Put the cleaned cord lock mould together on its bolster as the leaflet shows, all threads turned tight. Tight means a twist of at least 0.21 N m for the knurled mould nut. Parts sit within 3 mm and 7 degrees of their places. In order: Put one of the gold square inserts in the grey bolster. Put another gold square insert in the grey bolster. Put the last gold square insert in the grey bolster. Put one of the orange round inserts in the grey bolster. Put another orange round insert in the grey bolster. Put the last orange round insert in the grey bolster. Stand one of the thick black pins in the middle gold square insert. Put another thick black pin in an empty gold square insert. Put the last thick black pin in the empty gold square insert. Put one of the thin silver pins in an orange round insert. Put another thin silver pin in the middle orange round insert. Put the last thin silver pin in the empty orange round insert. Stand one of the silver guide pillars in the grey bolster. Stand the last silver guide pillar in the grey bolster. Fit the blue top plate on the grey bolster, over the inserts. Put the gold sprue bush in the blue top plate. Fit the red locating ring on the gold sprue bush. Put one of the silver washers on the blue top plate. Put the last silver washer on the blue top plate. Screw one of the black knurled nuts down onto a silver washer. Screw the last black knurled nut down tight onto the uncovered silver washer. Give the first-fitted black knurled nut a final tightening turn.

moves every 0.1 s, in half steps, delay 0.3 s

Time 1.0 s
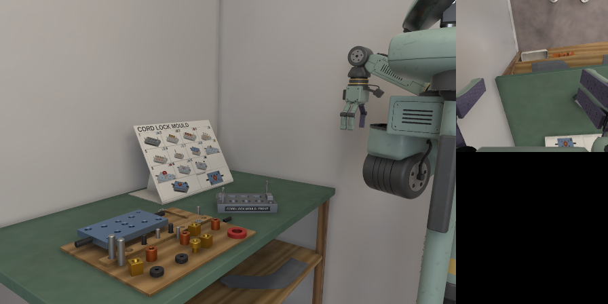C510 R615529557500600500433500425120e670509499

hold
R488500492500496500500e499490494
R471500482500490500470e497484495
R450500468500482500500e491486504
R428500455500474500500e485492514
R414500446500468500500e478492521
R407498441500466500500e472490529
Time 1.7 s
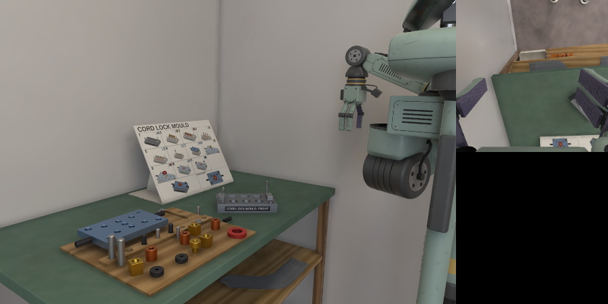C510 R611529555500600500437500422114e669507498

R404500439498466500500e466494538
R407500441498466500500e459502546
R407500443498466502500e453500547
R404500439498464502500e442502554
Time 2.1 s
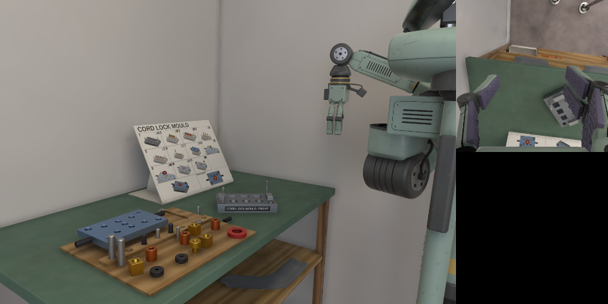C510 R592528543501600501457501410090e665505503

R407500441500464500500
R409500442498466500500
R407500441498466502500e421496549
R404500439498466502500
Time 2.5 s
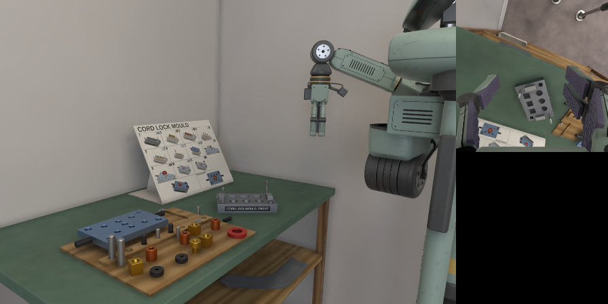C510 R572529531500600500481500402090e655504513

R407502441500466502500
R407500441500466500500
R407502443498466500500
R407506443498466502500
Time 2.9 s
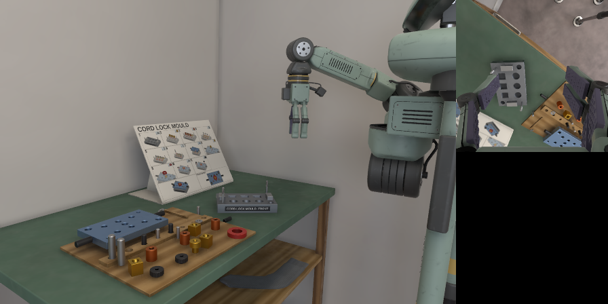C510 R553529518500600500506500400090e638503523

R409510442500466502500
R409512441500466502500
R407518443500466502500e398496502
R407522443498466502500e397498497
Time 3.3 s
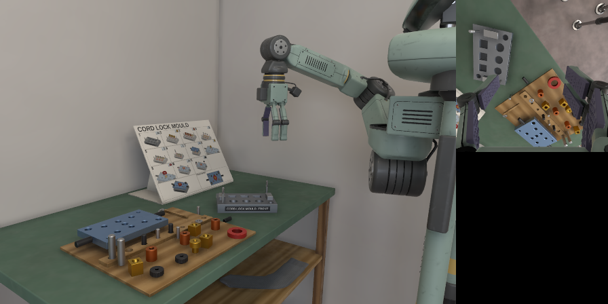C510 R533529506501600500531500405090e617500528

R410528444498466502500e402504493
R412534446500466502500e401512489
R414544447500466502500e407520488
R419554449500466502500e411526485
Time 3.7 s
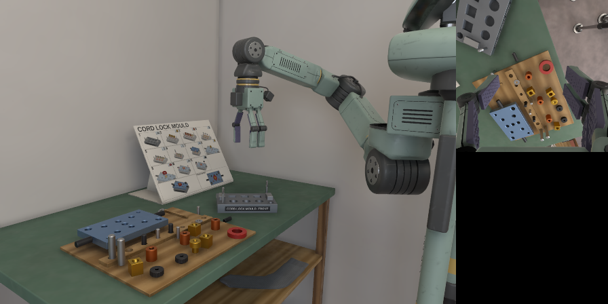C510 R511534492501600500556499417090e589499529

R427566457498466502500e424534488
R436578463498466502500e433542493
R448590471500466502500e446548498
R467592481500470502500e464550504
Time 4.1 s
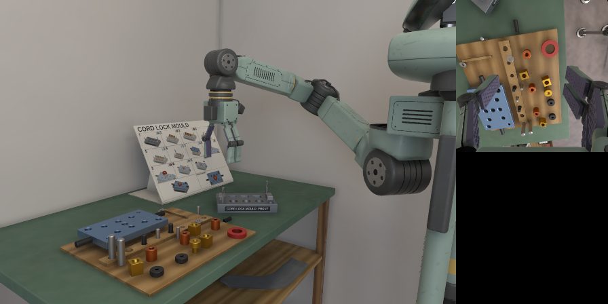C510 R496543482501600500573500431090e574502526

R481582490500474502500e479546509
R491560498498484502500e494534510
R498534500498492502500
R500514502
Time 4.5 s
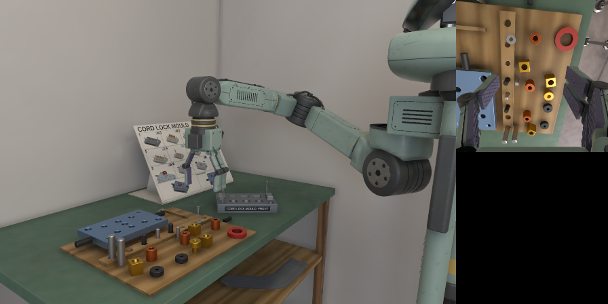C510 R486561476501600500587499450090e561511525

hold
R500500500
hold
R496508499
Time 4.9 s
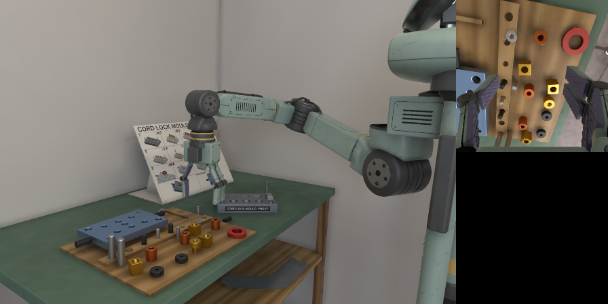C510 R486568476500600500589500455090e560516526

R487522499
R481538498
R481548496502500500500
R483556498e483524498
R489560498e487522499
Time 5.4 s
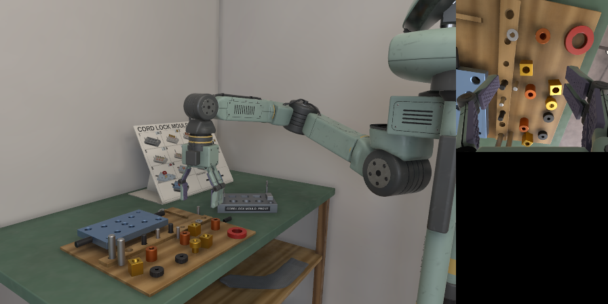C510 R484571476500600500589500455090e559518526

R494550499e497518503
R500538500500500500460
R500522500500500500460
R500510500500500500460
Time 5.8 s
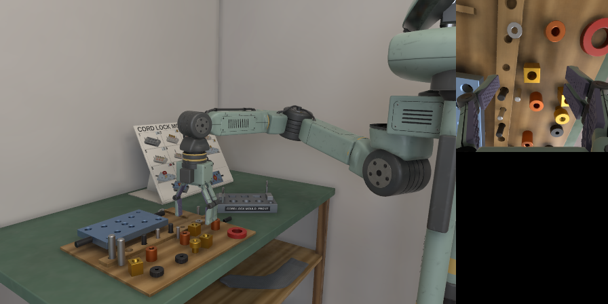C510 R481583475500600501589500455090e556522526

R500504500500500500460
R500502500500500500460
R500500500500500500460
R500500500500500500460
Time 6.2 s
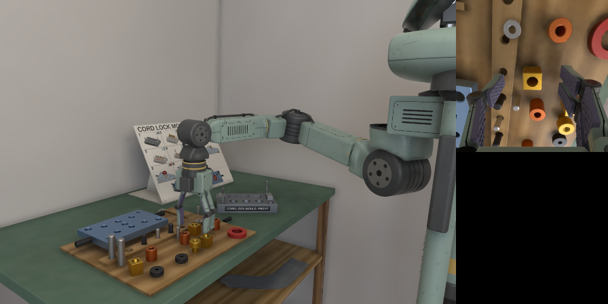C510 R481587475500600500589500455072e555525526

R500500500500500500465
hold
hold
hold
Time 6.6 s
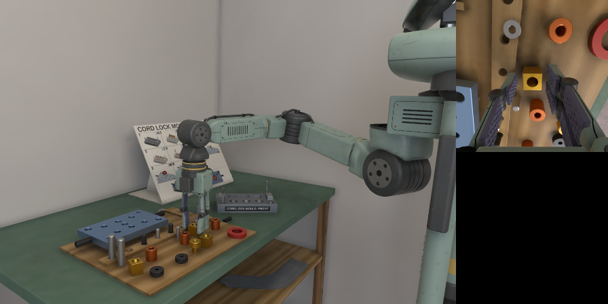C510 R481587475500600501589500455037e555525526

hold
hold
hold
hold
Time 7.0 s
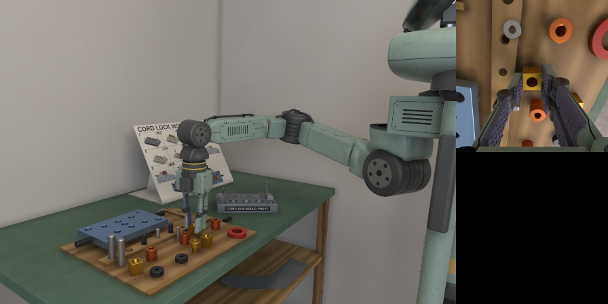C510 R481587475500600501589500455026e555525526

hold
R500498500
R500492502
R503478503500504500500
R508464510500510500500
R522454534500518500500
R538456559500526500500e561474525
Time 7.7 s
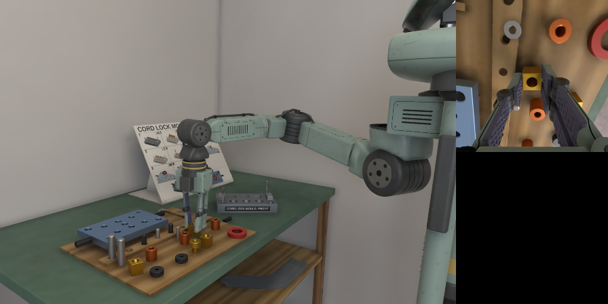C510 R481586476500600500589500455026e555525526

R550466575498532500500e579476532
R555476582500534500500e583484531
R556486586500534500500e584492528
R556492586500534498500e583492522
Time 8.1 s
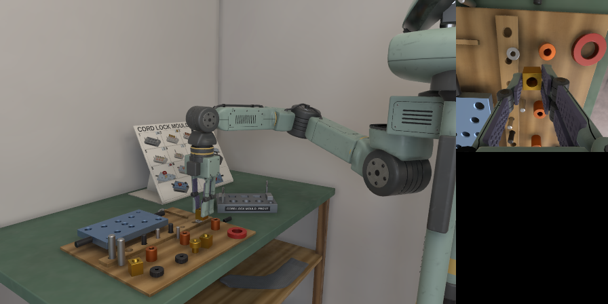C510 R487577484500600500581500442026e563521529

R559494587500534498500
R558496585502534500500
R556498586502534500500e578500511
R556500586500534498500e575498506
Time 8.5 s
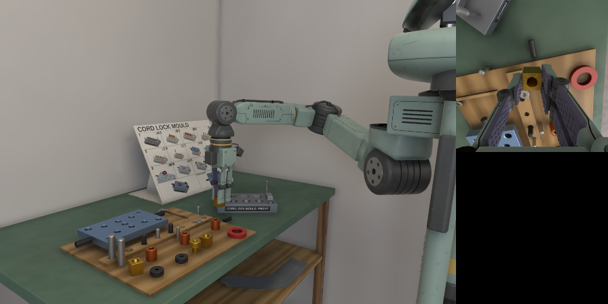C510 R499574502500600500564500423026e581519535

R556500586500534498500e572498502
R559502587500534500500e572502500
R559504587500534500500e565502498
R556506586500534500500e561506497
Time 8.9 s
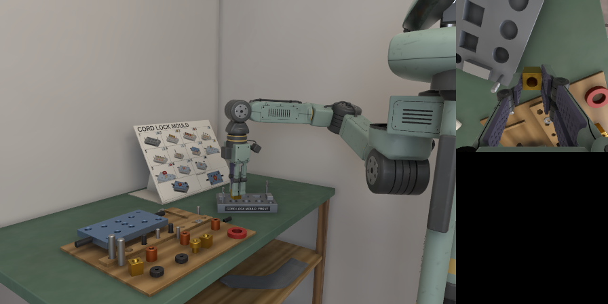C510 R511574520500600500543500410026e598519537

R553510582502532500500e552506494
R550514575502528500500e544506494
R536516551502520500500
R522516532500512500500
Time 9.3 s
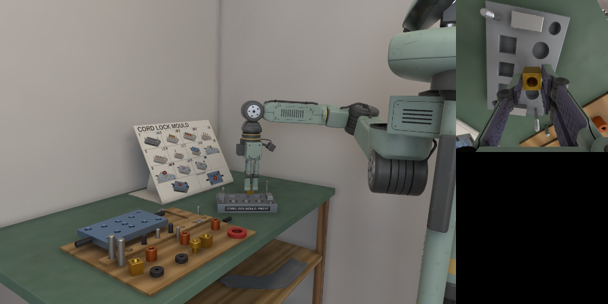C510 R525576541500600500517500401026e615520537

R507512513
hold
R500500500502500500500
hold
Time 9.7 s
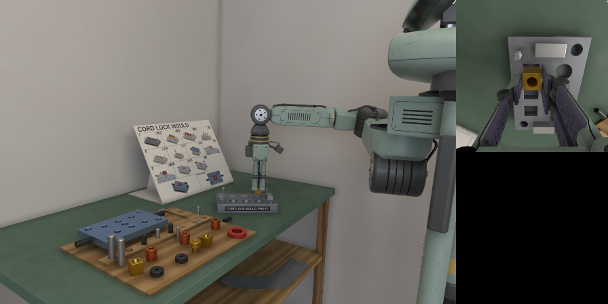C510 R530579549500600500507500400026e619522536

hold
R500510498500502500500
R498522498
R498528498
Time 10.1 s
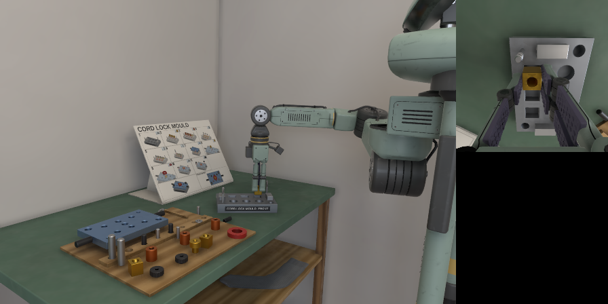C510 R530579549500600500507500400026e620522536

R500524500
R500514500
hold
hold
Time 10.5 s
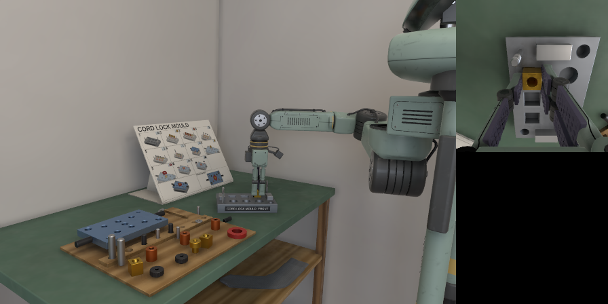C510 R530584549500600500506500400026e619524537

R500500500500500500510
R502498500500500500508
R500496500
R500492500
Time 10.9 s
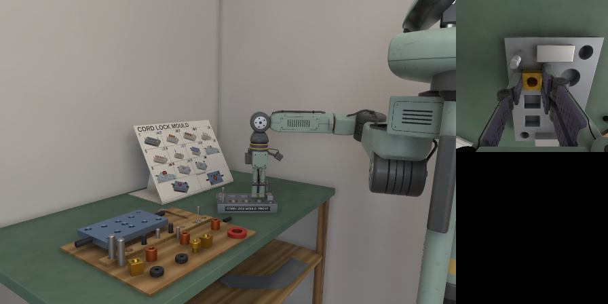C510 R530585549500600500506500400026e619525537

R498476498500498500500e497482497
R495460489500494500508
R482456457500482500500
R466466422500470500500e469482501
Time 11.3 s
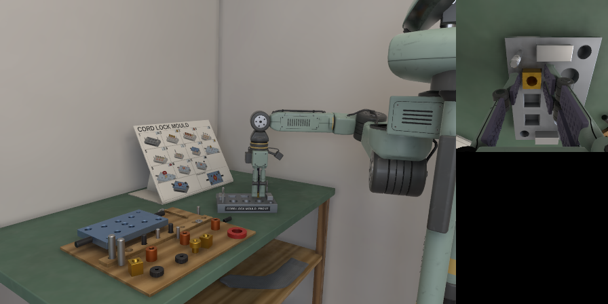C510 R530584548500600500506500400034e619525537

R455478401500466498500e456484504
R454486397500464498500e448486504
R454492396498462500500e441492503
R453494392498462500500e437494502
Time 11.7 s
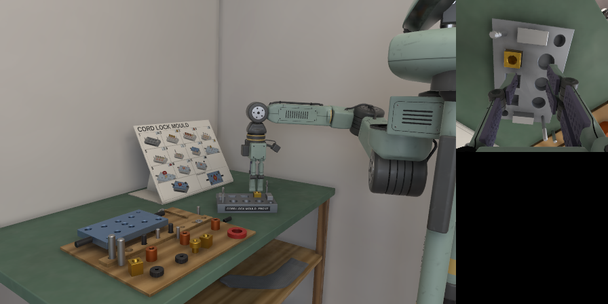C510 R525576537500600501521501402042e616520537

R453496392498464500500e428496500
R456498395500464500500e425494496
R456500397500464500500e421498493
R454500394498462500500e413498489
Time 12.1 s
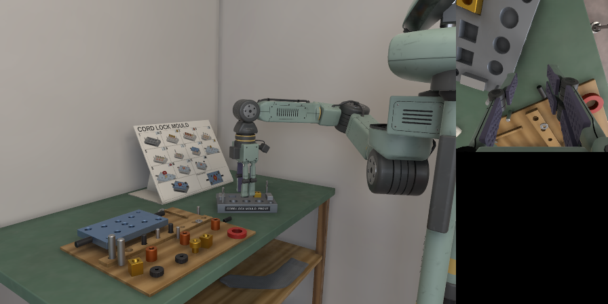C510 R514574512500600500550500413042e600518537

R453502392498462500500e410500483
R454504394498462500500e406498476
R454506394498464500500
R454506396498464500500
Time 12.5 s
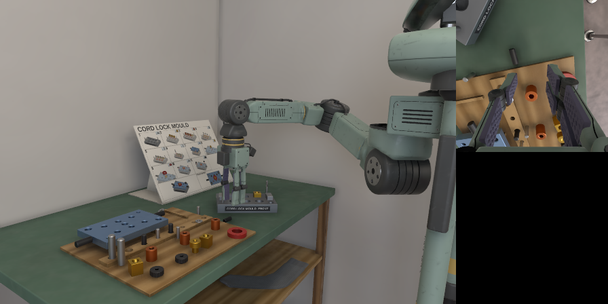C510 R504574490500600500571500430042e582517535

R457510399500464500500e409506461
R461514406500466502500e417504457
R470518431498476502500e442506468
R482520457498486502500
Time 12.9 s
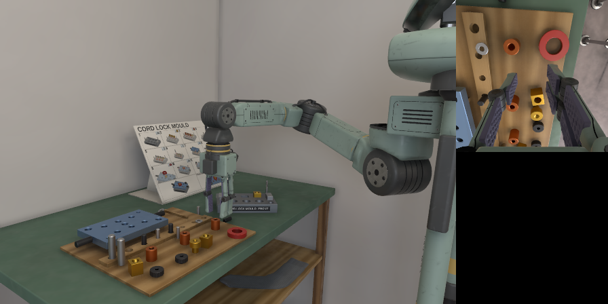C510 R495575470501600500586499448042e567517530

R492512481
R497504495
R498500500500500500500
R500500502
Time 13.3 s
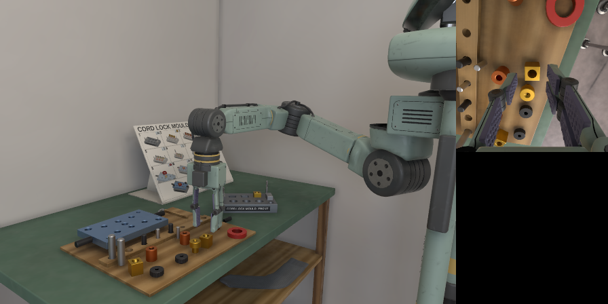C510 R490579457500600500593500462042e552519522

R500502502
R500516502
R500532502498502500500
R502538502
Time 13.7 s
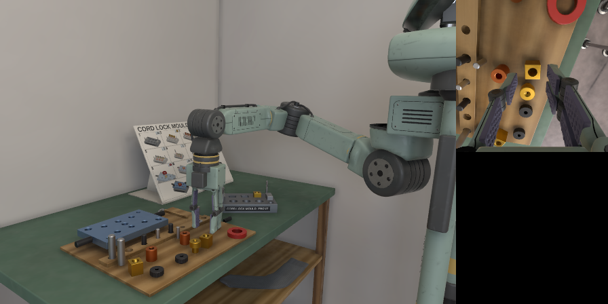C510 R490579457500600500593500462042e552519522

R502532502500502500473
R500518500
R500508500
R500502500
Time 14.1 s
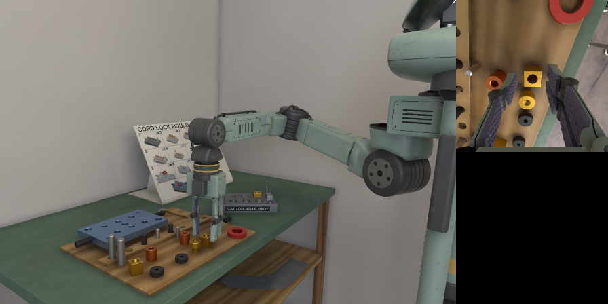C510 R490586458500600500592500461042e552523524

hold
hold
hold
hold
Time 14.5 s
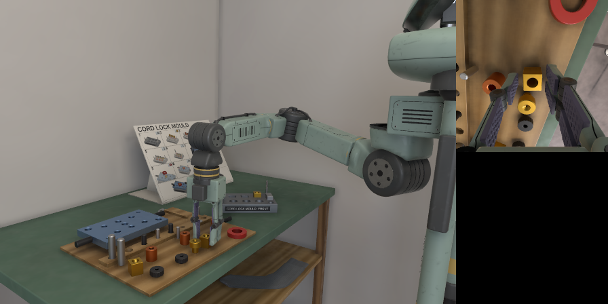C510 R490587458500600500592500461032e552523524

hold
R500498500
R500492500
R501476506500504500500
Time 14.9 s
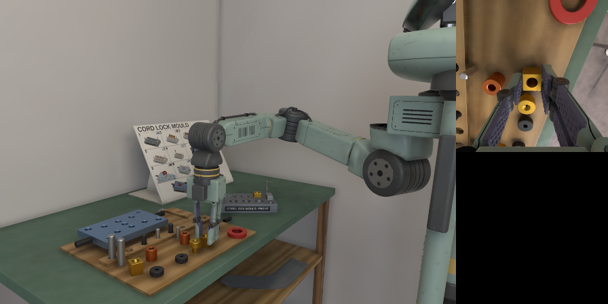C510 R490587458500600500592500461026e552523524

R505462515500510500500e517476504
R514456544500520500500e541472517
R523456575500530500500e562478529
R530466596500534498500e580484537
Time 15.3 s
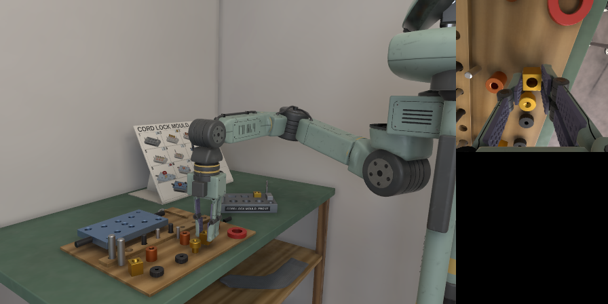C510 R490584459500600500591500459025e553522524

R533478601500536498500e584488535
R533486603500536500500e583494531
R534490605500536500500e582496527
R534494607502536500500e579498521
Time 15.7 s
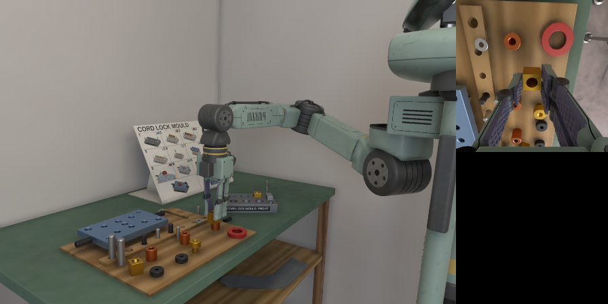C510 R495576475500600500581500441025e565518529

R532498608502536500500e573500516
R531498604502536500500e566502512
R534500605500536498500e566504510
R533500603500534500500e559502505
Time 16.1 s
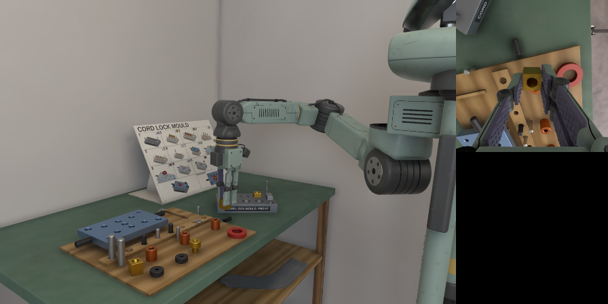C510 R503574497500600500562500422025e582517535

R534502605502536500500e556502504
R534504605502536500500e549500501
R534506605502536500500e543504501
R531510600502534500500e537510502
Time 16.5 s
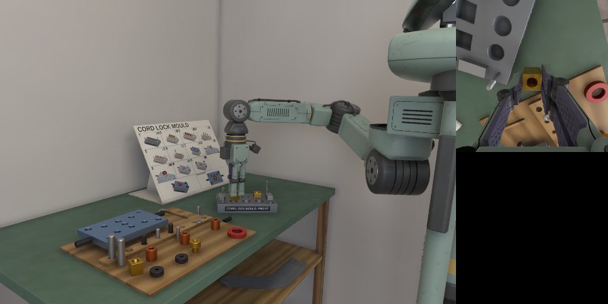C510 R510574522500600499536500407025e599518537

R528512588500530500500e529510502
R521518567500522500500e521510501
R513518540502514500500e513510501
R504512518e504506501
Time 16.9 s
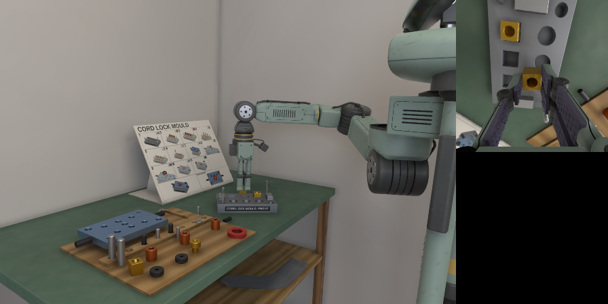C510 R517576543500600499512499401025e607520538

Re502498500
hold
hold
R500510498
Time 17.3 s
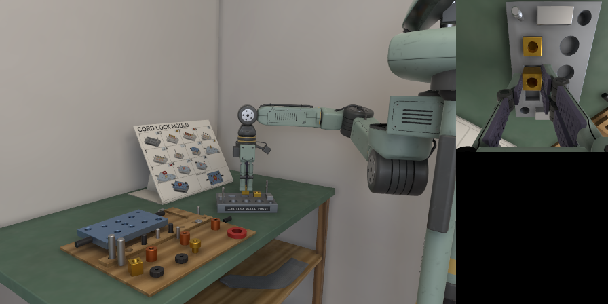C510 R519579548500600500506500400025e609521538

R500522498
R500528498
R500524498
R500516500
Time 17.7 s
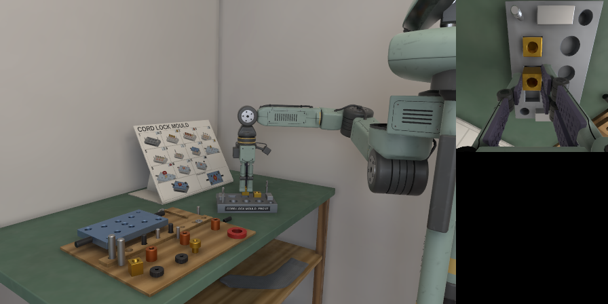C510 R519581548500600500506500400025e609521538

hold
hold
R502500500500500500510
R502498500500500500508
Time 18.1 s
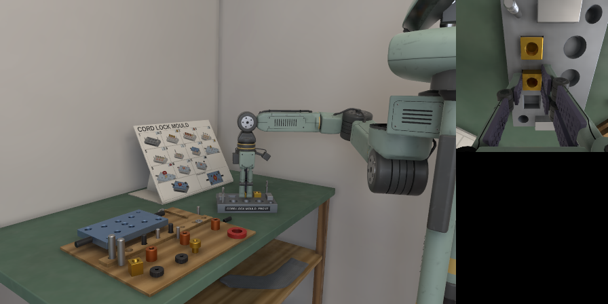C510 R519585548500600500506500400025e608524539

R500496500
R500492500
R500476500
R496458493500504500508e499474494
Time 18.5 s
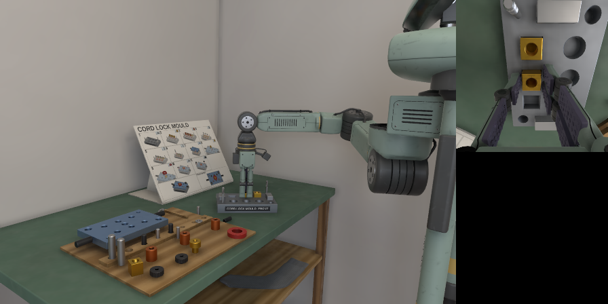C510 R519585548500600500506500400033e609524539

R482448465500512502500e488466492
R465452436500518500500e470466492
R454462414500522500500e455466492
R452474406500522500500e449470491
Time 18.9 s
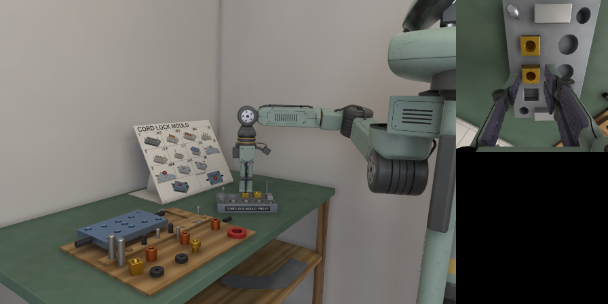C510 R518578547500600500504500400037e609521538

R449482399498524500500e442474490
R449486399498524500500e438476487
R449492403500522500500e432494491
R449494401498522500500e427514494
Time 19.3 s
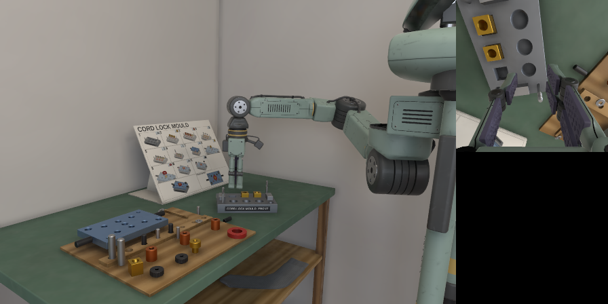C510 R509571528500600501488501401042e601514536

R447496401498524500500
R449496403500524500500
R449496401500524500500
R449498401498524500500e419512475
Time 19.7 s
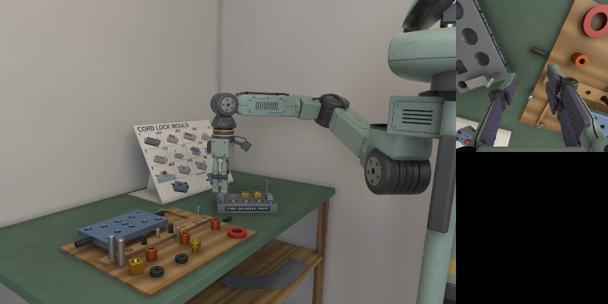C510 R496569505500600500469500405042e582513533

R449500399498524500500
R449502403500522500500
R449502403500522502500
R449502403498524502500e427490447
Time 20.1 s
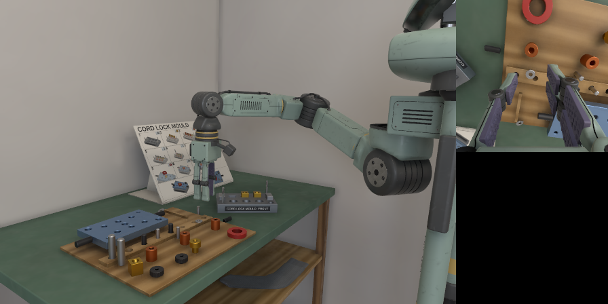C510 R487569486500600500455500411042e569513529

R449502401498524502500e427490440
R449504401500524500500e428494436
R449506401500522500500e427500430
R449508401500522502500e432502427
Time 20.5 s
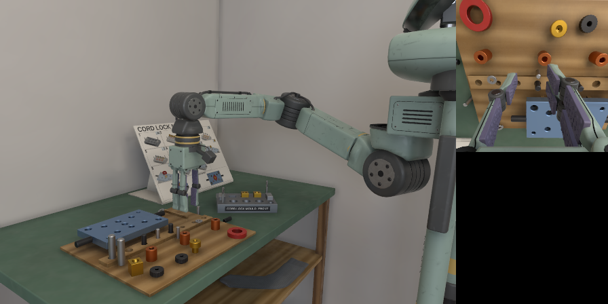C510 R476569466500600500440500420042e551512519

R449512401498524502500e436506424
R449516401498524502500e439510419
R453522410500522502500e448514422
R457528417500520502500e452518425
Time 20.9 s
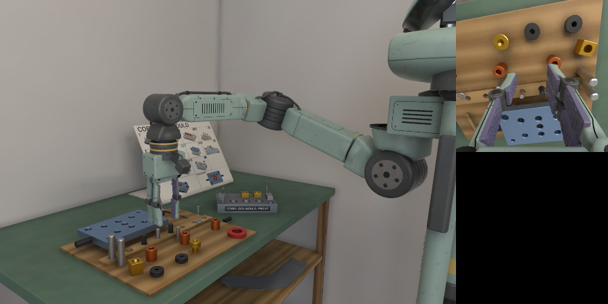C510 R464571442501600500426501433042e532512500

R471530443498514502500
R483530471498508502500
R493520489
R498508498
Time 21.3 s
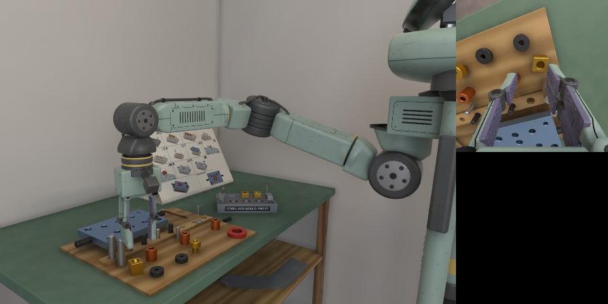C510 R456575426501600501417501444042e524514487

hold
R500500502500500500500
R500502500
R500516502500502500500
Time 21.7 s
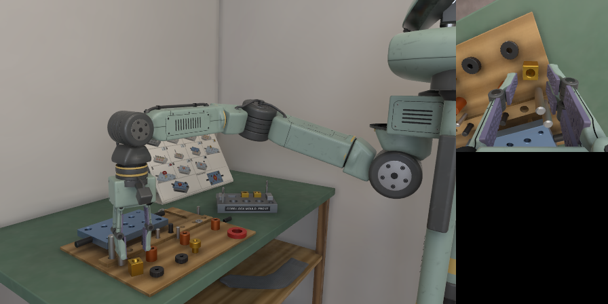C510 R454579423500600500416500446042e521517484

R503532503
R503538503500502500500
R500532500500502500473
R500518500
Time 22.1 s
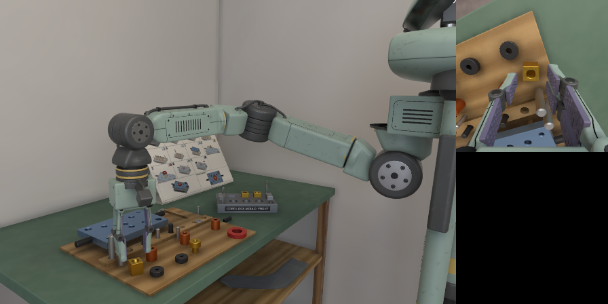C510 R454581424500600500415500447042e521518484

R500508500
Re502494500
hold
hold
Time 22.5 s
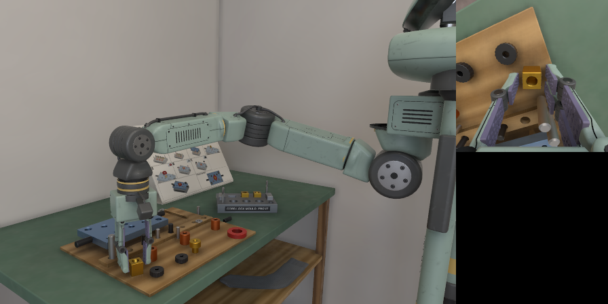C510 R455586424500600500415500447034e521521485

hold
hold
R500498500
R500494500
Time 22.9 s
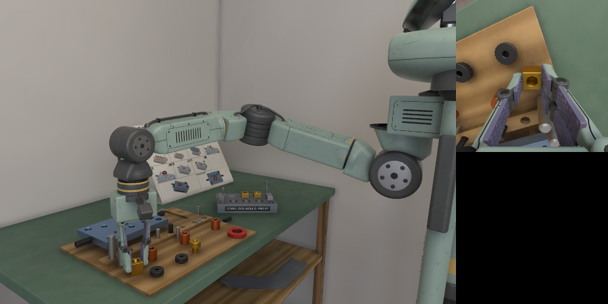C510 R454587424500600500415500447025e521520485

R500476500500496500500
R503456503500492500500
R508432519500488500500
R515416538500482500500e527460527
R525418558500480498500e536458541
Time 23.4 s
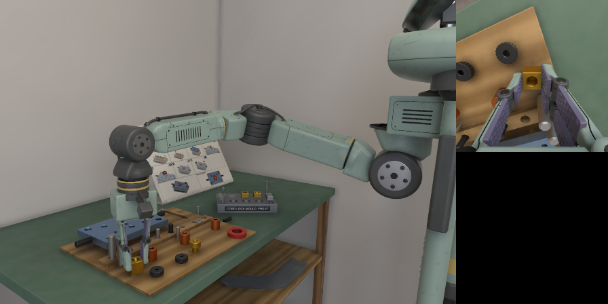C510 R454585424500600500416500446025e521520485

R533430575500478498500e545464555
R538448586500478498500e551474564
R539458594500478500500e554482568
R540470596500478498500e556488565
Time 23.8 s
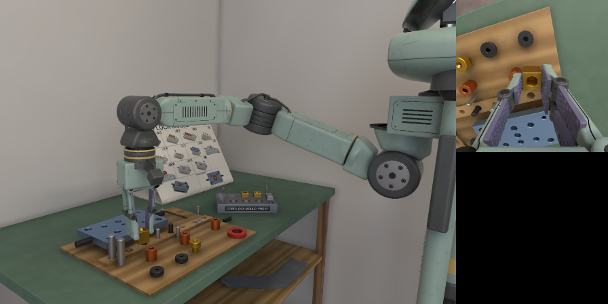C510 R458569431500600500422500437025e526512490

R540476598502478498500
R543482601502478498500
R543486601500478500500e565502561
R543492601500480500500e566504557
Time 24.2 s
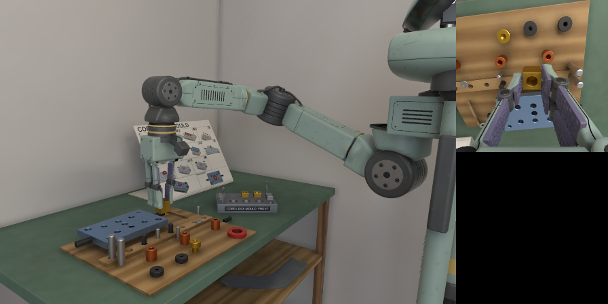C510 R466560450499600499434499425025e538508504

R544494603502480500500e567506553
R543496601502478498500e566512549
R543498601500478498500e565514545
R543500601500478498500e565516541
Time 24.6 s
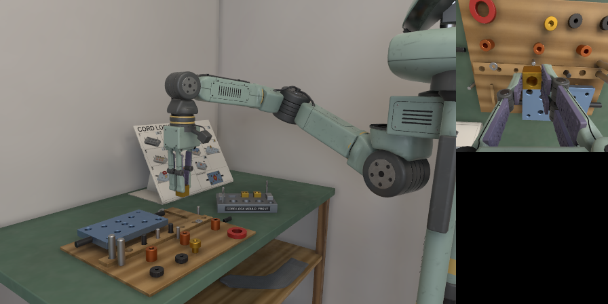C510 R476557474499600500448499415025e555509520

R543502599500478500500e566516537
R541506601502478500500e562518531
R542508603502478500500e561516527
R543510599500480500500
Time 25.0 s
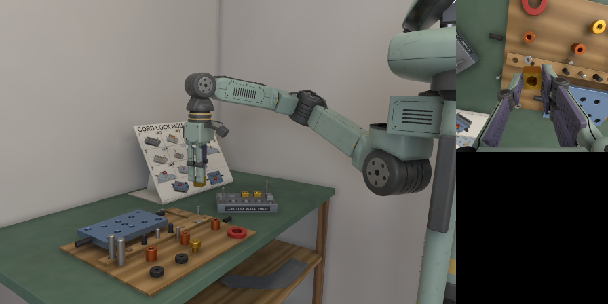C510 R484556492500600499460499408025e566511527

R542512597500480500500
R542518597502478500500e551524519
R540524596502478500500e549522516
R540534596502478500500e546526514
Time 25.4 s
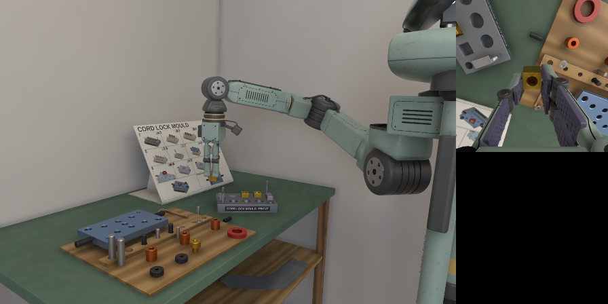C510 R493558514500600500476499403025e580515534

R539544590500480500500e544530513
R534560577500480500500
R525566558500480500500
R514560534502486500500
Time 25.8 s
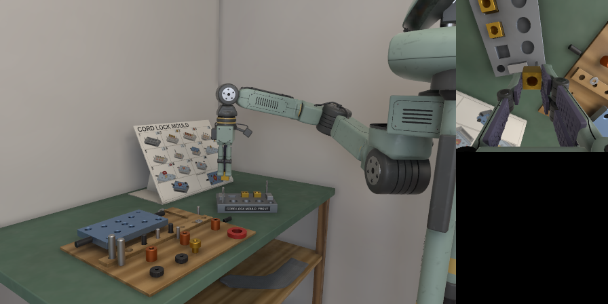C510 R503564536500600500494500400025e593523538

R505542515502492500500
R500520502
hold
hold
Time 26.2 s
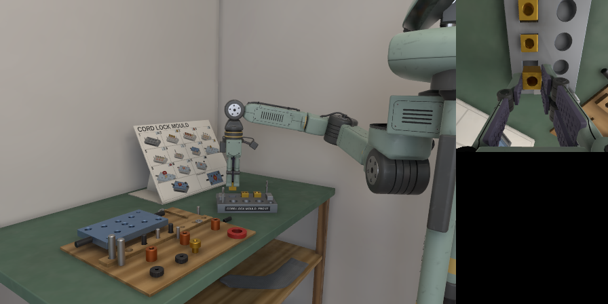C510 R508577547500600500505500400025e597530540

hold
hold
R500512500
R500524500e504506501
R500530500
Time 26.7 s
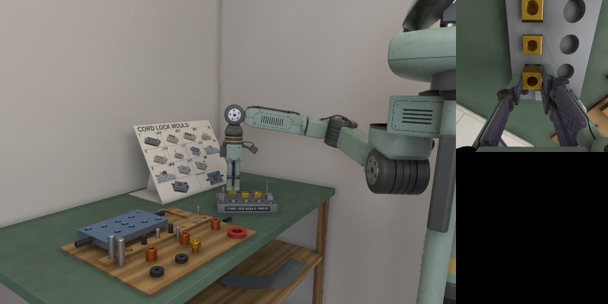C510 R508579547500600500506500400025e597531540

R500524500
R500514500
R500504500
hold
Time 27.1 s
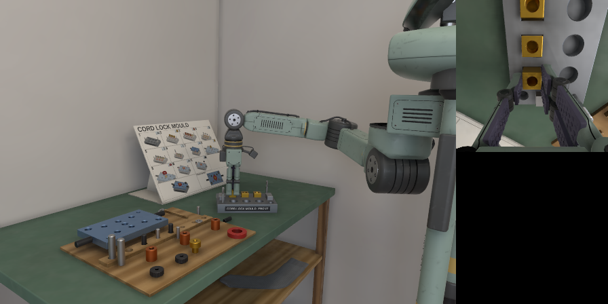C510 R507584547500600500506500400025e597532540

hold
R500500500500500500510
R500498500500500500508
hold
R500492500
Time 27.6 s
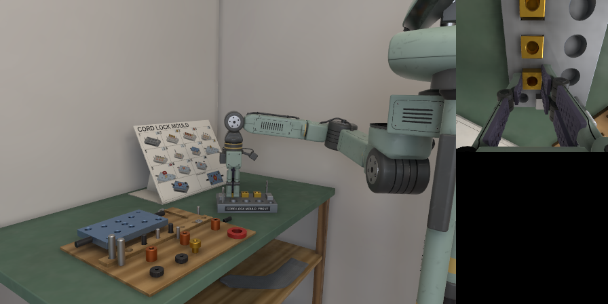C510 R507585547500600500506500400026e597533540

R500476500
R499456496500500500508
R495436479e490464494
R490426455e484454491
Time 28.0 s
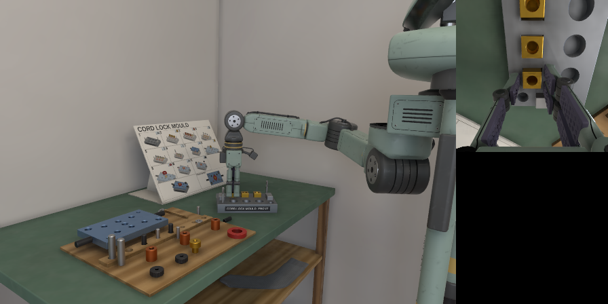C510 R507582547500600500506500400034e597532540

R485440425e480464492
R481462406e476476493
R478480392e470482492
R477490390e463486492
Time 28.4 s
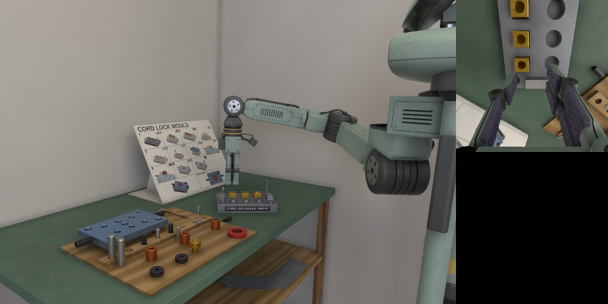C510 R506569538500600500506500400042e595525539

R478498392e457490491
R477504390e453492490
R477512388e448492487
R480520394
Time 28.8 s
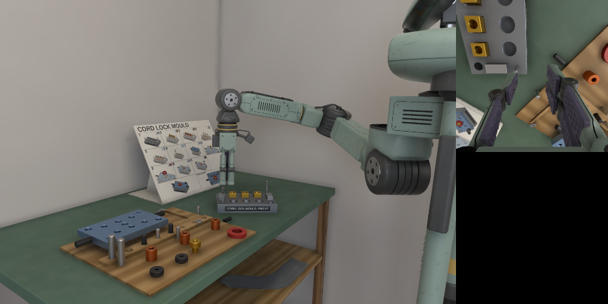C510 R501566518500600501506501400042e589522537

R482536404
R484548418
R489548451
R495540477e487514499
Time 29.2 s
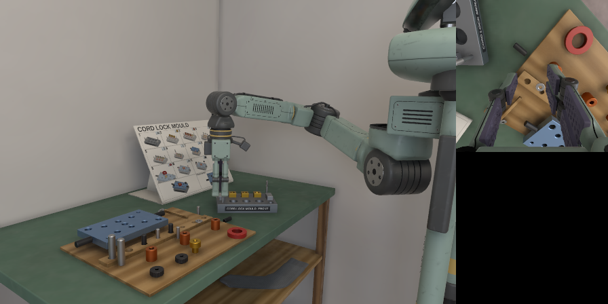C510 R497569495500600501506501400042e579520535

R499524494
hold
hold
hold
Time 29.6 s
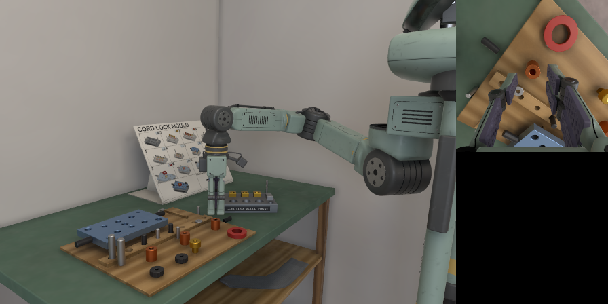C510 R495578486500600500506500400042e572524533

R500516500
R500534500500498500500
R500538500
R500532500500500500472
R500518500
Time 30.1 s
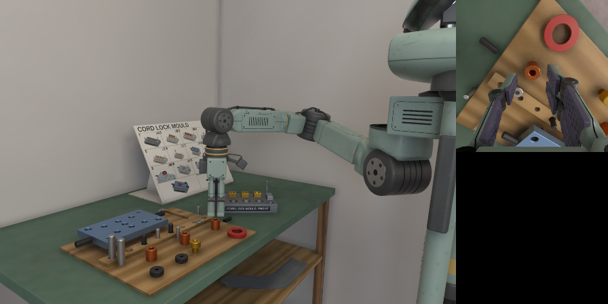C510 R495580486500600500506500400042e572525534

R500508500
hold
hold
hold
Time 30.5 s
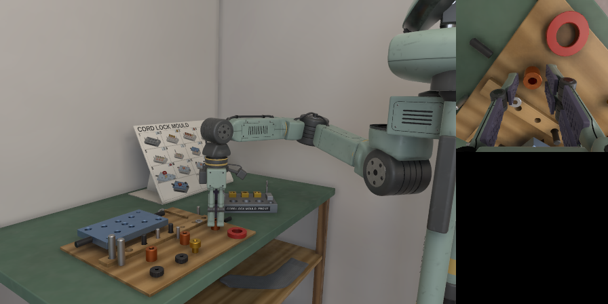C510 R495586486500600500507500400031e571528534

R500498500
R500494502
R503476503
R508458510e515476501
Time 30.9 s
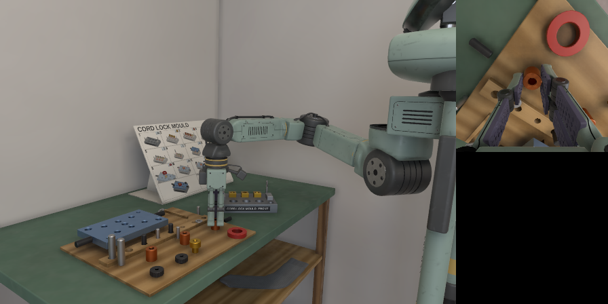C510 R495587486500600500507500400025e571528534

R526448535e541470507
R545450562e567480516
R559464581e586494520
R565478588e592502518
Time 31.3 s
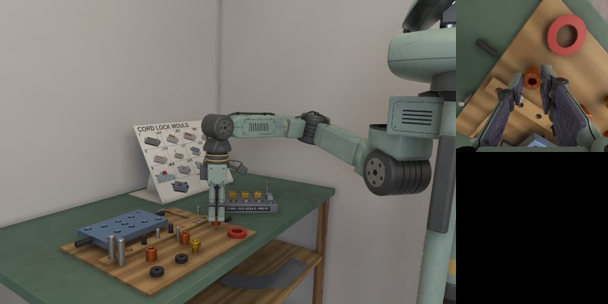C510 R496581488500600500507500400024e575524535

R565490590e593508514
R566496592e590510508
R568502591e589516505
R565504590e584514500
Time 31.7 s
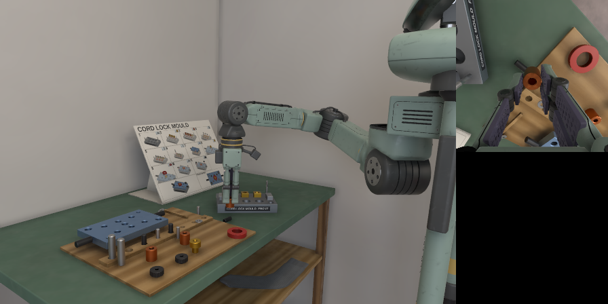C510 R507574502499600500507500400024e590524538

R562510586e579516497
R557514580e564514494
R542520558
R526522535
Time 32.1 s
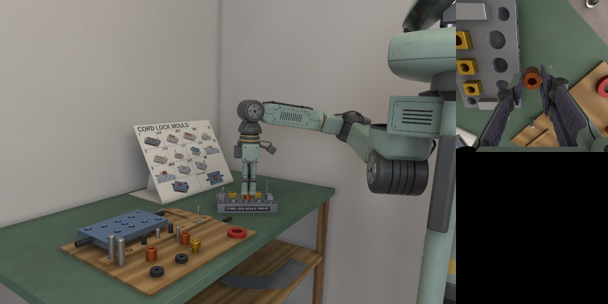C510 R521574522500600500507500400024e609527539

R511514514
hold
hold
R498500500
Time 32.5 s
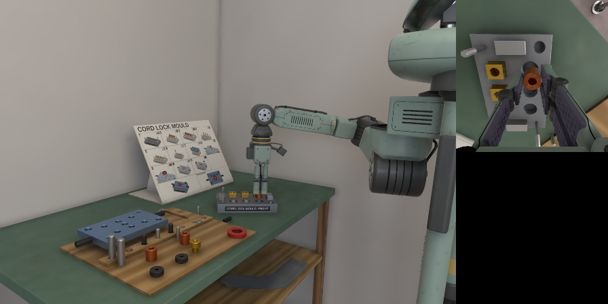C510 R530578534500600500507500400024e620531538

hold
R500506500
R500518498
R500526500
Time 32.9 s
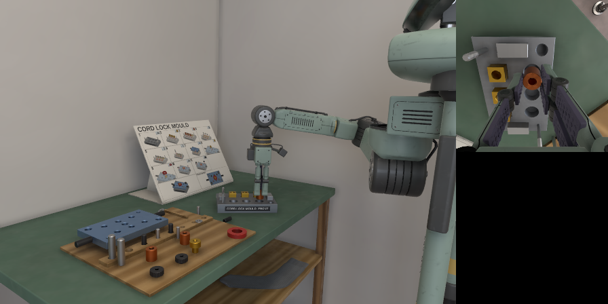C510 R530579535500600500507500400024e620531538

R498528500
R500520500
R500510500
hold
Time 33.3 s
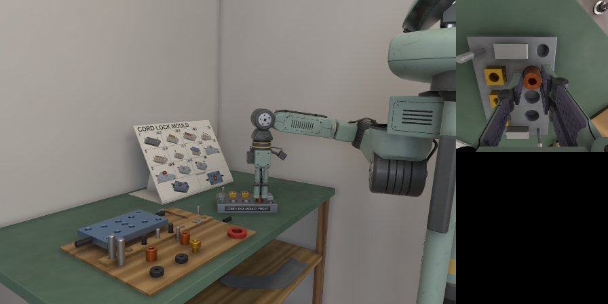C510 R530582535500600500507500400024e620533538

hold
R500500500500500500510
hold
R500498500
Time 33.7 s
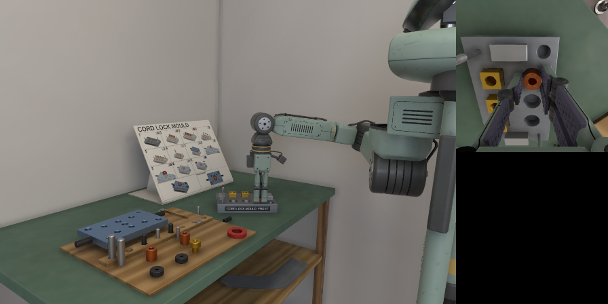C510 R530585535500600500507500400024e620535538

R500492500
R500476498
R494462491500500500507e489472498
R473460463e466468502
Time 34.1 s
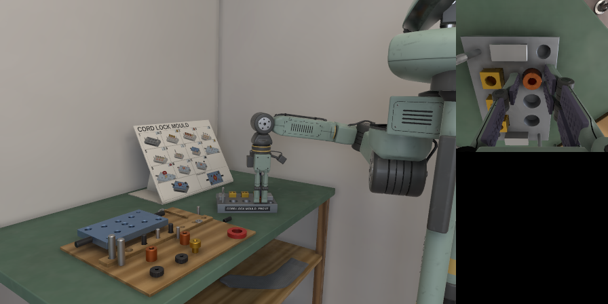C510 R530584535500600500507500400035e620535538

R451468435e442472505
R438480417e428478506
R435486412e421480503
R435490410e414482499
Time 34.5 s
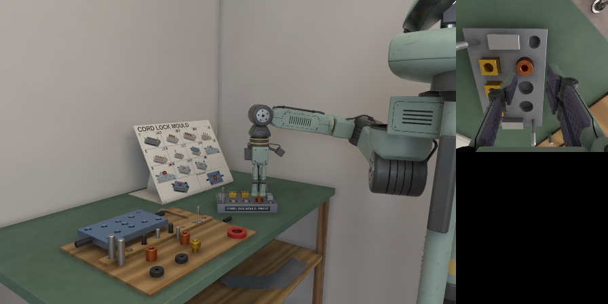C510 R527577530500600500507500400042e617530538

R435494410e411488495
R435496410e410486490
R435498412e408486484
R435498412e407486478
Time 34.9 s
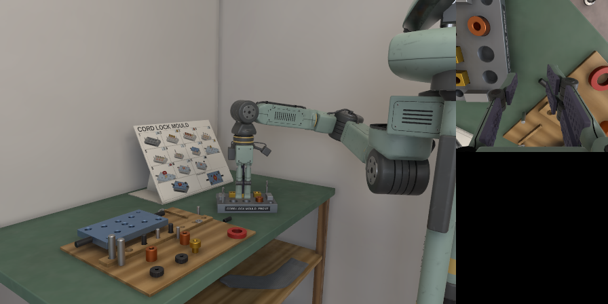C510 R513574511500600500507500400042e600525539

R435498410e406492474
R435500412e407494468
R435502412e409492461
R435500410e410490455
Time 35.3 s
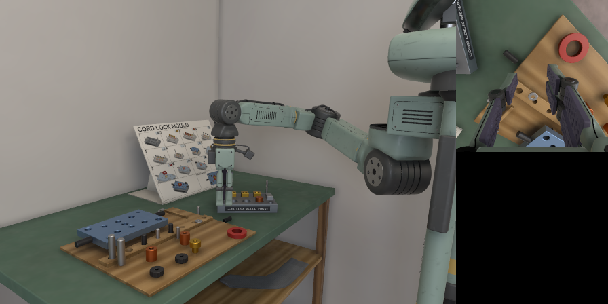C510 R499574492500600500507500400042e580522536

R434500408e411494448
R432502409e411498442
R432504409e414500437
R433506411e419500432
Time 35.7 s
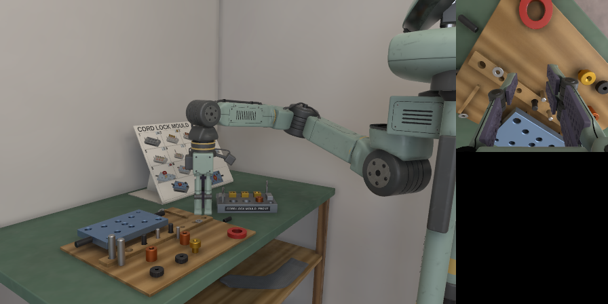C510 R483574471501600500507500400042e555520525

R436506414e427504430
R438510416e433508429
R444514422e439510430
R458518442
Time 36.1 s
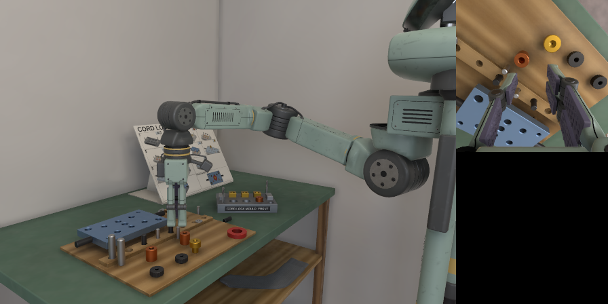C510 R471575454501600500507500400042e541520514

R474518467
R487512487
hold
hold
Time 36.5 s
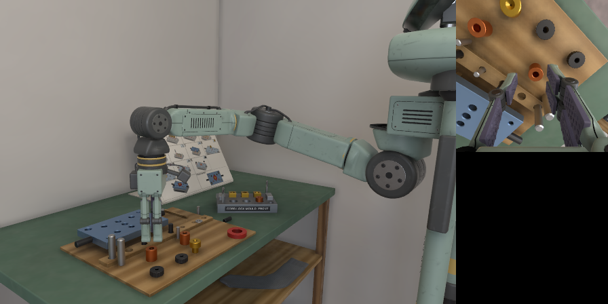C510 R460578439501600500507500400042e529522500

hold
R502516502
R504534501
R502538502
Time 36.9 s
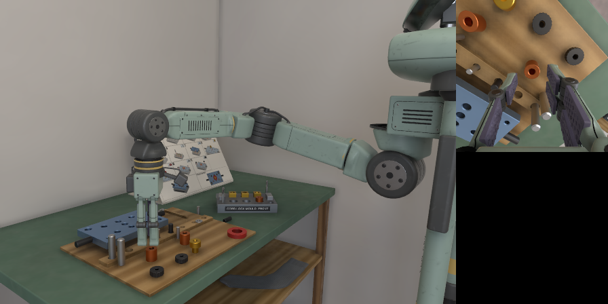C510 R459579439500600500507500400042e527523498

R500530500500500500472
R500520500
hold
hold
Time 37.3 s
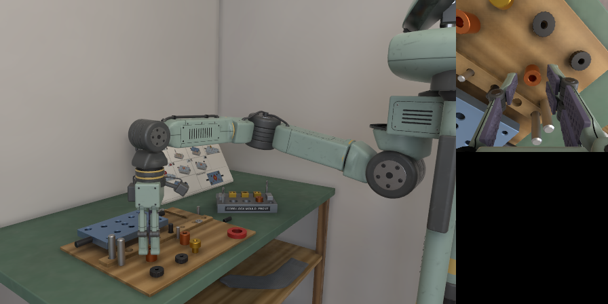C510 R460585439500600500507500400040e527527499

R500500500
hold
hold
R500498500e502492500
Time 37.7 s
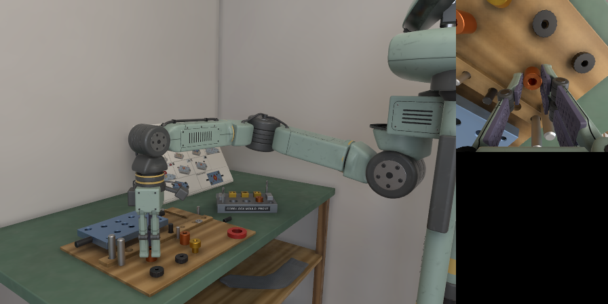C510 R460587439500600500507500400025e527527499

R500494502
R506476507
R512460516
R528454543
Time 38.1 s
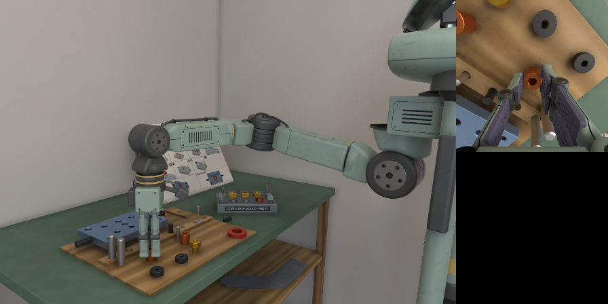C510 R460587439500600500507500400024e527527499

R543458572e552476560
R555468592e570478574
R560478595e573484572
R561486597e579494570
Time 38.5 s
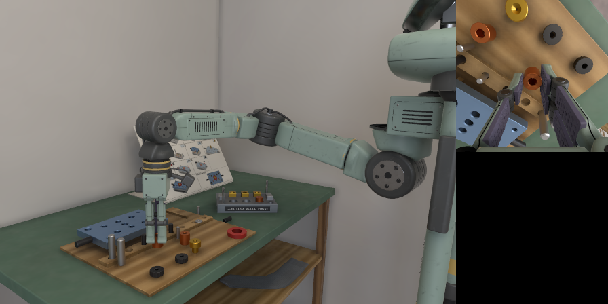C510 R464579445500600500507500400024e530524503

R559490599e582498566
R561496597e583504559
R561496597e586506554
R561498599e591504549
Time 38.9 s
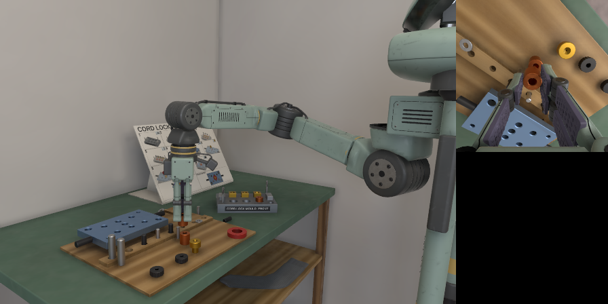C510 R478574468499600500507500400024e551520522

R561498597e589504541
R561500599e592508537
R561502599e591510531
R561502597e590512525
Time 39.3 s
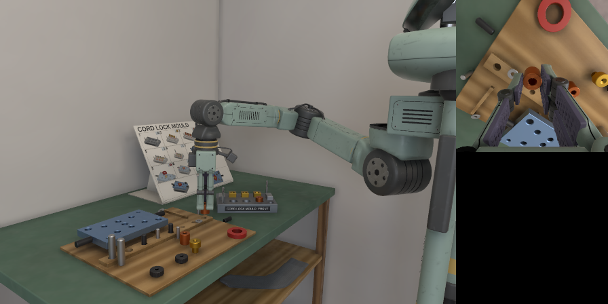C510 R491574488499600500507500400024e570521532

R562502601e588510519
R561504597e583514514
R561508597e582516510
R555510592e575514506
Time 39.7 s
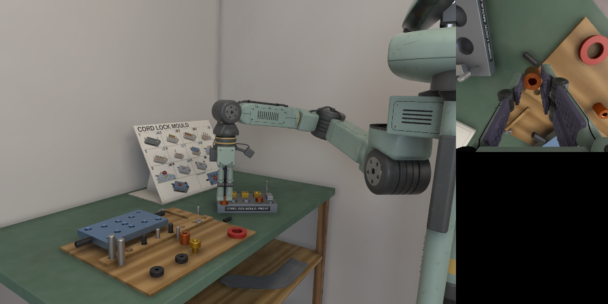C510 R502574507499600500507500400024e585523537

R552512585e564512502
R539516563e545510500
R525518539
R510512518
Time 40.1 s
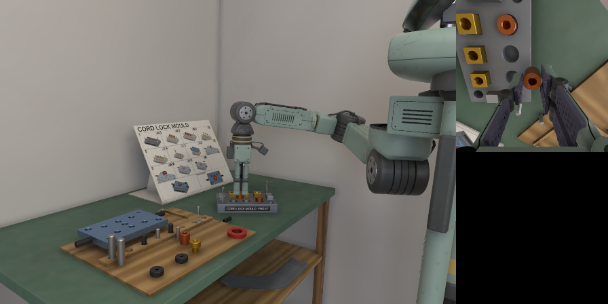C510 R515576527500600500507500400024e602527539

R503504505
hold
R500498500500502500500
hold
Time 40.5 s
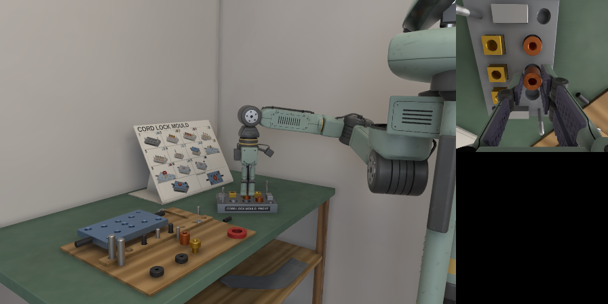C510 R519579534500600500507500400024e609529539

hold
R500512498
R500524498
R500530500
R500526500
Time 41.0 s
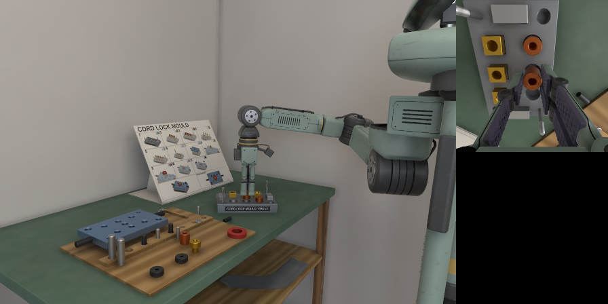C510 R519579534500600500506500400024e609529539

R500514500
hold
hold
R500500500500498500510
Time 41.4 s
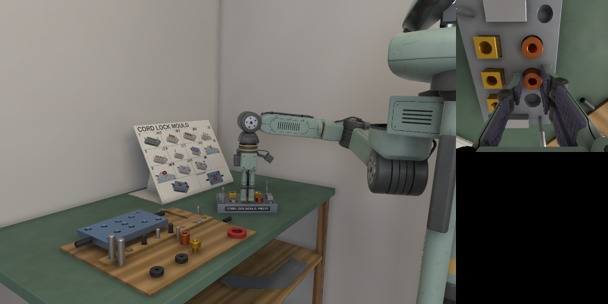C510 R519584534500600500506500400024e609532540

hold
R500498500500500500500
R500492500
R500476498500502500500
R494460491500504500516
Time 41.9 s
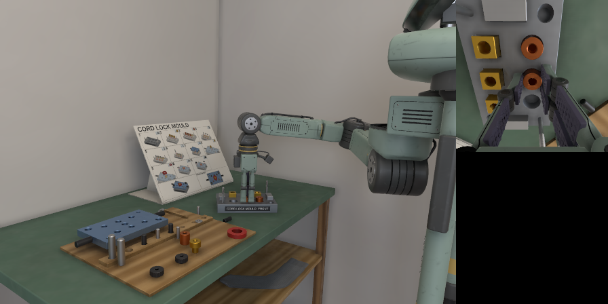C510 R519585534500600500507500400024e609532540

R477456462500508500500e475468497
R460464431500514500500e450468497
R447476409500518500500e431472495
R444486406500520500500e424476492
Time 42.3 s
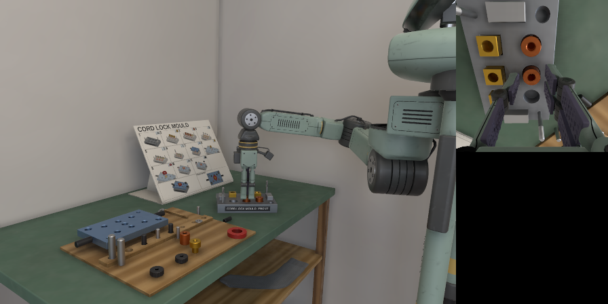C510 R519580533500600500505500400040e609530540

R443492402500520500500e422476489
R441496401500520500500e417482486
R441498401498520500500e414484480
R444500404498520500500e415486476
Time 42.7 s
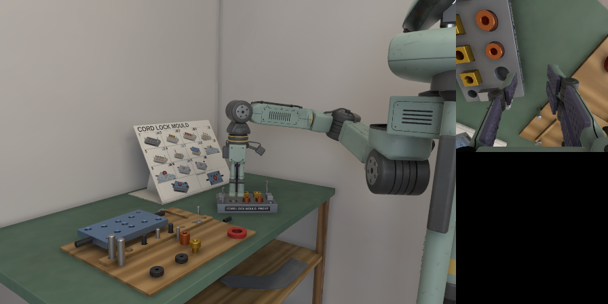C510 R509574517500600500493500400042e596524539

R444500406500518500500e416488472
R444502406500518500500e414488466
R443504402498520502500e413490460
R444506404498520502500e419490457
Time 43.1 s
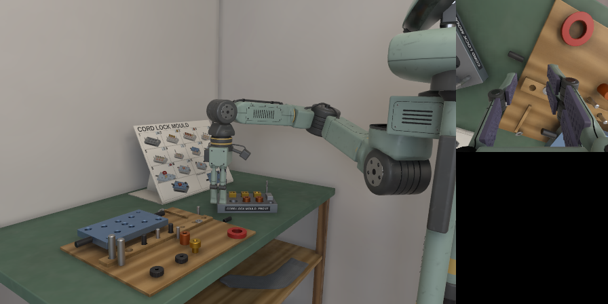C510 R497574496500600500478500402042e578520535

R446510407498518502500
R451514417500516500500
R464518440500512500500
R478518464498508502500
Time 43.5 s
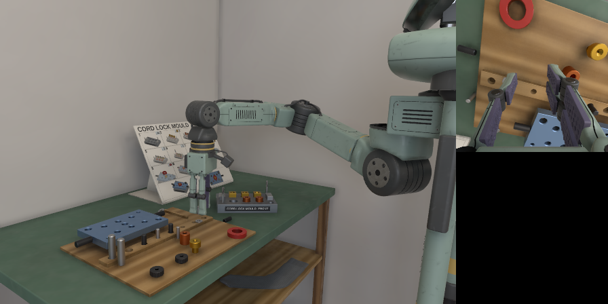C510 R485575475500600500465500406042e559518526

R490512484
hold
hold
hold
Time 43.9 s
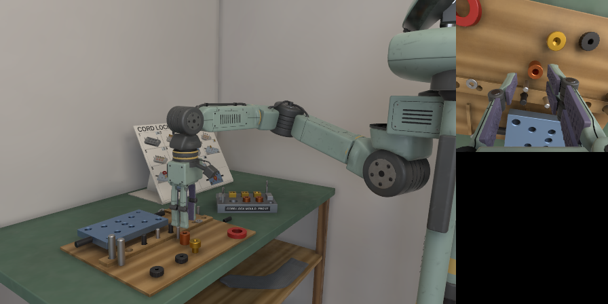C510 R477578462501600500456500410042e547519518

R502518502
R502536502e498510502
R500540502
R500532500502500500471
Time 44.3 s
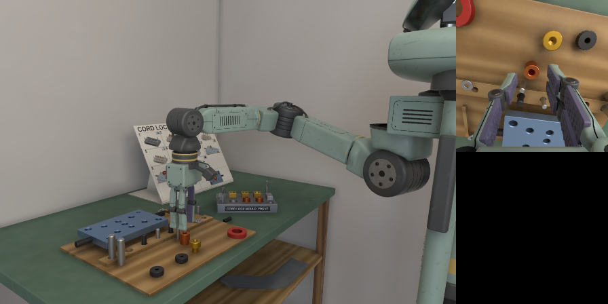C510 R476579461500600500456499410042e547519518

R500520500
hold
R500502500
hold
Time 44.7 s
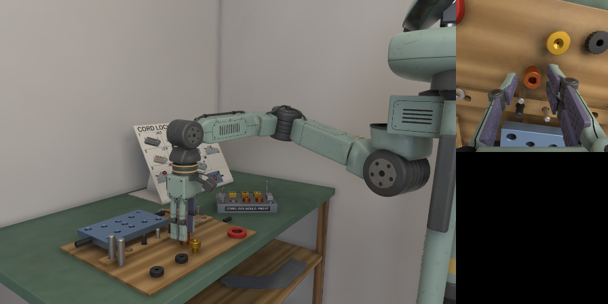C510 R476586461500600500456500410041e546522519

hold
hold
hold
R500498500
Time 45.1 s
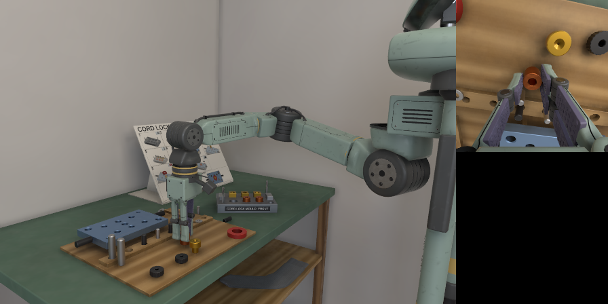C510 R476587461500600501456500410024e546522519

R500494500
R500476502498498500500
R501456506500494500500
R508432519500490500500e519468504
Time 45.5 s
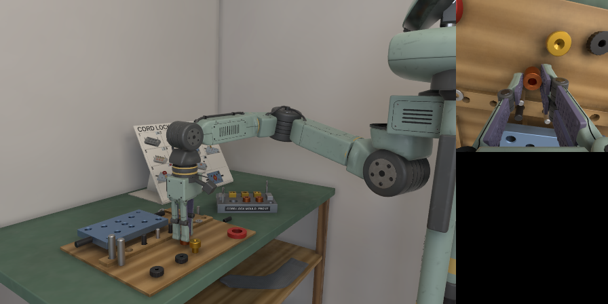C510 R476587461500600501456500410024e546522519

R516416535500486500500e531460509
R525420558500484500500e548466522
R534434577500484498500
R538456588500484498500
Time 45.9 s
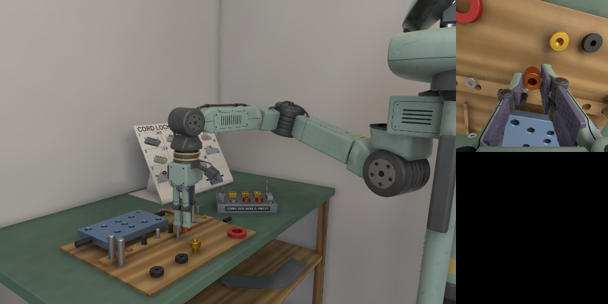C510 R478574465500600500462500408024e550517520

R542470595500484500500e570498538
R544482597502484500500e571502535
R545490599502484500500e571508533
R543496601500482498500e571516531
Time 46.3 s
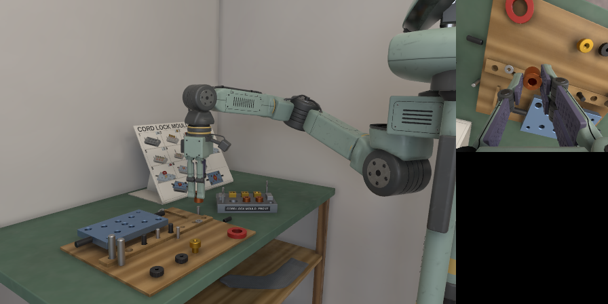C510 R486563483500600499473499404024e564514528

R544502603500482498500e570518527
R545508599502484500500e564520522
R545514599502484500500e564524520
R542522595500484500500e559526517
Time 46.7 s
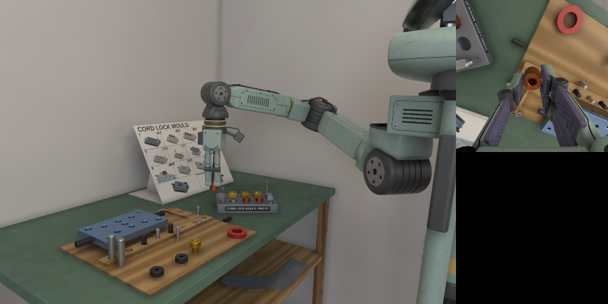C510 R495562504500600499486499401024e579517534

R539534594500484500500e556526514
R534550578502484500500
R528562561502486500500
R516558533500490500500
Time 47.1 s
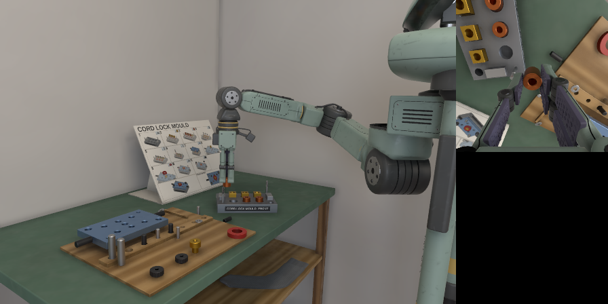C510 R504565522500600499496499400024e590521537

R505542513500494500500
R500522502
hold
hold
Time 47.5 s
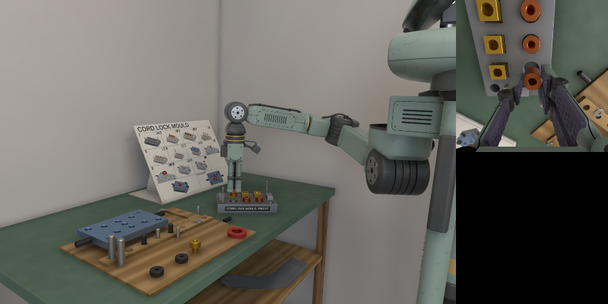C510 R509577533500600499505499400024e598529540

hold
R500510500
R500522500
R502528500e504508501
R502524500
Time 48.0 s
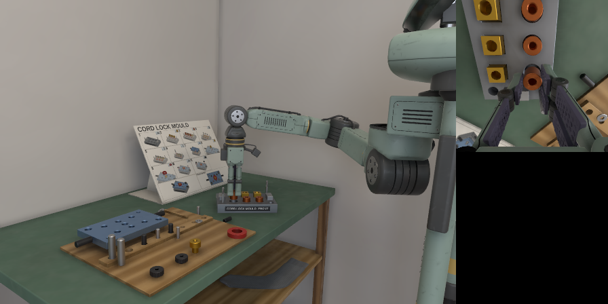C510 R508579533500600500506500400024e598531540

R500514500
hold
hold
R500500500502500500510
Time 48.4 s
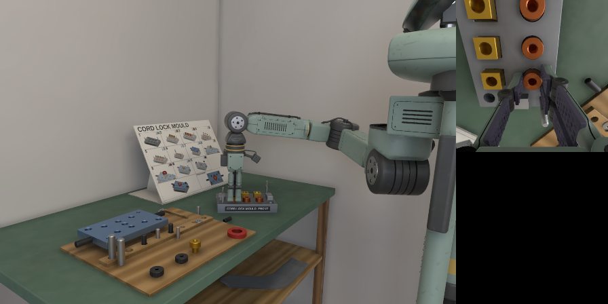C510 R509585533500600500506500400024e598533540

R500498500
R500496500
R500492500500498500500
R500478500498496500500
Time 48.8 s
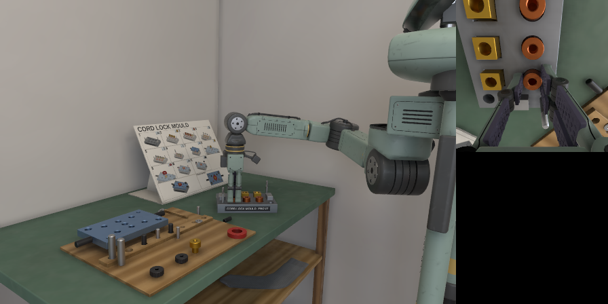C510 R509585533500600501506501400026e598533540

R499464496498492500493
R498458484498480502500
R498462472498468502500
R497472460498462502500e491488498
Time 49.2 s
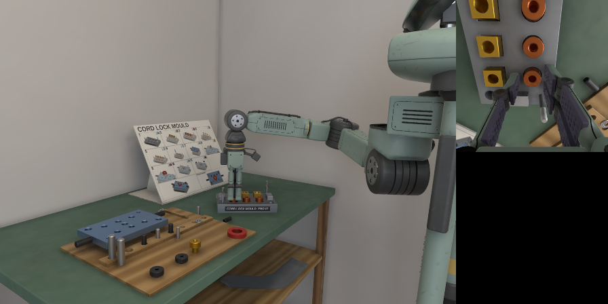C510 R509581533500600500508500400034e598532540

R498486453498460500500e489492498
R497494449498460502500e492502500
R496500446497460503500e488512501
R494508448497462503500e488512501
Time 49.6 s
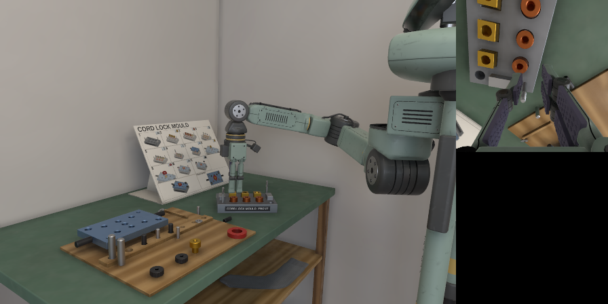C510 R508574526499600499534499406027e597529540

R495514450497460503500
R497526460499462504500
R497534468499464504500
R497538478498470502500
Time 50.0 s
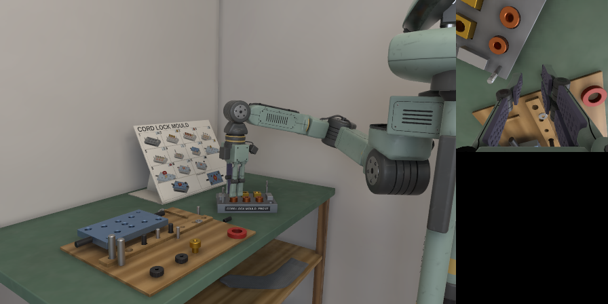C510 R507575516497600497557499418027e595531540

R499536488498478502500
R501524496498488500500
R500508500500496500500
R500500500
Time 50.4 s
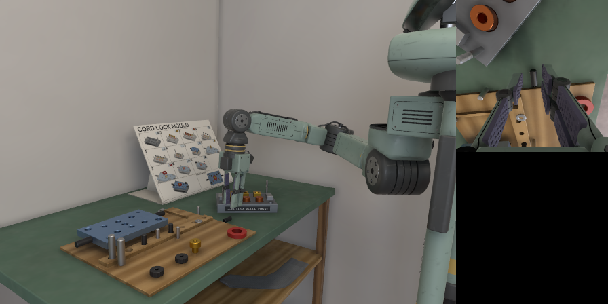C510 R506582509496600495575500434027e594536540

hold
R500502500
R498516500500496500500
R498532498500494500500e504510501
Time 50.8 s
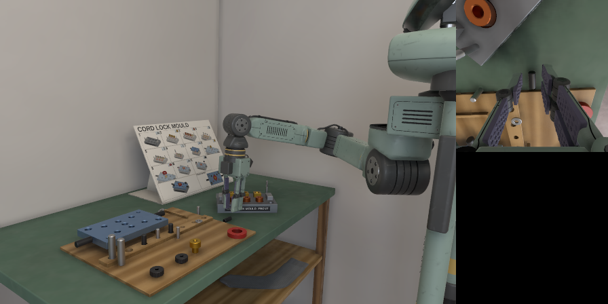C510 R507584509496600495577500437027e594539540

R500538498
R500534500500498500500
R500520500
hold
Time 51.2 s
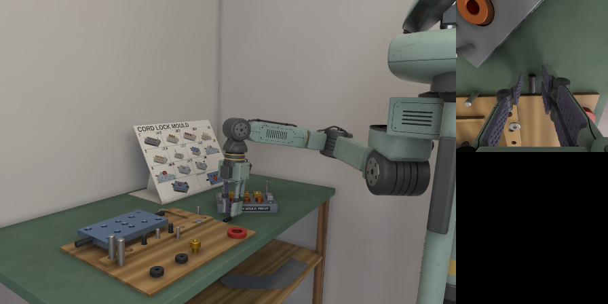C510 R506589509496600495579500439027e594540540

hold
R500500500500500502480
hold
hold
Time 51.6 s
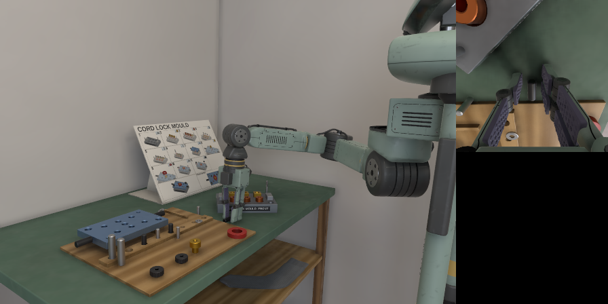C510 R506592509496600495579500439027e594542540

hold
hold
hold
hold
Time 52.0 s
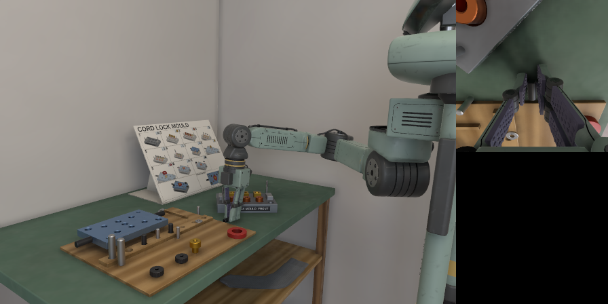C510 R506592509495600495579501439013e595542540

R500500500500500500495
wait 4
R500484502504498499500
R500468502512494499500
R501462504523490501500
R501462506531486501500
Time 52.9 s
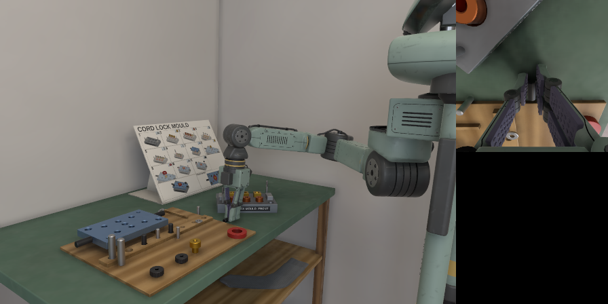C510 R506592509495600495579501439012e595543540

R502462510535486500500
R503464512537484500500
R504466516536484498500e487442489
R504468520534486496500
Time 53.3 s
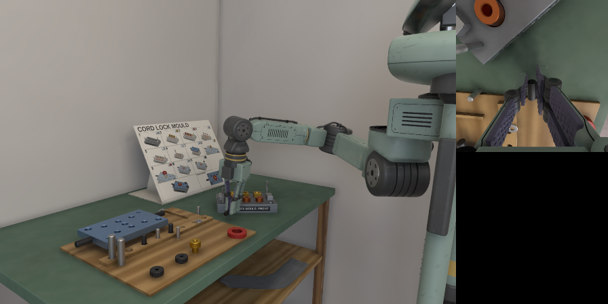C510 R507585510495599509583509445012e592535540

R508470525536486496500
R510474528536486494500
R511478532538486494500
R511482532535488492500
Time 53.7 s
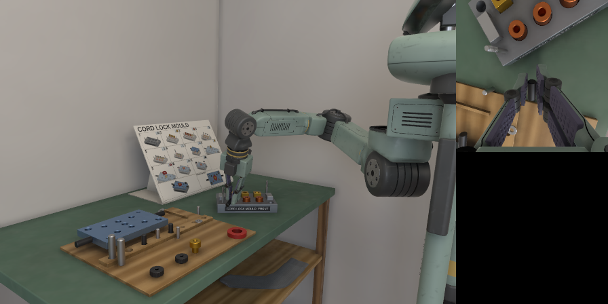C510 R508577514493593537589522461012e589521537

R512486534535488492500
R512488536537488492500
R515492538537488490500e495462485
R514496536537490490500
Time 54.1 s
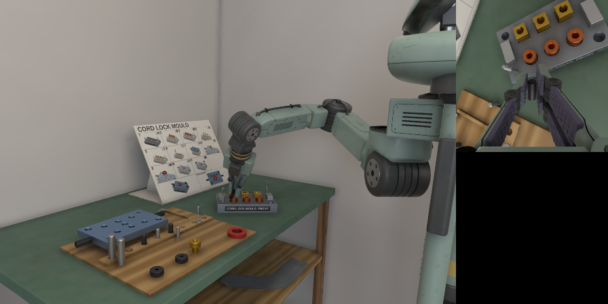C510 R510573521493581559594526476012e589514535

R512496536537490490500
R512498536536492488500
R514500534534494488500
R514500534536494488500
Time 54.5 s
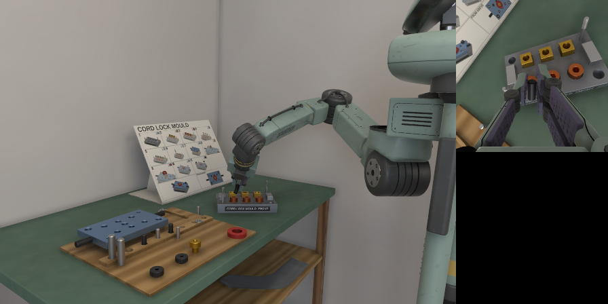C510 R512571528493565576597524489012e588508532

R514500536536494486500
R512502536536496486500
R512506534536496486500
R511510530536496486500
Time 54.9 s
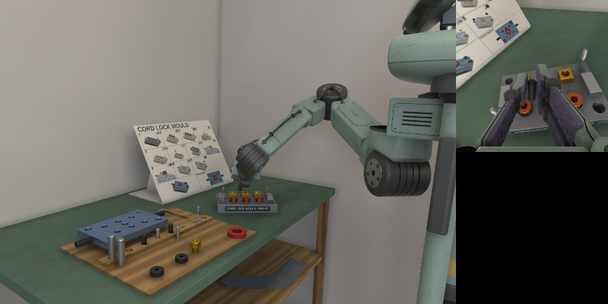C510 R515571535493544590599516500012e584505530

R510516524528498488500e461508490
R508520517519500492500e460502486
R504512509511502495500e473498490
hold
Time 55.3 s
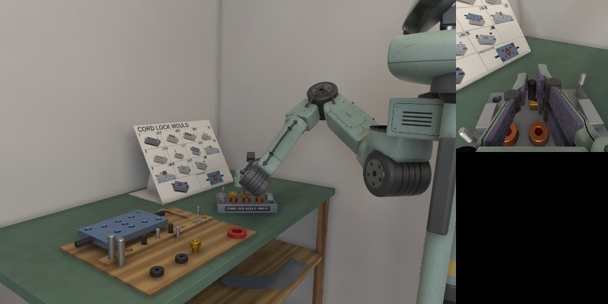C510 R518572542493519598600505506012e577505528

hold
hold
R500512498
R500522498498498500500e490510500
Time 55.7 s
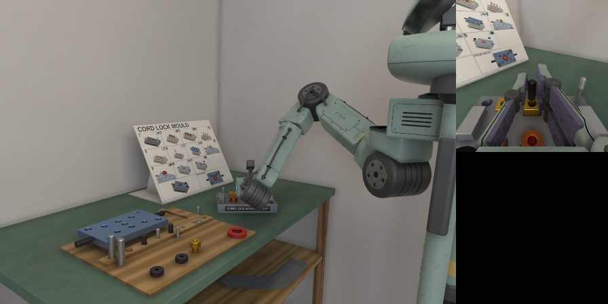C510 R519575545494510599600500506012e571505526

R500526498e488512501
R500520498e487510499
R500512500
hold
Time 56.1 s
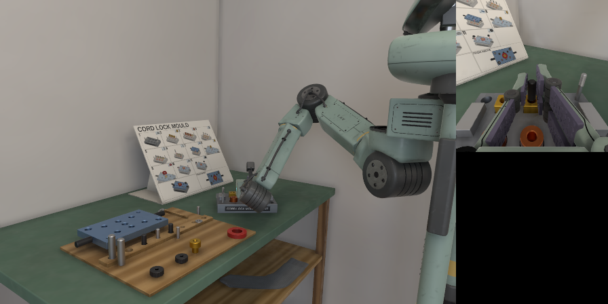C510 R519578545493511599600500507012e569507526

hold
R500500500500500500510
R500500500500500500509
hold
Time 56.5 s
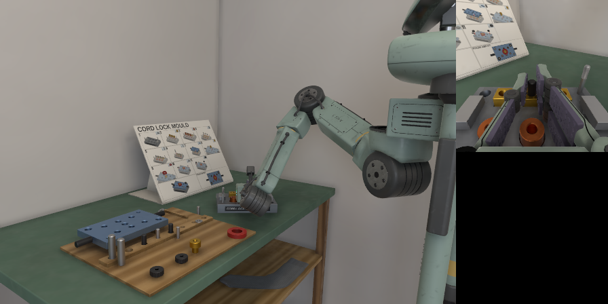C510 R519580545493511599600500507012e568508526

hold
R500498500
R500480498
R496460493496500499508e524474497
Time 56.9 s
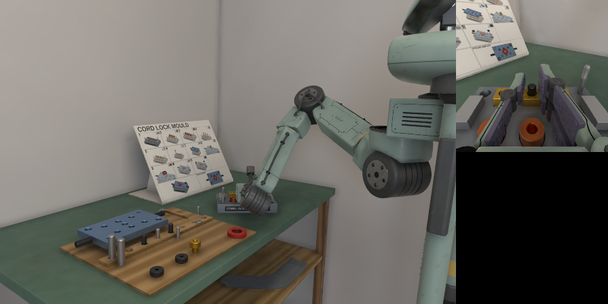C510 R519580545493511599600500507021e569508526

R479452470483500498500e527468494
R459458446469500499500e514470489
R443468427463500498500
R437482420462500496500
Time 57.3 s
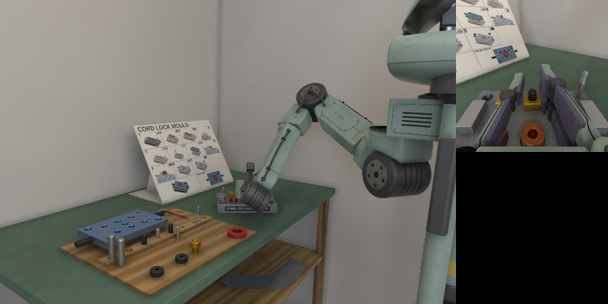C510 R518575543493514599600500507024e572503526

R436492414460500497500
R436496414460500497500e463514490
R436496414461500499500e456516487
R436498416463500498500e454520486
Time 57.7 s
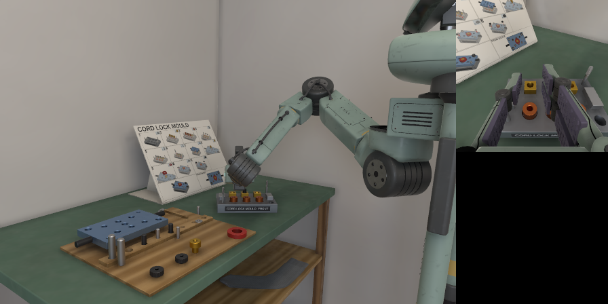C510 R508569530494536593600500507029e571501524

R436500414463500498500e449524485
R436502414460500497500e449528483
R436502414461500499500e449528481
R436504416461498499500e450530478
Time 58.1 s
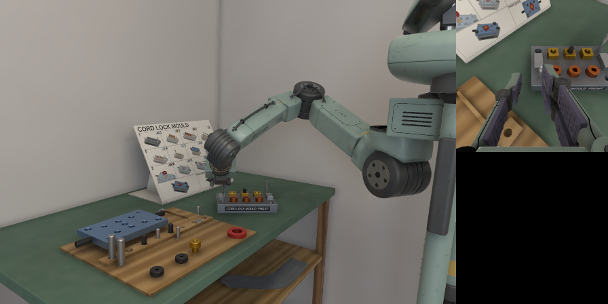C510 R494568512495561579600500506029e562505521

R436504414461498499500e447532475
R436504414461500499500e449532473
R438508414463500498500e448534469
R438508414463500498500e452534468
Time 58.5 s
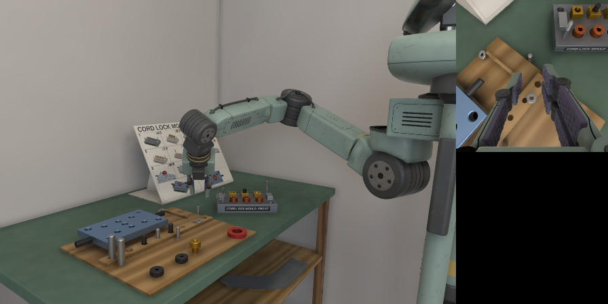C510 R479569491497583556600500506029e548512516

R436510416461500499500e451538466
R436514414461500499500e453542463
R439522419463500500500e457544465
R445526426465498500500e464542467
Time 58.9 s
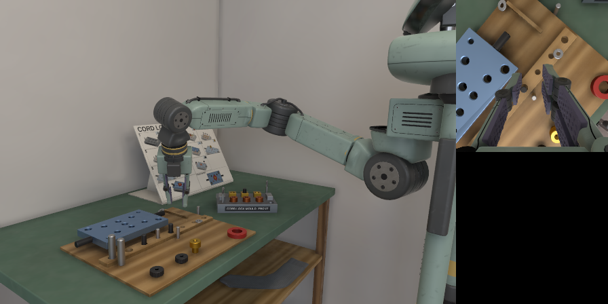C510 R467570475499594534600499506029e539517510

R462528449475500499500e477536479
R477528470484500502500e488526490
R491518488
hold
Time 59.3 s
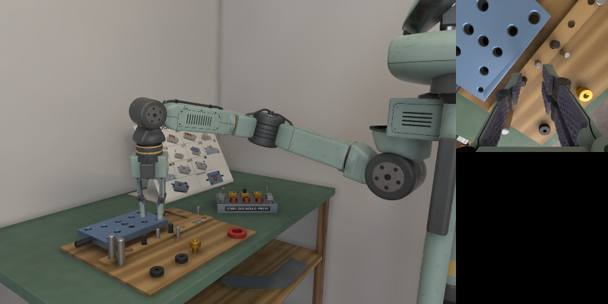C510 R455573458500600507600499506029e529526502

R500500500
hold
hold
hold
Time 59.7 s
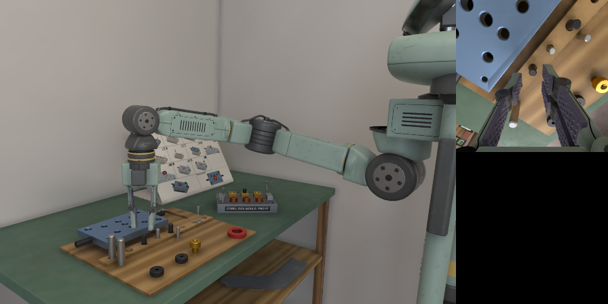C510 R452577454500600500600500506029e528530501

R500518500
R502534502
R500540502
R500532500500500500471
R500520500
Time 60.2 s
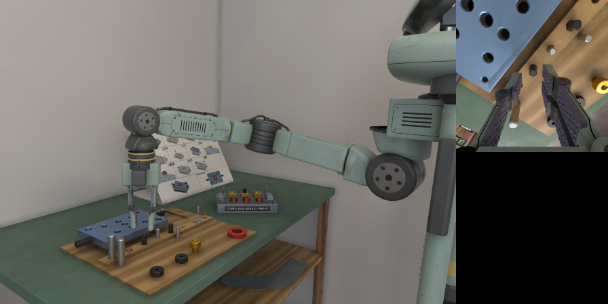C510 R452580454500600500600500506029e528532501

R500508500
hold
hold
hold
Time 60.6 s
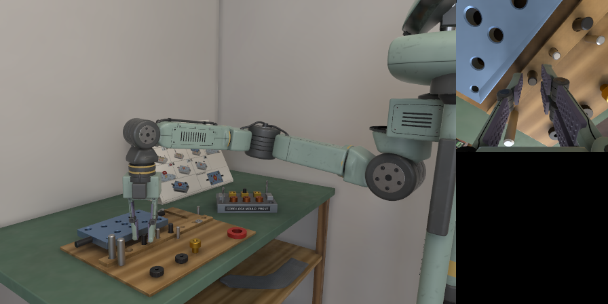C510 R452585454500600500600500506022e528534502

hold
R500494500
R500476500
R503454503e504472499
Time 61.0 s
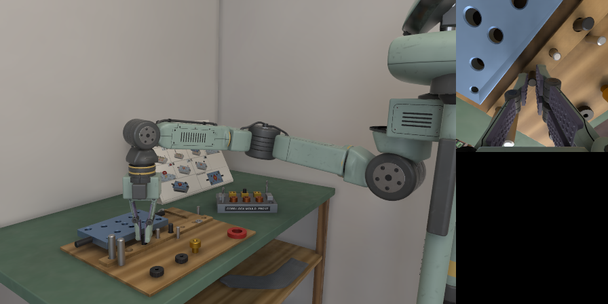C510 R452585454500600500600500506010e528534502

R513432520e512462510
R523422540e526462525
R537428563e540468542
R546446578e551474552
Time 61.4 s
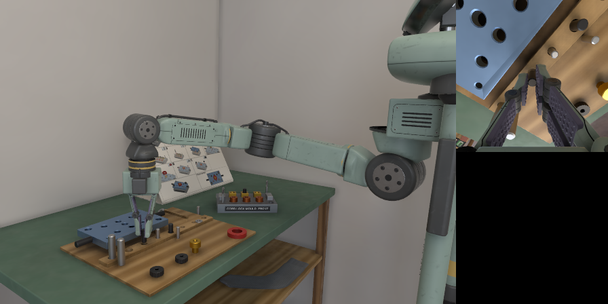C510 R452579455500600500600500506010e529529502

R553460589e558484559
R555472592e568474558
R556482594e576466555
R557486598e577476552
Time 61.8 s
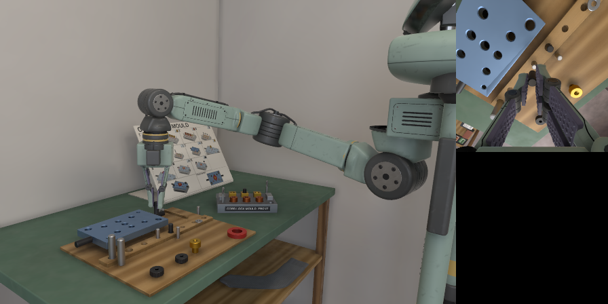C510 R459566466499600500600501506010e536525510

R556492596e575494549
R559496598e572504545
R559498598e573506541
R556500596e569506536
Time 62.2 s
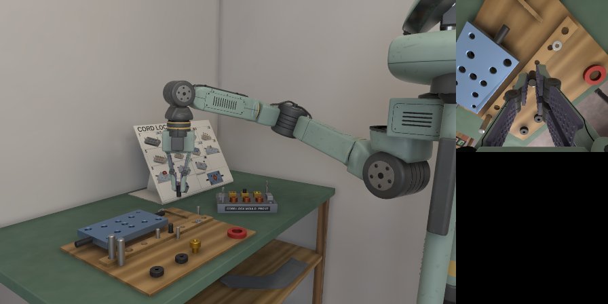C510 R471561486499600500600501506010e552520522

R556502596e571506531
R556504596e572504527
R556508594e572486519
R558510594e571486515
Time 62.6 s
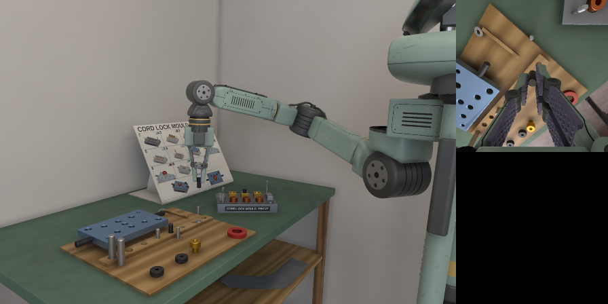C510 R483561506499600500600501506010e568521531

R558516594e567500514
R554524593e558516514
R550536587e552522513
R543544574
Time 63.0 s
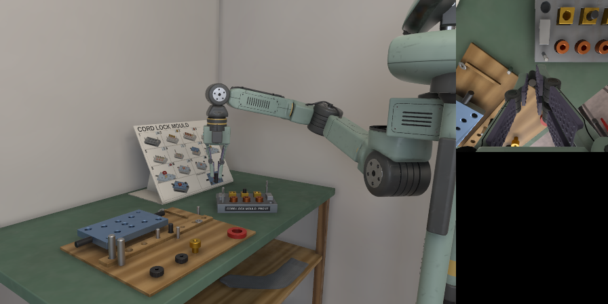C510 R495562526500600500600500506010e583520536

R529544547
R513538522
R503522505
hold
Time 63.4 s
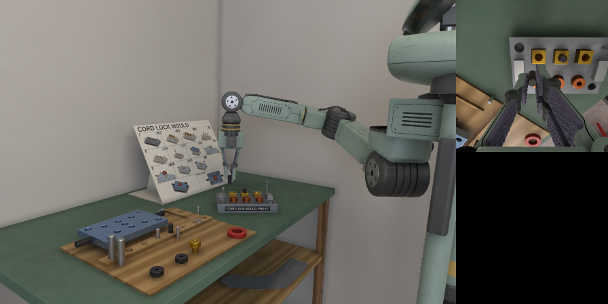C510 R506569544500600500600500506010e595524538

hold
R500514500
R500528500
R500534500
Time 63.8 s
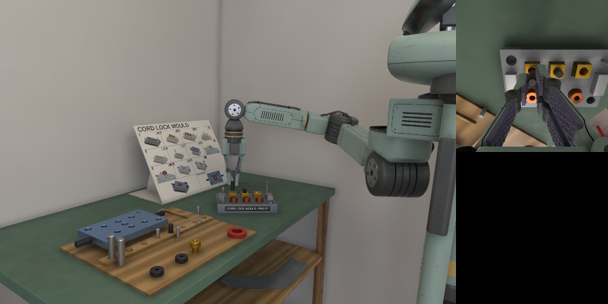C510 R508575547500600500600500506010e597527539

R500528500e500508502
R500516500
hold
R500500500
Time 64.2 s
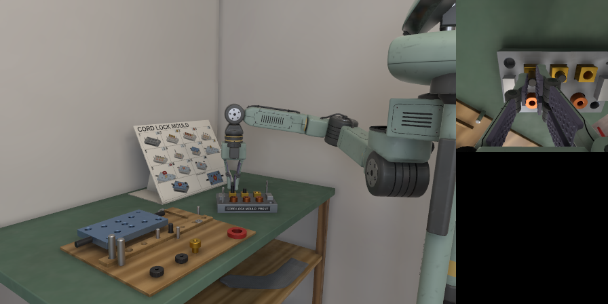C510 R508580547500600500600500506010e597530540

hold
R500500500500500500511
hold
R500498500
R500496500
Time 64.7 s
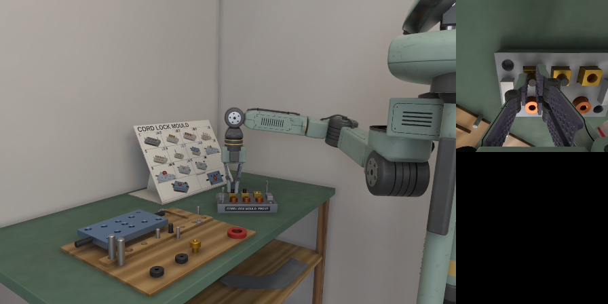C510 R508581547500600500600500506010e597530540

R498492500
R498478500
R497462495500496500508
R485454469500488500500
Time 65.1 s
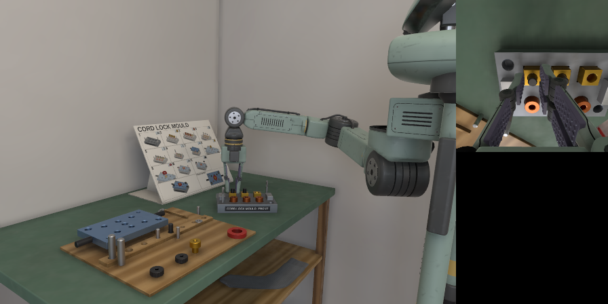C510 R508581547500600500600500506021e597530540

R468456441500480500500e465472491
R456466422500476498500e455476490
R450476413500474498500e444482488
R449488409500474500500e442490488
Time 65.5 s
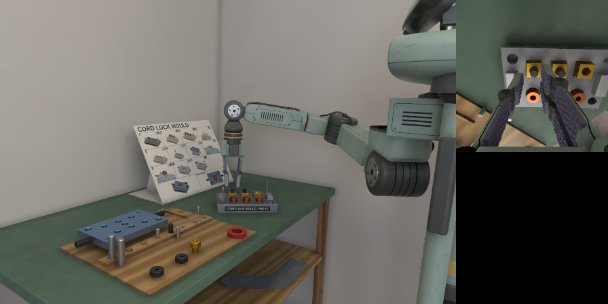C510 R506574545500600500599500510027e595528539

R448492407500474500500e442494486
R448496407500474500500e437496483
R446498407498474500500e434498480
R446500407498472500500e431498476
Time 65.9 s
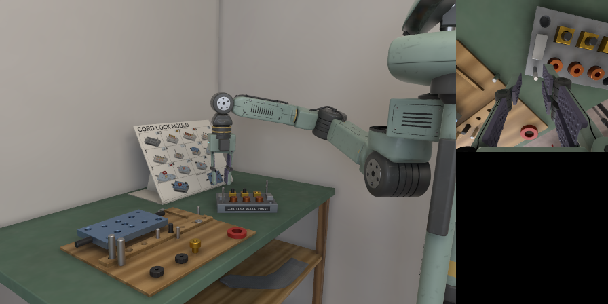C510 R495569525500600500595500530029e581523536

R449502409500472500500e430500473
R449504409500474502500e432502470
R449506409498474502500e431502466
R449508411498474500500e430506462
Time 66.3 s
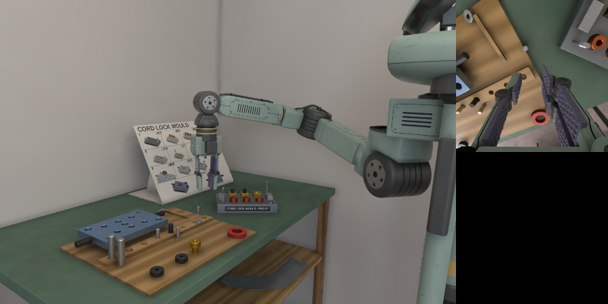C510 R485568508501600500589499546029e570522532

R449514409500474500500e429506457
R453524416500476500500e435510457
R459530427500478502500e447514463
R475532452498484502500
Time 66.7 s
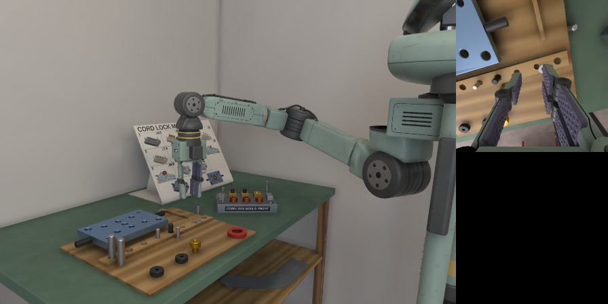C510 R474569489500600500578500562029e555523525

R486530474500490502500
R496518493
hold
hold
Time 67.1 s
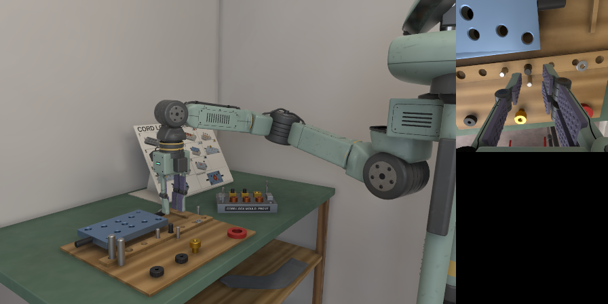C510 R466575474500600500567500574029e544526517

hold
R498516500498500500500
R500532500
R500538500
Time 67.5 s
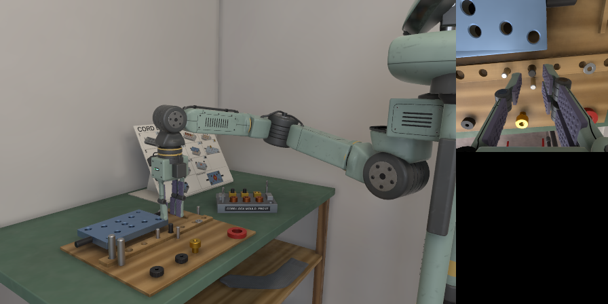C510 R465577473500600501566500575029e543527517

R500532500500500500471
R500520500
Re500498500
hold
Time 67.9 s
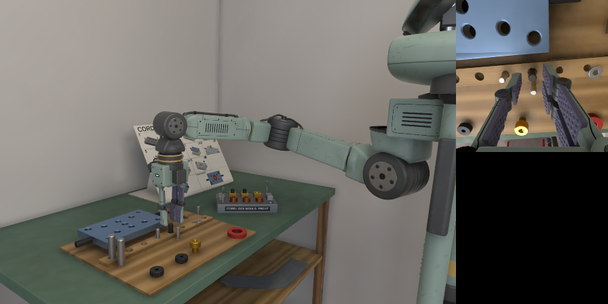C510 R465583473500600500566500575029e543530518

R500500500
hold
hold
hold
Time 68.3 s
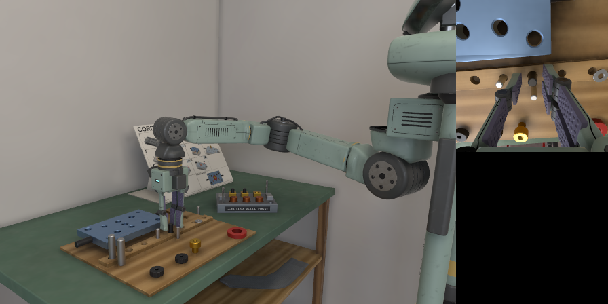C510 R465585473500600500566500575029e543531518

hold
R500498500
R500492500
R502476500500502500500
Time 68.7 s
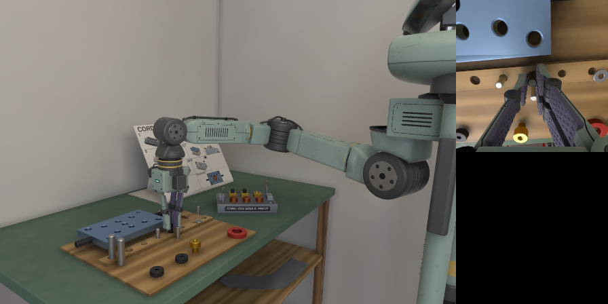C510 R465585473500600500566500575011e543531518

R505460505500504500500
R520448526500512500500e523472513
R540446549500518498500e545470529
R556458565500522498500e565476541
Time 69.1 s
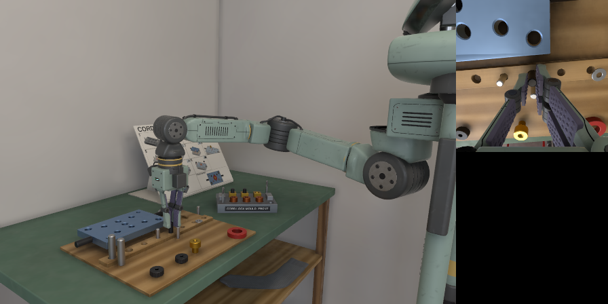C510 R465583473500600500566500575010e543530518

R564470576500524498500e576484546
R567482581500524500500e584488547
R570486583500522498500e585494542
R569492581500522498500e582502537
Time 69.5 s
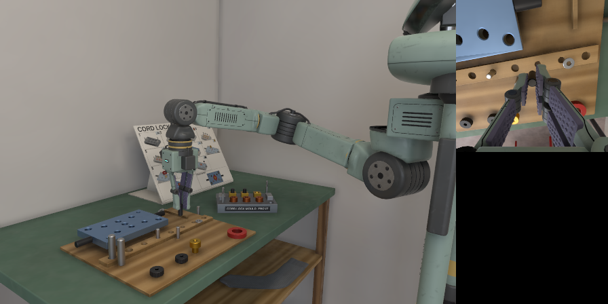C510 R473573481500600500574500567010e552525523

R567496581500524498500e583504533
R568498583500524498500e586500528
R568498583500522498500e585500522
R567500581502522500500e582502517
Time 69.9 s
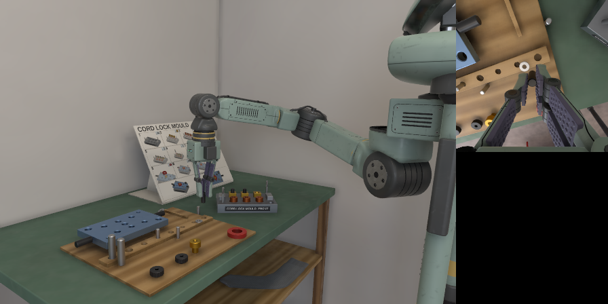C510 R487570498500600500585501553010e570523532

R570500583502524500500e585504514
R569502581500524498500e578506509
R569504581500524498500e577506505
R567506581500524500500e574508502
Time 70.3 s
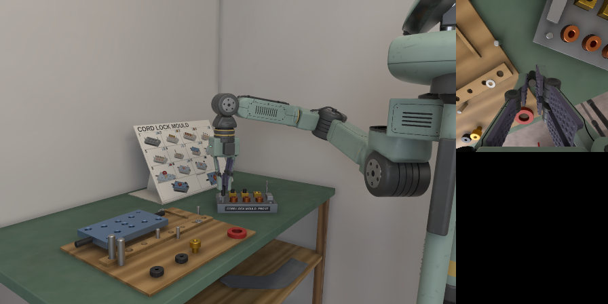C510 R501570516500600500592501538010e588524538

R565506580502522500500e569508499
R565510578502522498500e563508496
R558514569500520498500e556510496
R542518550500514500500e542512497
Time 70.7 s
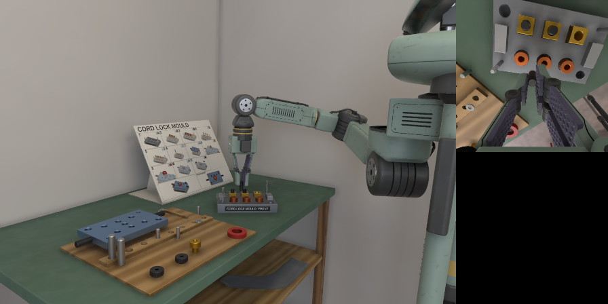C510 R516570533500600499598501521010e605526539

R523518530502508500500e520506498
R509512514
hold
hold
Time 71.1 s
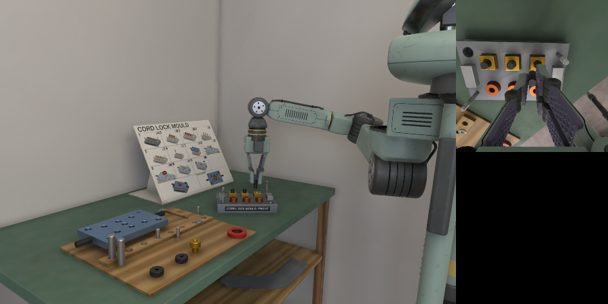C510 R529574547500600499600500507010e617528538

hold
R502514498
R502528498
R500534500
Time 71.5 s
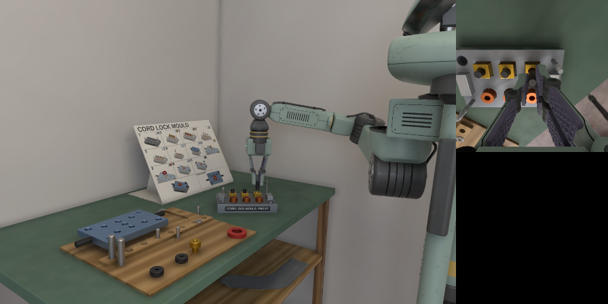C510 R529574549500600500600500506010e618528538

R500530500
R500520500
hold
hold
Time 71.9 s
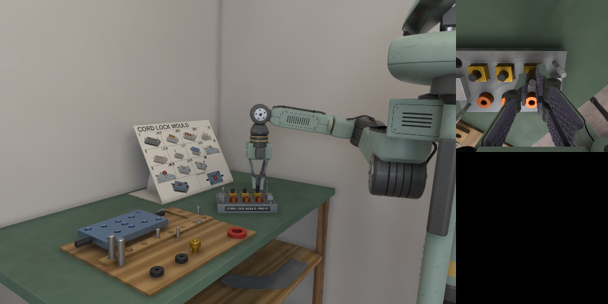C510 R530580549500600500600500506010e618532538

R500500500498500500511
R500498500
hold
R500492498
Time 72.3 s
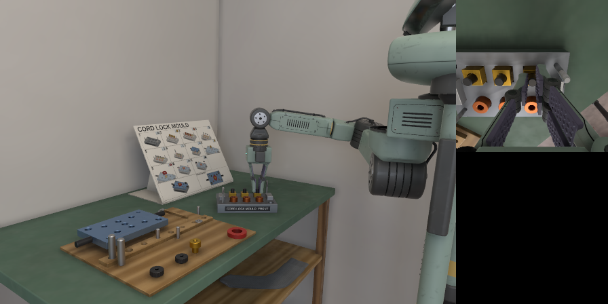C510 R530581548500600500600500506010e618532538

R500478498
R495462497500502500505
R474452485500510500500e475466499
R450450470500518500500e453460500
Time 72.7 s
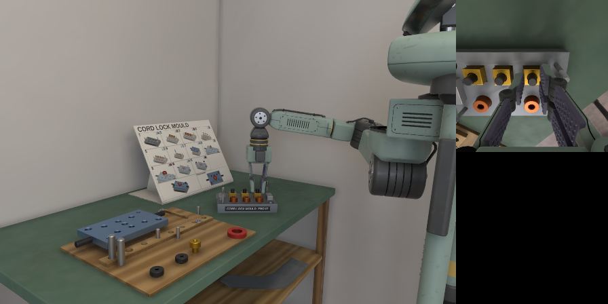C510 R530581548500600499600500506021e618532538

R430462454502522500500e433466501
R421478448500522500500e424478501
R414488444500524500500e416482498
R414494446500524500500e415484495
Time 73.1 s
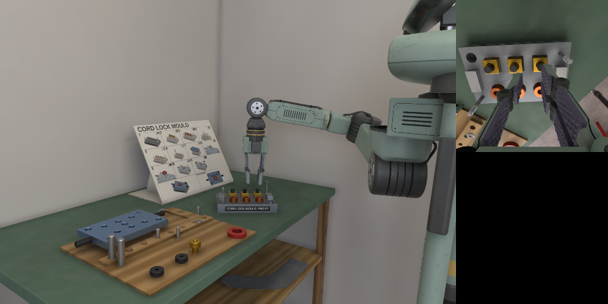C510 R524571545500600499600500499026e613526538

R414500444500522500500e414488491
R416506445500522500500e415492486
R416512445500524502500e418498483
R416520445500524502500e416502480
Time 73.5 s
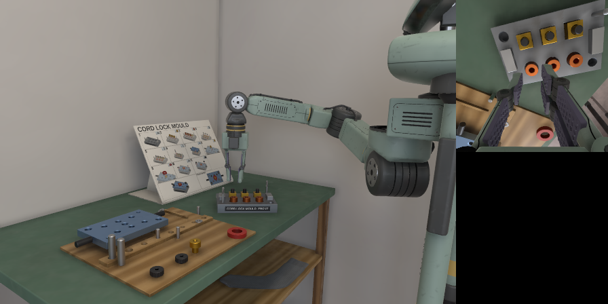C510 R507568534500600500598500482026e595522538

R425534451500522502500e426510482
R440544462500520502500e444518486
R462544478500514502500e468520493
R483536489500508502500
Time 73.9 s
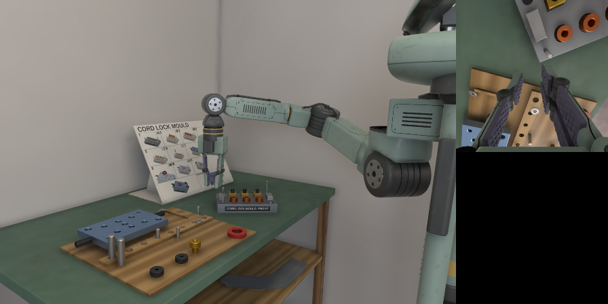C510 R489570522500600500594499466026e577521534

R497520497
R500508500500500500500
R500500502
hold
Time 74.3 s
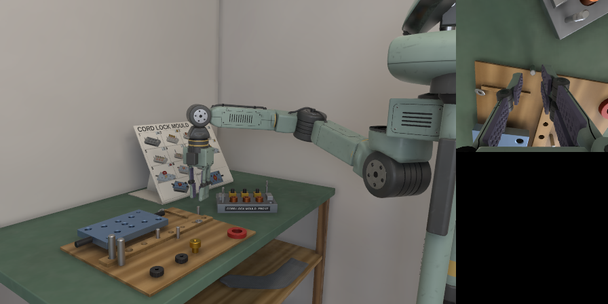C510 R480580516500600500590500455026e569525533

R500502500
R500516500
R500532498
R502536500
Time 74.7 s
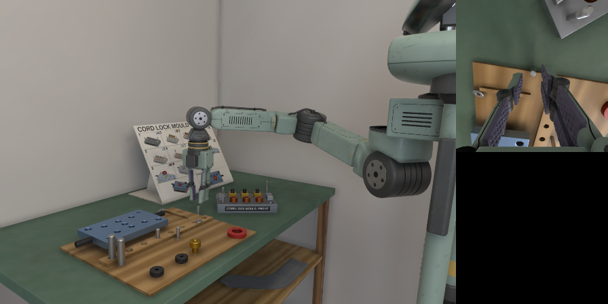C510 R480580517500600500590500456026e569525532

R500530500500500500474
R500518500
R500508498
hold
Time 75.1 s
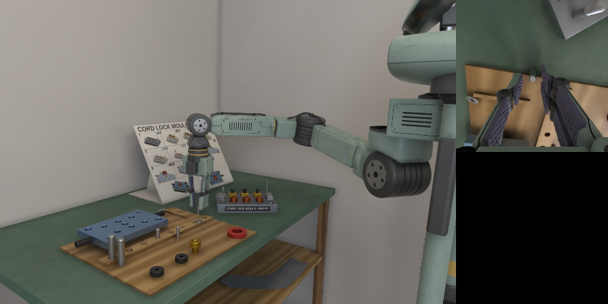C510 R480587517500600500590500456025e569529533

hold
hold
hold
R500494500
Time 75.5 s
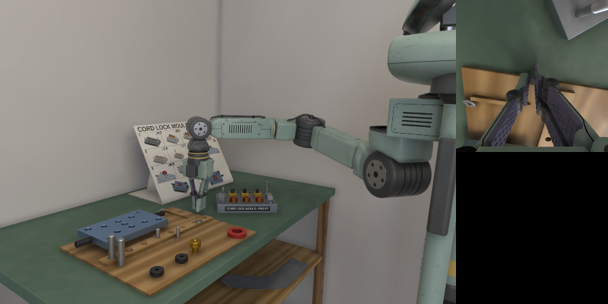C510 R480588516500600500590500456007e569529533

R500478500e503482497
R500460500e503472495
R500436500e503466493
R502416502e502462491
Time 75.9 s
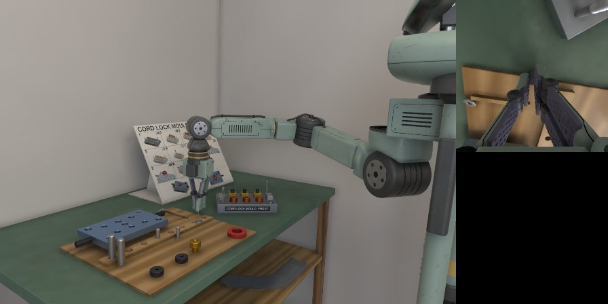C510 R480587516500600500590500456006e569529533

R517412513e515460495
R536422523e535464502
R559448536e560476513
R578472546e578488519
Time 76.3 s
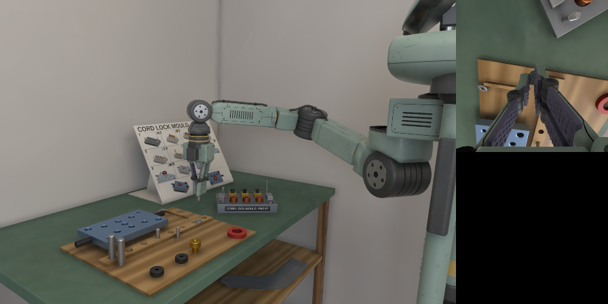C510 R481570517500600500590500456006e570520532

R585496551e587502522
R586514553e586512520
R569536542e573522516
R555552533e558528514
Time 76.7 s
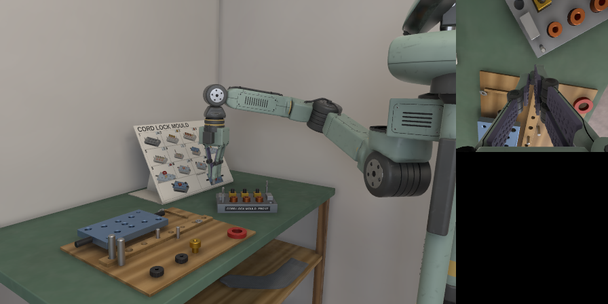C510 R494563525500600500590501456006e580517534

R531548518e533524509
R512536508e513518505
R502520502
hold
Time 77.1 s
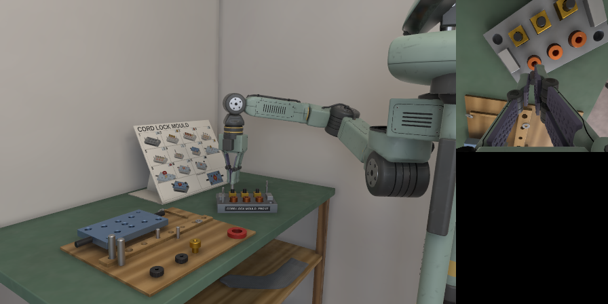C510 R508571533500600500590500456006e596521538

hold
hold
R498514500
R498530500
R500536500
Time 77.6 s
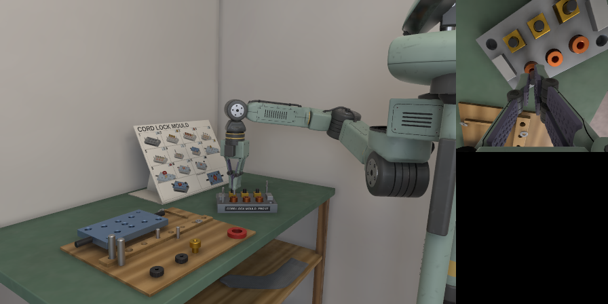C510 R509574533500600500590500456006e598523538

R500530500500500502500
R500516500
R500506500
hold
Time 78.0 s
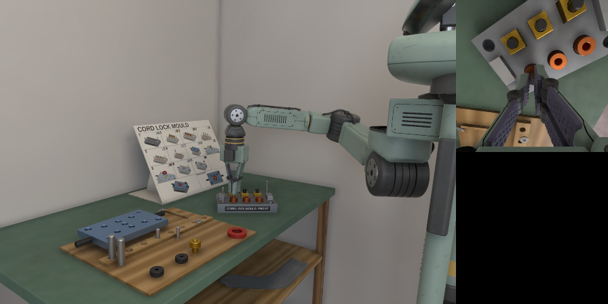C510 R508579533500600500590500456006e598526539

hold
R500500500500500500512
R500498500
R500496500
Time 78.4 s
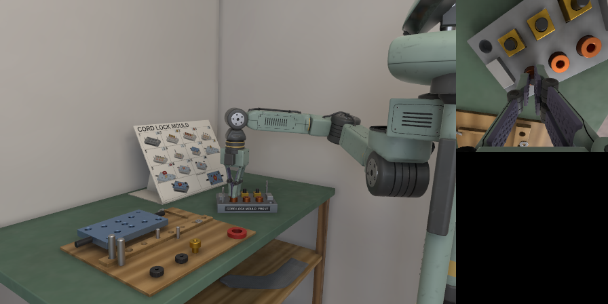C510 R508581533499600500590501456006e599528539

R500492500
R500476500e497482497
R497456495500500500508e492470494
R487436476e477464491
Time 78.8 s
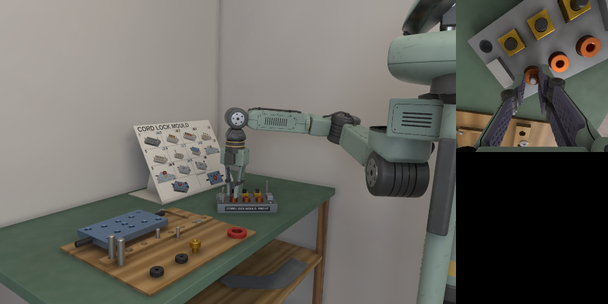C510 R508581533499600500590501456018e599527539

R473430453e462462488
R457440428e447462485
R447458411e437470483
R444476404e428478481
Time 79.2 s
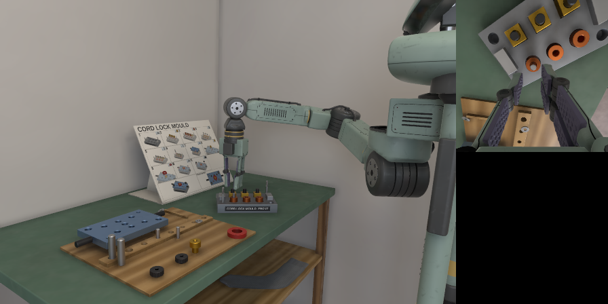C510 R506569529499600500590501456026e595520537

R443486402e425482478
R444494404e424486474
R444498404e422490470
R443504400e419494467
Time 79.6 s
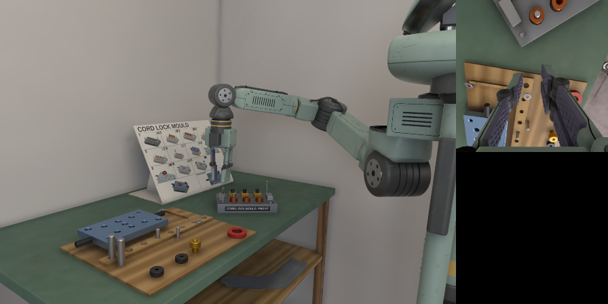C510 R495562511500600501590501456026e584516535

R443508400498500500500e420496463
R444518404e419502459
R444530406e423508458
R453548418e432518464
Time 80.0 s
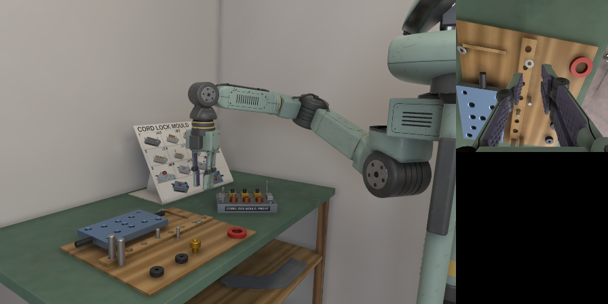C510 R484562491500600501590500456026e567513528

R463560435e446526471
R477558460
R490544484
R497524497
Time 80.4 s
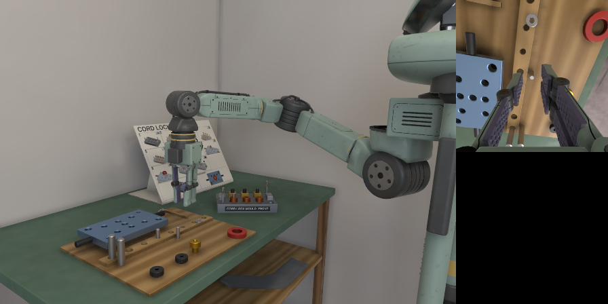C510 R473570473500600500590500456026e551515520

hold
R500502500500500500500
hold
R500502502
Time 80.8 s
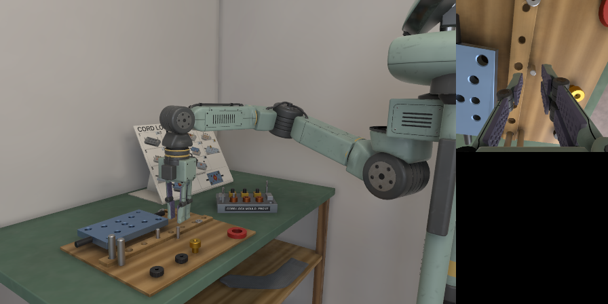C510 R470578469500600500590500456026e547519518

R500516500
R500532500
R500538500
R500532500500500500474e498510502
R500520500
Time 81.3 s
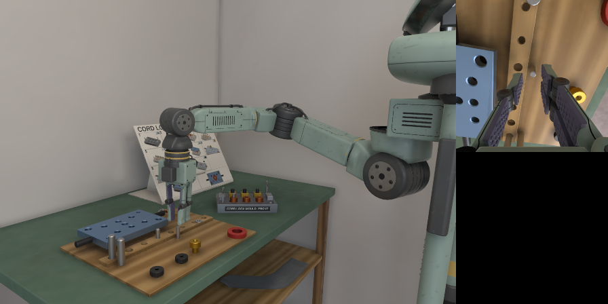C510 R470581469500600500590500455026e546521518

hold
R502502500
hold
hold
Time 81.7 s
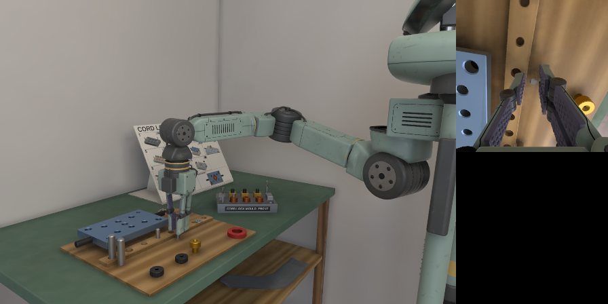C510 R470586469500600500590500455017e546523519

hold
hold
hold
R498498500
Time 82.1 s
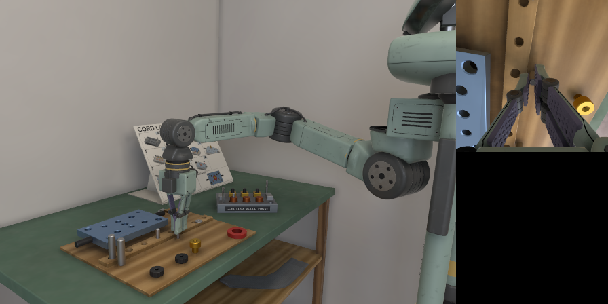C510 R471586469500600500590500455006e546523519

R500492500
R502476502
R506458509
R521444530
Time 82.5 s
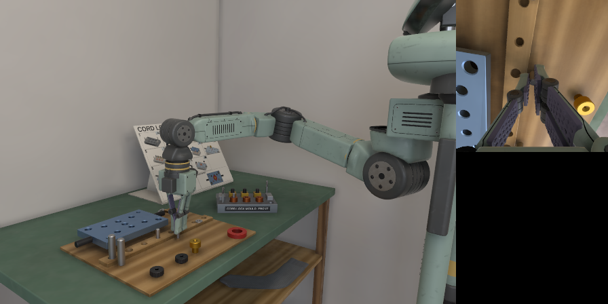C510 R470586469500600500590500455006e546523519

R539442553e553466527
R554452574e572472539
R562468583e579484542
R565482588e585494542
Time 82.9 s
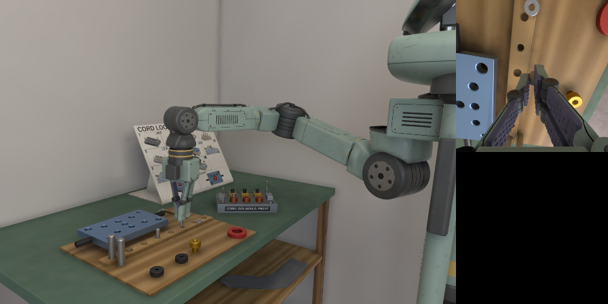C510 R474576473500600500590500456006e549520520

R567490589e589500540
R567494588e586506534
R567498589e587508530
R565500588e583510524
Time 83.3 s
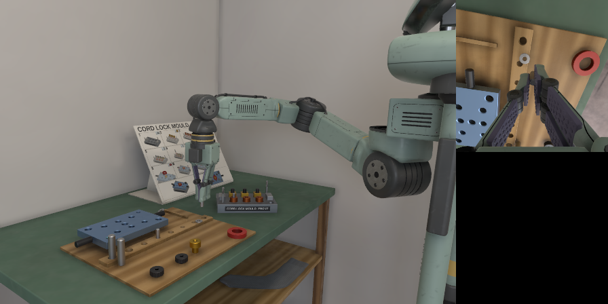C510 R488570493499600500590501456006e571516531

R568502591e586510520
R567504588e581512515
R565506588e580514511
R562510586e574518508
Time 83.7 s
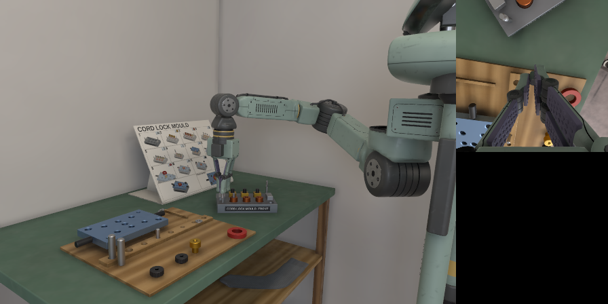C510 R501570509499600500590500455006e585517535

R556516578e564516504
R541520556
R526520535
R509512512
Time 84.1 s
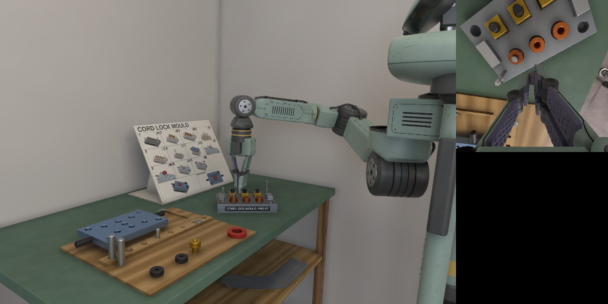C510 R514571527499600500590500456006e602521538

R503504503
R500500500
hold
R500502500
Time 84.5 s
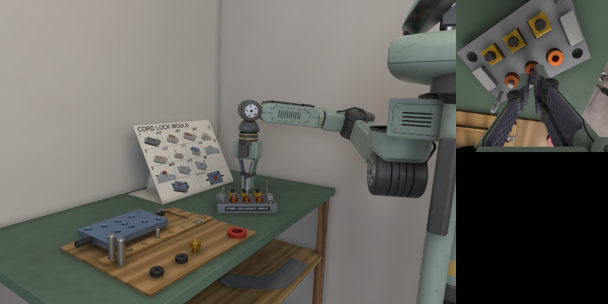C510 R519575534500600500590500456006e609524538

R500514500
R500528500
R500534500
R500530500
R500518498e500502500
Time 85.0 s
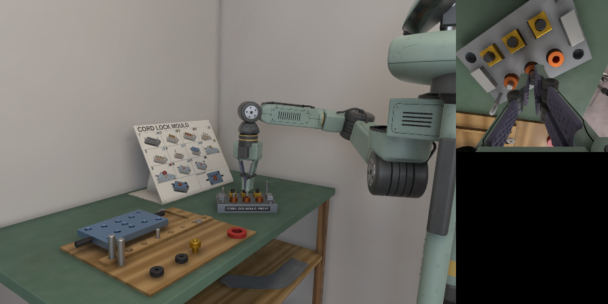C510 R519577534500600500590500456006e609524538

hold
hold
hold
R500500500500500500512
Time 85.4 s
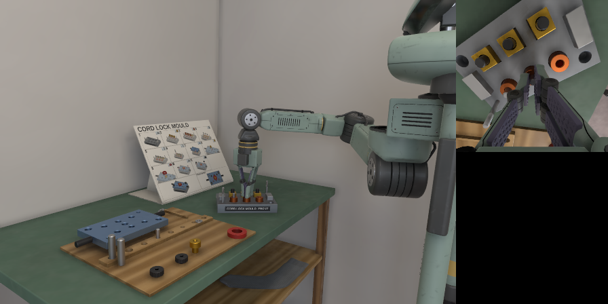C510 R519581534500600500590500455006e609526539

hold
R500498500
R500492500
R498476498
R492462492500500500508
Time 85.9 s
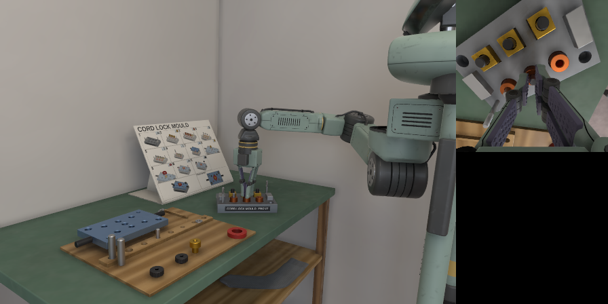C510 R519581534500600500590500455016e609526539

R472460467
R448466442e442474497
R434478425e425474494
R431486419e420480491
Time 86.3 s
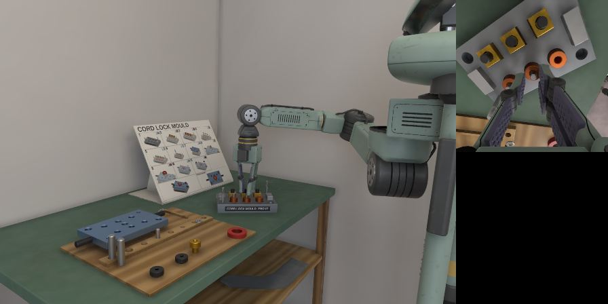C510 R519577533500600500590500456021e609525538

R430492417e415488488
R430496417e414492484
R429498420e413490478
R428498418e412490473
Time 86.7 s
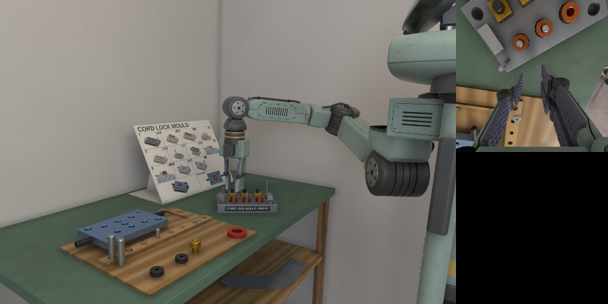C510 R504571516500600500590500455026e589519536

R428498418e413494468
R430502417e414498464
R431504419e415498460
R429504420e416498453
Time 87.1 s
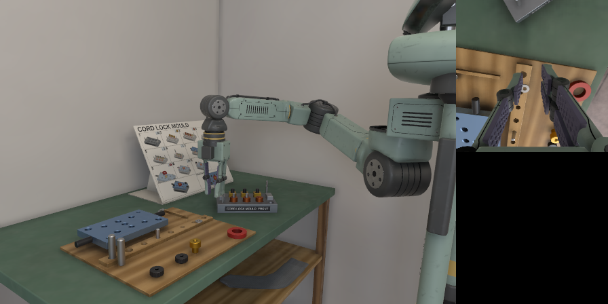C510 R489571499500600500590500455026e570517531

R428504416e414502447
R431508419e420508444
R433514421e426510443
R439522430e434514445
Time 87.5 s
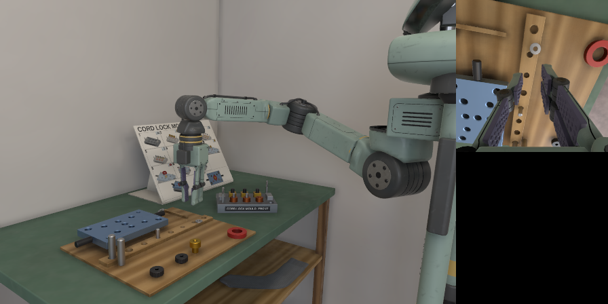C510 R475571484500600500590500455026e556517524

R456524448e454512459
R475524473
R490514490
hold
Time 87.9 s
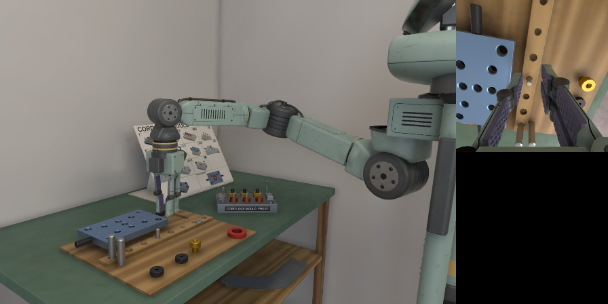C510 R460575466501600500590500455026e537520509

R500502500
hold
R500504500
R502516500
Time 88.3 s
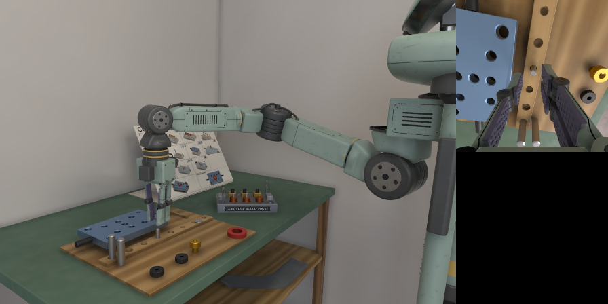C510 R458577463500600500590500455026e536521509

R504532499
R502538502
R500532502498500500474
R500520500
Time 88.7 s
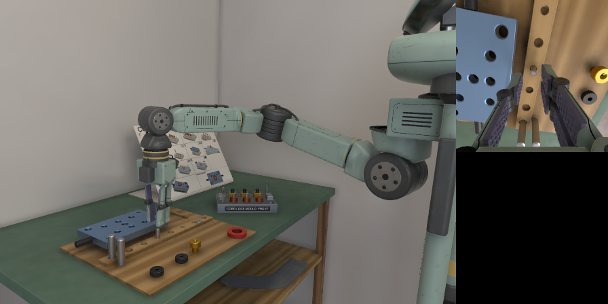C510 R458579463500600500590500456026e536521509

hold
hold
R500500500
hold
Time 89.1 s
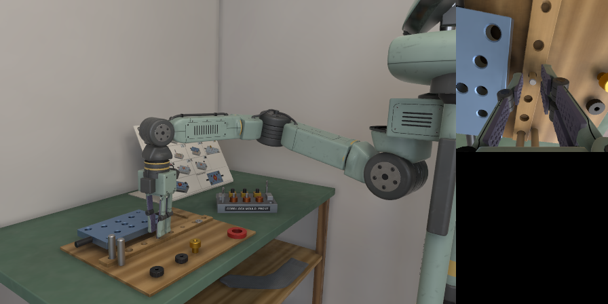C510 R459585464500600499590500456023e536525510

hold
hold
hold
R500498500
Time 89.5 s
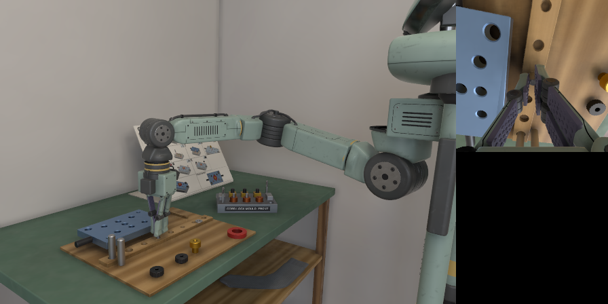C510 R459585463500600499590500456007e536525510

R500494500
R500476502
R505460505e506474499
R526448523e526466517
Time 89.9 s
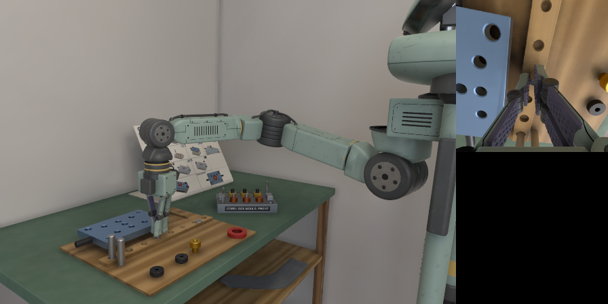C510 R459585463500600499590500456006e536525510

R545448545e549468536
R562458564e567474551
R572470572
R576482575
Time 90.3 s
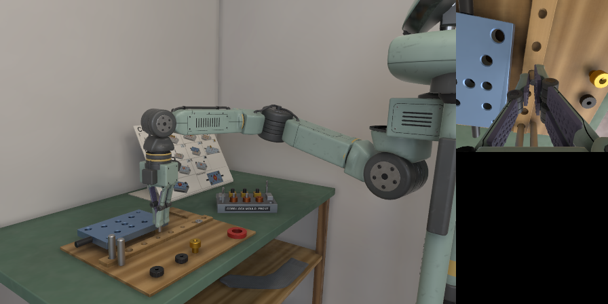C510 R461578465500600500590500456006e539521511

R577488577e583494551
R575492578e586492544
R577494577e589498541
R576496575e588506538
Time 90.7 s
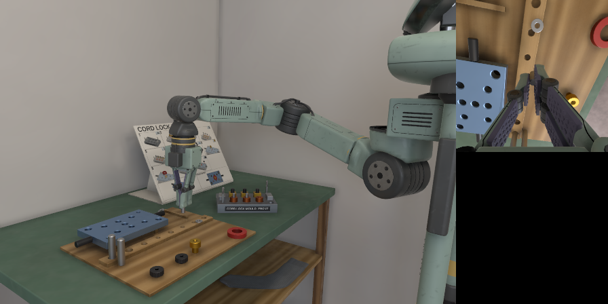C510 R475571480499600500590501456006e555517523

R574500576e589506531
R577502577502500498500e592506527
R577502577e591508521
R575502578e587510515
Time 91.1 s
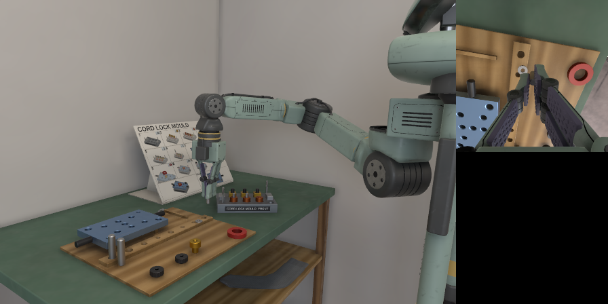C510 R491570496499600499590501456006e574517532

R574502576e589512511
R576504575e590514507
R574506574e584514502
R572512572e580518499
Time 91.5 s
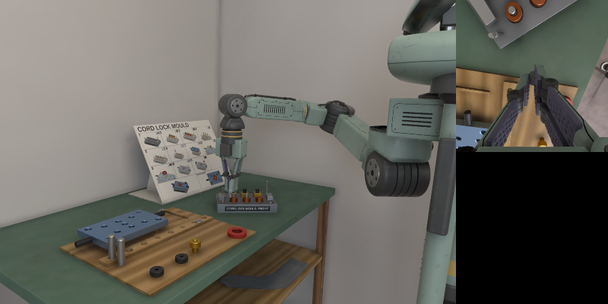C510 R509570514500600500590500456006e599519537

R566516567e571520496
R545518547e548514495
R527518529
R511512514
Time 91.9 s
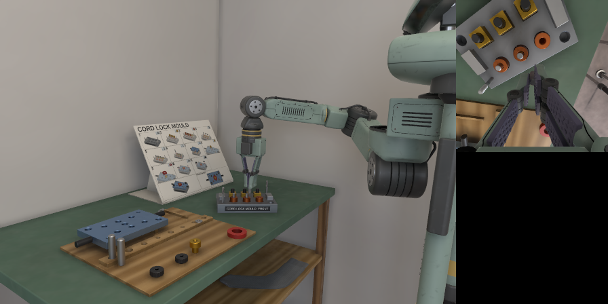C510 R523571528500600500590500456006e613522537

hold
hold
hold
R500514498
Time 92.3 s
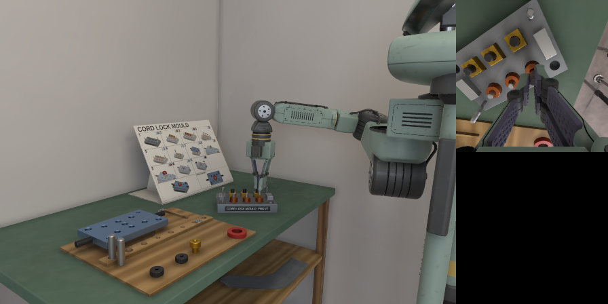C510 R530575535500600500590500456006e620525537

R500528498
R500532498
R500528500
R500516500
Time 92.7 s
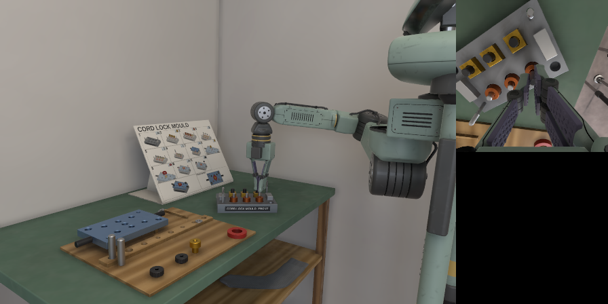C510 R530577535500600500590500456006e620525537

R500506500
hold
hold
R500500500500500500512
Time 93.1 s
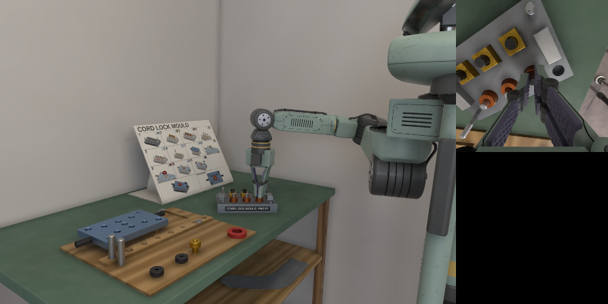C510 R530581535500600500590500456006e620529537

R500498500
R500496500
R500492500
R500476498500502500500e497480497
R494458493500506500514
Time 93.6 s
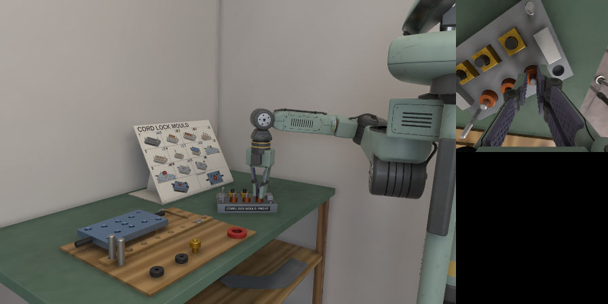C510 R530581535500600500590500456017e620529537

R475448469500512500500
R452450443500520500500e447462500
R435460422500524500500e428456498
R430472415500524500500e417462496
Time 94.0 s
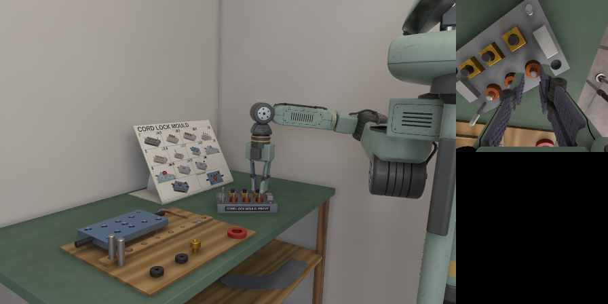C510 R529575534500600500588500453025e619525537

R427482412498524500500e412470493
R427488414498526500500e411472489
R427492412500526500500e408474484
R427494414500524500500
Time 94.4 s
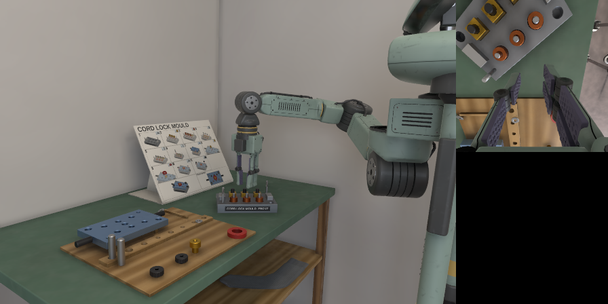C510 R515567517500600501579500439032e605517537

R429496413500524500500e402508483
R427498414498526502500
R426500410498526502500
R426500410500526502500
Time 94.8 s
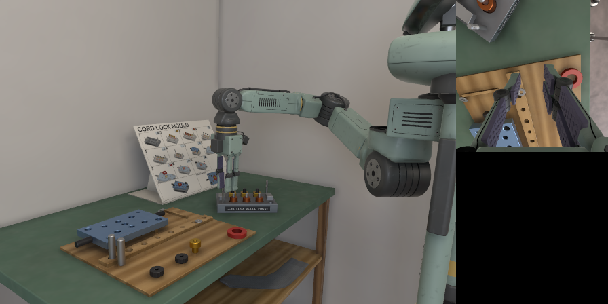C510 R500566499501600500566500425032e585512533

R427498412500524502500e411486448
R425500412500524502500e413486442
R427500414500524502500e411508442
R427500414498524502500e411524442
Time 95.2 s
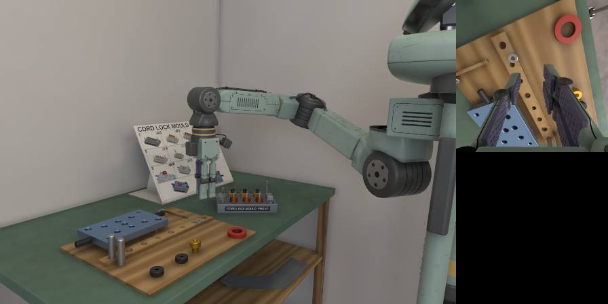C510 R484565480501600500551500414032e565512527

R427504412498526500500
R427506412500526500500
R427506412500524502500e428504416
R427506412500524502500e435504410
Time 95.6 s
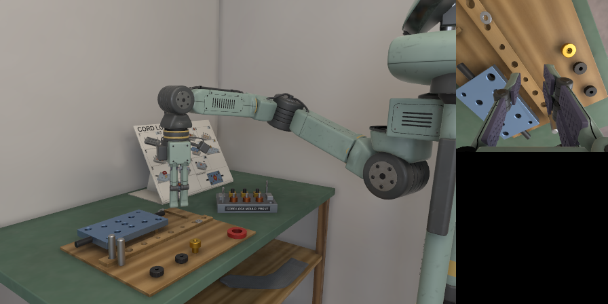C510 R469565462500600500535500406032e545513514

R428510416500524502500e440510407
R436514426500522502500e450514413
R453516445500516502500e464514432
R470516466501510504500e481512461
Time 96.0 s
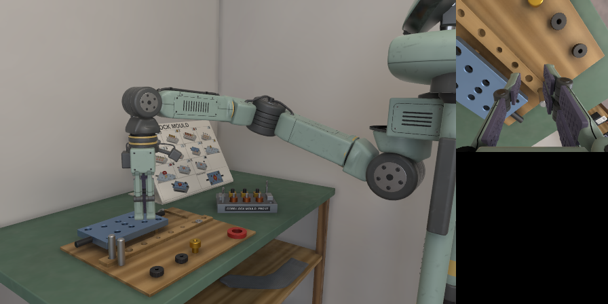C510 R452567440501600500515500401032e525516491

R485512487e493506485
hold
hold
hold
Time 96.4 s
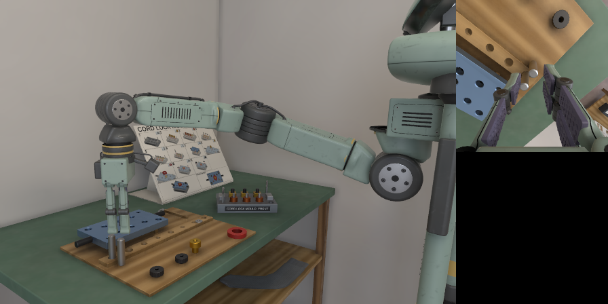C510 R445570432501600501506501400032e520518481

R500512500498500500500
R502526500
R502538500
R500542500
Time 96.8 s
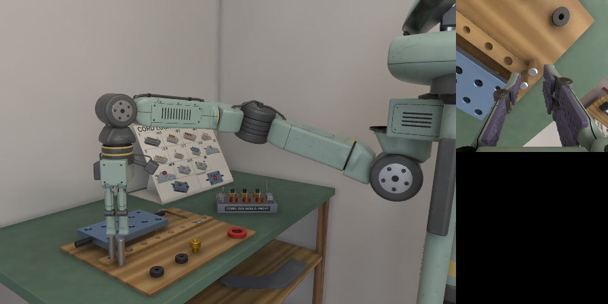C510 R444571432500600500506500400032e520519481

R500536502
R500526502500500500475
R500514500
hold
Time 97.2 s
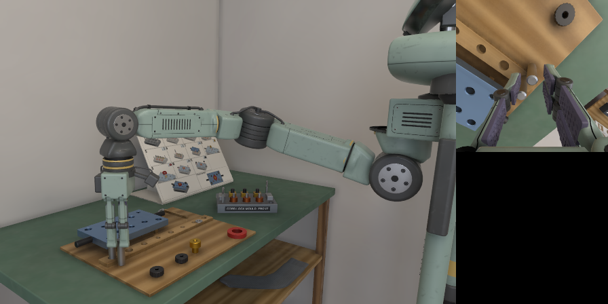C510 R445578432500600500506500400032e520522482

hold
R500500500
hold
hold
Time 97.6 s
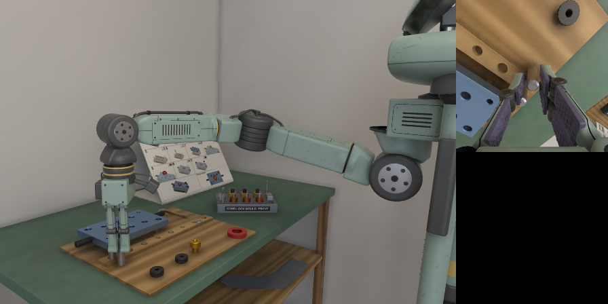C510 R445581432500600500506500400018e519524483

hold
hold
R500498500
R500494500
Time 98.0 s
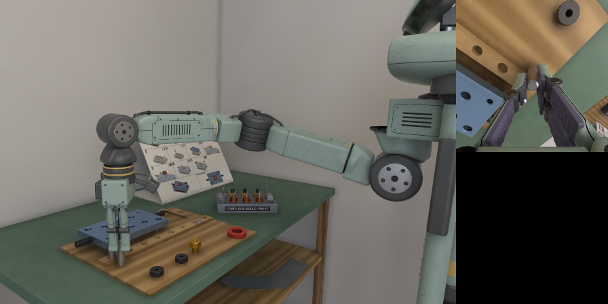C510 R445581432500600500506500400014e519524483

R503478503e504482501
R510462510
R532456532
R551462554
R565470571e556472584
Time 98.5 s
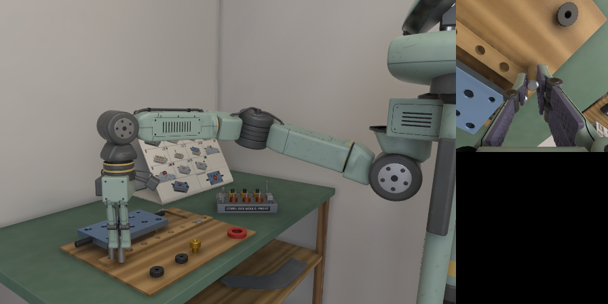C510 R445577433500600500506500400014e520521484

R573478578e562476586
R575484579e568480583
R575490578e568486577
R575494578e574490574
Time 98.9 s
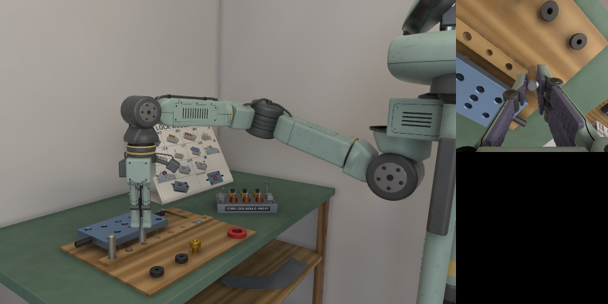C510 R458570446499600500506500400014e531516500

R575494579e577492569
R575496579e582494564
R575496578e583498557
R575498579e588500554
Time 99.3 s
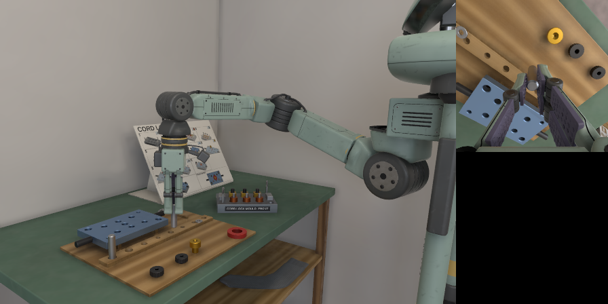C510 R472569460499600500506500400014e543513512

R575498578e589502548
R576500581e594506545
R573500578e592508537
R573500578e595510532
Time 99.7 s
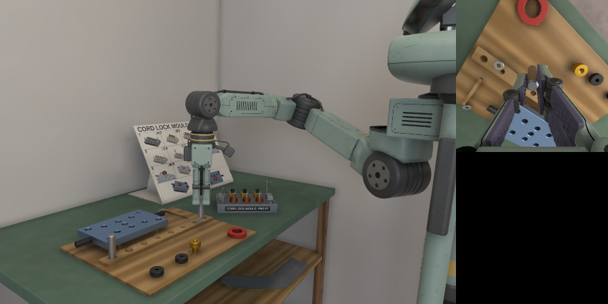C510 R488568477499600500506500400014e561513525

R575500579e598510527
R575500578e595514520
R575502579e595514513
R575504579e596518509
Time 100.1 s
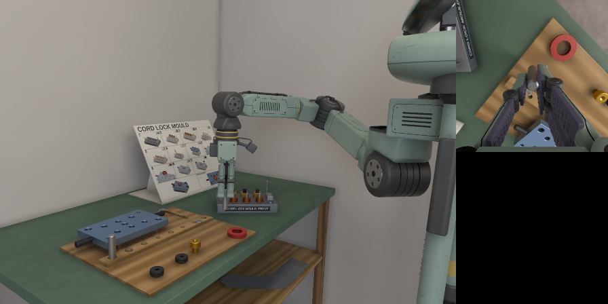C510 R504568493499600500506500400014e582514534

R573504580e593518504
R575506578e592520498
R575506578e591522494
R570508574e580522490
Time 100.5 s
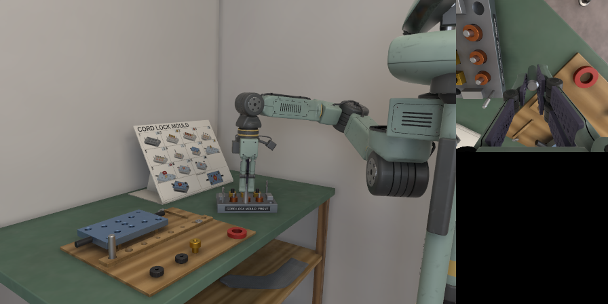C510 R521569512499600500506500400014e608519537

R562512566e567520489
R548516551e551518491
R527516529e527510494
R511510512
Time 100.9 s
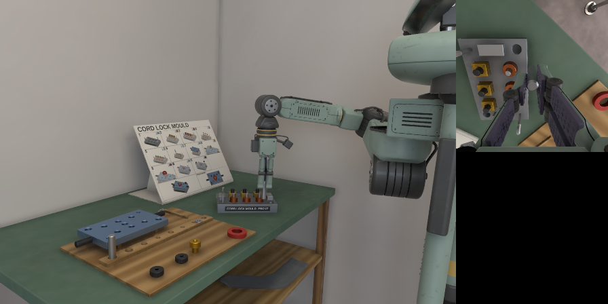C510 R535570526499600499506500400014e622523536

hold
hold
hold
R500512500
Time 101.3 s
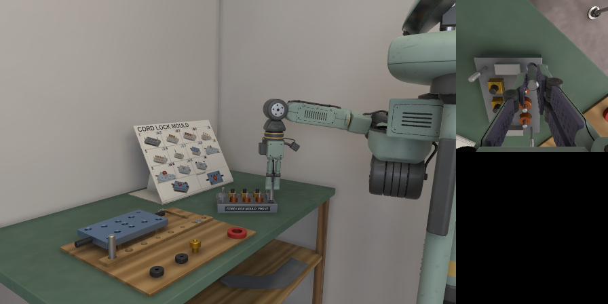C510 R540573532500600500506500400014e629526534

R498524502
R498528502
R500524500502498500500
R500514498
R500504500500500500500
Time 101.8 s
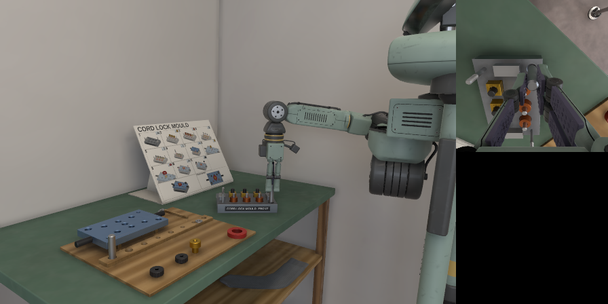C510 R540576532500600500506500400014e630527535

hold
hold
R500500500500500500510
R500498500
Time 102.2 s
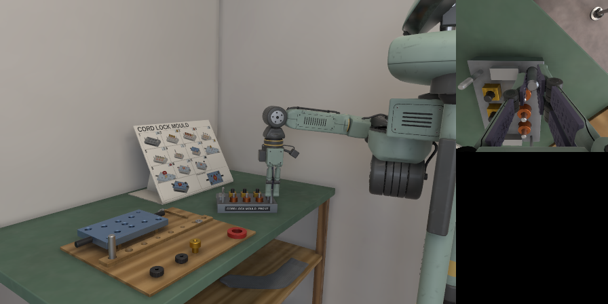C510 R540579532500600500507500400014e629529535

hold
R500492500
R500476500
R500456500
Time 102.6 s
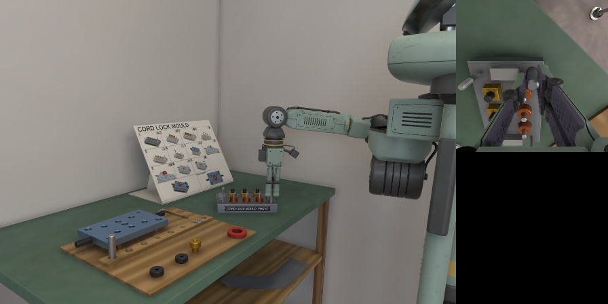C510 R540579532500600500507500400018e630529535

R497432497e490460494
R487418489500500500508e480450494
R462434466e455456502
R437464440e430466508
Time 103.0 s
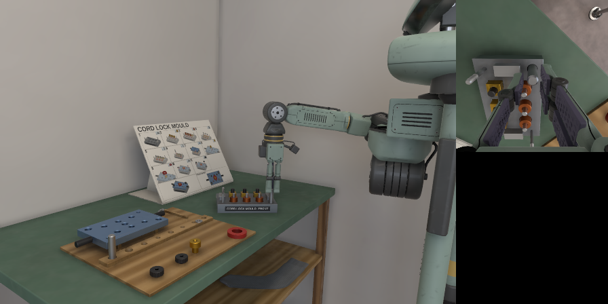C510 R540574532500600500507500400024e629527535

R422482425e412468508
R419488422e407472505
R419492424e406476501
R422494425e406478494
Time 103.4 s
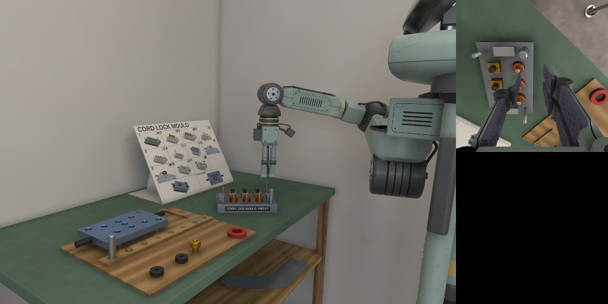C510 R531560523500600500507500400032e616516535

R422496425e406480490
R419496424e404482485
R419498424e401484479
R422500427e406488474
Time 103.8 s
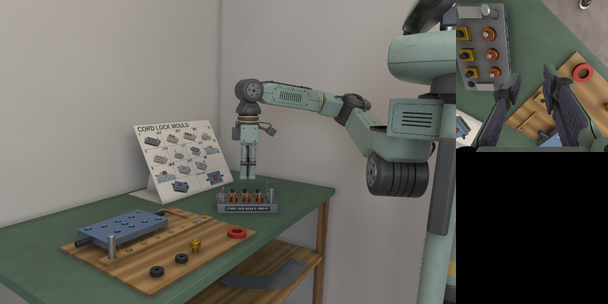C510 R516559509501600500507500400032e601512535

R419500424e403496470
R420500426e399520471
R420500426e398524465
R422502425e406512455
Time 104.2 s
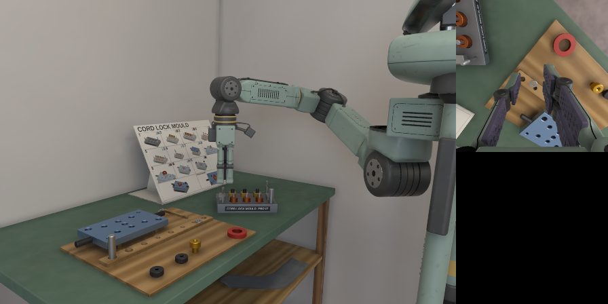C510 R496558491501600500507500400032e574508529

R421502423e410502444
R419504424e415500439
R419504424e418502434
R420506426e423506429
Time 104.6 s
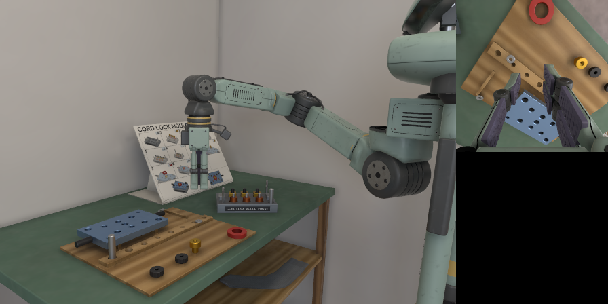C510 R482558477501600500507500400032e558511523

R422508427e428510426
R420510426e431512419
R422514427e434516414
R420520428e438520407
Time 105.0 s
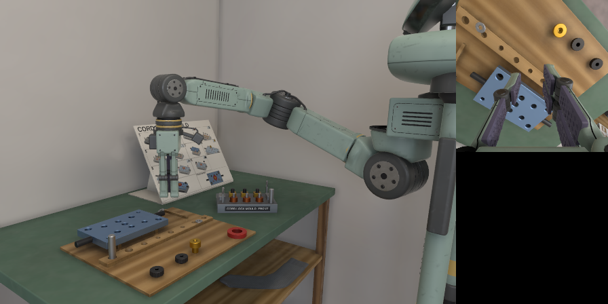C510 R463559459501600500507500400032e536512504

R428528434e447522409
R435534441
R454536461
R475534479
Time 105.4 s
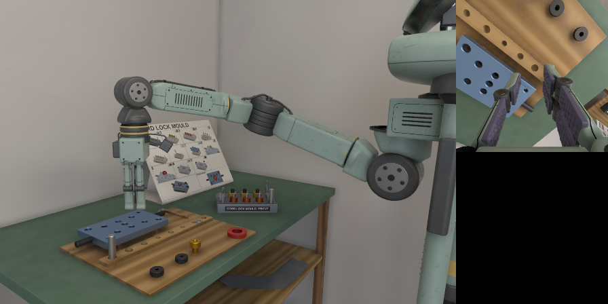C510 R446563443501600500507500400032e522516484

R491520496
R498508500
hold
hold
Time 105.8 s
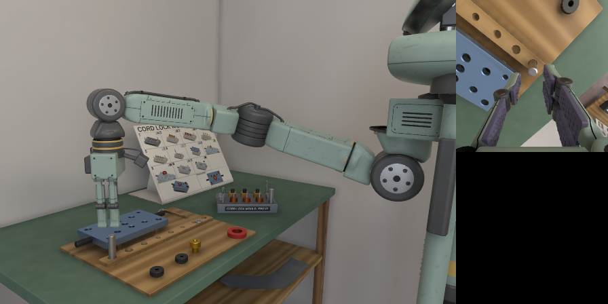C510 R438570436501600500507500400032e518521476

R500512502
R502524500
R502538500
R500544500
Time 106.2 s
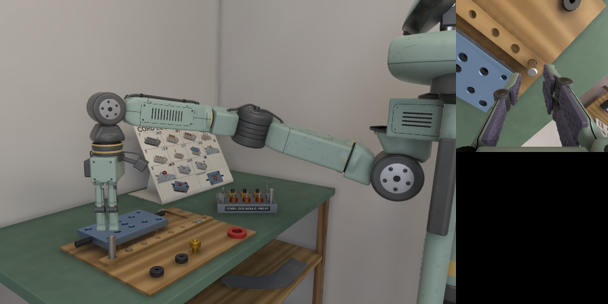C510 R438570436500600500507500400032e518521476

R500538502
R500524500500500500475
R500512500
R500506500
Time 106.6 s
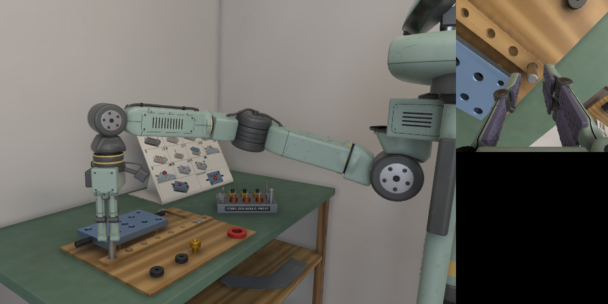C510 R438577436500600500507500400032e518524478

R500502500
hold
hold
R500498500e502492500
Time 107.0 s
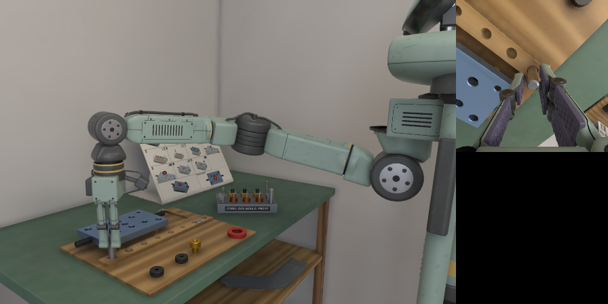C510 R438580436500600500507500400017e517526479

R500494500
R500476502
R504458507
R518444533
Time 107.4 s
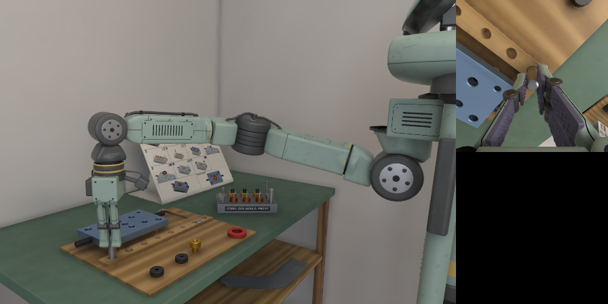C510 R438580436500600500507500400014e518526479

R532442562e534464558
R544452588e545466580
R548468596e552476585
R551480599e556484584
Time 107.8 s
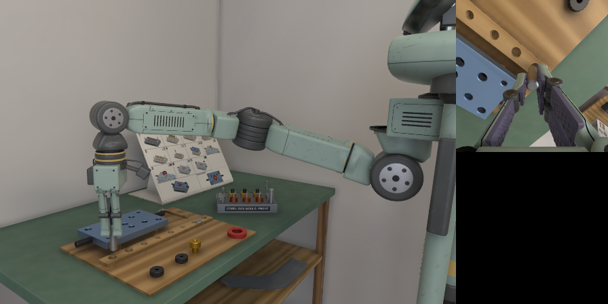C510 R441571440500600500507500400014e521520485

R551486601e559488579
R553490601e562494576
R554492603e565494571
R551494599e563496564
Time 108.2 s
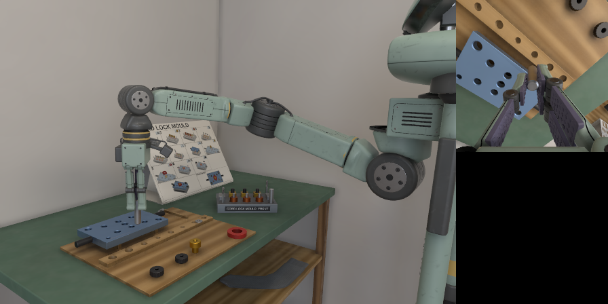C510 R450565458499600500507500400014e530516498

R551496601e566498559
R554498603e568502556
R551500599e566502549
R551500599e567502544
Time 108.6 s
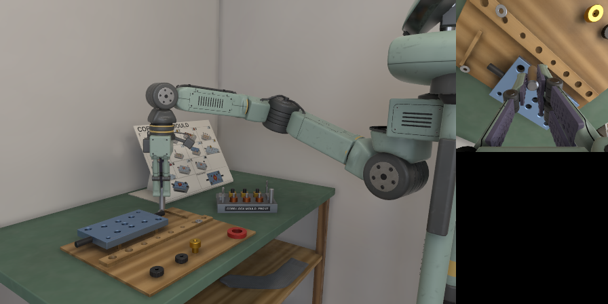C510 R461563478499600500507500400014e543515513

R554502603e566504540
R554502603e566506537
R551502601e562508531
R551504597e557508526
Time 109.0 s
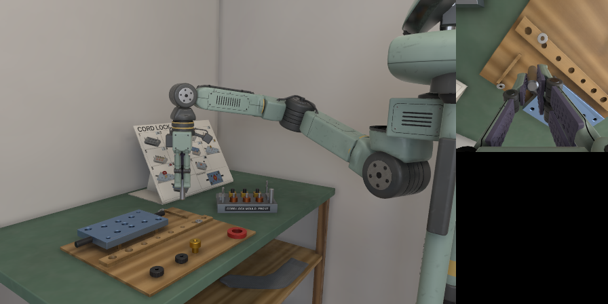C510 R472563500500600500507500400014e558515524

R551508601e559508524
R551510599e554510521
R551514599e551514519
R548522596e547516516
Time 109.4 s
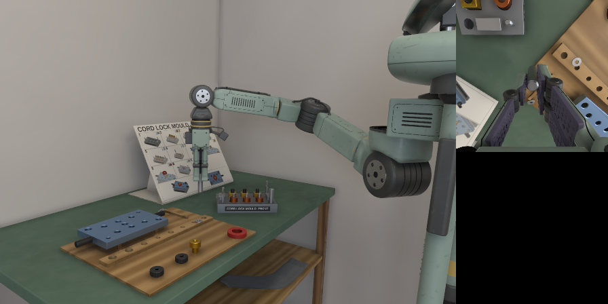C510 R483564521500600500507500400014e572517531

R544530586e540518514
R529532555
R515530531
R507518511
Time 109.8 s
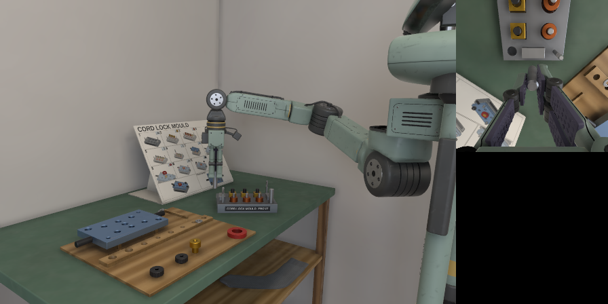C510 R494567542500600500507500400014e583520535

hold
hold
hold
R498512500
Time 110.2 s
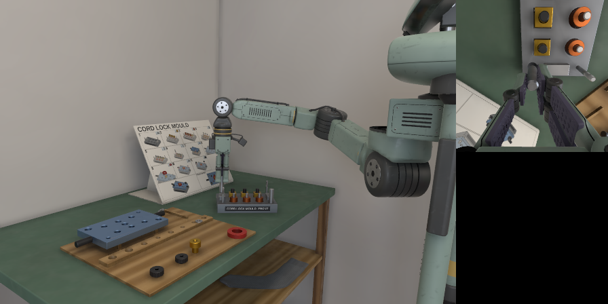C510 R498573551500600500507500400014e587523537

R500524500
R500530500
R500524500
R500514498
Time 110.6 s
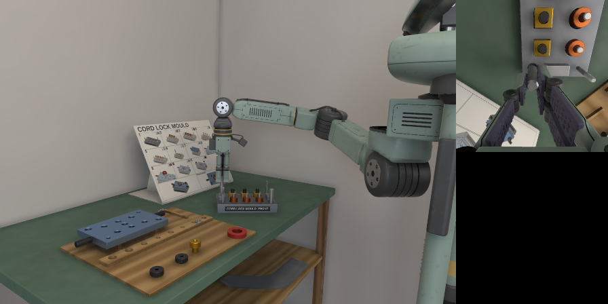C510 R498574551500600500507500400014e587524537

hold
hold
R500500500500502500510
R500498500
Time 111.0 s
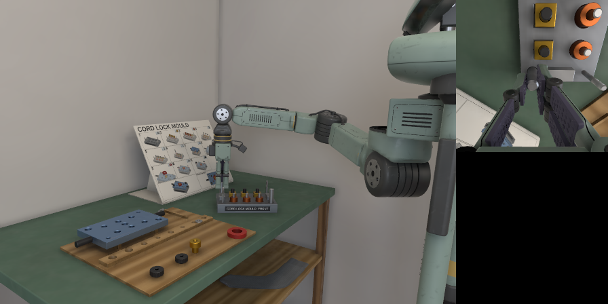C510 R498579550500600500507500400014e587527538

R500496500
R500494500
R500480500e497482497
R500462500498500500504
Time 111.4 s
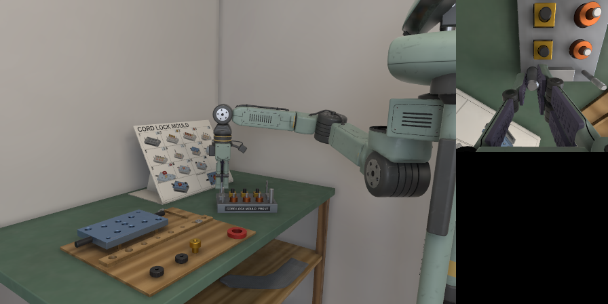C510 R498579550500600500506500400018e587526538

R500440500
R500432500500500500500
R500438500
R500460500
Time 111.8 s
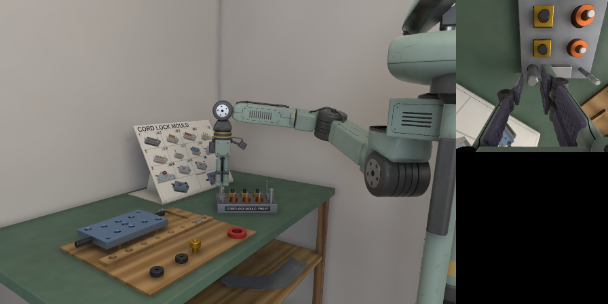C510 R498574550500600500506500400027e587524537

R500480500
hold
hold
hold
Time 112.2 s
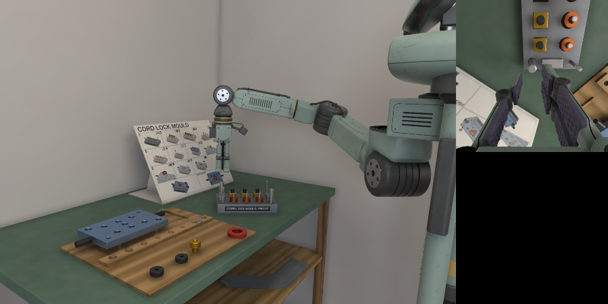C510 R498562550500600500506500400028e586519536

B500501500
B499505500
B497511500
B496517500
B495523500
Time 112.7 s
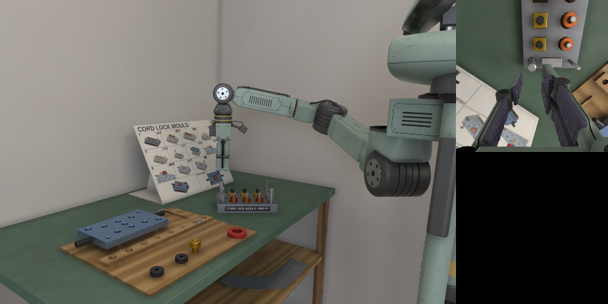C510 R498562550500600500506500400028e585519535

B494528499
B492532499
B491536500
B491539500
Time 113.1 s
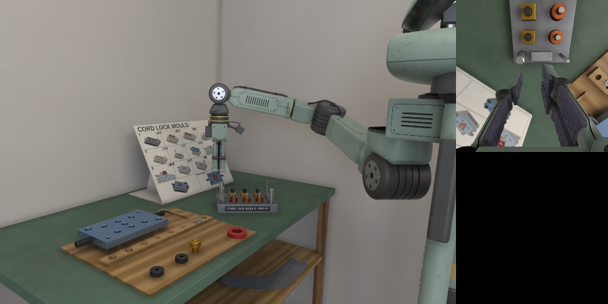C510 R494562543500600500506500400028e582519530

B491542499
B491542499
B490543499
B490542500
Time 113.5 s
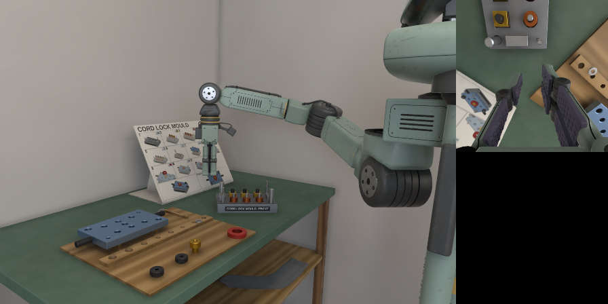C510 R485562527500600500506500400028e573519512

B490542500
B491539500
B491538499
B492534499
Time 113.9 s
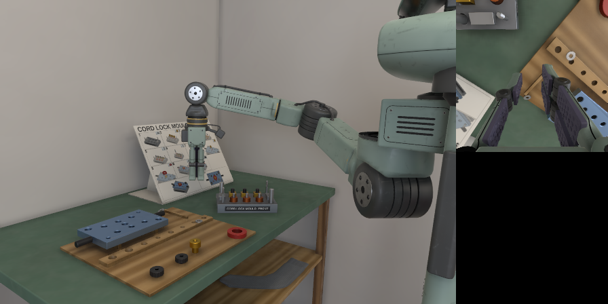C510 R478562513500600500505500400028e566519500

B493530499
R500500502 B495525500
B496520500
B497515500
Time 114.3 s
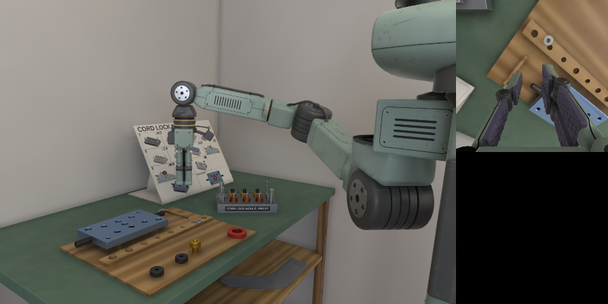C510 R470562500500600500505500400028e559519486

B498509500
hold
hold
R495500487506492509500
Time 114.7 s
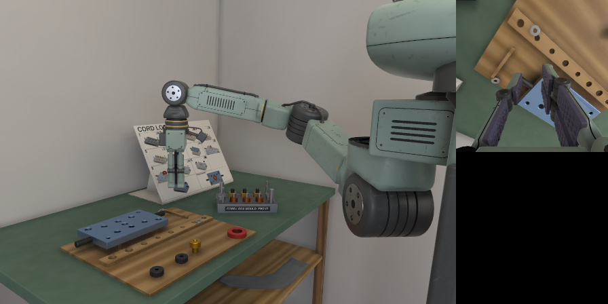C510 R466562493500600500505500400028e554519478

R487500470514484517500
R483498459520478524500
R482500457522476524500
R484500456524476523500e540498503
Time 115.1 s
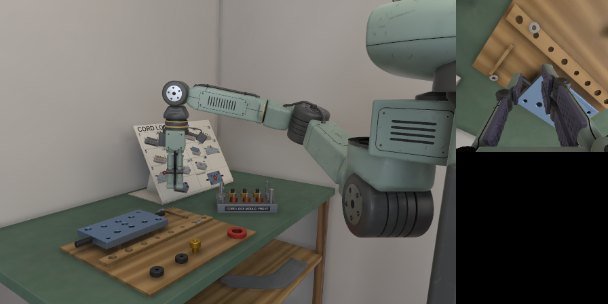C510 R465562491496600503509503400028e555519478

R483500459524478523500e535498502
R483498459523478521500e531500501
R482500457523478521500e525502501
R483502459525480521500
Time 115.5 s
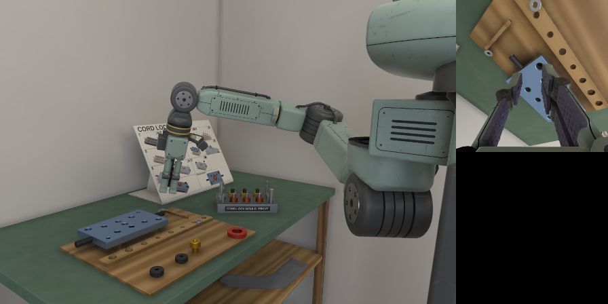C510 R462562482478596517523523405028e563519479

R483504459527480521500
R485510460529480518500
R485514462530480516500
R486520464530482516500
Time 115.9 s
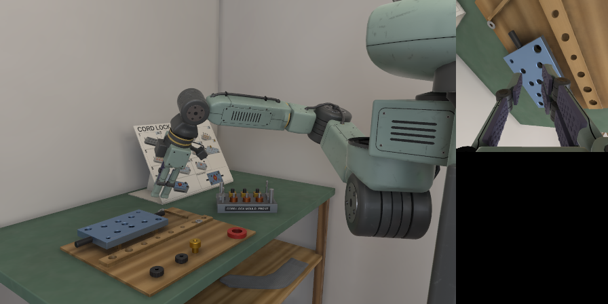C510 R458562473460586530532544416028e569519479

R487528468531484518500
R488534472531484518500e497510503
R491538477532484515500e493514504
R492538481534484515500
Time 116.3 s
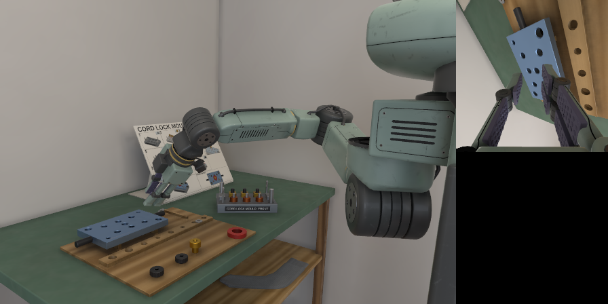C510 R454566465443571543535567435028e570520479

R493540487534486515500
R496542493534488515500
R497542495534490513500
R497536497529492510500
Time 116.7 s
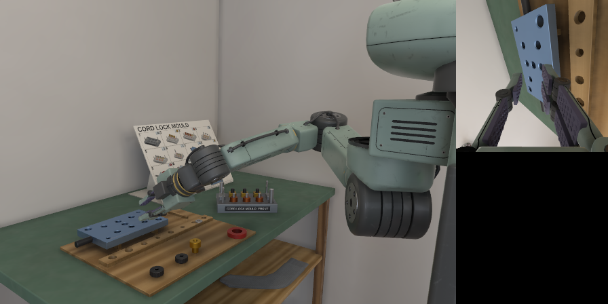C510 R453574461431552551533584458028e567525480

R500532498522496507500
R500520498512498506500
hold
hold
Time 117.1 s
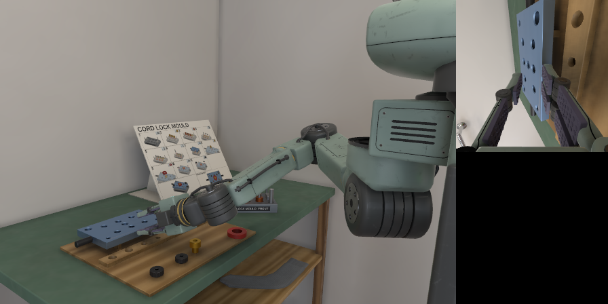C510 R452582460425537555529593477028e565531481

hold
R493504506e498494500
R484508512e492496500
R477508515
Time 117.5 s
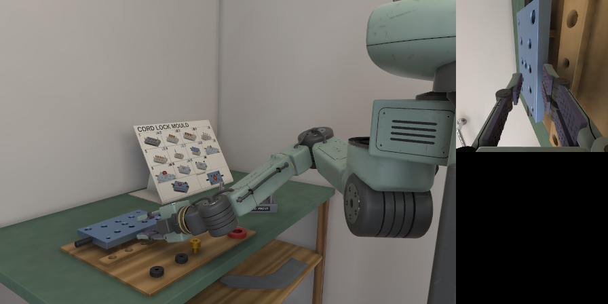C510 R452583459424534556527594480028e563534482

R473504518
R468502523
R463500527500498500500
R463500529
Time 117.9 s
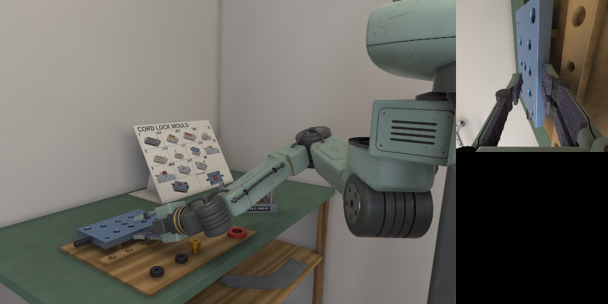C510 R449584462424534556527594480028e562534481

R465498526
R472492521e483490496
R479486515e489486496
R484482512
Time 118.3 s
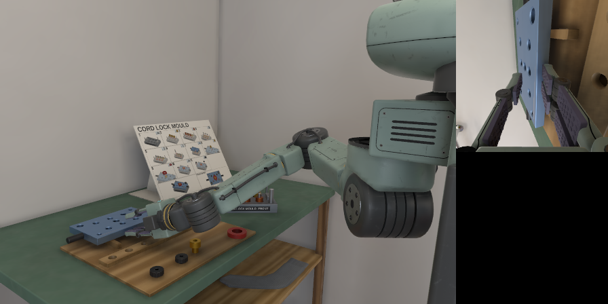C510 R441584468424534555527594480028e559535481

R488484509
R491486506
R497490503
R503496497
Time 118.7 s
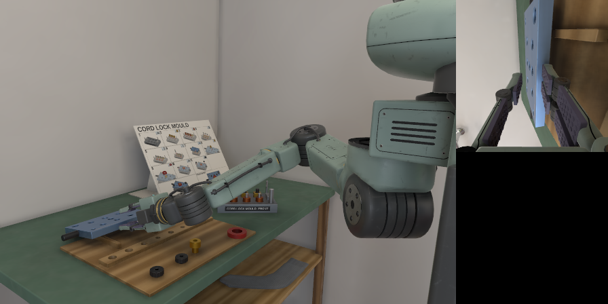C510 R437581470424534555527594480028e557532481

R511504493
R511512493
R507514494
hold
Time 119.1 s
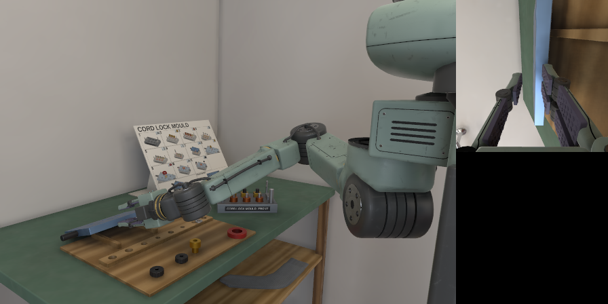C510 R437580470424534555527594480028e557531481

hold
R500500500
hold
R498502502
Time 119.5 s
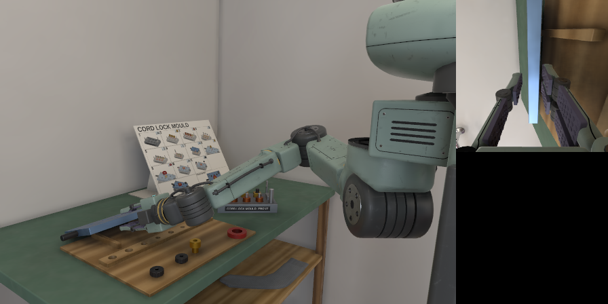C510 R438582469424534555527594480028e558533481

R490506508
R480510513502500502500
R477512515
R481512515500500500491e487504499
R488508509
hold
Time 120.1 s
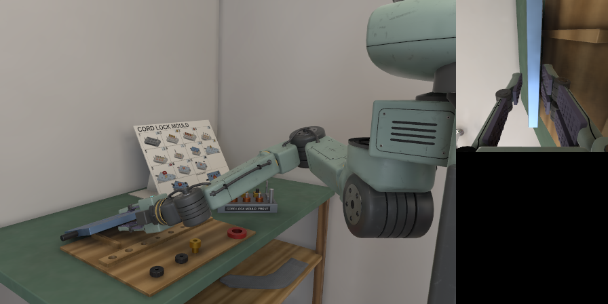C510 R436583471424533556527594481028e557534481

R500502500
R502500500500500500489
hold
hold
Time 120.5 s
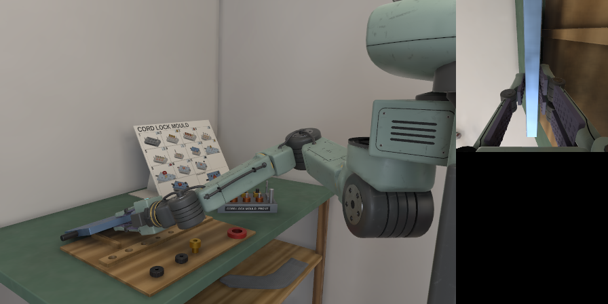C510 R433585473424533556527594481019e555535481

hold
hold
hold
R500492500
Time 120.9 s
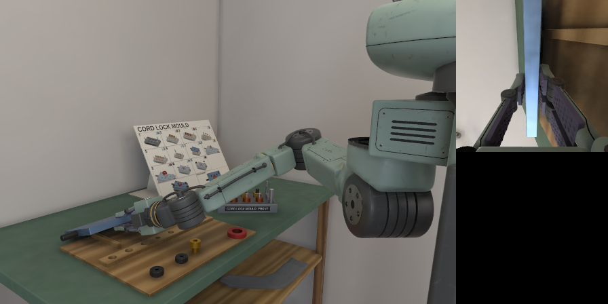C510 R433585473424533556527594481018e555535481

R500484500
R500478498
R502476498
R502480500
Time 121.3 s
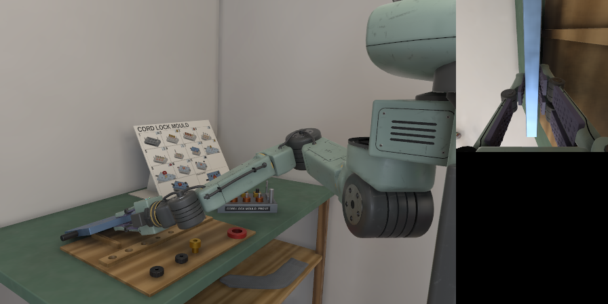C510 R433585473424534555527594480018e555534481

R500486502
R500488500506500507500
hold
R502490498504500507500
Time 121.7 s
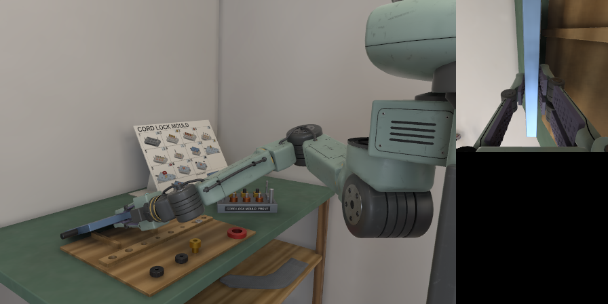C510 R433582473425536555529593479018e555532480

R502492498504500507500
hold
hold
hold
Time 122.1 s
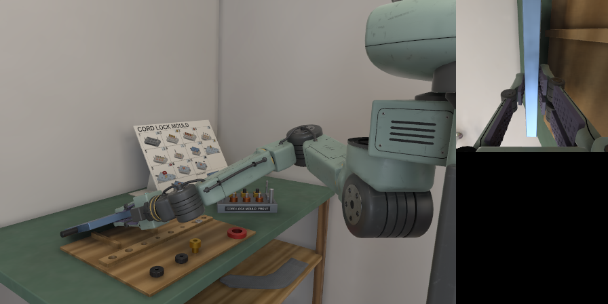C510 R433582473424534555527594480018e556533481

hold
R502490500
hold
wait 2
R502478500505502505500
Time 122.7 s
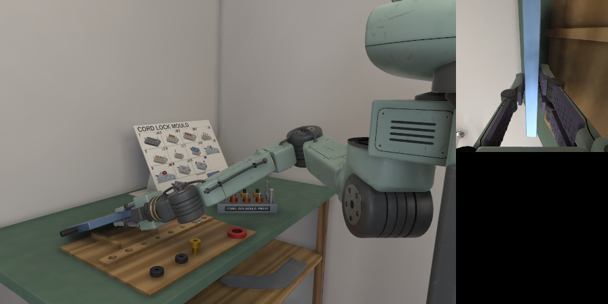C510 R433581473424533556527594480018e556533481

R504460501505504505500e502474498
R523446511508510506500e512466497
R545446529510516508500
R572456545510522510500
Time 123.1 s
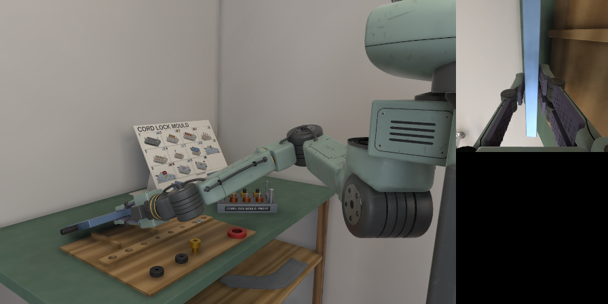C510 R434579473424533557526594480018e556533481

R586466554512526510500e554484502
R598476560512528508500
R598480562512528510500
R600486564514528509500e559498499
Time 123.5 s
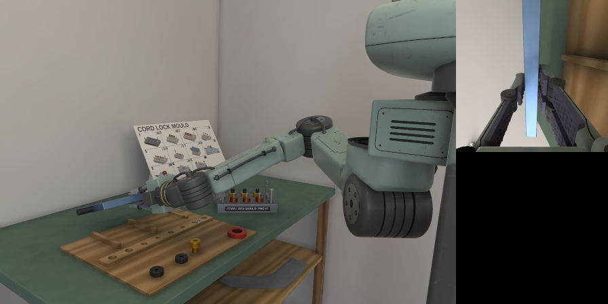C510 R445570479431528567521596481018e561527480

R602488563514530509500
R602490563514530507500
R602494561514528507500e556502494
R602496563516528509500e556498492
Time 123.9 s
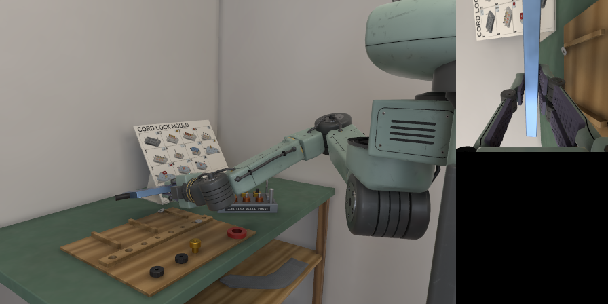C510 R465568492446520581514598485018e573525480

R604494563516528509500
R602496561514528509500
R599498560514528507500e549508489
R597500558516528507500e539504489
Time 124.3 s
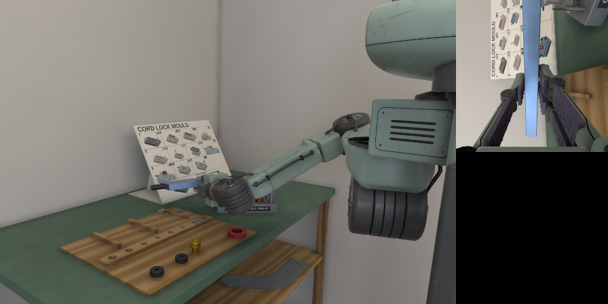C510 R489567507465511593506599491018e589525478

R592502555516526507500
R582504547514522507500
R564508537513518505500
R542510523511512504500
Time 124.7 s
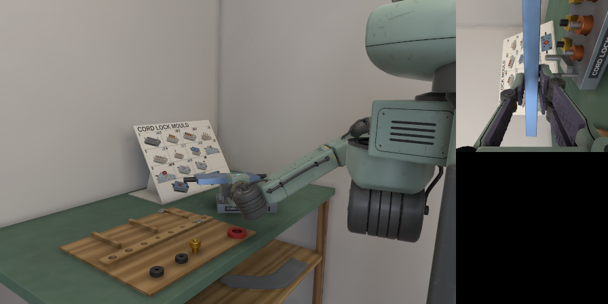C510 R507568518482503598501600497018e597526476

R523510511
R511504504506502501500
hold
hold
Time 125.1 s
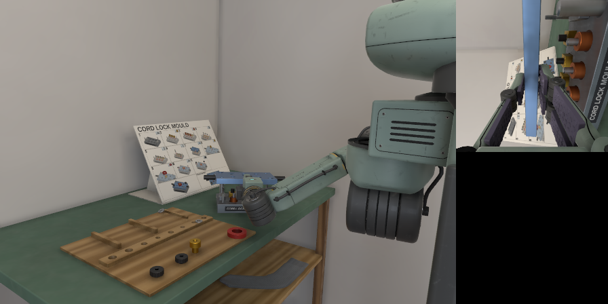C510 R519571525493498600498600502018e603530474

hold
R500500500510500500500
R498508502516500496500
R498514500516500496500e478508511
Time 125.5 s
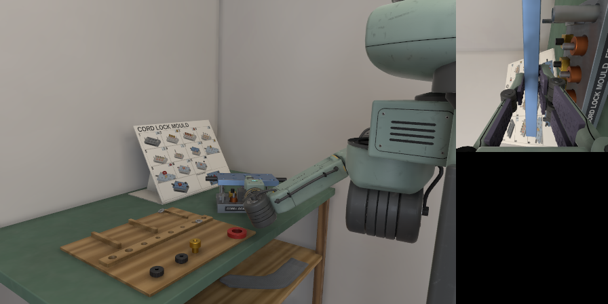C510 R520572525494498600498600502018e603531474

R500512500
R500508498
R502508500
R502502500
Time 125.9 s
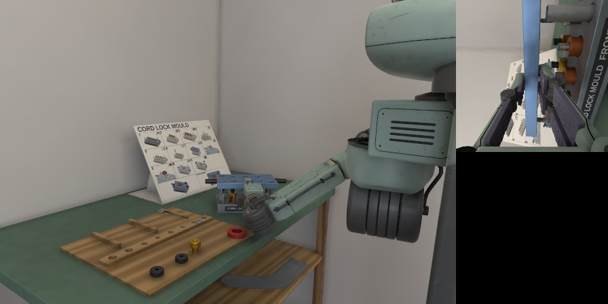C510 R520575526493492599500600508019e600533476

R502498500506500499500
hold
hold
R500502500500500500500
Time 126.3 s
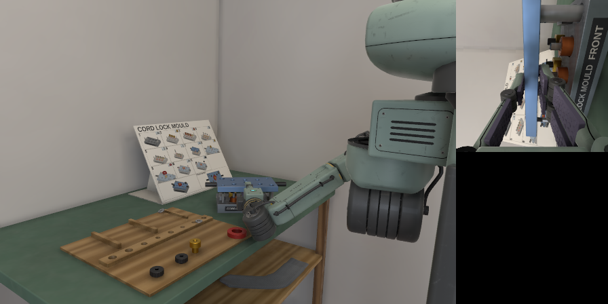C510 R520577525493492599500600508019e600534476

R500512500494500499500
R500516500492500500500
R500516502488500501510
R500512502488500501507
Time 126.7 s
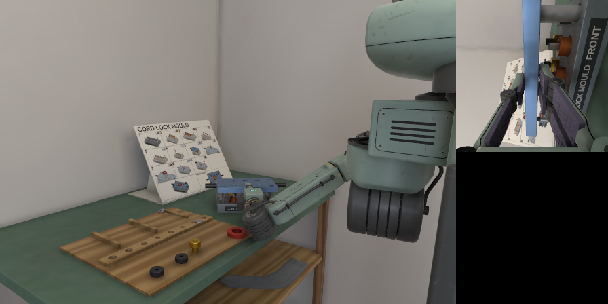C510 R520578525493495600501600505019e600534476

R500510500492500500500
R500508500496500499500
hold
hold
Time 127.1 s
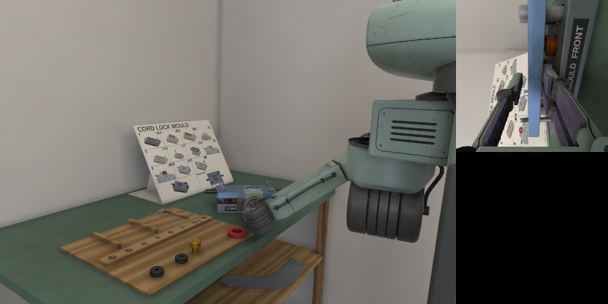C510 R520582526494506600501600494027e602535475

R502500483
R503500469
R503500460
R502496463498500500500
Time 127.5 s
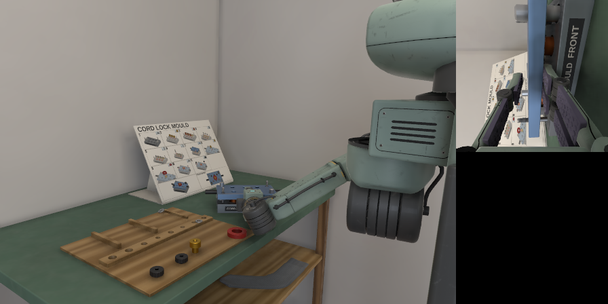C510 R520582526494507600501600493026e603535475

R498482472490500500500e499482496
R493470479479500499518
R483462471470500496500
R476466456467502497500
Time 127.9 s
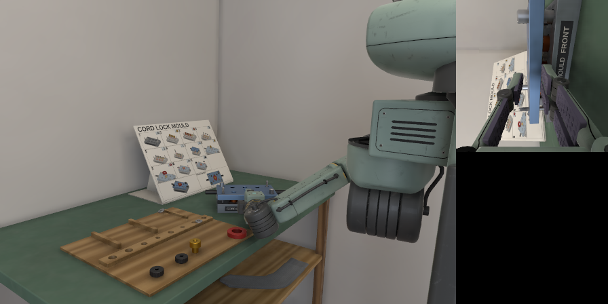C510 R520581518493510599501600490026e603534475

R469474445465500498500
R468482441463500498500
R468488441463500498500e474500510
R466492440462500496500e463480510
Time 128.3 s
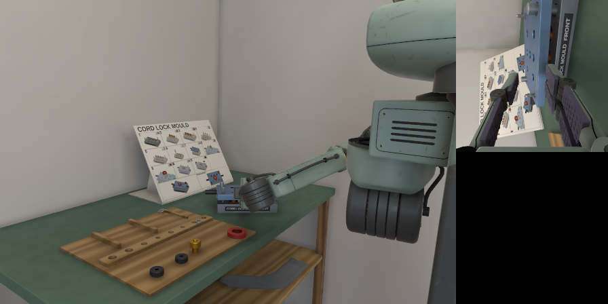C510 R517575511494529595502596471042e604530474

R466496440462500496500e460452505
R466498438463500498500e457442499
R468498438465502498500e456466504
R465500436463502498500e459490509
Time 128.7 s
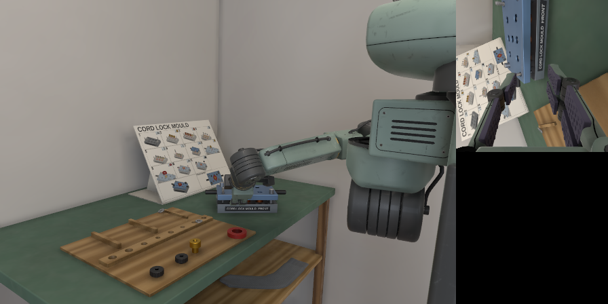C510 R510572498494554584505584446044e599528476

R466504438460500497500e462482504
R466504438462500496500e462478502
R466502438463500498500e462494504
R466504438461502499500e461516511
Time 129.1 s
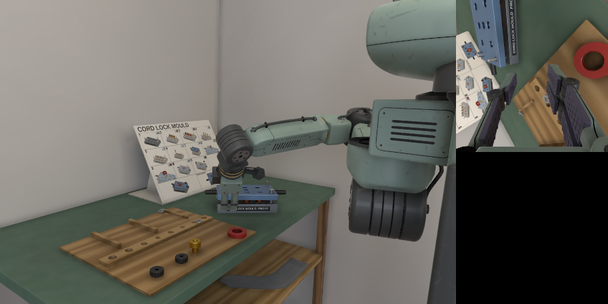C510 R502572483496577564506564423044e588519477

R468504438463502498500e462522513
R467506436463500498500e459524511
R468506438463500498500e462514506
R466508440463500498500e467494501
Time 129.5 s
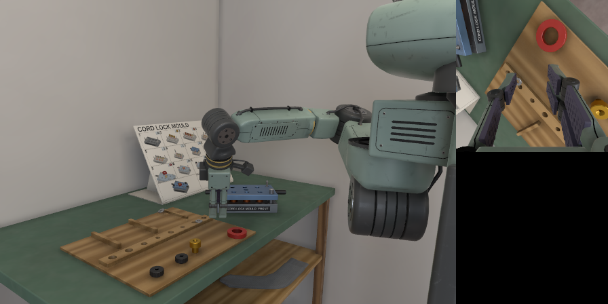C510 R495573470498591541506541409044e580520478

R466510438463500498500e466498502
R470514441465500498500e466520505
R477518452471500498500e475532508
R485520471482500500500
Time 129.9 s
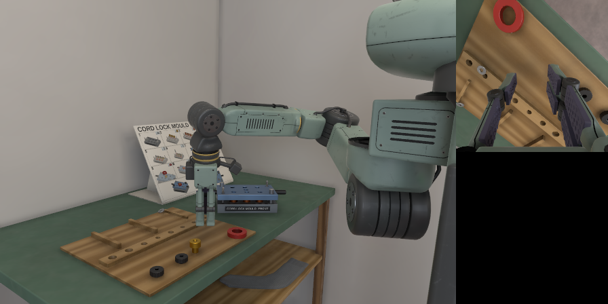C510 R488574456499599515506515401044e572521479

R491512486492500500500
R497506495
hold
hold
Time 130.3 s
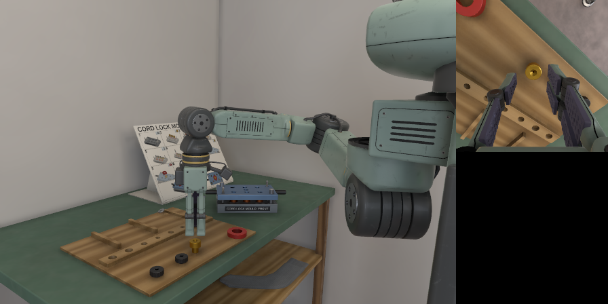C510 R484578449500600500507500400044e568525480

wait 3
R500502502
hold
R500502500
hold
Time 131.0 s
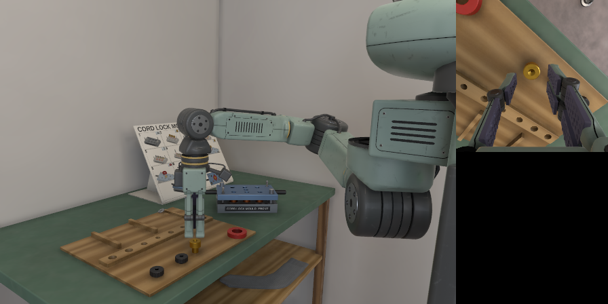C510 R484578449500600500507500400044e568526481

hold
R500516500
R502534500
R502538502
R500532502500500500472
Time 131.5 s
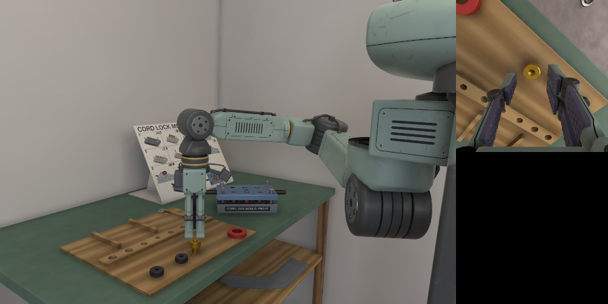C510 R484578449500600500507500400044e568526481

R500518500
R500508500
R500502500
hold
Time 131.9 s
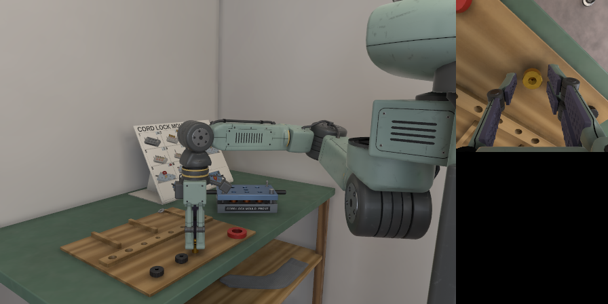C510 R484586449501600500507500400040e568531481

hold
hold
hold
R500498500
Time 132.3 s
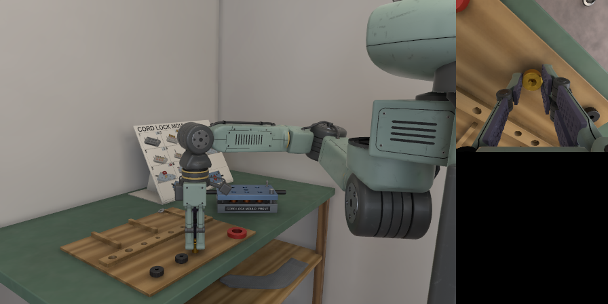C510 R484586449501600500507500400027e568531481

R500494500
R500476502e502484498
R501458506e505476497
R510440526e520472496
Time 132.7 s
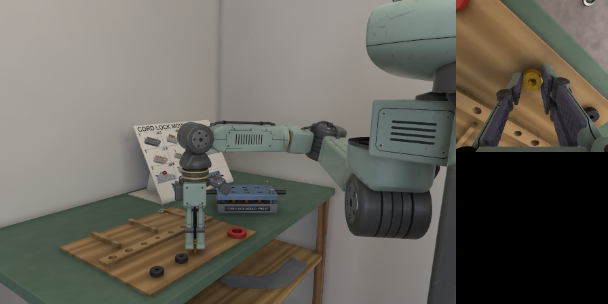C510 R484586449501600500507500400026e568531481

R517432549e532474495
R526440572e542480495
R532454587e548490495
R535470593e546492494
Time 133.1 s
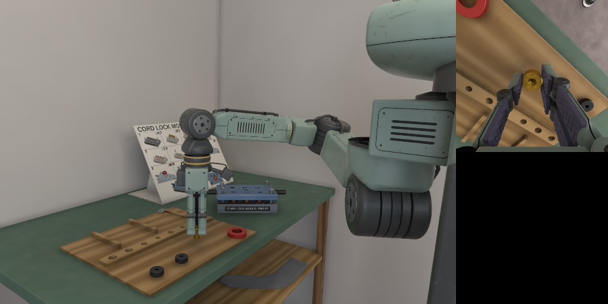C510 R485576453500600500507500400026e570527481

R536478596500500500500e550472487
R539484600e546470486
R539488600e537490492
R537494600e526504496
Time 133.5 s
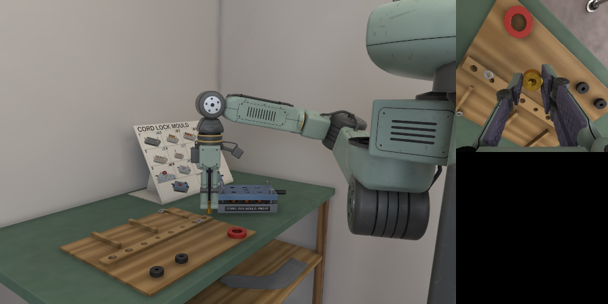C510 R492567471500600499507499400026e579524479

R537498602
R537500600
R538500598e510508500
R536502598e506502499
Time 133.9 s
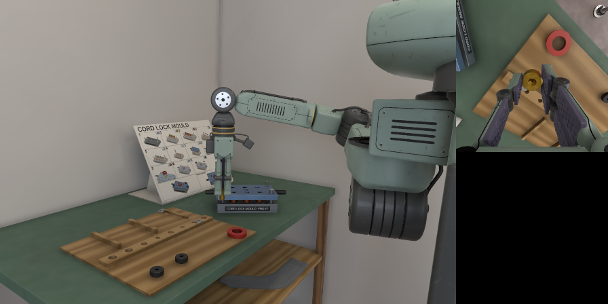C510 R500565492500600499507499400026e587521477

R537504602e498502500
R537506600
R537508600
R533510593
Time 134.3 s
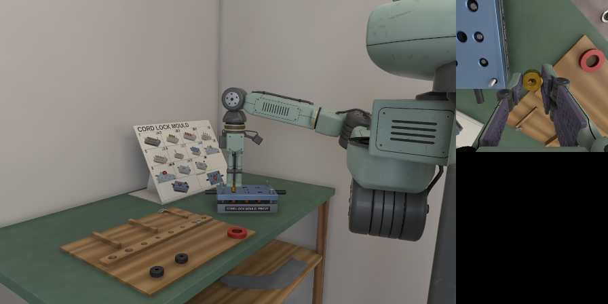C510 R509565513500600499507499400026e589523477

R531514585e477504505
R522518561
R512518536
R504512516
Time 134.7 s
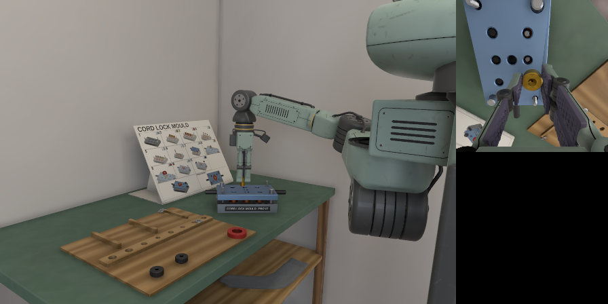C510 R516567534500600499507499400026e586525479

R499504504
hold
hold
R500500500
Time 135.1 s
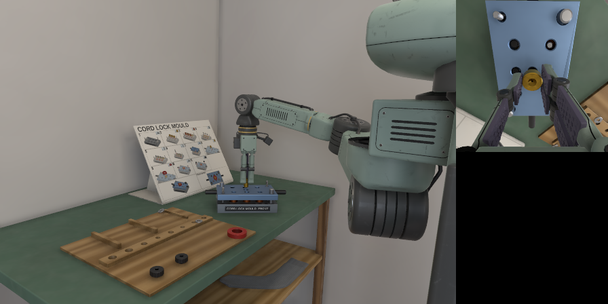C510 R519570541500600500507500400026e583526480

R500502500
R500512500
R500524498500502500500
R500530498
R500528500
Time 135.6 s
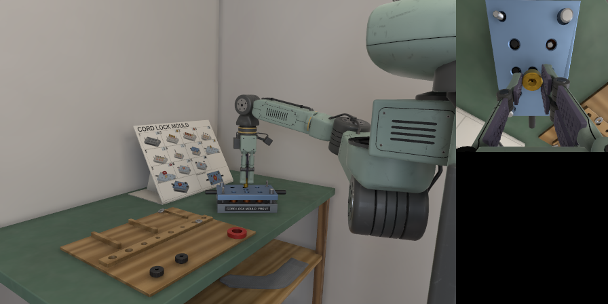C510 R519571541500600500507500400026e583527480

R500518500
hold
hold
R500500500500500500510
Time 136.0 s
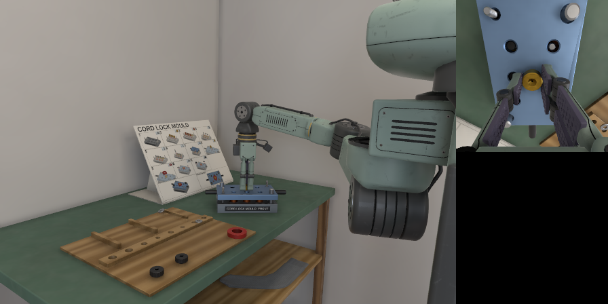C510 R519577541500600500506500400026e584530480

R500498500
hold
R500492500
R500476498
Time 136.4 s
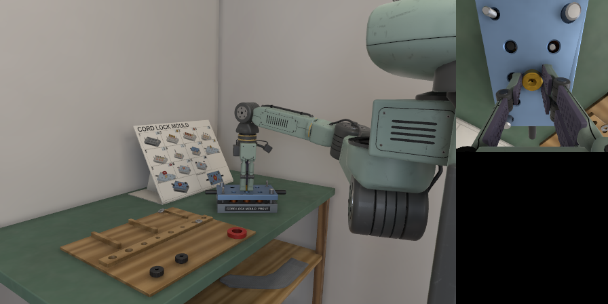C510 R519577541500600500506500400033e584530480

R497460488500500500532
R494456454e521472491
R488464421e540474487
R487474398e548482485
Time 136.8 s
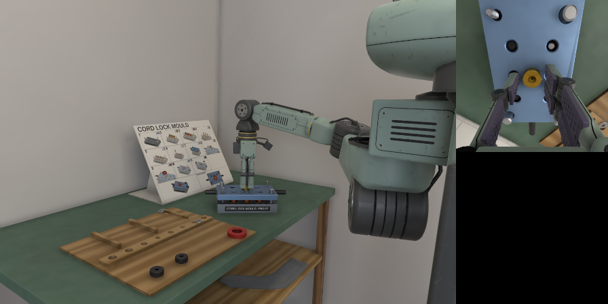C510 R519573540500600500506500400037e584529480

R486486390e546492486
R485494389e538494487
R485498389e532494489
R485504389e523498493
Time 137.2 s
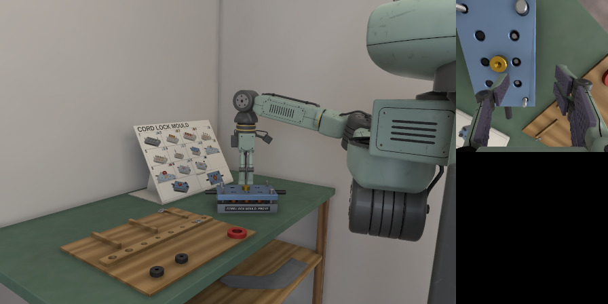C510 R517567523500600501506501400068e591524477

R485510387e517500494
R486520390e512506497
R486532392e508506498
R488552408
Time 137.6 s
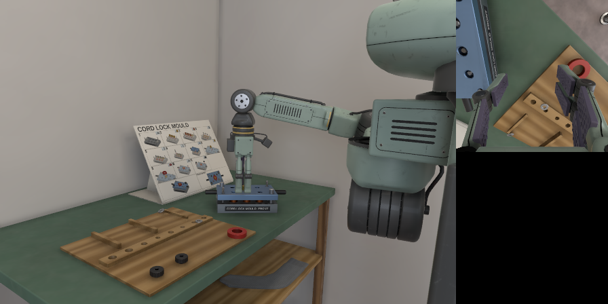C510 R513566500500600501506501400068e598523475

R491566432
R492562457
R496546480
R501524494
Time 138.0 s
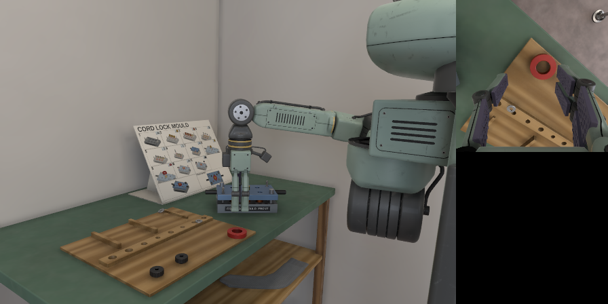C510 R510577478500600501506501400068e600526475

hold
R500500502
hold
hold
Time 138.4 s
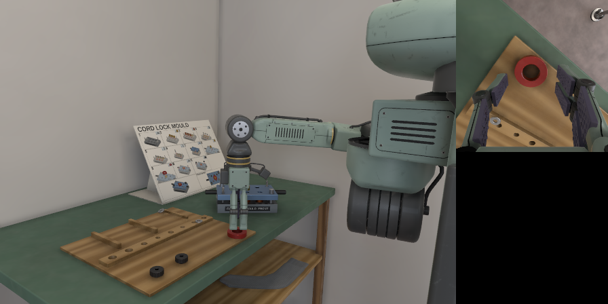C510 R510583475500600500506500400068e600530476

hold
R500516502
R502532502500498500500e506512501
R502536502e506514501
R502528500500500500473e502508500
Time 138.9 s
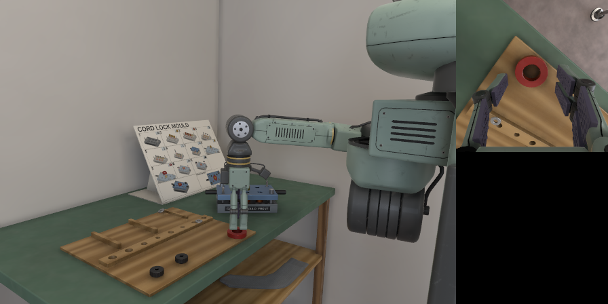C510 R510583476500600500506500400068e600530476

R500518500e500506500
R500508500e500502500
Re498502500
hold
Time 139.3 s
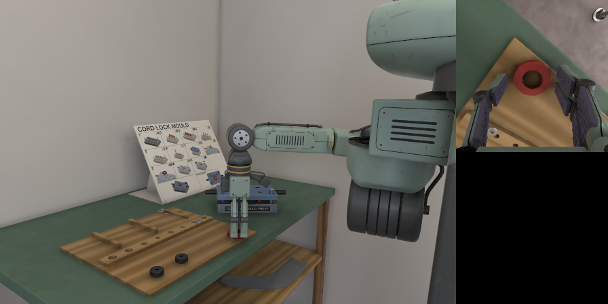C510 R510589476500600500506500400068e600532476

hold
hold
hold
hold
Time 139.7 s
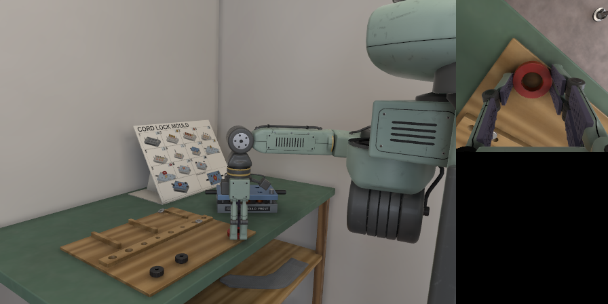C510 R510590476500600500506500400052e600533476

R500498500
R500494500
R500476502
R499454506
R502428520
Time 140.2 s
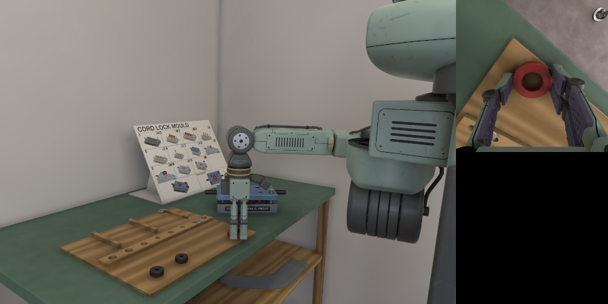C510 R510590476500600500506500400052e600533476

R504414538e499460494
R509418566e497464495
R511436588e493476497
R512460600e490488500
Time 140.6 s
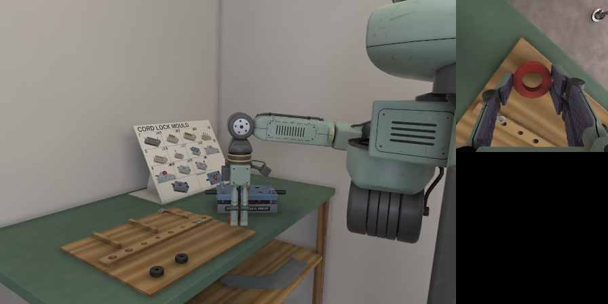C510 R511579479500600500506500400052e600529475

R514474610e484492504
R515488613e481498506
R515496611e474504510
R513502612e471504509
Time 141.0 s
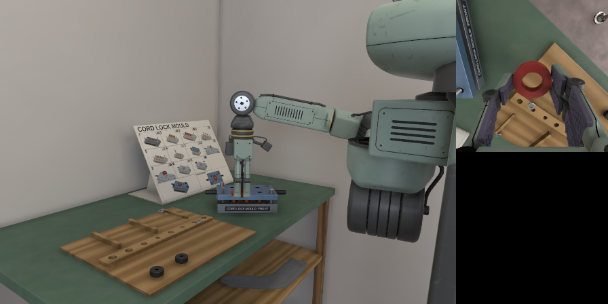C510 R514566501500600499506499400052e598524475

R515506611e463504510
R514510610e458506512
R515516601e454510512
R510522574e463510510
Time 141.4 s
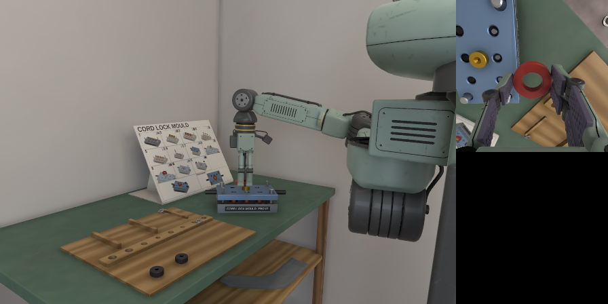C510 R517566524500600499506499400052e591524477

R505524542
R502514518
R499506506
hold
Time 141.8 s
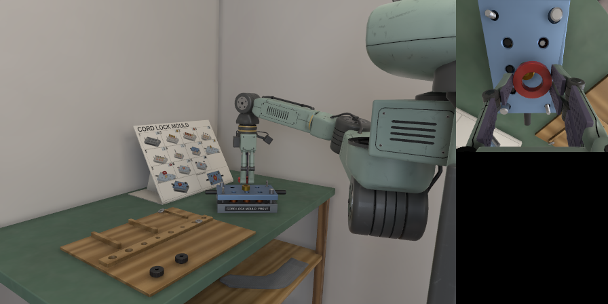C510 R519570539500600499506499400052e584526479

hold
R502502502500498500500
R504506501
R502516502
R500522500
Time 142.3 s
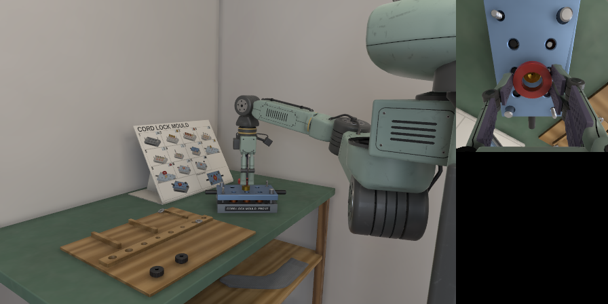C510 R519571541500600500506500400052e583527480

R500524500
R500522500
R500512498
hold
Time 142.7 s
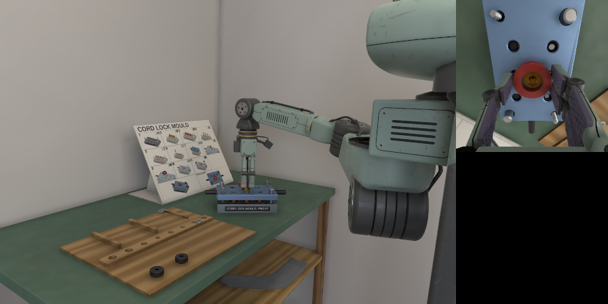C510 R519574541500600500507500400052e584529480

R500500500
hold
R500502500502500500510
R500500500502500500508
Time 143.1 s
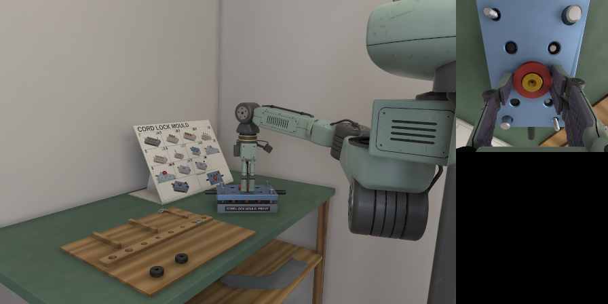C510 R519577541500600500507500400052e584530480

R500498500
R500496500
R500492500
R500478500
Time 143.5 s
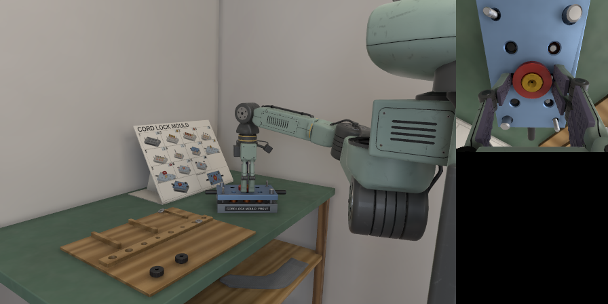C510 R519577541500600500507500400060e585530480

R494464493500502500476e493474497
R477460468500506500500
R458466442498508500500
R446476424498510500500
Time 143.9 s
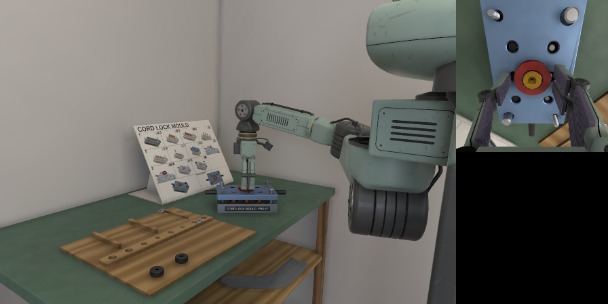C510 R519574541500600501507501400059e584529480

R440484415500512500500e494490499
R438494414500512500500e491486498
R438498414498512500500e485488499
R440504415498512500500e480496502
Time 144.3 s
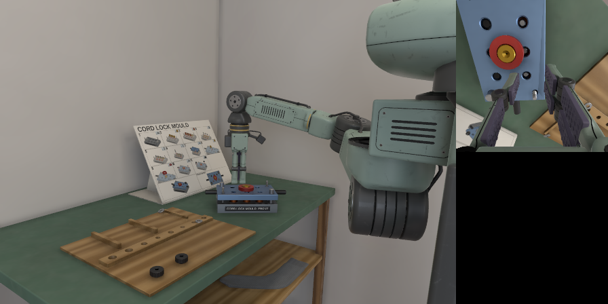C510 R509567526500600501499501400036e584525479

R440510415498512500500e476500503
R440520417498510500500e472504504
R443532420498510500500e468508505
R453550435498512500500
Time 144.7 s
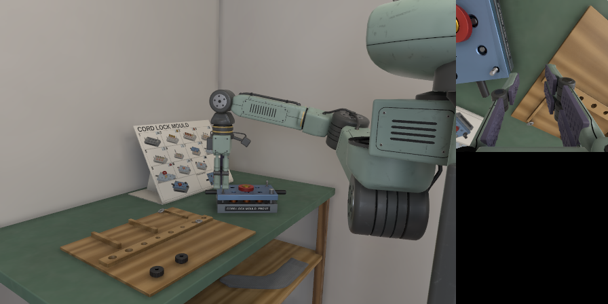C510 R497567510500600501492501400036e581523479

R465560453500510500500
R479556472500506500500
R493540487498504500500
R497522497
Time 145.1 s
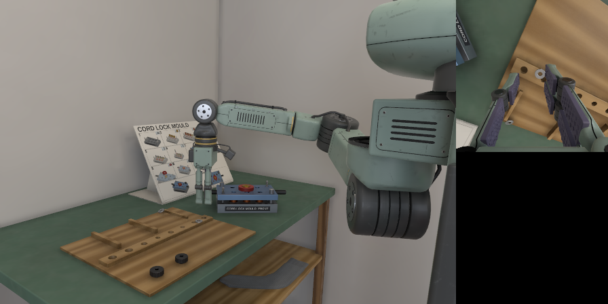C510 R485577494501600501483501401036e574526480

R500506500
hold
hold
hold
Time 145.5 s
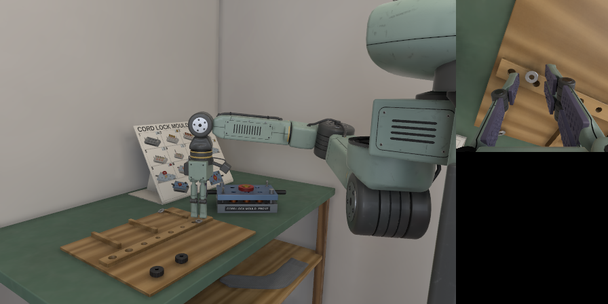C510 R484583492500600500481500402036e573530481

R500512500502500502500
R500522500e506506501
R500526502e504508501
R500522502e498504500
R500520500e498506500
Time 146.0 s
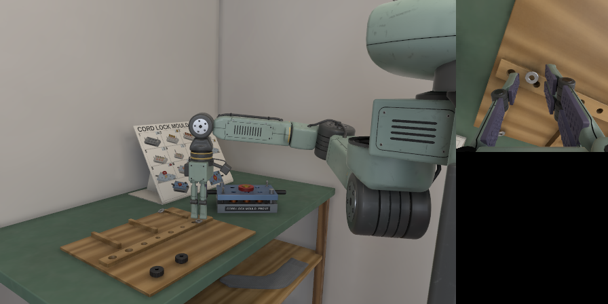C510 R484584492500600501481501402036e574530481

R500516500
R500512500
R500514500
R500516500500500498490
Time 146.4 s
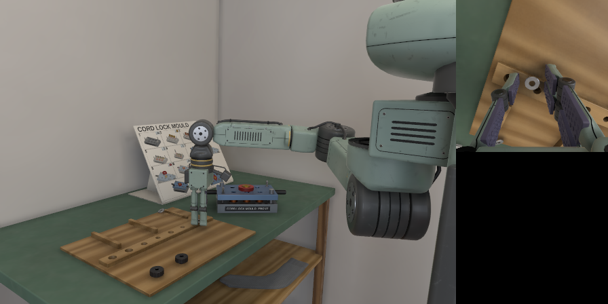C510 R484588492500600501481501402036e574532481

R500516500500500498490
R500516500500500498490
R500516502500500500477
hold
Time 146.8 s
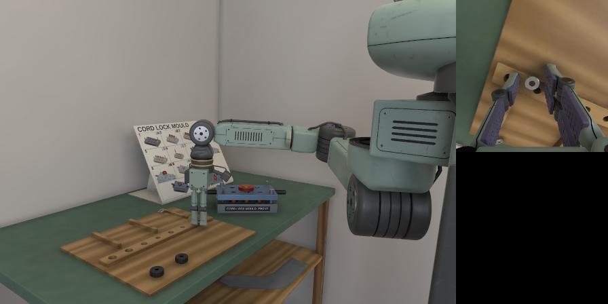C510 R484588492499600500481500402032e574532481

hold
hold
hold
hold
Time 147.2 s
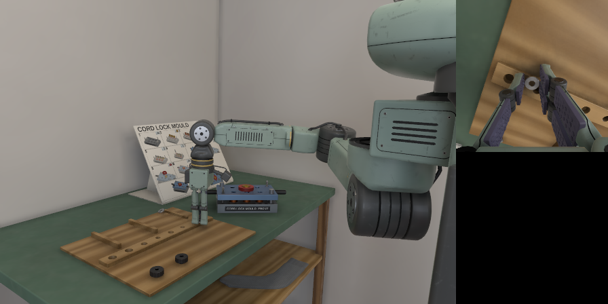C510 R484588492499600501481500402021e574532481

hold
hold
hold
R500514500500502498516
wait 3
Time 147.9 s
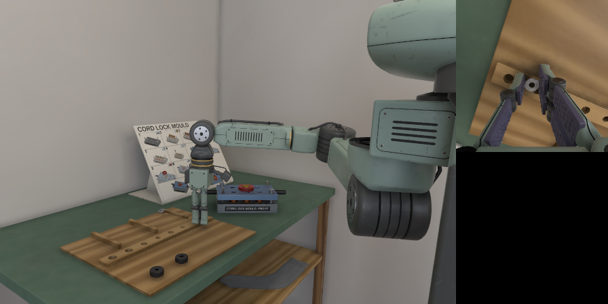C510 R484588492499600501481500402020e574532481

hold
R500512500500500500500
R498508500500508500500
R498498500500522500500
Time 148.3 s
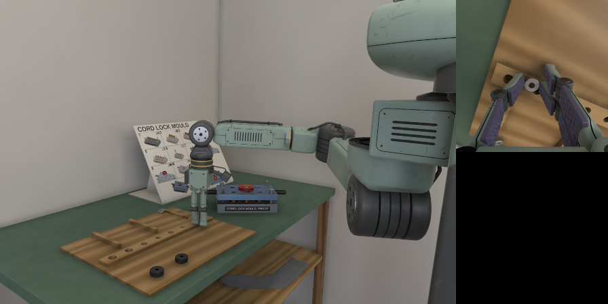C510 R484589492500600501481501402033e574532481

R496494501500532500500
R496494499500536500500
R495500497500536500500
R496510499500536500500e500498500
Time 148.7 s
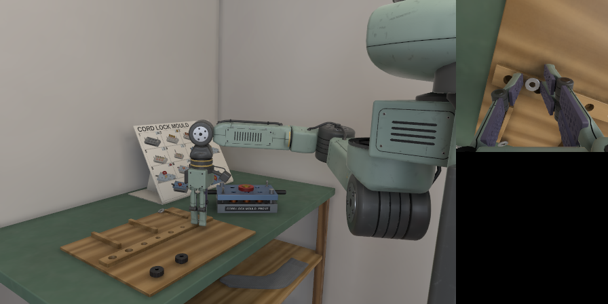C510 R484588492500600501468501405034e574531481

R498514498500528500500e498498500
R498514500
R498516502500504500474
R498516502
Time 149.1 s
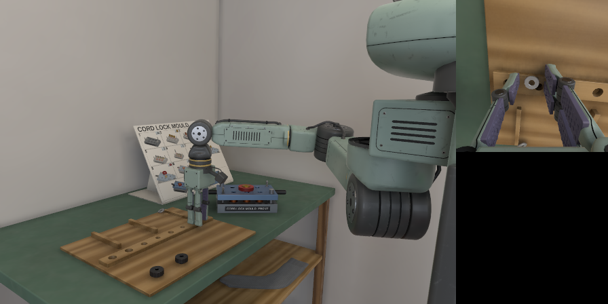C510 R483588492500600501448500415036e573531481

hold
hold
hold
hold
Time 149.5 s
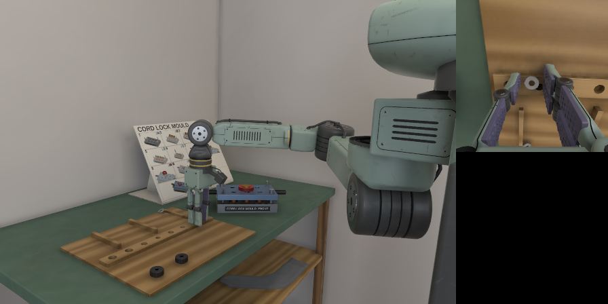C510 R483588492499600501445500417029e573531481

hold
hold
hold
hold
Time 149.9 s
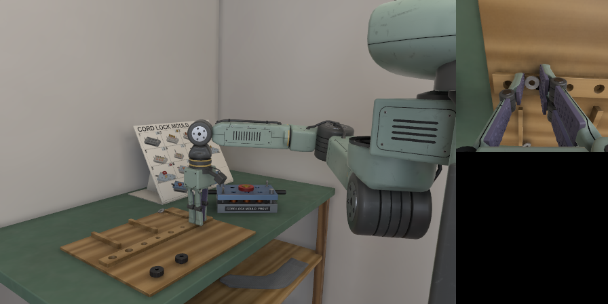C510 R483588492499600501445500417021e573531481

R500506502
R500500502
R500492502
R500484502
R500468502500498500500
R501452504500496500500
R508430517500494500500e498460492
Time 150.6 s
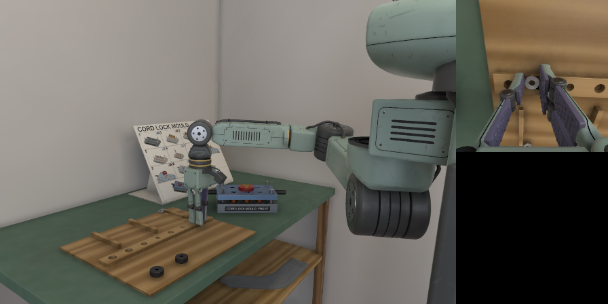C510 R483588492500600501445500417021e573531481

R516414533500494500500
R527424555500494498500
R538446578500492498500
R546470594500492500500e516490496
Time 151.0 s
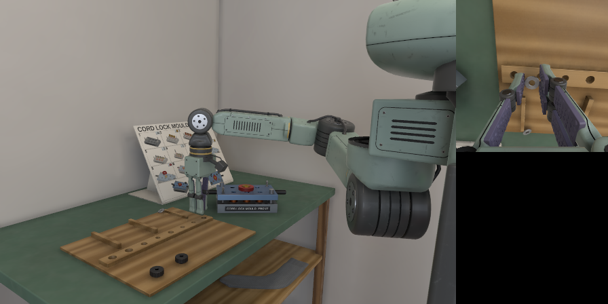C510 R484578493500600501447500415021e573526480

R549490600500492500500e512498499
R546506596500492500500e506506501
R542516587502494500500
R531524565502496500500
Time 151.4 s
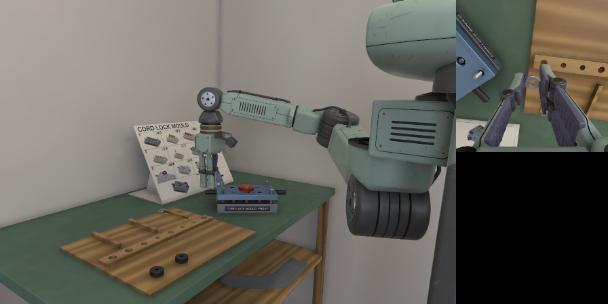C510 R493565511500600500452500412021e576521479

R519526537
R505520515
hold
hold
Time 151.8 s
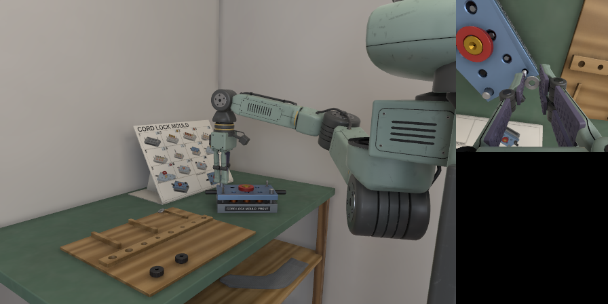C510 R500567526500600499455499411021e576523480

hold
R500516498
R500530498500498500500
R500536500
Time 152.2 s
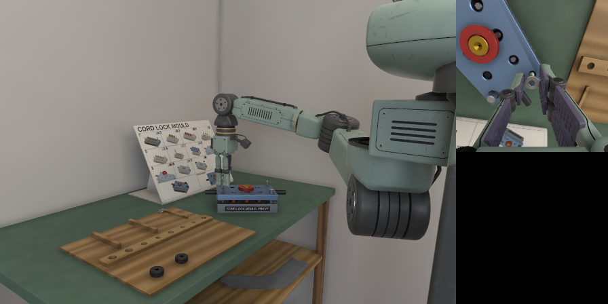C510 R501570528500600500456500410021e576525480

R500534500
R502520500
hold
hold
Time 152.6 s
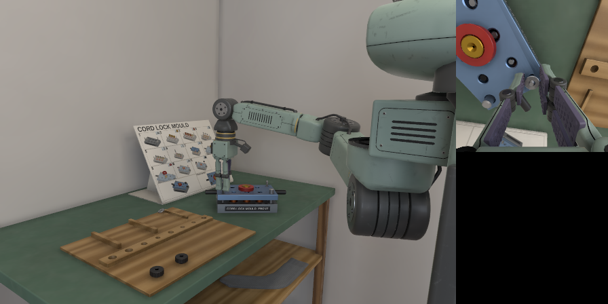C510 R501575528500600500456500410021e576528480

hold
R500500500500500500510
R500498500500500500507
R500496500
R500492500
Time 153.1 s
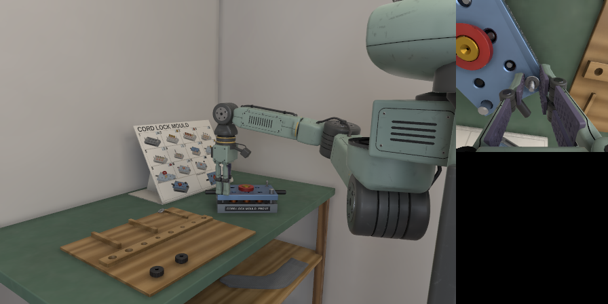C510 R501577528500600500456500410021e577529481

R500478500e497480497
R498464498502504498500
R491460496503518497500
R482468492503530495504
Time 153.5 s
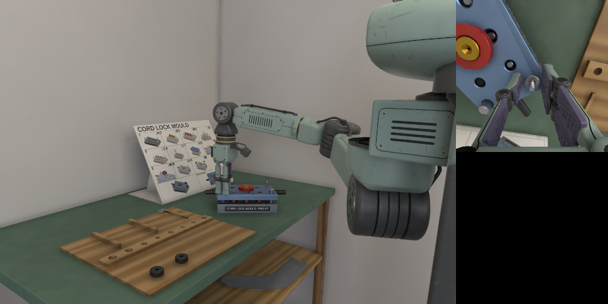C510 R501576528500600500456500410028e577529481

R473478490505536493500
R466484487505540493500
R464488486507540494500
R466492485507538494500e464484496
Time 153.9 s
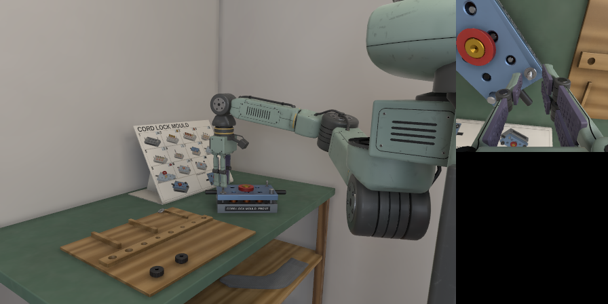C510 R499569527502600501446502416029e574523480

R464494486507540494500e460486495
R464496486507538496500e462488494
R464498484509538496500
R464496486509538496500
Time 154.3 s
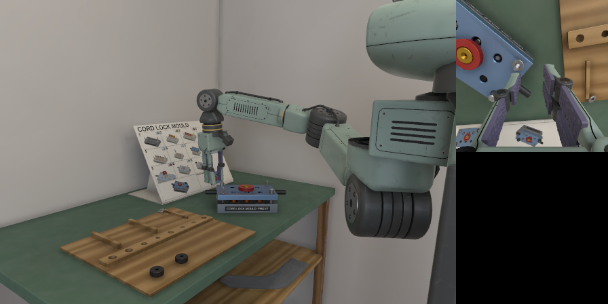C510 R492566524508600504425509435032e566520479

R464498486509538496500
R464500486509538496500
R464500484510538498500
R464500484510538498500e456490487
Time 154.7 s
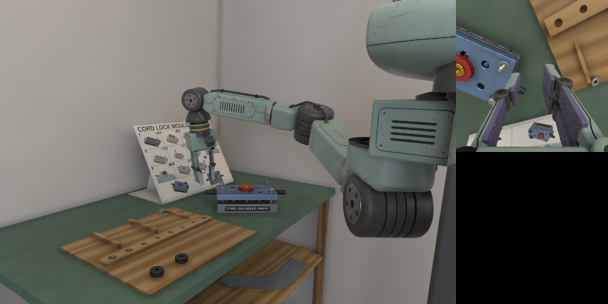C510 R483565521513599508408515463032e555518477

R464502486512536497500
R462502484512536497500
R464504484512538497500
R464506486512538499500
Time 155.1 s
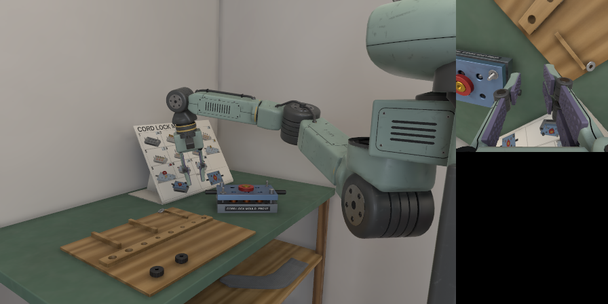C510 R477566518518598510403519488032e548518476

R464508486514536499500
R466510485514536499500
R466514485514538499500
R469518489514536499500
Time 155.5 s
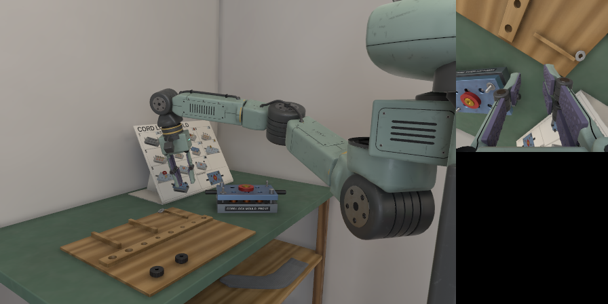C510 R469566515522597513403520517032e538518473

R469524489514536499500
R473526488515536501500e462512484
R475530489516536500500e465510483
R480532492516536500500
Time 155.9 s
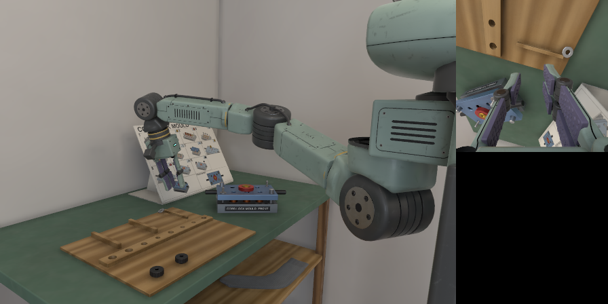C510 R461570511528595516413518547032e526521468

R484536493516536500500
R489538496516534500500
R493534497515528501500
R498530498511520502500
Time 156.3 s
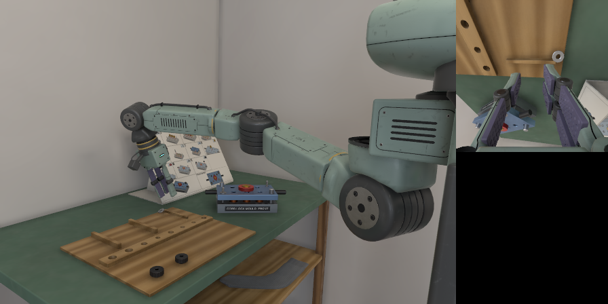C510 R456576510533593518429511570032e519525465

R500520498506510501500
hold
hold
hold
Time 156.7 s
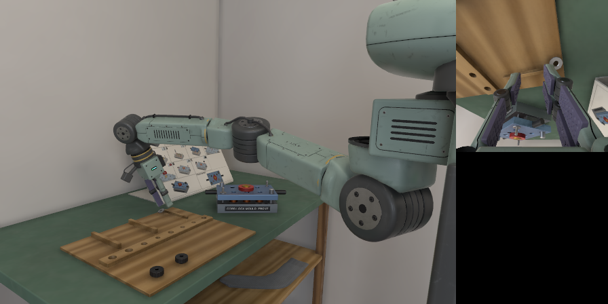C510 R455583509536591520443504582032e517528464

B504501500
B515501500
B526500500
B529500500
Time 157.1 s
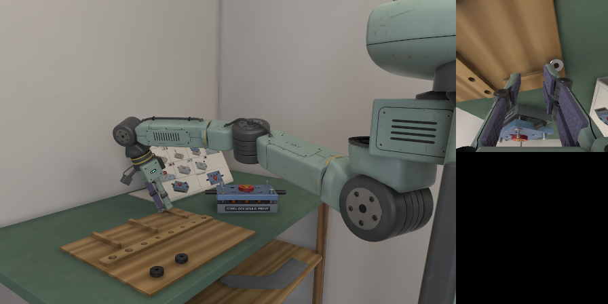C510 R455583509536591521444503583032e517528465

B518500500
hold
hold
hold
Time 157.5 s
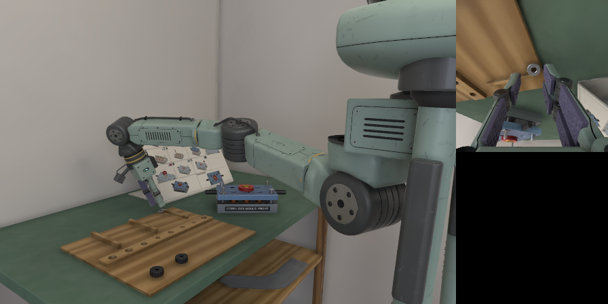C510 R447584516537591521444504583032e509528471

hold
hold
R500498500
hold
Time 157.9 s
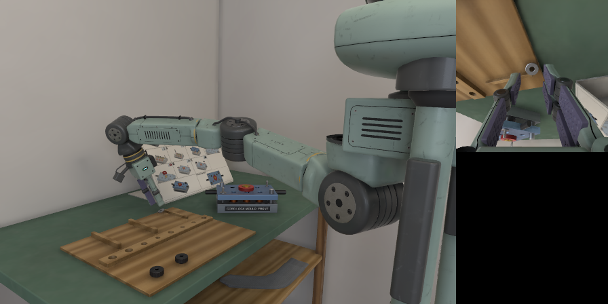C510 R447584515536591521444503583032e510528471

hold
hold
R509512502502500502500
R515524505503502505500
R516530509
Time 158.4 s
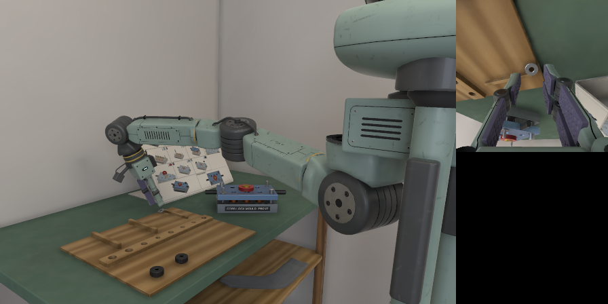C510 R447583515536591521444503583032e509528471

R512526508
R507520505
R502510502
R500504500
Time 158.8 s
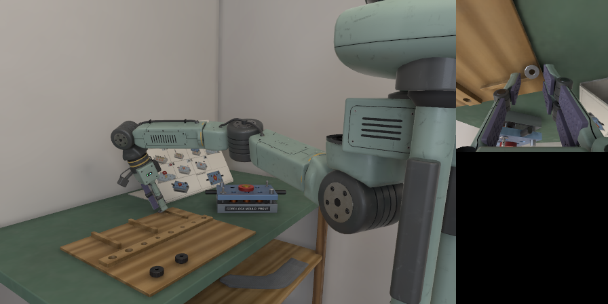C510 R450588517534591522445501583032e514529474

R500502500500500500478
hold
hold
hold
hold
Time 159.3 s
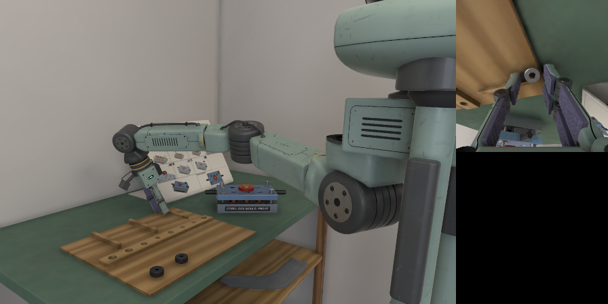C510 R451590517535591522445501583032e515530475

hold
hold
hold
R500500502
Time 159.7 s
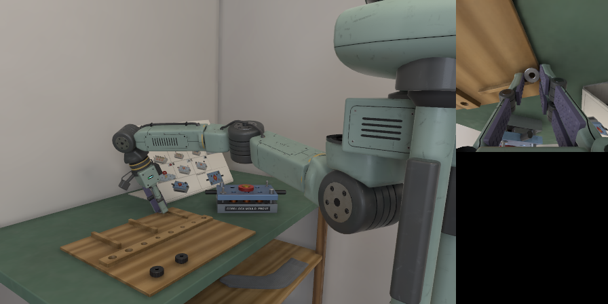C510 R450590517534591522445501583021e515530475

R500496502
R500492500
R502484500
R502470500500500502500
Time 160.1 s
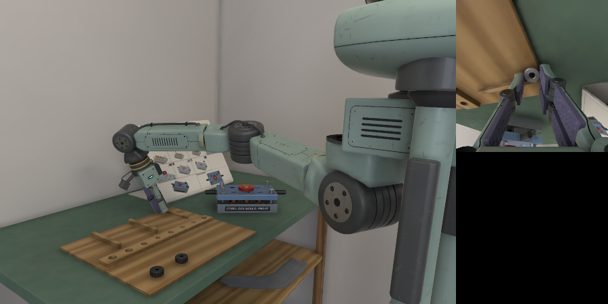C510 R450590517535591522445501583021e515530475

R507456503498500502500
R523438509495500505500e528462508
R543428519494500508500
R563430527494500510500
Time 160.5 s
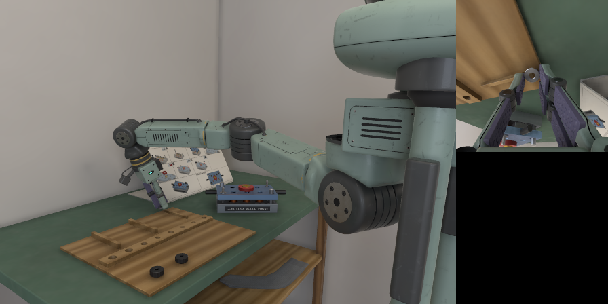C510 R451585517534592522444500583021e516529475

R581446533492500510500
R593462539492502510500e601474529
R595474540492502510500e599480523
R597480540492500510500e600488518
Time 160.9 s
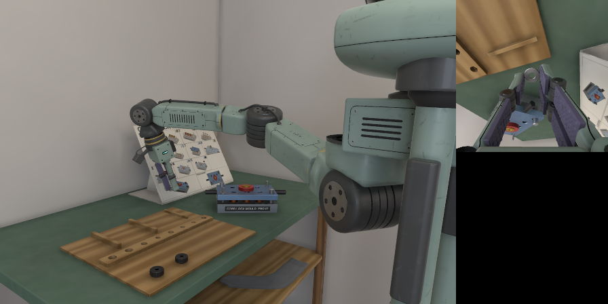C510 R464570522527595518444500583021e532519480

R599486541492500510500e597494513
R597494542492500510500e592498508
R599498541494500510500e591502504
R597500540494500510500e582506502
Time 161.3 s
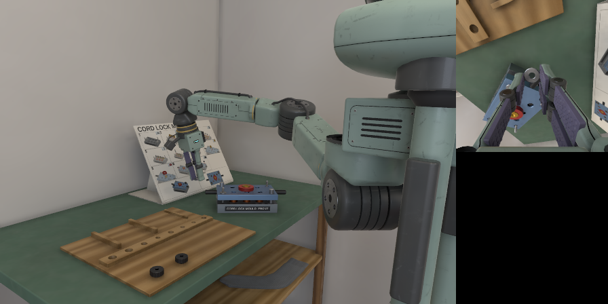C510 R481565530520597514444500583021e548516484

R601500541492502508500e581508496
R599500539492502508500e572510494
R602504543494500510500e572512492
R600506543494500510500e565514489
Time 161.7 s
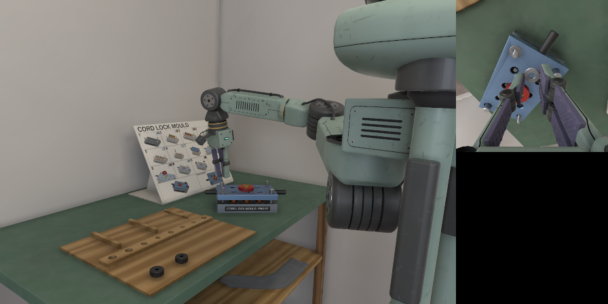C510 R502565538513599509444500583021e568517484

R597506540494500510500e557516489
R595510538494500510500e549518491
R588514536494500508500e541518491
R561518525497500505500e526514496
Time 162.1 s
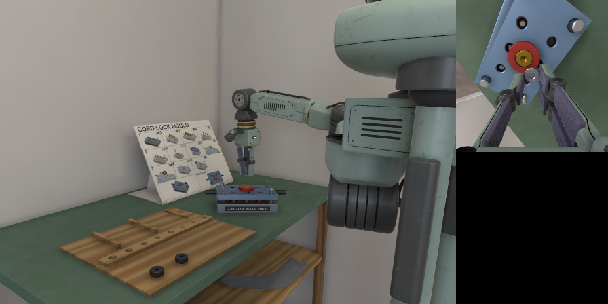C510 R526566548505600503445500583021e585520482

R536518516498500502500
R516512507
hold
hold
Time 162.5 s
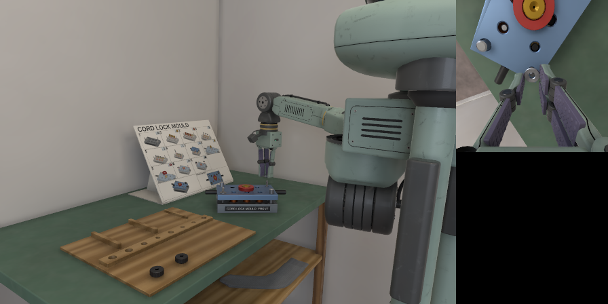C510 R539569553501600500445500583021e591523481

hold
R496504501
R494508499500502502500
R496520499
R500528500
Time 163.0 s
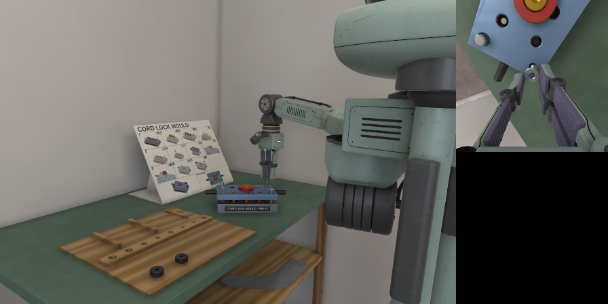C510 R540570554501600500445500583021e592524481

R500532500
R498532498
R498522498
hold
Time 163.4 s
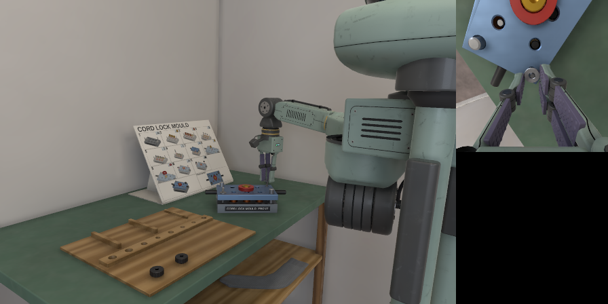C510 R540574554500600500446499584021e593526481

hold
R498502498498498500510
R498502498498498500507
R500500498500500500500
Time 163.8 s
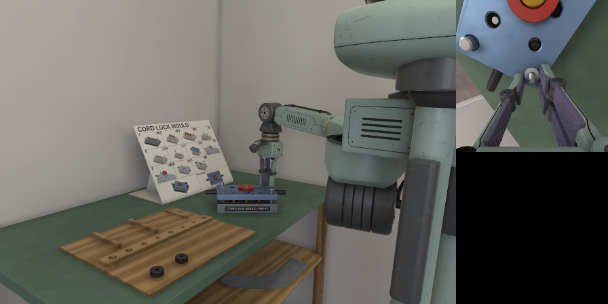C510 R540577554500600501445499584021e593528482

R500496498
R500478498
R497460495500498500516e495474497
R482456467500486500500e508470490
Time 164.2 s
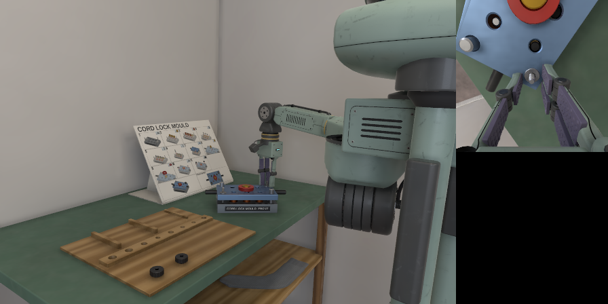C510 R540577554500600500445500583028e593528482

R465464434500474500500e525480484
R454476412500466500500e529488485
R452484406498464500500e526488486
R452490404498464500500e520494489
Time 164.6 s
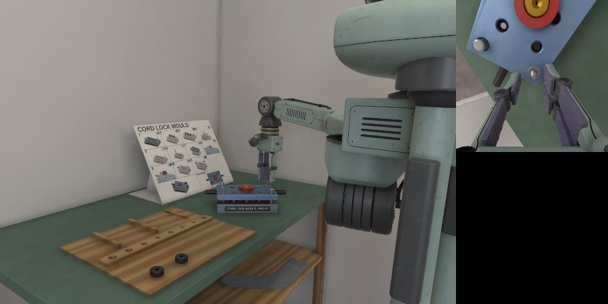C510 R537570549500600500439500580039e595523480

R450494405498464500500e511494493
R449496403498464500500e505496497
R449496403498466500500e502494498
R449498401498464500500
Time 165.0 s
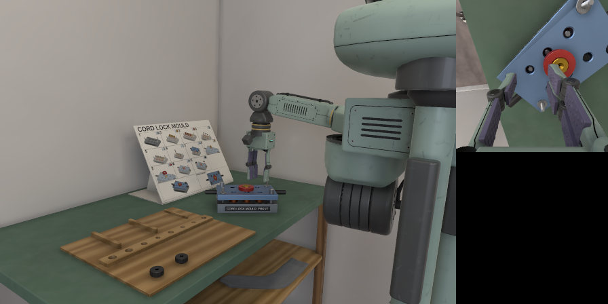C510 R527566529500600501421499562044e600521477

R449498403498464500500
R448500403498464500500
R448500405498466498500e474494510
R447500401498464498500e468492511
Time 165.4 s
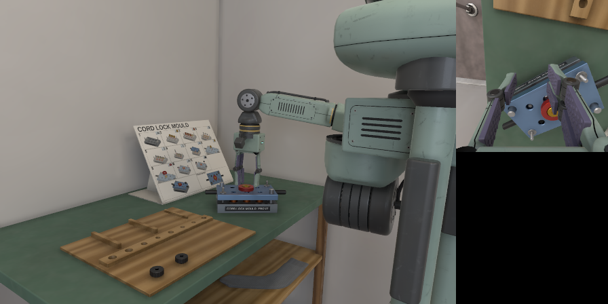C510 R516566509500600501408499539044e599520477

R449500403498464500500e464494512
R450504405498464500500e460498515
R448504403498464500500e451498517
R448506403498464500500e442498517
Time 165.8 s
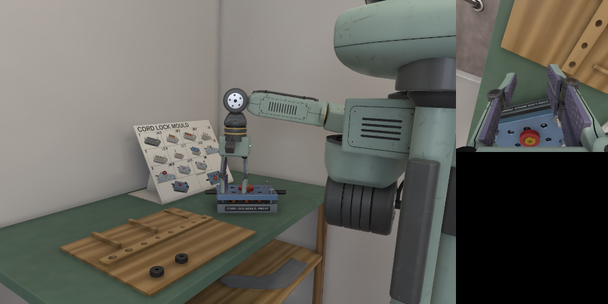C510 R507566491500600501402500518044e595519479

R450508407500466500500e438498516
R450512407500466500500e432498515
R450516405498466500500e425500513
R450522405498464500500e418502510
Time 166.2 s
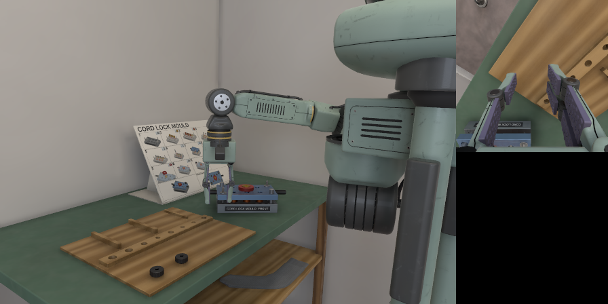C510 R496567471500600500400500491044e584518482

R453528408498464500500e415506507
R457540417498466500500e421512505
R464550432498470502500
R478548458498478502500
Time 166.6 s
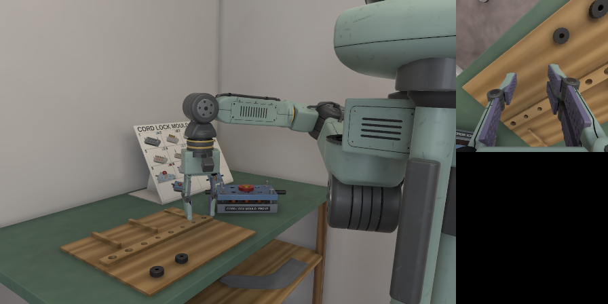C510 R485570451500600501406501467044e568518485

R490536482500488500500
R497520495
hold
R500500500498500502500
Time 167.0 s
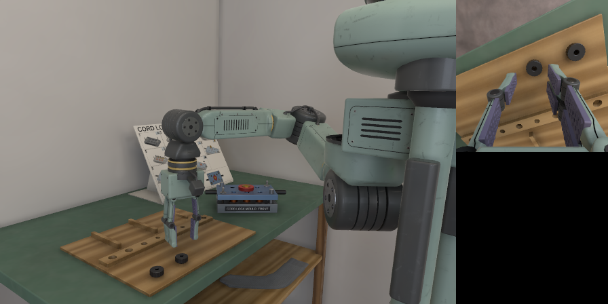C510 R478579437500600500415500447044e554521486

hold
R500504502
R500518502
R500532502
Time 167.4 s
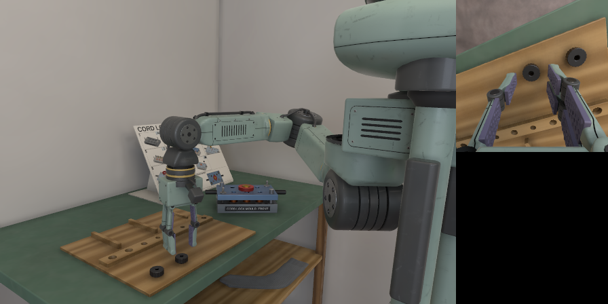C510 R477582436500600500416500445044e553523486

R500538502
R500534502500500500473
R500520500
hold
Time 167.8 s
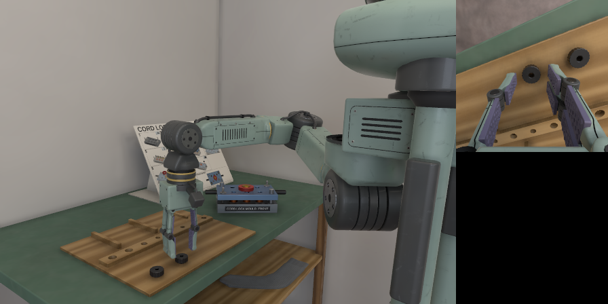C510 R477585436500600500416500445044e553525486

hold
hold
hold
R500494502500498500500
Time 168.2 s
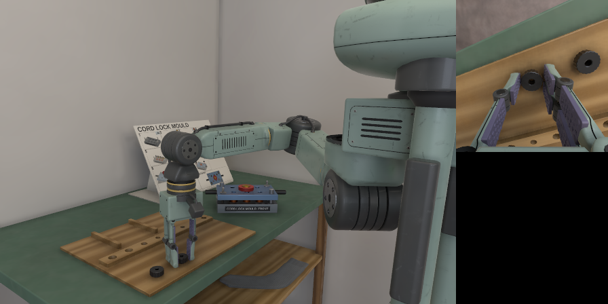C510 R477590436500600500416500445028e553527487

R500476502500494500500e503484497
R501458506500490500500e507478496
R511438522500482500500e524478497
R521426540500472500500e545480498
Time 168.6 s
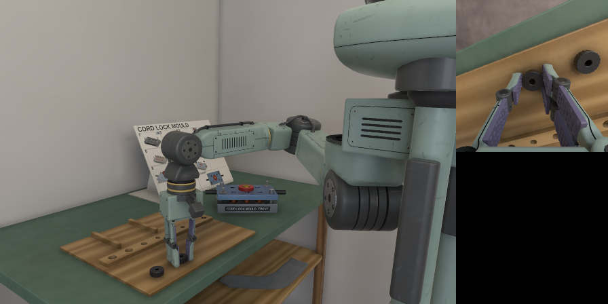C510 R477590436500600500417500445027e553527487

R532430562500466500500
R540444577500466500500
R544458586500466498500
R547468592502466498500e578496493
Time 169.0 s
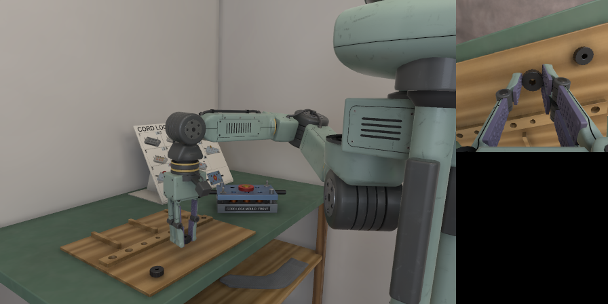C510 R480578441499600500425499434027e558523486

R549478591502466498500e577482485
R550482593502466500500e575476479
R550486595502466500500e569480478
R551490597502464500500e558496483
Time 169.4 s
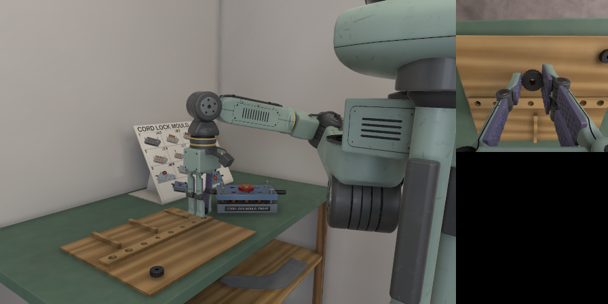C510 R490567461499600499446499416027e578523485

R548494596502464500500e550500485
R548498596500466500500e545492482
R551498597500466500500e538500485
R550498595502464500500e529514491
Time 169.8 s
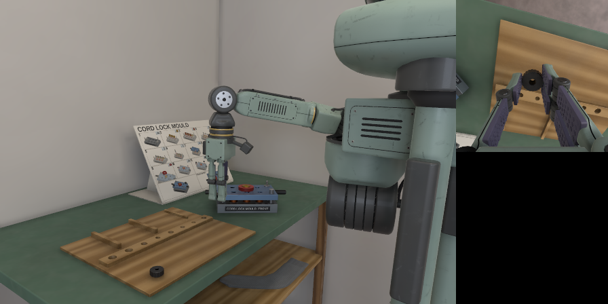C510 R501564481500600500469499405027e591521481

R548502594502464500500e523502491
R550502593502466500500e520486487
R548500594502466500500e513494493
R550502595502466500500e504510501
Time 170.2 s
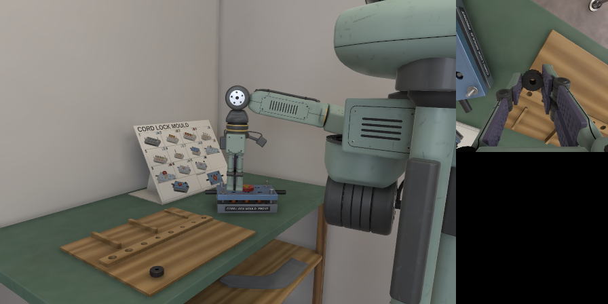C510 R510564499499600499491499400027e596522479

R548504596502466500500e499516504
R548504596502466500500e493514506
R548506596502464500500e486512509
R548508596502464500500e482510510
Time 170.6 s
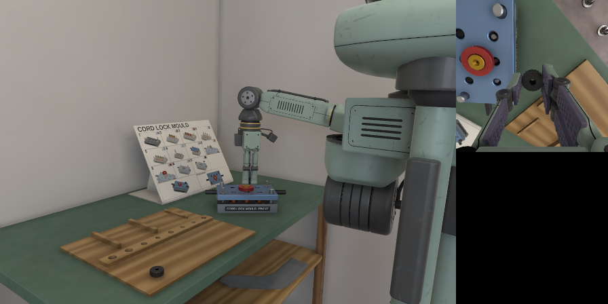C510 R522565521500600499519499402027e599523478

R545510590504466499500e478508511
R541514583504470499500
R528516559502478500500
R517518537502480500500
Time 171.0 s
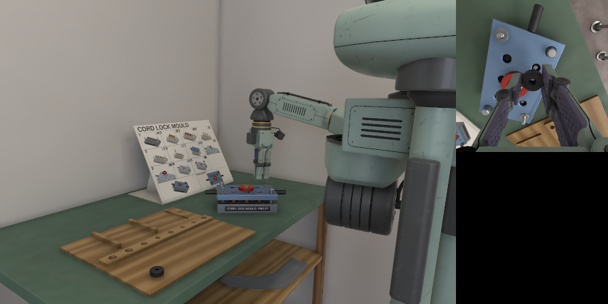C510 R531566539499600499540499409027e596524480

R506512517502454500500
R501504504502422500500e500502500
R498500498502402500500
R498498498500402500500
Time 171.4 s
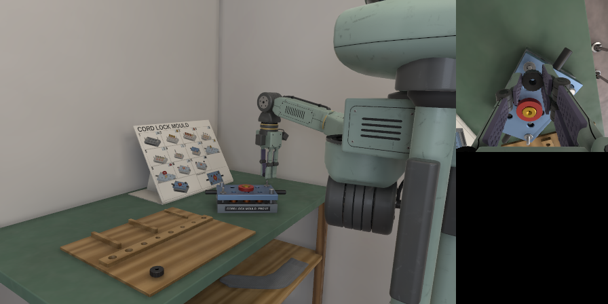C510 R538569552500600499557500418027e592527482

R500500500500402500500e498502502
R500500500500400500500
R500500500500398500500e500500500
R498500500500408500500
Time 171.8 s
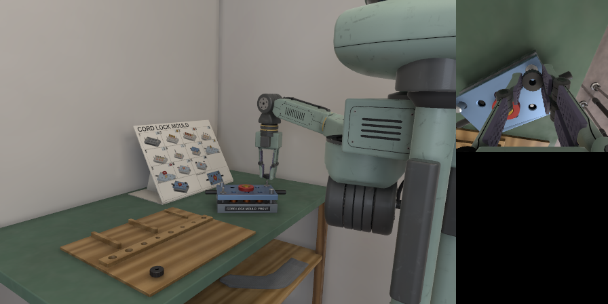C510 R538569553500600500594500467027e591528482

R500500500500440500500
R500500500
R500500500500496500500
hold
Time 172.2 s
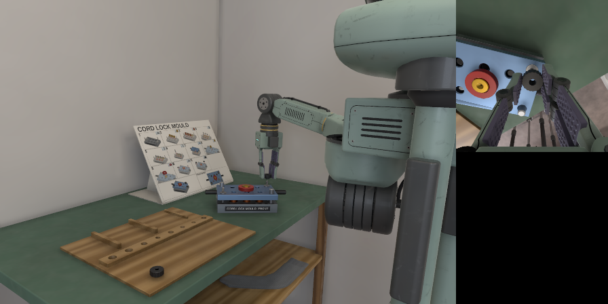C510 R538569553500600500590500543027e591529482

hold
R500510498
R500522498
R500528500
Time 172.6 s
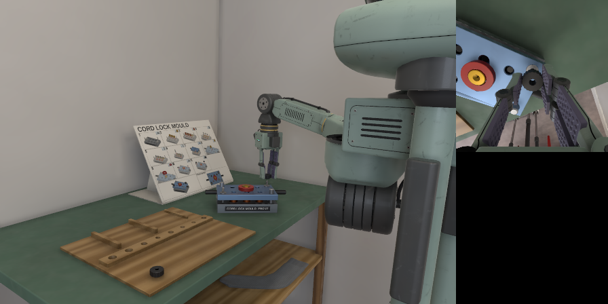C510 R538569553500600500589500546027e591529482

R500524500
R500516500
hold
hold
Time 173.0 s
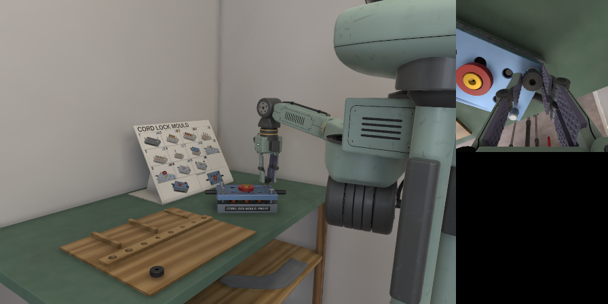C510 R538574553500600500589500546027e592531482

hold
R500504498500508500500e503492497
R500504498500546500500
R500504498500586500500
R500504498498608500500e500498500
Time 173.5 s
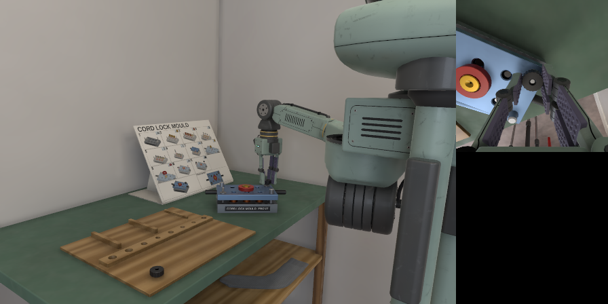C510 R538575553500600500589500546027e592532483

R500504498498616500500
R500502498498614500500
R500502498498616500500e502500498
R500502498500614500500
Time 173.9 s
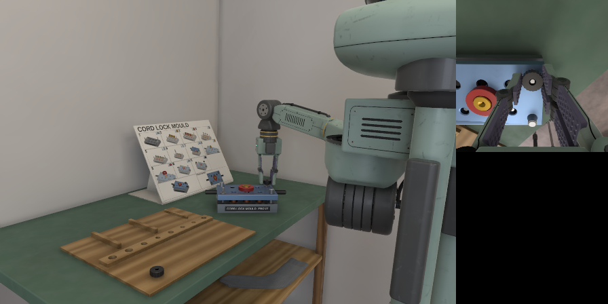C510 R538575553500600501600500496027e593531482

R500502498500614500500e502494498
R499502496498614502500
R499502496498612502500e502494500
R499502496500616500500
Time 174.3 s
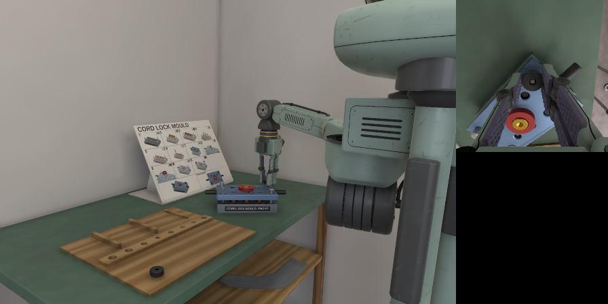C510 R538575553500600501556500417027e592530482

R499502496500616500500e503492497
R499502496498614500500
R499502496498614500500
R499502496498616500500e502496498
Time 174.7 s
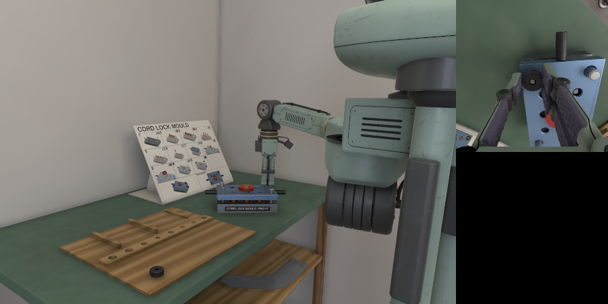C510 R538575553500600501478501403027e593529482

R497502497498614500500
R497502497498616500500e501490496
R497502497498616502500
R497502497500612502500
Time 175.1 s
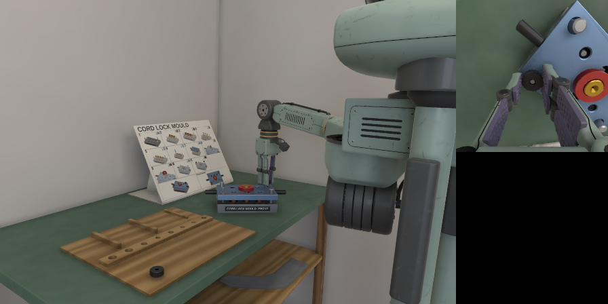C510 R539575553500600501419501442027e593528482

R497502497500614500500e502494498
R497502497498612502500
R497502497498612502500e502494498
R497502497498614502500
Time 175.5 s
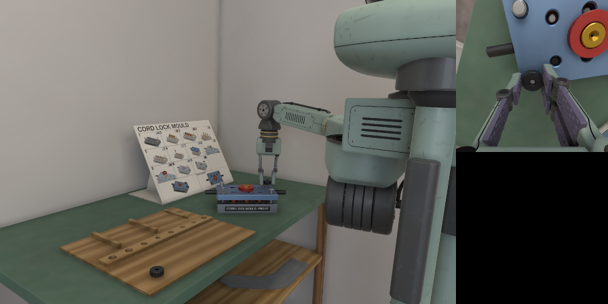C510 R539575553500600501402500521027e593527482

R496502499500614500500e498490498
R498502498500614500500
R498500498500614500500e498488498
R498500498500614502500
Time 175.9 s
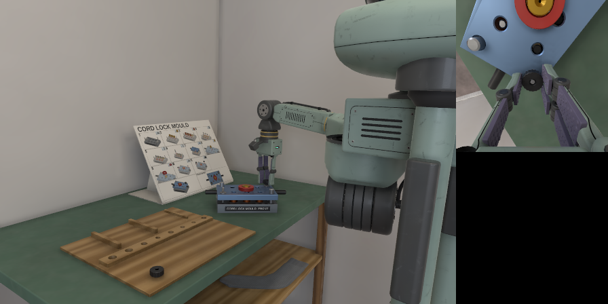C510 R539575553500600500448500586027e593526481

R498500498500608502500
R498500498500568500500e498492498
hold
R498500498500504500500
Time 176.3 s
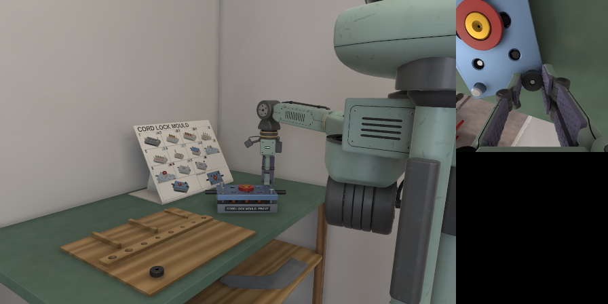C510 R539575553500600500529500596027e593524481

hold
hold
R500500498500494500510
R500500498500482500509
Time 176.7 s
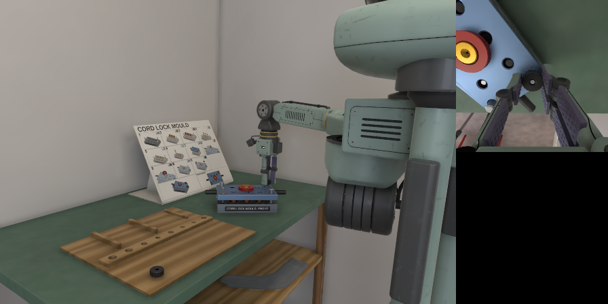C510 R538575553500600500556500583027e592523481

R500498500500446500500
R500498502500410500500e497506505
R500500500500392500500
R500502500500388500500e500508502
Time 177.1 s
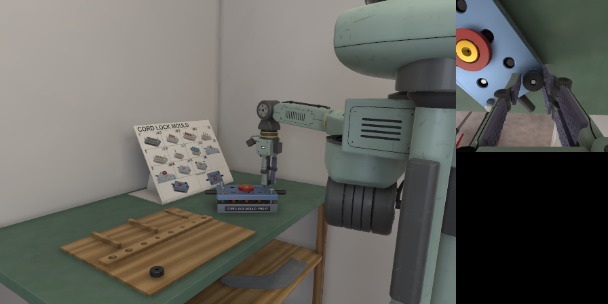C510 R538575552500600500552500586034e593523481

R500502500500388500500
R500498500500384500500e498506502
R500498500500386498500
R500500500500388498500e498504500
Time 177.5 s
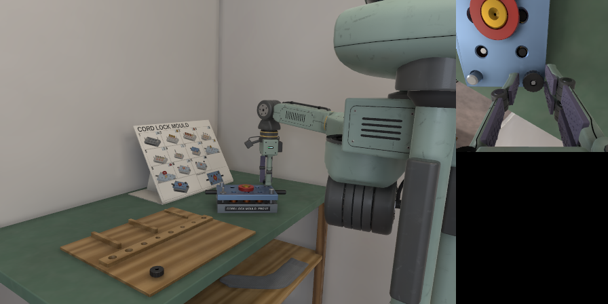C510 R538575553500600500473500596036e593525481

R500502500500388500500
R500500500500388500500e502504500
R500500500500388500500
R500500500500386500500
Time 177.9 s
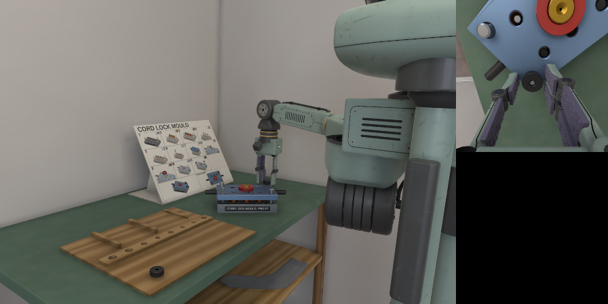C510 R538575553500600500415500553036e593526481

R500502500500386500500e498504502
R500500500500388500500
R500498500500384500500
R500500500500388500500e500504500
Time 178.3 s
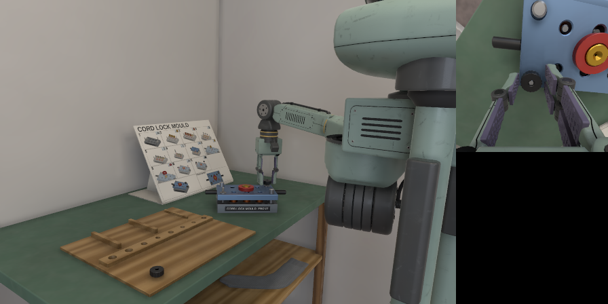C510 R538575553500600500404500473036e593528482

R500502500500386500500
R500500500502388500500e500504502
R498500500500388500500
R500500500500388500500e500500500
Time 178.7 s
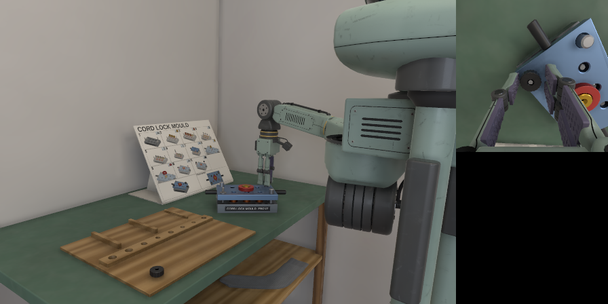C510 R538575553500600500463500407036e593529482

R500500500500386500500
R502500500502388500500
R500500500500386500500e500502500
R500500500500386500500
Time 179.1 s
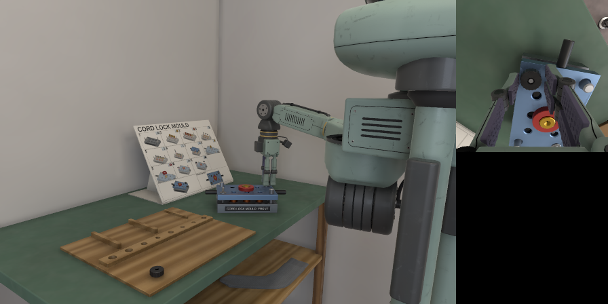C510 R538575553500600500535500406036e593530482

R498500500500386500500e498500500
R500502500500386500500
R500500500500386500500e500500500
R500500500500394500485
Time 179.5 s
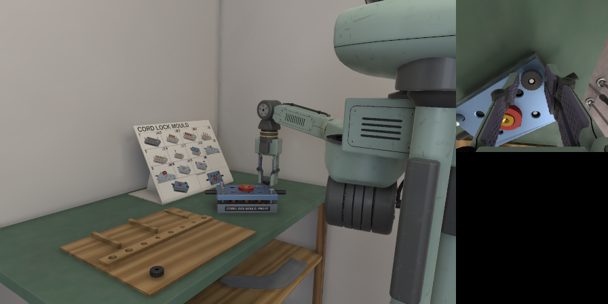C510 R538575553500600500592500461036e593531482

R500500500500440500500
R500500500500490500500
R500498500500548500500
R498498500500590500500e500494498
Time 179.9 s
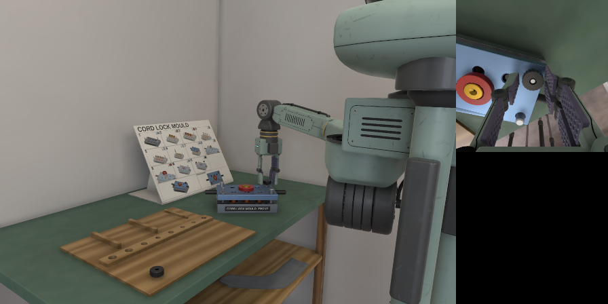C510 R538575553500600500589500546035e592532482

R498498500500608500500
R500498500500614500492e502492498
R500498500500614500500
R500498500500614500500
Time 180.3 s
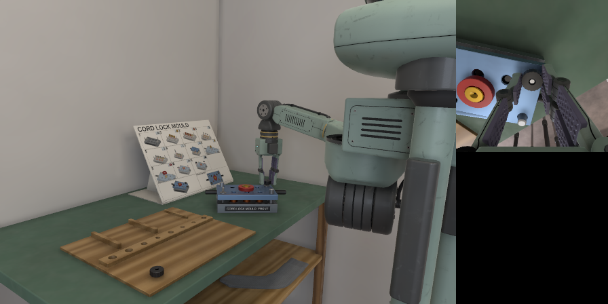C510 R539575553500600500599500517027e592531482

R500498500500614500500e502494498
R500498498500614500500
R500498498500614500500e502490498
R502498498500612500500
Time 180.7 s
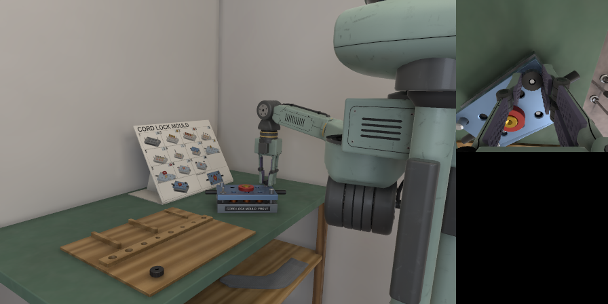C510 R538575553500600500579500438027e592531482

R502498498500612500500
R502498498500616500500e503494497
R501498496500616500500
R501498496500612500500
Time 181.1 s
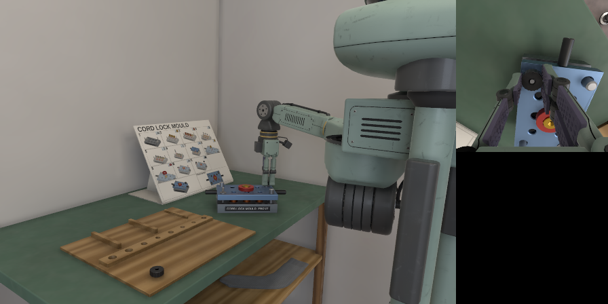C510 R538575553500600500509500400027e592529482

R501498496498612500500e502492498
R501498496498612500500
R501498494498614500500
R499498494498614500500e500492498
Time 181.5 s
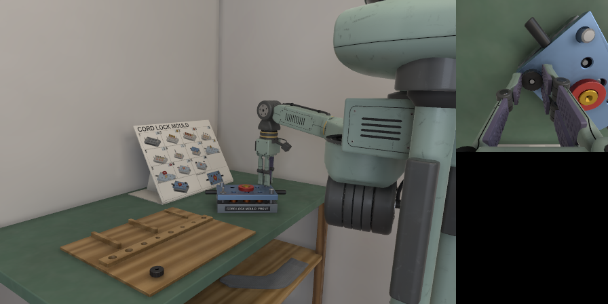C510 R538575553500600501432500427027e593529482

R499498494498614500500
R499496494498612500500
R499496494498614500500e500490498
R497496495498612502500
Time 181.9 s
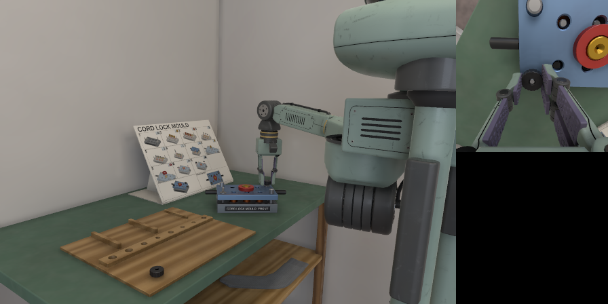C510 R539575553500600501401500511027e593527482

R497496495500614502500e500490500
R497496497500612502500
R497496497500612502500e500486498
R495496497500612502500
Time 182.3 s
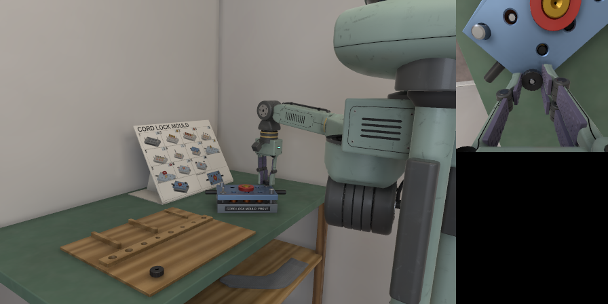C510 R539575553500600500441500581027e593526481

R495496497500612502500
R495496497500606502500e500488498
R496496499500568502500
R496496499500526500500
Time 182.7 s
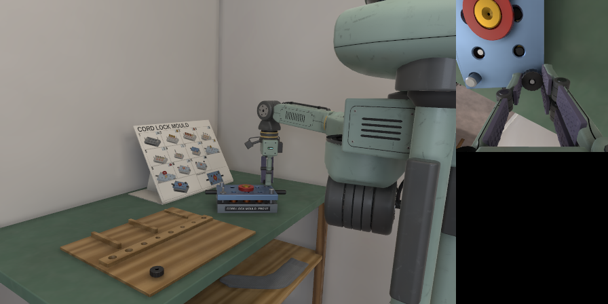C510 R539575553500600500509500600027e593524481

hold
hold
R498498498500494502510
R498498498500482502509
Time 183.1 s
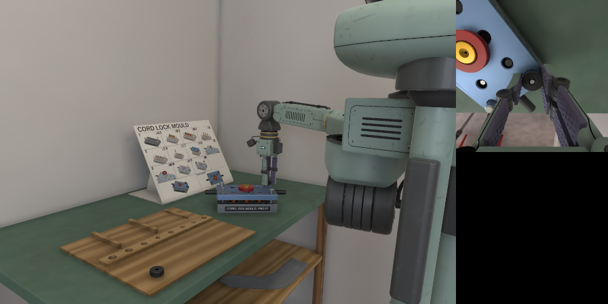C510 R539575553501600500557500582027e592523481

R496498499500446500500
R498500500500408500500e498508502
R500502500500390500500
R502500500500388500500e502510502
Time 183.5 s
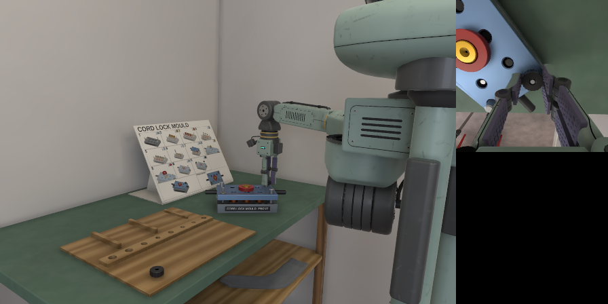C510 R538575553500600500553500585032e593523481

R500500500500384500500
R500500500500386500500e498504502
R500502500500386500500
R500500500500388500500
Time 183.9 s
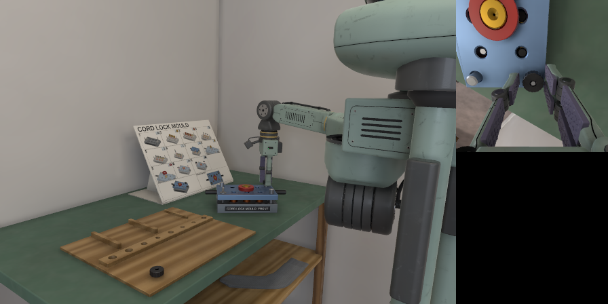C510 R538575552500600500483500599036e593525481

R500500500500388500500e498504502
R500500500502386500500
R500500500502388500500
R500500500500386498500e498504500
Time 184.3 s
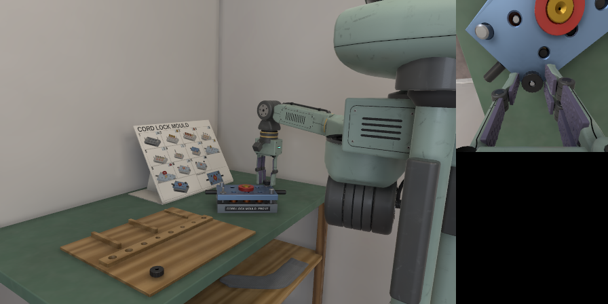C510 R538575552500600500416500554036e593527482

R500500500500386498500
R500498500500384500500e497502503
R500500500500384500500
R500500500500386500500e500504500
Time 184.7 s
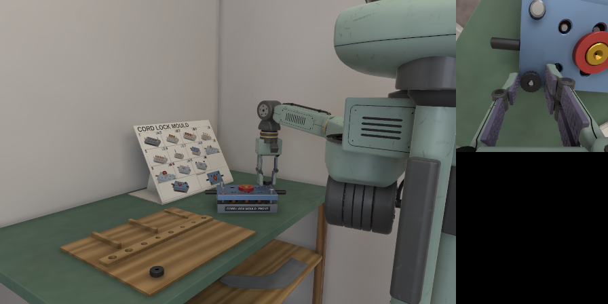C510 R538575553500600500403500475036e593528482

R500502500500388500500
R500500500500386500500e500502500
R500500500500386500500
R500498500500388500500e500500500
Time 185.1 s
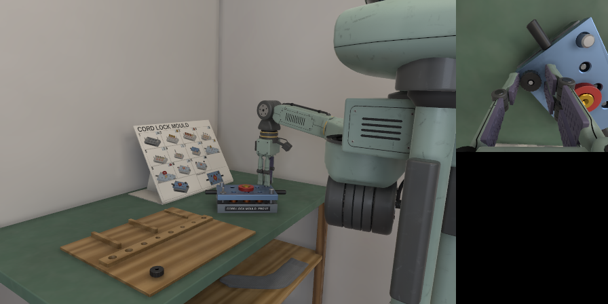C510 R538575553500600500462500407036e593530482

R500500500500388500500
R500500500502388500500
R500502500500386500500e500504500
R500500500500384500500
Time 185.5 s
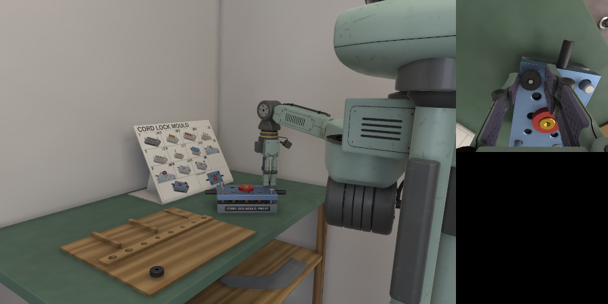C510 R538575552500600500534500406036e593530482

R500500500500386500500e498496500
R500500500500388500500
R500500500500390500500
R498500500500394500485e500504500
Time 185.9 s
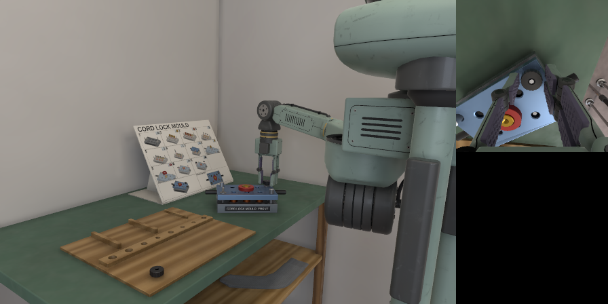C510 R538575553500600500592500462036e593531482

R500500500500436500500
R500498500500490500500
R498498498500548500500
R498498498500590500500e502496498
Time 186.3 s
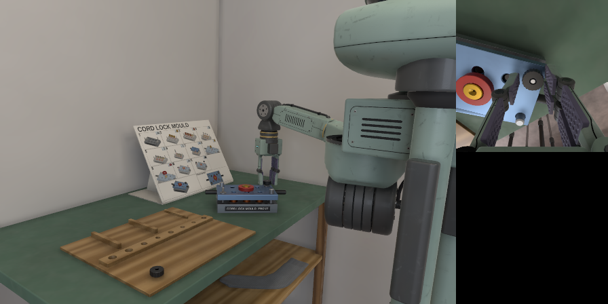C510 R538575553500600500591500540034e592532482

R498498500500610500500
R500498500500616500490e502494498
R500498498500614500500
R500498498500614500500e500494500
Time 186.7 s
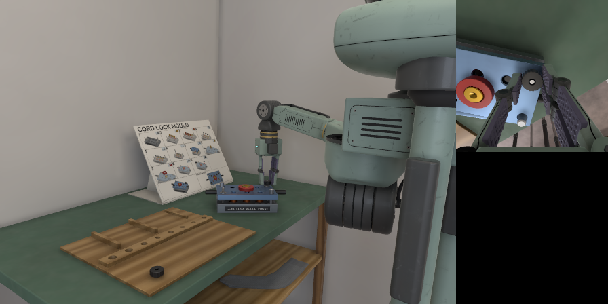C510 R539575553500600500598500518028e593531482

R500498498500616500500
R500498498500614500500e502494498
R500498498500614500500
R500498498500614500500e502494498
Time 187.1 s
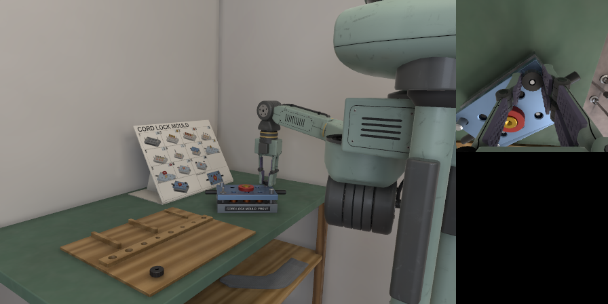C510 R538575553500600500579500439028e593531482

R500498498498614500500
R499498496498612500500e503494495
R499498496500612500500
R499498496500614500500e502492498
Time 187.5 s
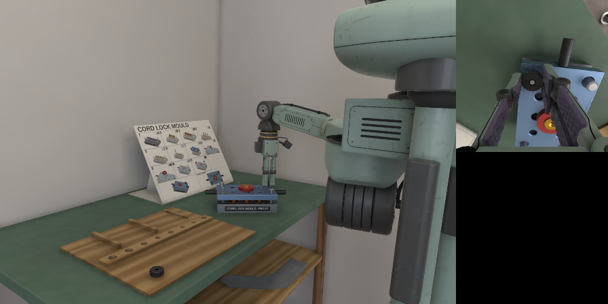C510 R538575553500600501507501400027e593530482

R499498496498612500500
R499498496498614500500e500492498
R499498496498612502500
R497498497500616502500e503494497
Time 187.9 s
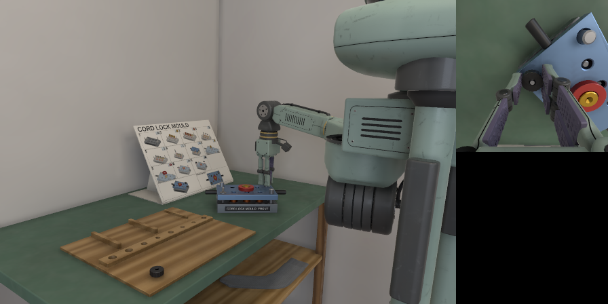C510 R539575553500600501432501427027e593529482

R497496497500612500500
R497496497498614500500e498490498
R497496497498614500500
R497496497500614500500e498488498
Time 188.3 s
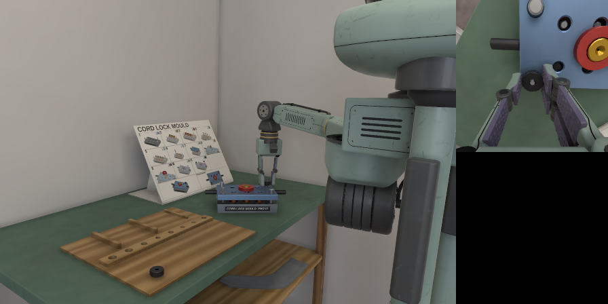C510 R539575553500600501400500500027e593528482

R498496498500612500500
R498496498500614500500e498490498
R498496498500614502500
R498496498500614502500e500488498
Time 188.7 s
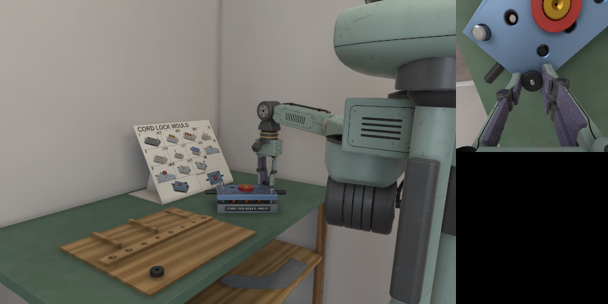C510 R539575553500600500441500581027e593526481

R498496498500614502500
R500496498500606500500e498488498
R500496498500568500500
R500496498500528500500
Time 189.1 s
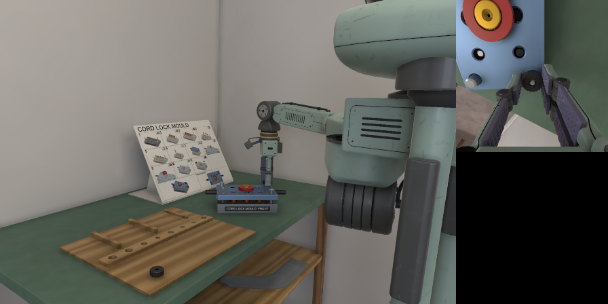C510 R538576553500600500509500600027e593525481

hold
hold
R500496498500494500510
R500498498500482500509
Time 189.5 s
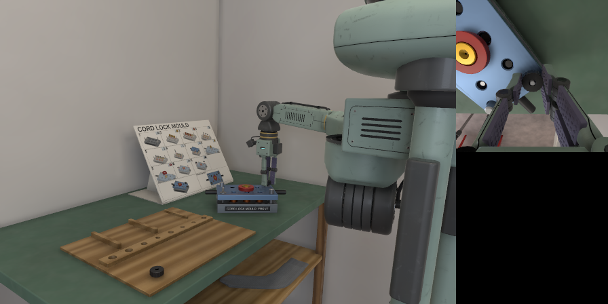C510 R538576553500600500557500582027e593523481

R500498498500446500500
R500498500500410500500e498504502
R500502500498392500500
R500500500500388500500e500506502
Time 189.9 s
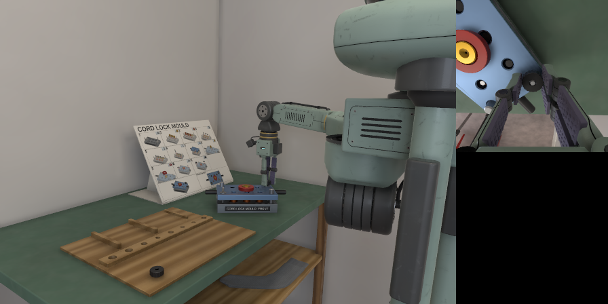C510 R538576553500600500553500585030e593524481

R500500500500386500500
R502500500500384500500e500506502
R500502500500386500500
R500500500500386500500e498506502
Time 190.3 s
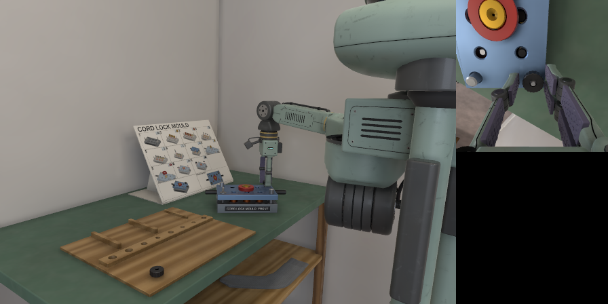C510 R538575553500600500484500599036e593525481

R500500500500386500500
R500500500502388500500e500504502
R500500500500386500500
R500500500500384498500e498502500
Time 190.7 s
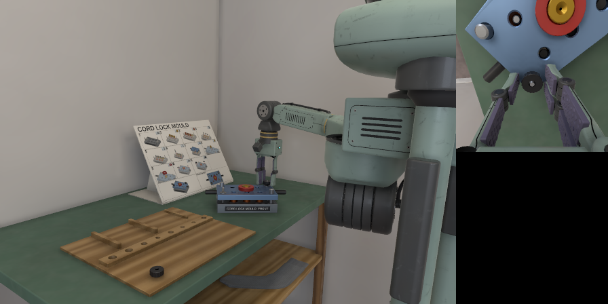C510 R538575553500600500415500553036e593527482

R500500500500386500500
R500500500500388500500
R500500500500386500500e500504500
R500500500500386500500
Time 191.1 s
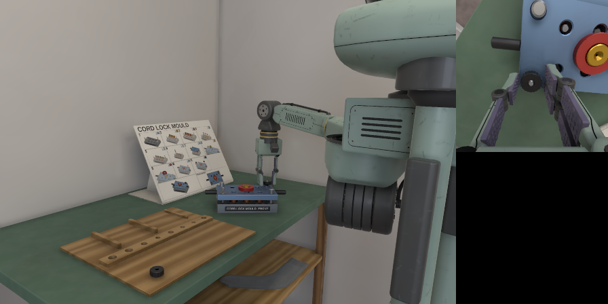C510 R538575553500600500404500474036e593528482

R500500500502386500500e502500500
R500500500500388500500
R500500500500386500500e500502500
R500500500500386500500
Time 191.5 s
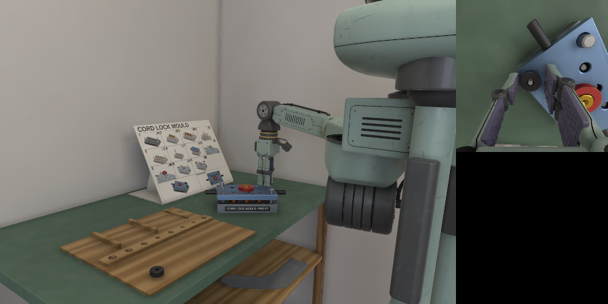C510 R538575553500600500454500411036e593530482

R500500500502384500500e502500500
R500500500500384500500
R500500500500386500500
R500500500500388500500e500500500
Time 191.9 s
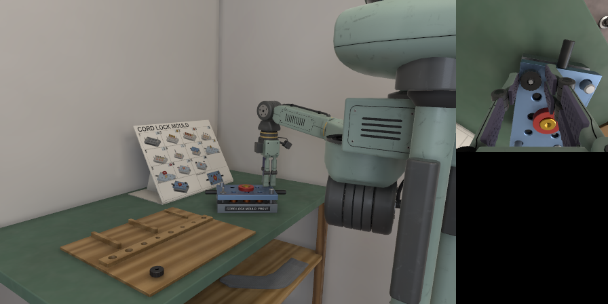C510 R538575553500600500533500406036e593530482

R500500500500386500500
R500500500500386500500
R500502500500388500500e500502500
R500500500500394500485
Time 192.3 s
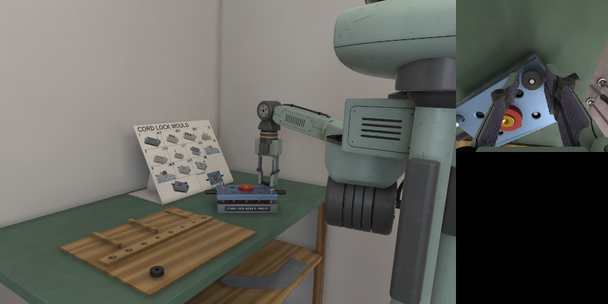C510 R538575553500600500592500461036e593531482

R500498500502436500500
R500500500500490500500
R500500502500548500500
R498500500500590500500e498494500
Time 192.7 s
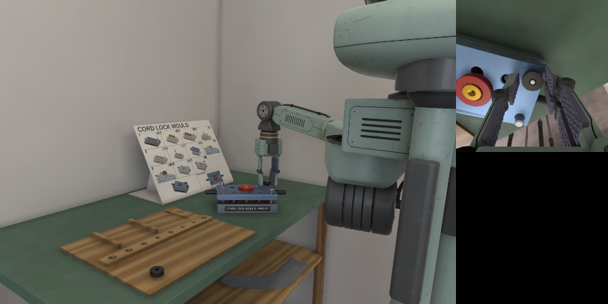C510 R538575553500600500591500541036e593531482

R500500500500612500500
R500500500500614500500e502492498
R500500500500614500490
R500500500500612500500
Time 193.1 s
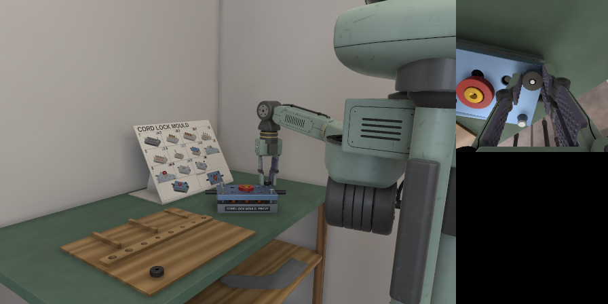C510 R538575553500600500600500507028e593531482

R500500498500614500500e500496500
R502500498500614500500
R502500498500614500500e503494497
R502500498500614500500
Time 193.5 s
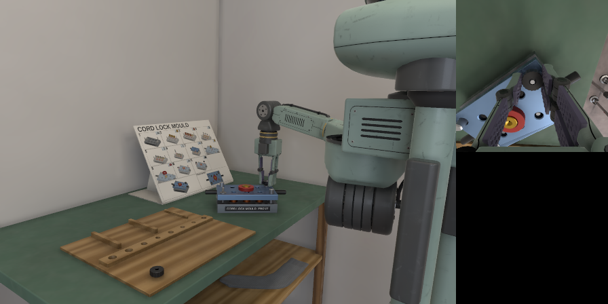C510 R538575553500600500573500431027e592531482

R502500498500614500500e503496497
R501500496500612500500
R501500496500614500500e503494497
R501500496498612500500
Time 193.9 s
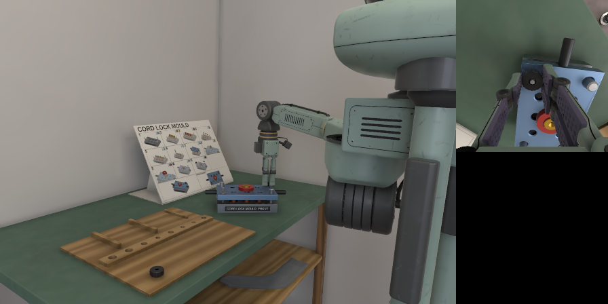C510 R538575553500600500508500400027e592530482

R501498496498614500500e503492495
R499498494498612500500
R499498494498612500500
R499498494498614500500e502494498
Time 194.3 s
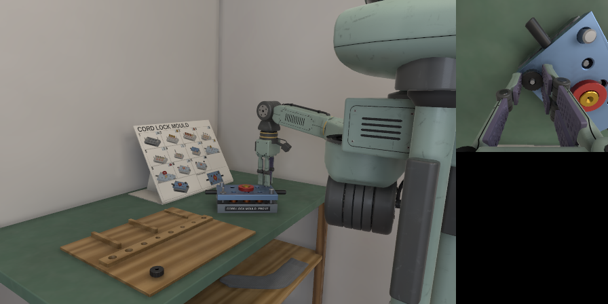C510 R538575553500600501432501427027e593529482

R499498494498614502500
R497498495498612502500e502490498
R497498497498612500500
R497498497498614500500
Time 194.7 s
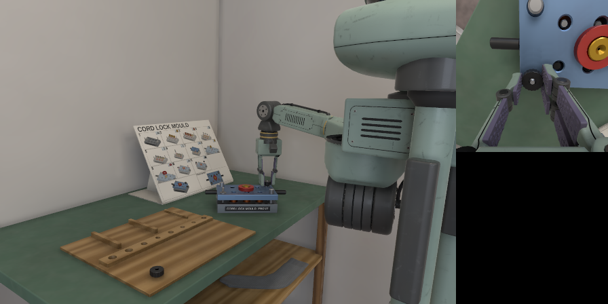C510 R539576553500600501401500512027e593528482

R497498497500614500500e500490498
R497498497500612502500
R495498497500614502500e500488498
R495498497500612502500
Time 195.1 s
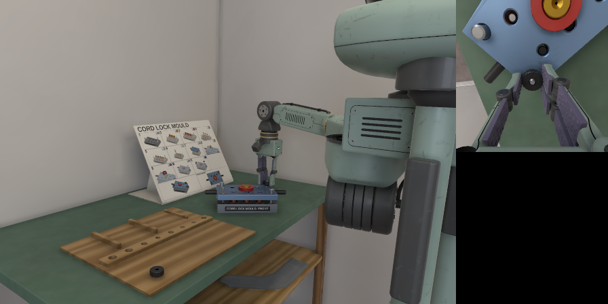C510 R539576553500600500433500574027e593527482

R496498499500612500500e499490496
R498498498500606500500
R498498498500568502500
R498498498500526502500
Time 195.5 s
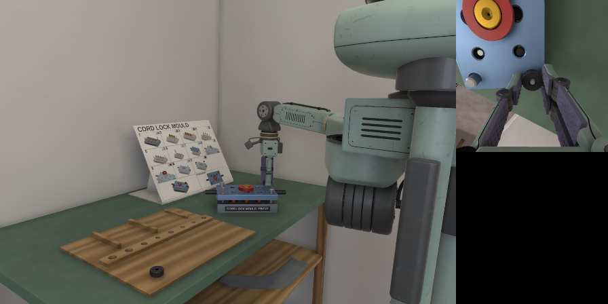C510 R539576553500600500519500598027e593525481

hold
hold
R498496498500498500511
hold
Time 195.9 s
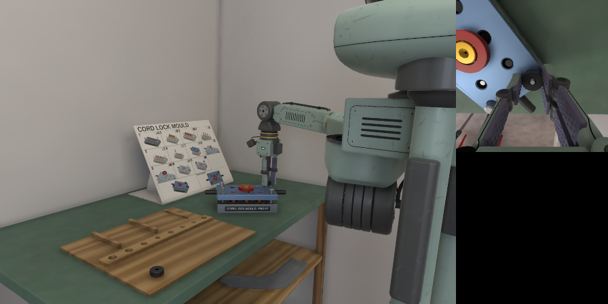C510 R539576553500600500557500582027e593524481

R498494500
R500492500
R499478496500496500500
R495460489500492500506e499476494
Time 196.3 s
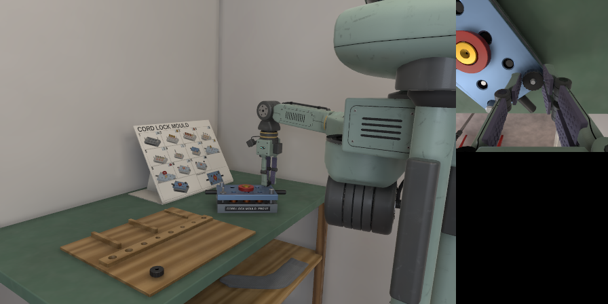C510 R538575552500600500556500583036e593524481

R480454464500480500500e508470488
R465456434500468500500e517472486
R457468417500462500500e523478485
R453476410500460500500e521480485
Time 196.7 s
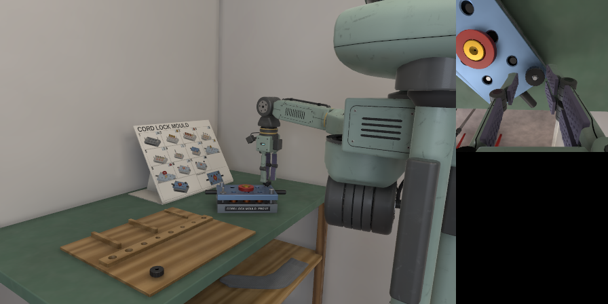C510 R538571552500600500554500584042e592522480

R448484407498458500500
R449488409498460500500
R451492409498462500500
R450492407498460500500e500494498
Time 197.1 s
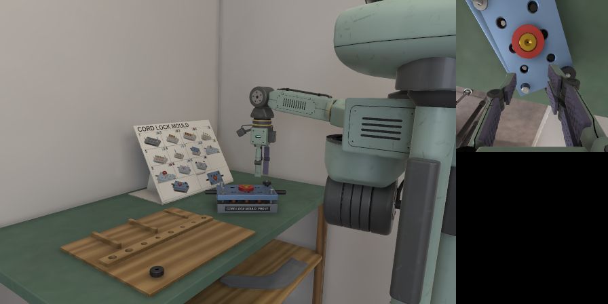C510 R529563536500600501531499595044e597516477

R450494407498460500500e494490499
R449496409498460500500e486492503
R448498407498460500500
R451500409498460500500
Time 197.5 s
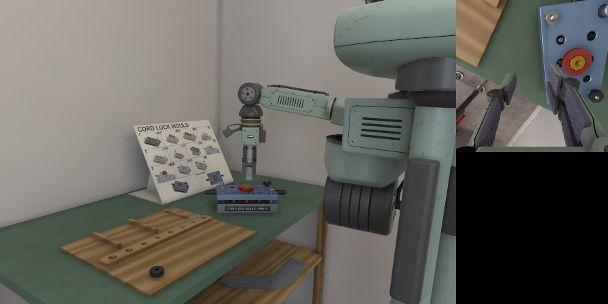C510 R519561516500600501502499600044e598515476

R448500407498460500500
R449500409498462500500e464496512
R448500407498460500500e458490512
R451500409498460500500
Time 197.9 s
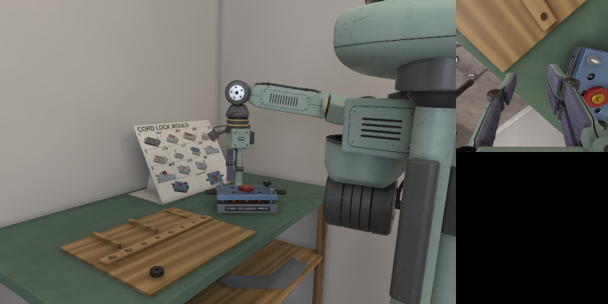C510 R507560495500600501470499595044e593514478

R451502409498460500500
R451506409500462500500
R448508407500462500500
R449508409498462500500
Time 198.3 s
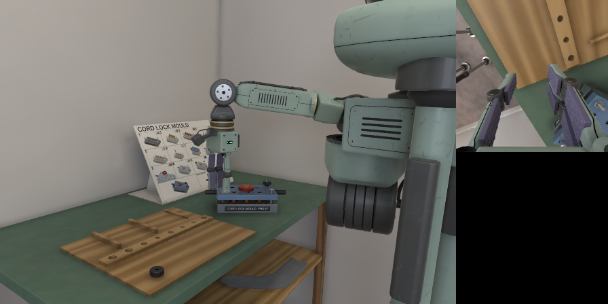C510 R497560477500600501446499584044e587513480

R451510409498460500500e424496507
R451514411498460500500e423494503
R451518409500460500500
R451522411500462500500
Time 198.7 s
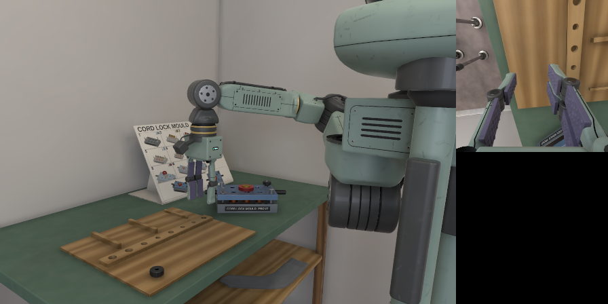C510 R486562458500600501425500566044e572513483

R452530412498460500500
R455538418498462500500
R461552427498462502500
R468562440498464502500e437524492
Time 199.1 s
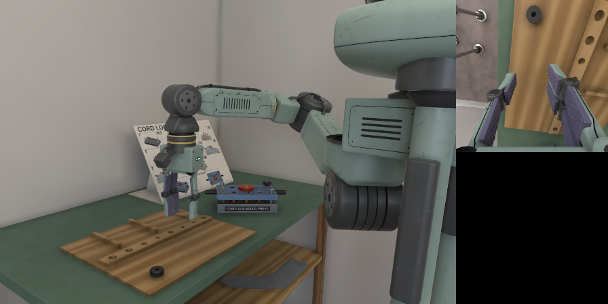C510 R476566439500600501409500541044e554512483

R480556464500474500500e458524497
R490544484500484500500e477522499
R497524497
R500508500
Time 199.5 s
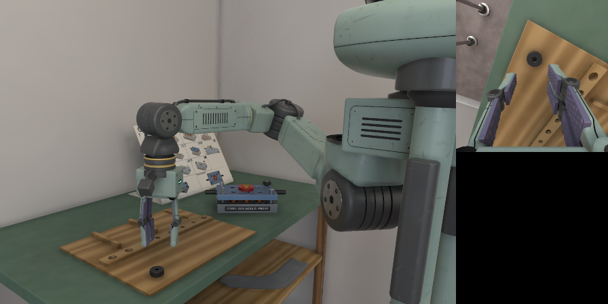C510 R468576423500600500401500515044e537517481

hold
hold
hold
hold
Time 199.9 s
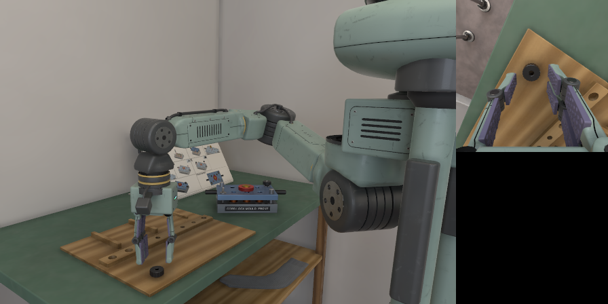C510 R466582421500600500400500507044e533520481

R502516502
R502534502
R502538502
R500532500498498502472
R500520500
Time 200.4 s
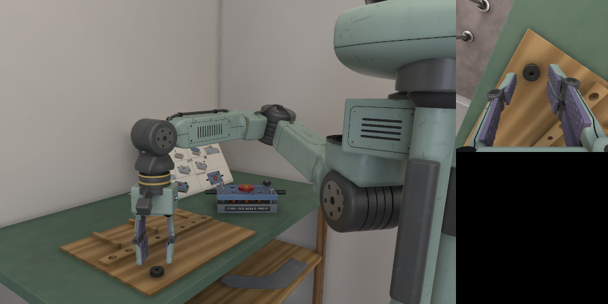C510 R467584421500600500400500508044e534522481

R500508500500500500500
hold
R500500500
hold
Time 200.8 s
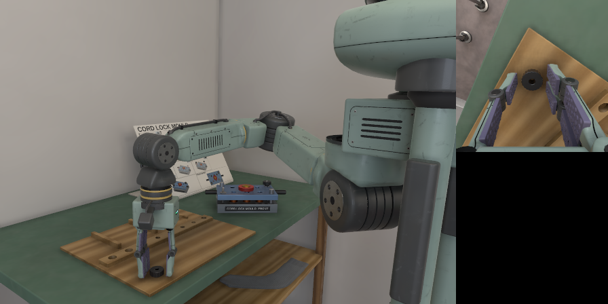C510 R467590421499600499400499507039e534524482

hold
hold
hold
R500498500
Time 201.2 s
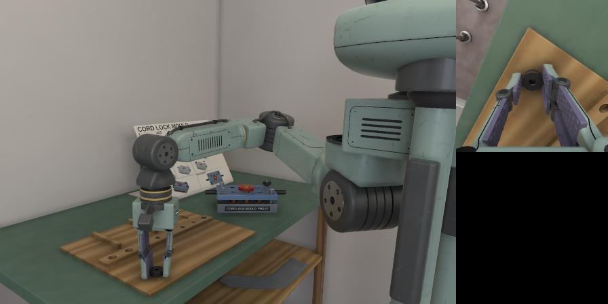C510 R467590421500600500400500507027e533524482

R500494502
R500476502500496500500
R501456506500490500500
R507434523500482500500e525472501
R514422544500476500500
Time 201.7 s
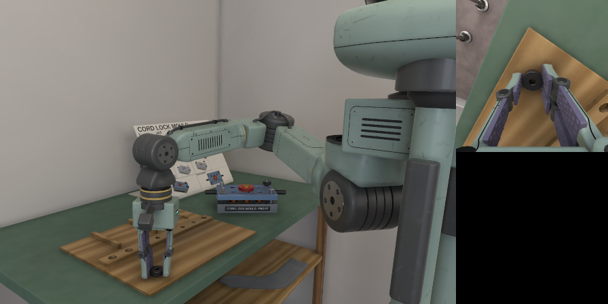C510 R467590421500600500400500507027e534524482

R519426567500472500500
R525440585500468500500
R528458598500468498500
R531468604502468498500e571512513
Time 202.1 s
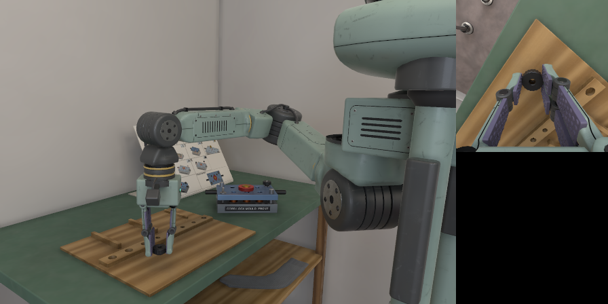C510 R468577426499600500400499495027e539519483

R531478604502470500500e567508507
R532484606502470500500e574488500
R532492606502470500500e567490497
R532494608502468500500e559500497
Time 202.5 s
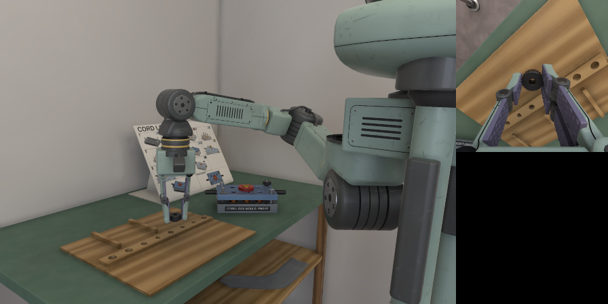C510 R474567445500600499404499473027e554522486

R532496606500468500500e552494494
R530500606502470500500e546492494
R530500608502470500500e536502496
R532502608502468500500e529518500
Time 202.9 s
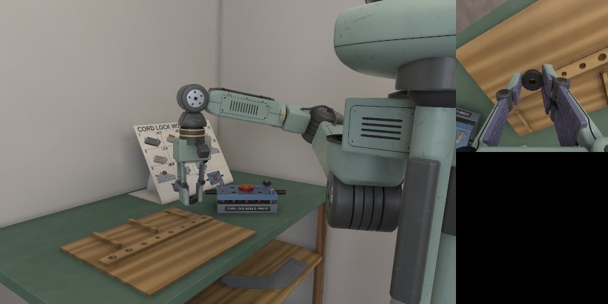C510 R481564468500600499412499452027e568521486

R532502606502468500500e524502497
R532504608502468500500e519488494
R532504608502468500500e513492495
R532508606502470500500e504510501
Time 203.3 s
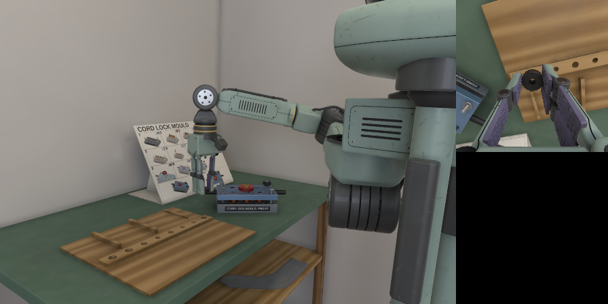C510 R488564490500600499425499433027e576522485

R529510602502472500500e497518505
R524514591502474500500e489518507
R520518569502480500500e493512504
R511518541502480502500
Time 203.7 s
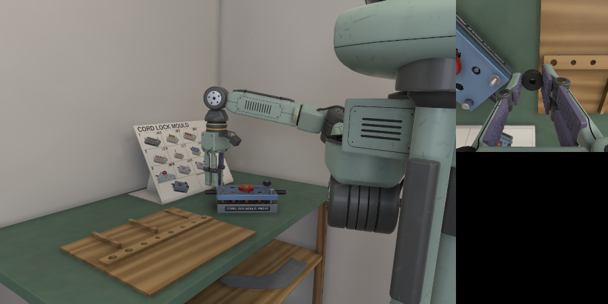C510 R495565513500600499443499418027e578522484

R504512520502452502500
R499504506502420500500e497510503
R498500498500406500500
R498500498500402500500e500504500
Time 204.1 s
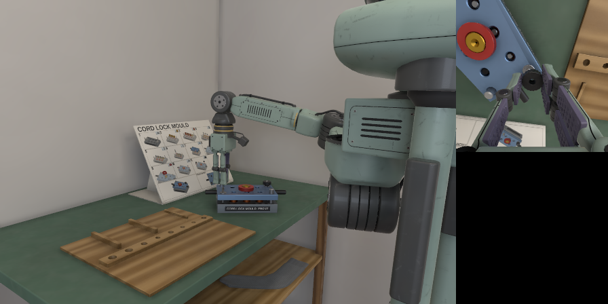C510 R499568528500600499457499410027e577525485

R500500500500402500500
R500500500502398500500
R500500500500400500500e498510502
R500500498500402500500
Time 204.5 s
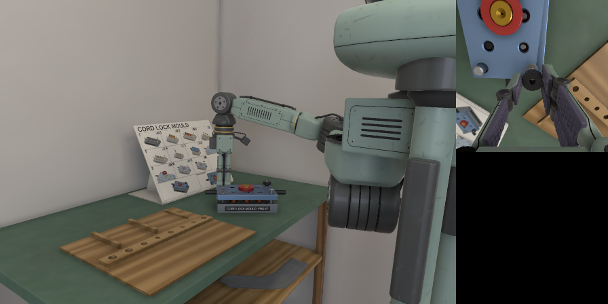C510 R499569529500600500519500402027e577527486

R500498500500400500500e500502500
R500500500500400500500e503480495
R500500500500400500500e503478495
R500498500500400500500
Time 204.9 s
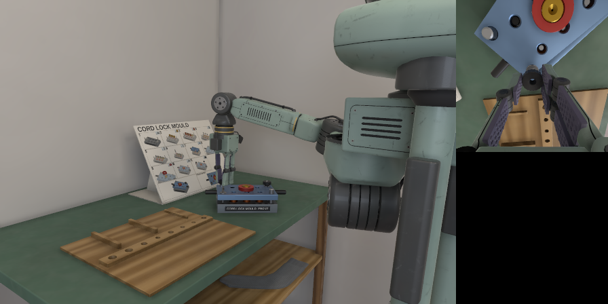C510 R499569529500600500580500440027e576529486

R500500500500400500500e502506500
R500500500500400500500
R500500500500400500500e502506500
R500500500500406500500
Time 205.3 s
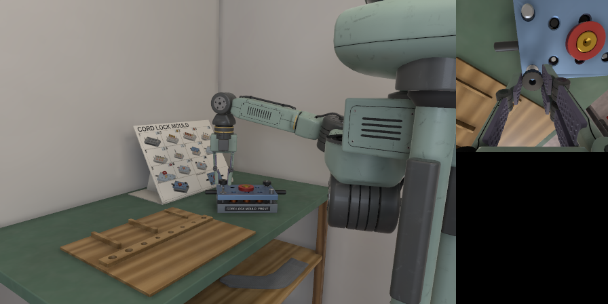C510 R499569529500600500600500508027e577527486

R500500500500438500500
hold
hold
R500500500500500500500
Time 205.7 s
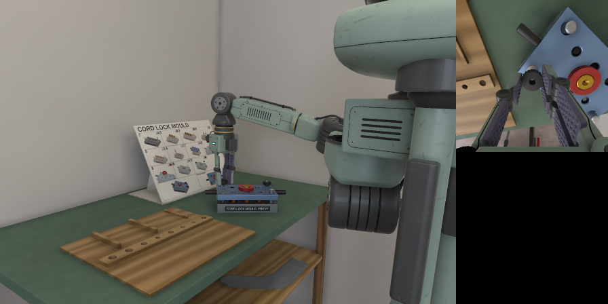C510 R499569529500600500565500576027e576529486

hold
R500502500
R500510500
R500522500
R500526502
R500526500e504508501
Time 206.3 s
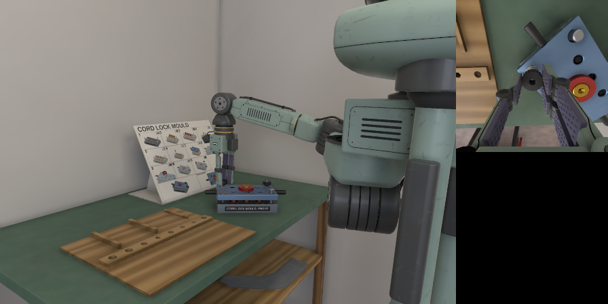C510 R499569529500600500562500578027e576529486

R498516500
hold
hold
hold
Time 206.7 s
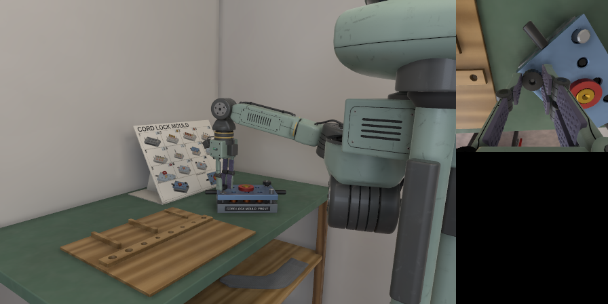C510 R499574529500600500562500578027e577531487

R498504500500506500500
R498504502500544500500
R498504502500588500500e503496497
R498504502500610500500
R498504500500616500500e503490497
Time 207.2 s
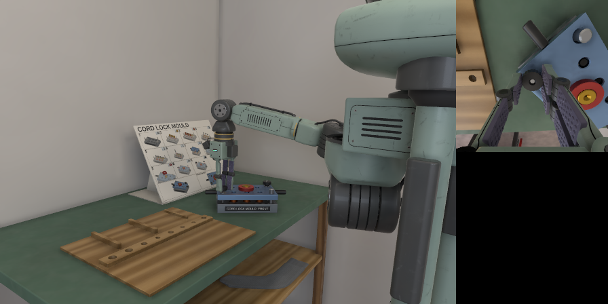C510 R499574529500600500566500575027e577531487

R498504500500616500500
R500504500500614500500e500494500
R500504500500616500500
R500504500500614500500e503488497
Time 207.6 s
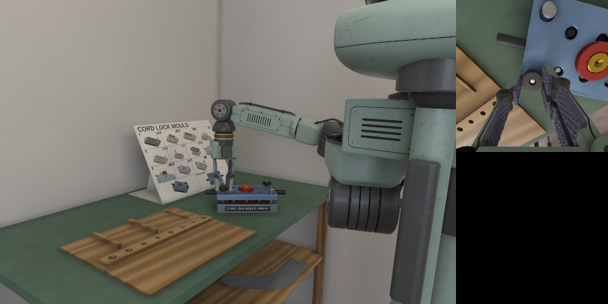C510 R499574529500600500600500508027e577529486

R500504500500612500500
R500504500500614500500e502490498
R500502500500614500500
R500502500500614500500e502488498
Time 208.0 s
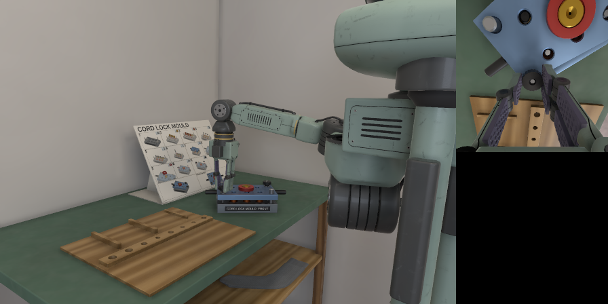C510 R499574529500600500579500439027e578528486

R500502498500612500500
R500502498500616500500e500486498
R500502498500612500500
R500502498500614500500e501484496
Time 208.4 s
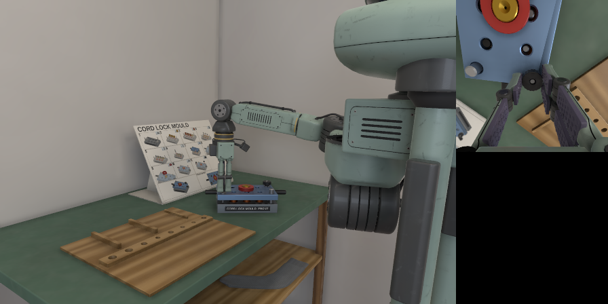C510 R499574529500600500510500400027e578526486

R498502498500614500500
R498502498500614500500e499484496
R498502498500614500500
R498502498500614500500e499484496
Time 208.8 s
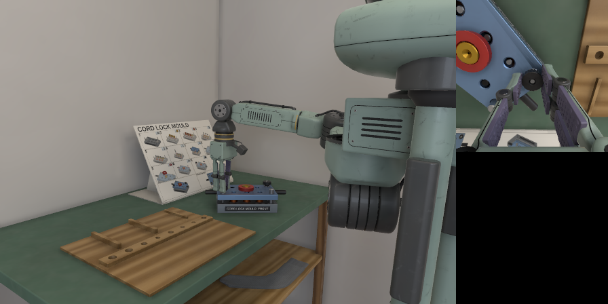C510 R500575529500600500433500426027e578523485

R498502498500612500500
R498502498500612500500e499480494
R496502499500614502500
R496502499500612502500e497480495
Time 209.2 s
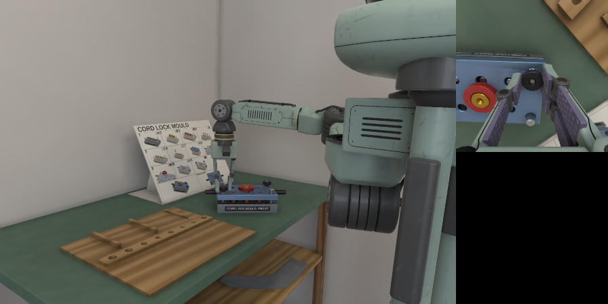C510 R500575529500600500400500500027e578520484

R496502501500614500500
R496502501500614500500e496478493
R496502501500616502500
R496502501500606502500e496478493
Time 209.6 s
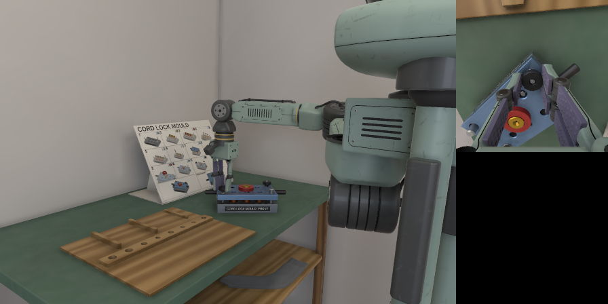C510 R500575529500600500431500573027e577516483

R496502501500566500500
R496502501500526500500
hold
hold
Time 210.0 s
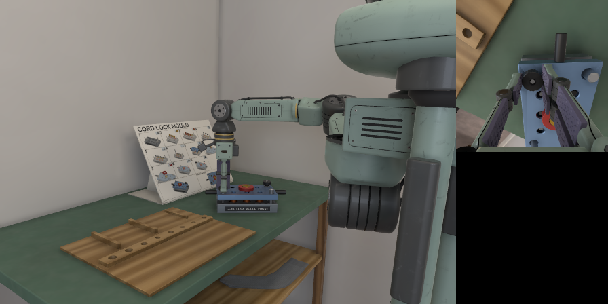C510 R500575529500600500505500600027e577512482

R498502500500494502510
R498500500500484502509
R498500500500448500500
R500500502500410500500e503516505
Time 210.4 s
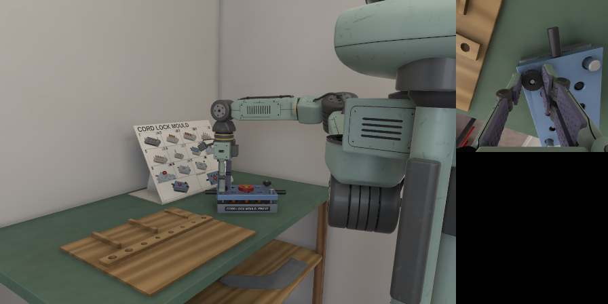C510 R500575529500600500517500598027e576511482

R500500500500390500500
R500500500500388500500e505518505
R500500500500388500500
R502500502500388500500e503520505
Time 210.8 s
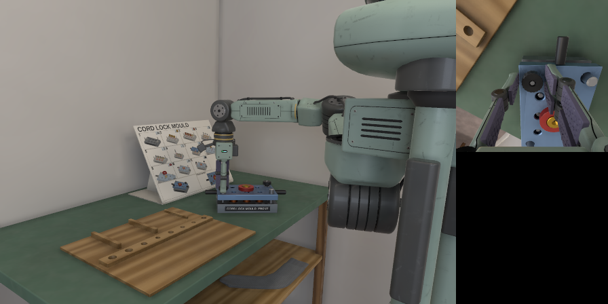C510 R499575529500600500482500598036e577514482

R500500500500386500500
R500500500500388500500e501514504
R500502500500388500500
R500500500502390500500e501514504
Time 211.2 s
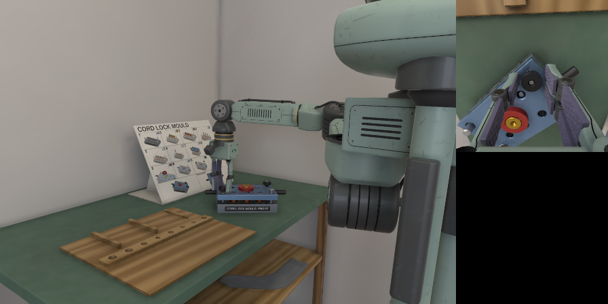C510 R499575529500600500416500554036e578518484

R500500500500388500500
R500500500500388500500e500512502
R500500500500388500500
R500500500500386500500e498510502
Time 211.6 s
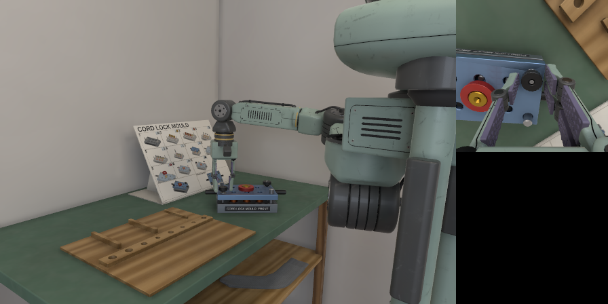C510 R499575529500600500406500465036e578523485

R498500500500386500500
R500500500502386500500e500508502
R500502498502388500500
R500500500500390500500e498510502
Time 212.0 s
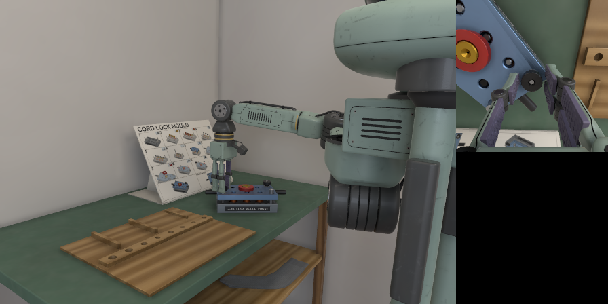C510 R500575529500600500452499412036e578525485

R500500500500388500500
R500500500500386500500e498508502
R500500500500386500500
R500500500500390500500e497508503
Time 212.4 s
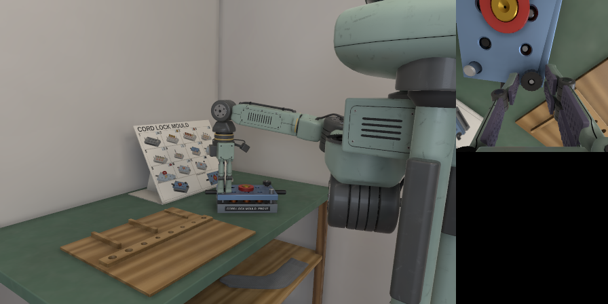C510 R499575529500600500540500408036e578528486

R500502500500388500500
R500500500500388500500e500506500
R500500500500388500500
R500500500502390500500e502502500
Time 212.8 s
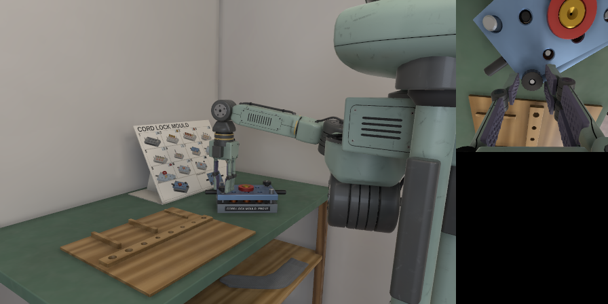C510 R499575529500600500591500458036e578529486

R500500500500386500500
R500500500500396500485
R500500500500436500500
R500500500500490500500e500498500
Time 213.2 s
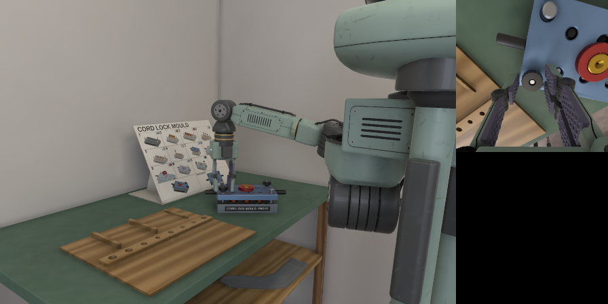C510 R499575529500600500593500538036e577531486

R500500500500548500500e503488497
R500500500500590500500
R500498500500608500500
R500498500500616500492e502490498
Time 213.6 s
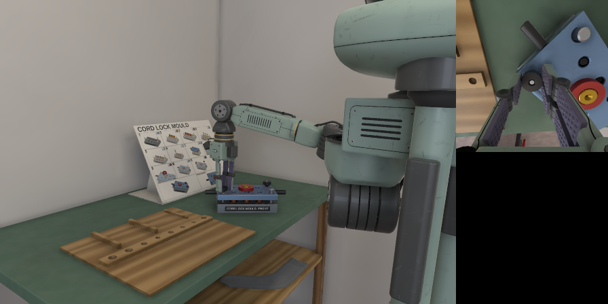C510 R500575529500600500566500575027e577532487

R500498500500614500500
R500498500500614500500e502488498
R498498500500614500500
R498498500500614500500e500490498
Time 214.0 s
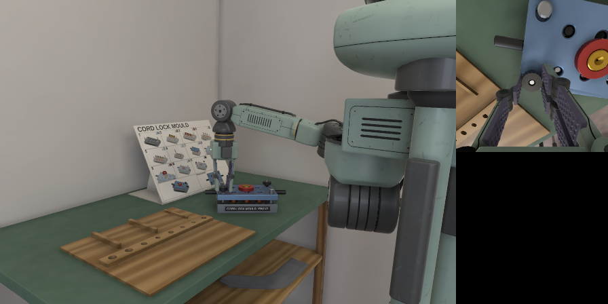C510 R500575529500600500600500502027e578530486

R498498500500612500500
R500498500500612500500e502488498
R500498500500614500500
R498498500500614500500e503486495
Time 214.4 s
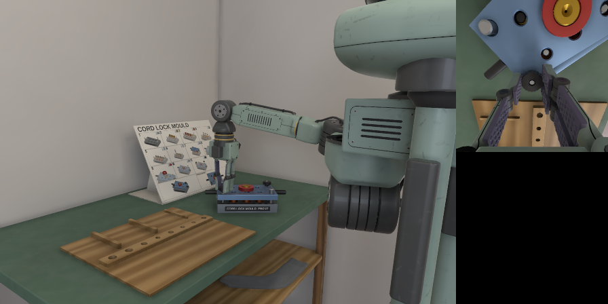C510 R500575529500600500576500434027e578529486

R498498500500614500500
R498498500500616500500e501484496
R498498500500616500500
R498498500500612500500e501484496
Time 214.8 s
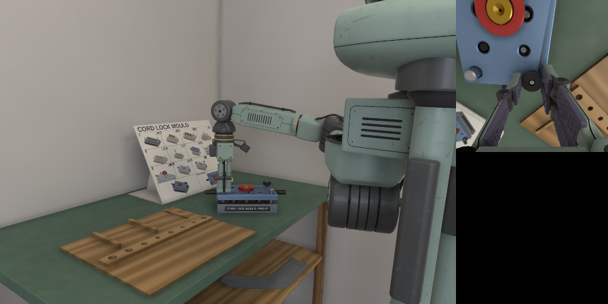C510 R500575529500600500504500400027e578526486

R498498500500612502500
R500498500500614502500e501480496
R498498500500616500500
R498498500500612500500
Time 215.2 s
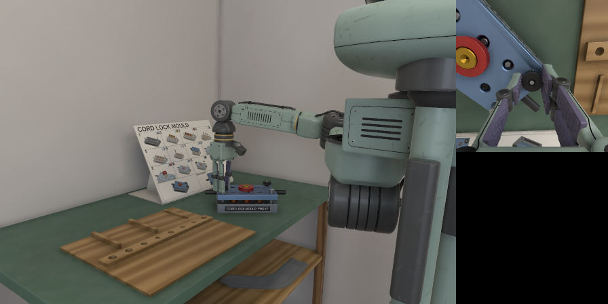C510 R500575529500600500422500438027e578523485

R498498500500612500500e503482493
R500498500500614500500
R500498500500612500500e499480494
R500498500500614500500
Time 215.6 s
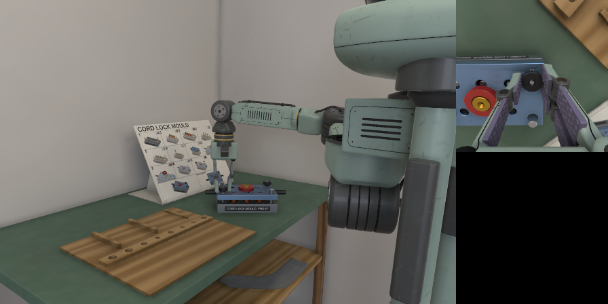C510 R500575529500600500401500516027e578520484

R500498500500614500500e495478495
R500498500500614500500
R500498500500612500500e496476493
R500496500500608500500
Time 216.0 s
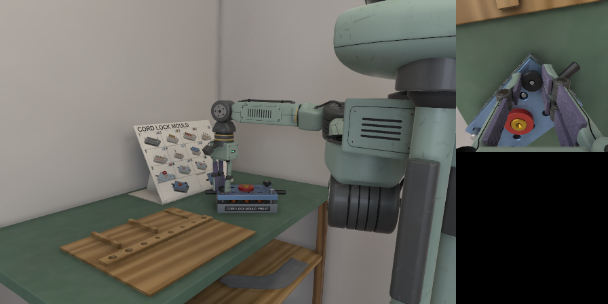C510 R500575529500600500436500577027e577517483

R500496500500570500500
hold
hold
hold
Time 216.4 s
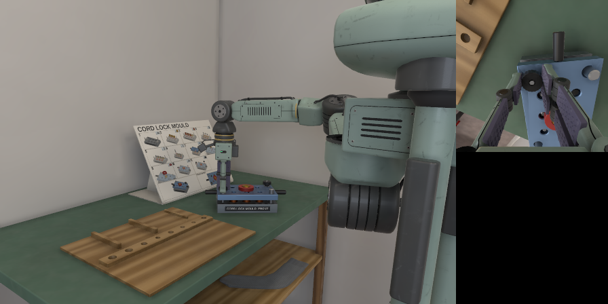C510 R500575529500600500512500599027e577512482

hold
hold
R500494500
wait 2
R500494500500496500510
R500494500500484500509
R500496500500448500500e500506502
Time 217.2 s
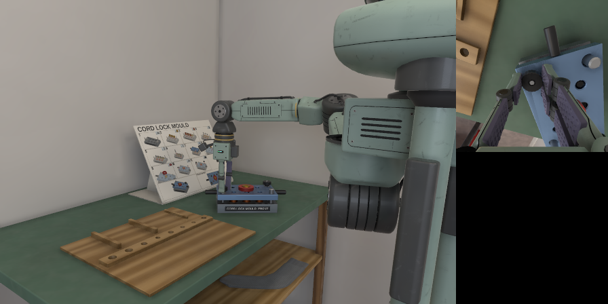C510 R500575529500600500523500597027e577512482

R502500500500410500500
R500504500500392500500e503520505
R500502500502388500500
R500500500502388500500e501518506
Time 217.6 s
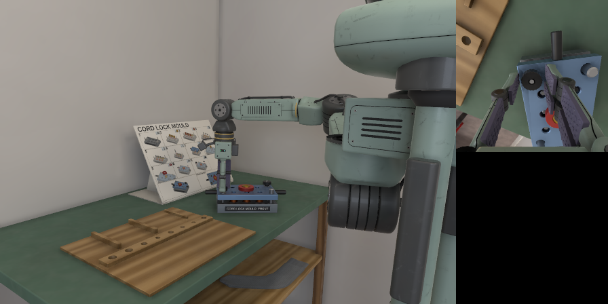C510 R499574529499600500497500600036e577513482

R500500500500384498500
R500502500500384498500e499518506
R500500500500386500500
R502500500500388500500e503514503
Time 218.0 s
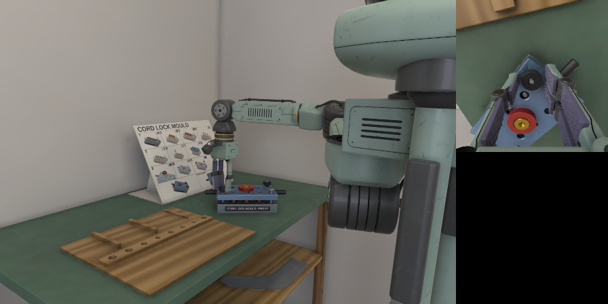C510 R500574529500600500425500567036e578517483

R500500500500388500500
R500500500500384500500e502512502
R500500500500388500500
R500500500500388500500e500512502
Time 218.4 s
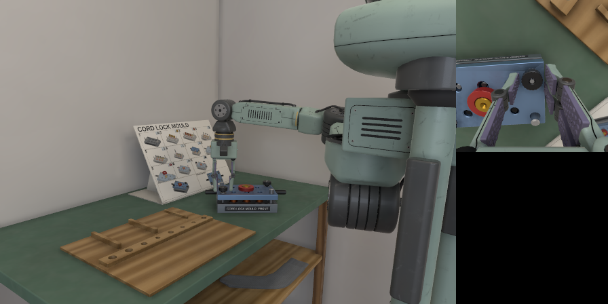C510 R500574529500600500401500490036e578521484

R500502500500386500500
R500500500502386500500e497512505
R500500500502388500500
R500500500500386500500e498508502
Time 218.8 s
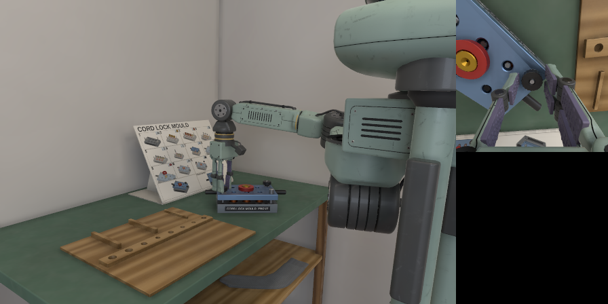C510 R500575529500600500440499420036e578524485

R500500500500386500500
R500500500500386500500e497508503
R500500500500388500500
R500500500500388500500e500506500
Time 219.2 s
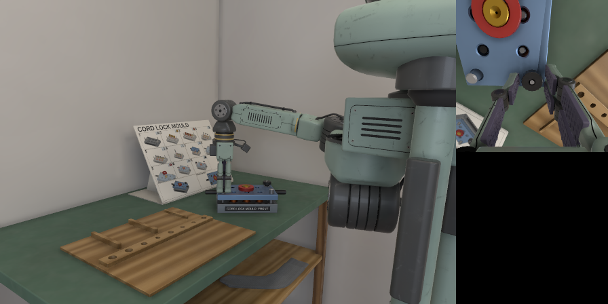C510 R500575529500600500529500404036e578527486

R500500500500388500500
R500500500500386500500e500506500
R498500500500386500500
R500500500502386500500e498508502
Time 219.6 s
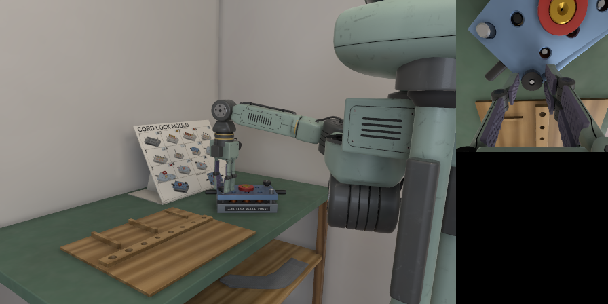C510 R500575529500600500585500447036e578529486

R500500500500386500500
R500500500500388500500e502502500
R500502498500394500485
R500500498500436500500
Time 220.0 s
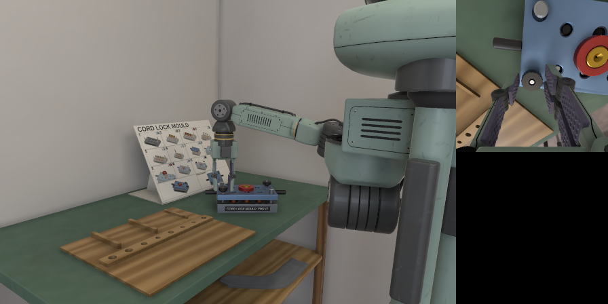C510 R500575529500600500596500527036e577531486

R500500500500490500500
R500500502500548500500e498496500
R500500500500590500500
R500500500500610500500e503490497
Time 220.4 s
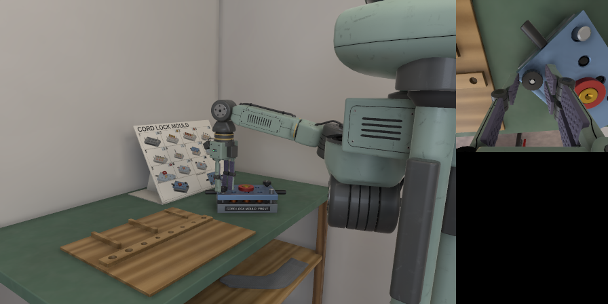C510 R500575529500600500567500575036e577532487

R500500500500616500500
R500498500500614500500e503490497
R500498500500614500500
R500498500500614500500e502490498
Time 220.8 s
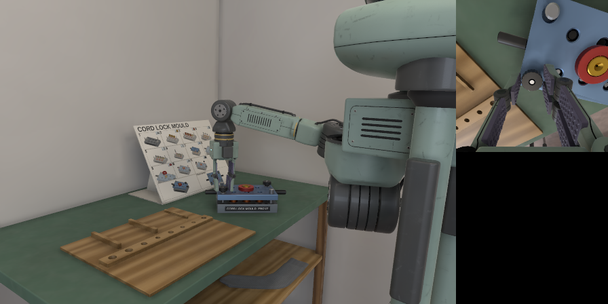C510 R499575529500600500599500511028e577530486

R502498500500614500500
R502498500500612500490e503488497
R502498500500614500500
R502498500500614500500e502486498
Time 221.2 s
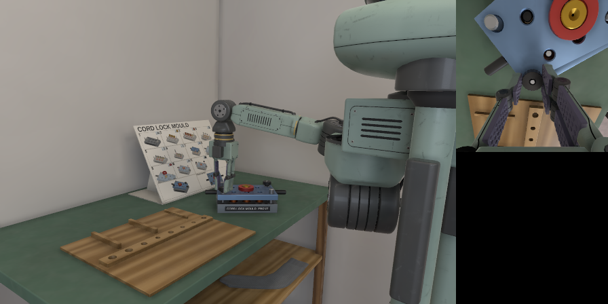C510 R499575529500600500582500443028e578529486

R502498500500614500500
R500498500500616500500e500488498
R500498498500614500500e503484495
R500498498500612500500
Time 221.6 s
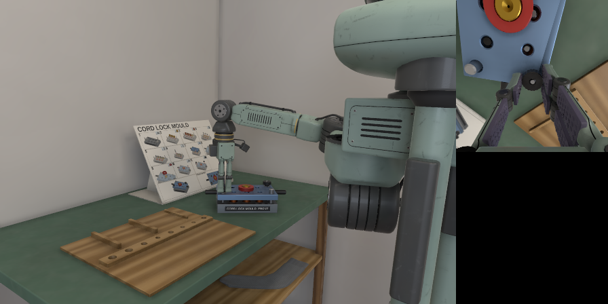C510 R499575529500600500513500401027e578527486

R500498498500612500500e501484496
R500498498500614500500
R500498498500612500500e499484496
R500498498500614500500
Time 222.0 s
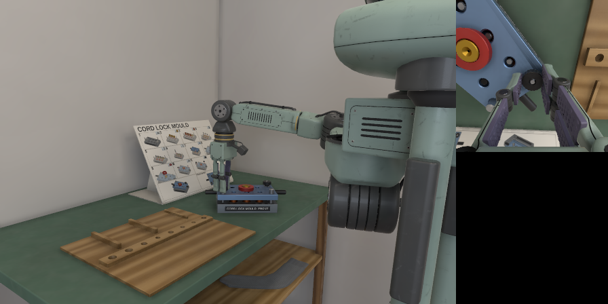C510 R500575529500600500435500424027e578525485

R498498500500612500500e499486496
R498498500500614500500e499480494
R498498500500612500500
R498498500500614500500e499482494
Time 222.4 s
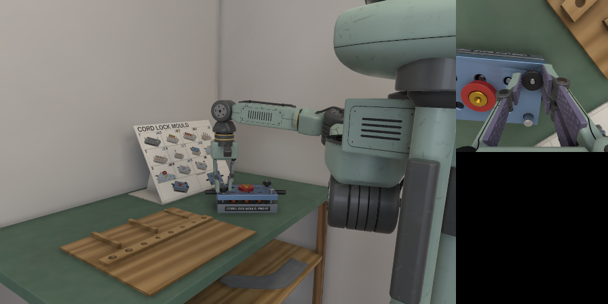C510 R500575529500600500400500496027e578522484

R498498500500614502500
R498498500500612500500e496476493
R498498500500614500500
R498496500500614500500
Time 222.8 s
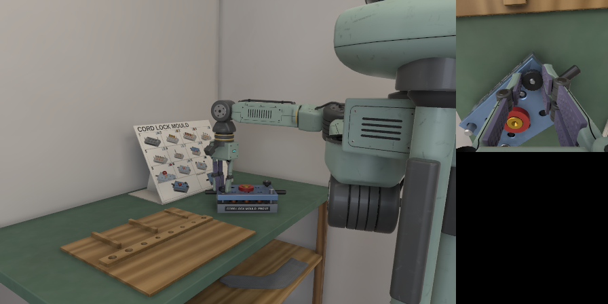C510 R500575529500600500429500571027e578518484

R498496502500606500500e496480493
R498496502500566500500
hold
R500496502500504502500
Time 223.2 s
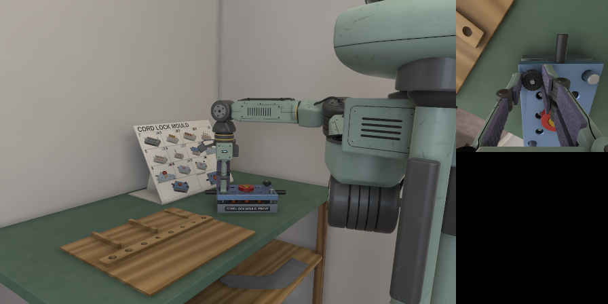C510 R500575529500600500513500599027e577513482

hold
hold
R498498502502494500510
R498498502502484500509
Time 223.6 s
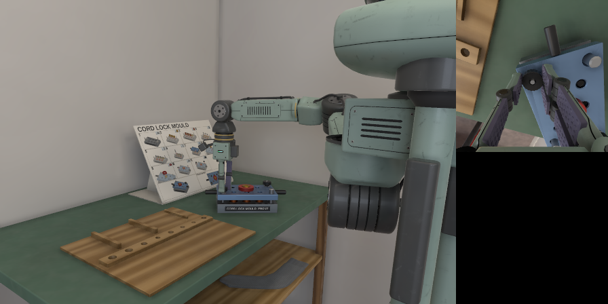C510 R500575529500600500524500597027e577512482

R500500502500446500500
R502502500500408500500e505516505
R502502500500388500500
R500500498500388500500e503518505
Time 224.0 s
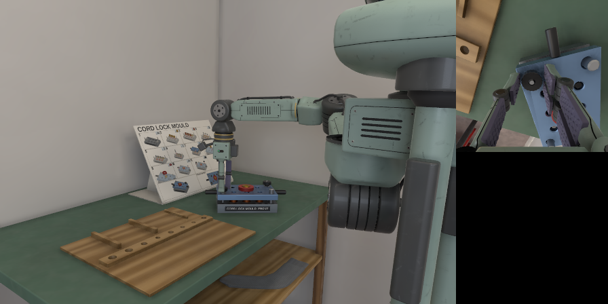C510 R499575529500600500516500599036e577512482

R500500500500390500500
R500500500500386500500e501518506
R500502502500386500500
R500500500500386500500e499514504
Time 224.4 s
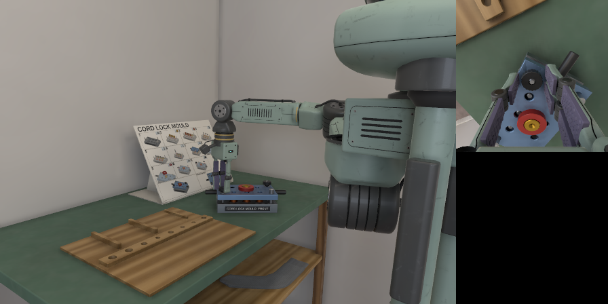C510 R500575529500600500440500580036e578516483

R500500500500388500500
R500500500502386500500e499514504
R500502500502386500500
R500500500500388500500e500510502
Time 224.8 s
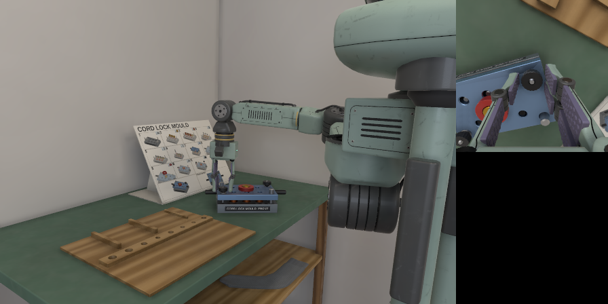C510 R500575529499600500400499500036e578521484

R500500500500386498500
R500500500500386500500
R498500500500386500500e498512502
R500500500500386500500
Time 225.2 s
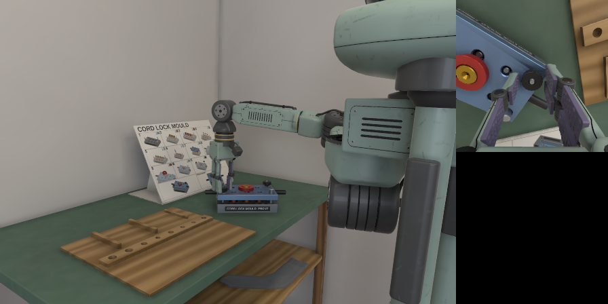C510 R500575529500600500432500426036e578524485

R500500500502384500500e500508502
R500502500502388500500
R500500500500386500500e498510502
R500500500500384500500
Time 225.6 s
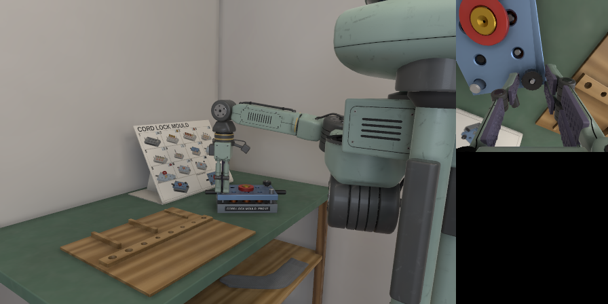C510 R499575529500600500499500400036e578526486

R500500500500388500500e502506500
R500500498500388500500
R500498500500388500500e500504500
R500500500500388500500
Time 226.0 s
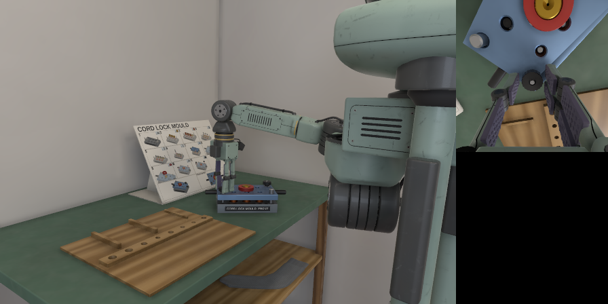C510 R499575529500600500580500440036e578529486

R500500500500388500500e502506500
R500500500500388500500
R500500500502388500500e502502500
R500502500500394500485
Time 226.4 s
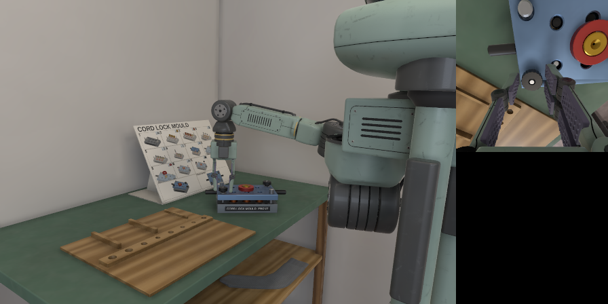C510 R500575529500600500600500508036e578530486

R500500500500436500500
R500500500500488500500
R500500500500548500500
R500500500500590500500e503492497
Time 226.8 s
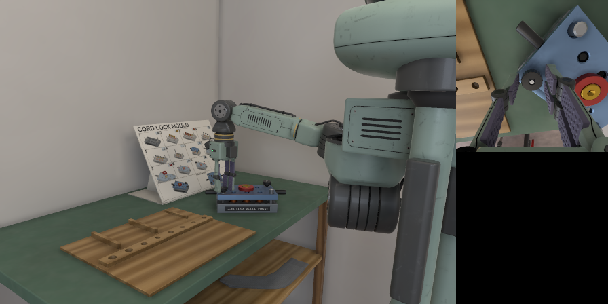C510 R500575529500600500567500575035e577531487

R500500500500610500500
R500500500500612500491e503488497
R500500500500616500500
R500500500500612500500
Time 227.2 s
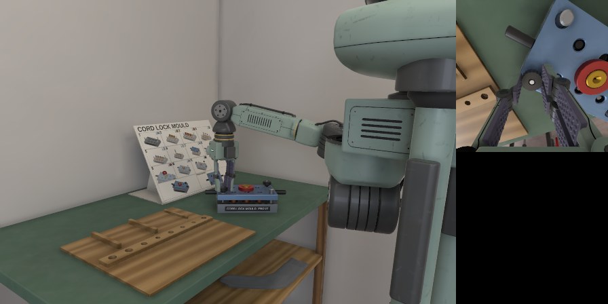C510 R500575529500600500594500533027e578531486

R500500500500612500500e498492500
R500500500500614500500
R500500500500614500500e500486498
R500500500500614500500
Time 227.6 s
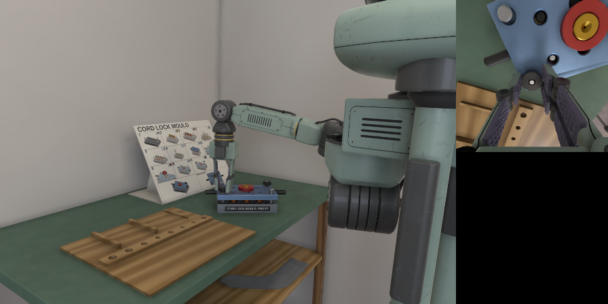C510 R500575529500600500592500462027e578530486

R500500500500614500500e500488498
R500498500500616500500
R500498500500612500500e500490498
R500498500500612500500e503486495
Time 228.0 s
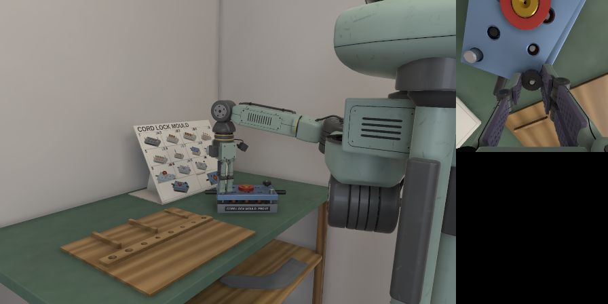C510 R500575529500600500534500406027e578528486

R500498500500614500500
R500498500500612500500e500488498
R500498500500612500500e501482496
R500498500500614500500
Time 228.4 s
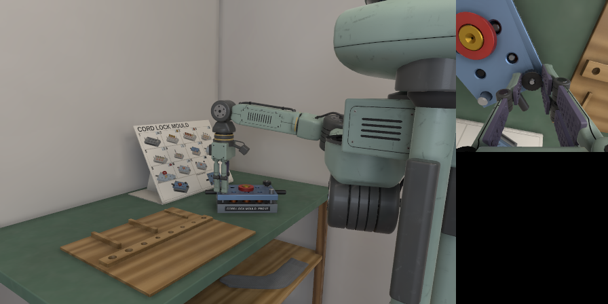C510 R500575529500600500453500412027e578526485

R500498500500616500500e501484496
R500498500500612500500
R500498500500612500500e499484496
R500498500500614500500
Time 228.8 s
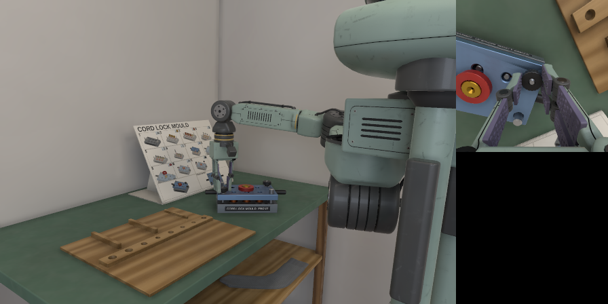C510 R500575529500600500403500475027e578523485

R500498500500614500500e499478494
R500498500500612500500
R500498500500612500500e498476492
R500498500500614500500
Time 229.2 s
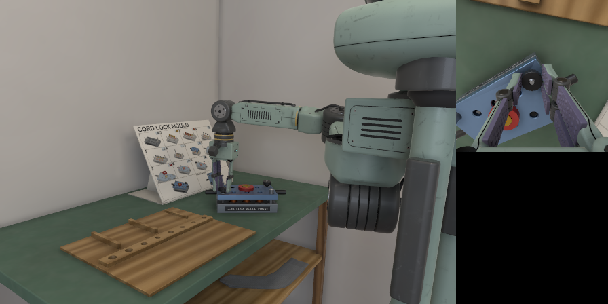C510 R500575529500600500416500554027e578520484

R500498500500614500500
R500498500500606500500e496478493
R500498500500566500500
hold
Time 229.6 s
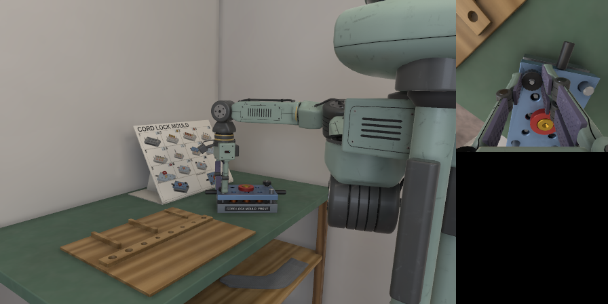C510 R500575529500600500484500599027e577516483

R500498500500504500500
hold
R500498500500500500510
R500498500500496500509
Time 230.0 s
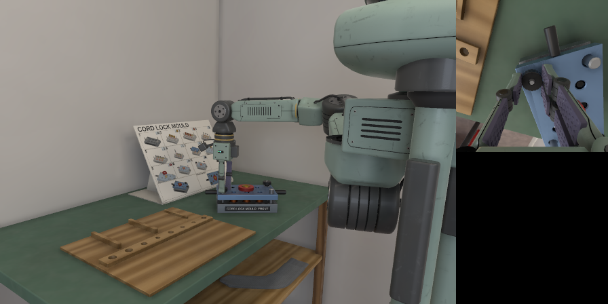C510 R500575529500600500523500597027e577513482

R500500500500484500500
R500502500500448500500
R500502500500410500500e503516505
R500500500500390500500
R500500500500388500500e501518506
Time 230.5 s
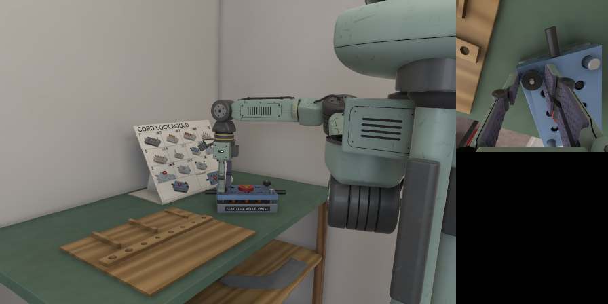C510 R499575529500600500518500598036e577513482

R500502500500386500500
R500502500500386500500e501520506
R500500500502388500500
R500500500502388500500e501514504
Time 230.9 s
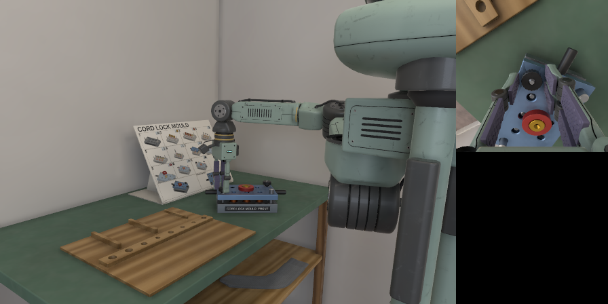C510 R499575529500600500448500586036e578517483

R500500500500386500500
R500500500500386500500e500510502
R500500500500388500500
R500500500502388500500
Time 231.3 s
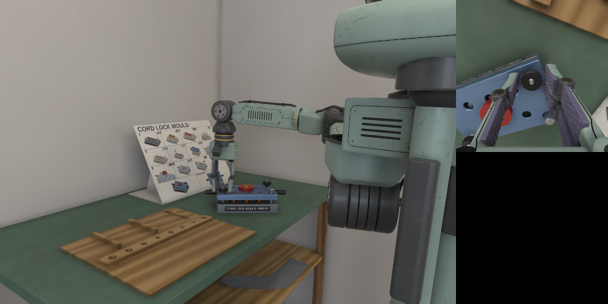C510 R499575529500600500400500509036e578522485

R500500500500388500500e497514505
R500500500500386500500
R500500500500386500500e498508502
R500502500502384500500
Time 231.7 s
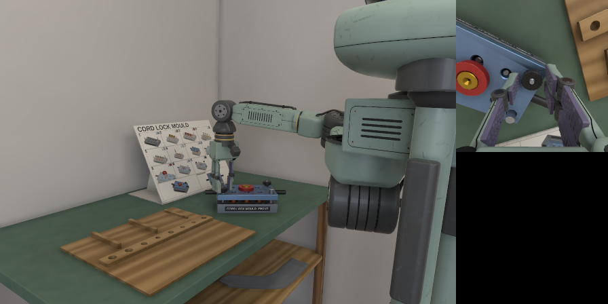C510 R499575529499600500419500442036e578524485

R500500500502386500500e498508502
R500500500500386500500
R500500500500388500500e500506500
R500500500500386500500
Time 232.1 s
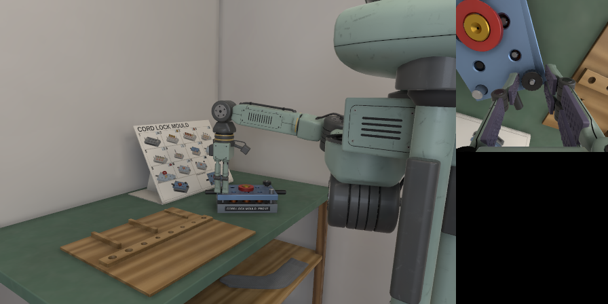C510 R500575529500600500488500401036e578527486

R500500500502386500500e498508502
R500500500500386500500
R500500500500386500500e500504500
R500500500500396500474
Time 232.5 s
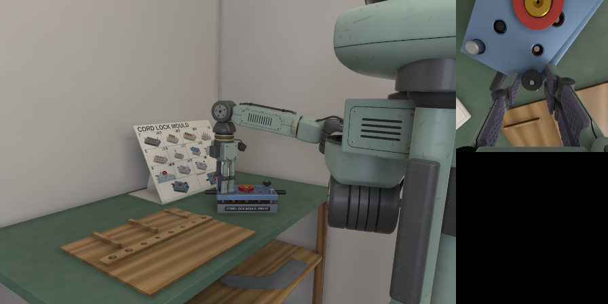C510 R500575529500600500565500424036e578529486

R500500500502438500500
R500500500500488500500
R500500500500544500500
R500500500500586500500e503490497
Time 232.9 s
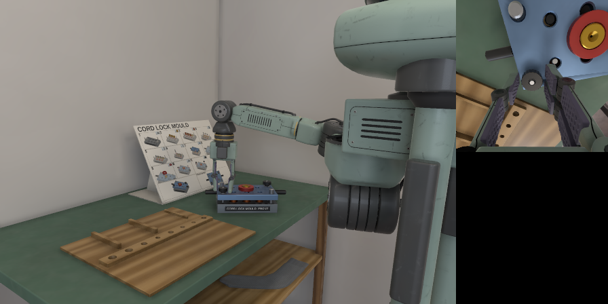C510 R500575529500600500600500494036e578530486

R500500500500604500500
R500500500500608500500e503488497
R500500500500608500500
R500500500500606500500e502488498
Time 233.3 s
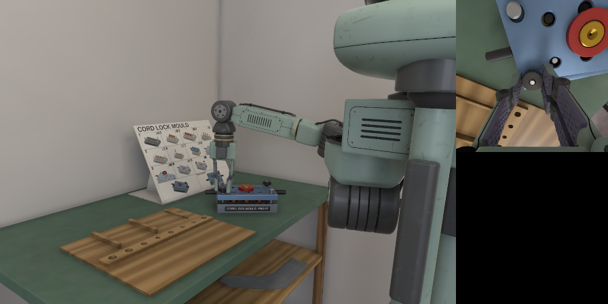C510 R499575529500600500596500473028e578530486

R500500500498608500500
R500500500498606500500
R500500500500606500500e502490498
R500500500500606500500
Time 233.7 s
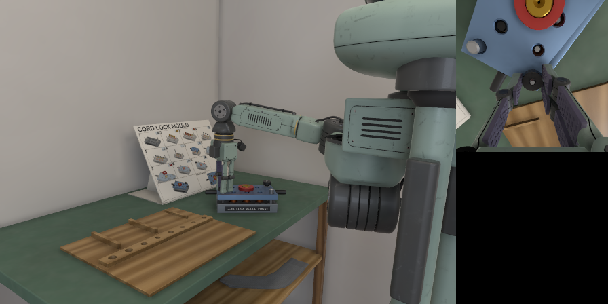C510 R499575529500600500549500413027e578528486

R500500500500606500500e498486498
R500500498500606500500
R500500500500606500500e501484496
R500500500500608500500
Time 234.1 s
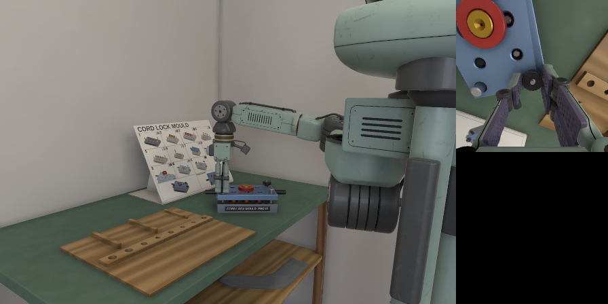C510 R500575529500600500474500403027e578527486

R500500500500606500500e501484496
R498498500500602500500
R498498500500592500500
R498498500500576500500e498492498
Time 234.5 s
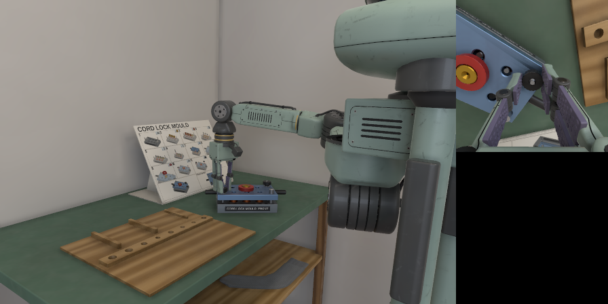C510 R500575529500600500414500450027e578524485

R498498500500570502500
R498498502500568502500e501484496
R501500504500566502500
R501500504502566500500
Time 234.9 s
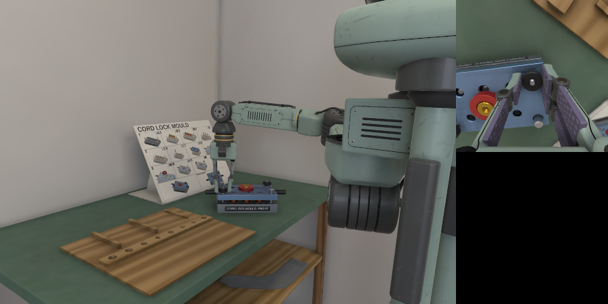C510 R500575529500600500401501512027e578522485

R501500504502568500500
R501500504502570500500e499486496
R503498503500570500500
R503498503500566500500
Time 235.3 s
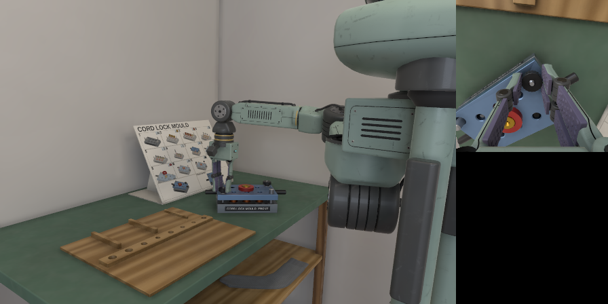C510 R499575528500600500421500561027e578519484

R502498502500544500500
hold
hold
hold
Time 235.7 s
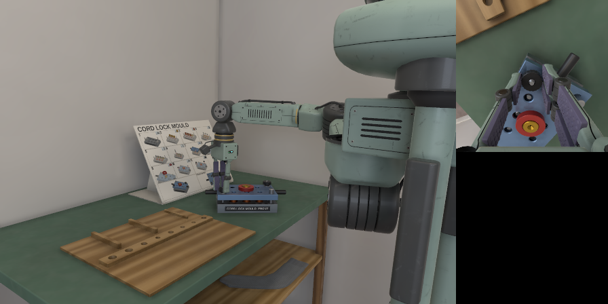C510 R500575529500600500452500588028e578518483

hold
R498498500500522500500e497488497
R498498500500542500500
R498500502500534500500
hold
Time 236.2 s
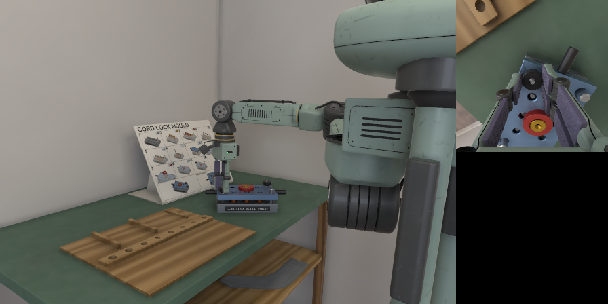C510 R500575529500600500459500591027e578517483

hold
R500500502502500500510
hold
hold
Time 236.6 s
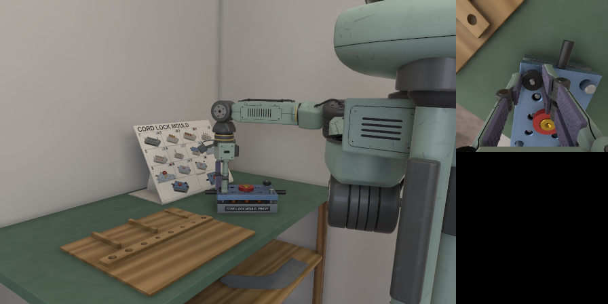C510 R500575529500600499477501597027e577516483

R500500500
R500496500
R500480500500498500500
R504462501500494500500
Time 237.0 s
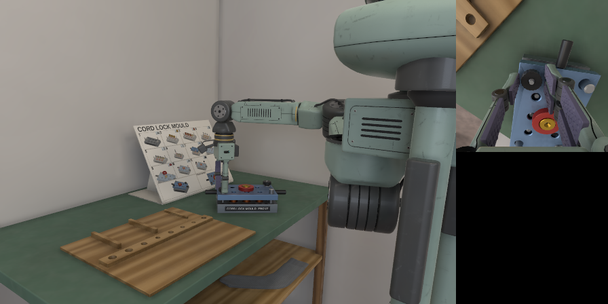C510 R500575529500600500477500597038e577516483

R521456512500480500500
R538460524500468500503
R550472532500464500500e523496493
R557484534500464500500e525498494
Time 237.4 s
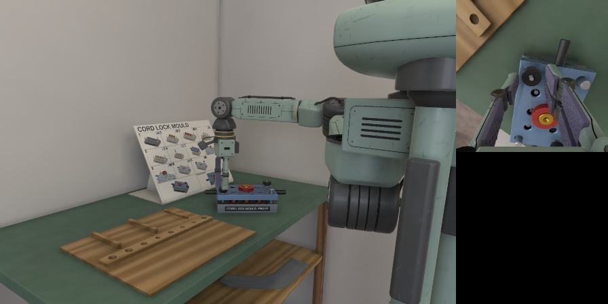C510 R500571529500600500476500597038e577514482

R562492537500462500500e528504496
R562496537500462500500e524510499
R560500538500464500500e522510497
R559500536500464500500
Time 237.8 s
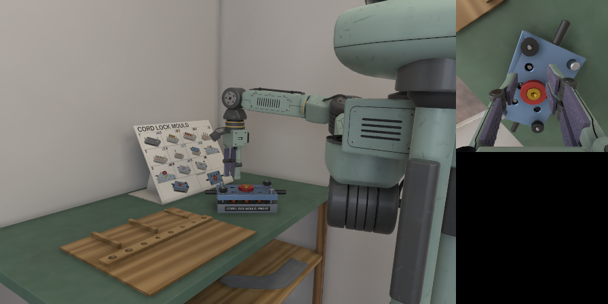C510 R510565535500600500453500588041e582513481

R559502536500462498500
R562504537500462498500
R562510537500462500500
R557514534502464500500
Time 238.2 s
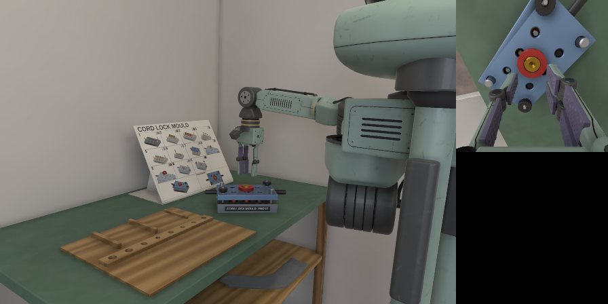C510 R522564543499600500431500572041e587515480

R543520527502472500500e512510499
R526522517500482500500
R512516508
hold
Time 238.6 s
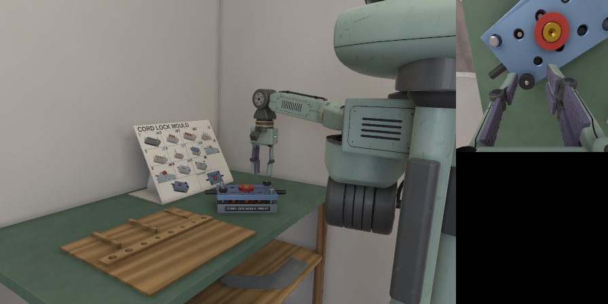C510 R535566550499600500414500551041e591519480

hold
hold
hold
hold
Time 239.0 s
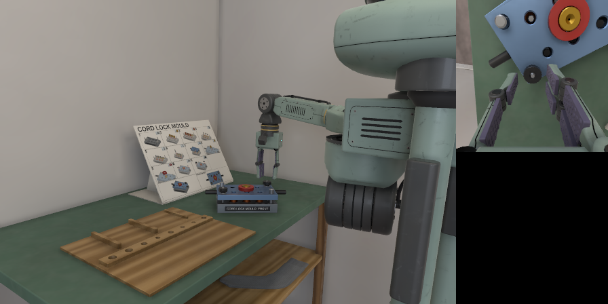C510 R539569553499600500410500544041e592521480

R500502500
hold
R500502500
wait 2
R500506502
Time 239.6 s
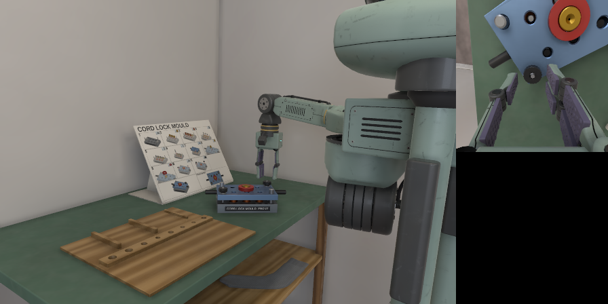C510 R539570553500600500410500544041e592521480

R499510504
R498518502
R500522500
R502524500
R500520500500492500500
R498512500500458500500e502504500
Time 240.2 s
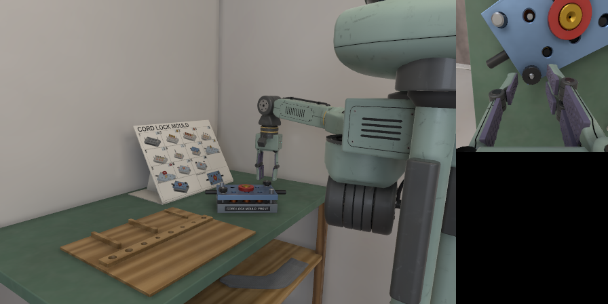C510 R538572553500600500410500544041e592523481

R500504500502420500500e502506502
R500500500502400500500
R500500500500396500500e498506502
R500500500500396500500
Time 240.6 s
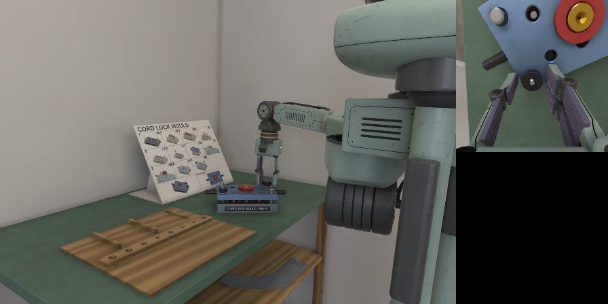C510 R539576553500600499405500533041e592524481

R500498500500394500500
R500500500500396500500e498506502
R500500500500398500500
R500500500500398500500
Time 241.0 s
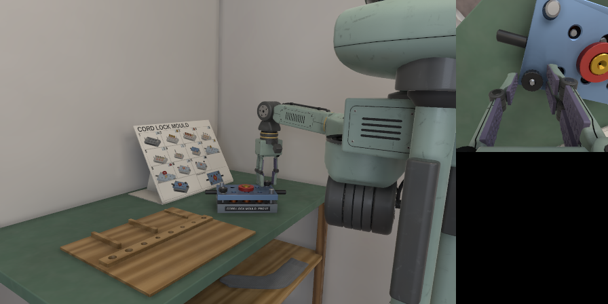C510 R539576553500600500413500451041e593526481

R500502500500396500500e500504500
R500500500500394500500
R500498500502402500469
R500500500500444500500
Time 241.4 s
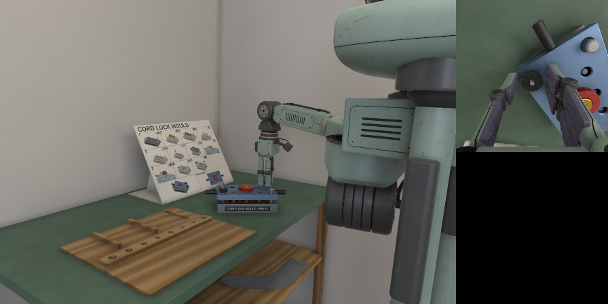C510 R539576553500600500460499408041e593528482

R500502500500492500500
R500500500500542500500e502492498
R500500500500578500500
R502500500500594500500e502490498
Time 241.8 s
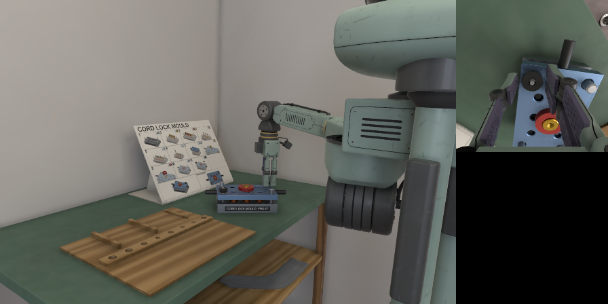C510 R539576553500600500523500403037e593529482

R500498500500596500500
R500498500500596500500
R500498500500598500500e498492500
R500498500500598500500
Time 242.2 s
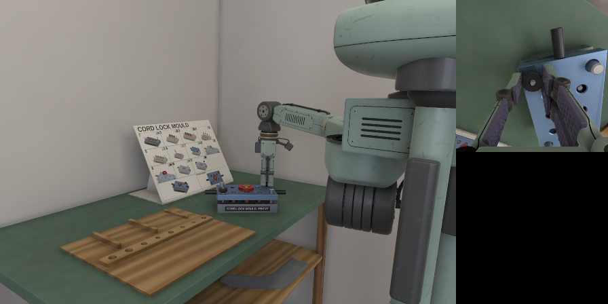C510 R539576553500600500477500403027e593527482

R500498500500598500500e500490498
R500498500500598500500
R500498500500598500500e500490498
R498498500500598500500
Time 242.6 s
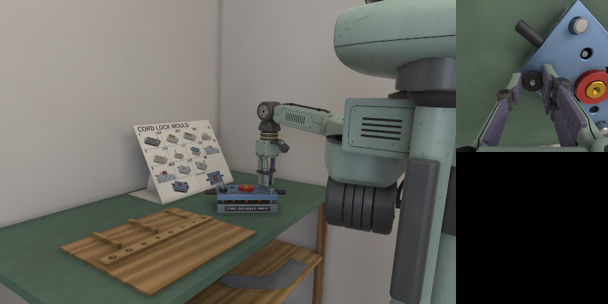C510 R539576553500600500420500440027e593526481

R498498500500594500500
R498498502500586500500e496486499
R501496504502576500500
R501496504502570500500
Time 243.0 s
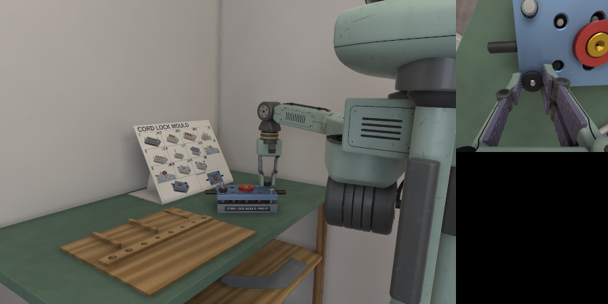C510 R539576553500600499400500507027e593525481

R501496504502568500500
R503496503502570500500
R503496503502570500500e500490498
R503496503500570500500
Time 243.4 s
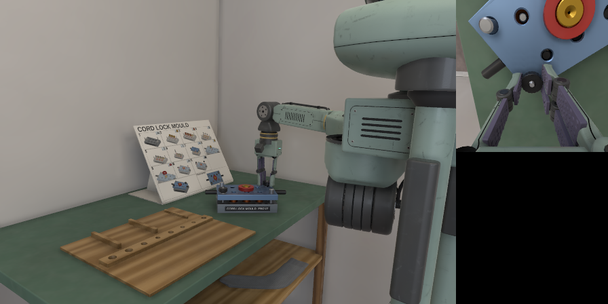C510 R538576553500600499419500558027e592523481

R503496503500568500500
R503496503500570500500e498488498
R502496502500568500500
R500496502500542500500
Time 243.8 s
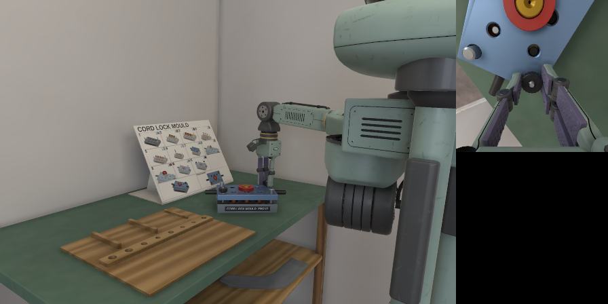C510 R538576553499600500454500589027e592522481

R500496502500516500500
hold
hold
R500496502500524500500
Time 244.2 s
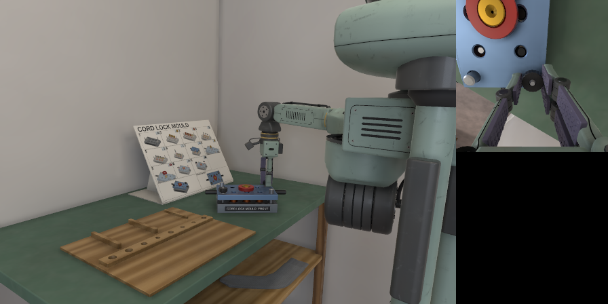C510 R539576553499600500494500600027e592521480

R500496502500542500500
R500496502500532500500
hold
R502496502502504498500
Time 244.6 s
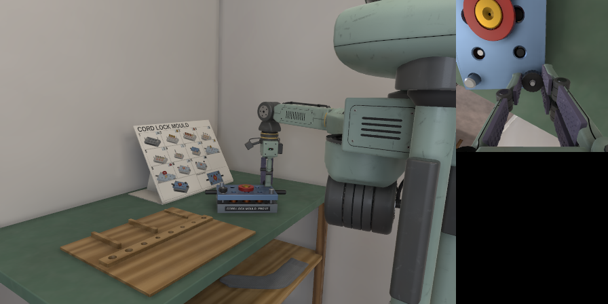C510 R538576553499600500501500600027e592521480

hold
hold
R502496502500508500500
R502496502500514500500
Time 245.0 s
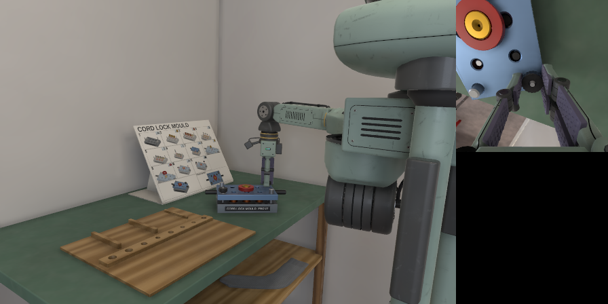C510 R538576553499600500516501599027e592521480

R502496502500512500500
hold
hold
R502496502500508500500e496490499
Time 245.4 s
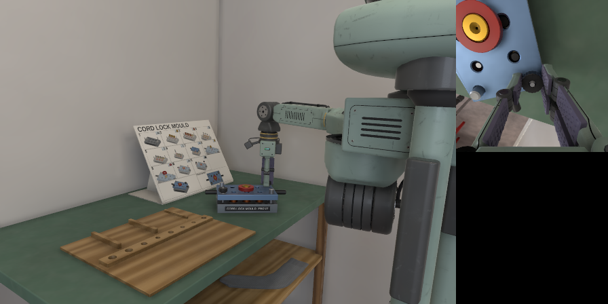C510 R538576553499600500521500598027e592521480

R502496502500514500500
R504496501500512498500
hold
hold
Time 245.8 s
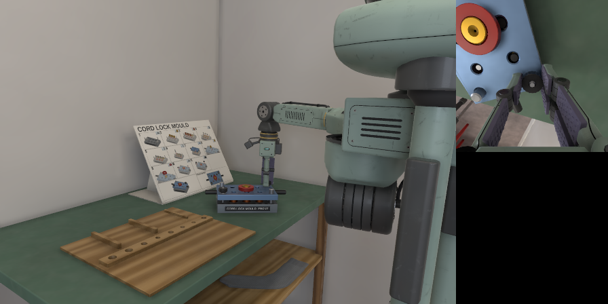C510 R538576553499600500526501597027e592520480

R504496501500508500500
R504496501500516500500
hold
hold
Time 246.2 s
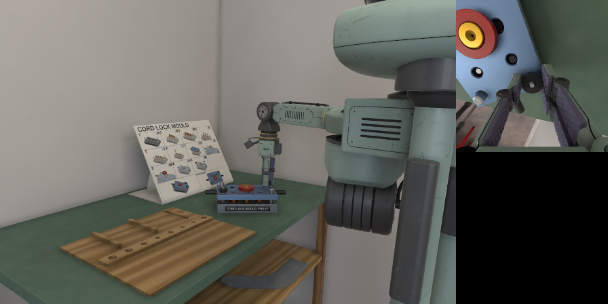C510 R538576553499600500530501596027e592520480

hold
R504496499500504498511
hold
hold
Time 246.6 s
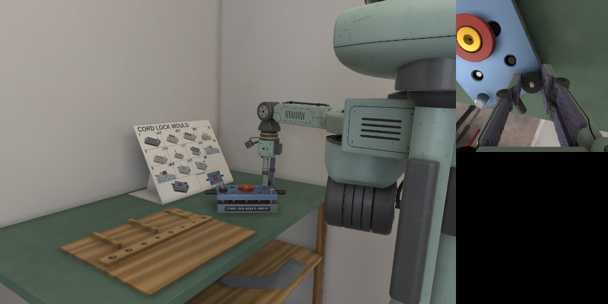C510 R538576553499600500535501594027e592520480

R500500500500500500500
hold
hold
R500490500
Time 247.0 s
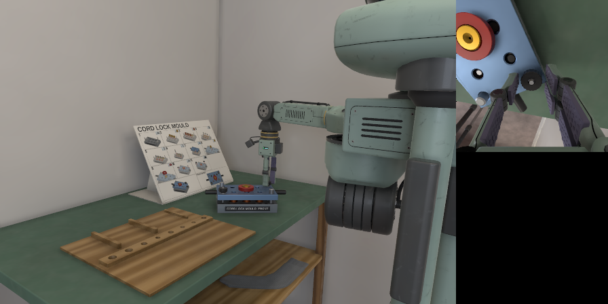C510 R539576553499600500536501593038e592519480

R500474500
R500448500
R500426500
R500410500e478456493
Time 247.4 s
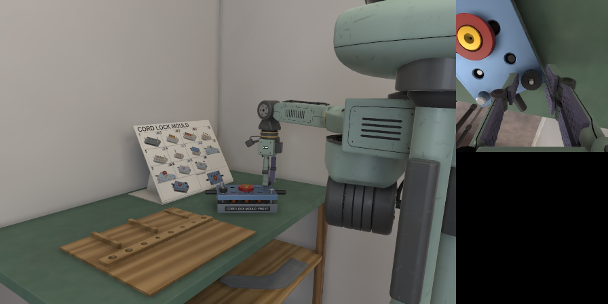C510 R539573553499600500536501593038e591518480

R500410498
R500424500
R500446500
R500470500
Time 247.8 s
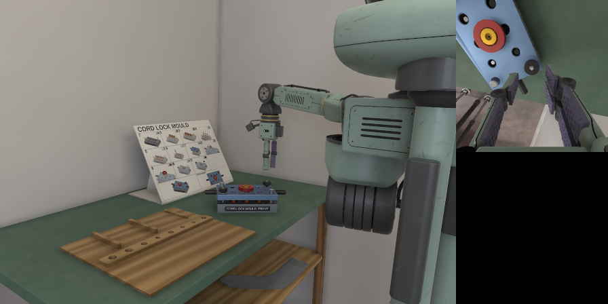C510 R539556553499600500536500593038e588511479

R500488500
hold
hold
hold
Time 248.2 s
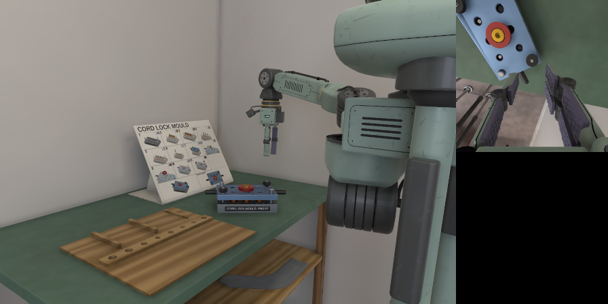C510 R539548553499600500536501593038e585508478

hold
hold
hold
hold
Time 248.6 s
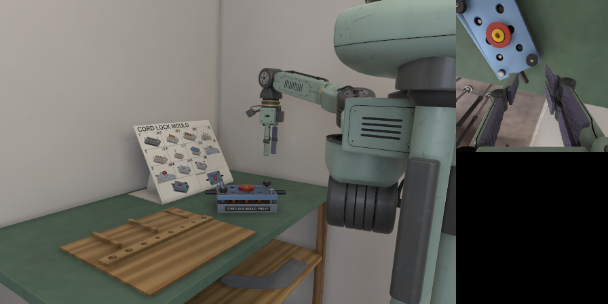C510 R539548553499600500536500593038e585508478

hold
hold
hold
hold
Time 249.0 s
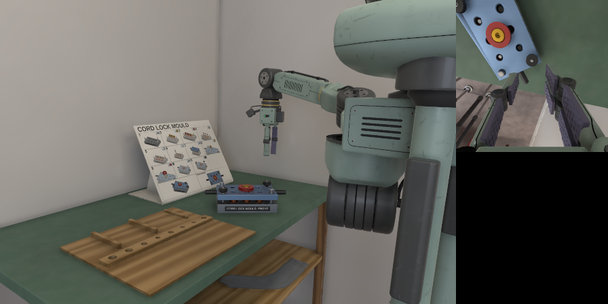C510 R539548553499600500536501593038e585508478

done
